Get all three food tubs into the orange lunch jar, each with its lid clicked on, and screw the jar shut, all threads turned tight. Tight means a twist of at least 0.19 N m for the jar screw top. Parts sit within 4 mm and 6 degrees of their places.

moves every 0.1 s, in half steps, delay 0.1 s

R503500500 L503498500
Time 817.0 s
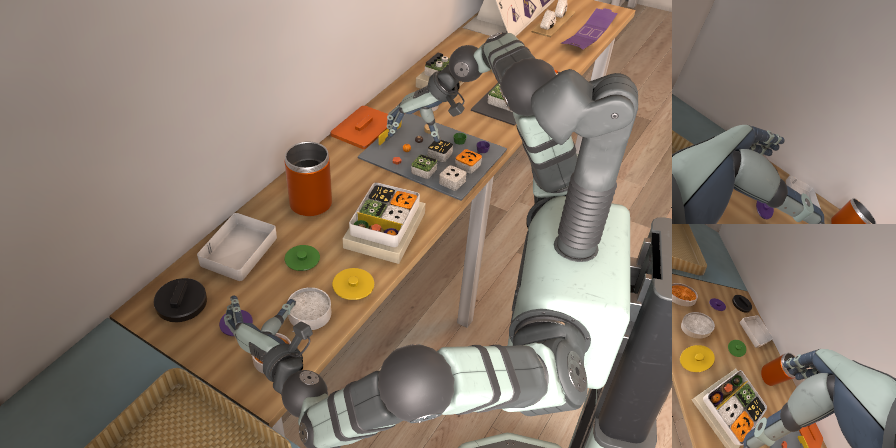C543 R532721558500600500404500528081t513490603i518589604m503590605r489590602e572654494 L460727445509508599600496491081t513510603i518411604m503411605r489410602e519678372

hold
R497504500500498500500
R487512499500494500500
R477522499500488503500
R468530496500484503500e489500530
R460536492500480503500e490500534
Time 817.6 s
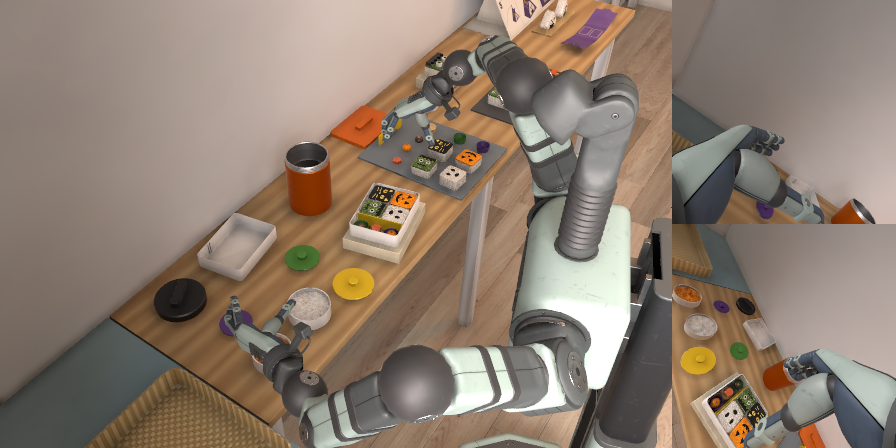C543 R527725557499600500402499521081t513490603i518589604m503590605r489590602e570654498 L460727445509508599600496491081t513510603i518411604m503411605r489410602e519678372

R451544486499476506500e485504540
R442552478499472508500e479510547
R433556469498470511500e477512554
R427558464497468517500e476516559
R423556454496468522500e474520563
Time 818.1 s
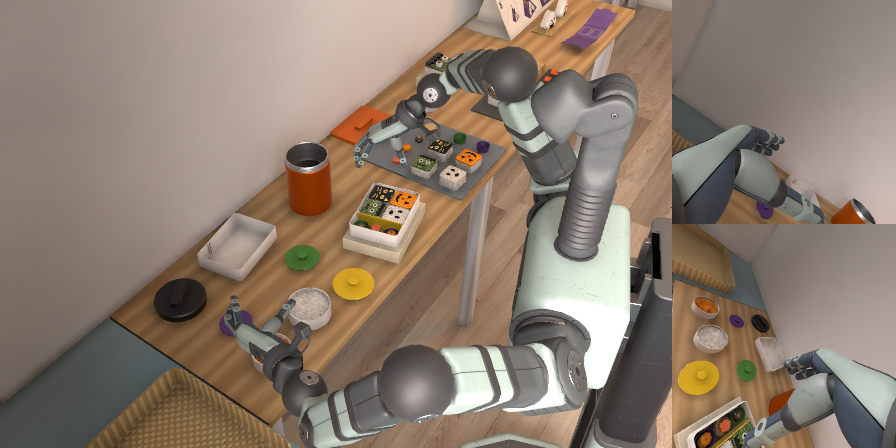C543 R510739551491600498400491495081t513490603i518589604m503590605r489590602e565656510 L460727445509508599600496491081t513510603i518411604m503411605r489410602e519678371

R419552442496468525500e475524567
R415544433495470531500e476528569
R414534429494474536500e476534574
R413520427492480540500e479540574
R414502429491486546500e482544574
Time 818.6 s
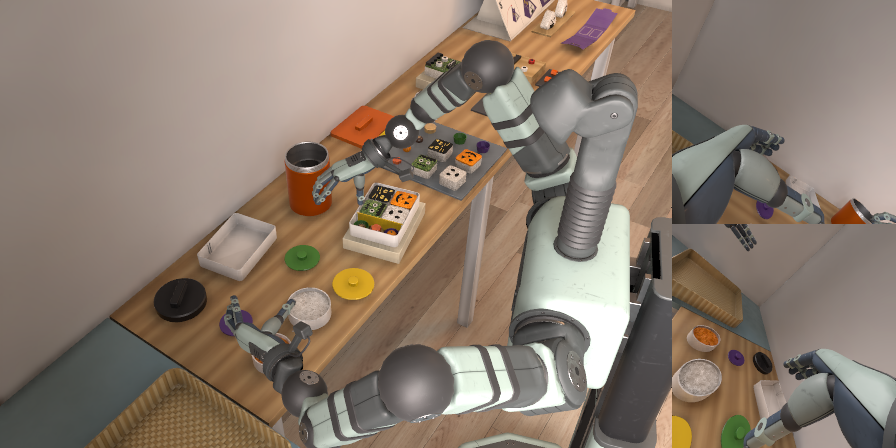C543 R486749533466593488411464472081t513490603i518589604m503590605r489590602e560664528 L460727445509508599600496491081t513510603i518411604m503411605r489410602e519678371

R419486432491492549500e486548577
R426472445489500547500e490552576
R436466459489508543500e495558575
R450468475488516535500e500564576
R464474491488520528500e508568576
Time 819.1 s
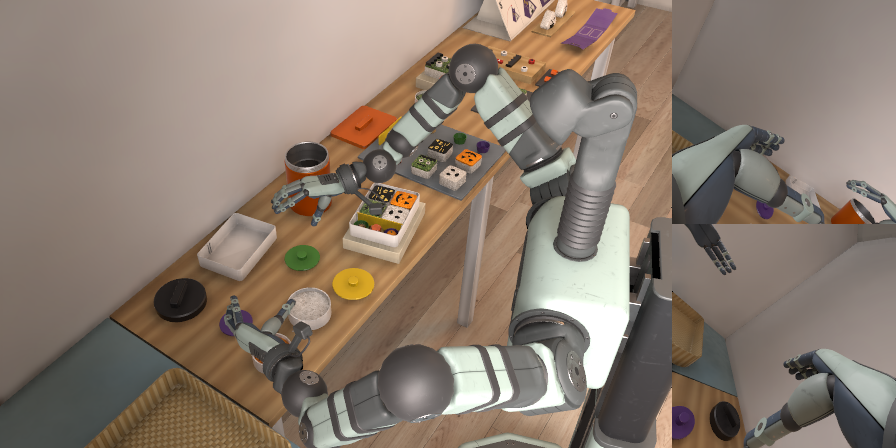C543 R468744520435574481430433476081t513490603i518589604m503590605r489590602e558674543 L460727445509508599600496491081t513510603i518411604m503411605r489410602e519678371

R477484506487522519500e514572574
R490492520488524511500e520574569
R499496530490524507500e529574565
R506496540492524503500e534574557
R513496549496524501500e543566553
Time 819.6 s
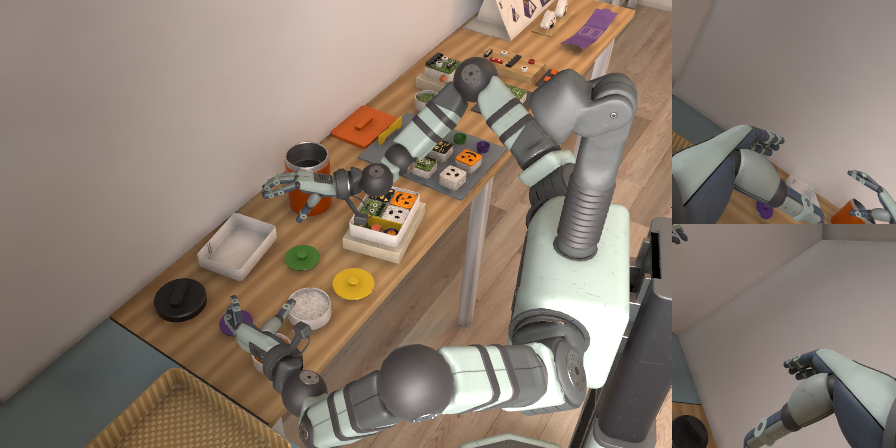C543 R463741525423563491437423499081t513490603i518589604m503590605r489590602e566696565 L460727445509508599600496491081t513510603i518411604m503411605r489410602e520678371

R518492556497524500500e543560543
R523494562499524498500e546554536
R522490565502522499500e547546531
R525490566504522499500e546540526
R527490562504520499500e540534518
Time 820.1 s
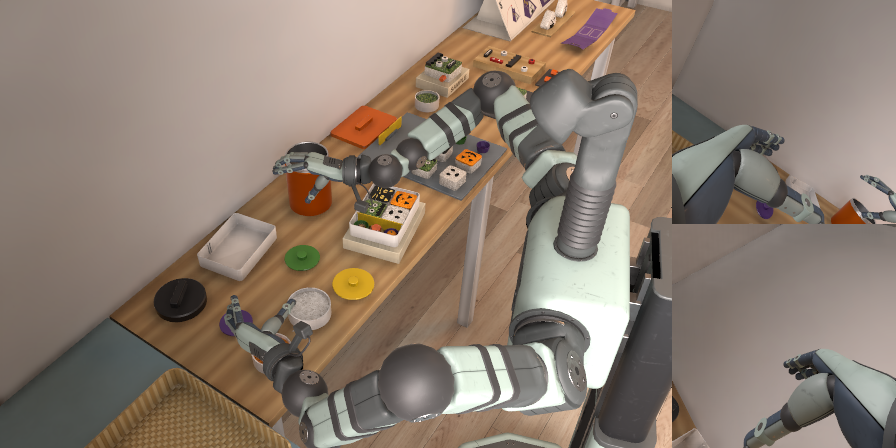C543 R468739542423564508437423512081t513490603i518589604m503590605r489590602e579709575 L460727445509508599600496491081t513510603i518411604m503411605r489410602e520678371

R525490556504518499500e535528514
R525492549505516497500e529522509
R521494539505512497500e525514507
R517494530504508499500e518510504
R511494519503506500500e508508501
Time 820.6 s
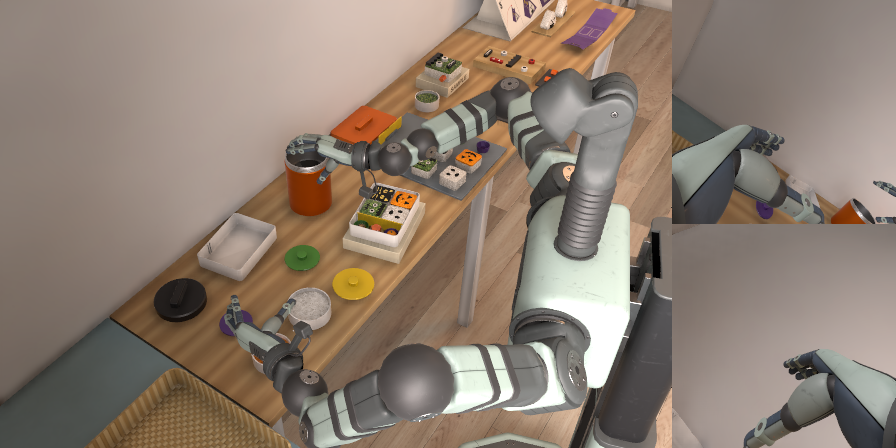C543 R473737554426565519438424517081t513490603i518589604m503590605r489590602e586714577 L460727445509508599600496491081t513510603i518411604m503411605r489410602e519678371

hold
hold
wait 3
R504498499
R506496498
hold
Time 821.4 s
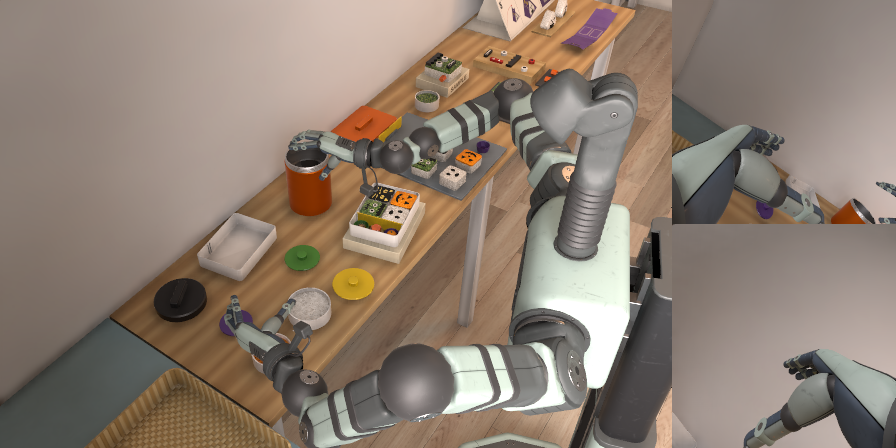C543 R474737556426564521438423518081t513490603i518589604m503590605r489590602e588715578 L460727445509508599600496491081t513510603i518411604m503411605r489410602e519678371

hold
R502500499
hold
B503502506
B509505521
B516510537
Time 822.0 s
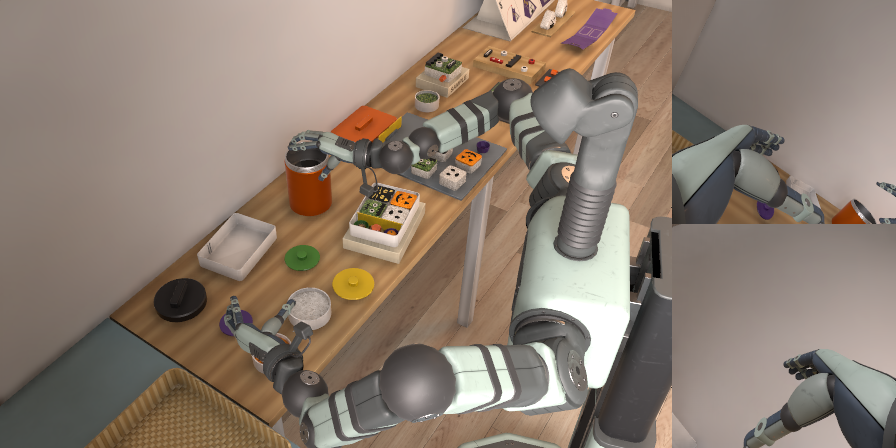C543 R471736553426564519438423516081t513490603i518589604m503590605r489590602e583715577 L460727442507508599600497493081t513510603i518411604m503411605r489410602e520678369

B519512543
B517510537
B509505521
hold
hold
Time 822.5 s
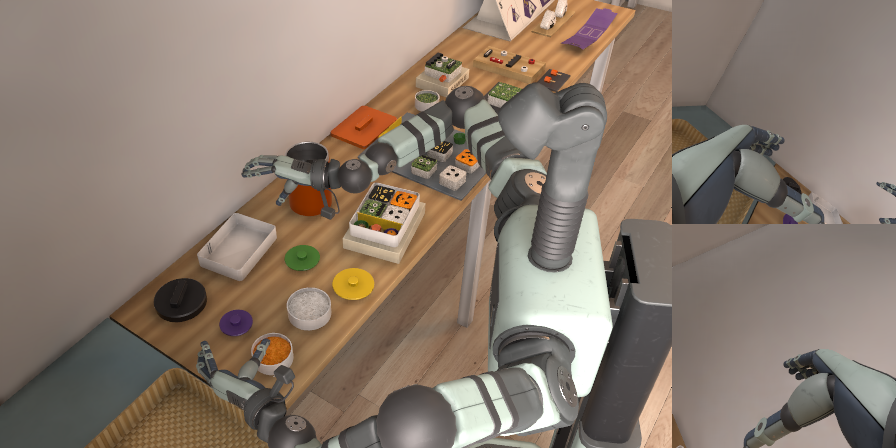C543 R451737535425565512436424509081t513490603i518589604m503590605r489590602e563715572 L451728423497507600600496504081t513510603i518411604m503411605r489410602e521678359

hold
hold
hold
hold
hold
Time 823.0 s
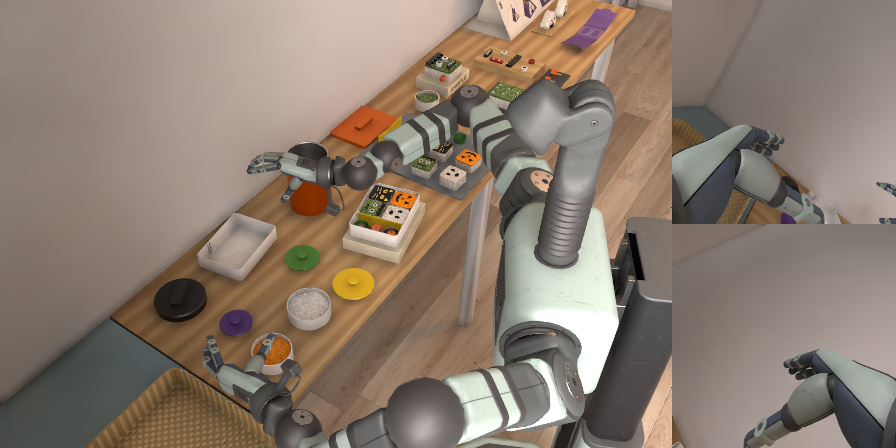C543 R453737537424564512436423510081t513490603i518589604m503590605r489590602e564715573 L453728425497508600600496503081t513510603i518411604m503411605r489410602e521678359

hold
hold
hold
hold
Ri499500500m500489500r500496501
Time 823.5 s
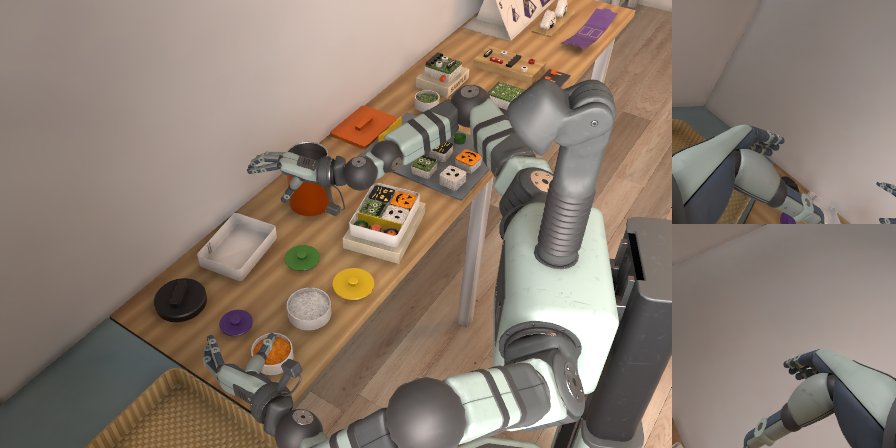C543 R453737537424564512437423510081t513490603i518589604m503590605r489590602e564715573 L453727425497508600600496503081t513510603i518411604m503411605r489410602e521678359

Ri497500500m500467492r500476499
Ri496500500m501453473r501450481
Ri496500500m502461461r502451459
Rm502481467r502472456
hold
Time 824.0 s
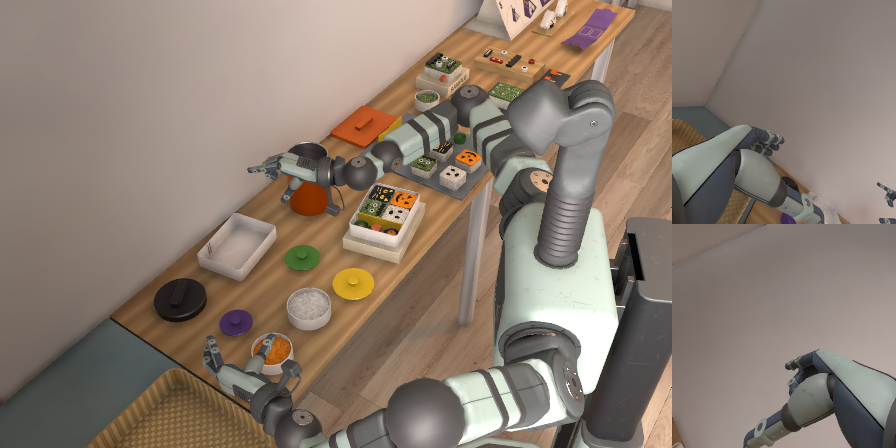C543 R453737537424564512437423510061t513490603i513588604m505537569r491534566e564715573 L453727425497508600600496503081t513510603i518411604m503411605r489410602e521678359

Rm500499494
hold
R498508494500500497500t500502501i500497501
R489528481502498486500t500506501i500494501
R478552466501494474500t500509501i500491501
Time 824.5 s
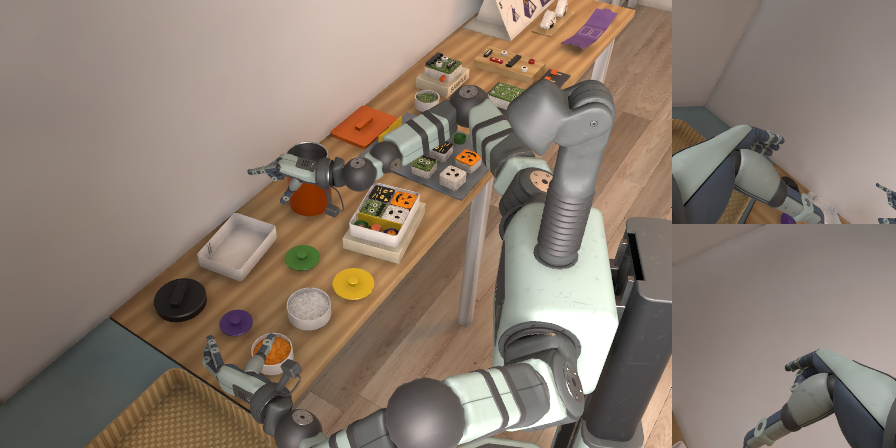C543 R452740535427567512433426509057t513491604i513584605m505536563r491534556e561714572 L453727425497508600600496503081t513510603i518411604m503411605r489410602e521678359

R467568455502492464500t500511501i500497500
R464582450501492460500i500501499
R463586448502492459500t500502499i500504498
R464586447502492459500i500504498
R463584445502490459500t500500499i500504498e416508437
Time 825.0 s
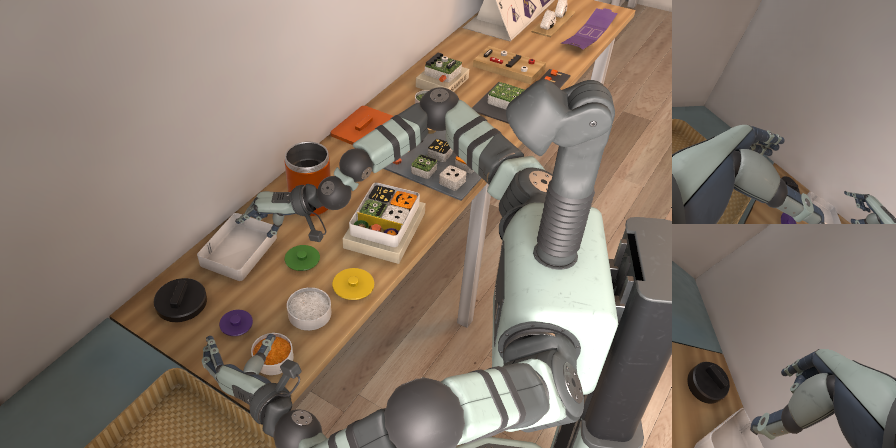C543 R443761523453588509412453503044t513501605i513577607m505536563r491534556e542710561 L453727425497508600600496503081t513510603i518411604m503411605r489410602e521678359

R464586447501490460500i500504498
R463588448501490460500t500508500i500499500m500500499r500500499
R464586450501488460500t499500500i500508498m500500499
R465582451502488462500t500499500i500505498m501500500
R470570458501490467500t500497500i500504498m500500501
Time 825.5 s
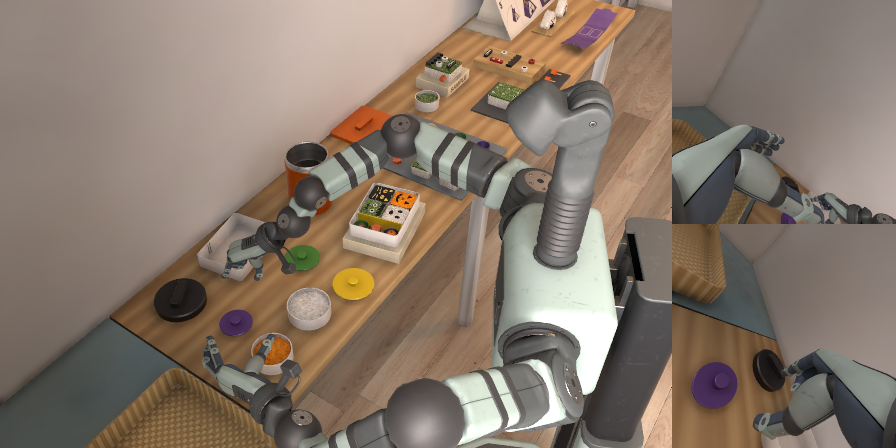C543 R434785509488599507401488493042t512503604i513579607m505536562r491534555e522715540 L453727425497508600600496503081t513510603i518411604m503411605r489410602e521678359

R478550469501494477500i500501499r500500501
R488530484500496486500i500502498
R499512496i500503498
hold
Ri500498499
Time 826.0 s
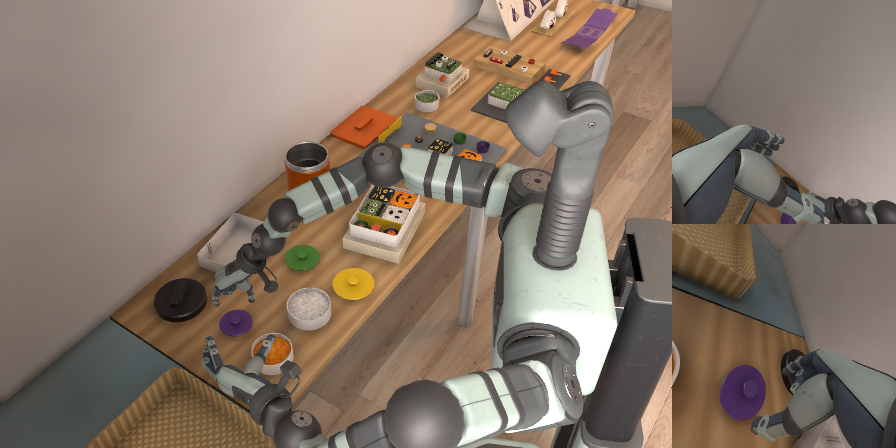C543 R431792504500600507401501489044t513502604i513580605m505536563r491534556e516719529 L453727425497508600600496503081t513510603i518411604m503411605r489410602e521678359

R501498502t500513500i500487501m500500499r500500499
Rt499500500i500498500
Rt500497500i500501500
Rt500494500
Rr500500501
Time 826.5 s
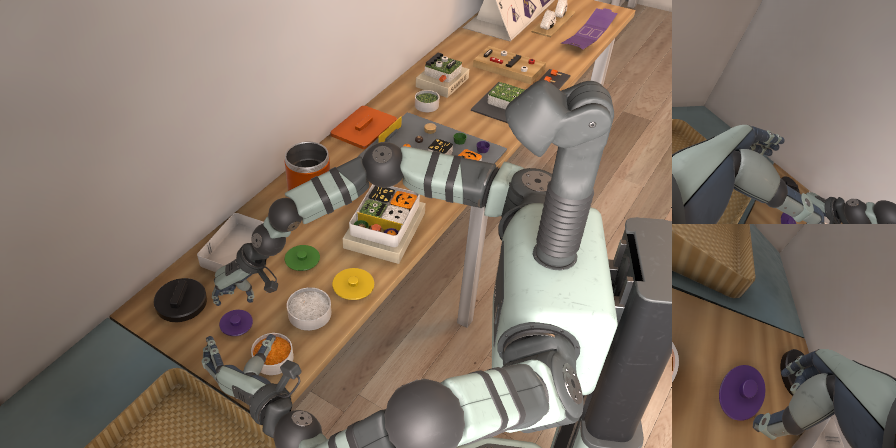C543 R431792504499600507401500489041t512502605i513576605m505536562r491534555e516719529 L453727425497508600600496503081t513510603i518411604m503411605r489410602e521678359

hold
hold
R502498503
hold
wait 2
R503528490t500502500i500498500
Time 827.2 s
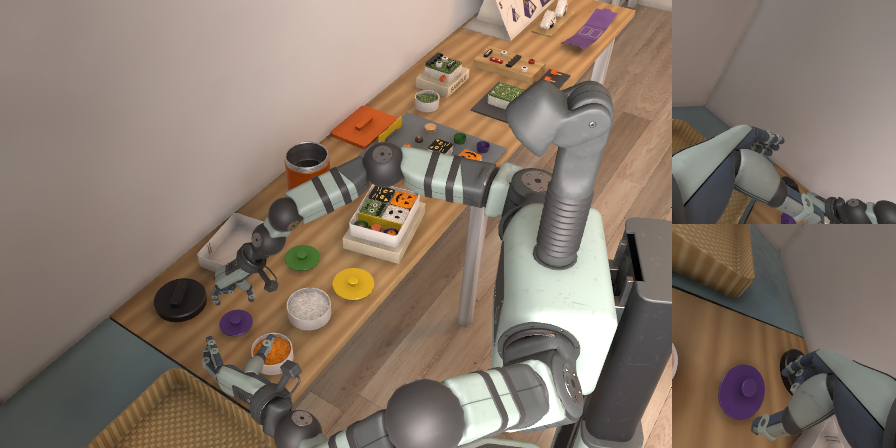C543 R431792505499600507401500489042t512502605i513576605m505536562r491534556e516719529 L453727425497508600600496503081t513510603i518411604m503411605r489410602e521678359

R500556480t500505500i500494500
R502562482t500508500i500491500
R500546493t500510500i500490500
R503526500t500510500i500489500
Rt500509500i500489500
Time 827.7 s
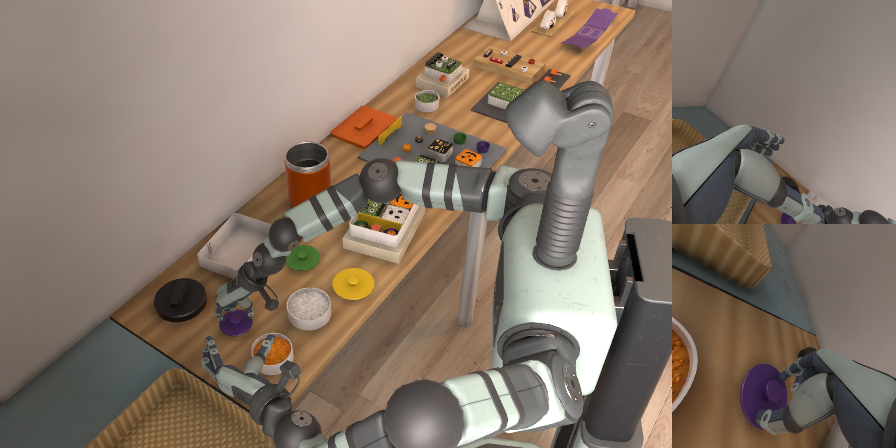C543 R430804502500600507401500489028t512511605i513566605m505536562r491534556e515726525 L453727425497508600600496503081t513510603i518411604m503411605r489410602e521678359

Rt500509500i500488500
Rt500509500i500494500m500500501
R503500500t500498500i500494500 L502498499497498502500
Rt500503499i500495499r500500499 L492500486487494512500
R503496500t501510497i502489496m500500498r500500498 L485502469476488525500
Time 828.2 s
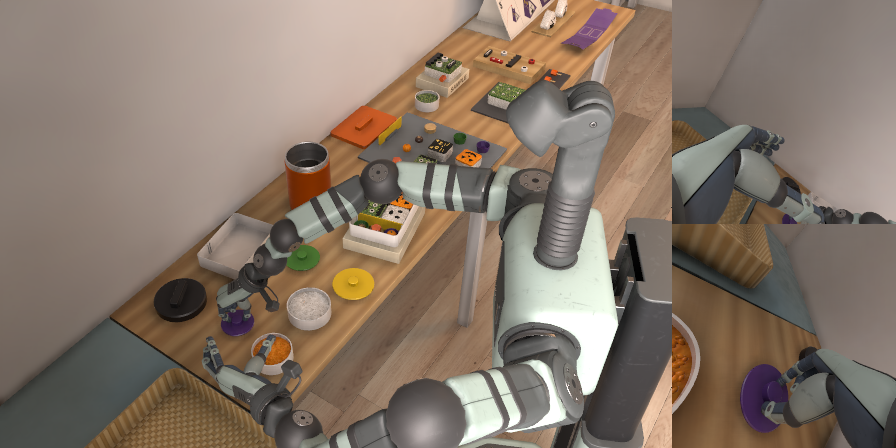C543 R430804502499600507401500489015t512518605i513555606m505536563r491534556e515726525 L453727424496509599600498504081t513510603i518411604m503411605r489410602e521678359

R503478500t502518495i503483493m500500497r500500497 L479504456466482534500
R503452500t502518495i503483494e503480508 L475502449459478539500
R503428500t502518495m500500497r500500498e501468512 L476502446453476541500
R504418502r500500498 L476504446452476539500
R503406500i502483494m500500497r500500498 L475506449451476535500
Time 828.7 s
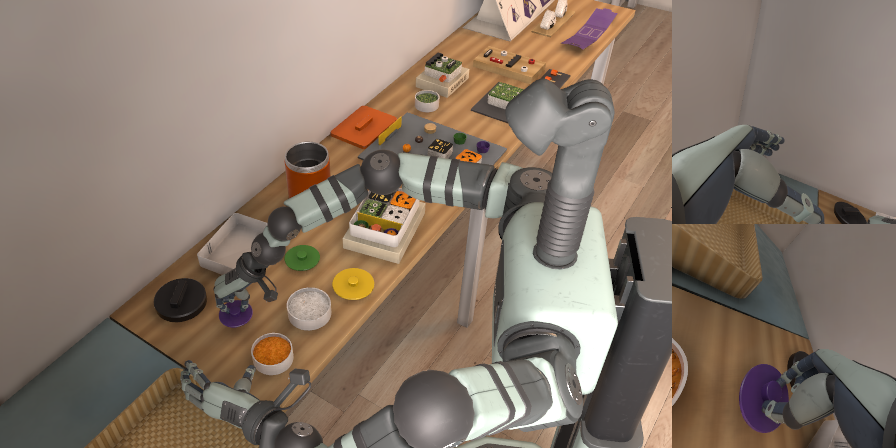C543 R430794502499600507401500489011t513521604i514552605m505536559r491534552e515722527 L446729411471537588593534516081t513510603i518411604m503411605r489410602e524674360

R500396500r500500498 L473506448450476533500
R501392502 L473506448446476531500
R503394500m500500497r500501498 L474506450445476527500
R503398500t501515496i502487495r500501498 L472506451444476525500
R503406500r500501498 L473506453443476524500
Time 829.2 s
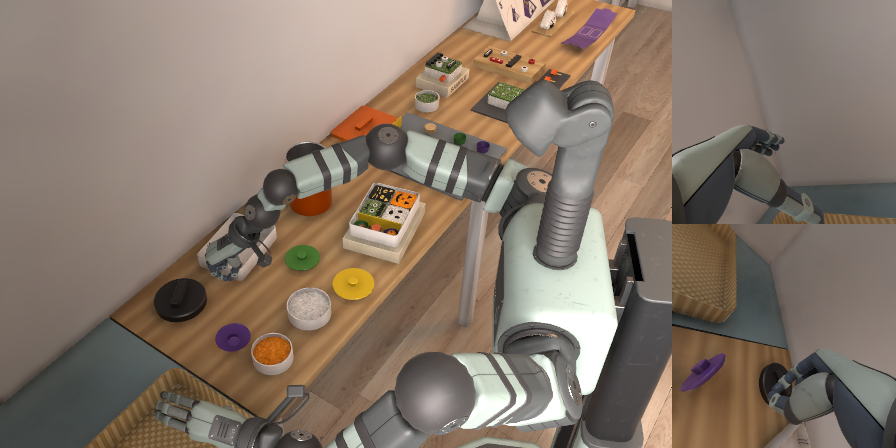C543 R430765501499600507401500489000t514532602i515540602m505537555r491534549e517704527 L436732395439561551574567508081t513510603i518411604m503411605r489410602e524671365

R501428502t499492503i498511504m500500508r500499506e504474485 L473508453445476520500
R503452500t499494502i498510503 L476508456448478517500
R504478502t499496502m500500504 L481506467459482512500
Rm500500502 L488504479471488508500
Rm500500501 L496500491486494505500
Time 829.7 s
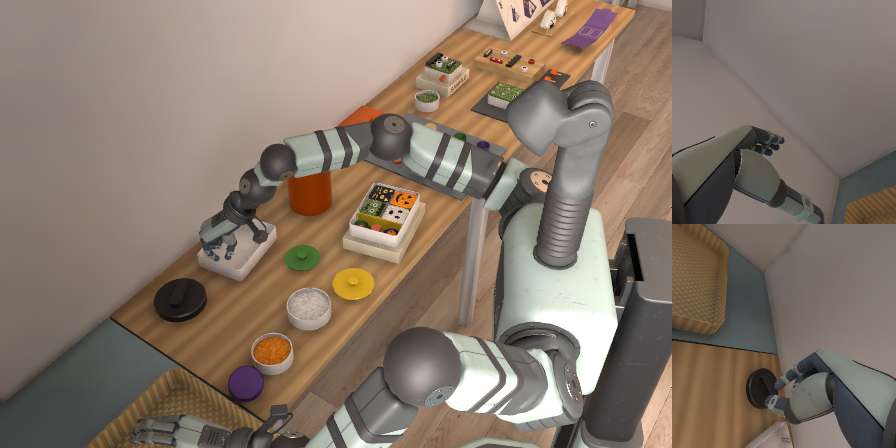C543 R430754501499600507401500489004t512527604i513550605m505536561r491533555e518699525 L429734384425565514564576491081t513510603i518411604m503411605r489410602e521670373

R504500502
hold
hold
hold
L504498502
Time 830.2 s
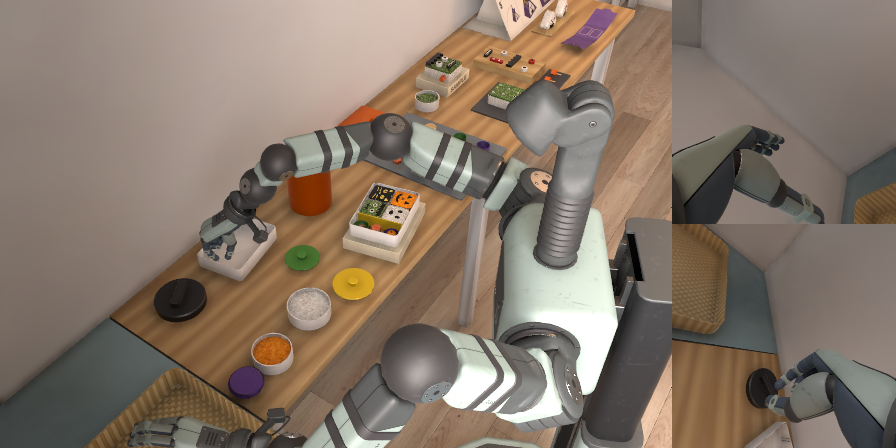C543 R430754501499600507401500489004t512528605i513550605m505536562r491533555e518699525 L429734383424564512563577490081t513510603i518411604m503411605r489410602e520670373

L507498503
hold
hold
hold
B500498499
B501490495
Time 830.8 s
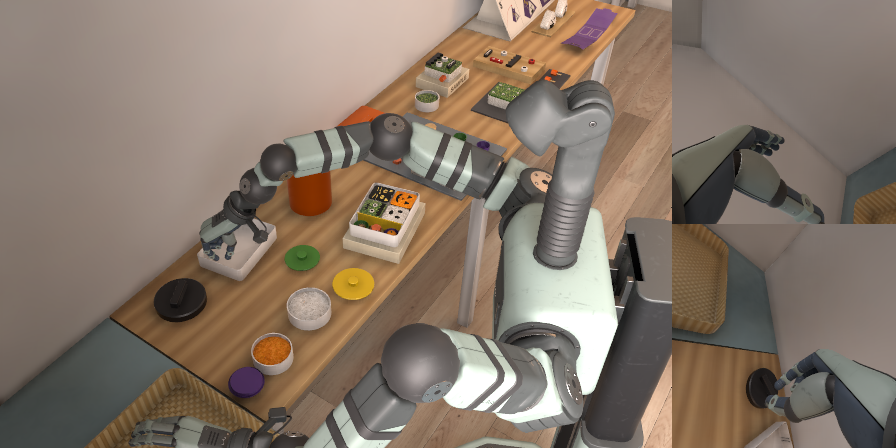C543 R430754501499600507401500489004t512528605i513550605m505536562r491533555e518699525 L429734383424564512563577490081t513510603i518411604m503411605r489410602e521670373

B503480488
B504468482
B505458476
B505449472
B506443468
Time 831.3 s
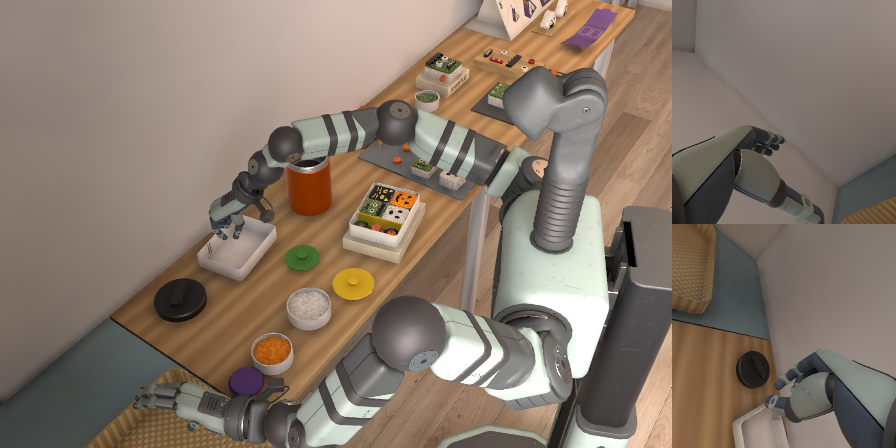C543 R434754526500600507400500495004t512528605i513550605m505536562r491533555e525699549 L426735408425564517563577486081t513510603i518411604m503411605r489410602e517669397

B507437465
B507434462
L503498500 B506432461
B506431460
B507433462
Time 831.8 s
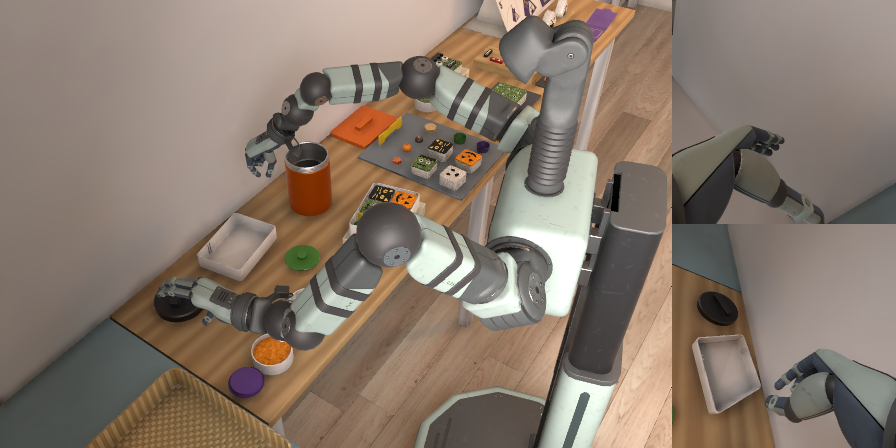C543 R449754580501600507400500509004t512528605i513550605m505536562r491533555e543699592 L426735465428564526561576478081t513510603i518411604m503411605r489410602e514670442

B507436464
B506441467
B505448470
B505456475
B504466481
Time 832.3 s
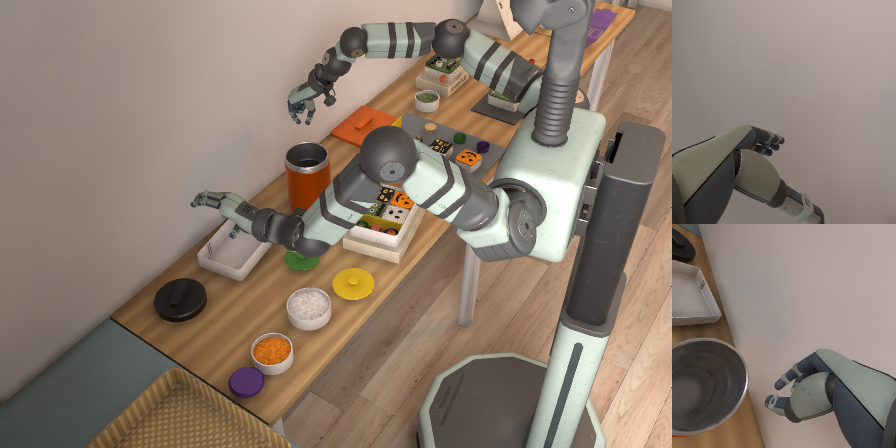C543 R470754629502600506402500521004t512528605i513550605m505536562r491533555e562699626 L432734517432564535557577470081t513510603i518411604m503411605r489410602e516670481

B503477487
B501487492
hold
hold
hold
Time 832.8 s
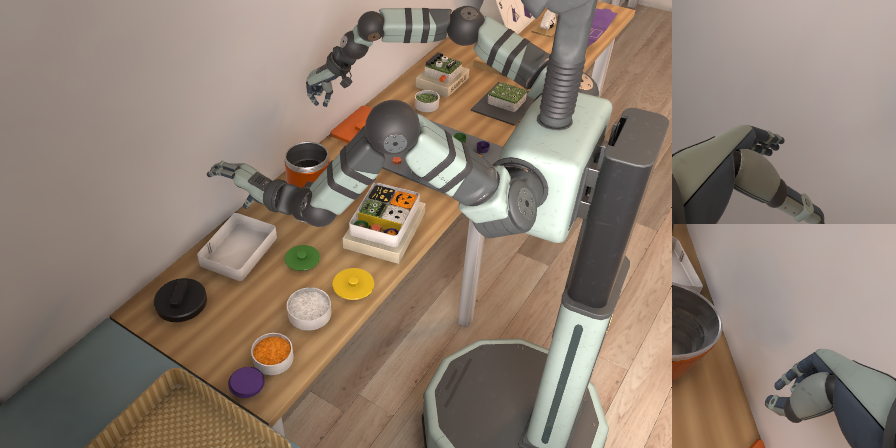C543 R477754641502600507403500524004t512528605i513550605m505536562r491533555e567699633 L435734531433564537556577469081t513510603i518411604m503411605r489410602e518670489

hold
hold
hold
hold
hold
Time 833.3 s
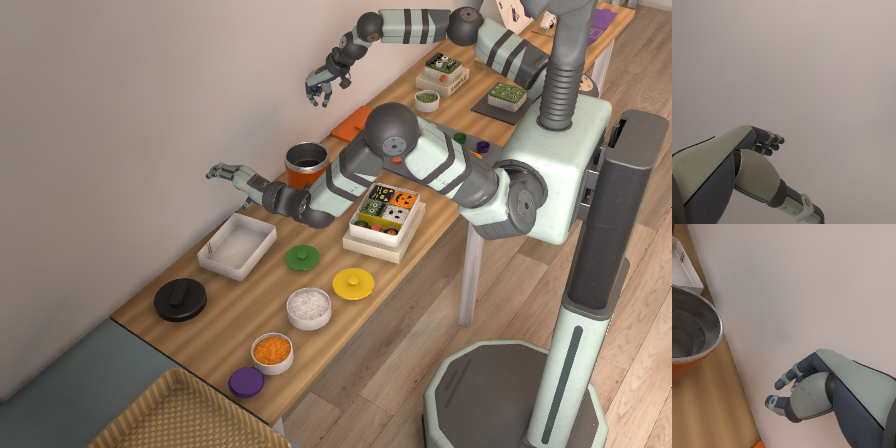C543 R477754641502600507403500524004t512528605i513550605m505536562r491533555e567699633 L435734531433564537556577469081t513510603i518411604m503411605r489410602e518670489

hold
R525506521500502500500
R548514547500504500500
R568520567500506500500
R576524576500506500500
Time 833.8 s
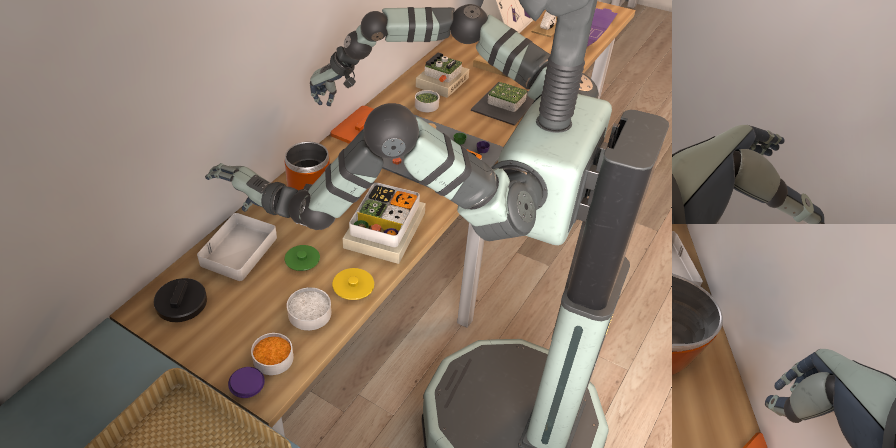C543 R482756647502600507403500526004t512528605i513550605m505536562r491533555e575700641 L435734530433564537556577469081t513510603i518411604m503411605r489410602e518670489

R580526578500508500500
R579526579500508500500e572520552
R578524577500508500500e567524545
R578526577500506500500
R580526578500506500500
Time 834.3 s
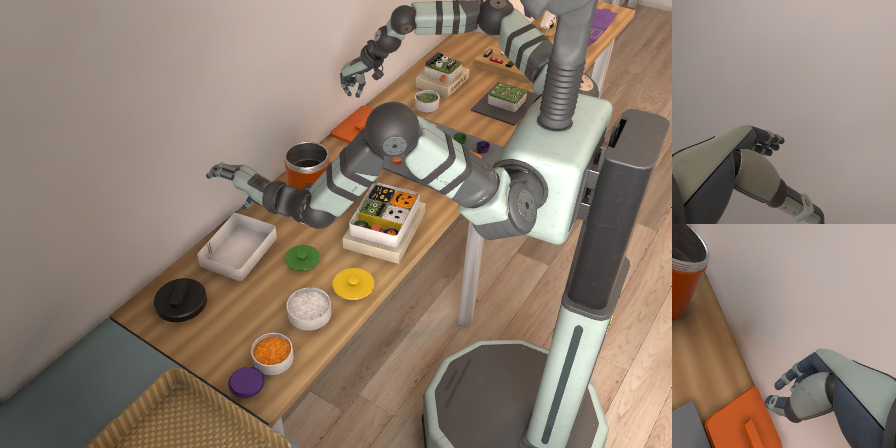C543 R502763668502600507405500533004t512528605i513550605m505536562r491533555e594704655 L435734530433564537556577469081t513510603i518411604m503411605r489410602e517670489

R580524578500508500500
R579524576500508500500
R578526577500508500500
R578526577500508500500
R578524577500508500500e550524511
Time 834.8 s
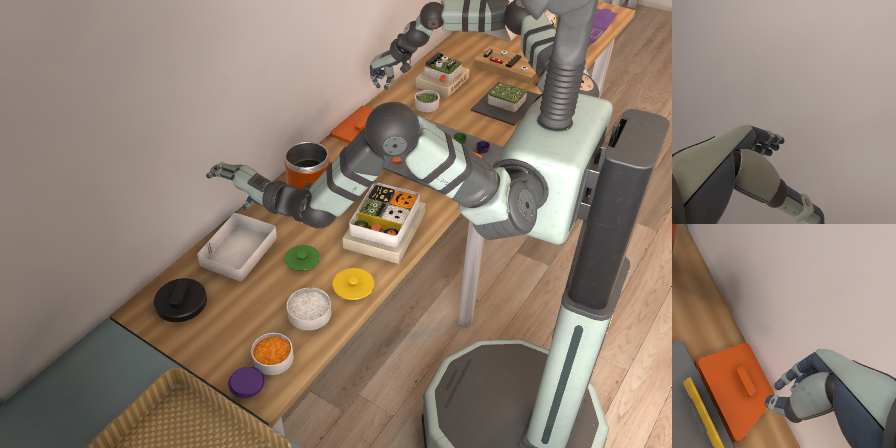C543 R521770686503600506408500538004t512528605i513550605m505536562r491533555e608707660 L435734531433564537556577469081t513510603i518411604m503411605r489410602e517670489

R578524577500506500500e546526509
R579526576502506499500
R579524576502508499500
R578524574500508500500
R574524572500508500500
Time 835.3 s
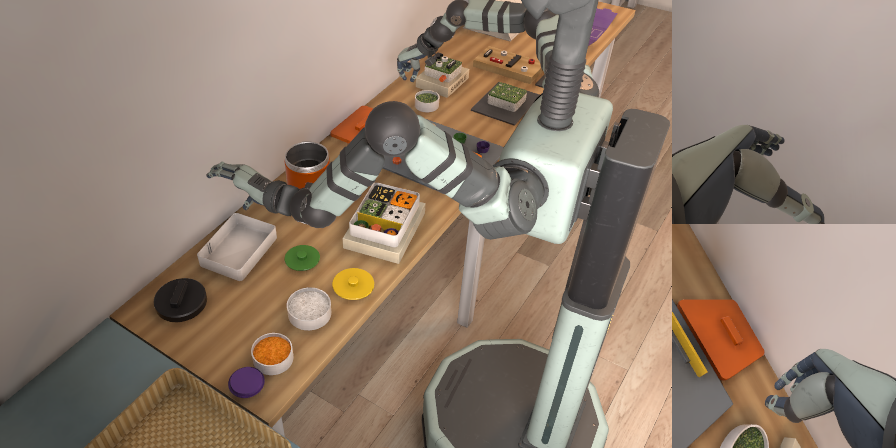C543 R543777709503600506411500545004t512528605i513550605m505536562r491533555e622713662 L435734531433564537556577469081t513510603i518411604m503411605r489410602e517670489

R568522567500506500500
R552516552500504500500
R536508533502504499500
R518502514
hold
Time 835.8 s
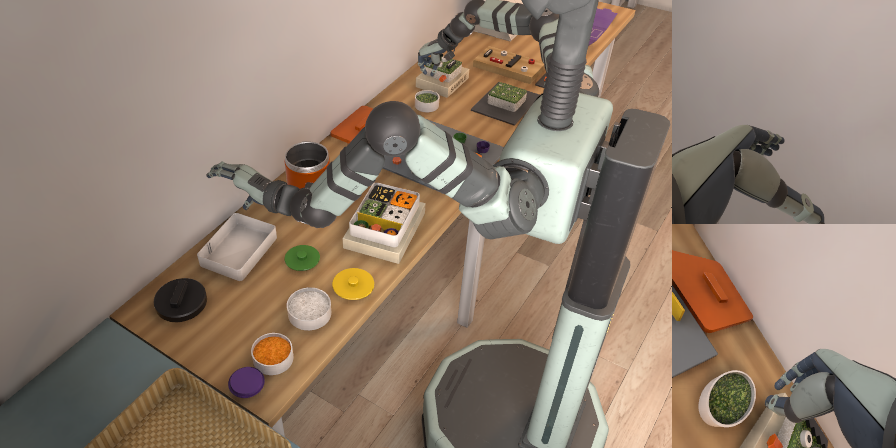C543 R556782723504600506413500549004t512528605i513550605m505536562r491533555e624715662 L435734531433564537556577469081t513510603i518411604m503411605r489410602e517670489

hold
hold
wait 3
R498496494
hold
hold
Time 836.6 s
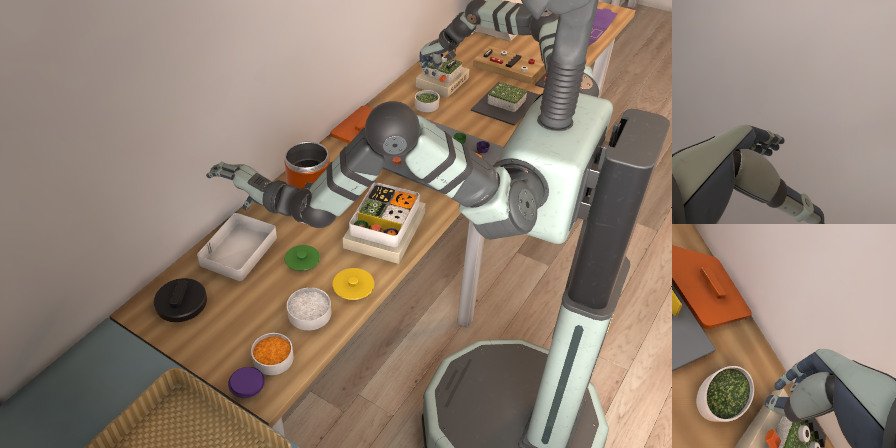C543 R556782723504600506413500549004t512528605i513550605m505536562r491533555e624715662 L435734531433564537556577469081t513510603i518411604m503411605r489410602e517670489

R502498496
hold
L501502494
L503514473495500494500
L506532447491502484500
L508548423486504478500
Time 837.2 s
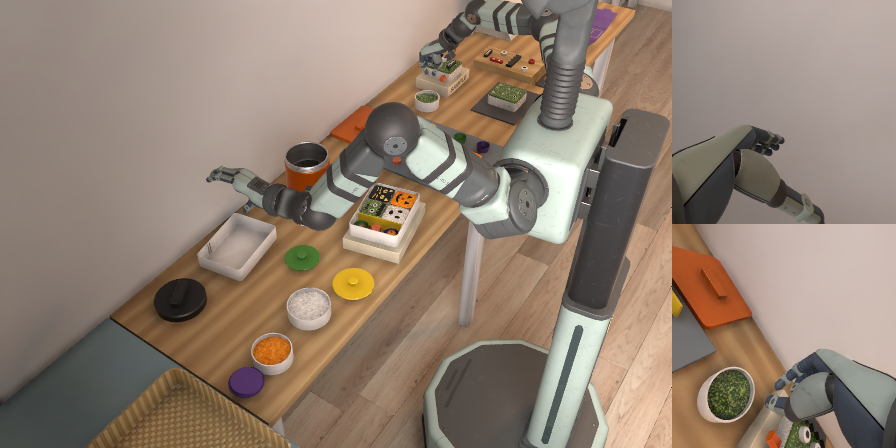C543 R556782723504600506413500549004t512528605i513550605m505536562r491533555e624715662 L436738526437569535560573466081t513510603i518411604m503411605r489410602e517670487

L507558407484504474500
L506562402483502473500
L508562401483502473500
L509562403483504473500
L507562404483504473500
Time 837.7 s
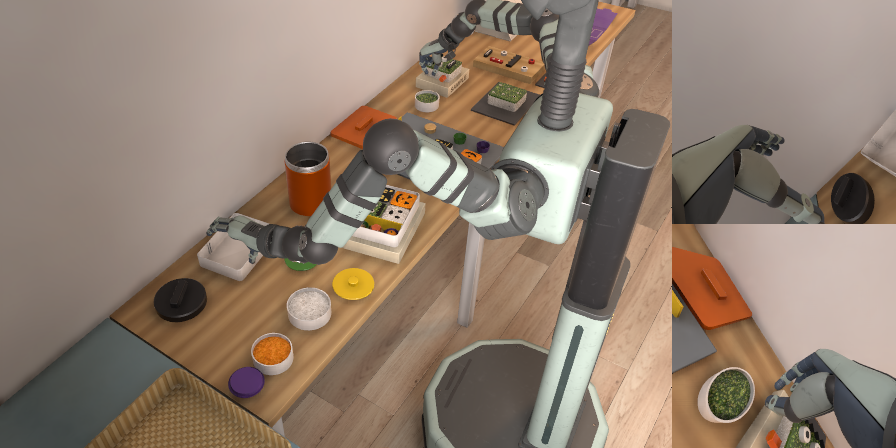C543 R556782723504600506413500549004t512528605i513550605m505536562r491533555e624715662 L438752504454585526572553456081t513510603i518411604m503411605r489410602e516672481

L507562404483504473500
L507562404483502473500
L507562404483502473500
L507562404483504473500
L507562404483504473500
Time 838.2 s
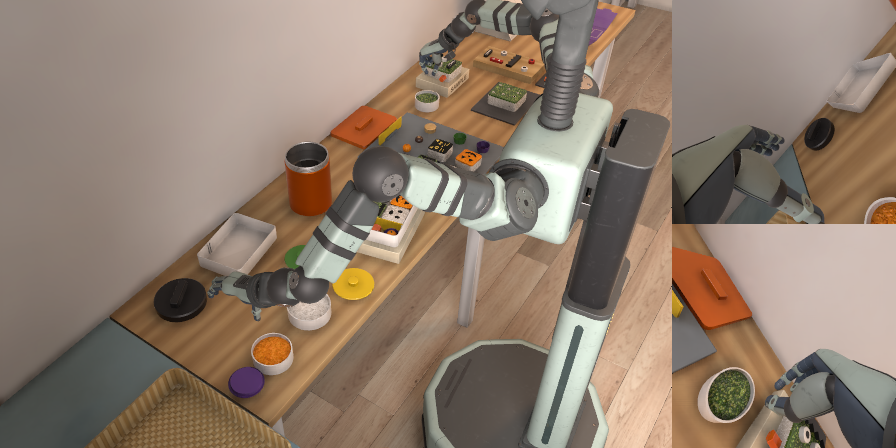C543 R556782723504600506413500549004t512528605i513550605m505536562r491533555e624715662 L441771476480597512581523446081t513510603i518411604m503411605r489410602e511683472

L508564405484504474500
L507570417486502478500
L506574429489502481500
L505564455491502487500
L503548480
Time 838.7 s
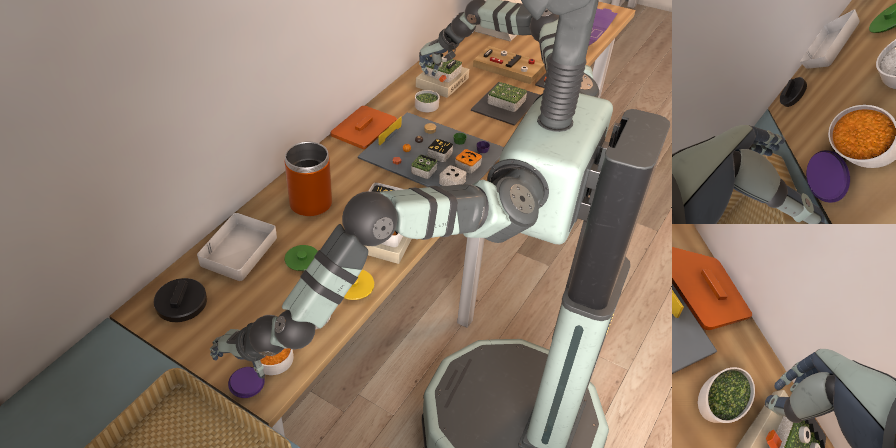C543 R556782723504600506413500549004t512528605i513550605m505536562r491533555e624715662 L443788456499600501582502442081t513510603i518411604m503411605r489410602e507697465

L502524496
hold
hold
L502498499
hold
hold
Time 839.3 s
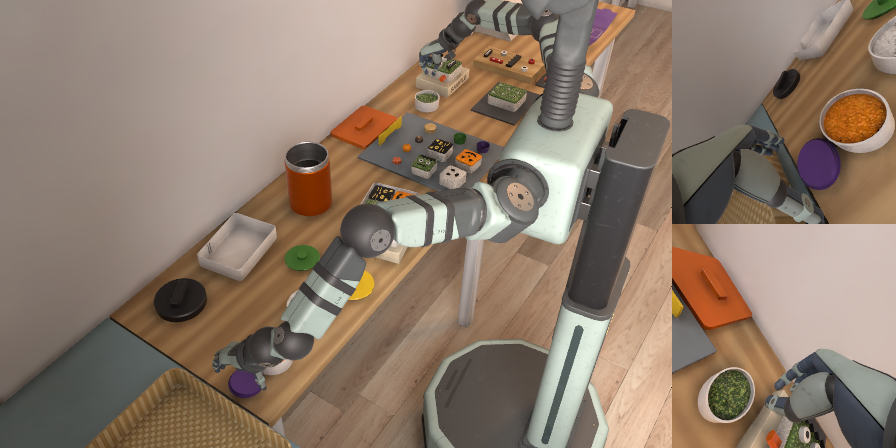C543 R556782723504600506413500549004t512528605i513550605m505536562r491533555e624715662 L443792455500600500581500442081t513510603i518411604m503411605r489410602e506702463

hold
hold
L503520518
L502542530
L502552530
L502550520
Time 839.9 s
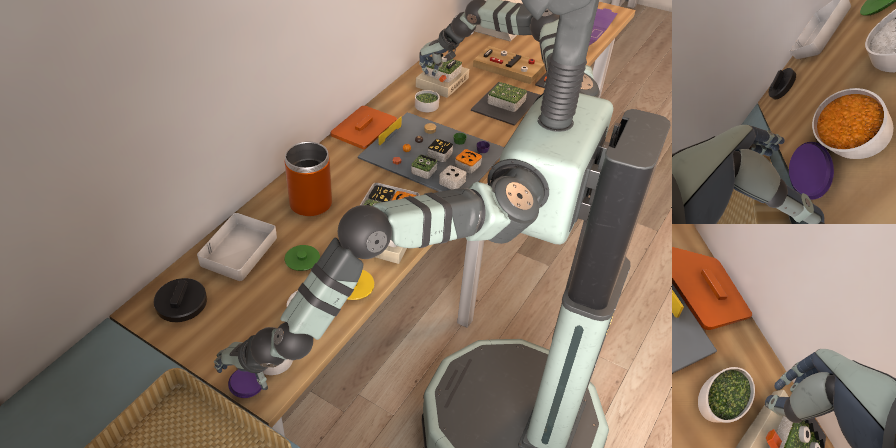C543 R556782723504600506413500549004t512528605i513550605m505536562r491533555e624715662 L443800460500600500582500442081t513510603i518411604m503411605r489410602e504706465

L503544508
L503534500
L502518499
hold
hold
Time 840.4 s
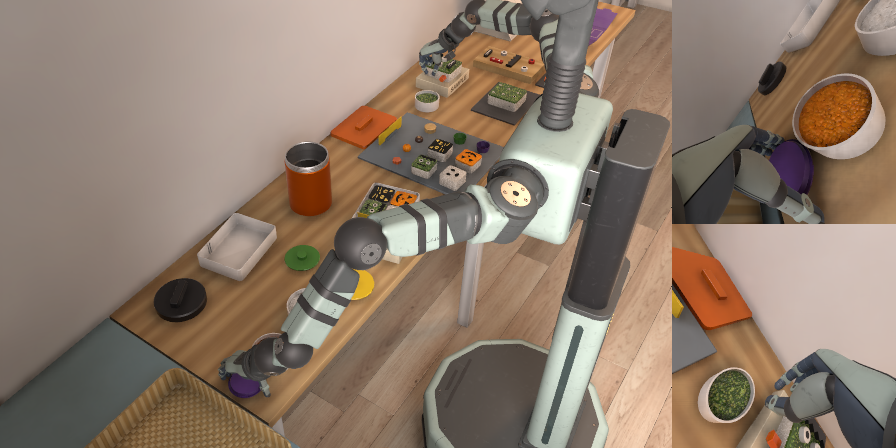C543 R556782723504600506413500549004t512528605i513550605m505536562r491533555e624715662 L443807461500600500581500442081t513510603i518411604m503411605r489410602e503712465

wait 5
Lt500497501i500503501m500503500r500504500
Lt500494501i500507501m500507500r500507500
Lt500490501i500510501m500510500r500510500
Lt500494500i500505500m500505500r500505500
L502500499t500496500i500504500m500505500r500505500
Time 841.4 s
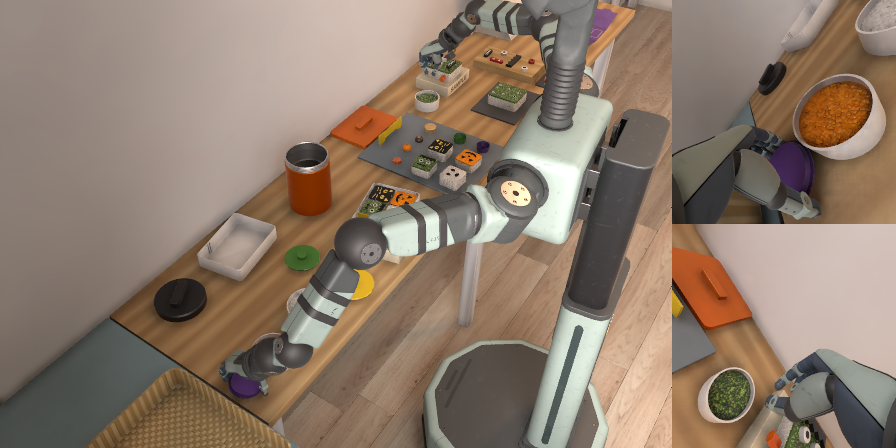C543 R556782723504600506413500549004t512528605i513550605m505536562r491533555e624715662 L443807461500600500581500442072t513503605i518419605m503418605r490419602e503712465

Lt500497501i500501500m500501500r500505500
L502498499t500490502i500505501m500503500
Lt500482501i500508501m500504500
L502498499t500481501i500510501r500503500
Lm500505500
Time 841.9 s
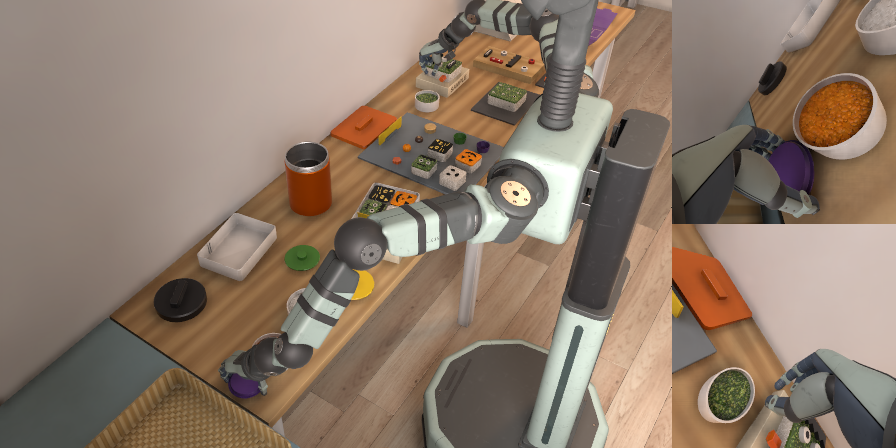C543 R556782723504600506413500549004t512528605i513550605m505536562r491533555e624715662 L443807461500600500581500442068t513500605i518420605m503420605r489422602e503712465

L502490499i499511501
L500474497
L499460496r501504500
L500450497
L502450499
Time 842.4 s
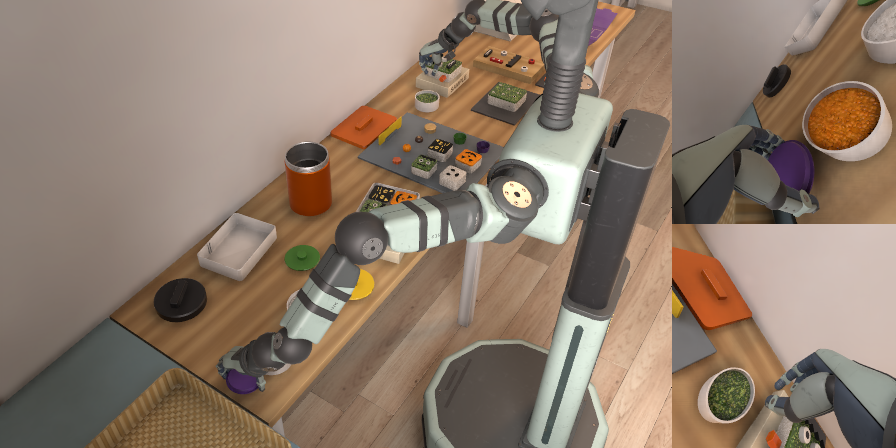C543 R556782723504600506413500549004t512528605i513550605m505536562r491533555e624715662 L442800460500600500582500442068t513500605i518420606m503420605r489423602e504707465

L500458500
L502474499
L502488499
hold
Lt498483500
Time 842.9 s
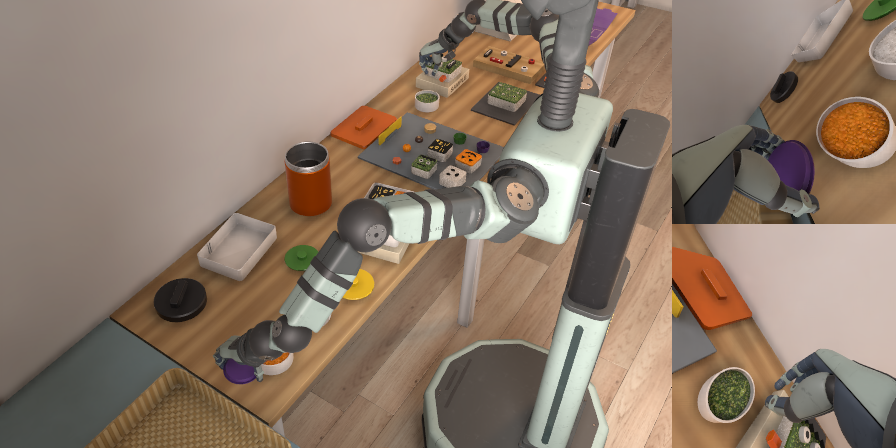C543 R556782723504600506413500549004t512528605i513550605m505536562r491533555e624715662 L442794460500600500581500442068t513500605i518420606m503420605r489423602e505702466

hold
R497496490496496505500t500496500i499504500 L502482503502500499500
R487490472491492511500t500493500i499508500 L506450508503498498500
R480486458487488517500t501490500i500511501 L511428526509496496500
R476484453486486518500t501489500i500511501 L523424552516492491500
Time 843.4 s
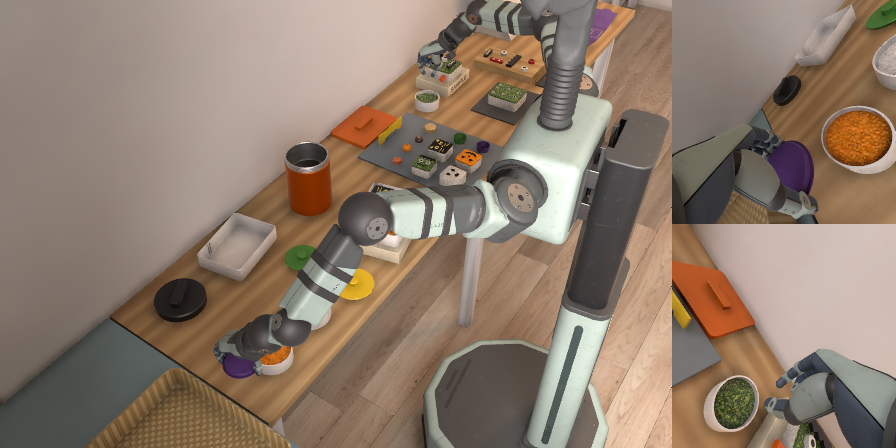C543 R553780717497600501410497544013t512521605i513558605m505536562r491533555e627716662 L443786463501600503582501443067t512501605i518421606m503421605r489423602e507695468

R478486452484486519500t500488500i500511500 L532436578525486487500
R475486451483486517500t500490500i500509500 L536454595530484483500
R475486451484486516500 L538470601532484482500
R474484450486486518500i500503500 L539476602532482482500t501483501i499510501
R475486451484484519500 L541478601532482482500
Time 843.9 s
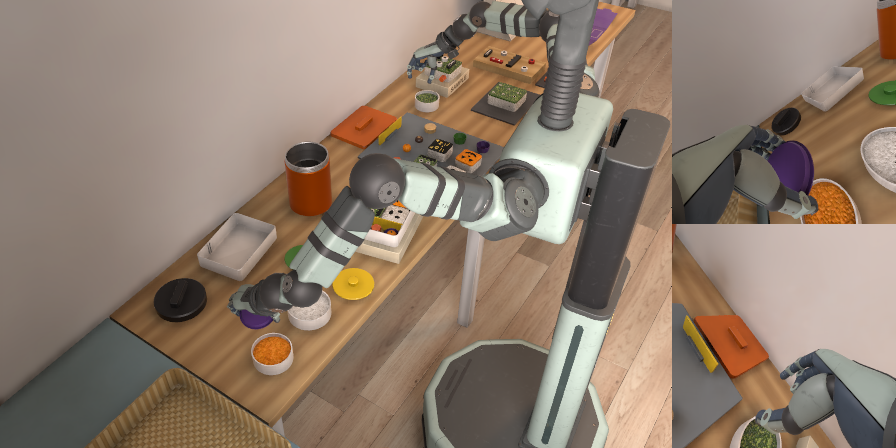C543 R546777704483597486407488534032t513509605i513570606m505536562r491533555e631717662 L452774487513595529590501456068t512501605i518421606m503421605r489423602e511682474

R477484450484484519500 L541476601533484481500
R475484451484486519500 L541476601532484479500
R474486450483486517500e497516500 L541476601531486478500
R474486450484486516500 L541476601531486478500
R474486450484484516500 L541476601531486475500
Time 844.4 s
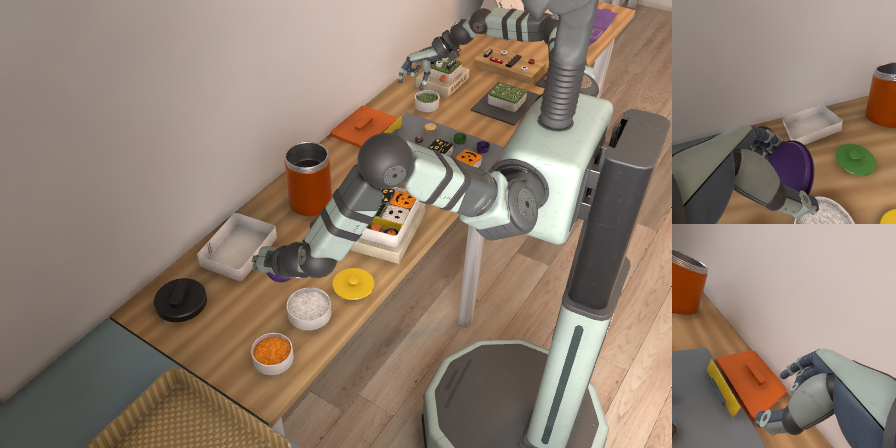C543 R539773693472591470405479524033t513508605i513570606m505536562r491533555e632719662 L462769512522581554595495468068t513501605i517421606m503421605r489423602e514677477

R475484451484484519500 L541476601531486475500
R474486450484486519500 L540478600529488475500
R474486450483486517500 L541478601529488475500
R474486450484484516500 L542478603529488472500
R472486451484484516500 L539478602529490472500
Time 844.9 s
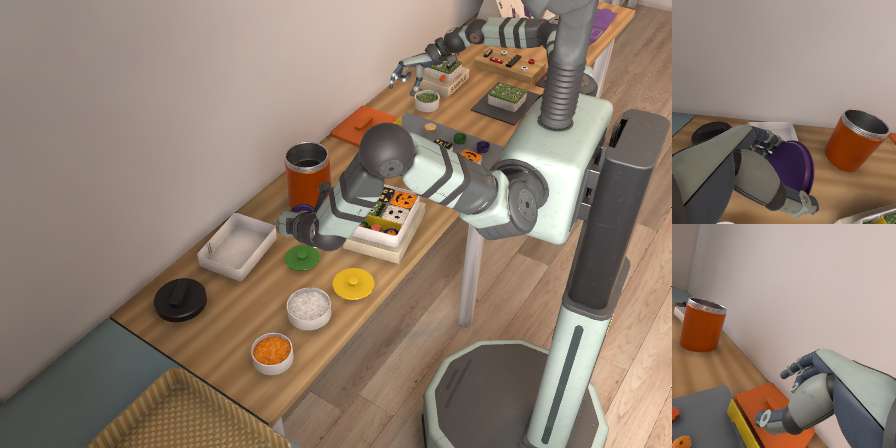C543 R531769678463579452407466514033t513508605i513571606m505536562r491533555e630722662 L473762543531555577595478477068t513501605i517421606m503421605r489423602e514675482

R472486451483486517500 L539478602526490471500
R474488450483486517500 L541478601526490471500
R474486450486484518500 L541478601528492470500
R474486450486484518500 L541478601527492469500e483516549
R471486449484484516500 L541478601524494468500
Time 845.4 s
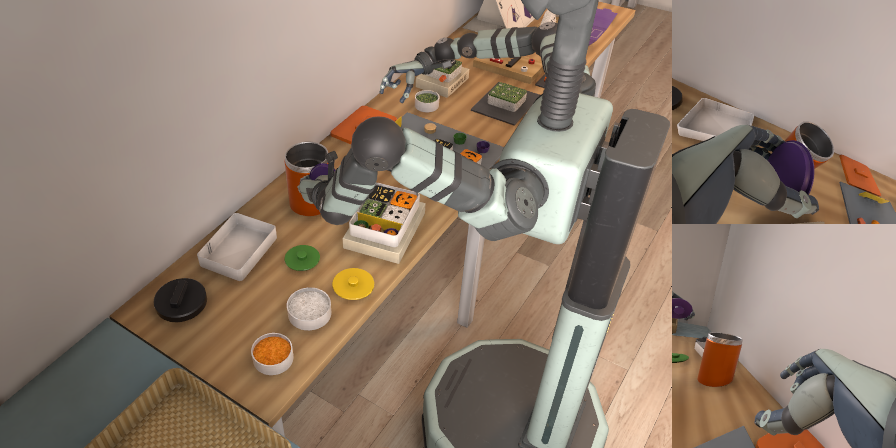C543 R524766665460566436412454507033t513508605i513571606m505536562r491533555e626727662 L484755571535526590588458477068t513501605i517421606m503421605r489423602e511677492

R472488451483486517500 L542480603524494468500
R472488451483486517500 L542480603526494467500
R473488448484484516500 L542486603526494467500
R473486448484484516500 L542494603524496468500
R473486448484484516500 L540508604523498466500
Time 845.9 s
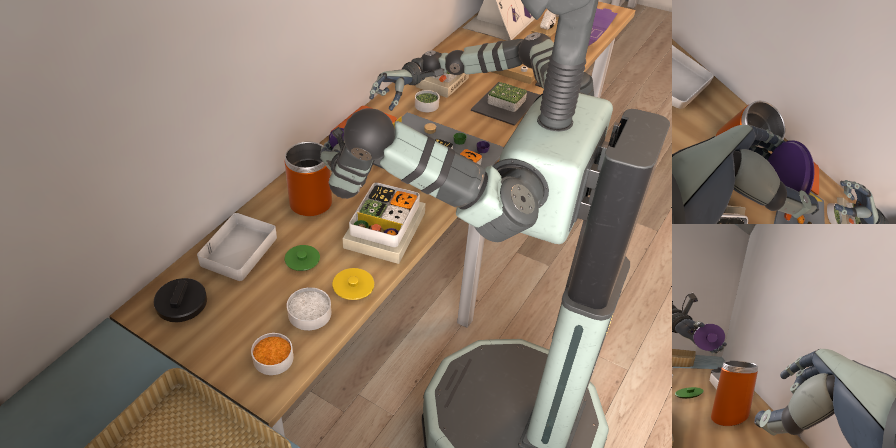C543 R516762652462549422419442503033t513508605i513571606m505536562r491533555e617734661 L494751600534495594574439470068t513501605i517421606m503421605r489423602e507685507

R473486448484484516500 L541524601522498465500
R472488451486486515500 L539538595520500466500
R477490458487488512500 L536548588518500470500
R486492471490492510500 L529546571514500475500
R494494485496496505500 L521536549510500483500
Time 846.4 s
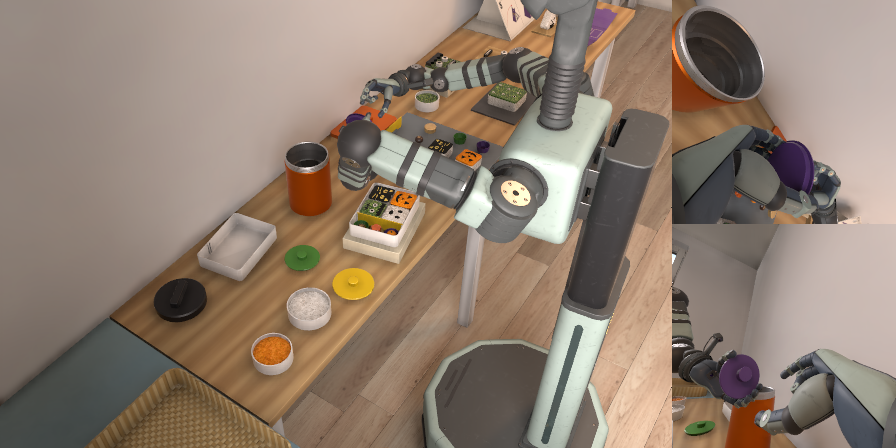C543 R510760641467535412426433501033t513508605i513571606m505536562r491533555e608742658 L504760624529471591554427459068t513501605i517421606m503421605r489423602e504705525

L513520525506500491500
L506508508
L502500499502500499500
hold
hold
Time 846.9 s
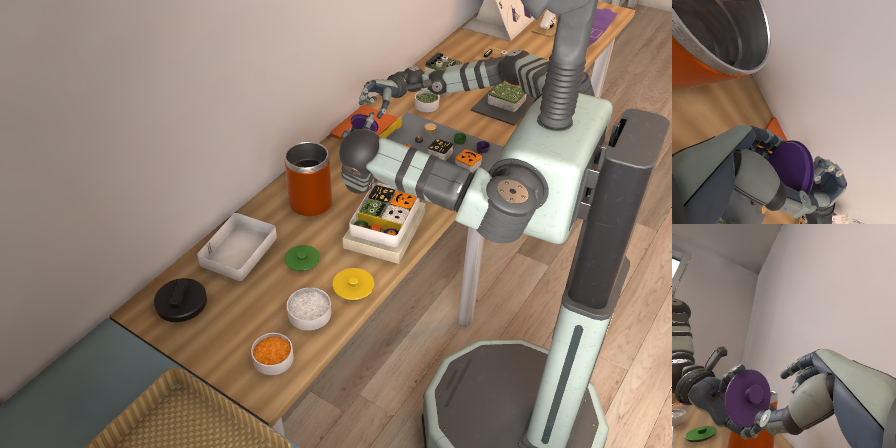C543 R510759641467534412426432501033t513508605i513571606m505536562r491533555e608743658 L505763628528467590551425457068t513501605i517421606m503421605r489423602e504711528

hold
R502498496
hold
hold
L501498494
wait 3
R496500481t500504500i500497500
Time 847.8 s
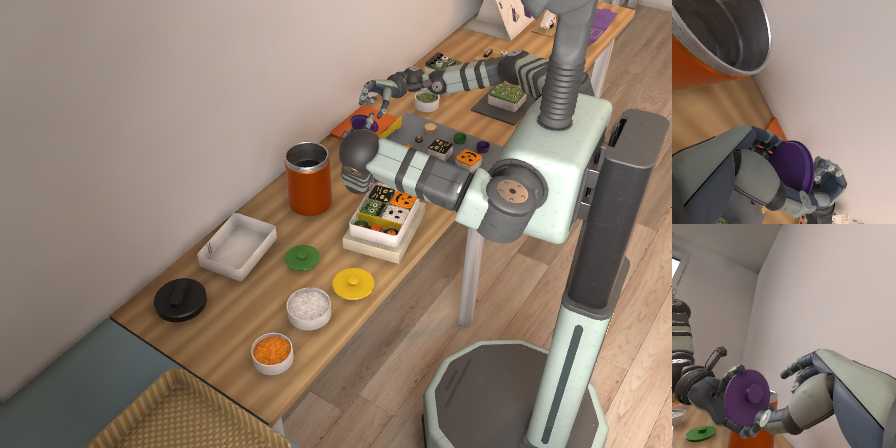C543 R510759641467534412426432501033t513508605i513571606m505536562r491533555e608743658 L505763628528467590551425457068t513501605i517421606m503421605r489423602e504710528

R490504463t500505500i500496500
R490506455502500499500t500505500i500496500e498508497
R491506460t500504500i500495500
R494506467i500497500
R495506476t500509499i501491499m500500498r500500499
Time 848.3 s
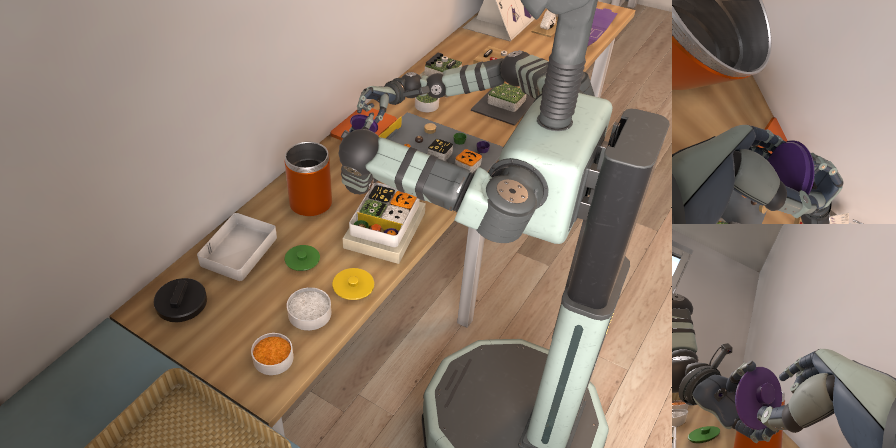C543 R508761633467535412426433501025t513513605i513566606m505536562r491533555e608743658 L505763628528467590551425457068t513501605i517421606m503421605r489423602e504710528

R497502485t500501500i500499500m500501500r500500501
hold
Rm500500501
hold
Rt500502500i500498500
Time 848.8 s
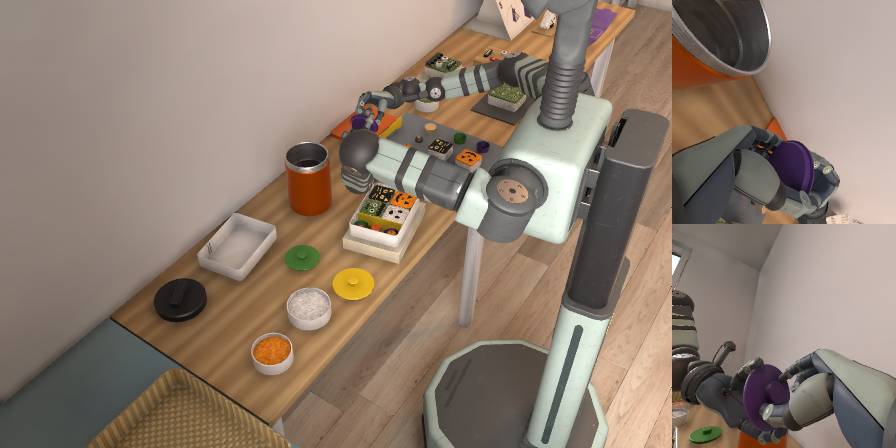C543 R507762630467535412426433501022t513515605i513563606m505537562r491533556e608744657 L505763628528467590551425457068t513501605i517421606m503421605r489423602e504710528

R501498494t500506500i500494500
Rt500509500i500491500
R501500494t500505500i500494500 Lt499483500m501504500r500504501
R501500494t500505500i500493500
Rt500504499i500494499r500500499
Rt501511497i502488496m500500498r500500498
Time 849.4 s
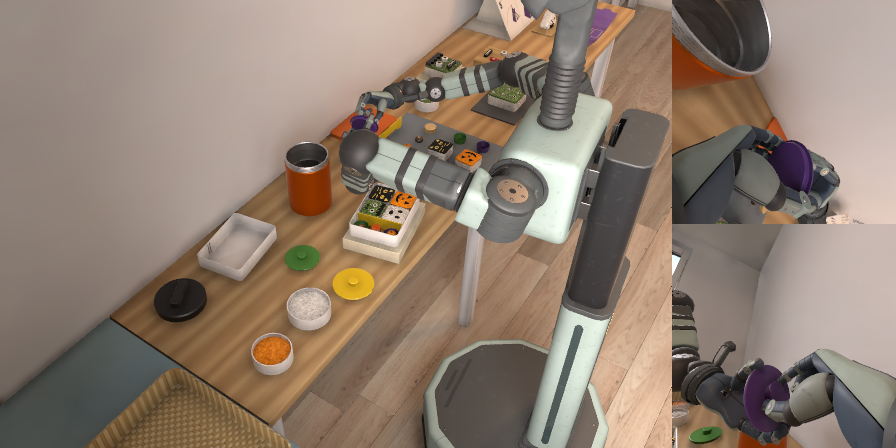C543 R507762630467535412426433501013t513522605i513556606m505537562r491533556e608744657 L505763628528467590551425457067t512500605i517421606m504421605r489423602e504710528

Rt502518494i503482493m500500497r501500497
Rt502519494i503482493 Li500510501r500502500
Rt501513496i502487496m500500497r500500498
Rt500507498i501492498r500500498
Rm500500497r500500498 Lt500492501i500505501m500502500r500501500
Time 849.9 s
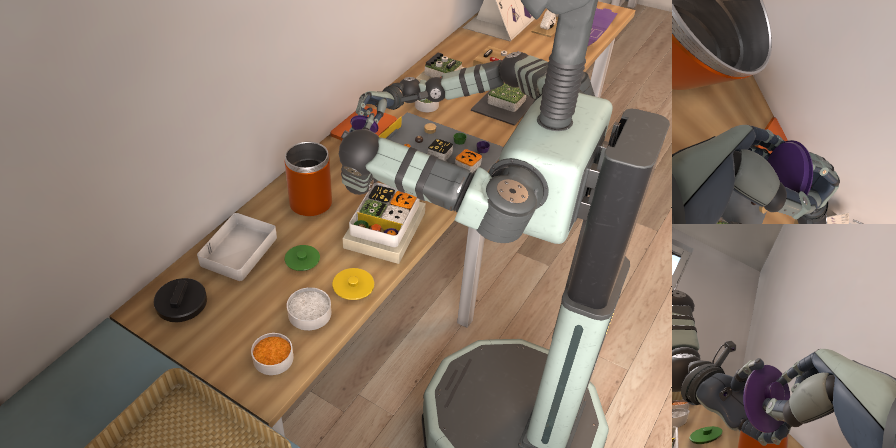C543 R507762630467535412426433501011t513523604i513555605m505537559r492534552e608744657 L505763628528467590551425457067t512500604i518421606m504421605r489422602e504710528

Rt500508498r500500498 Lt501500500i499500500m500501500
Rm500500497r500500498 Lt500501500m500499500r501500500
Rr500500498 Li500499500r500499500
Rm500500498r500501498 Lt500500501m500499500
Rm500501498 Lt500501500i500499500m500499500r500498500
Rr500501499 Lt500505500i500496500m500495500r500495500
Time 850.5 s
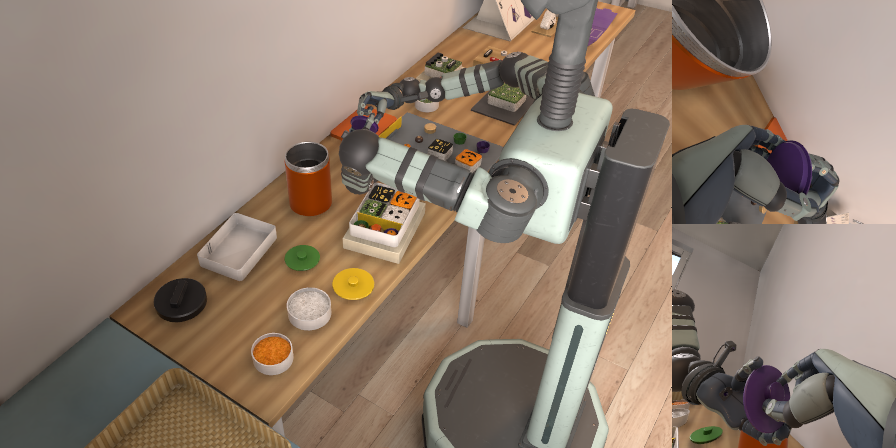C543 R507762630467535412426433501012t513522604i513555605m506537554r492534549e608744657 L505763628528467590551425457072t511503605i518418605m504419605r489421602e504710528

Lt501508498i500494499m500492500r500491500
Li500494499m500493500r500491500
Rr500501499 Lt501503499r501494500
hold
hold
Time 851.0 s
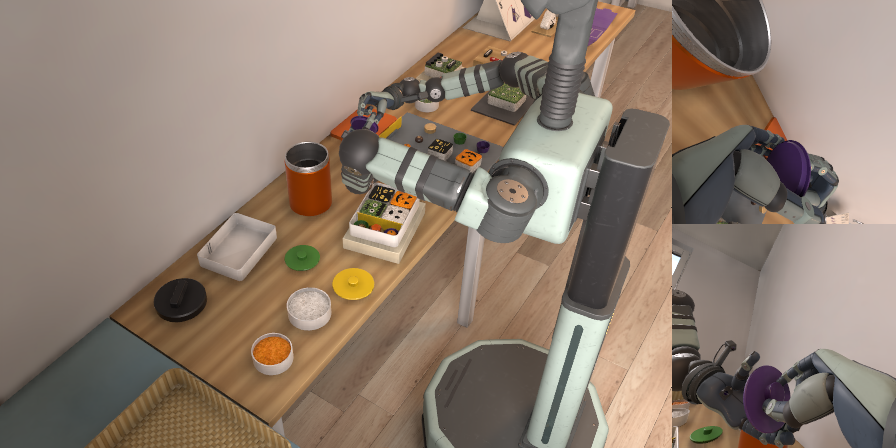C543 R507762630467535412426433501012t513522604i513555605m506538553r492536547e608744657 L505763628528467590551425457081t512511603i517411604m503411605r490410602e504710528

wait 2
R505494511 L497500485
R513488532502502499500 L490506463
R527490555510508493500 L483488448499498506500
R541502571517518483500 L478452449499498513500e497446465
R553510585524524475500 L473424448497496527500
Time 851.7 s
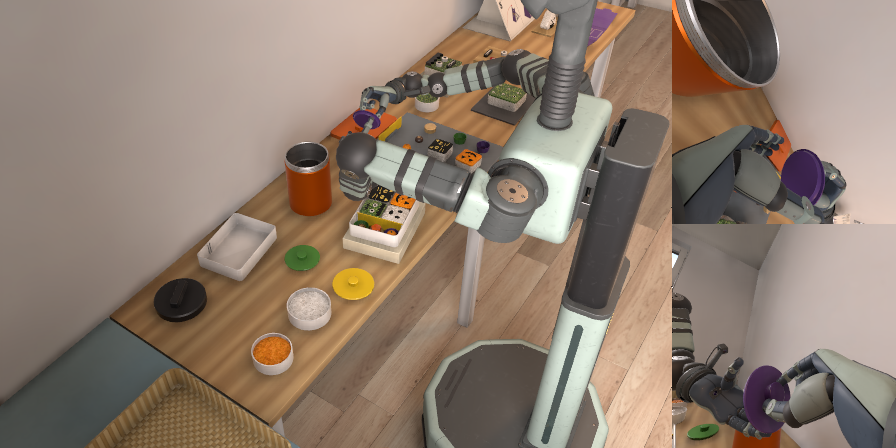C543 R509761636466538414425434501012t513522604i513555605m506538553r492536547e610741659 L503763622528468590552426458081t512510603i517411604m503411605r490410602e503709524

R558516591529528472500 L462422441494492543500
R558518591532530469500t501509498 L450434427491488556500
R556520588531530468500 L442454419487486561500
R554520589531528468500 L439468416484486560500
R553520590529528469500t501511497i501489497 L439476416483486562500
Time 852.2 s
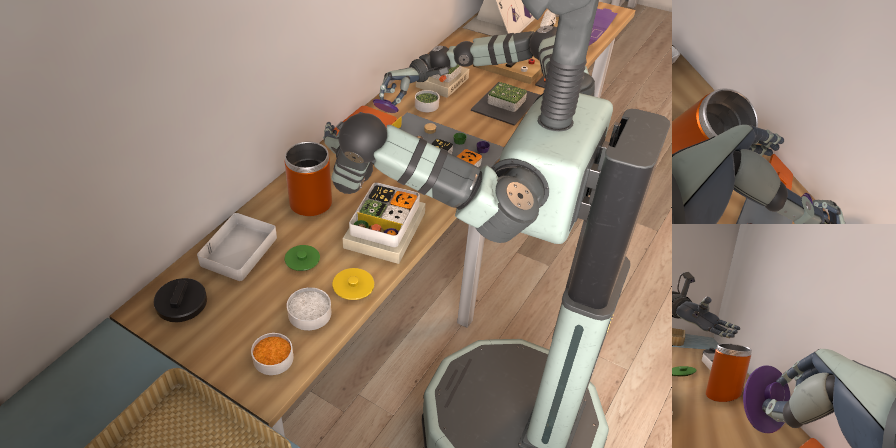C543 R525767663461569439410457509012t513522604i513555605m506538553r492536547e629725662 L490746604529489595583454469081t512510603i517411604m503411605r490410602e506687509

R554520589529528469500t502513496i502488496 L442480419480488561500
R555522591531528468500t502515496i502486496 L442482419475486562500
R555520591531528468500t502517495i503484495 L442482416474486560500
R553520588531528468500t502518494i503482494 L443484418472486560500
R551522589530528466500e491492501 L443484418470484558500e516474478
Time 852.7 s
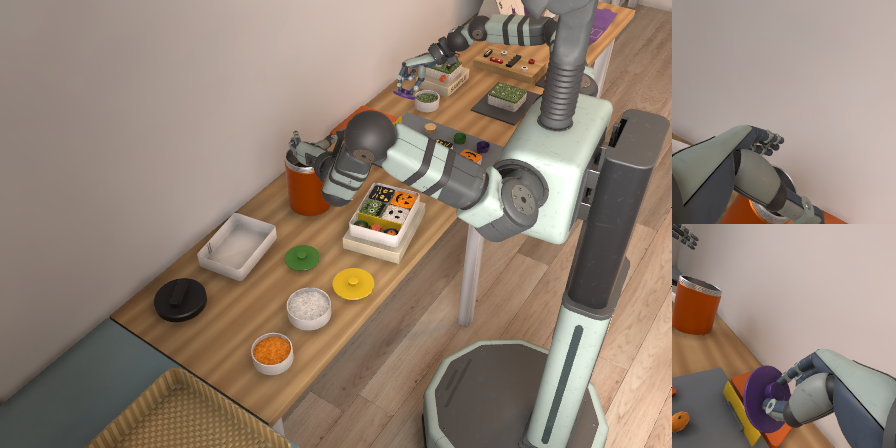C543 R539774689471591470405478524011t513523604i513555605m506538553r492536547e634719661 L474742583515521597599501485081t512510603i517411604m503411605r490410602e509680498

R551522589530528466500 L443482418468484558500
R550524587530526466500 L444482419465484554500
R548520584529526469500 L444484419461484552500
R540516570525522473500 L444484419460482551500
R529512551518516480500 L444484419457482550500
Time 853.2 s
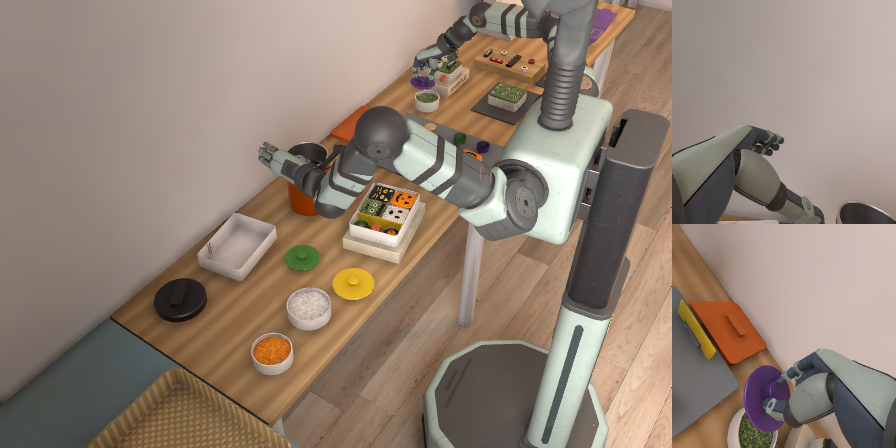C543 R553781713496600499410497544011t513523604i513555605m506538553r492536547e629717662 L458739561483551585588546490081t512510603i517411604m503411605r490410602e514673493

R517506527509508489500 L446484421455482547500
R507502510505504497500t501512497i501487496m500500499 L444486422454482545500
Rt500507499i500492498 L445486424454480543500
Ri501492498 L449486426455480540500
L456488435460484534500
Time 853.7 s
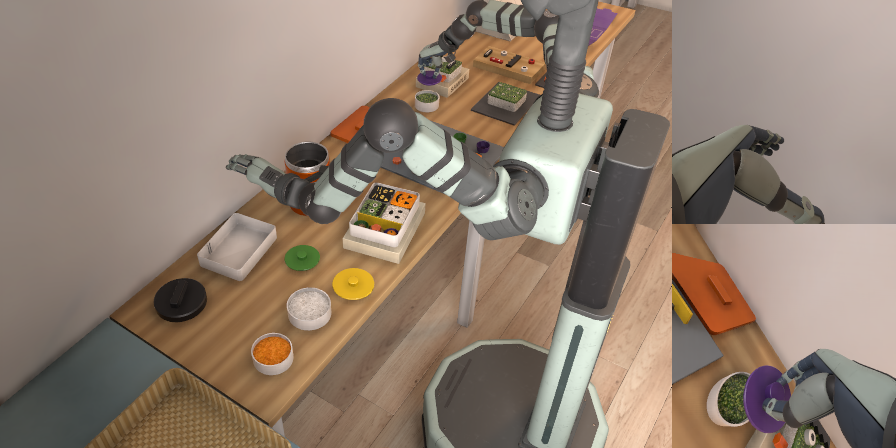C543 R556782719503600506413500549012t513522604i512555605m506538552r492536547e627717662 L442736540446565554565572478081t512510603i517411604m503411605r490410602e517670494

Rt501509498 L469494453470488524500
L480498472482492513500
L493498487
L501498494498498501500
hold
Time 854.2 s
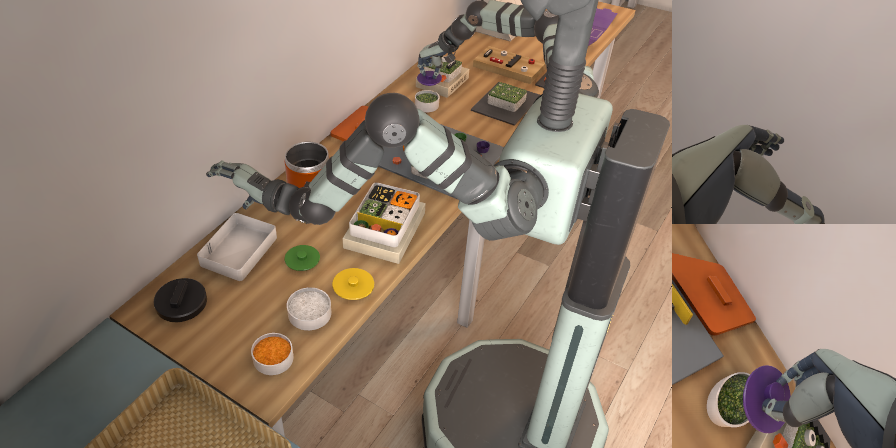C543 R556782719503600506413500549012t513522605i513555605m506538552r492536547e627717662 L435734532433565537556576468081t512510603i517411604m503411605r490410602e518669495

hold
L500500497
hold
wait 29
R501520494498500501500
R499544491497500502500
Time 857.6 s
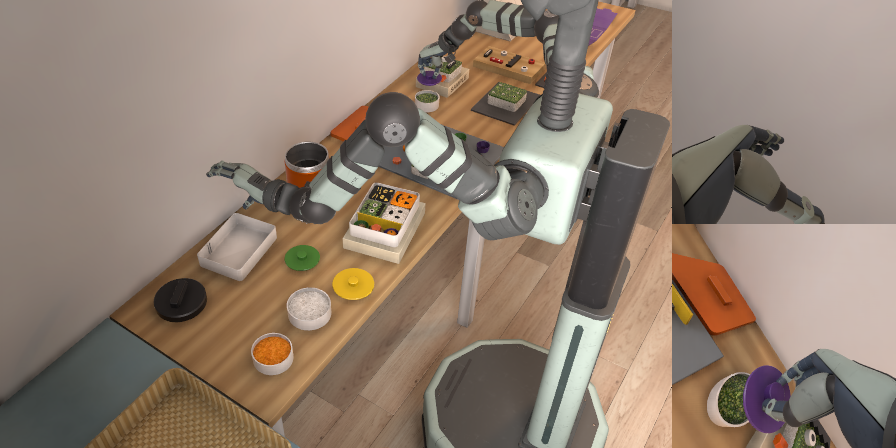C543 R555783719503600505413500549012t513522605i513555605m506538552r492536547e627717662 L435734532433564537556576468081t512510603i517411604m503411605r490410602e518669496

R499558491497500502500
R497554492497500502500
R498542494
R499530496502500499500
R502524496
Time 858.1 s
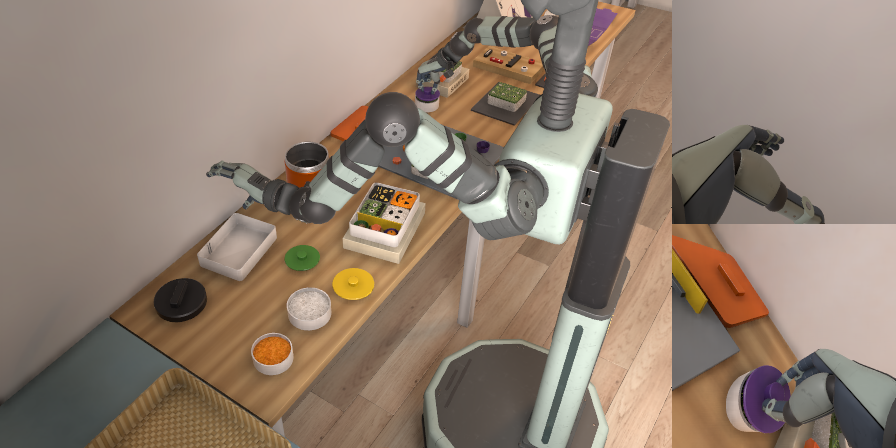C543 R555796718502600503413500549012t513522605i513555605m506538552r492536547e625722662 L435734532433564537556576468081t512510603i517411604m503411605r490410602e518669496

R502524496504500499500
R502526496
R503532498t500511497i501491498m500500501
R503532498499500496500t501512497i502488497
R504532499t502514497i502487496
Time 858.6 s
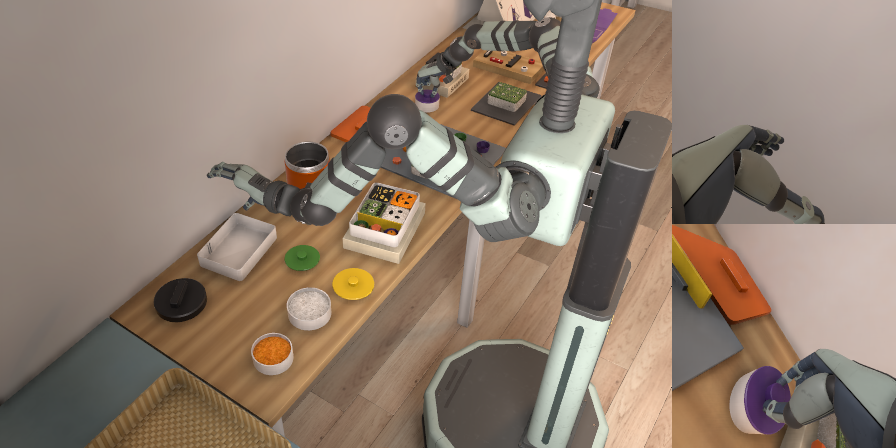C543 R554798717502600506413499549012t512521604i513555605m506538553r492536547e623723662 L435734531433564537556577469081t512510603i517411604m503411605r490410602e517670496

Rt502516496i502485495
R506528498t502519495i503484494
R506506498t502520494i503483494
R506480498
R504462499
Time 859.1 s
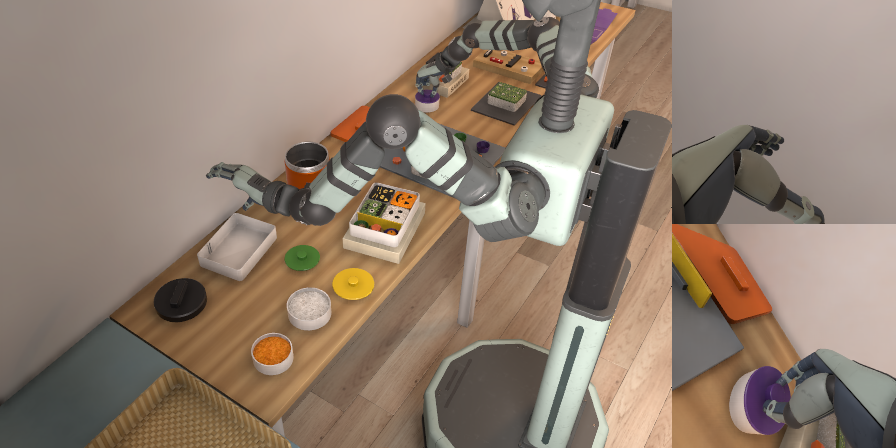C543 R554797718504600505413501549011t512522604i513554605m506538553r492536547e624722662 L435735532433565537556576468081t512510603i517411604m503411605r490410602e517670496

R505450497t502516496i502485495
R504464492t501510498i501490497m500500499r500501499
R501482494t501508498i501492498
Rt501510498i501490498e498506501
Rt501513497i502488497
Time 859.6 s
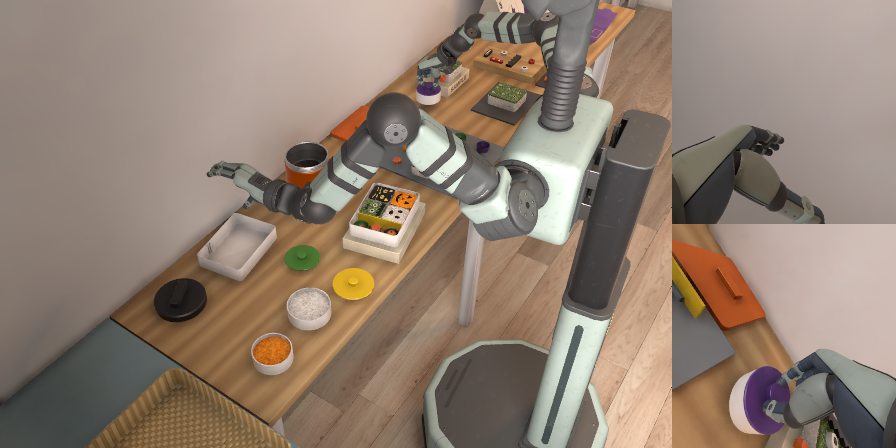C543 R555791717503600505413500549012t512522604i513554605m506538552r492537546e626719662 L435734531433564537556577469081t512510603i517411604m503411605r490410602e518669496

Rt501514496i502486495
Rt502516495i503484494m500500501
Rt502518495i503483494
R502496496t502519494i503483493
hold
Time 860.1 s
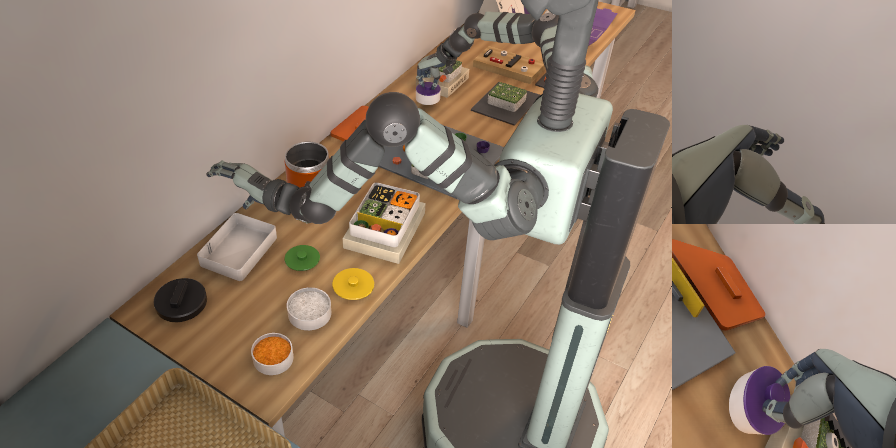C543 R555791718503600505413500549011t512522604i513554605m506538553r492537546e626719662 L435734532433564537556576468081t512510603i517411604m503411605r490410602e518669496

hold
hold
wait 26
Rt501518495
hold
R499490496
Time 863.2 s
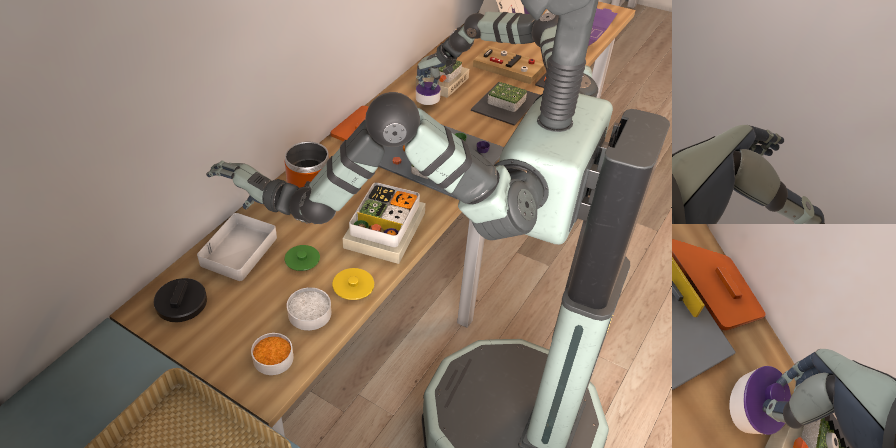C543 R555791718503600505413500549011t512522604i513554605m506538553r492537546e626720662 L435734532433564537556576468081t512510603i517411604m503411605r490410602e518669496

R495466489
R485444476500498500500
R464442450501496502500
R444454425500494500500
R435464413500494500500e478490501
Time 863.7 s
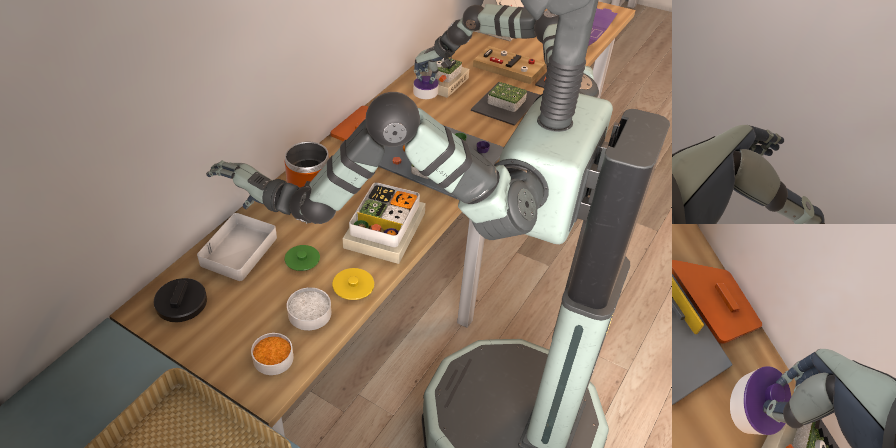C543 R550781711503600506412500547011t511522604i513554605m506538553r492537546e627715662 L435734532433564537556576468081t512510603i517411604m503411605r490410602e518669496

R433466410500494500500e471494501
R436470411500494500500e463486500
R435468409500494500500e456478497
R436468411500494500500e448480496
R433468410500494500500e441482493
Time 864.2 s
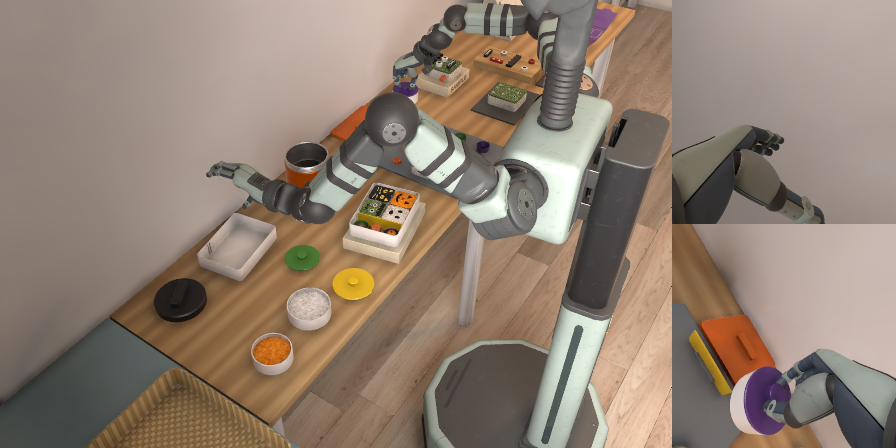C543 R532774688503600506409500542011t511522604i513554605m506538553r492537546e618711662 L435734532433564537556576468081t512510603i517411604m503411605r490410602e518669496

R434470412500494500500
R433468410500494500500
R435468409500494500500
R435468409500494500500
R436468411500494500500
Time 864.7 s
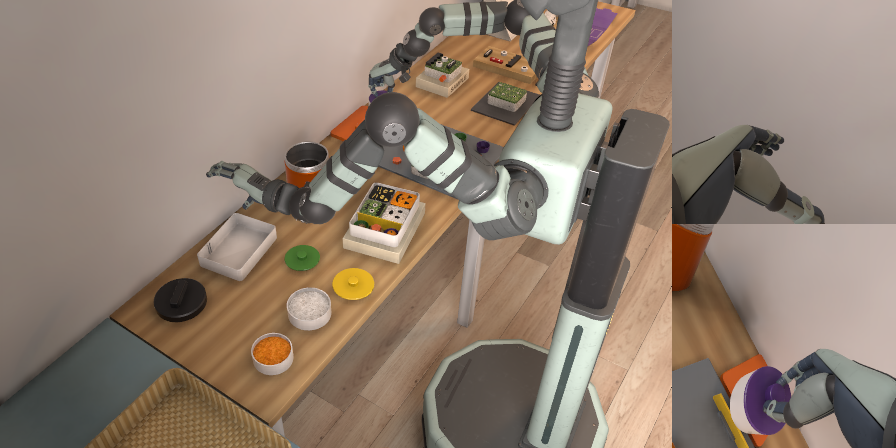C543 R515766665503600506407500538011t511522604i513554605m506538553r492537546e601705657 L435734532433564537556576468081t512510603i517411604m503411605r490410602e518669496

R437468412500494500500e424482466
R436468411498494501500e422484460
R434470412498494501500e422484453
R435470413500494500500e424482446
R437470412500494500500e424482439
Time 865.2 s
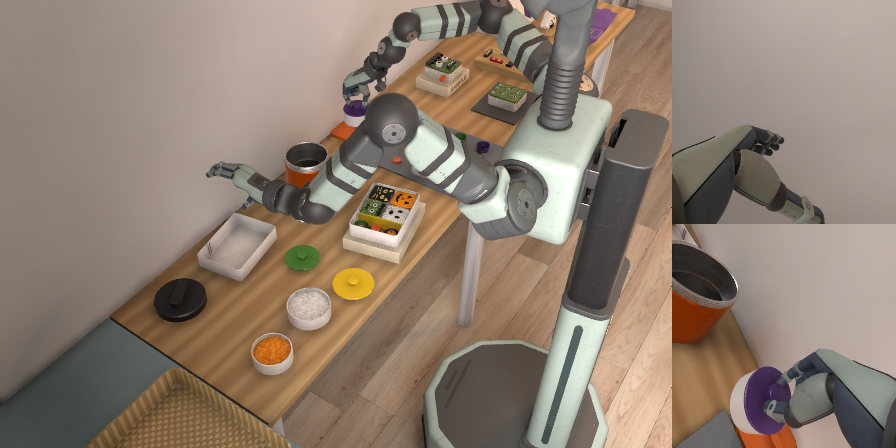C543 R497758642503600506405500533011t511522604i513554605m506538553r492537546e581700646 L435735532433564537556576469081t512510603i517411604m503411605r490410602e518669496

R437470412501496502500e427482432
R436470411501494502500e429486425
R436472411500494500500
R438476414500494500500
R439480416500494500500
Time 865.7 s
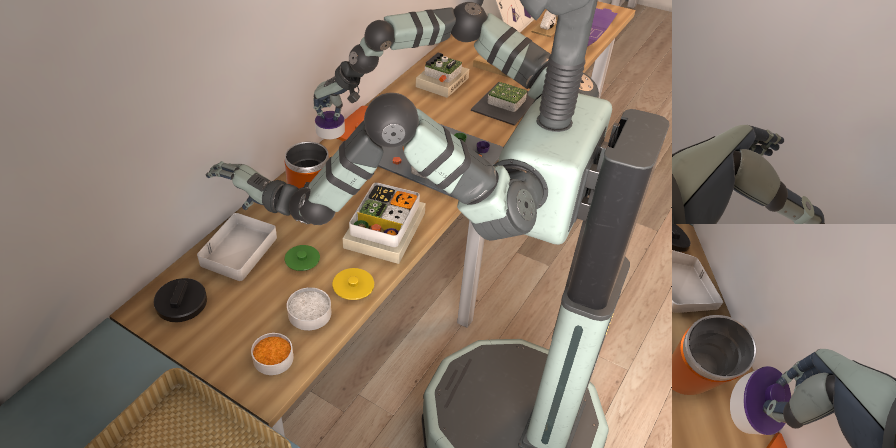C543 R479751619503600507404501528011t511522604i513554605m506538553r492537546e564696626 L435735531433564537556576469081t512510603i517411604m503411605r490410602e518669496

R445482424501494502500
R461486442
R477492465t503519494i503483494
R492496486
R500498497
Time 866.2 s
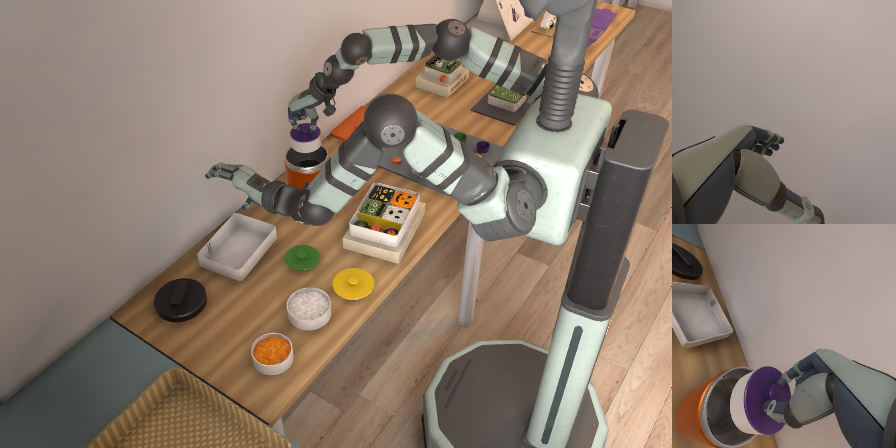C543 R468748603502600507403500525011t512522604i513554605m506538553r492537546e556696609 L435735531433564537556576469081t512510603i517411604m503411605r490410602e518669496

hold
hold
hold
hold
R507498503
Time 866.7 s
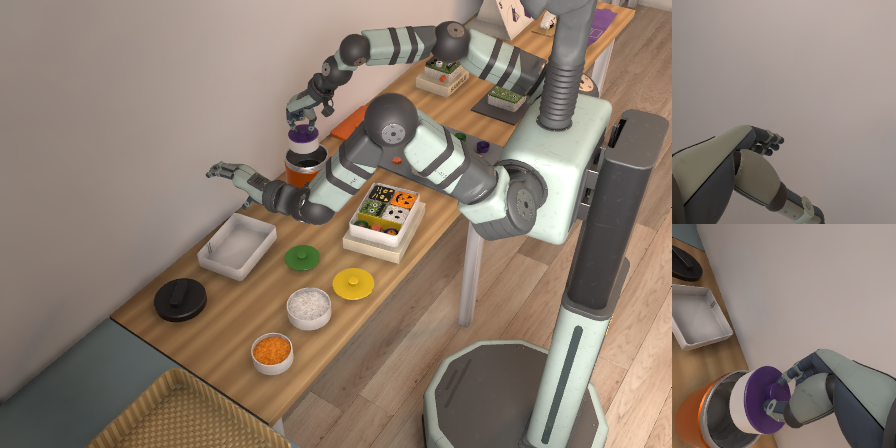C543 R467748603502600507403500525011t512522604i513554605m506538553r492537546e556696609 L435734531433564537556576469081t512510603i517411604m503411605r490410602e518669496

R508500504
hold
hold
hold
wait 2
Lm500505500r500502500
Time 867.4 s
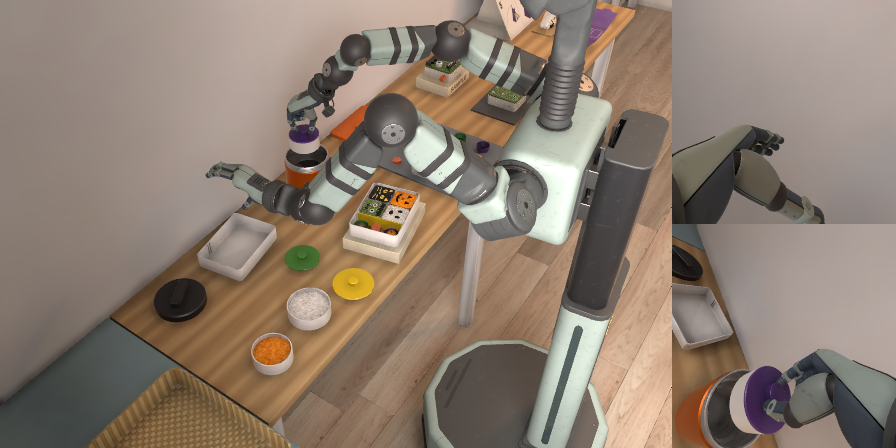C543 R468749604502600507403500525011t512522604i513554605m506538553r492537546e556696610 L435735531433564537556576469081t512510603i517411604m503411605r490410602e518669496

Li498500500m500528495r500518501
Li496500500m501547477r500541490
Li496501500m501543464r502552465
Lm503523467r502535457
Lm501507480r502513466
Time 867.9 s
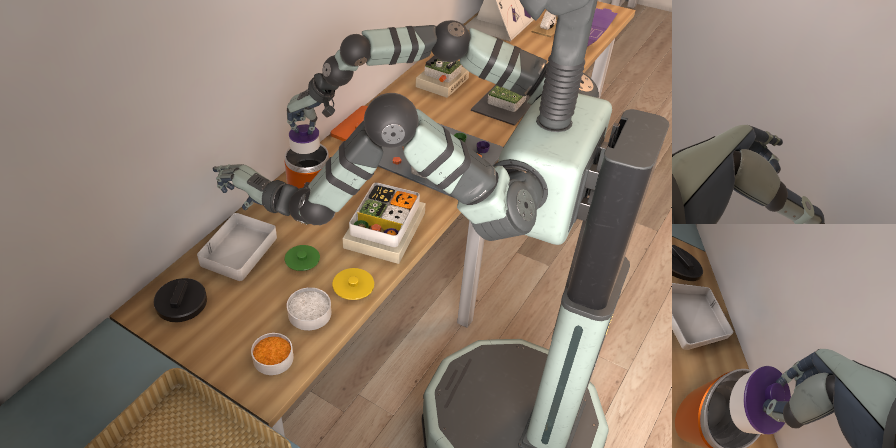C543 R468749604502600507403500525011t512522604i513554605m506538553r492537546e556696610 L435735531433564537556576469061t513510603i513411604m505462572r491465572e518669496

Lm500502491
Lr500500494
R506502501 Lm500500498
R506526505498500501500
R510556510
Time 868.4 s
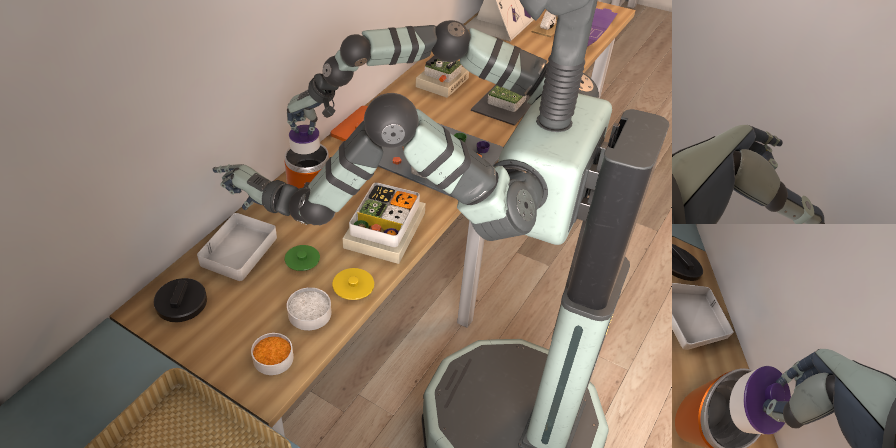C543 R468751604502600507403500525011t512522604i513554605m506538553r492537546e556697612 L435734531433564537556576469060t513510603i513411604m505464563r491466556e518669496

R507580510e495552528
R506588505e492556520
R504592499
R504588499
R504586499
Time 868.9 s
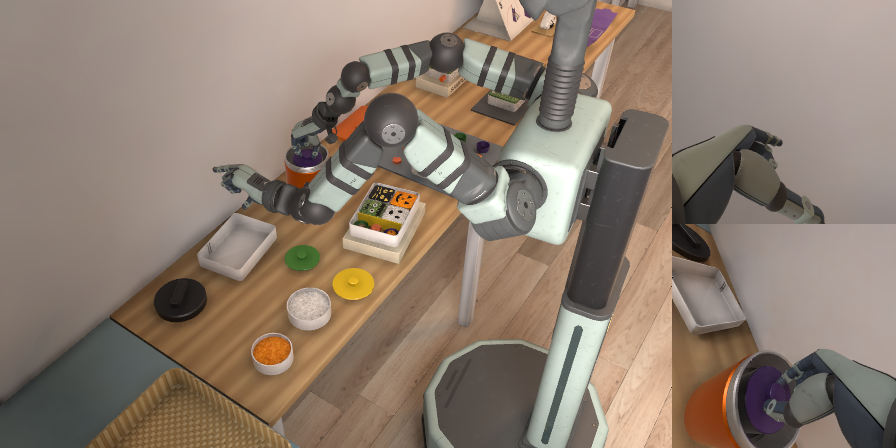C543 R468774605502600507403500525011t512522604i513554605m506538553r492537546e555709617 L435735531433564537556576469060t513510603i513411604m505463563r491466556e518669496

R506580501
R503568500498500494500
R500556503496500488500
R498544501498498487500
R500532500497500490500
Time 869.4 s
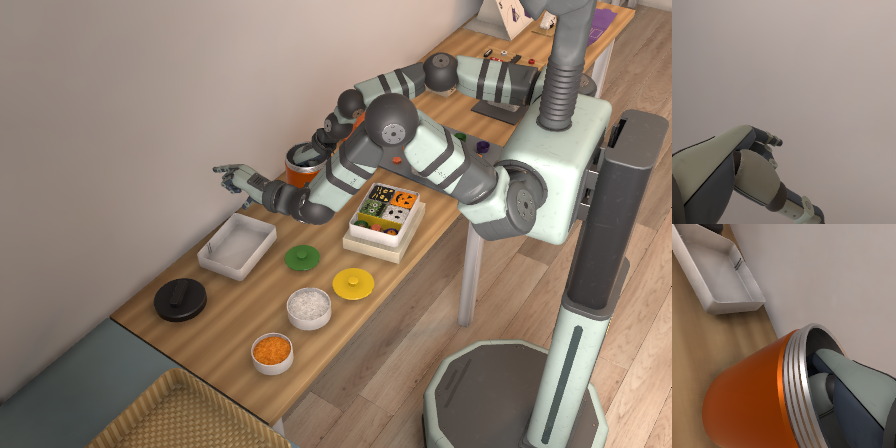C543 R468791605508600505403507524011t512523604i513554605m506538553r492537546e552719612 L435735531433564537556576469060t513510603i513411604m505463563r491466556e518669496

R504516499
hold
hold
hold
R504500502t502514496i502487496 L517526510494500492500t500494501i500501500
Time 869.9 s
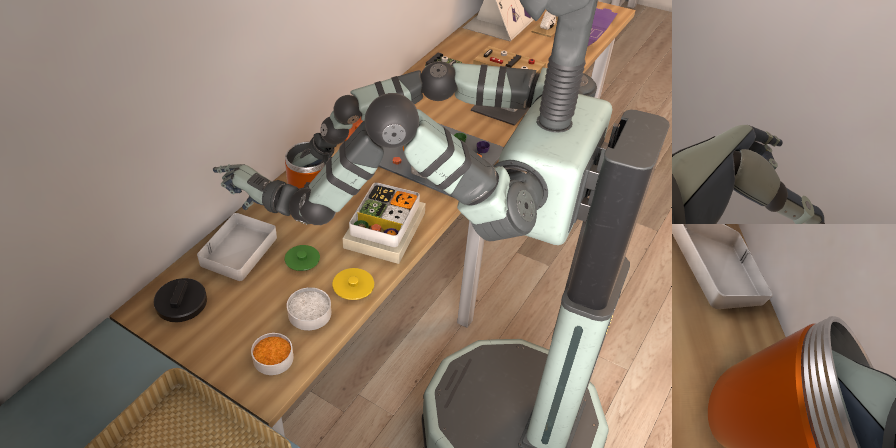C543 R468793605510599504404509525011t512523604i513554605m506538553r492537546e551721609 L435734531433564537556576469060t513510603i513411604m505463563r491466556e518669496

R504498502t501505499i501495499 L531554519487500482500t500490501i499504501
Rt500499500i500501500 L540576528483500473500t500488501i500507501
L545586532479498468500t500493500i500510501
Rt500499500 L549592534478498466500t500494500i500511500e506504567
R504492502t500499500i500500499 L551592533477498468500t500495500i500505500
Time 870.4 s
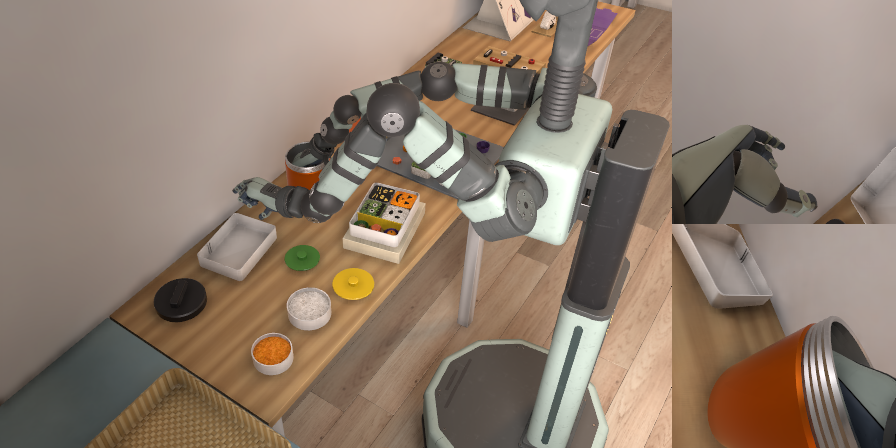C543 R468793605510599505404509525013t512521604i513556605m506538553r492537546e551721609 L445755537450583525572556459042t513497604i513423605m505463563r491466556e519669507

R504468499t500497500i500504500m500499503r500499503 L549594534477498468500t500498500
R504440499t500495500i499506500m500500505r500497505 L549594531478498466500t500491500i500507500m500500499r500500499
R504418499m500500505r500498506 L549594531478500466500t500499500i500502500m501500500r500500499
R503406500i500503500m500500505r500499505 L548592532478500466500t500496500i500505500
R504400499m500499504r500500504 L545592532478500466500t500503500i500499500r500500501
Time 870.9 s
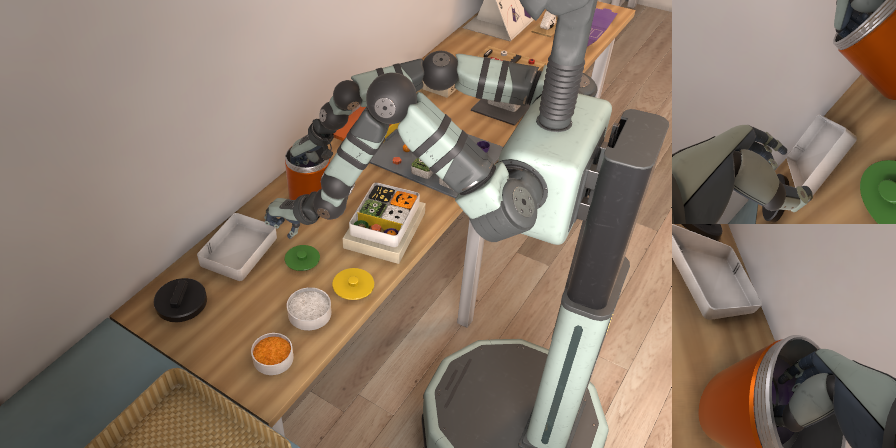C543 R468778605510599504404509525021t512516604i512561605m506537559r492534552e552711610 L458781545478597506585522452033t513492604i513429605m506463562r491466555e518676523

R507402503m500499503e507456490 L543584529481498470500i500499500r500500501
R518412519503502508500r500500502e519458530 L534564523485498476500m499500500
R534422540507504517500m500500501e539460575 L523542515490500485500
R551436564510506527500e558470611 L514520510495500494500
R562450579511508532500e575484618 L508504504499500498500
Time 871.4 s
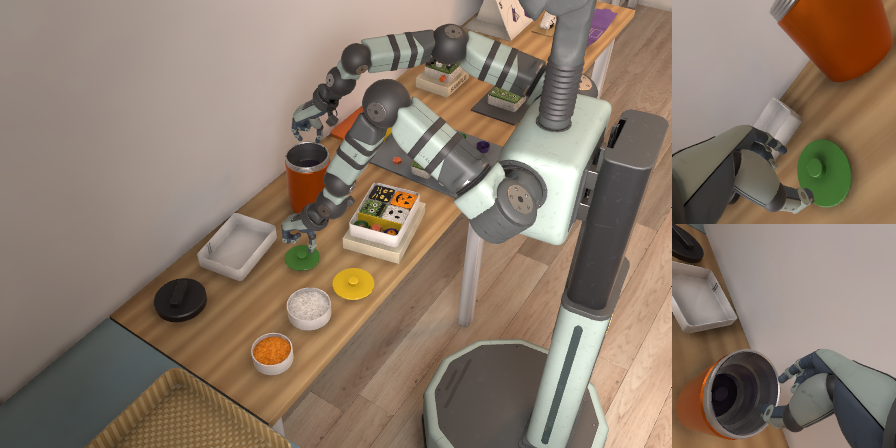C543 R473756613500600509404497527021t512516604i513562605m506536562r492534555e560700623 L465796550496600494587501451036t513494604i513428605m505464562r491466556e517684531

R568456584513510535500e585492611
R567460580513510535500
R566462578511510536500
R566466581513508535500
R567466583514508537500
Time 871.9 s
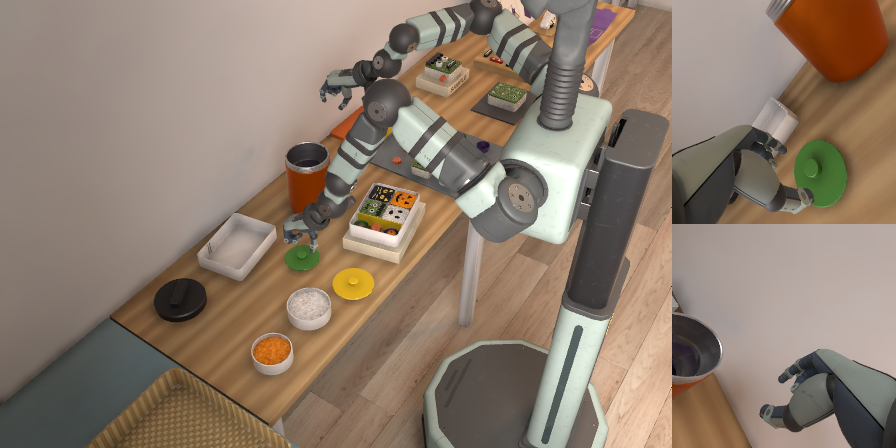C543 R489746635469593521413464533021t512516604i513562605m506536562r492534556e585698648 L466796550496600494587500451036t513494604i513428605m505464562r491466556e517684531

R568468584512508538500e612532563
R565470584511506536500e618546555
R563472585511506536500
R563474581511506536500
R558478574510506535500
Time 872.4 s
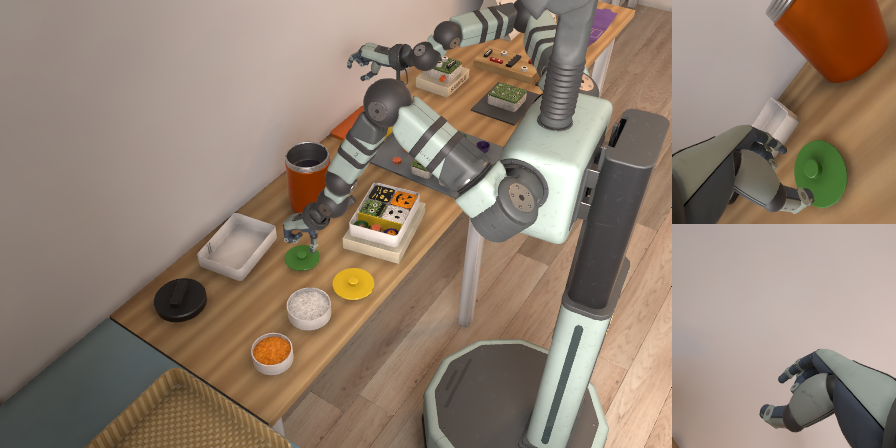C543 R504738658442575532432434533021t512516604i513562605m506536562r492534556e616709661 L466796550496600494587500451036t513494604i513428605m505464562r491466556e517684531

R545480556509506526500
R527484535507504517500
R512490513504500509500
hold
hold
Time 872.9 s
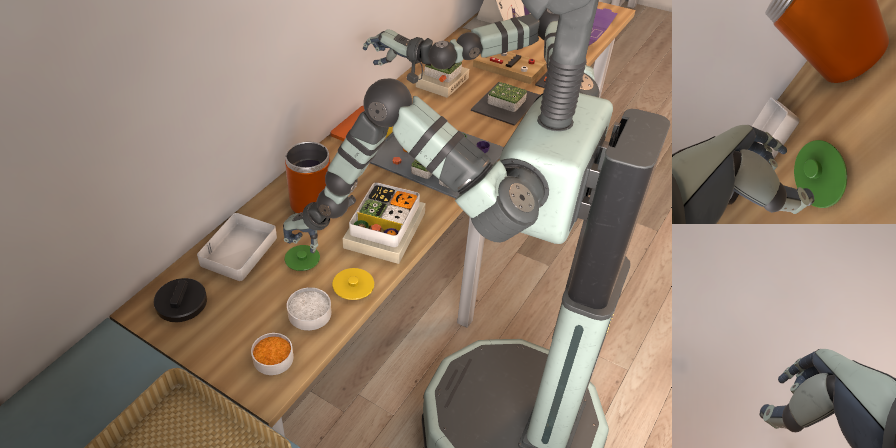C543 R511735667433565537443424531021t512516604i513562605m506536562r492534556e628714662 L466796550496600494587500451036t513494604i513428605m505464562r491466556e517684531

L502498499
hold
R500498497
hold
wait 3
R499498496
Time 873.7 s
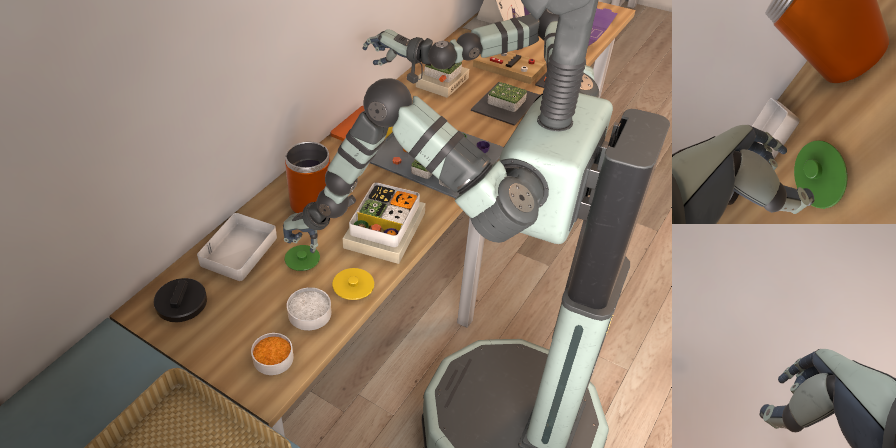C543 R511735667433565537443424531021t512516604i513562605m506536562r492534556e628714662 L466796550496600494587500451036t513494604i513428605m505464562r491466556e517684531

R498496494
hold
hold
hold
L500522500t500496500i500503500
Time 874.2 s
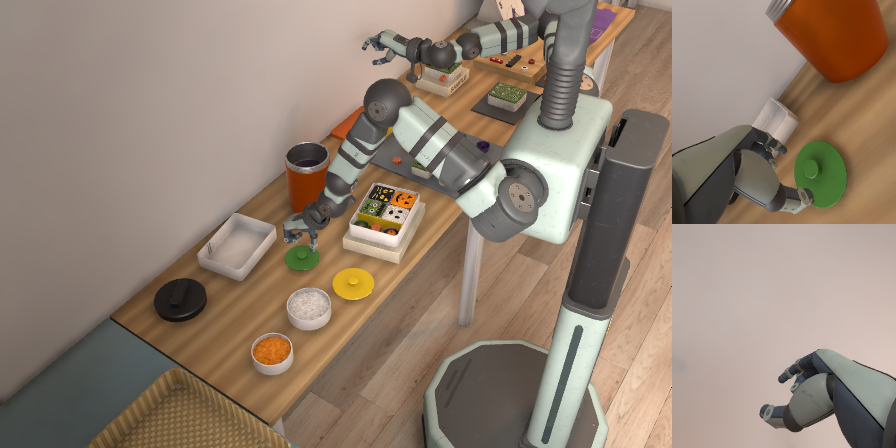C543 R510734666433565537443424531021t512516604i513562605m506536562r492534556e627714662 L466796550496600494587500451036t513494604i513428605m505464562r491466556e517684531

L502544503t500493500i500507500
L501550504499500498500t500490500i500510500
L500538503t500489500i500511500
L501522502t500490500i500511500
Lt500490500i500511500
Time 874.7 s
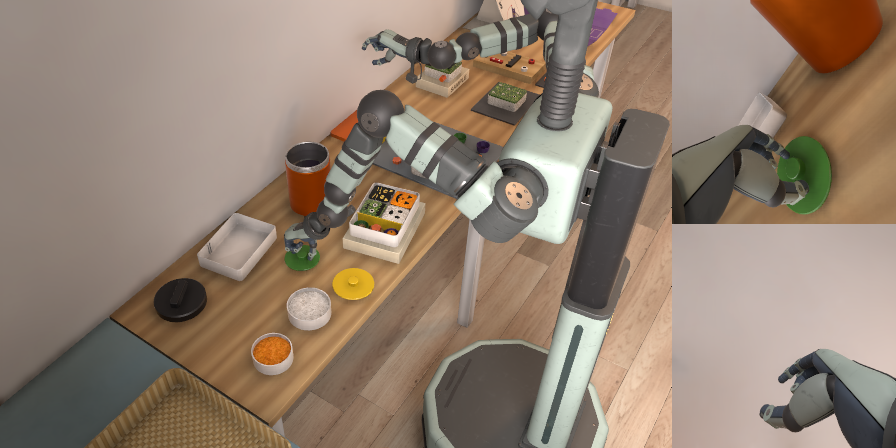C543 R510734667433565537443424531021t512516604i513562605m506536562r492534556e627714662 L466805551497600494587499451019t513483605i513439605m505464562r491466556e514692533

Lt500490500i500505500
Lt500496500i500501500
L499498496t501497499i501507498r500500499
L499478496t501490497i502515496m500500498r500500498
L500452493t502483494i503520493m500500497r500500497
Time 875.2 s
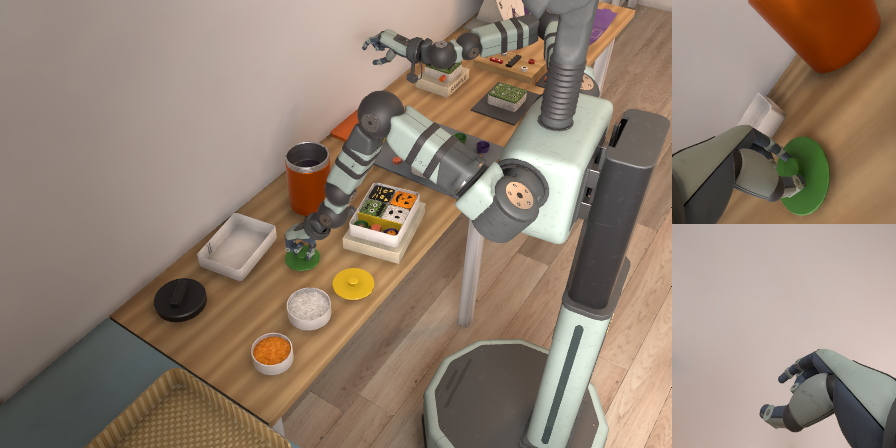C543 R510735666433565537443424531021t512516604i513562605m506536562r492534556e627714662 L466804551497600494587499451011t513478605i513445605m505464562r491466555e514691533

L501430484t502482494
L498424467t502481494i503519494m500500497r500500498
L491440435r500500498
L484462406t501481494i503519493m500500497r500500498
L482480390r500500498
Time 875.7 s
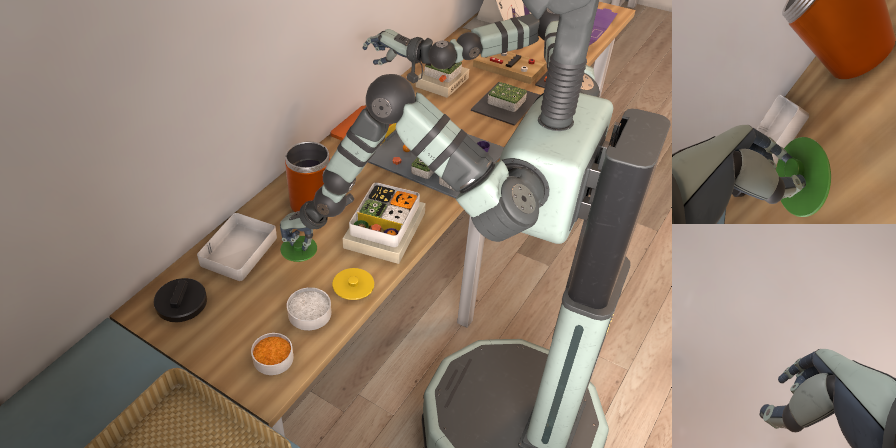C543 R511734667433564537443424531021t512516604i513562605m506536562r492534556e627714662 L464789542497600494587500451011t513478604i513446606m505463558r492466552e518679527

L482486385500500500500m500500497r500500498
L483488387
L484488386m500500498r500499498
L484488386
L483488387m500499498r500499498
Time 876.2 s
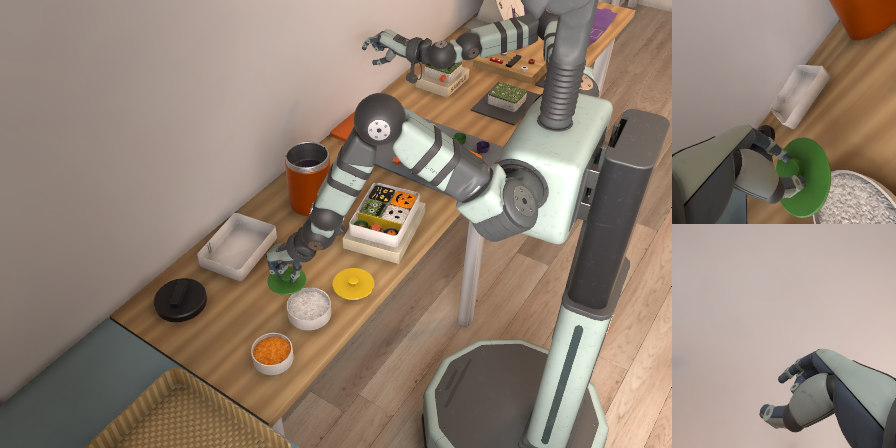C543 R510734666433565537443424531021t512516604i513562605m506536562r492534556e627714662 L459785510497600494587500451011t513478604i513446605m505463554r491465548e512676501

L481490388
L483490387
L485488393
L486488402
L491492425
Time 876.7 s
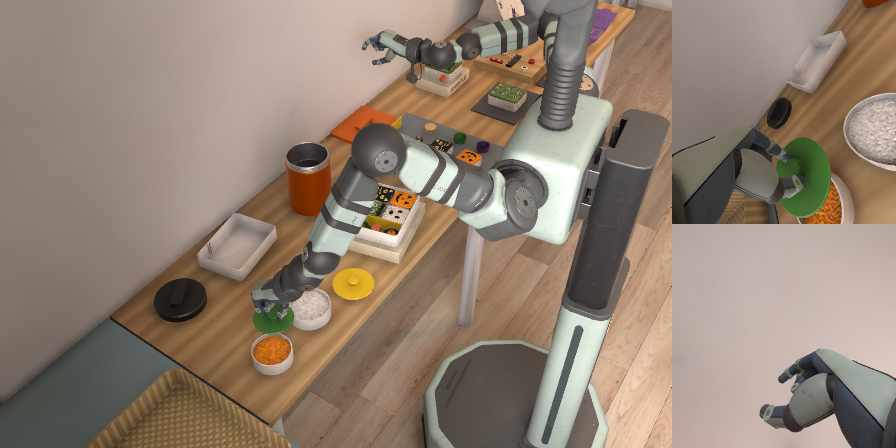C543 R510734666433565537443424531021t512516604i513562605m506536562r492534556e627714662 L455783482497600494587500451011t513478604i513446605m505462553r491465547e512678482

L494494450
L497496475
hold
R503500500
hold
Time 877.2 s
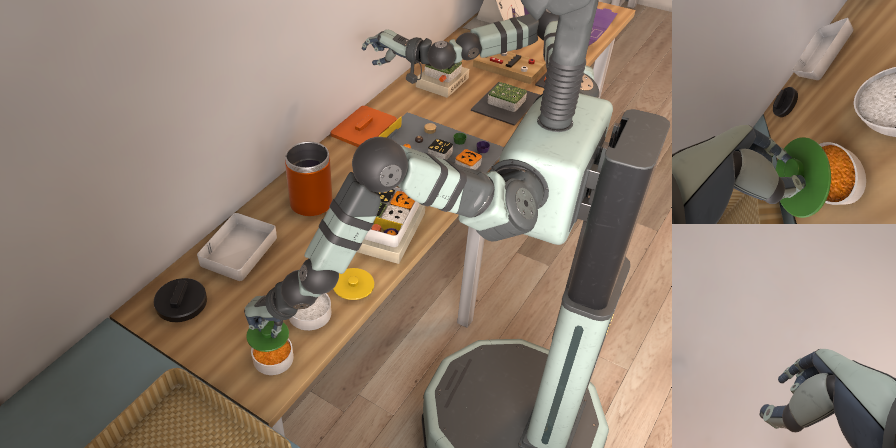C543 R510734666433565537443424531021t512516604i513562605m506536562r492534556e627714662 L454782475497600494587500451011t512478604i513446605m505462553r491465547e512679478

hold
hold
hold
L503498500
L502498503
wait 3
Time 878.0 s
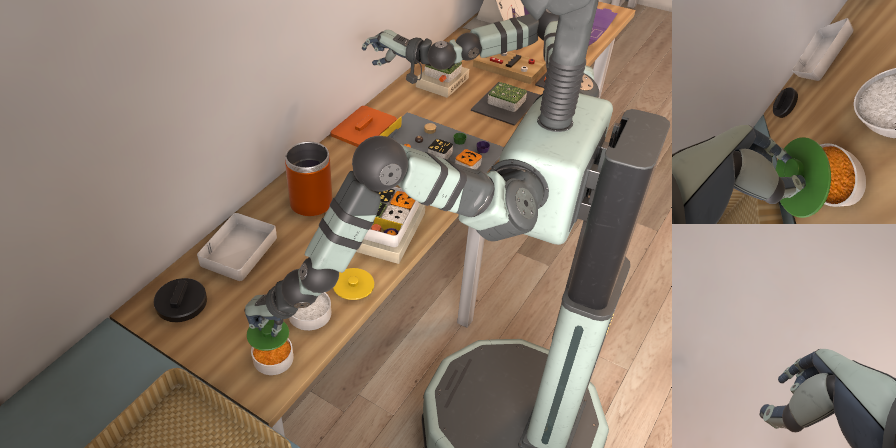C543 R510734666433565537443424531021t512516604i513562605m506536562r492534556e627714662 L454782476497600494587500451011t512478604i513446605m505462553r491465547e512679479

L502522503
L503546508503500500500
L504558509504500499500
L503556510504500499500
L502544506
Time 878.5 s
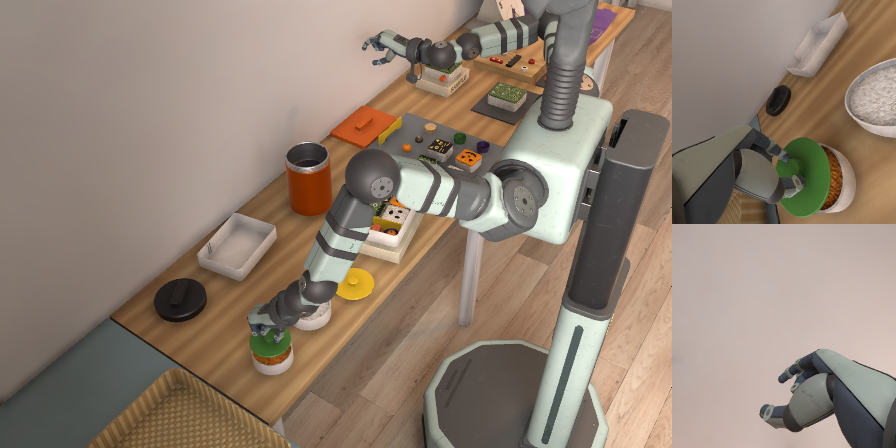C543 R510734666433565537443424531021t512516604i513562605m506536562r492534556e627714662 L454793478497600496587501451011t512478604i513446605m505462553r491465547e507687477

L504532502
L503526500498500501500
L503526500497500502500
L504526499
L503532498
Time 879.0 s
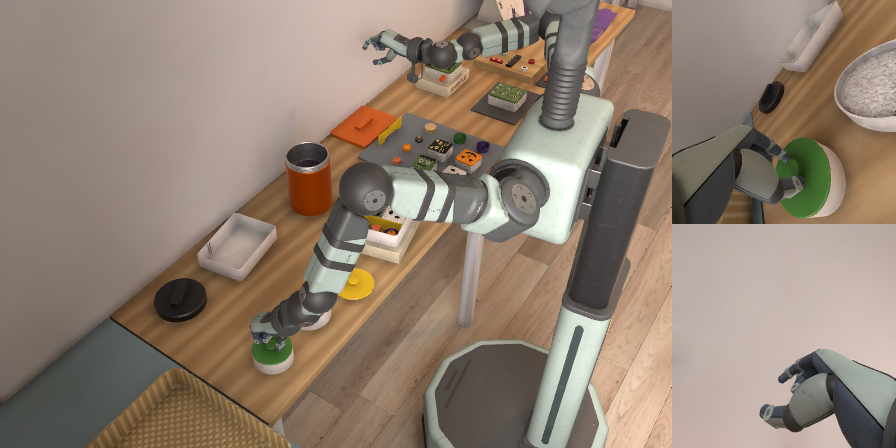C543 R511734666433564537444423531021t512516604i513562605m506536562r492534556e627714662 L454798478496600495587501451011t512478604i513447605m505462553r491465547e505691477

L502534496
hold
hold
L504528495
L504506495
L504482495
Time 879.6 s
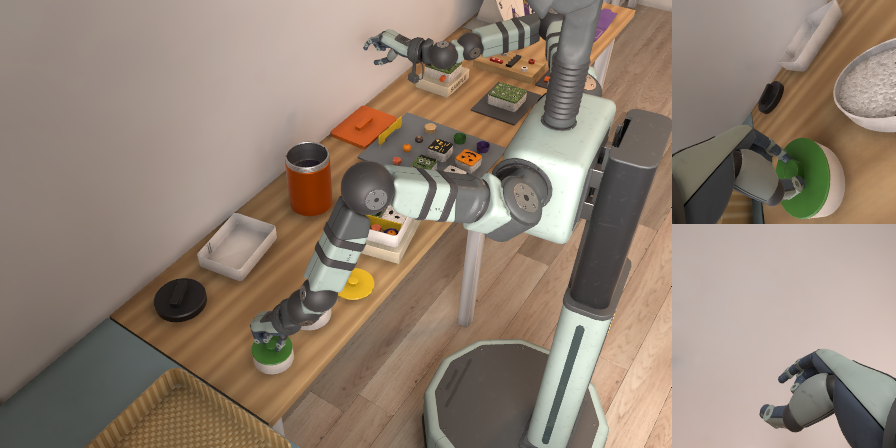C543 R511734666433564537443424531021t512516604i513562605m506536562r492534556e626714662 L454798478496600495587501451011t511479604i513447605m505462553r491465547e505691477

L503462498
L504450499500500503500
L507466500
L506484501
hold
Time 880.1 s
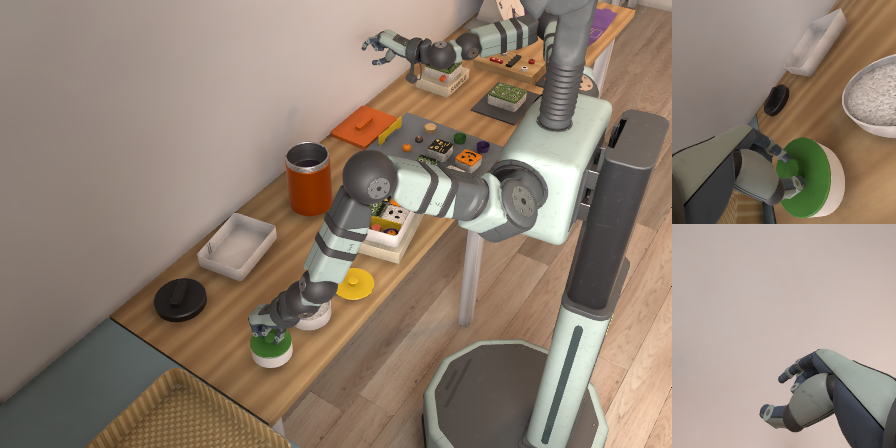C543 R511734666433564537443424531021t512516604i513562605m506536562r492534556e627714662 L454791478496600495587501451011t512478604i513447605m505462553r491465547e508685478

hold
hold
hold
hold
L503470508500502500500
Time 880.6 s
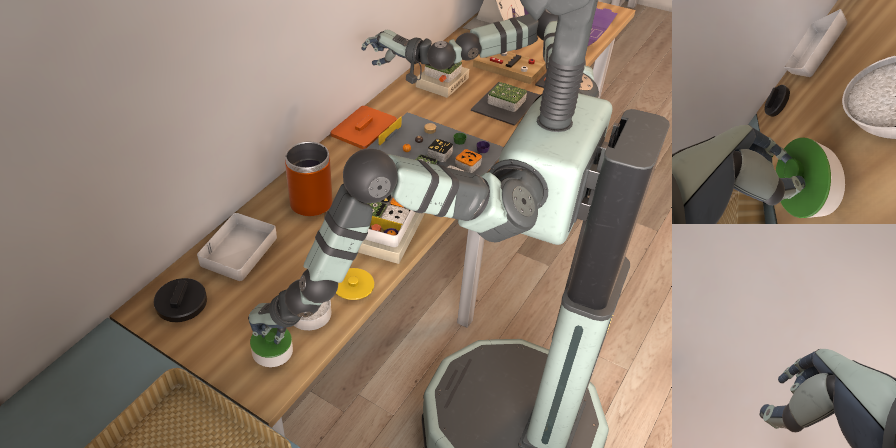C543 R510734666433565537443424531021t512516604i513562605m506536562r492534556e627714662 L454791478496600495587501451011t512478604i513447605m505462553r491465547e508685478

L502444520500506500500
L508440556500512500500
L515450586500520500500
L516460604500524500500
L515464607500524500500
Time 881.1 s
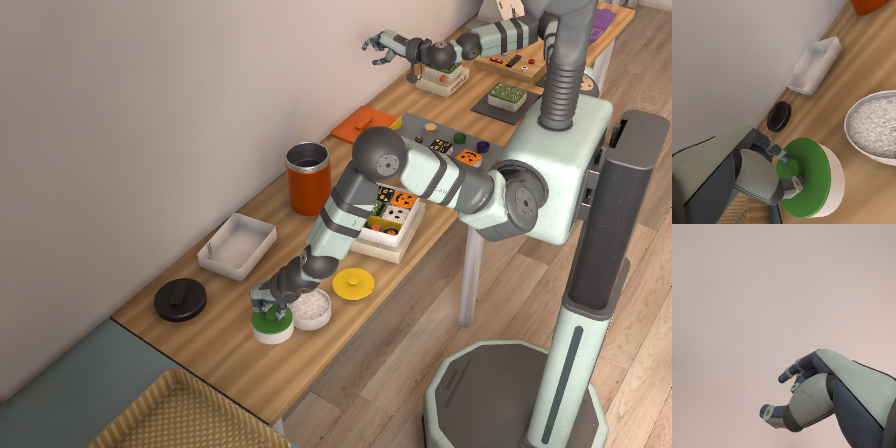C543 R510734666433564537443424531021t512516604i513562605m506536562r492534556e627714662 L455781488496600495583501444011t512478604i513447605m505462553r491465547e512676485

L515466607500524500500
L514464606500526500500
L514464606500526500500
L515464607500526500500
L515466607500526500500
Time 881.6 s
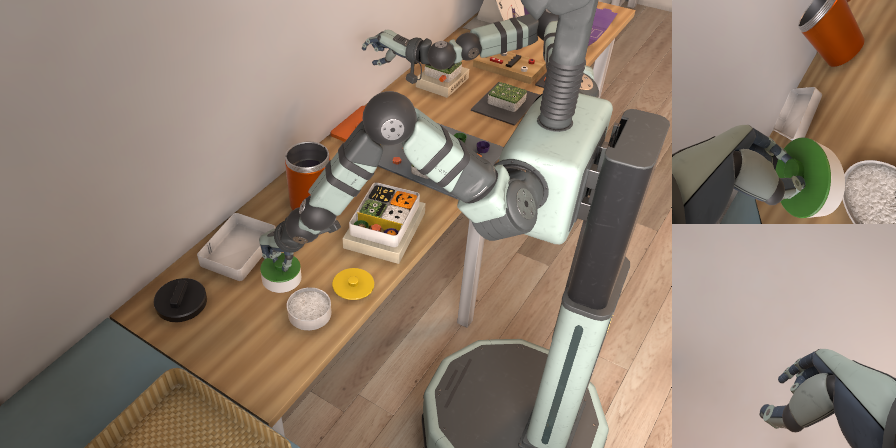C543 R510734666433565537443424531021t512516604i513562605m506536562r492534556e627714662 L459771519495600496567500425011t512478604i513447605m505462553r491465547e518669502

L514466606500524500500
L515466603503524500500
L516466604503526500500
L514464606500526500500
L514464606500524500500
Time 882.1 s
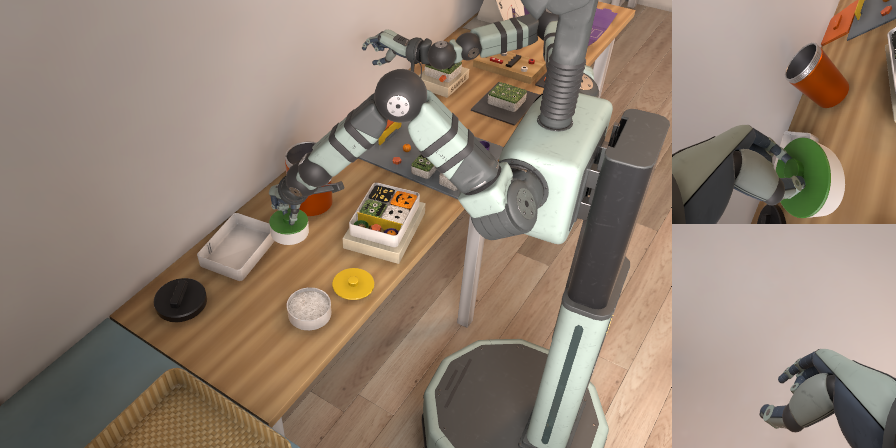C543 R510734666433565537443424531021t512516604i513562605m506536562r492534556e627714662 L462763547494600497547500412011t512478604i513447605m505462553r491465547e523667514

L514466606501524502500
L515466603501524502500
L515466603500526500500
L516468604502526499500
L514474606502524499500
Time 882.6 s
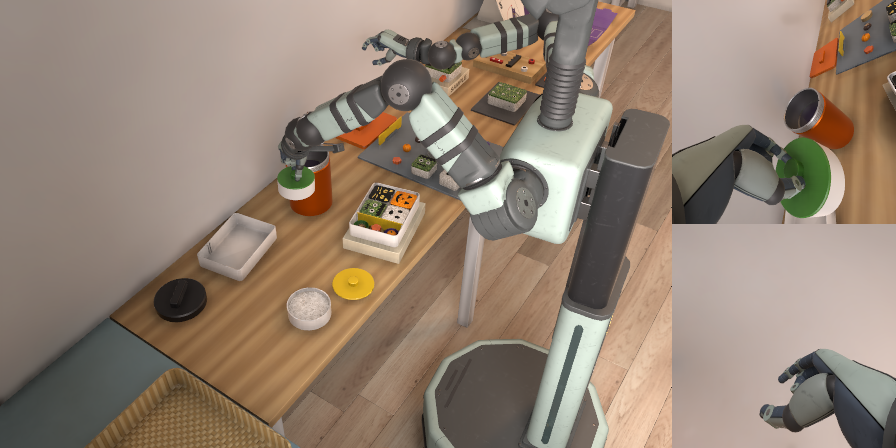C543 R510734666433565537443424531021t512516604i513562605m506536562r492534556e627714662 L465755573493600498529500404011t512478604i513447605m505462553r491465547e525669522

L514476606501524502500
L513478601501524502500
L512482592503522500500
L510486569503518500500t501481494r500499500
L507490544500512500500
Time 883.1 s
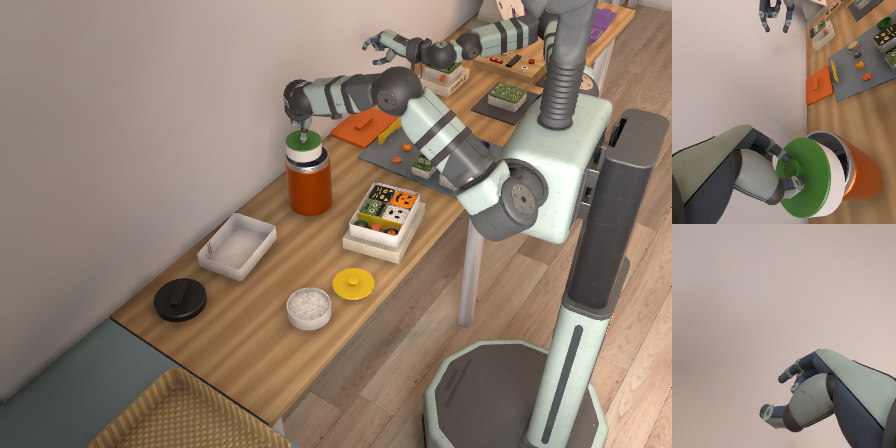C543 R511735667433565537443424531021t512516604i513562605m506536562r492534556e627714662 L469750602493600500505500400011t512478604i513447605m505462553r491465547e520682533

L504492519
hold
hold
hold
hold
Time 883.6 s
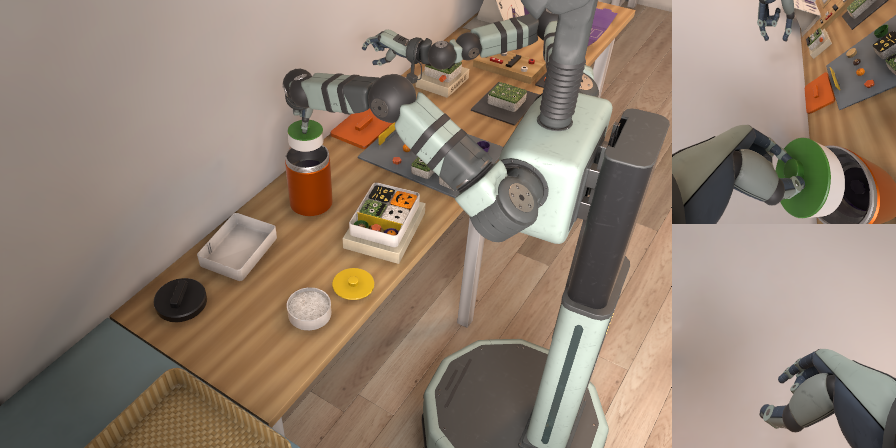C543 R510734666433565537443424531021t512516604i513562605m506536562r492534556e627714662 L469749607493600499502500400011t511478604i513447605m505462553r491464547e520684534

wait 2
L501498494
L503498493
hold
L502498496
hold
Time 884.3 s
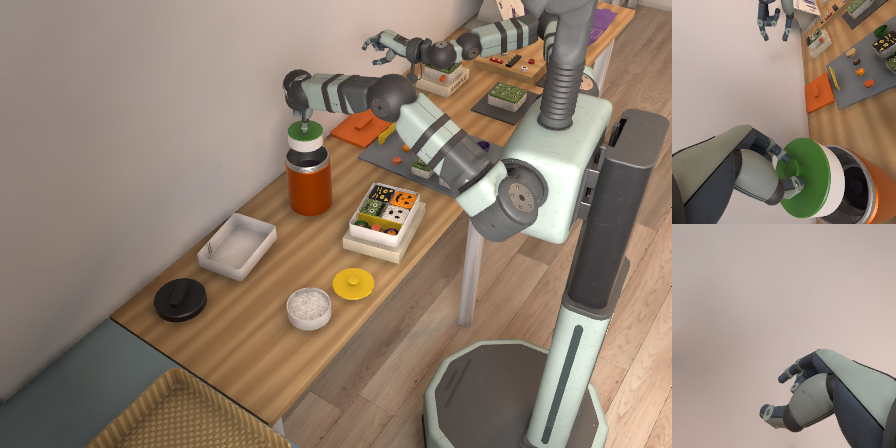C543 R510734666433565537443424531021t512516604i513562605m506536562r492534556e627714662 L469749606493600500502500400011t511478604i513447605m505462553r491464547e520684534

hold
hold
L501528492502500499500
L501558487502500496500
L499582488
L500586493
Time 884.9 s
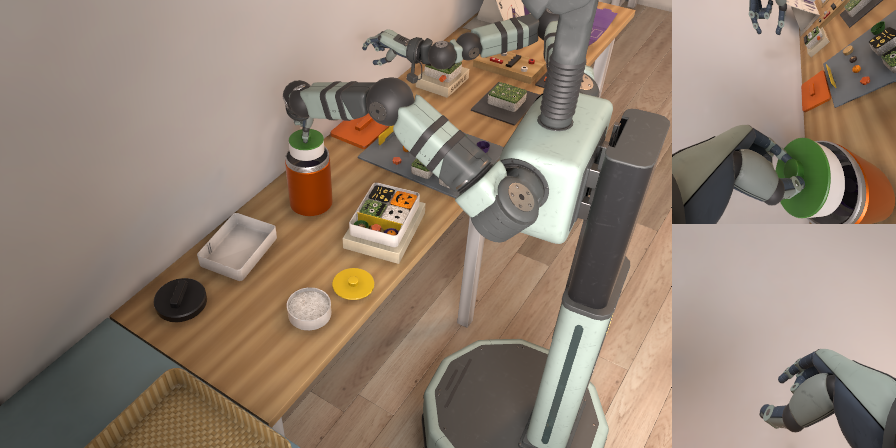C543 R511734666433565537443424531021t512516604i513562605m506536562r492534556e627714662 L469759605495600500502500400011t511478604i513447605m505462553r491464547e517688535

L502582496501500502500
L503568498
L502560496
L501558494
L501550494500500503500
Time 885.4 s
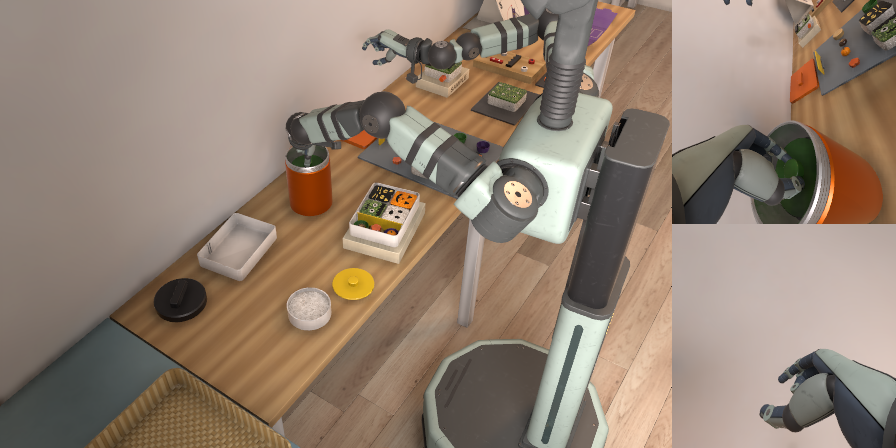C543 R511734666433565537443424531021t512516604i513562605m506536562r492534556e627714662 L469779605494600501502501400011t511478604i513447605m505462553r491464547e514697538

L502540496
L502520496
L502506496
hold
hold
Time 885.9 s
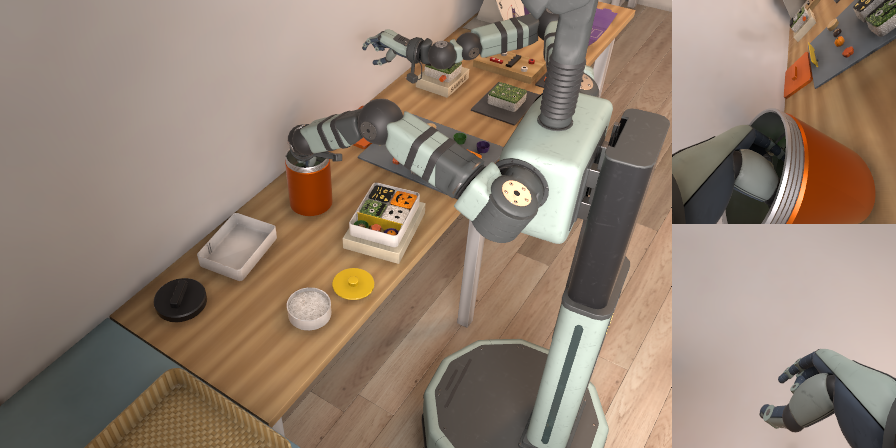C543 R511734666433565537443424531021t512516604i513562605m506536562r492534556e627714662 L469784605493600500501500400011t511478604i513446605m505462553r491464547e514700539

L502500496t501486496i502514495
Lt501495499i501505499
L502498496t500501500i500499500
L502494496
L500470497t500501500
L502438499t500501500i500500499
L503412498t500503500i500498500
L507408493t501506500i500493500m500500502r500501504
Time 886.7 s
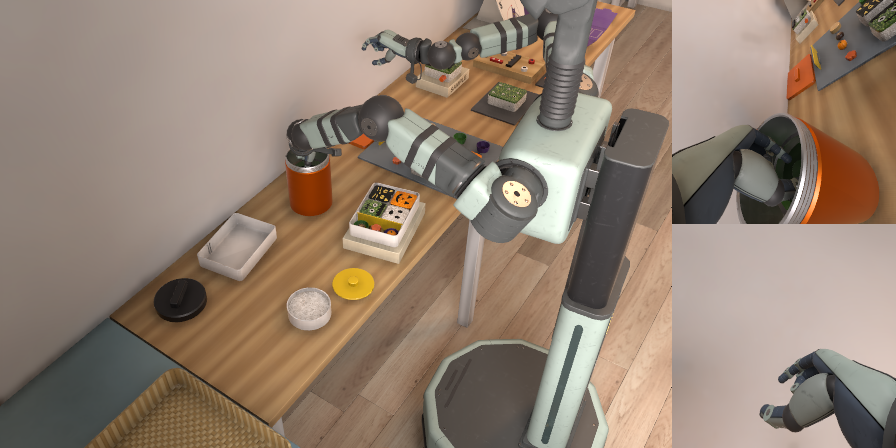C543 R510735666433565537443424531021t512516604i513562605m506536562r492534556e627714662 L469778605493600500502500400014t511480604i513445605m505462553r491464547e515696538

L512420469502494499500t501509500i500490500m500502506
L521440443500490497500t501510500i500488500m500501507r500501504
L529466417500484497500m500501506r500501504
L538488402500482497500t501504500m500499504r500501504
L539508393499480498500i500498500
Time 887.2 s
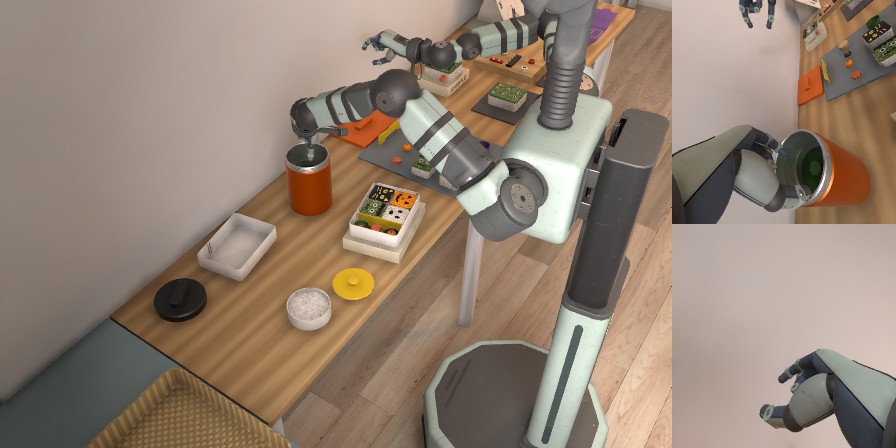C543 R510734666433565537443424531021t512516604i513562605m506536562r492534556e627714662 L474760592494600501511501401031t512491604i513431605m505464560r492466553e525674530

L539522396498482497500e528462480
L538538402499482496500m500500501
L536550406500482497500
L532556408499482498500
L531558409499484498500
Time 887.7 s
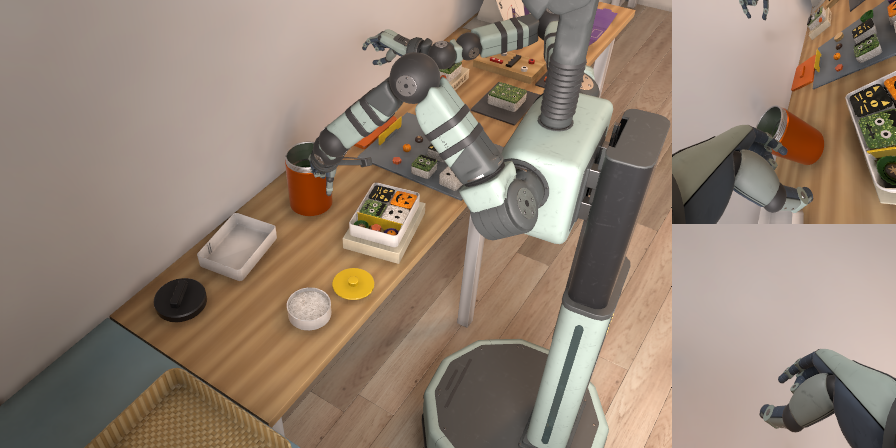C543 R510734666433565537443424531021t512516604i513562605m506536562r492534556e627714662 L484769567496600500527501404033t513492604i512430605m505463562r492466555e528668524

L534562409500484497500
L535562411500484497500
L532560411500484497500
L532560411500484497500
L531558413500484497500
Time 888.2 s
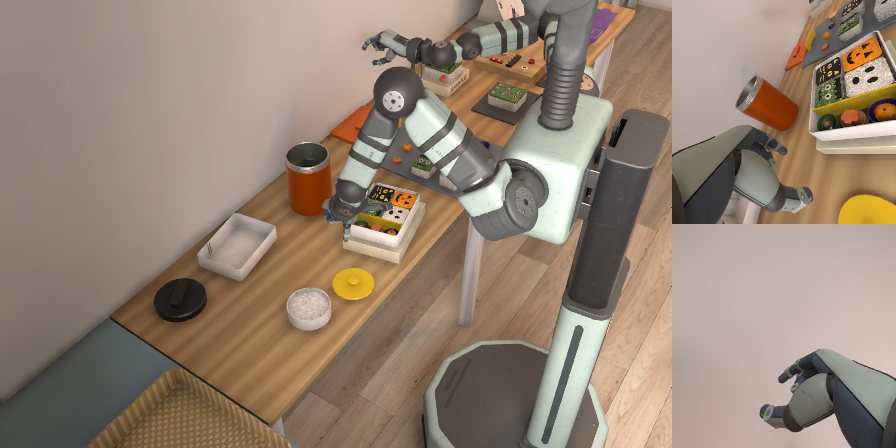C543 R510734666433565537443424531021t512516604i513562605m506536562r492534556e627714662 L492785544498600500542501409033t513492604i512430605m505463562r492466555e517674515

L529554420499484498500
L523540439499488498500
L516526461500492500500
L509512481
L504504492
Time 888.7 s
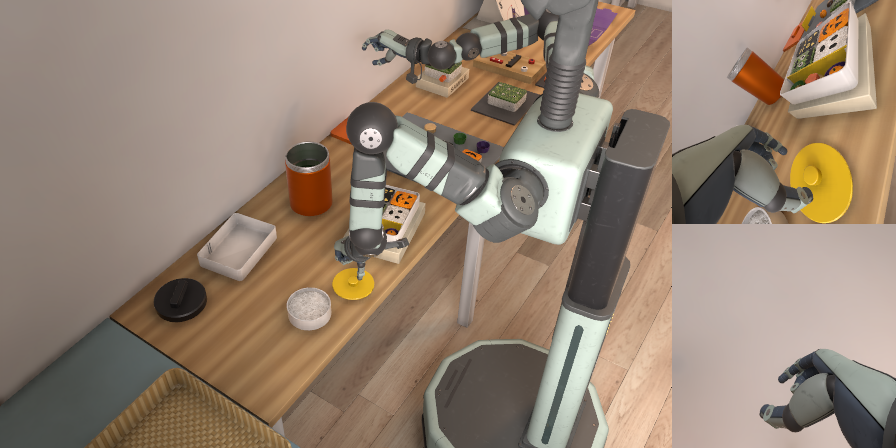C543 R510734666433565537443424531021t512516604i513562605m506536562r492534556e627714662 L498795529499600500551501414033t513492604i512430605m505463562r492466555e509681506

hold
hold
hold
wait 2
L500498500
hold
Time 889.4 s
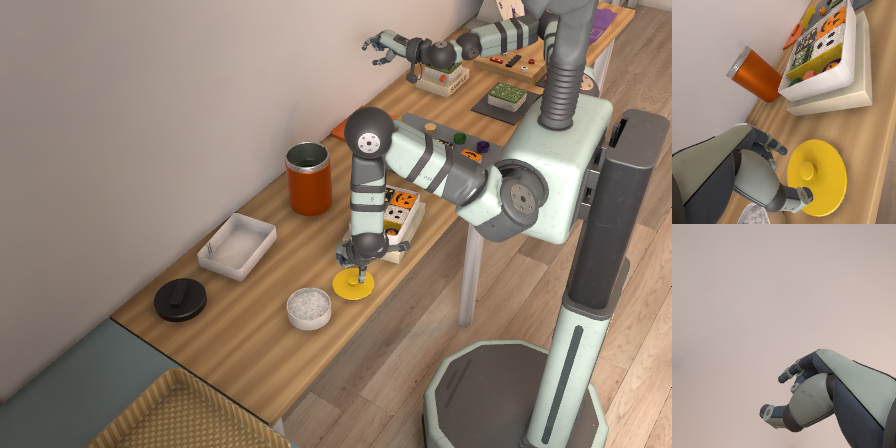C543 R510734666433565537443424531021t512516604i513562605m506536562r492534556e627714662 L498796528499600500551501414033t513492604i512430605m505463562r492466555e508682505

hold
hold
L500520500t500495500i500504500
L500542503499500498500t500492500i500507500
L498548504t500489500i500510500
L498538504t500489500i500511500
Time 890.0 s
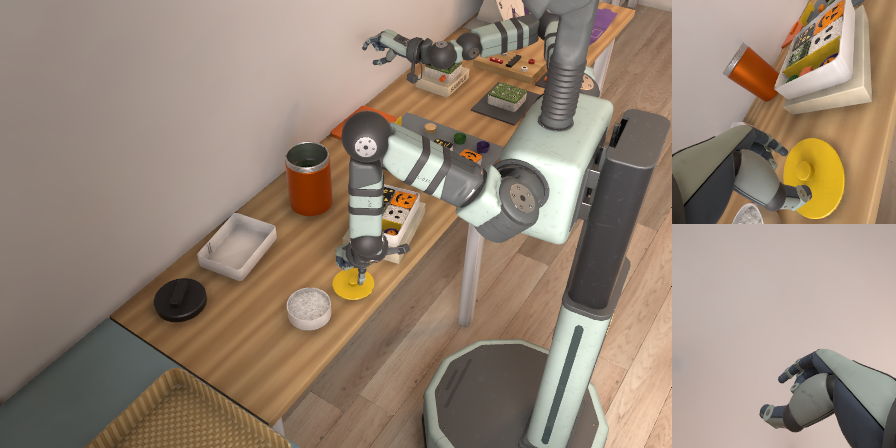C543 R511734666433565537443424531021t512516604i513562605m506536562r492534556e627714662 L498801529500600500551500414025t513487604i512434605m505463562r492466555e505688506

L500520500t500490500i500511500
Lt500491500i500506500
Lt500501500
Lt500496499i501507498
L502496499t501489497i502514496m500500497r500500498
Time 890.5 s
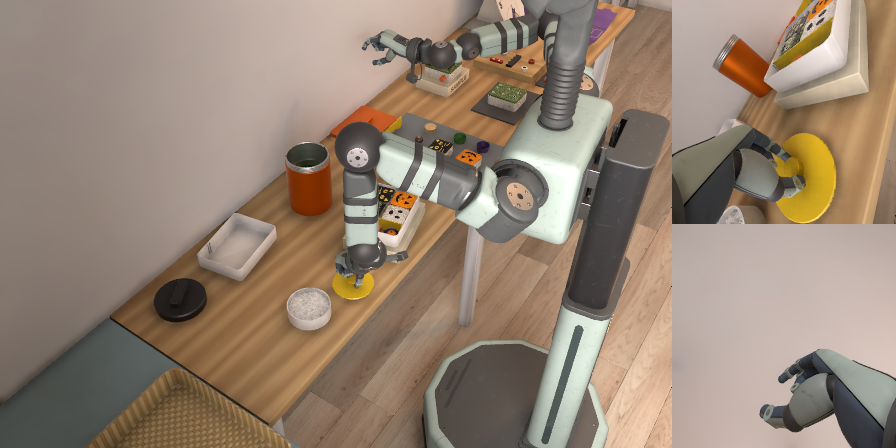C543 R511734666433564537443424531021t512516604i513562605m506536562r492534556e627714662 L497805529500600500551500414013t512479605i512443606m505463562r492466555e503691507

L502478499t502482495i503518494
L500458497r500500498
L495440494t502481494i503518494m500500497r500500498
L488434487r500500498
L467440467m500500497r500500498
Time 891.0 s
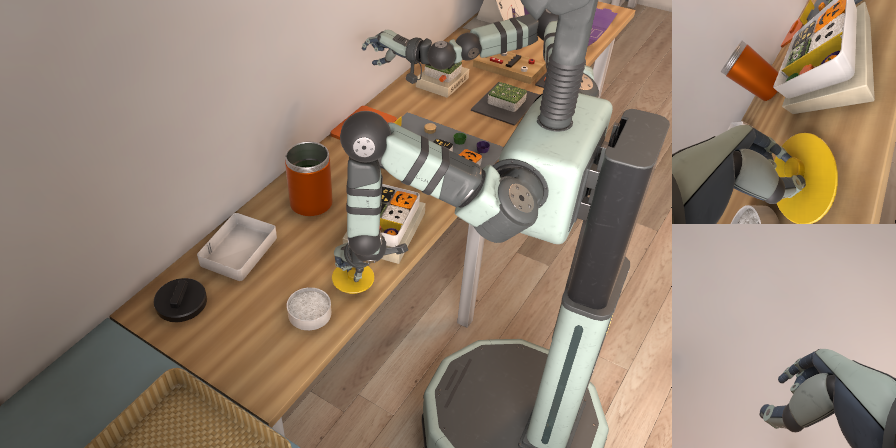C543 R510734666433565537443424531021t512516604i513562605m506536562r492534556e627714662 L496796529500600500551500414011t513478604i513446605m505463558r492466552e510680505

L445452448m500500497r500500498
L430464437502500499500
L428474434m500500498r500500498e500498463
L432478436
L440480444
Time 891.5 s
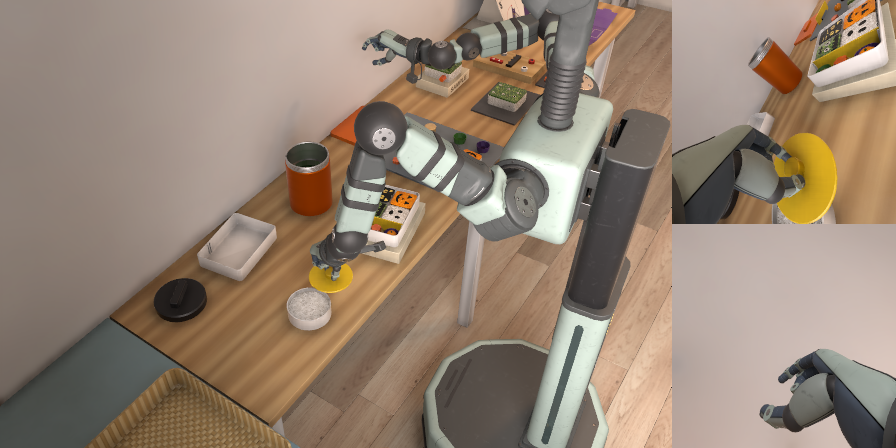C543 R510734666433565537443424531021t512516604i513562605m506536562r492534556e627714662 L481785515501600500551500414010t513477604i513445605m505463554r492466549e512675495

L456482460m500499499r500499498
L471488474
L486494488
L497498495
hold
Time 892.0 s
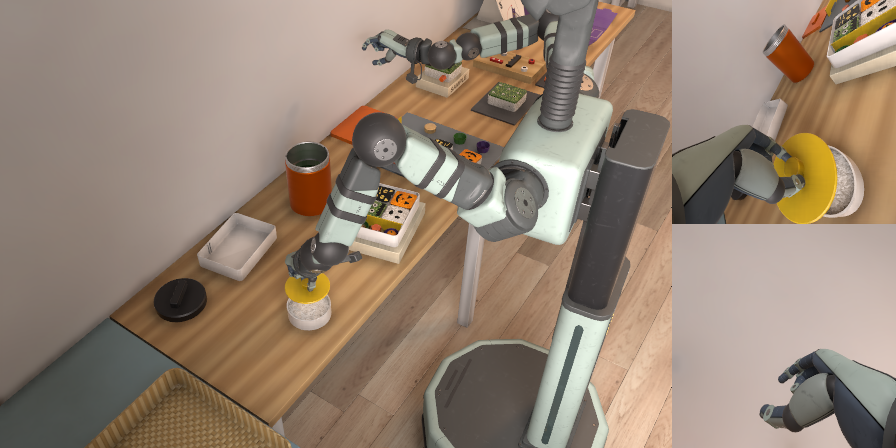C543 R510734666433565537443424531021t512516604i513562605m506536562r492534556e627714662 L472782507501600500551500414011t513477604i513445605m505462553r492465547e512676491

hold
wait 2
L503522500
L502546503500500503500
L502558503
L502554503501500502500
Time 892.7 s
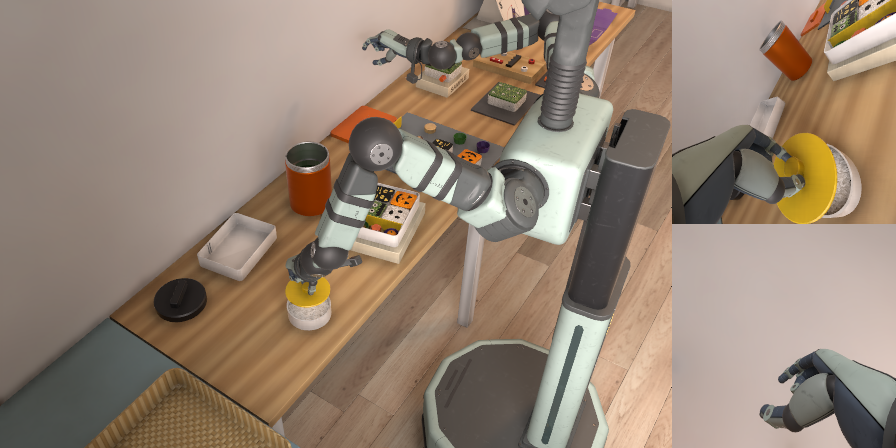C543 R511734666433565537443424531021t512516604i513562605m506536562r492534556e627714662 L472787508500600500551500414011t513477604i513445605m505462553r492465547e509679491

L503544500
L503532500
L503526500
L502524499502500499500
L503526498
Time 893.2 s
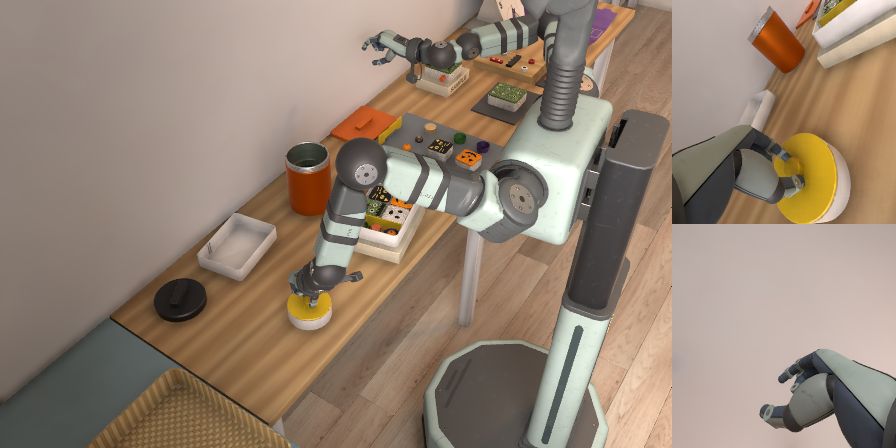C543 R511734666433564537443424531021t512516604i513562605m506536562r492534556e627714662 L472798509499600501551501414011t513478604i513446605m505462553r492465547e504689490

L502534496
L502534496
hold
hold
L501530494
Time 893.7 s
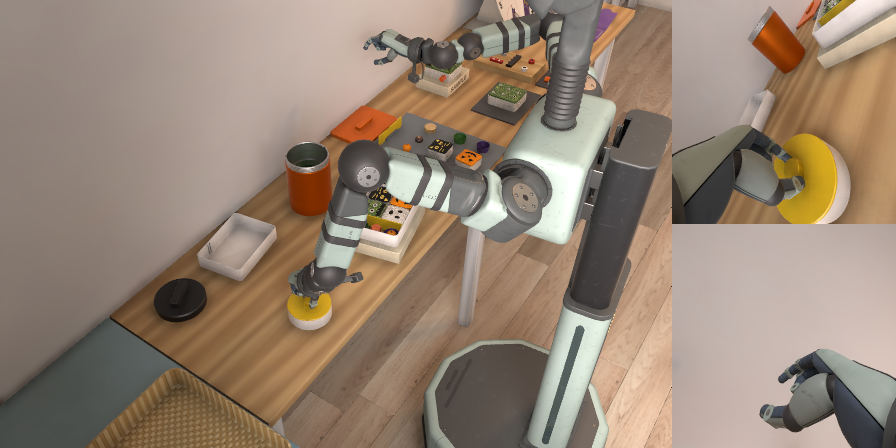C543 R511734666433564537443423531021t512516604i513562605m506536562r492534556e626714662 L472798509499600501551501414012t512479604i513447605m505462553r492465547e504689490

L503508493
L504482495
L502464496
L504452499
L508466497
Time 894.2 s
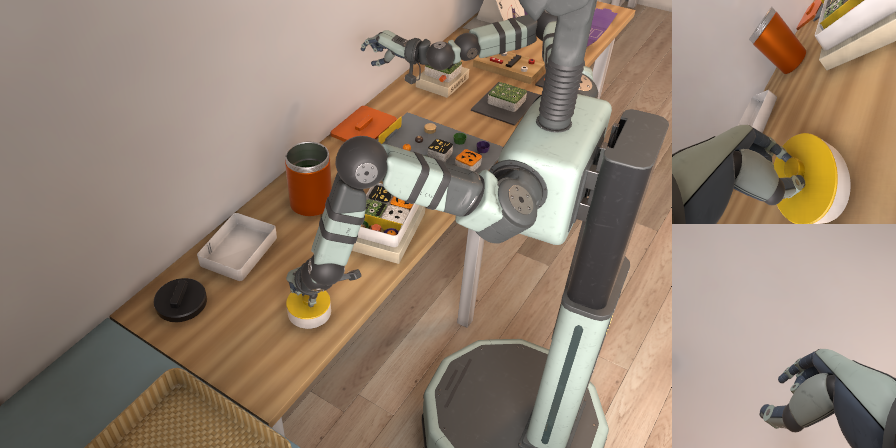C543 R510735666433565537443424531021t512516604i513562605m506536562r492534556e627714662 L472794508501600501551500414011t512478604i513446605m505462553r492465547e506684490

L504484499
hold
hold
L502498499
hold
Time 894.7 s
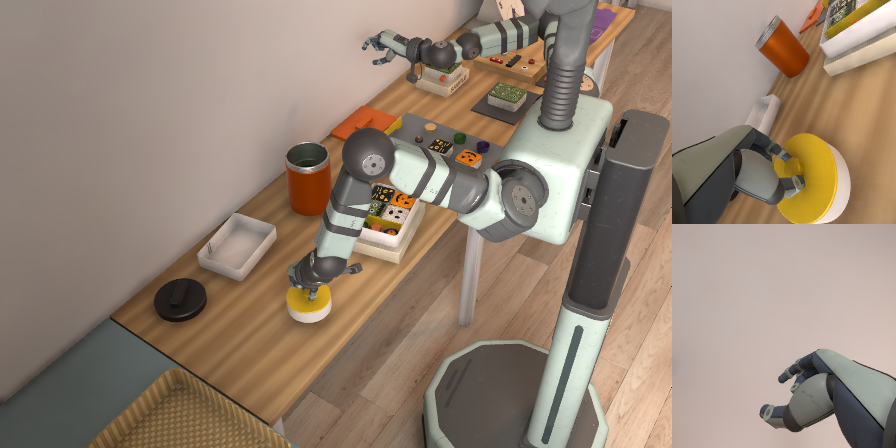C543 R510734666433565537443424531021t512516604i513562605m506536562r492534556e627714662 L472792509500600501551501414011t512478604i513446605m505462553r492465547e507683490

hold
hold
hold
hold
hold
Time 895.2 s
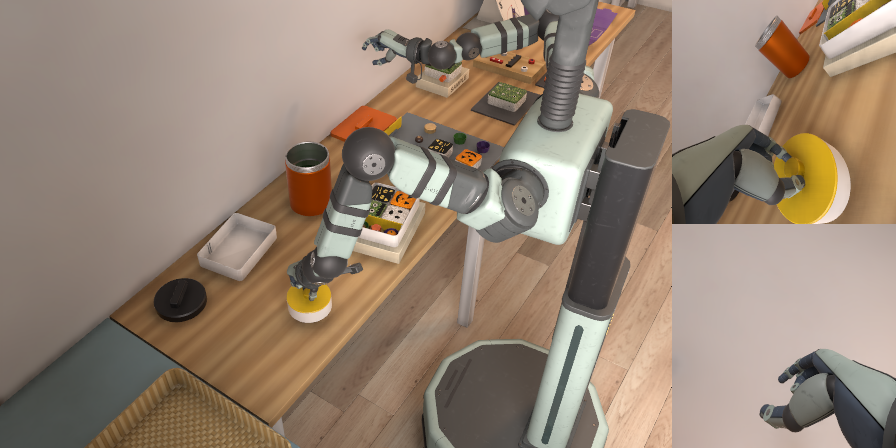C543 R510734666433565537443424531021t512516604i513562605m506536562r492534556e627714662 L472791508500600501551501414011t512478604i513446605m505462553r492465547e507683490

L501470509
L501442522500504500500
L501432556500510500500
L500440586500514500500
L499446604500516500500
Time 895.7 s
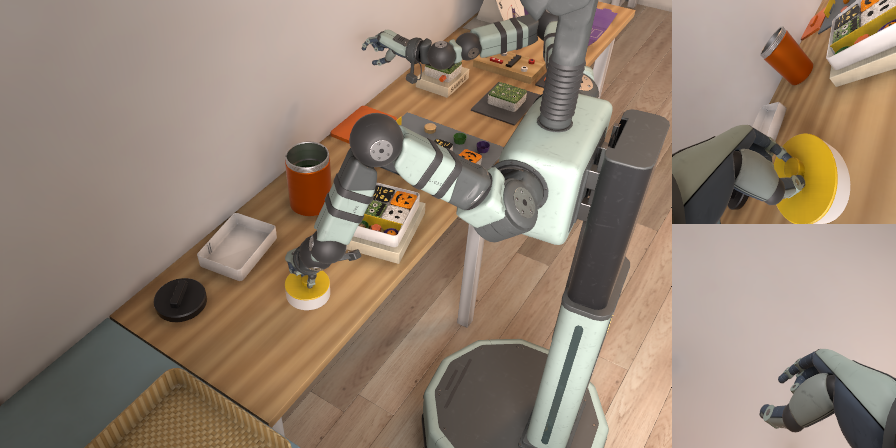C543 R510734666433564537443424531021t512516604i513562605m506536562r492534556e627714662 L472781516500600501547501412011t512478604i513446605m505462553r492465547e513674497

L498450607500516500500
L498450607500516500500
L499450604500516500500
L499450604501516502500
L499450604501516502500
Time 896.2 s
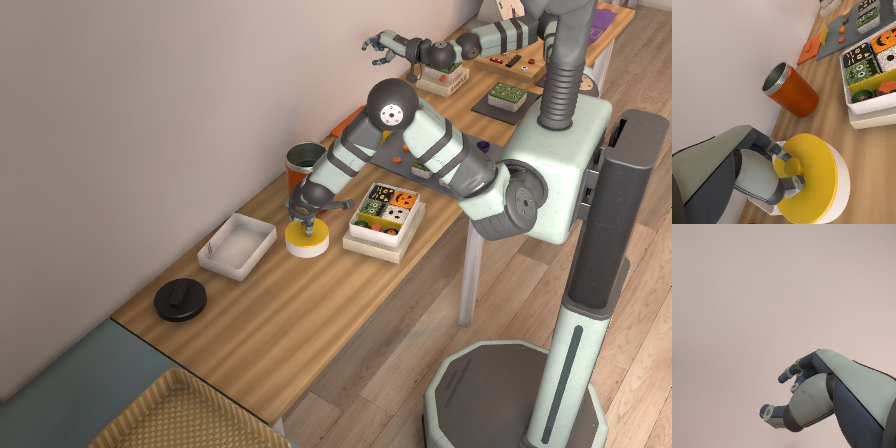C543 R510734666433565537443424531021t512516604i513562605m506536562r492534556e627714662 L471768544501600500534500406011t512478604i513446605m505462553r492465547e520669512

L497452603501516502500
L496452604502516499500
L497454606502516499500
L497456606501518502500
L498464607501518502500
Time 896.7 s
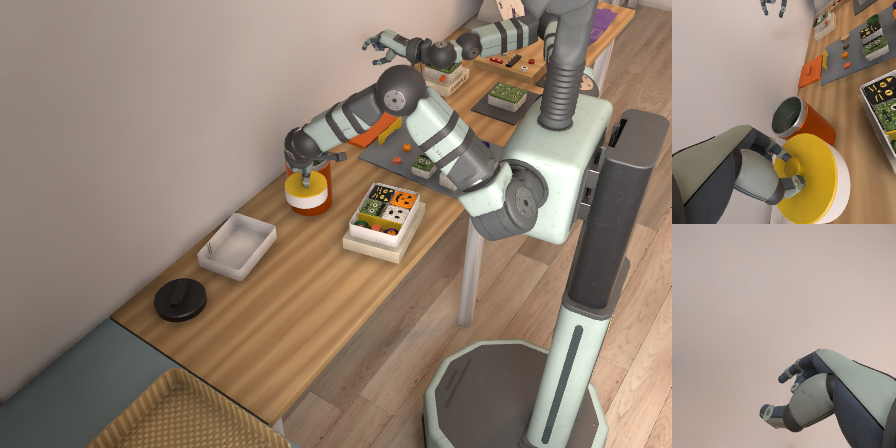C543 R510734666433565537443424531021t512516604i513562605m506536562r492534556e627714662 L470757573500600500519500402011t512478604i513446605m505462553r492465547e523671522

L498470607501516502500t502483495i503519493m500500499r500499500
L498476607501516502500
L497480598503516500500
L498486576502512499500
L498488548500508500500
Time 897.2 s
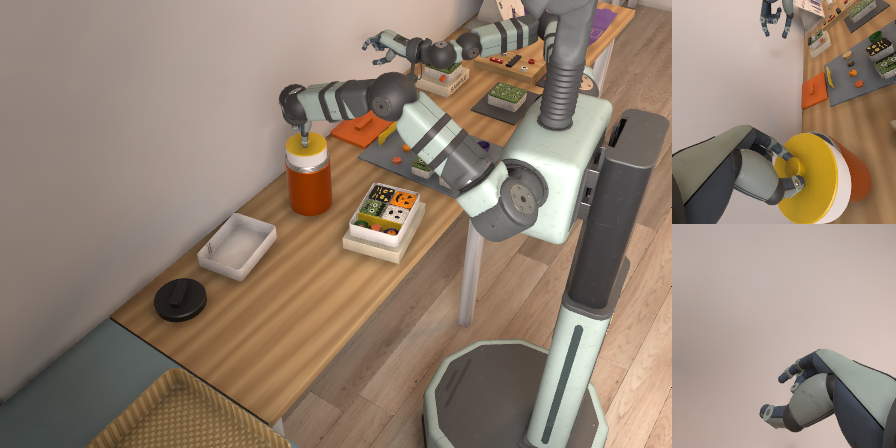C543 R510735667433565537443424531021t512516604i513562605m506536562r492534556e627714662 L469751600500600500504500400011t512478604i515446605m505462552r492464547e517684531

L500492520501504502500
L502494503
hold
hold
Lt504482495
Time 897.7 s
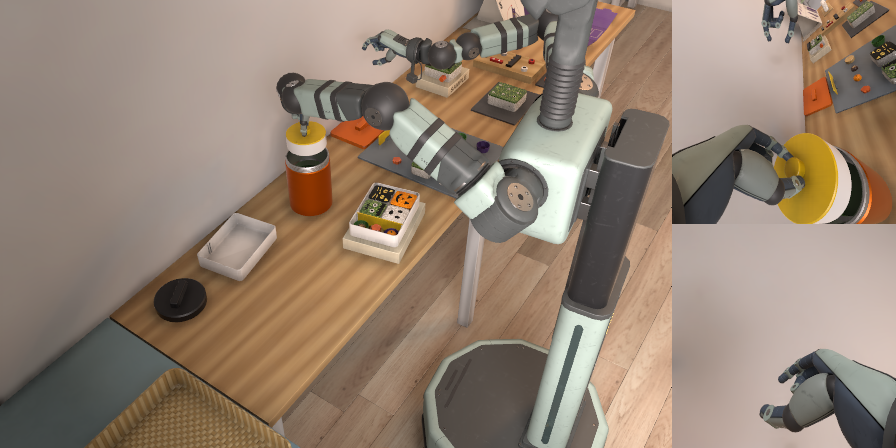C543 R511734666433565537443424531021t512516604i513562605m506536562r492534556e627714662 L469750605500600500501500400011t512478604i515446605m505462552r492464547e516687533

hold
L502498496
L504498495
hold
hold
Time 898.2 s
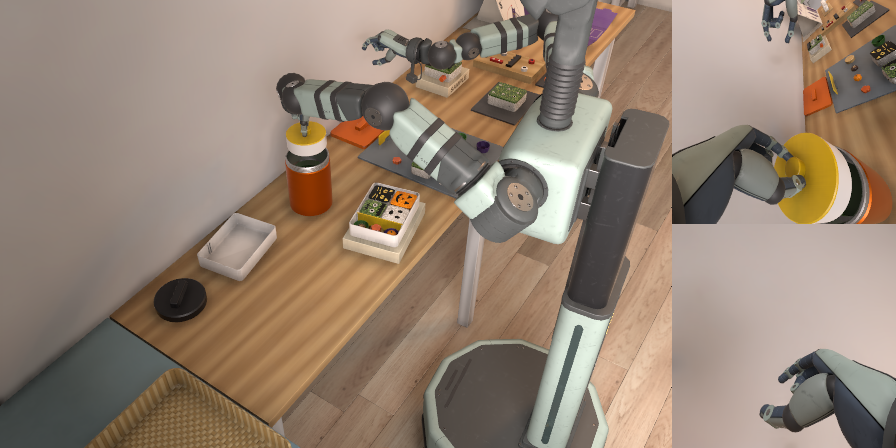C543 R510734666433565537443424531021t512516604i513562605m506536562r492534556e627714662 L469750605500600500502500400011t513478604i515446605m505462552r492464547e516687533

hold
Ri500502501m500500501
Rt500494501i500508502m499501510r500499504
Rt500484501i502517501m498508527r499501521 L502498496
Rt501478499i504519499m498532539r498523542
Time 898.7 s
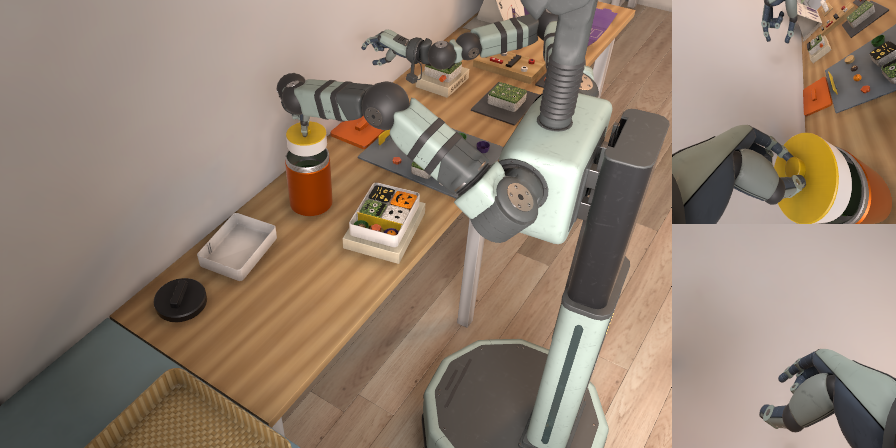C543 R510734666433565537443424531024t512515605i513565606m505536565r492534557e627714662 L469750605500600500501500400011t513478604i515446605m505462552r492464547e516687533

Rt501480498i504518498m499550531r498546541
Ri503511498m500538516r499553523
Rm500522502r500532505
Rm500510499r500515498
Rm500507499r500507499
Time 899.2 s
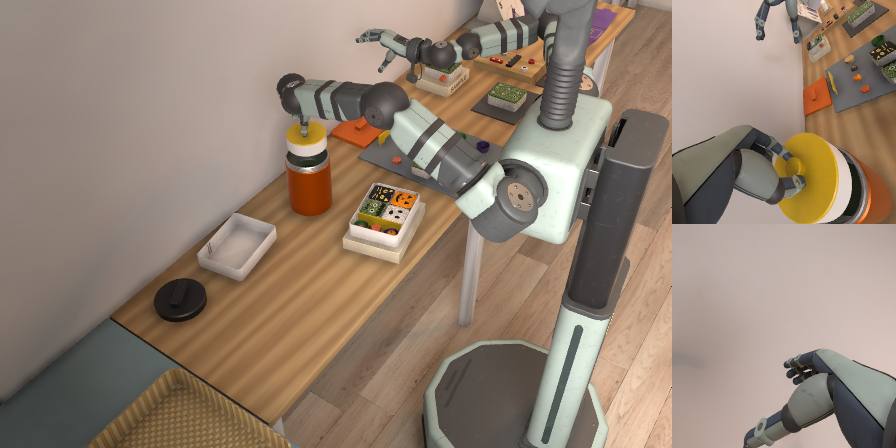C543 R510734666433565537443424531081t513490603i518589604m503584606r490585603e627714662 L469750605500600500501500400011t513478604i515446605m505462552r492464547e516687533

hold
Rr500502500 L502512496501500502500t504482494i500518493
L499534496502500503500
L499550496
L500554497500500503500
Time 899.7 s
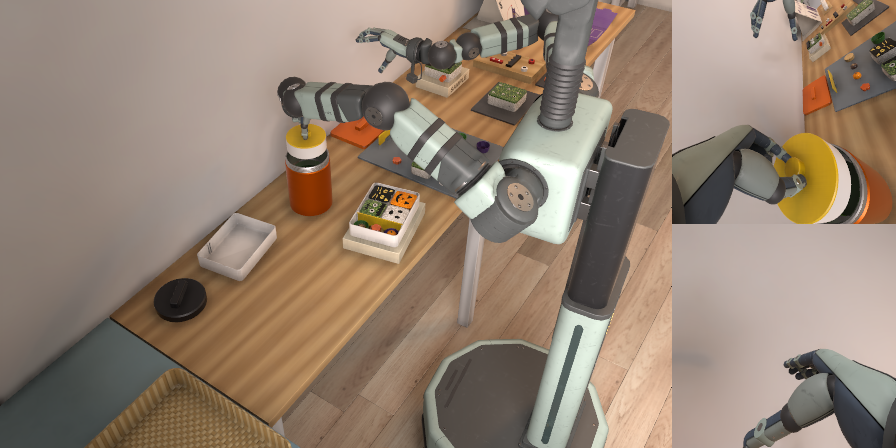C543 R511734666433565537443424531081t513490603i518589604m503590605r490590602e627714662 L469755605498600501501501400011t516478604i513446605m505462552r492464547e516689534

L500554497
L502552496t499483495
L506550495
L502538496
L502524496
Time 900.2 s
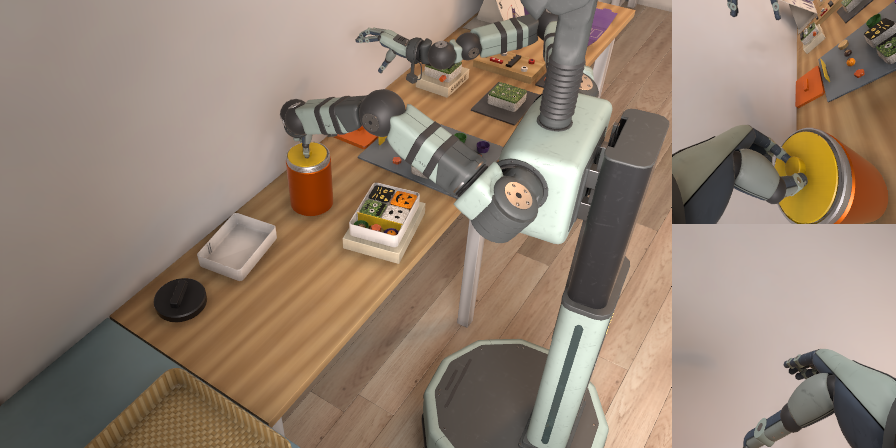C543 R510735666433565537443424531081t513490603i518589604m503590605r490590602e627714662 L469769605498600500501500400011t516478604i513446605m505462552r492464547e515694536

L502510496
hold
Lt498482495
Lt498483495i503517494
Lt499492498i501509498
L500498497t501500500i500501500
L500496497t500501500i500499500
Lt500501500
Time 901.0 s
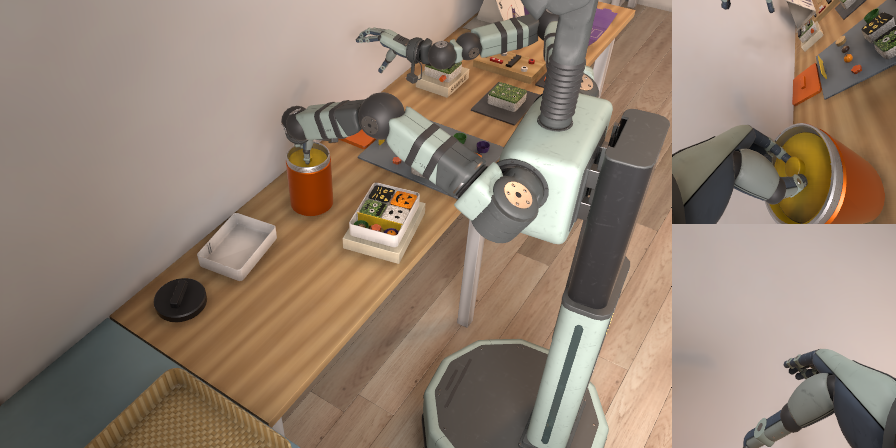C543 R511734666433565537443424531081t513490603i518589604m503590605r490590602e627714662 L469771605497600500501500400014t515480604i512444606m505462552r492464547e514695536

L502480496i500499500
L502454496t500501500
L495436476508496501500t500505500i500495500m500500501r500500501
L484434450521490505500t499508500i500491500m500501505r500501504
L472442424530484508500t498510500i500489500m500500506r500502505
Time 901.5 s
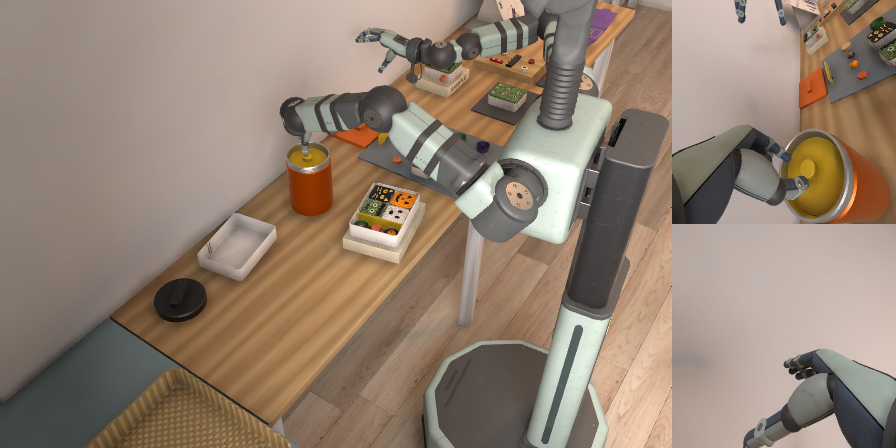C543 R510735667433565537443424531081t513490603i518589604m503590605r490590602e627714662 L468762602497600504503504400018t515482604i512441606m505462553r492464548e516690534

L467452410534482510500t498511500i500488500m500500505r500502506
L464458402536480509500t498507500m500500505
L464460402537480508500m500501504r500500503
L464460405539482509500
L464460405539482509500
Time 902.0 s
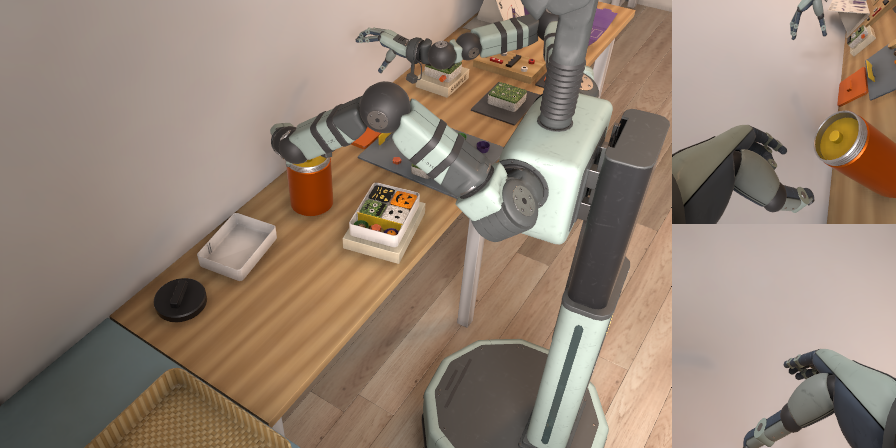C543 R510734666433565537443424531081t513490603i518589604m503590605r490590602e627714662 L457748578484591537519540410036t513494604i512427606m505464562r492466555e514675511

L464460402539482509500m500500501
L466462404540484508500
L466462408540484508500
L467466413536486506500
L474472430529488506500
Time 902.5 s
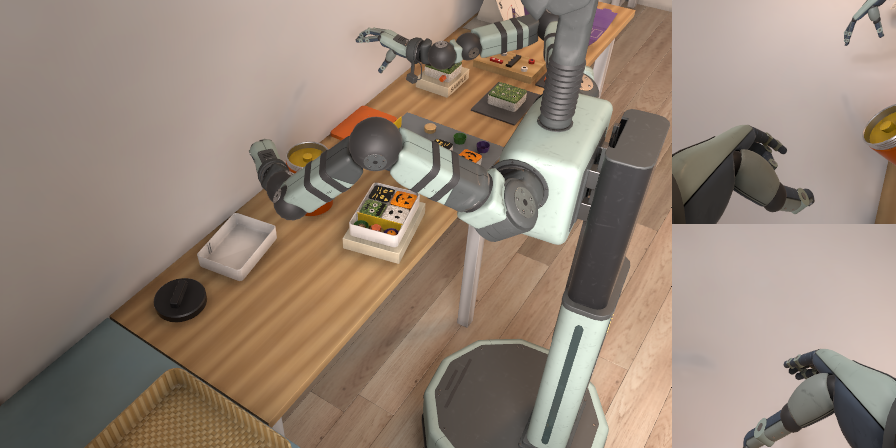C543 R510734666433565537443424531081t513490603i518589604m503590605r490590602e627714662 L448739557472574561527568431036t513494604i512427606m505464562r492466555e510678491

L483480453521492505500
L491488474512496503500
hold
hold
hold
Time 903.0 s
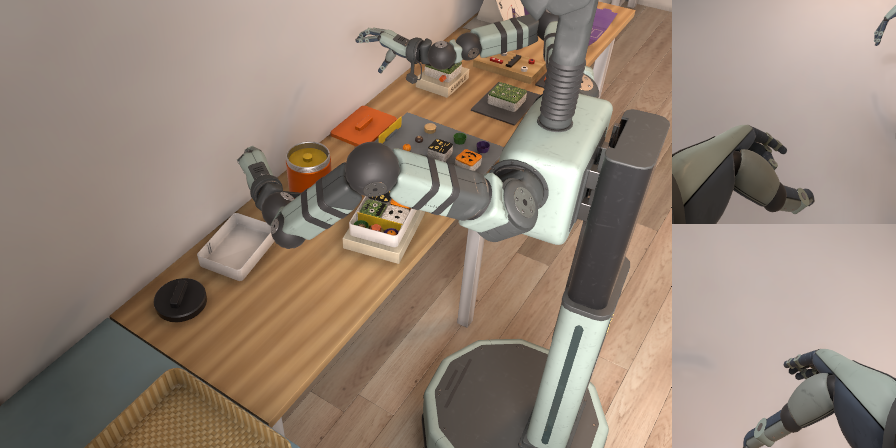C543 R510734666433565537443424531081t513490603i518589604m503590605r490590602e627714662 L445735549466564569528577442036t513494604i512427606m505464562r492466555e509683480

hold
hold
L506496501
hold
L503498500
hold
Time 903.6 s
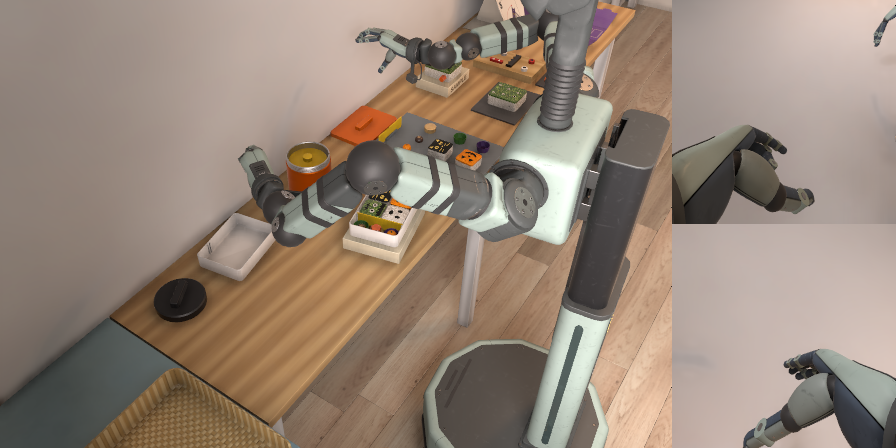C543 R510734666433565537443424531081t513490603i518589604m503590605r490590602e627714662 L445735549466564569528577442036t513494604i512427606m505464562r492466555e509683480

hold
B500501501
B503505508
B509512521
B515521535
B520529548
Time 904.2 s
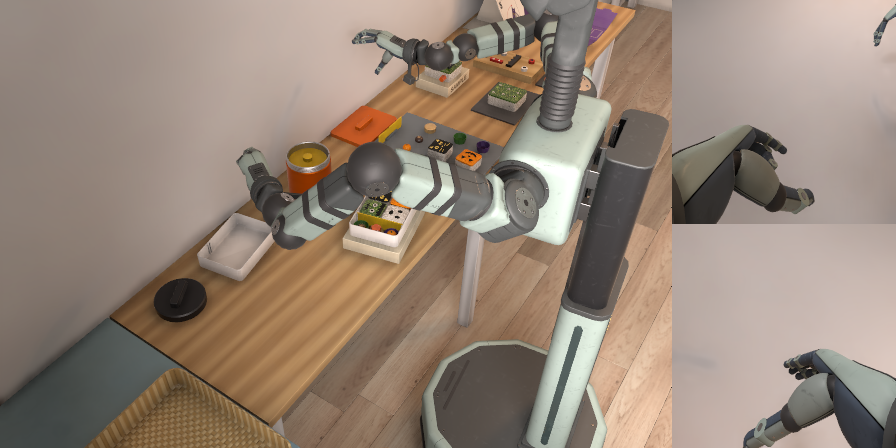C543 R503734661431564534443423529081t513490603i518589604m503590605r490590602e615714660 L442734542463564567530577443036t513494604i512427606m505464562r492466555e507683473

B523536559
B526541568
B528545574
B529547577
B529547576
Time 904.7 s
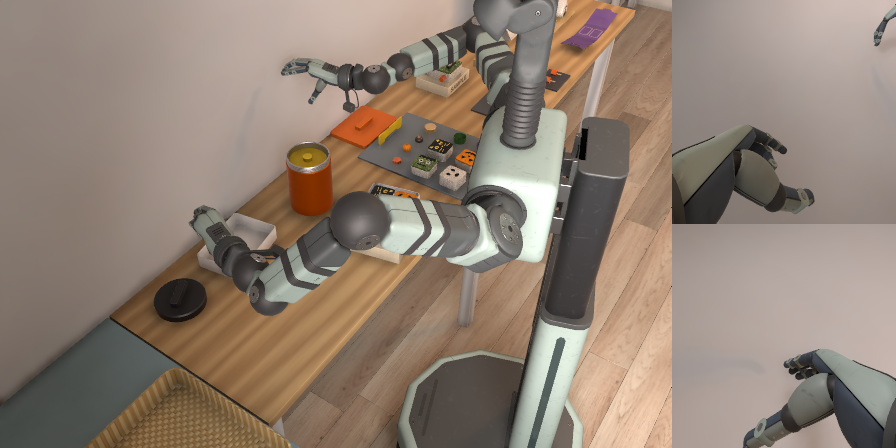C543 R454734619426565517437424514081t513490603i518589604m503590605r490590602e562714644 L423735488449564557543577452036t513494604i512427606m505464562r492466555e503683435

B528545574
B527542569
B524537561
L507496503500500500500 B520531551
B515523539
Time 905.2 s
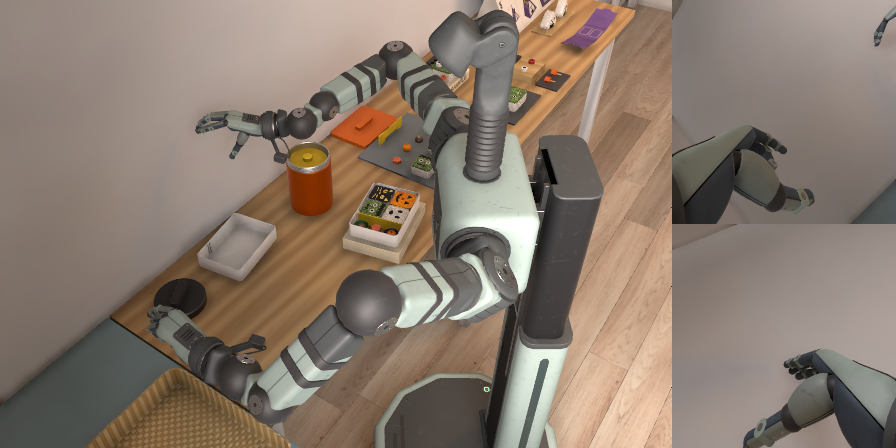C543 R416734563424565499435424498081t513490603i518589604m503590605r490590602e517714616 L418735429437564543553577464036t513494604i512427606m505464562r492466555e509682399

B509514524
L504494509 B504506510
hold
hold
hold
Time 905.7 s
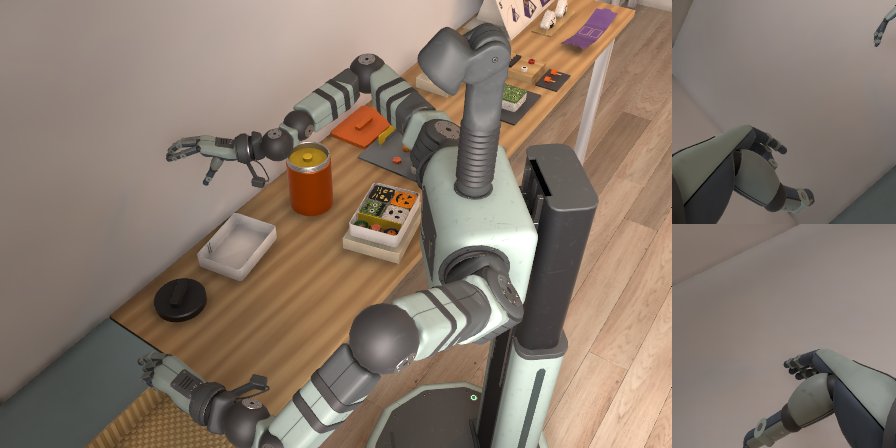C543 R410734548424564494436424494081t513490603i518589604m503590605r490590602e509714610 L420735415434564539555577467036t513494604i512427606m505464562r492466555e511682393

R499500496500500500500
hold
hold
hold
R504498502
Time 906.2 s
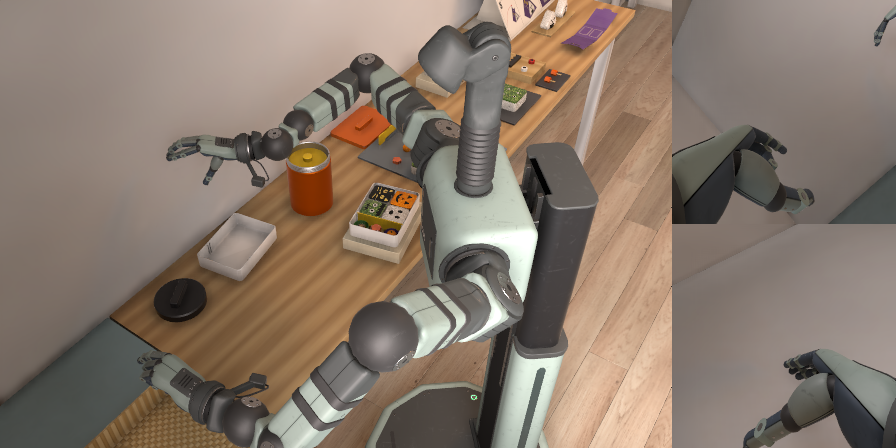C543 R409734549424565494436424494081t513490603i518589604m503590605r490590602e509714610 L419735415434564539555577467036t513494604i512427606m505464562r492466555e511683393

hold
hold
R496522484500502490500t500503501i500497501m500496500r500496500
R487548465499504478500t500506501i500493501m500493500r500493500
R479568451498506467500t500509501i500491501m500490500r500491500
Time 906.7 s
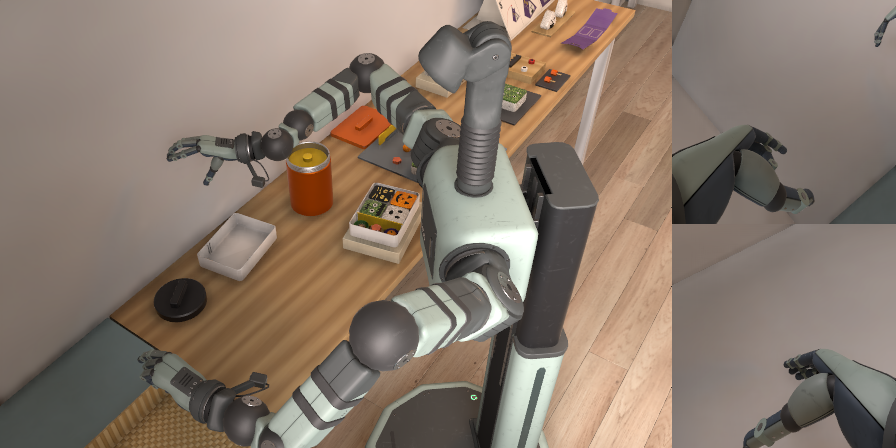C543 R409738547427568494432427495081t513491604i518587605m503588605r490587603e505713607 L419735415434564539555577467036t513494604i512427606m505464562r492466555e511683393

R476578443499506461500t500506500i500495500m500495500r500495500
R475584441500508458500t500505500i500496500m500495500r500496500
R476584443500508458500t500501500i501500500m500499500r500496500
R479586444498508460500t500512501i500493501m500496500e427514412
R478586442499508461500t500502500i500499500m500499500r499500500e432524406
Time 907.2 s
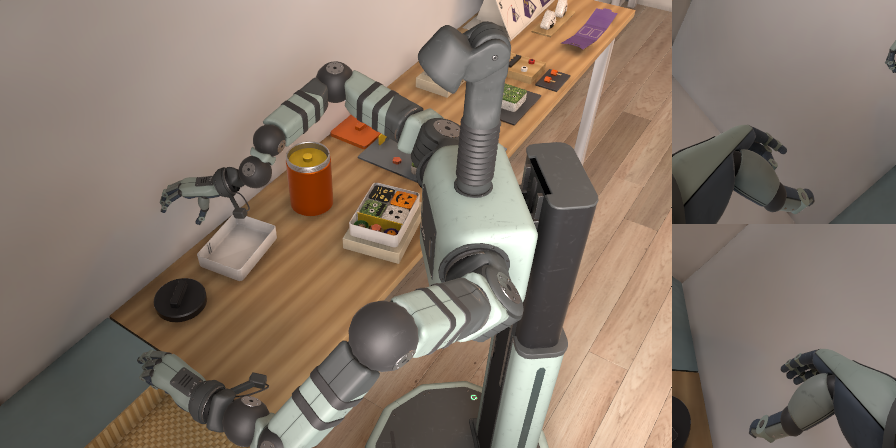C543 R402760532455589498411455501067t513500605i518579606m503579605r490578602e485711587 L419735415434564539555577467036t513494604i512427606m505464562r492466555e511682393

R476588443501510460500t500504500i500499500m500498500r500499500
R475586444501510460500t500514499i500493500m500495500
R478584445499508461500t500498500i500500499m500499500
R479576451500508466500
R486556466500506473500
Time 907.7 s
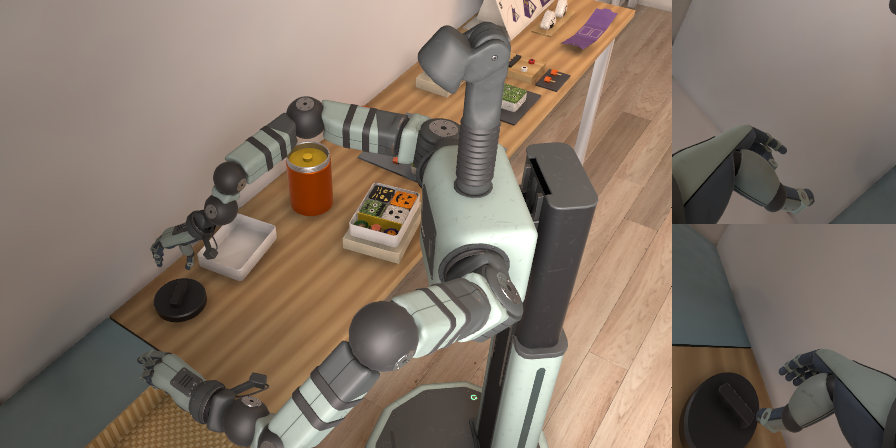C543 R397783517489599500401489508054t513509605i518574605m504575605r490577602e473718559 L419735415434564539555577467036t513494604i512427606m505464562r492466555e511682393

R492536479500504483500
R497516492500502493500
hold
hold
hold
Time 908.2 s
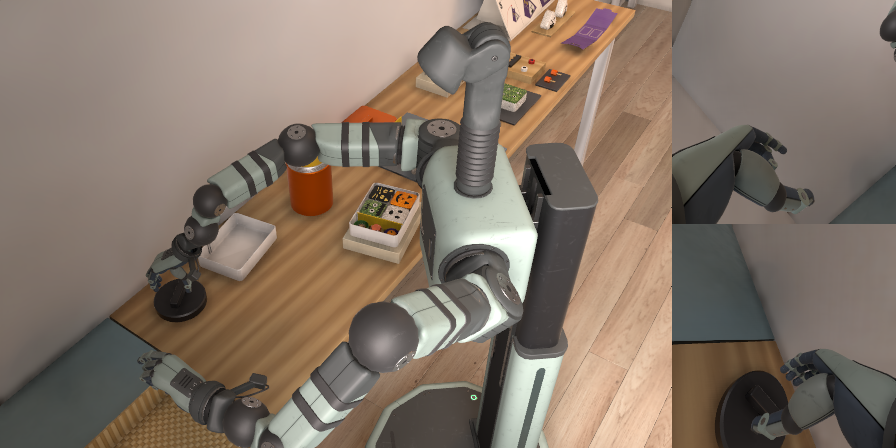C543 R395790513500600500401500511062t513503605i518577605m504576605r490577602e471721551 L419735415434564539555577467036t513494604i512427606m505464562r492466555e511682393

hold
hold
R501500504
R500500507
hold
hold
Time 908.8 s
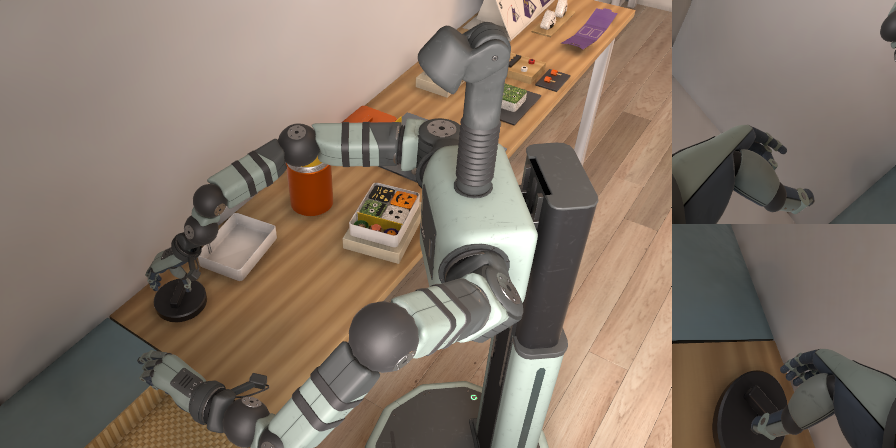C543 R395790513500600500401500511062t513503605i518577605m504576605r490577602e471721551 L419735415434564539555577467036t513494604i512427606m505464562r492466555e511682393

hold
Lt500501500i500499499
Lt500508500i501490498m499498508r500500503
Lt500521497i502477493m498483526r499496520
Lt500530490i504472490m498451533r498468540
Lt499527486i504474487m499432518r497436533
Lt500518487i503483490m500447503r499433512
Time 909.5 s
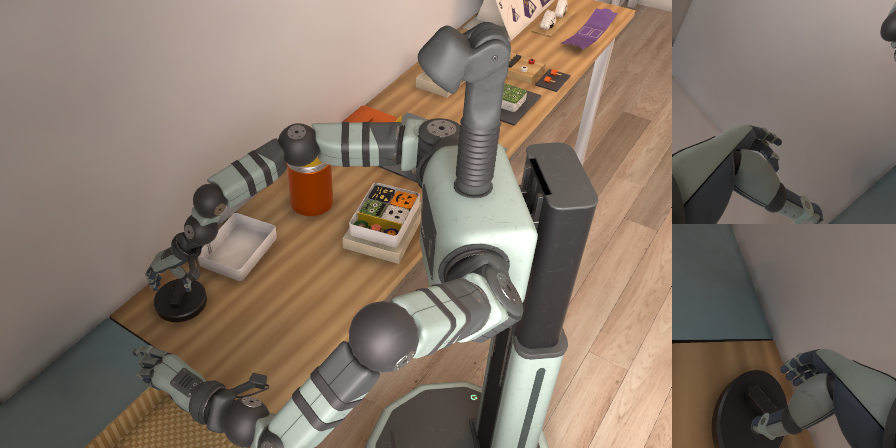C543 R395790513500600500401500511062t513503605i518577605m504576605r490577602e471721551 L419735415434564539555577467081t513519600i515402598m503434596r490451589e511682393

hold
Lm500488495
Lm500494497r500490495
R504508509t500501500i500495501m500497500r500498500
R507532527t500504500i500492501m500494500r500494500
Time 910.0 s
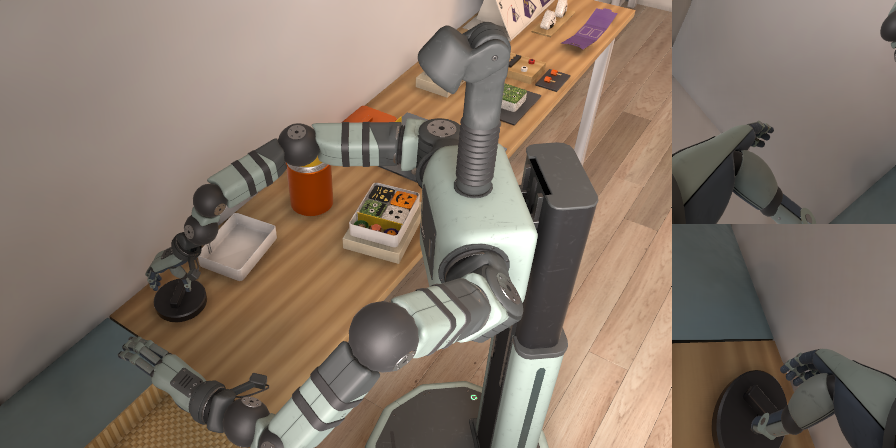C543 R395790513500600500401500511062t513503605i518577605m504576605r490577602e471721551 L419735415434564539555577467081t513531589i517390590m503390591r489391589e511682393

R508550536t500508499i500489500m500491500r500491500 Lr500499499
R505552528t500510500i500489500m500489500r500490500
R505542514500500500500t500510500i500489500m500489500r500489500
R503520505t500510500i500490500m500489500r500489500
Rt500510500i500489500m500489500r500489500
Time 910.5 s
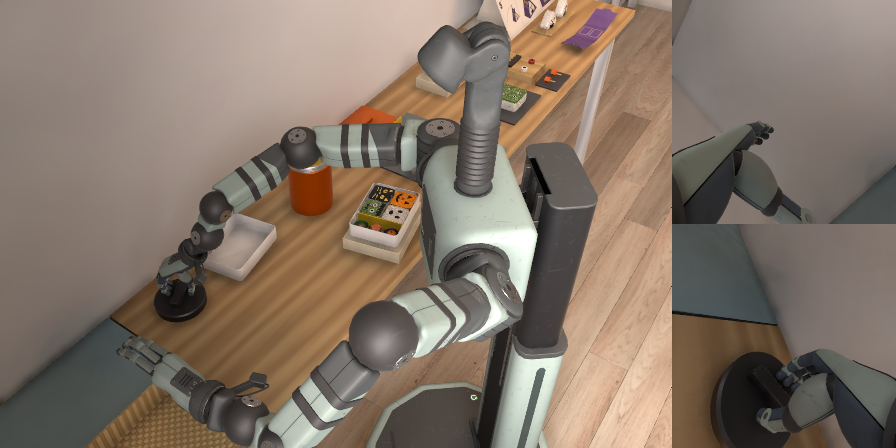C543 R396802519500600500401500511035t513514605i518560606m504562605r490563603e472727554 L419735415434564539555577467081t513531589i517390590m503390591r489389588e511682393

Rt500510500i500489500m500489500r500489500
Rt500511500i500496500m500495500r500494500
Ri500501500m500495500r500494500
Rt501512496i499491497m500496498r500493500
R502482503t503527488i499480492m500491495r500494498e500500500
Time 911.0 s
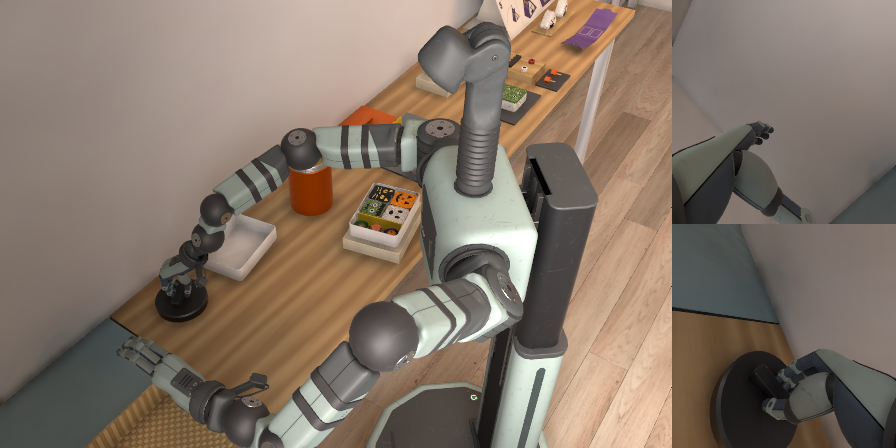C543 R396801519500600500401500511017t513523606i518553606m504552606r490552603e472727554 L419735415434564539555577467081t513531589i517390590m503390591r489389588e511682393

R501460502t505538478i499474487m500487493r501491496
R501436502t504539477i498474487
R503422500t503540476i498472486m501488494r501495498
R504412502m502488495
R502402503t502539478
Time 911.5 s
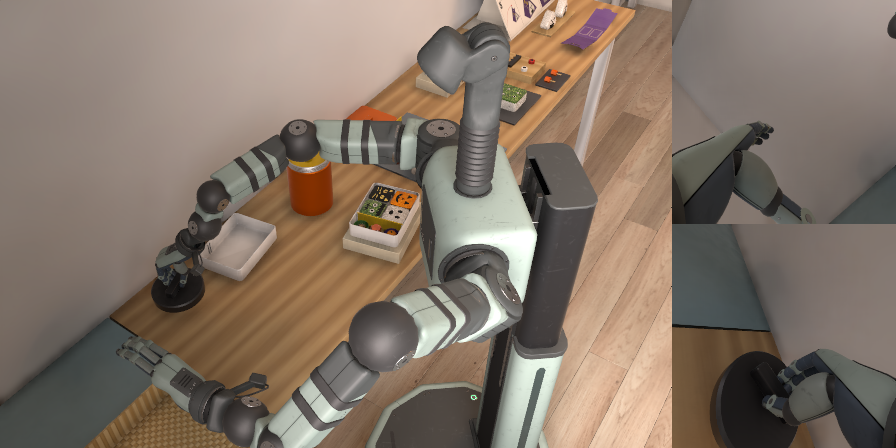C543 R396788519500600500401500511013t515525604i517552606m503550604r490548602e472718557 L419735415434564539555577467081t513531589i517390590m503390591r489389588e511682393

R501398502t501536480i499472486m501488495
R503396500t500534483i499475489m500489495r500496499e506452491
R503400500t499531485i499477490m500490496r500497499e505458487
R503408500t499529487i499479491m500491496
R503428500t498527488i499480491m501492496
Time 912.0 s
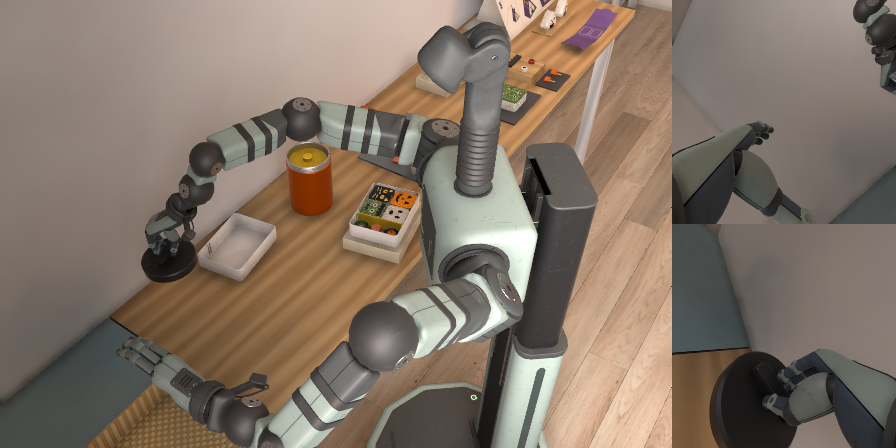C543 R396762519500600500401500511014t515525604i518552606m503550605r490549602e474705555 L419735415434564539555577467081t513531589i517390590m503390591r489389588e511682393

R503450500t498525490
R502474503t498525490i497481492
Rt500529489i495484494m500493497
Rt502532486i497484493
Rt503534485i500481492m500492497
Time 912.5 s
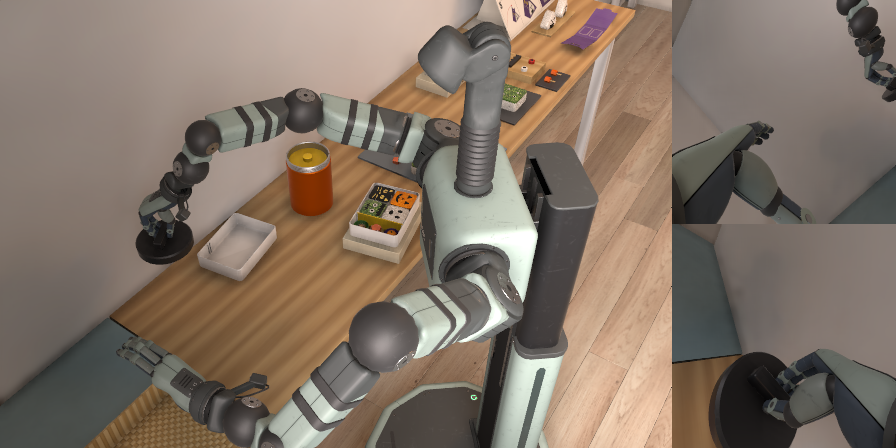C543 R396753519500600500401500511015t512522605i517549605m504550605r490549603e474702554 L419735415434564539555577467081t513531589i517390590m503390591r489389588e511682393

Rt503532486i497482492
hold
Rt503531487
R505500504
hold
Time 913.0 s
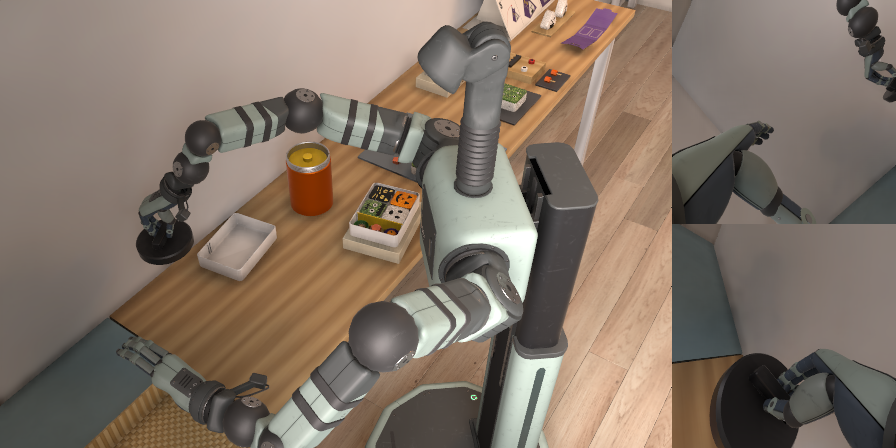C543 R396754519500600500401500511014t512523604i515550606m503549605r490549602e474702554 L419735415434564539555577467081t513531589i517390590m503390591r489389588e511682393

hold
Rt502530488m500493497
hold
B498498499
Rt502529488 B492492493
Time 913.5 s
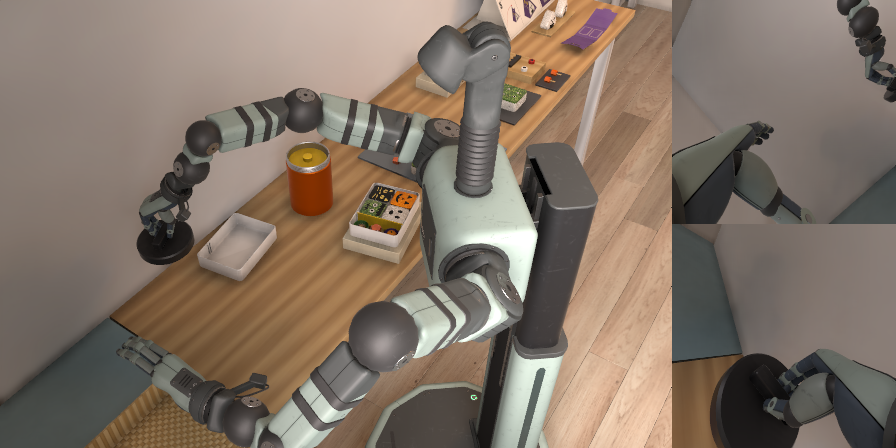C543 R396754519500600500401500511014t512523604i514550606m503549605r490548602e475702554 L419735415434564539555577467081t513531589i517390590m503390591r489389588e511682393

B483482483
R509496509 B473471473
B464462466
B459458461
B456456459
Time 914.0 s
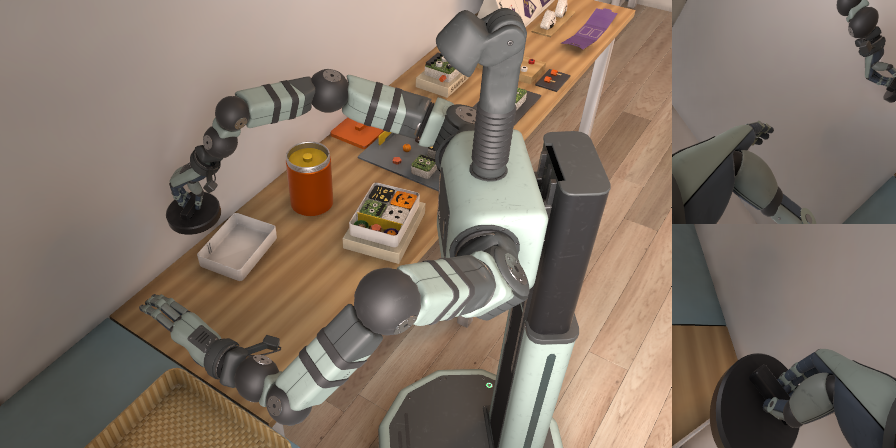C543 R413754553500600500402500521014t512523604i514550606m503549605r490548602e495702581 L426734447438564545552577462081t513531589i517390590m503390591r489389588e515682416

B458457460
B462461464
B469469471
B478478479
B489488488
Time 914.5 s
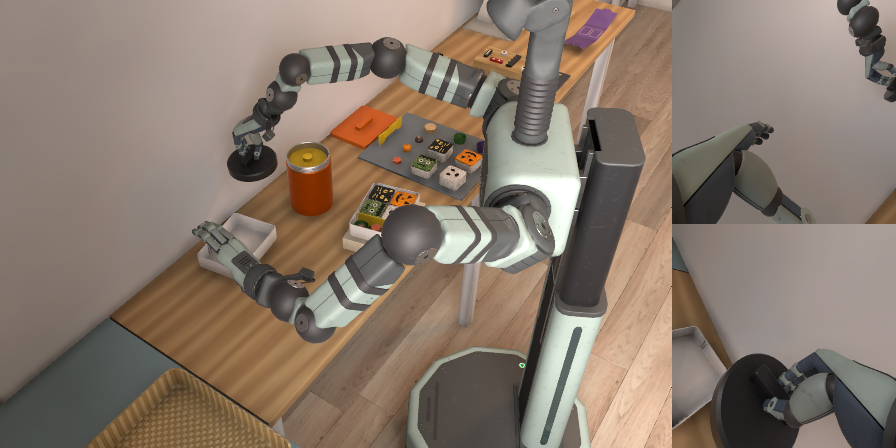C543 R439754590500600500405500532014t512523604i514550606m503549605r490548602e523702607 L440734484444564552547577456081t513531589i517390590m503390591r489389588e523683442

hold
hold
Rt501529489r500498499
hold
hold
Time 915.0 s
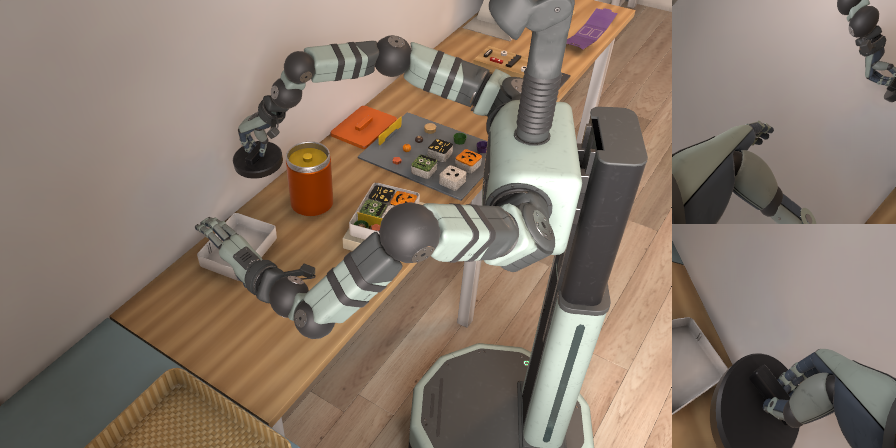C543 R439754590500600501406500533014t512523605i514550606m503549605r489548602e524702608 L438735484445564553547577456081t513531589i517390590m503390591r489389588e523682443

hold
hold
Rt501528489m501494497
hold
R503498500
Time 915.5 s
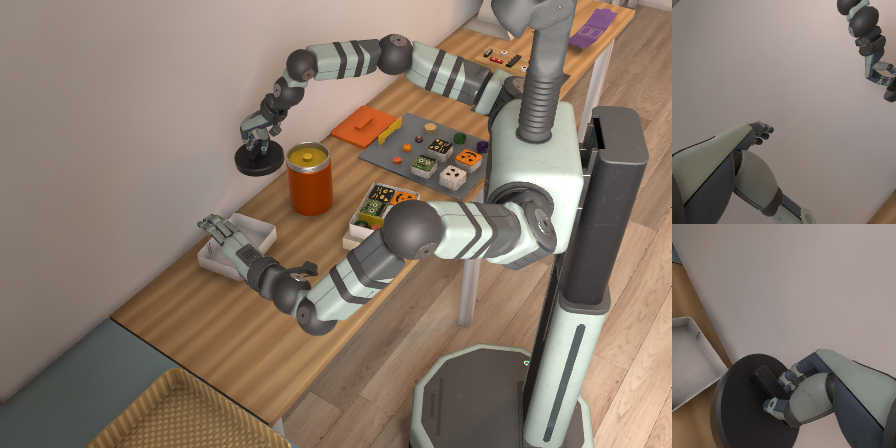C543 R440754591500600500406500533014t512523605i514550606m503549605r489549602e524702608 L439735485445564553547577456081t513531589i517390590m503390591r489389588e523682443

R511496505500496500500 L506500508502500499500
R528494515500478500500 L516510533509500491500
R546494526498460501500 L525522559518498480500
R560492538498446501500t501529488 L532530583525498473500
R570490543498438501500 L536536595528498470500
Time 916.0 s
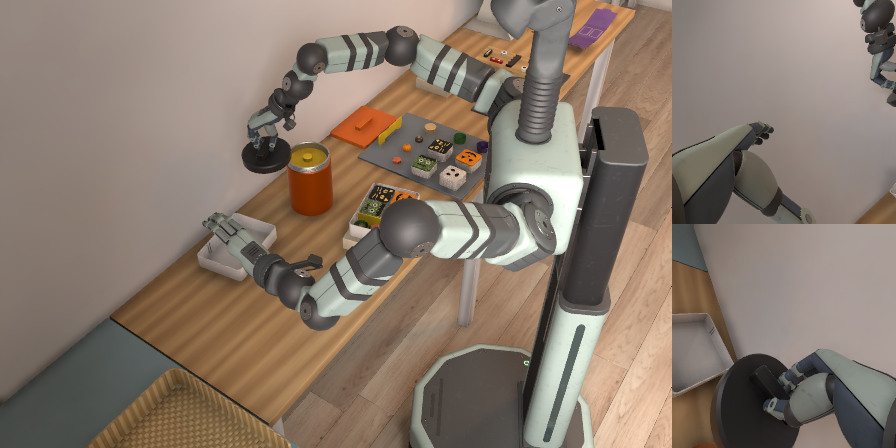C543 R447753595500600500400500509014t512523605i514550606m503550605r489549602e532702623 L443739495452564560556575465081t513531589i517390590m503390591r489389588e522682446

R572490542500434500500 L538542598529498469500
R571492538500434500500 L538542594531498468500
R567492535500434500500e555516556 L538542594530500466500
R563492533499440498500e544514540 L536542595530500466500
R549494527499454498500 L537542596531498468500
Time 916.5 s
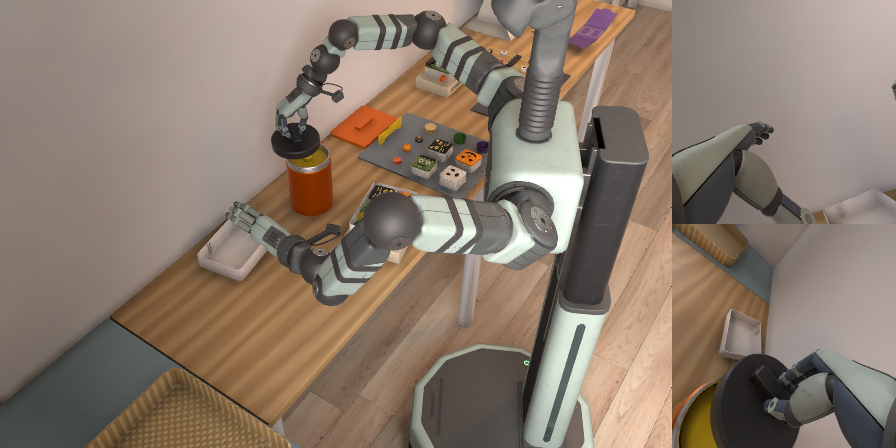C543 R465751606500600500412500452014t511523605i514550606m503550605r489549602e548705642 L453750521470558576578561485081t513531589i517390590m503390591r489389588e514688454

R534494517500470500500 L537542596531496468500
R517496507500486500500 L538542594530496466500
L538542594528498467500
L538542594529496469500
L538542594531496468500
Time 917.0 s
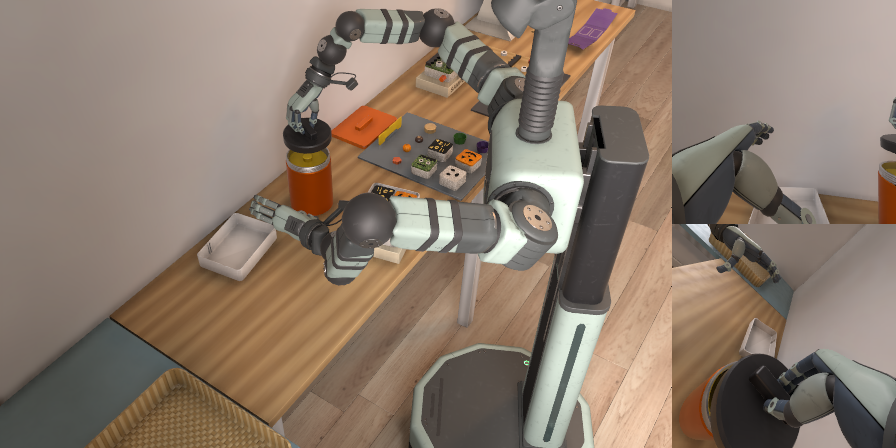C543 R469751608500600500420500441014t511523605i514550606m503550605r489549602e551705644 L463761547482542589593537501081t513531589i517390590m503390591r489389588e506700467

R503498498500500500500 L538544594530496466500
L538542594529496469500
L538540591529496469500
L534538582526496471500
L526528560519498479500
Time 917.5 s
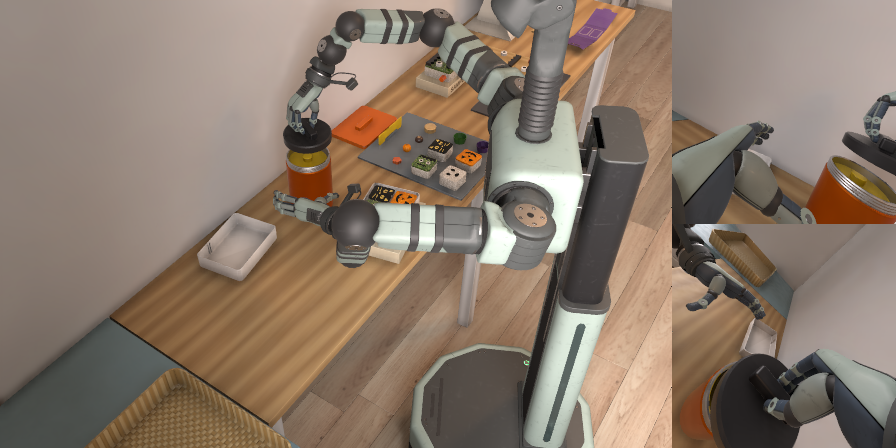C543 R469751608500600500420500441014t511523605i514550606m503550605r489549602e551705644 L471771570488524596599510510081t513531589i517390590m503390591r489389588e502714479

L517518537512498486500
L509506516
hold
L502498496500500500500
Rt502529488i502480491r500498499
hold
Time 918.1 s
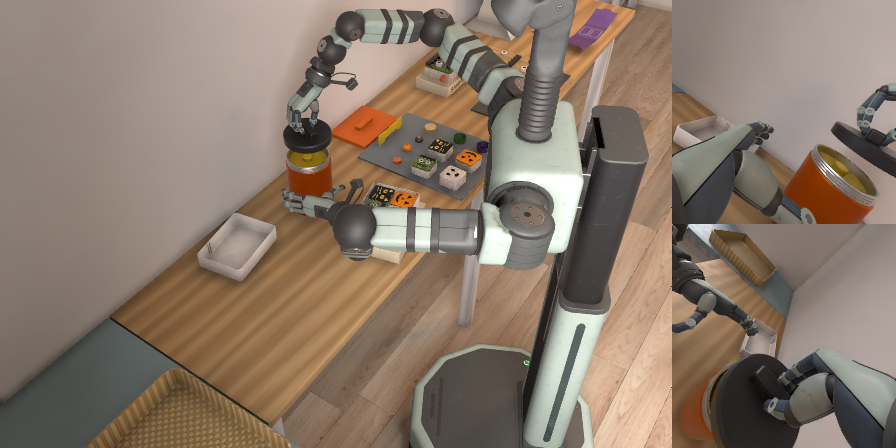C543 R469751608500600500420500441014t511523605i515550606m503550605r489549602e551705644 L474774577488518598599500512081t513531589i517390590m503390591r489389588e502721485

Ri501481492
Ri499484493
Ri498485494r500497499
hold
Rt503529488i500483493
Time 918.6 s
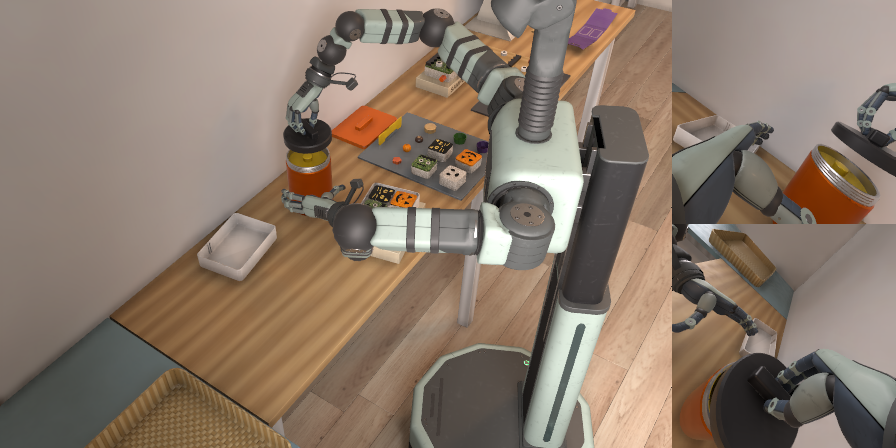C543 R469751608500600500420500441015t511523604i517550606m503550605r489551602e551705644 L474774577488518598599500512081t513531589i517390590m503390591r489389588e502721485

R502496496 L502498496
R501496494
Ri498484493
hold
hold
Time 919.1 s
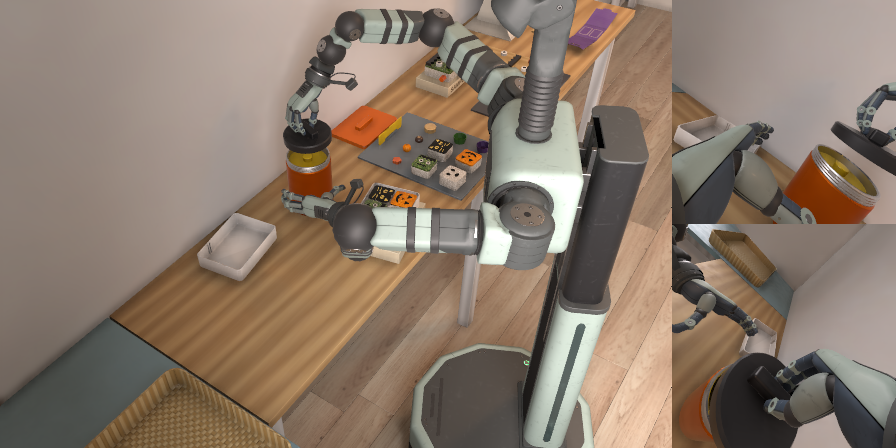C543 R469751608500600500420500441015t511523604i518550606m503550605r489551603e551705643 L474774577488518598599500512081t513531589i517390590m503390591r489389588e502721485

R502522489498500501500
R502544482496500501500
R503550483496500501500t504529488i499483493m500492497
R502538489
R501530494 L502498496
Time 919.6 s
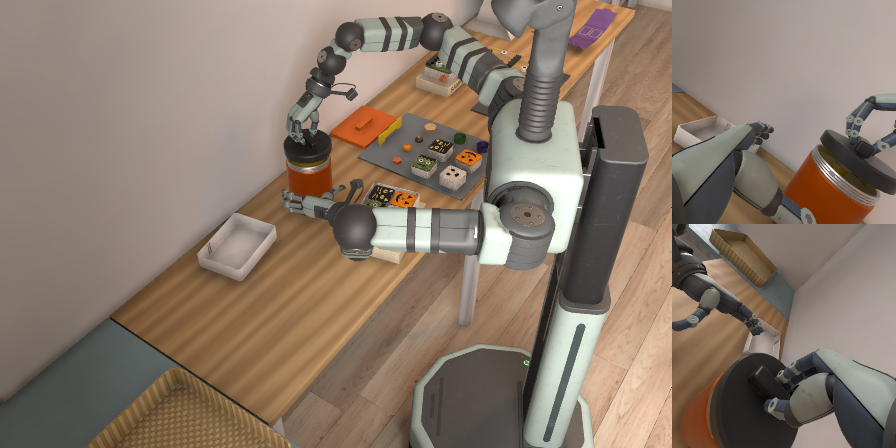C543 R469759605500600497420498441015t511523605i519550606m503550605r489551603e551709645 L474774577488518598599500512081t513531589i517390590m503390591r489389588e502721485

R502522496500502500500i497485494m501493497
R503512498500520500500
R503502498500538500500t504528489i497486494
R503500498500546500500
R503498498500544500500i498484494e497508500
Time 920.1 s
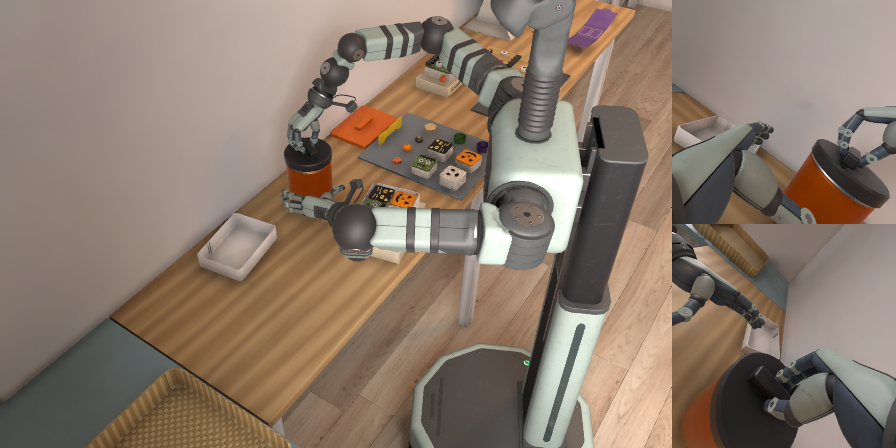C543 R469763605499600497410498456015t511523604i519550606m503551606r488551603e553711646 L474774577488518598599500512081t513531589i517390590m503390591r489389588e502721485

R503498498500530500500
Rt505529488i498483493m500492496r501495498
hold
hold
R503500498500524500500t502515496i498492497m500496499r500498499 L502506520
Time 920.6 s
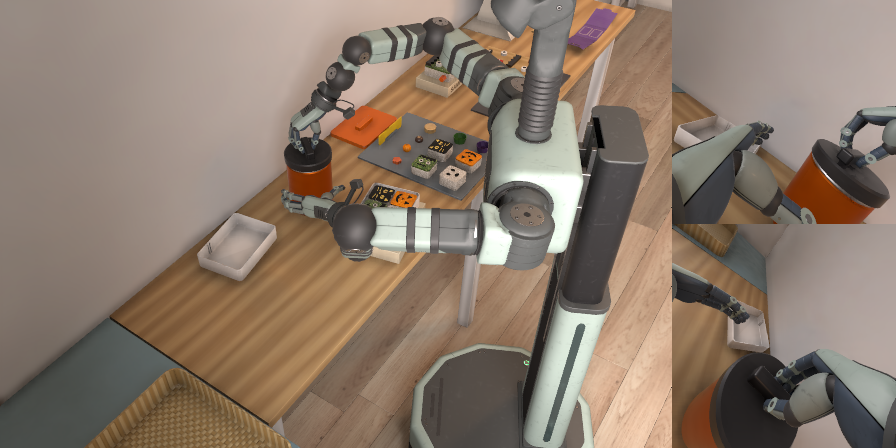C543 R469763605499600497404498472014t512523605i520550606m503550605r489551603e552712646 L474774577488518598599500512081t513531589i517390590m503390591r489389588e502721485

R503500498500548500500t499500500i499500500m501500500r499500500 L500512544
R503500498500558500500t500499500i500501500m500501500r500501500 L498516556
R502498499500556500500r500501500 L497514554
R502496499502538499500t501500500i501501500m500501500r500501500 L497512551502500499500
R502494496t501500500i500501500m500501500r500501500 L498508548
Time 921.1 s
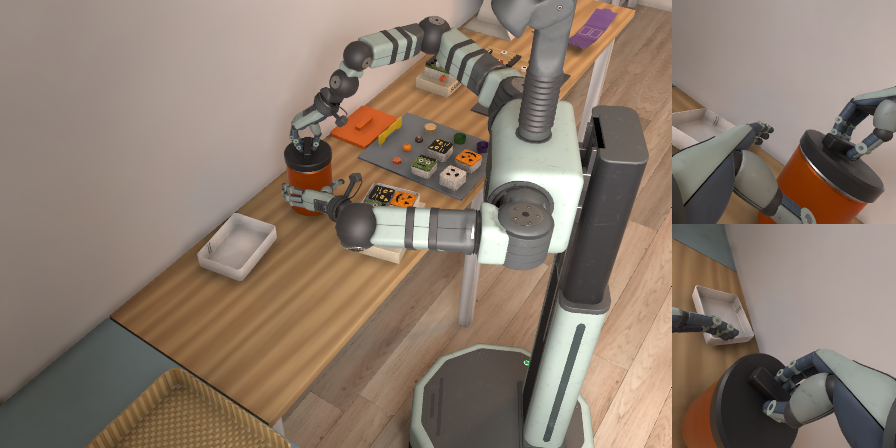C543 R469763605498600497400498508018t511521605i519551606m503552606r488553603e549709643 L473777587489518598599500512081t513531589i517390590m503390591r489389588e503726492

R503492498t501496500i500505500m500505500r500505499 L497506547
R503492498t502494499i499509499m500507499r501507499 L497506544
R500494490t501492499i499511499m500509499r501510499 L496506540
R499498481t501492500i499511500m500510500r501510500 L499506533
R499498471t500491500i499511500m500511500r501510500 L498502518
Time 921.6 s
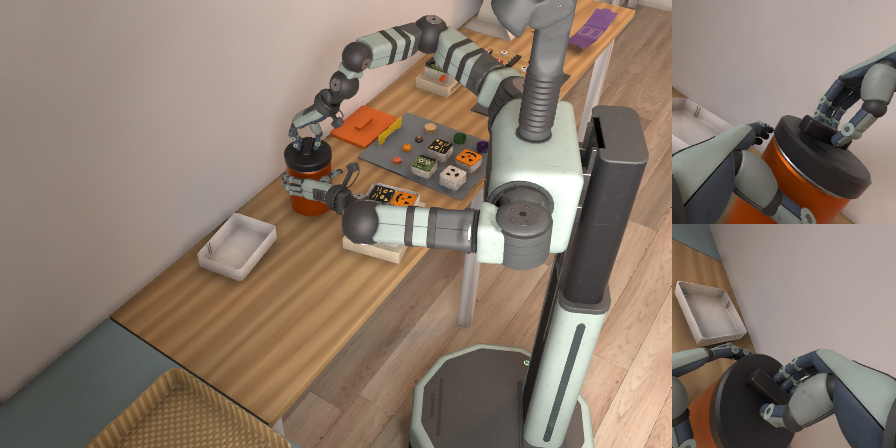C543 R469762605498600498401498515032t512515604i519560606m503559605r489561602e547708641 L472780600489517598599500511081t513531589i517390590m503390591r489389588e506732501

R496500466t500490500i499511500m500511500r500510500
R481498467500492500500t500489500i499511499m500511500r500511500
R463500472500484500500t500489500i500511500m500511500r500511500
R444500481500476500500t500490500i500510500m500510500r500510500e471516477
R437500491501472502500t500495500i500506500r500506500e470516475
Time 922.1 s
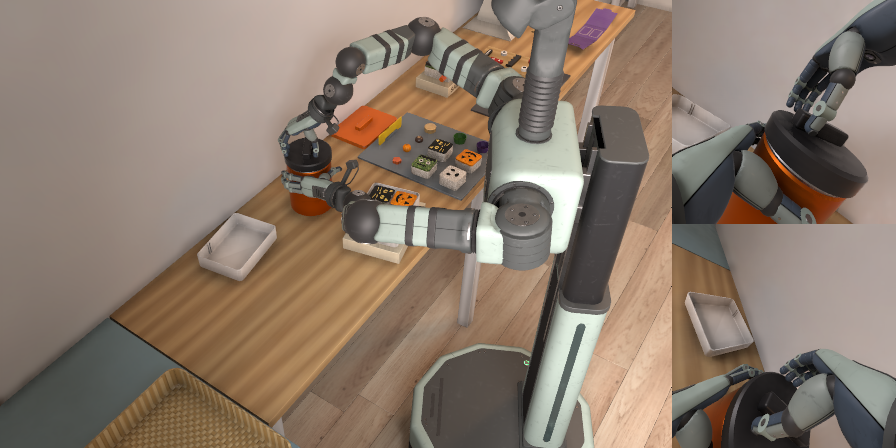C543 R463763597498600498400498507068t512498604i518579606m503578605r489579602e540708636 L472780603489517598599500511081t513531589i517390590m503390591r489389588e507734503

R444500504498468501500
R456500517498466501500t499504501
R475500530501466502500
R491500539501466502500t498504501
R510498537501468502500
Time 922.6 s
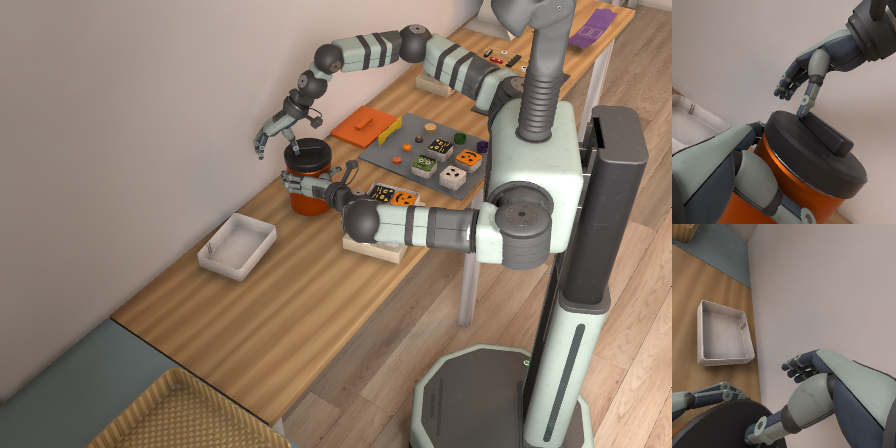C543 R451763601499600497403498478076t515495605i518583605m503583605r489584602e538710634 L472780603489517598599500511081t513531589i517390590m503390591r489389588e507734503

R524498534500468500500
R541498522500468500500t497500499
R553500512500466500500t497498499
R559500492500466500500
R560498477500468500500t499495499
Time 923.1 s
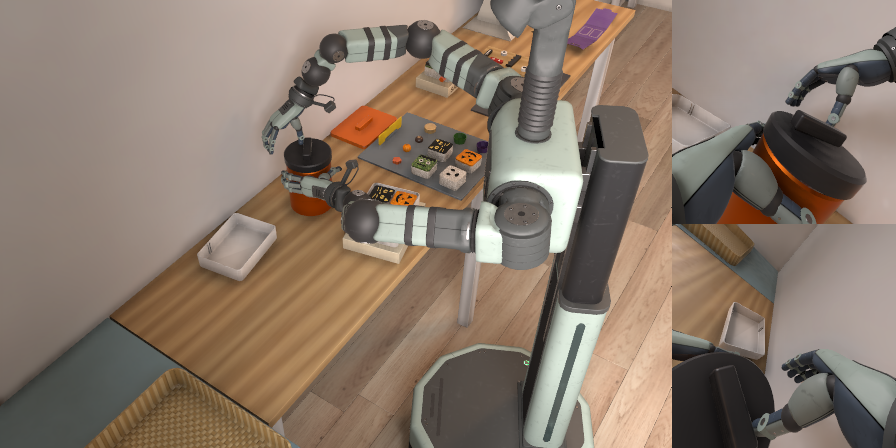C543 R459763608499600497413498450071t511500605i518583605m503583605r489584602e546710641 L472780603489517598599500511081t513531589i517390590m503390591r489389588e507733503

R552498460500468500500t501495499
R542498448500468500500t503495499e501504502
R525500438500466500500t504496499e481508487
R511500436500466500500t504498500e467504474
R492498441500468500500t504500501e456496463
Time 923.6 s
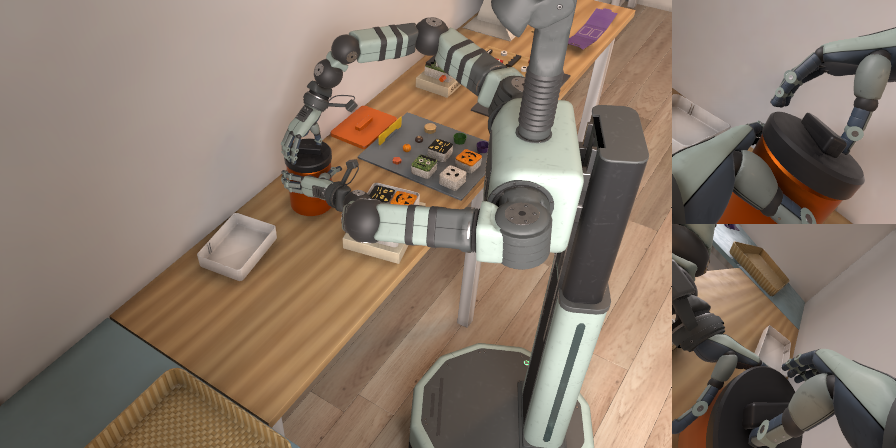C543 R469763596500600497432498426078t510493603i518583605m503583605r489584602e546710641 L472780603489517598599500511081t513531589i517390590m503390591r489389588e507733503

R479498451500468500500t503502501e453488455
R468500466500468500500t503504501e446490445
R463502482500468500500t501505501e443490435
R464502501500468500500t499505501
R471502518500468500500t498504501
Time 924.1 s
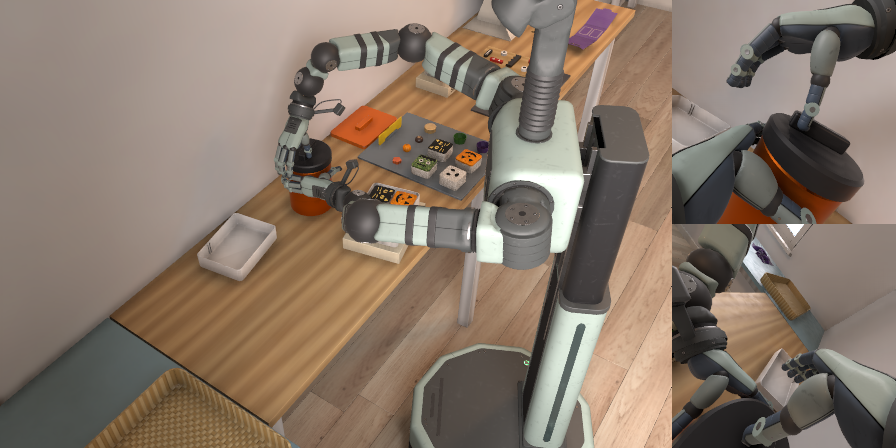C543 R463764588501600497454498411078t516493604i518583605m503583605r489584602e536708631 L472780603489517598599500511081t513531589i517390590m503390591r489389588e507733503

R483498524500472500500t496503501
R495498523500480500500
R500496514501490502500t496500500
Rt497498499
Rt497497499
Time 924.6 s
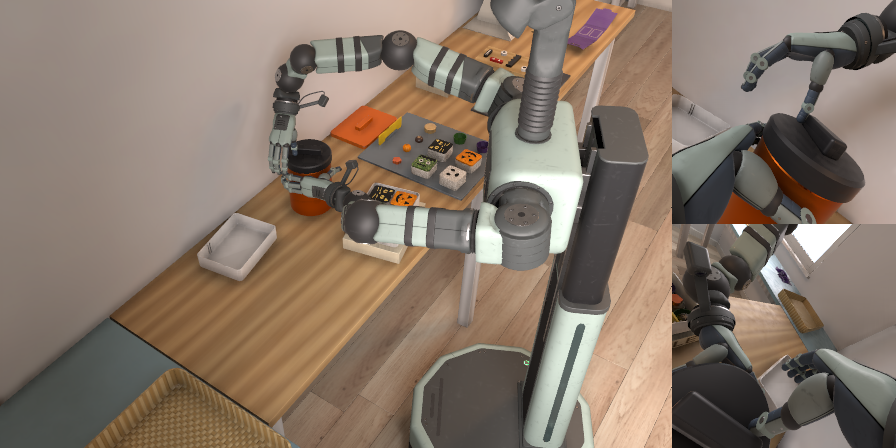C543 R458764593502600497473498404072t514499606i518583605m503583605r489584602e528705619 L471780603489517598599500511081t513531589i517390590m503390591r489389588e507734503

Rt498496499
R504496499t499498499i500499500m500498500r500499500 Lt500499501i500503502m500502501r500502502
R510478503t500502499i500495500m500495500r500495500 Lt500495504i500507505m500505504r500506505
R518462514t500505499i500492500m500491500r500492500 Lt500492507i500510507m500508507r500509507
R537466535t501507500i500490500m500490500r500490500 Lt500490508i500511508m500510508r500510507
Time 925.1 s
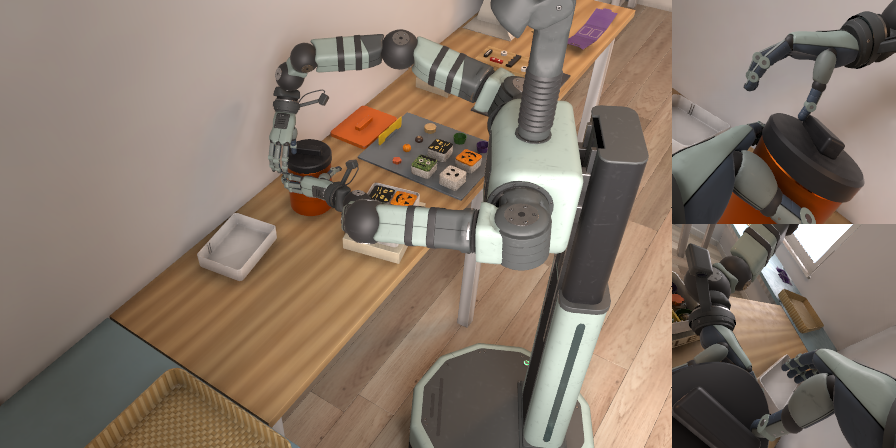C543 R459761594502600497473498404065t512502605i518580606m503580605r489580602e530703620 L471780603489517598599500511081t513529592i517394593m503393593r489393591e507734503

R552486552t500509500i500490500m500489500r500490500 Lt500494505i501509506m500511508r500511507
R552496552t500505500i500496500m500495500r500495500 Lt500504497i501501500m500504503r500506504
R539500541t500503500i500496500m500495500r500495500 Lt500503497i500501500m500499498r500501500
R522498521t500499500i500500499m501500500 L504498499t500497500i500502500m500498497r500501500
R510498503t500503500i500497500m500499500 Lt500494503i500504502m500501499r500502501
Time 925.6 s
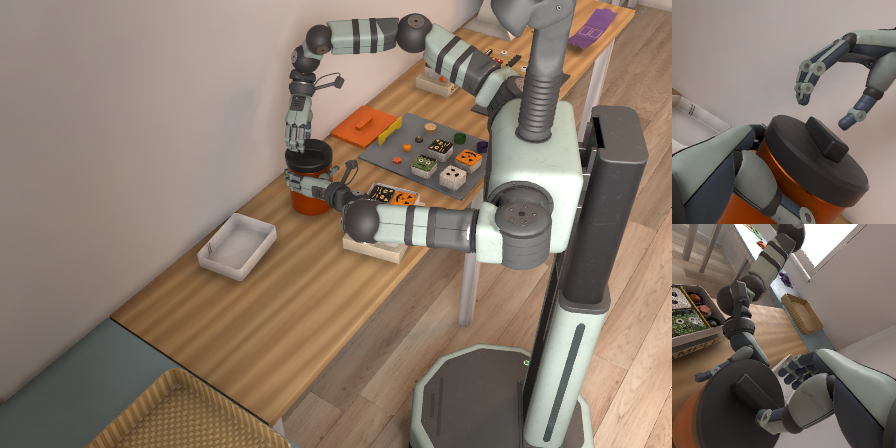C543 R469758606501600497473498404047t513510605i517569606m503568605r489569602e539700631 L471780603489517598599500512081t513527593i518399596m503399598r489400597e507733503

R504498495t500501500i500499500m500499500 Lr500502501
Rt500500499m500499500 Lt500495503i500506503m500503501
Rt500504500i500497500m500498500 Li500506503m500503501r500503501
Rt500501500i500499500m500499500 Li500507504m500504502
Rt500501500 Lt500497502i500508504m500505503
Lt499497502i500508504
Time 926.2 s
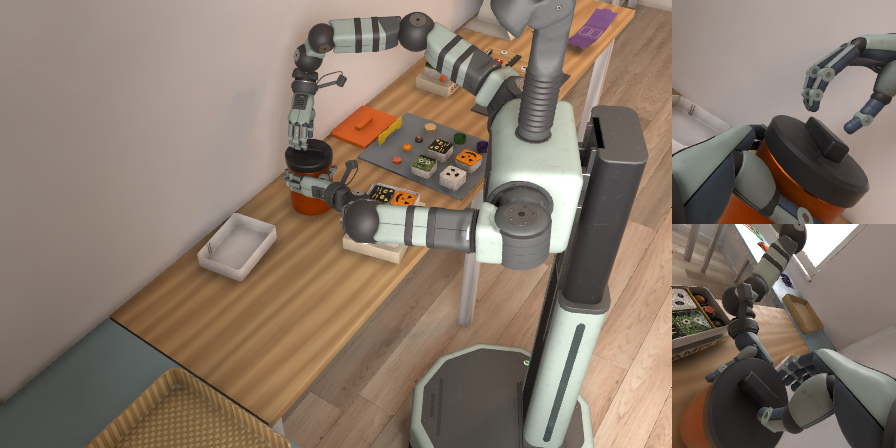C543 R469758606502600497473498404042t513512604i517566605m503566605r489568602e539700631 L471780603488517598599500512081t513521597i518401598m503401599r489402597e507733502

R503500498500498500500t500501500i500498500m500498500r500498500 Lt500496502m500504502r500502501
R504512499500494500500t500505500i500495500m500495500r500495500 Lt500495502i500508504m500504502
R504526499500492500500t500509500i500491500m500492500r500491500
R504528499500490500500t500511500i500490500m500490500r500490500 Lr500502501
R504524499500492500500t500511500i500489500m500489500r500489500 Lt499497501r500503501
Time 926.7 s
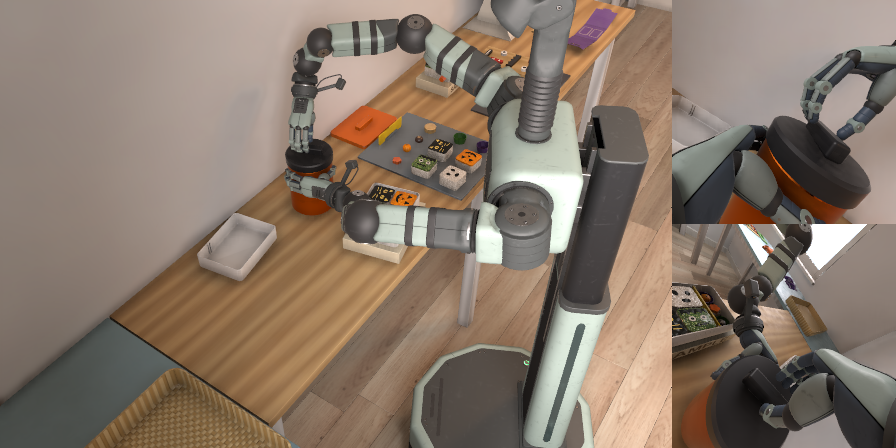C543 R470763606502600497478498402026t513520604i517558605m503558605r489559602e537702630 L471780602488517598599500512081t513519598i518401599m503402600r489402598e507733502

R504514499t500510500i500491500m500489500r500489500
R504504499500502500500t500502500m500495500r500494500
R504502499500518500500t501507497i500495498m500498498r500498499
R503504500500538500500t503524490i499487494m500494496r501495498e528528539
R504504502502562499500t505538479i499480490m500490494r501493498
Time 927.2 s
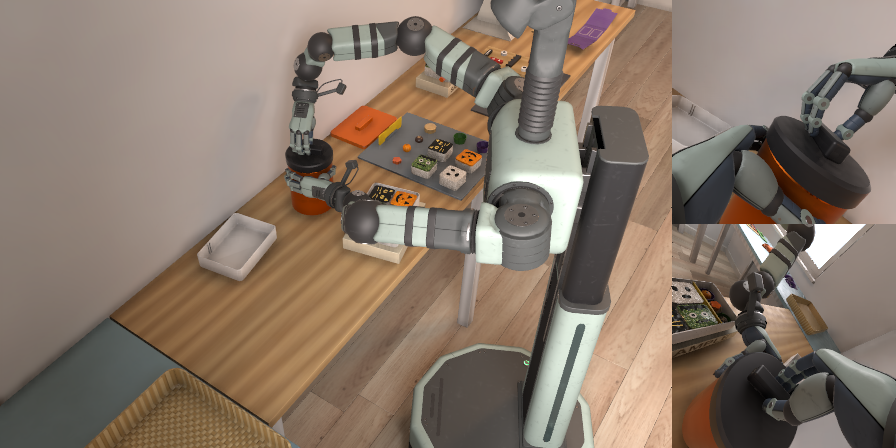C543 R470765606502600497468498405015t513524604i517552605m503552605r489552602e540705634 L471780602489517598599500512081t513519598i518401599m503402600r489403598e507734503

R504500502502578499500t506540477i499478489m501489495r501494498
R504498499500586500500i499477489m501488495r500494498
R503500498500586503500r500493497 Lt499499500i499509503r501504502
R503500498501586502500e528518522
R502500499500584500500i499479490
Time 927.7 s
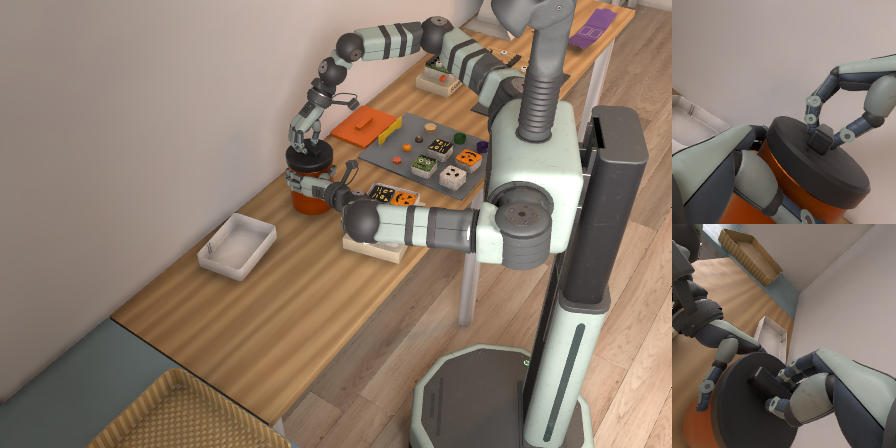C543 R470765606499600497414498450014t509525604i518550604m504552605r489555603e553711646 L471780603489517598599500511081t513519598i518402599m503402601r489403598e507733502

R502500499500572500500 L503498498500500500500r500505502
R502500499498556501500t512540477i499482491r501489496
R502500499498532501500t514540477i500483492
Rt516540478i499485493m500488495
Rt517539479i496488495r500488495
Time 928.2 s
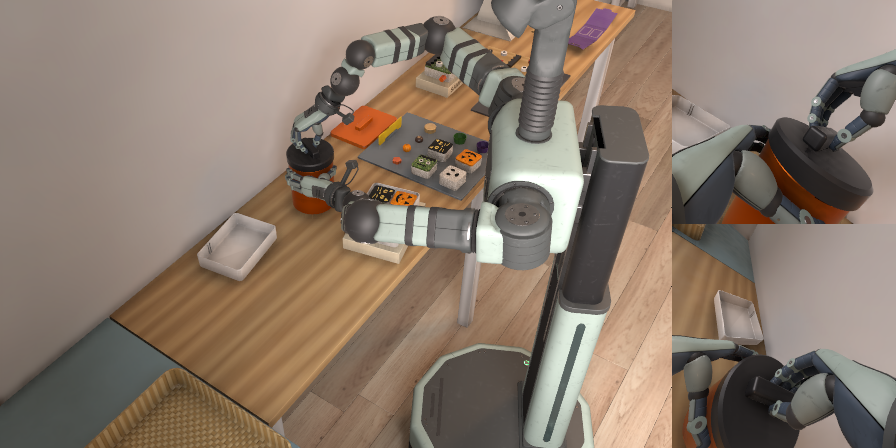C543 R470765606498600497401497487013t504524603i521545603m504553605r490558603e553711646 L472780603489517598599500511081t512519598i517403599m503403601r489405599e507733502

hold
R500500497500500500500t515530488i499491496m500491496r500491497 Lt500497501i500506503m500503501
R500498497500488500500t505511498i498497499m500497499r500497500 Lt500499500i500502501m500501500r500501500
R502498496500472500500t499500500i499500500m501500500r500500501 Lt500501500i500499500m500499500r500499500
R500498497500464500500t499500500i500500499m501501500r500501500 Lt500502499i500499499m500499499r500499499
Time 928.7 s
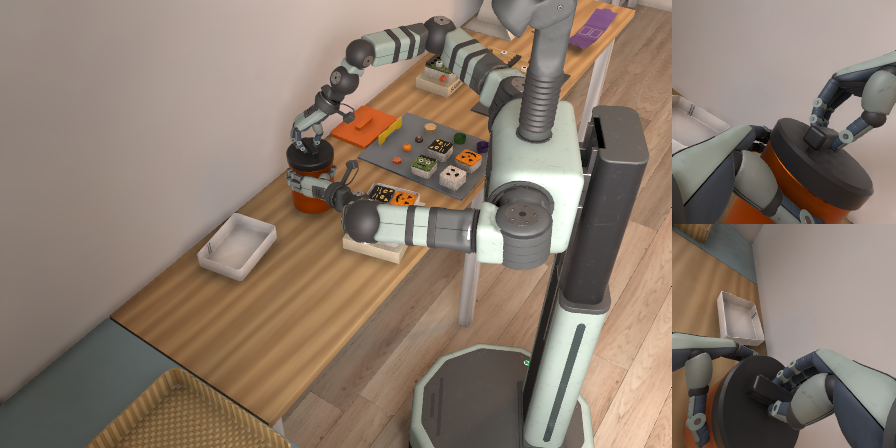C543 R470765606498600497402497481015t505523604i518548604m503553605r489557603e553711646 L472780602489517598599500511081t512519598i517403600m503403601r489406599e506733502

R500498497500464500500t500500499i500500499r500502500 Lt499502499i500499499m500498499r500498499
R500498497500476500500t500500499i500500499m500502500r500503500 Lt497501499i500499499m500498499
R503492498t500499499i500502500m500504500r500504500 L503498493t500503498i500497498m500497498r500497498
R503466498t502496500i500508501m500507500r500506500 L505494472t501506496i500493495m500492494r500491494
R506440501500502503500t506494500i500514501m500509500r500507499e506486501 L508488445t502509493i500490492m500489492r500487490
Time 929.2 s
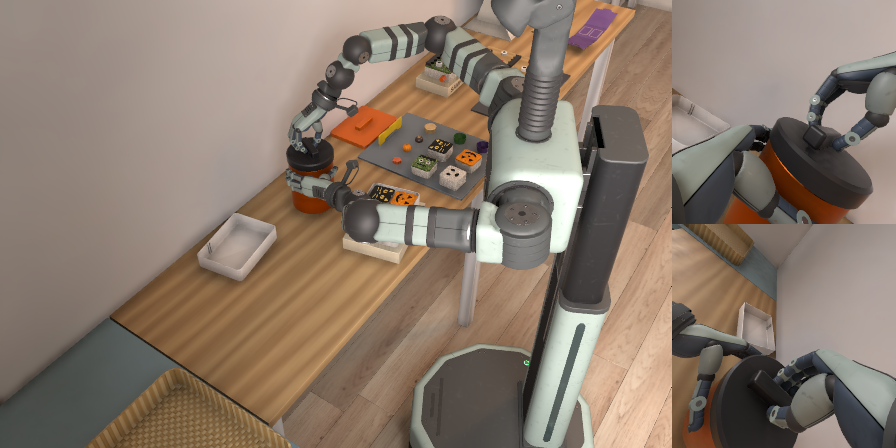C543 R470762607499600497408498461023t505519603i519552604m504557605r489562603e554710647 L472780601489517598599500511081t512524595i517399597m503398598r489401596e506732501

R519436523496504518500t506492501i499515501m500510500r500508499 L510484424i500491493m500491493r500489492
R535446549492508533500t505492501i499513500m500511500r500509499 L511480416t501504496r500493495
R549460571488512545500m500507500r500506500 L514474416
R556474578486512552500m500503500r500502500 L514466416
R556482578486512552500t501499500i500501500r500499500 L513460415
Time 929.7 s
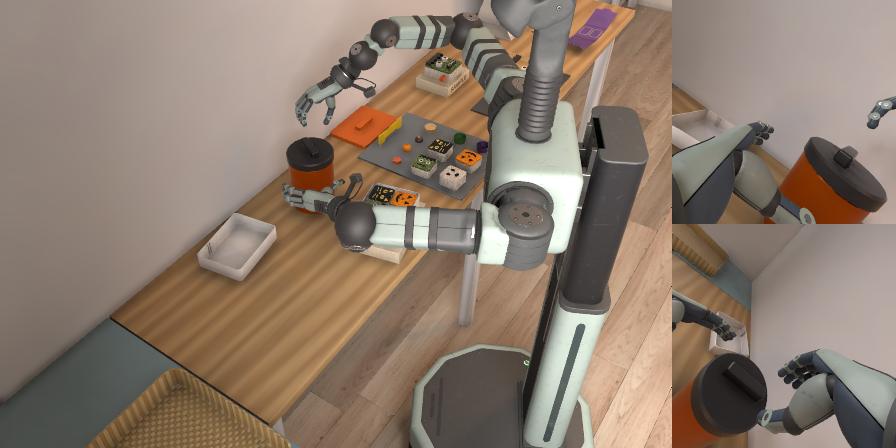C543 R478750619468594490411467469048t512509605i518569605m504570605r489572602e579716656 L474774580489517598599500512081t513531589i517390590m503389591r489389588e502722487

R555484576486512552500r500498500 L509460417e497460438
R551482574486512552500 L507470434
R550484573487512551500 L506480457
R540488560488510541500 L503490480
R529492543491508529500
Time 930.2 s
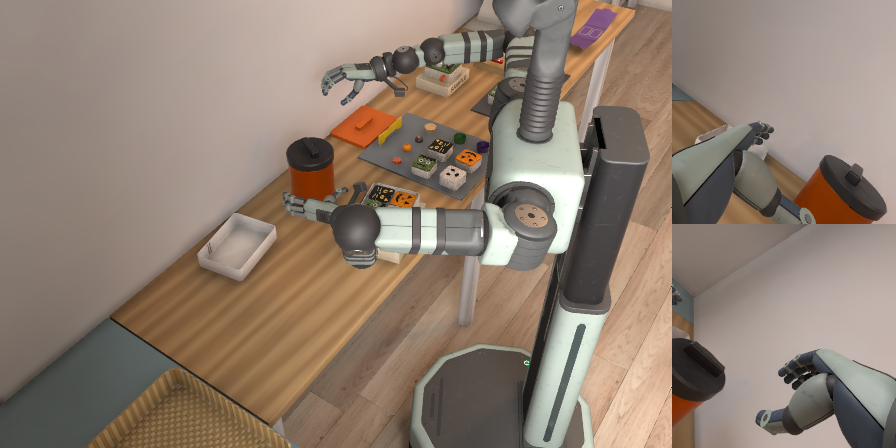C543 R489746638430570485432428484048t512509604i518570605m504570605r489571602e610724655 L476767566488517598599500512081t513531589i517390590m503389591r489389588e502714476

R515494521496504515500 L502500499
hold
hold
hold
hold
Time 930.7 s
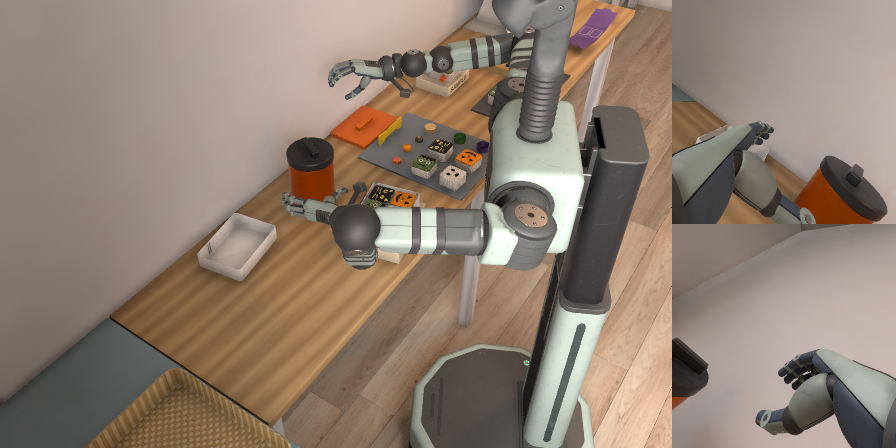C543 R491745641425565485437424487048t512509604i518570605m504570605r489571602e612724655 L476767566489517598599500512081t513531589i517390590m503389591r489389588e502714477

R502498499
hold
hold
hold
hold
hold
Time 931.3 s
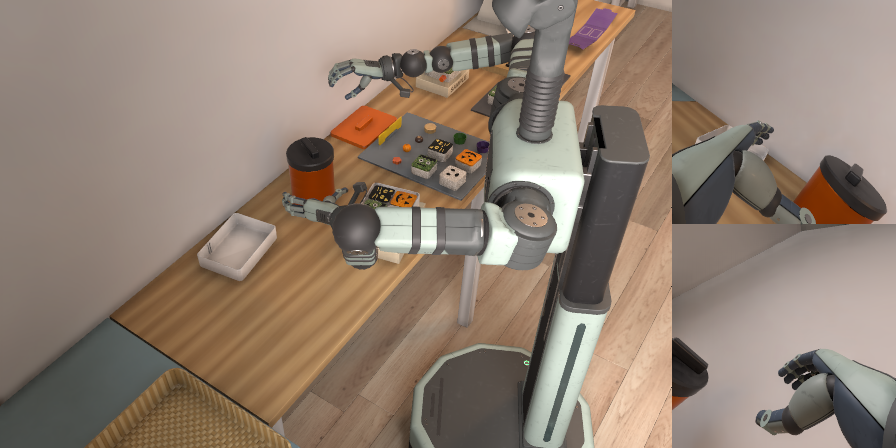C543 R491745641425565485437424487048t512509604i518570605m504570605r489571602e612724655 L476767566489517598599500512081t513531589i517390590m503389591r489389588e502714477

hold
hold
hold
hold
hold
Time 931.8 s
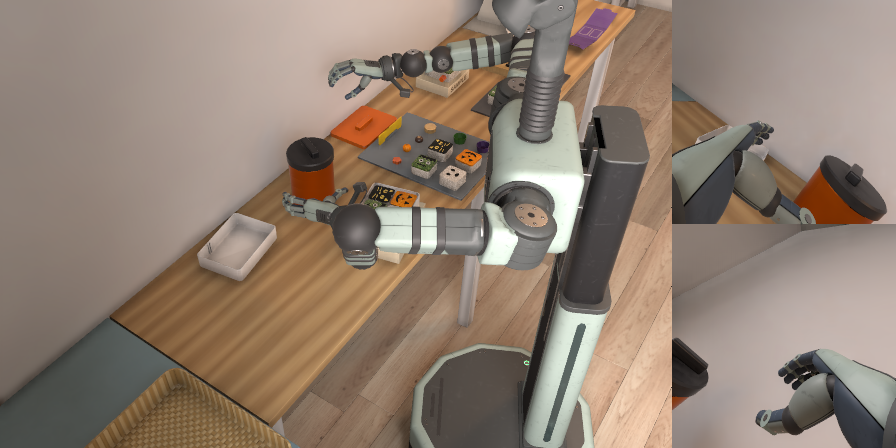C543 R491745641425565485437424487048t512509604i518570605m504570605r489571602e612724655 L476767566489517598599500512081t513531589i517390590m503389591r489389588e502714477

done
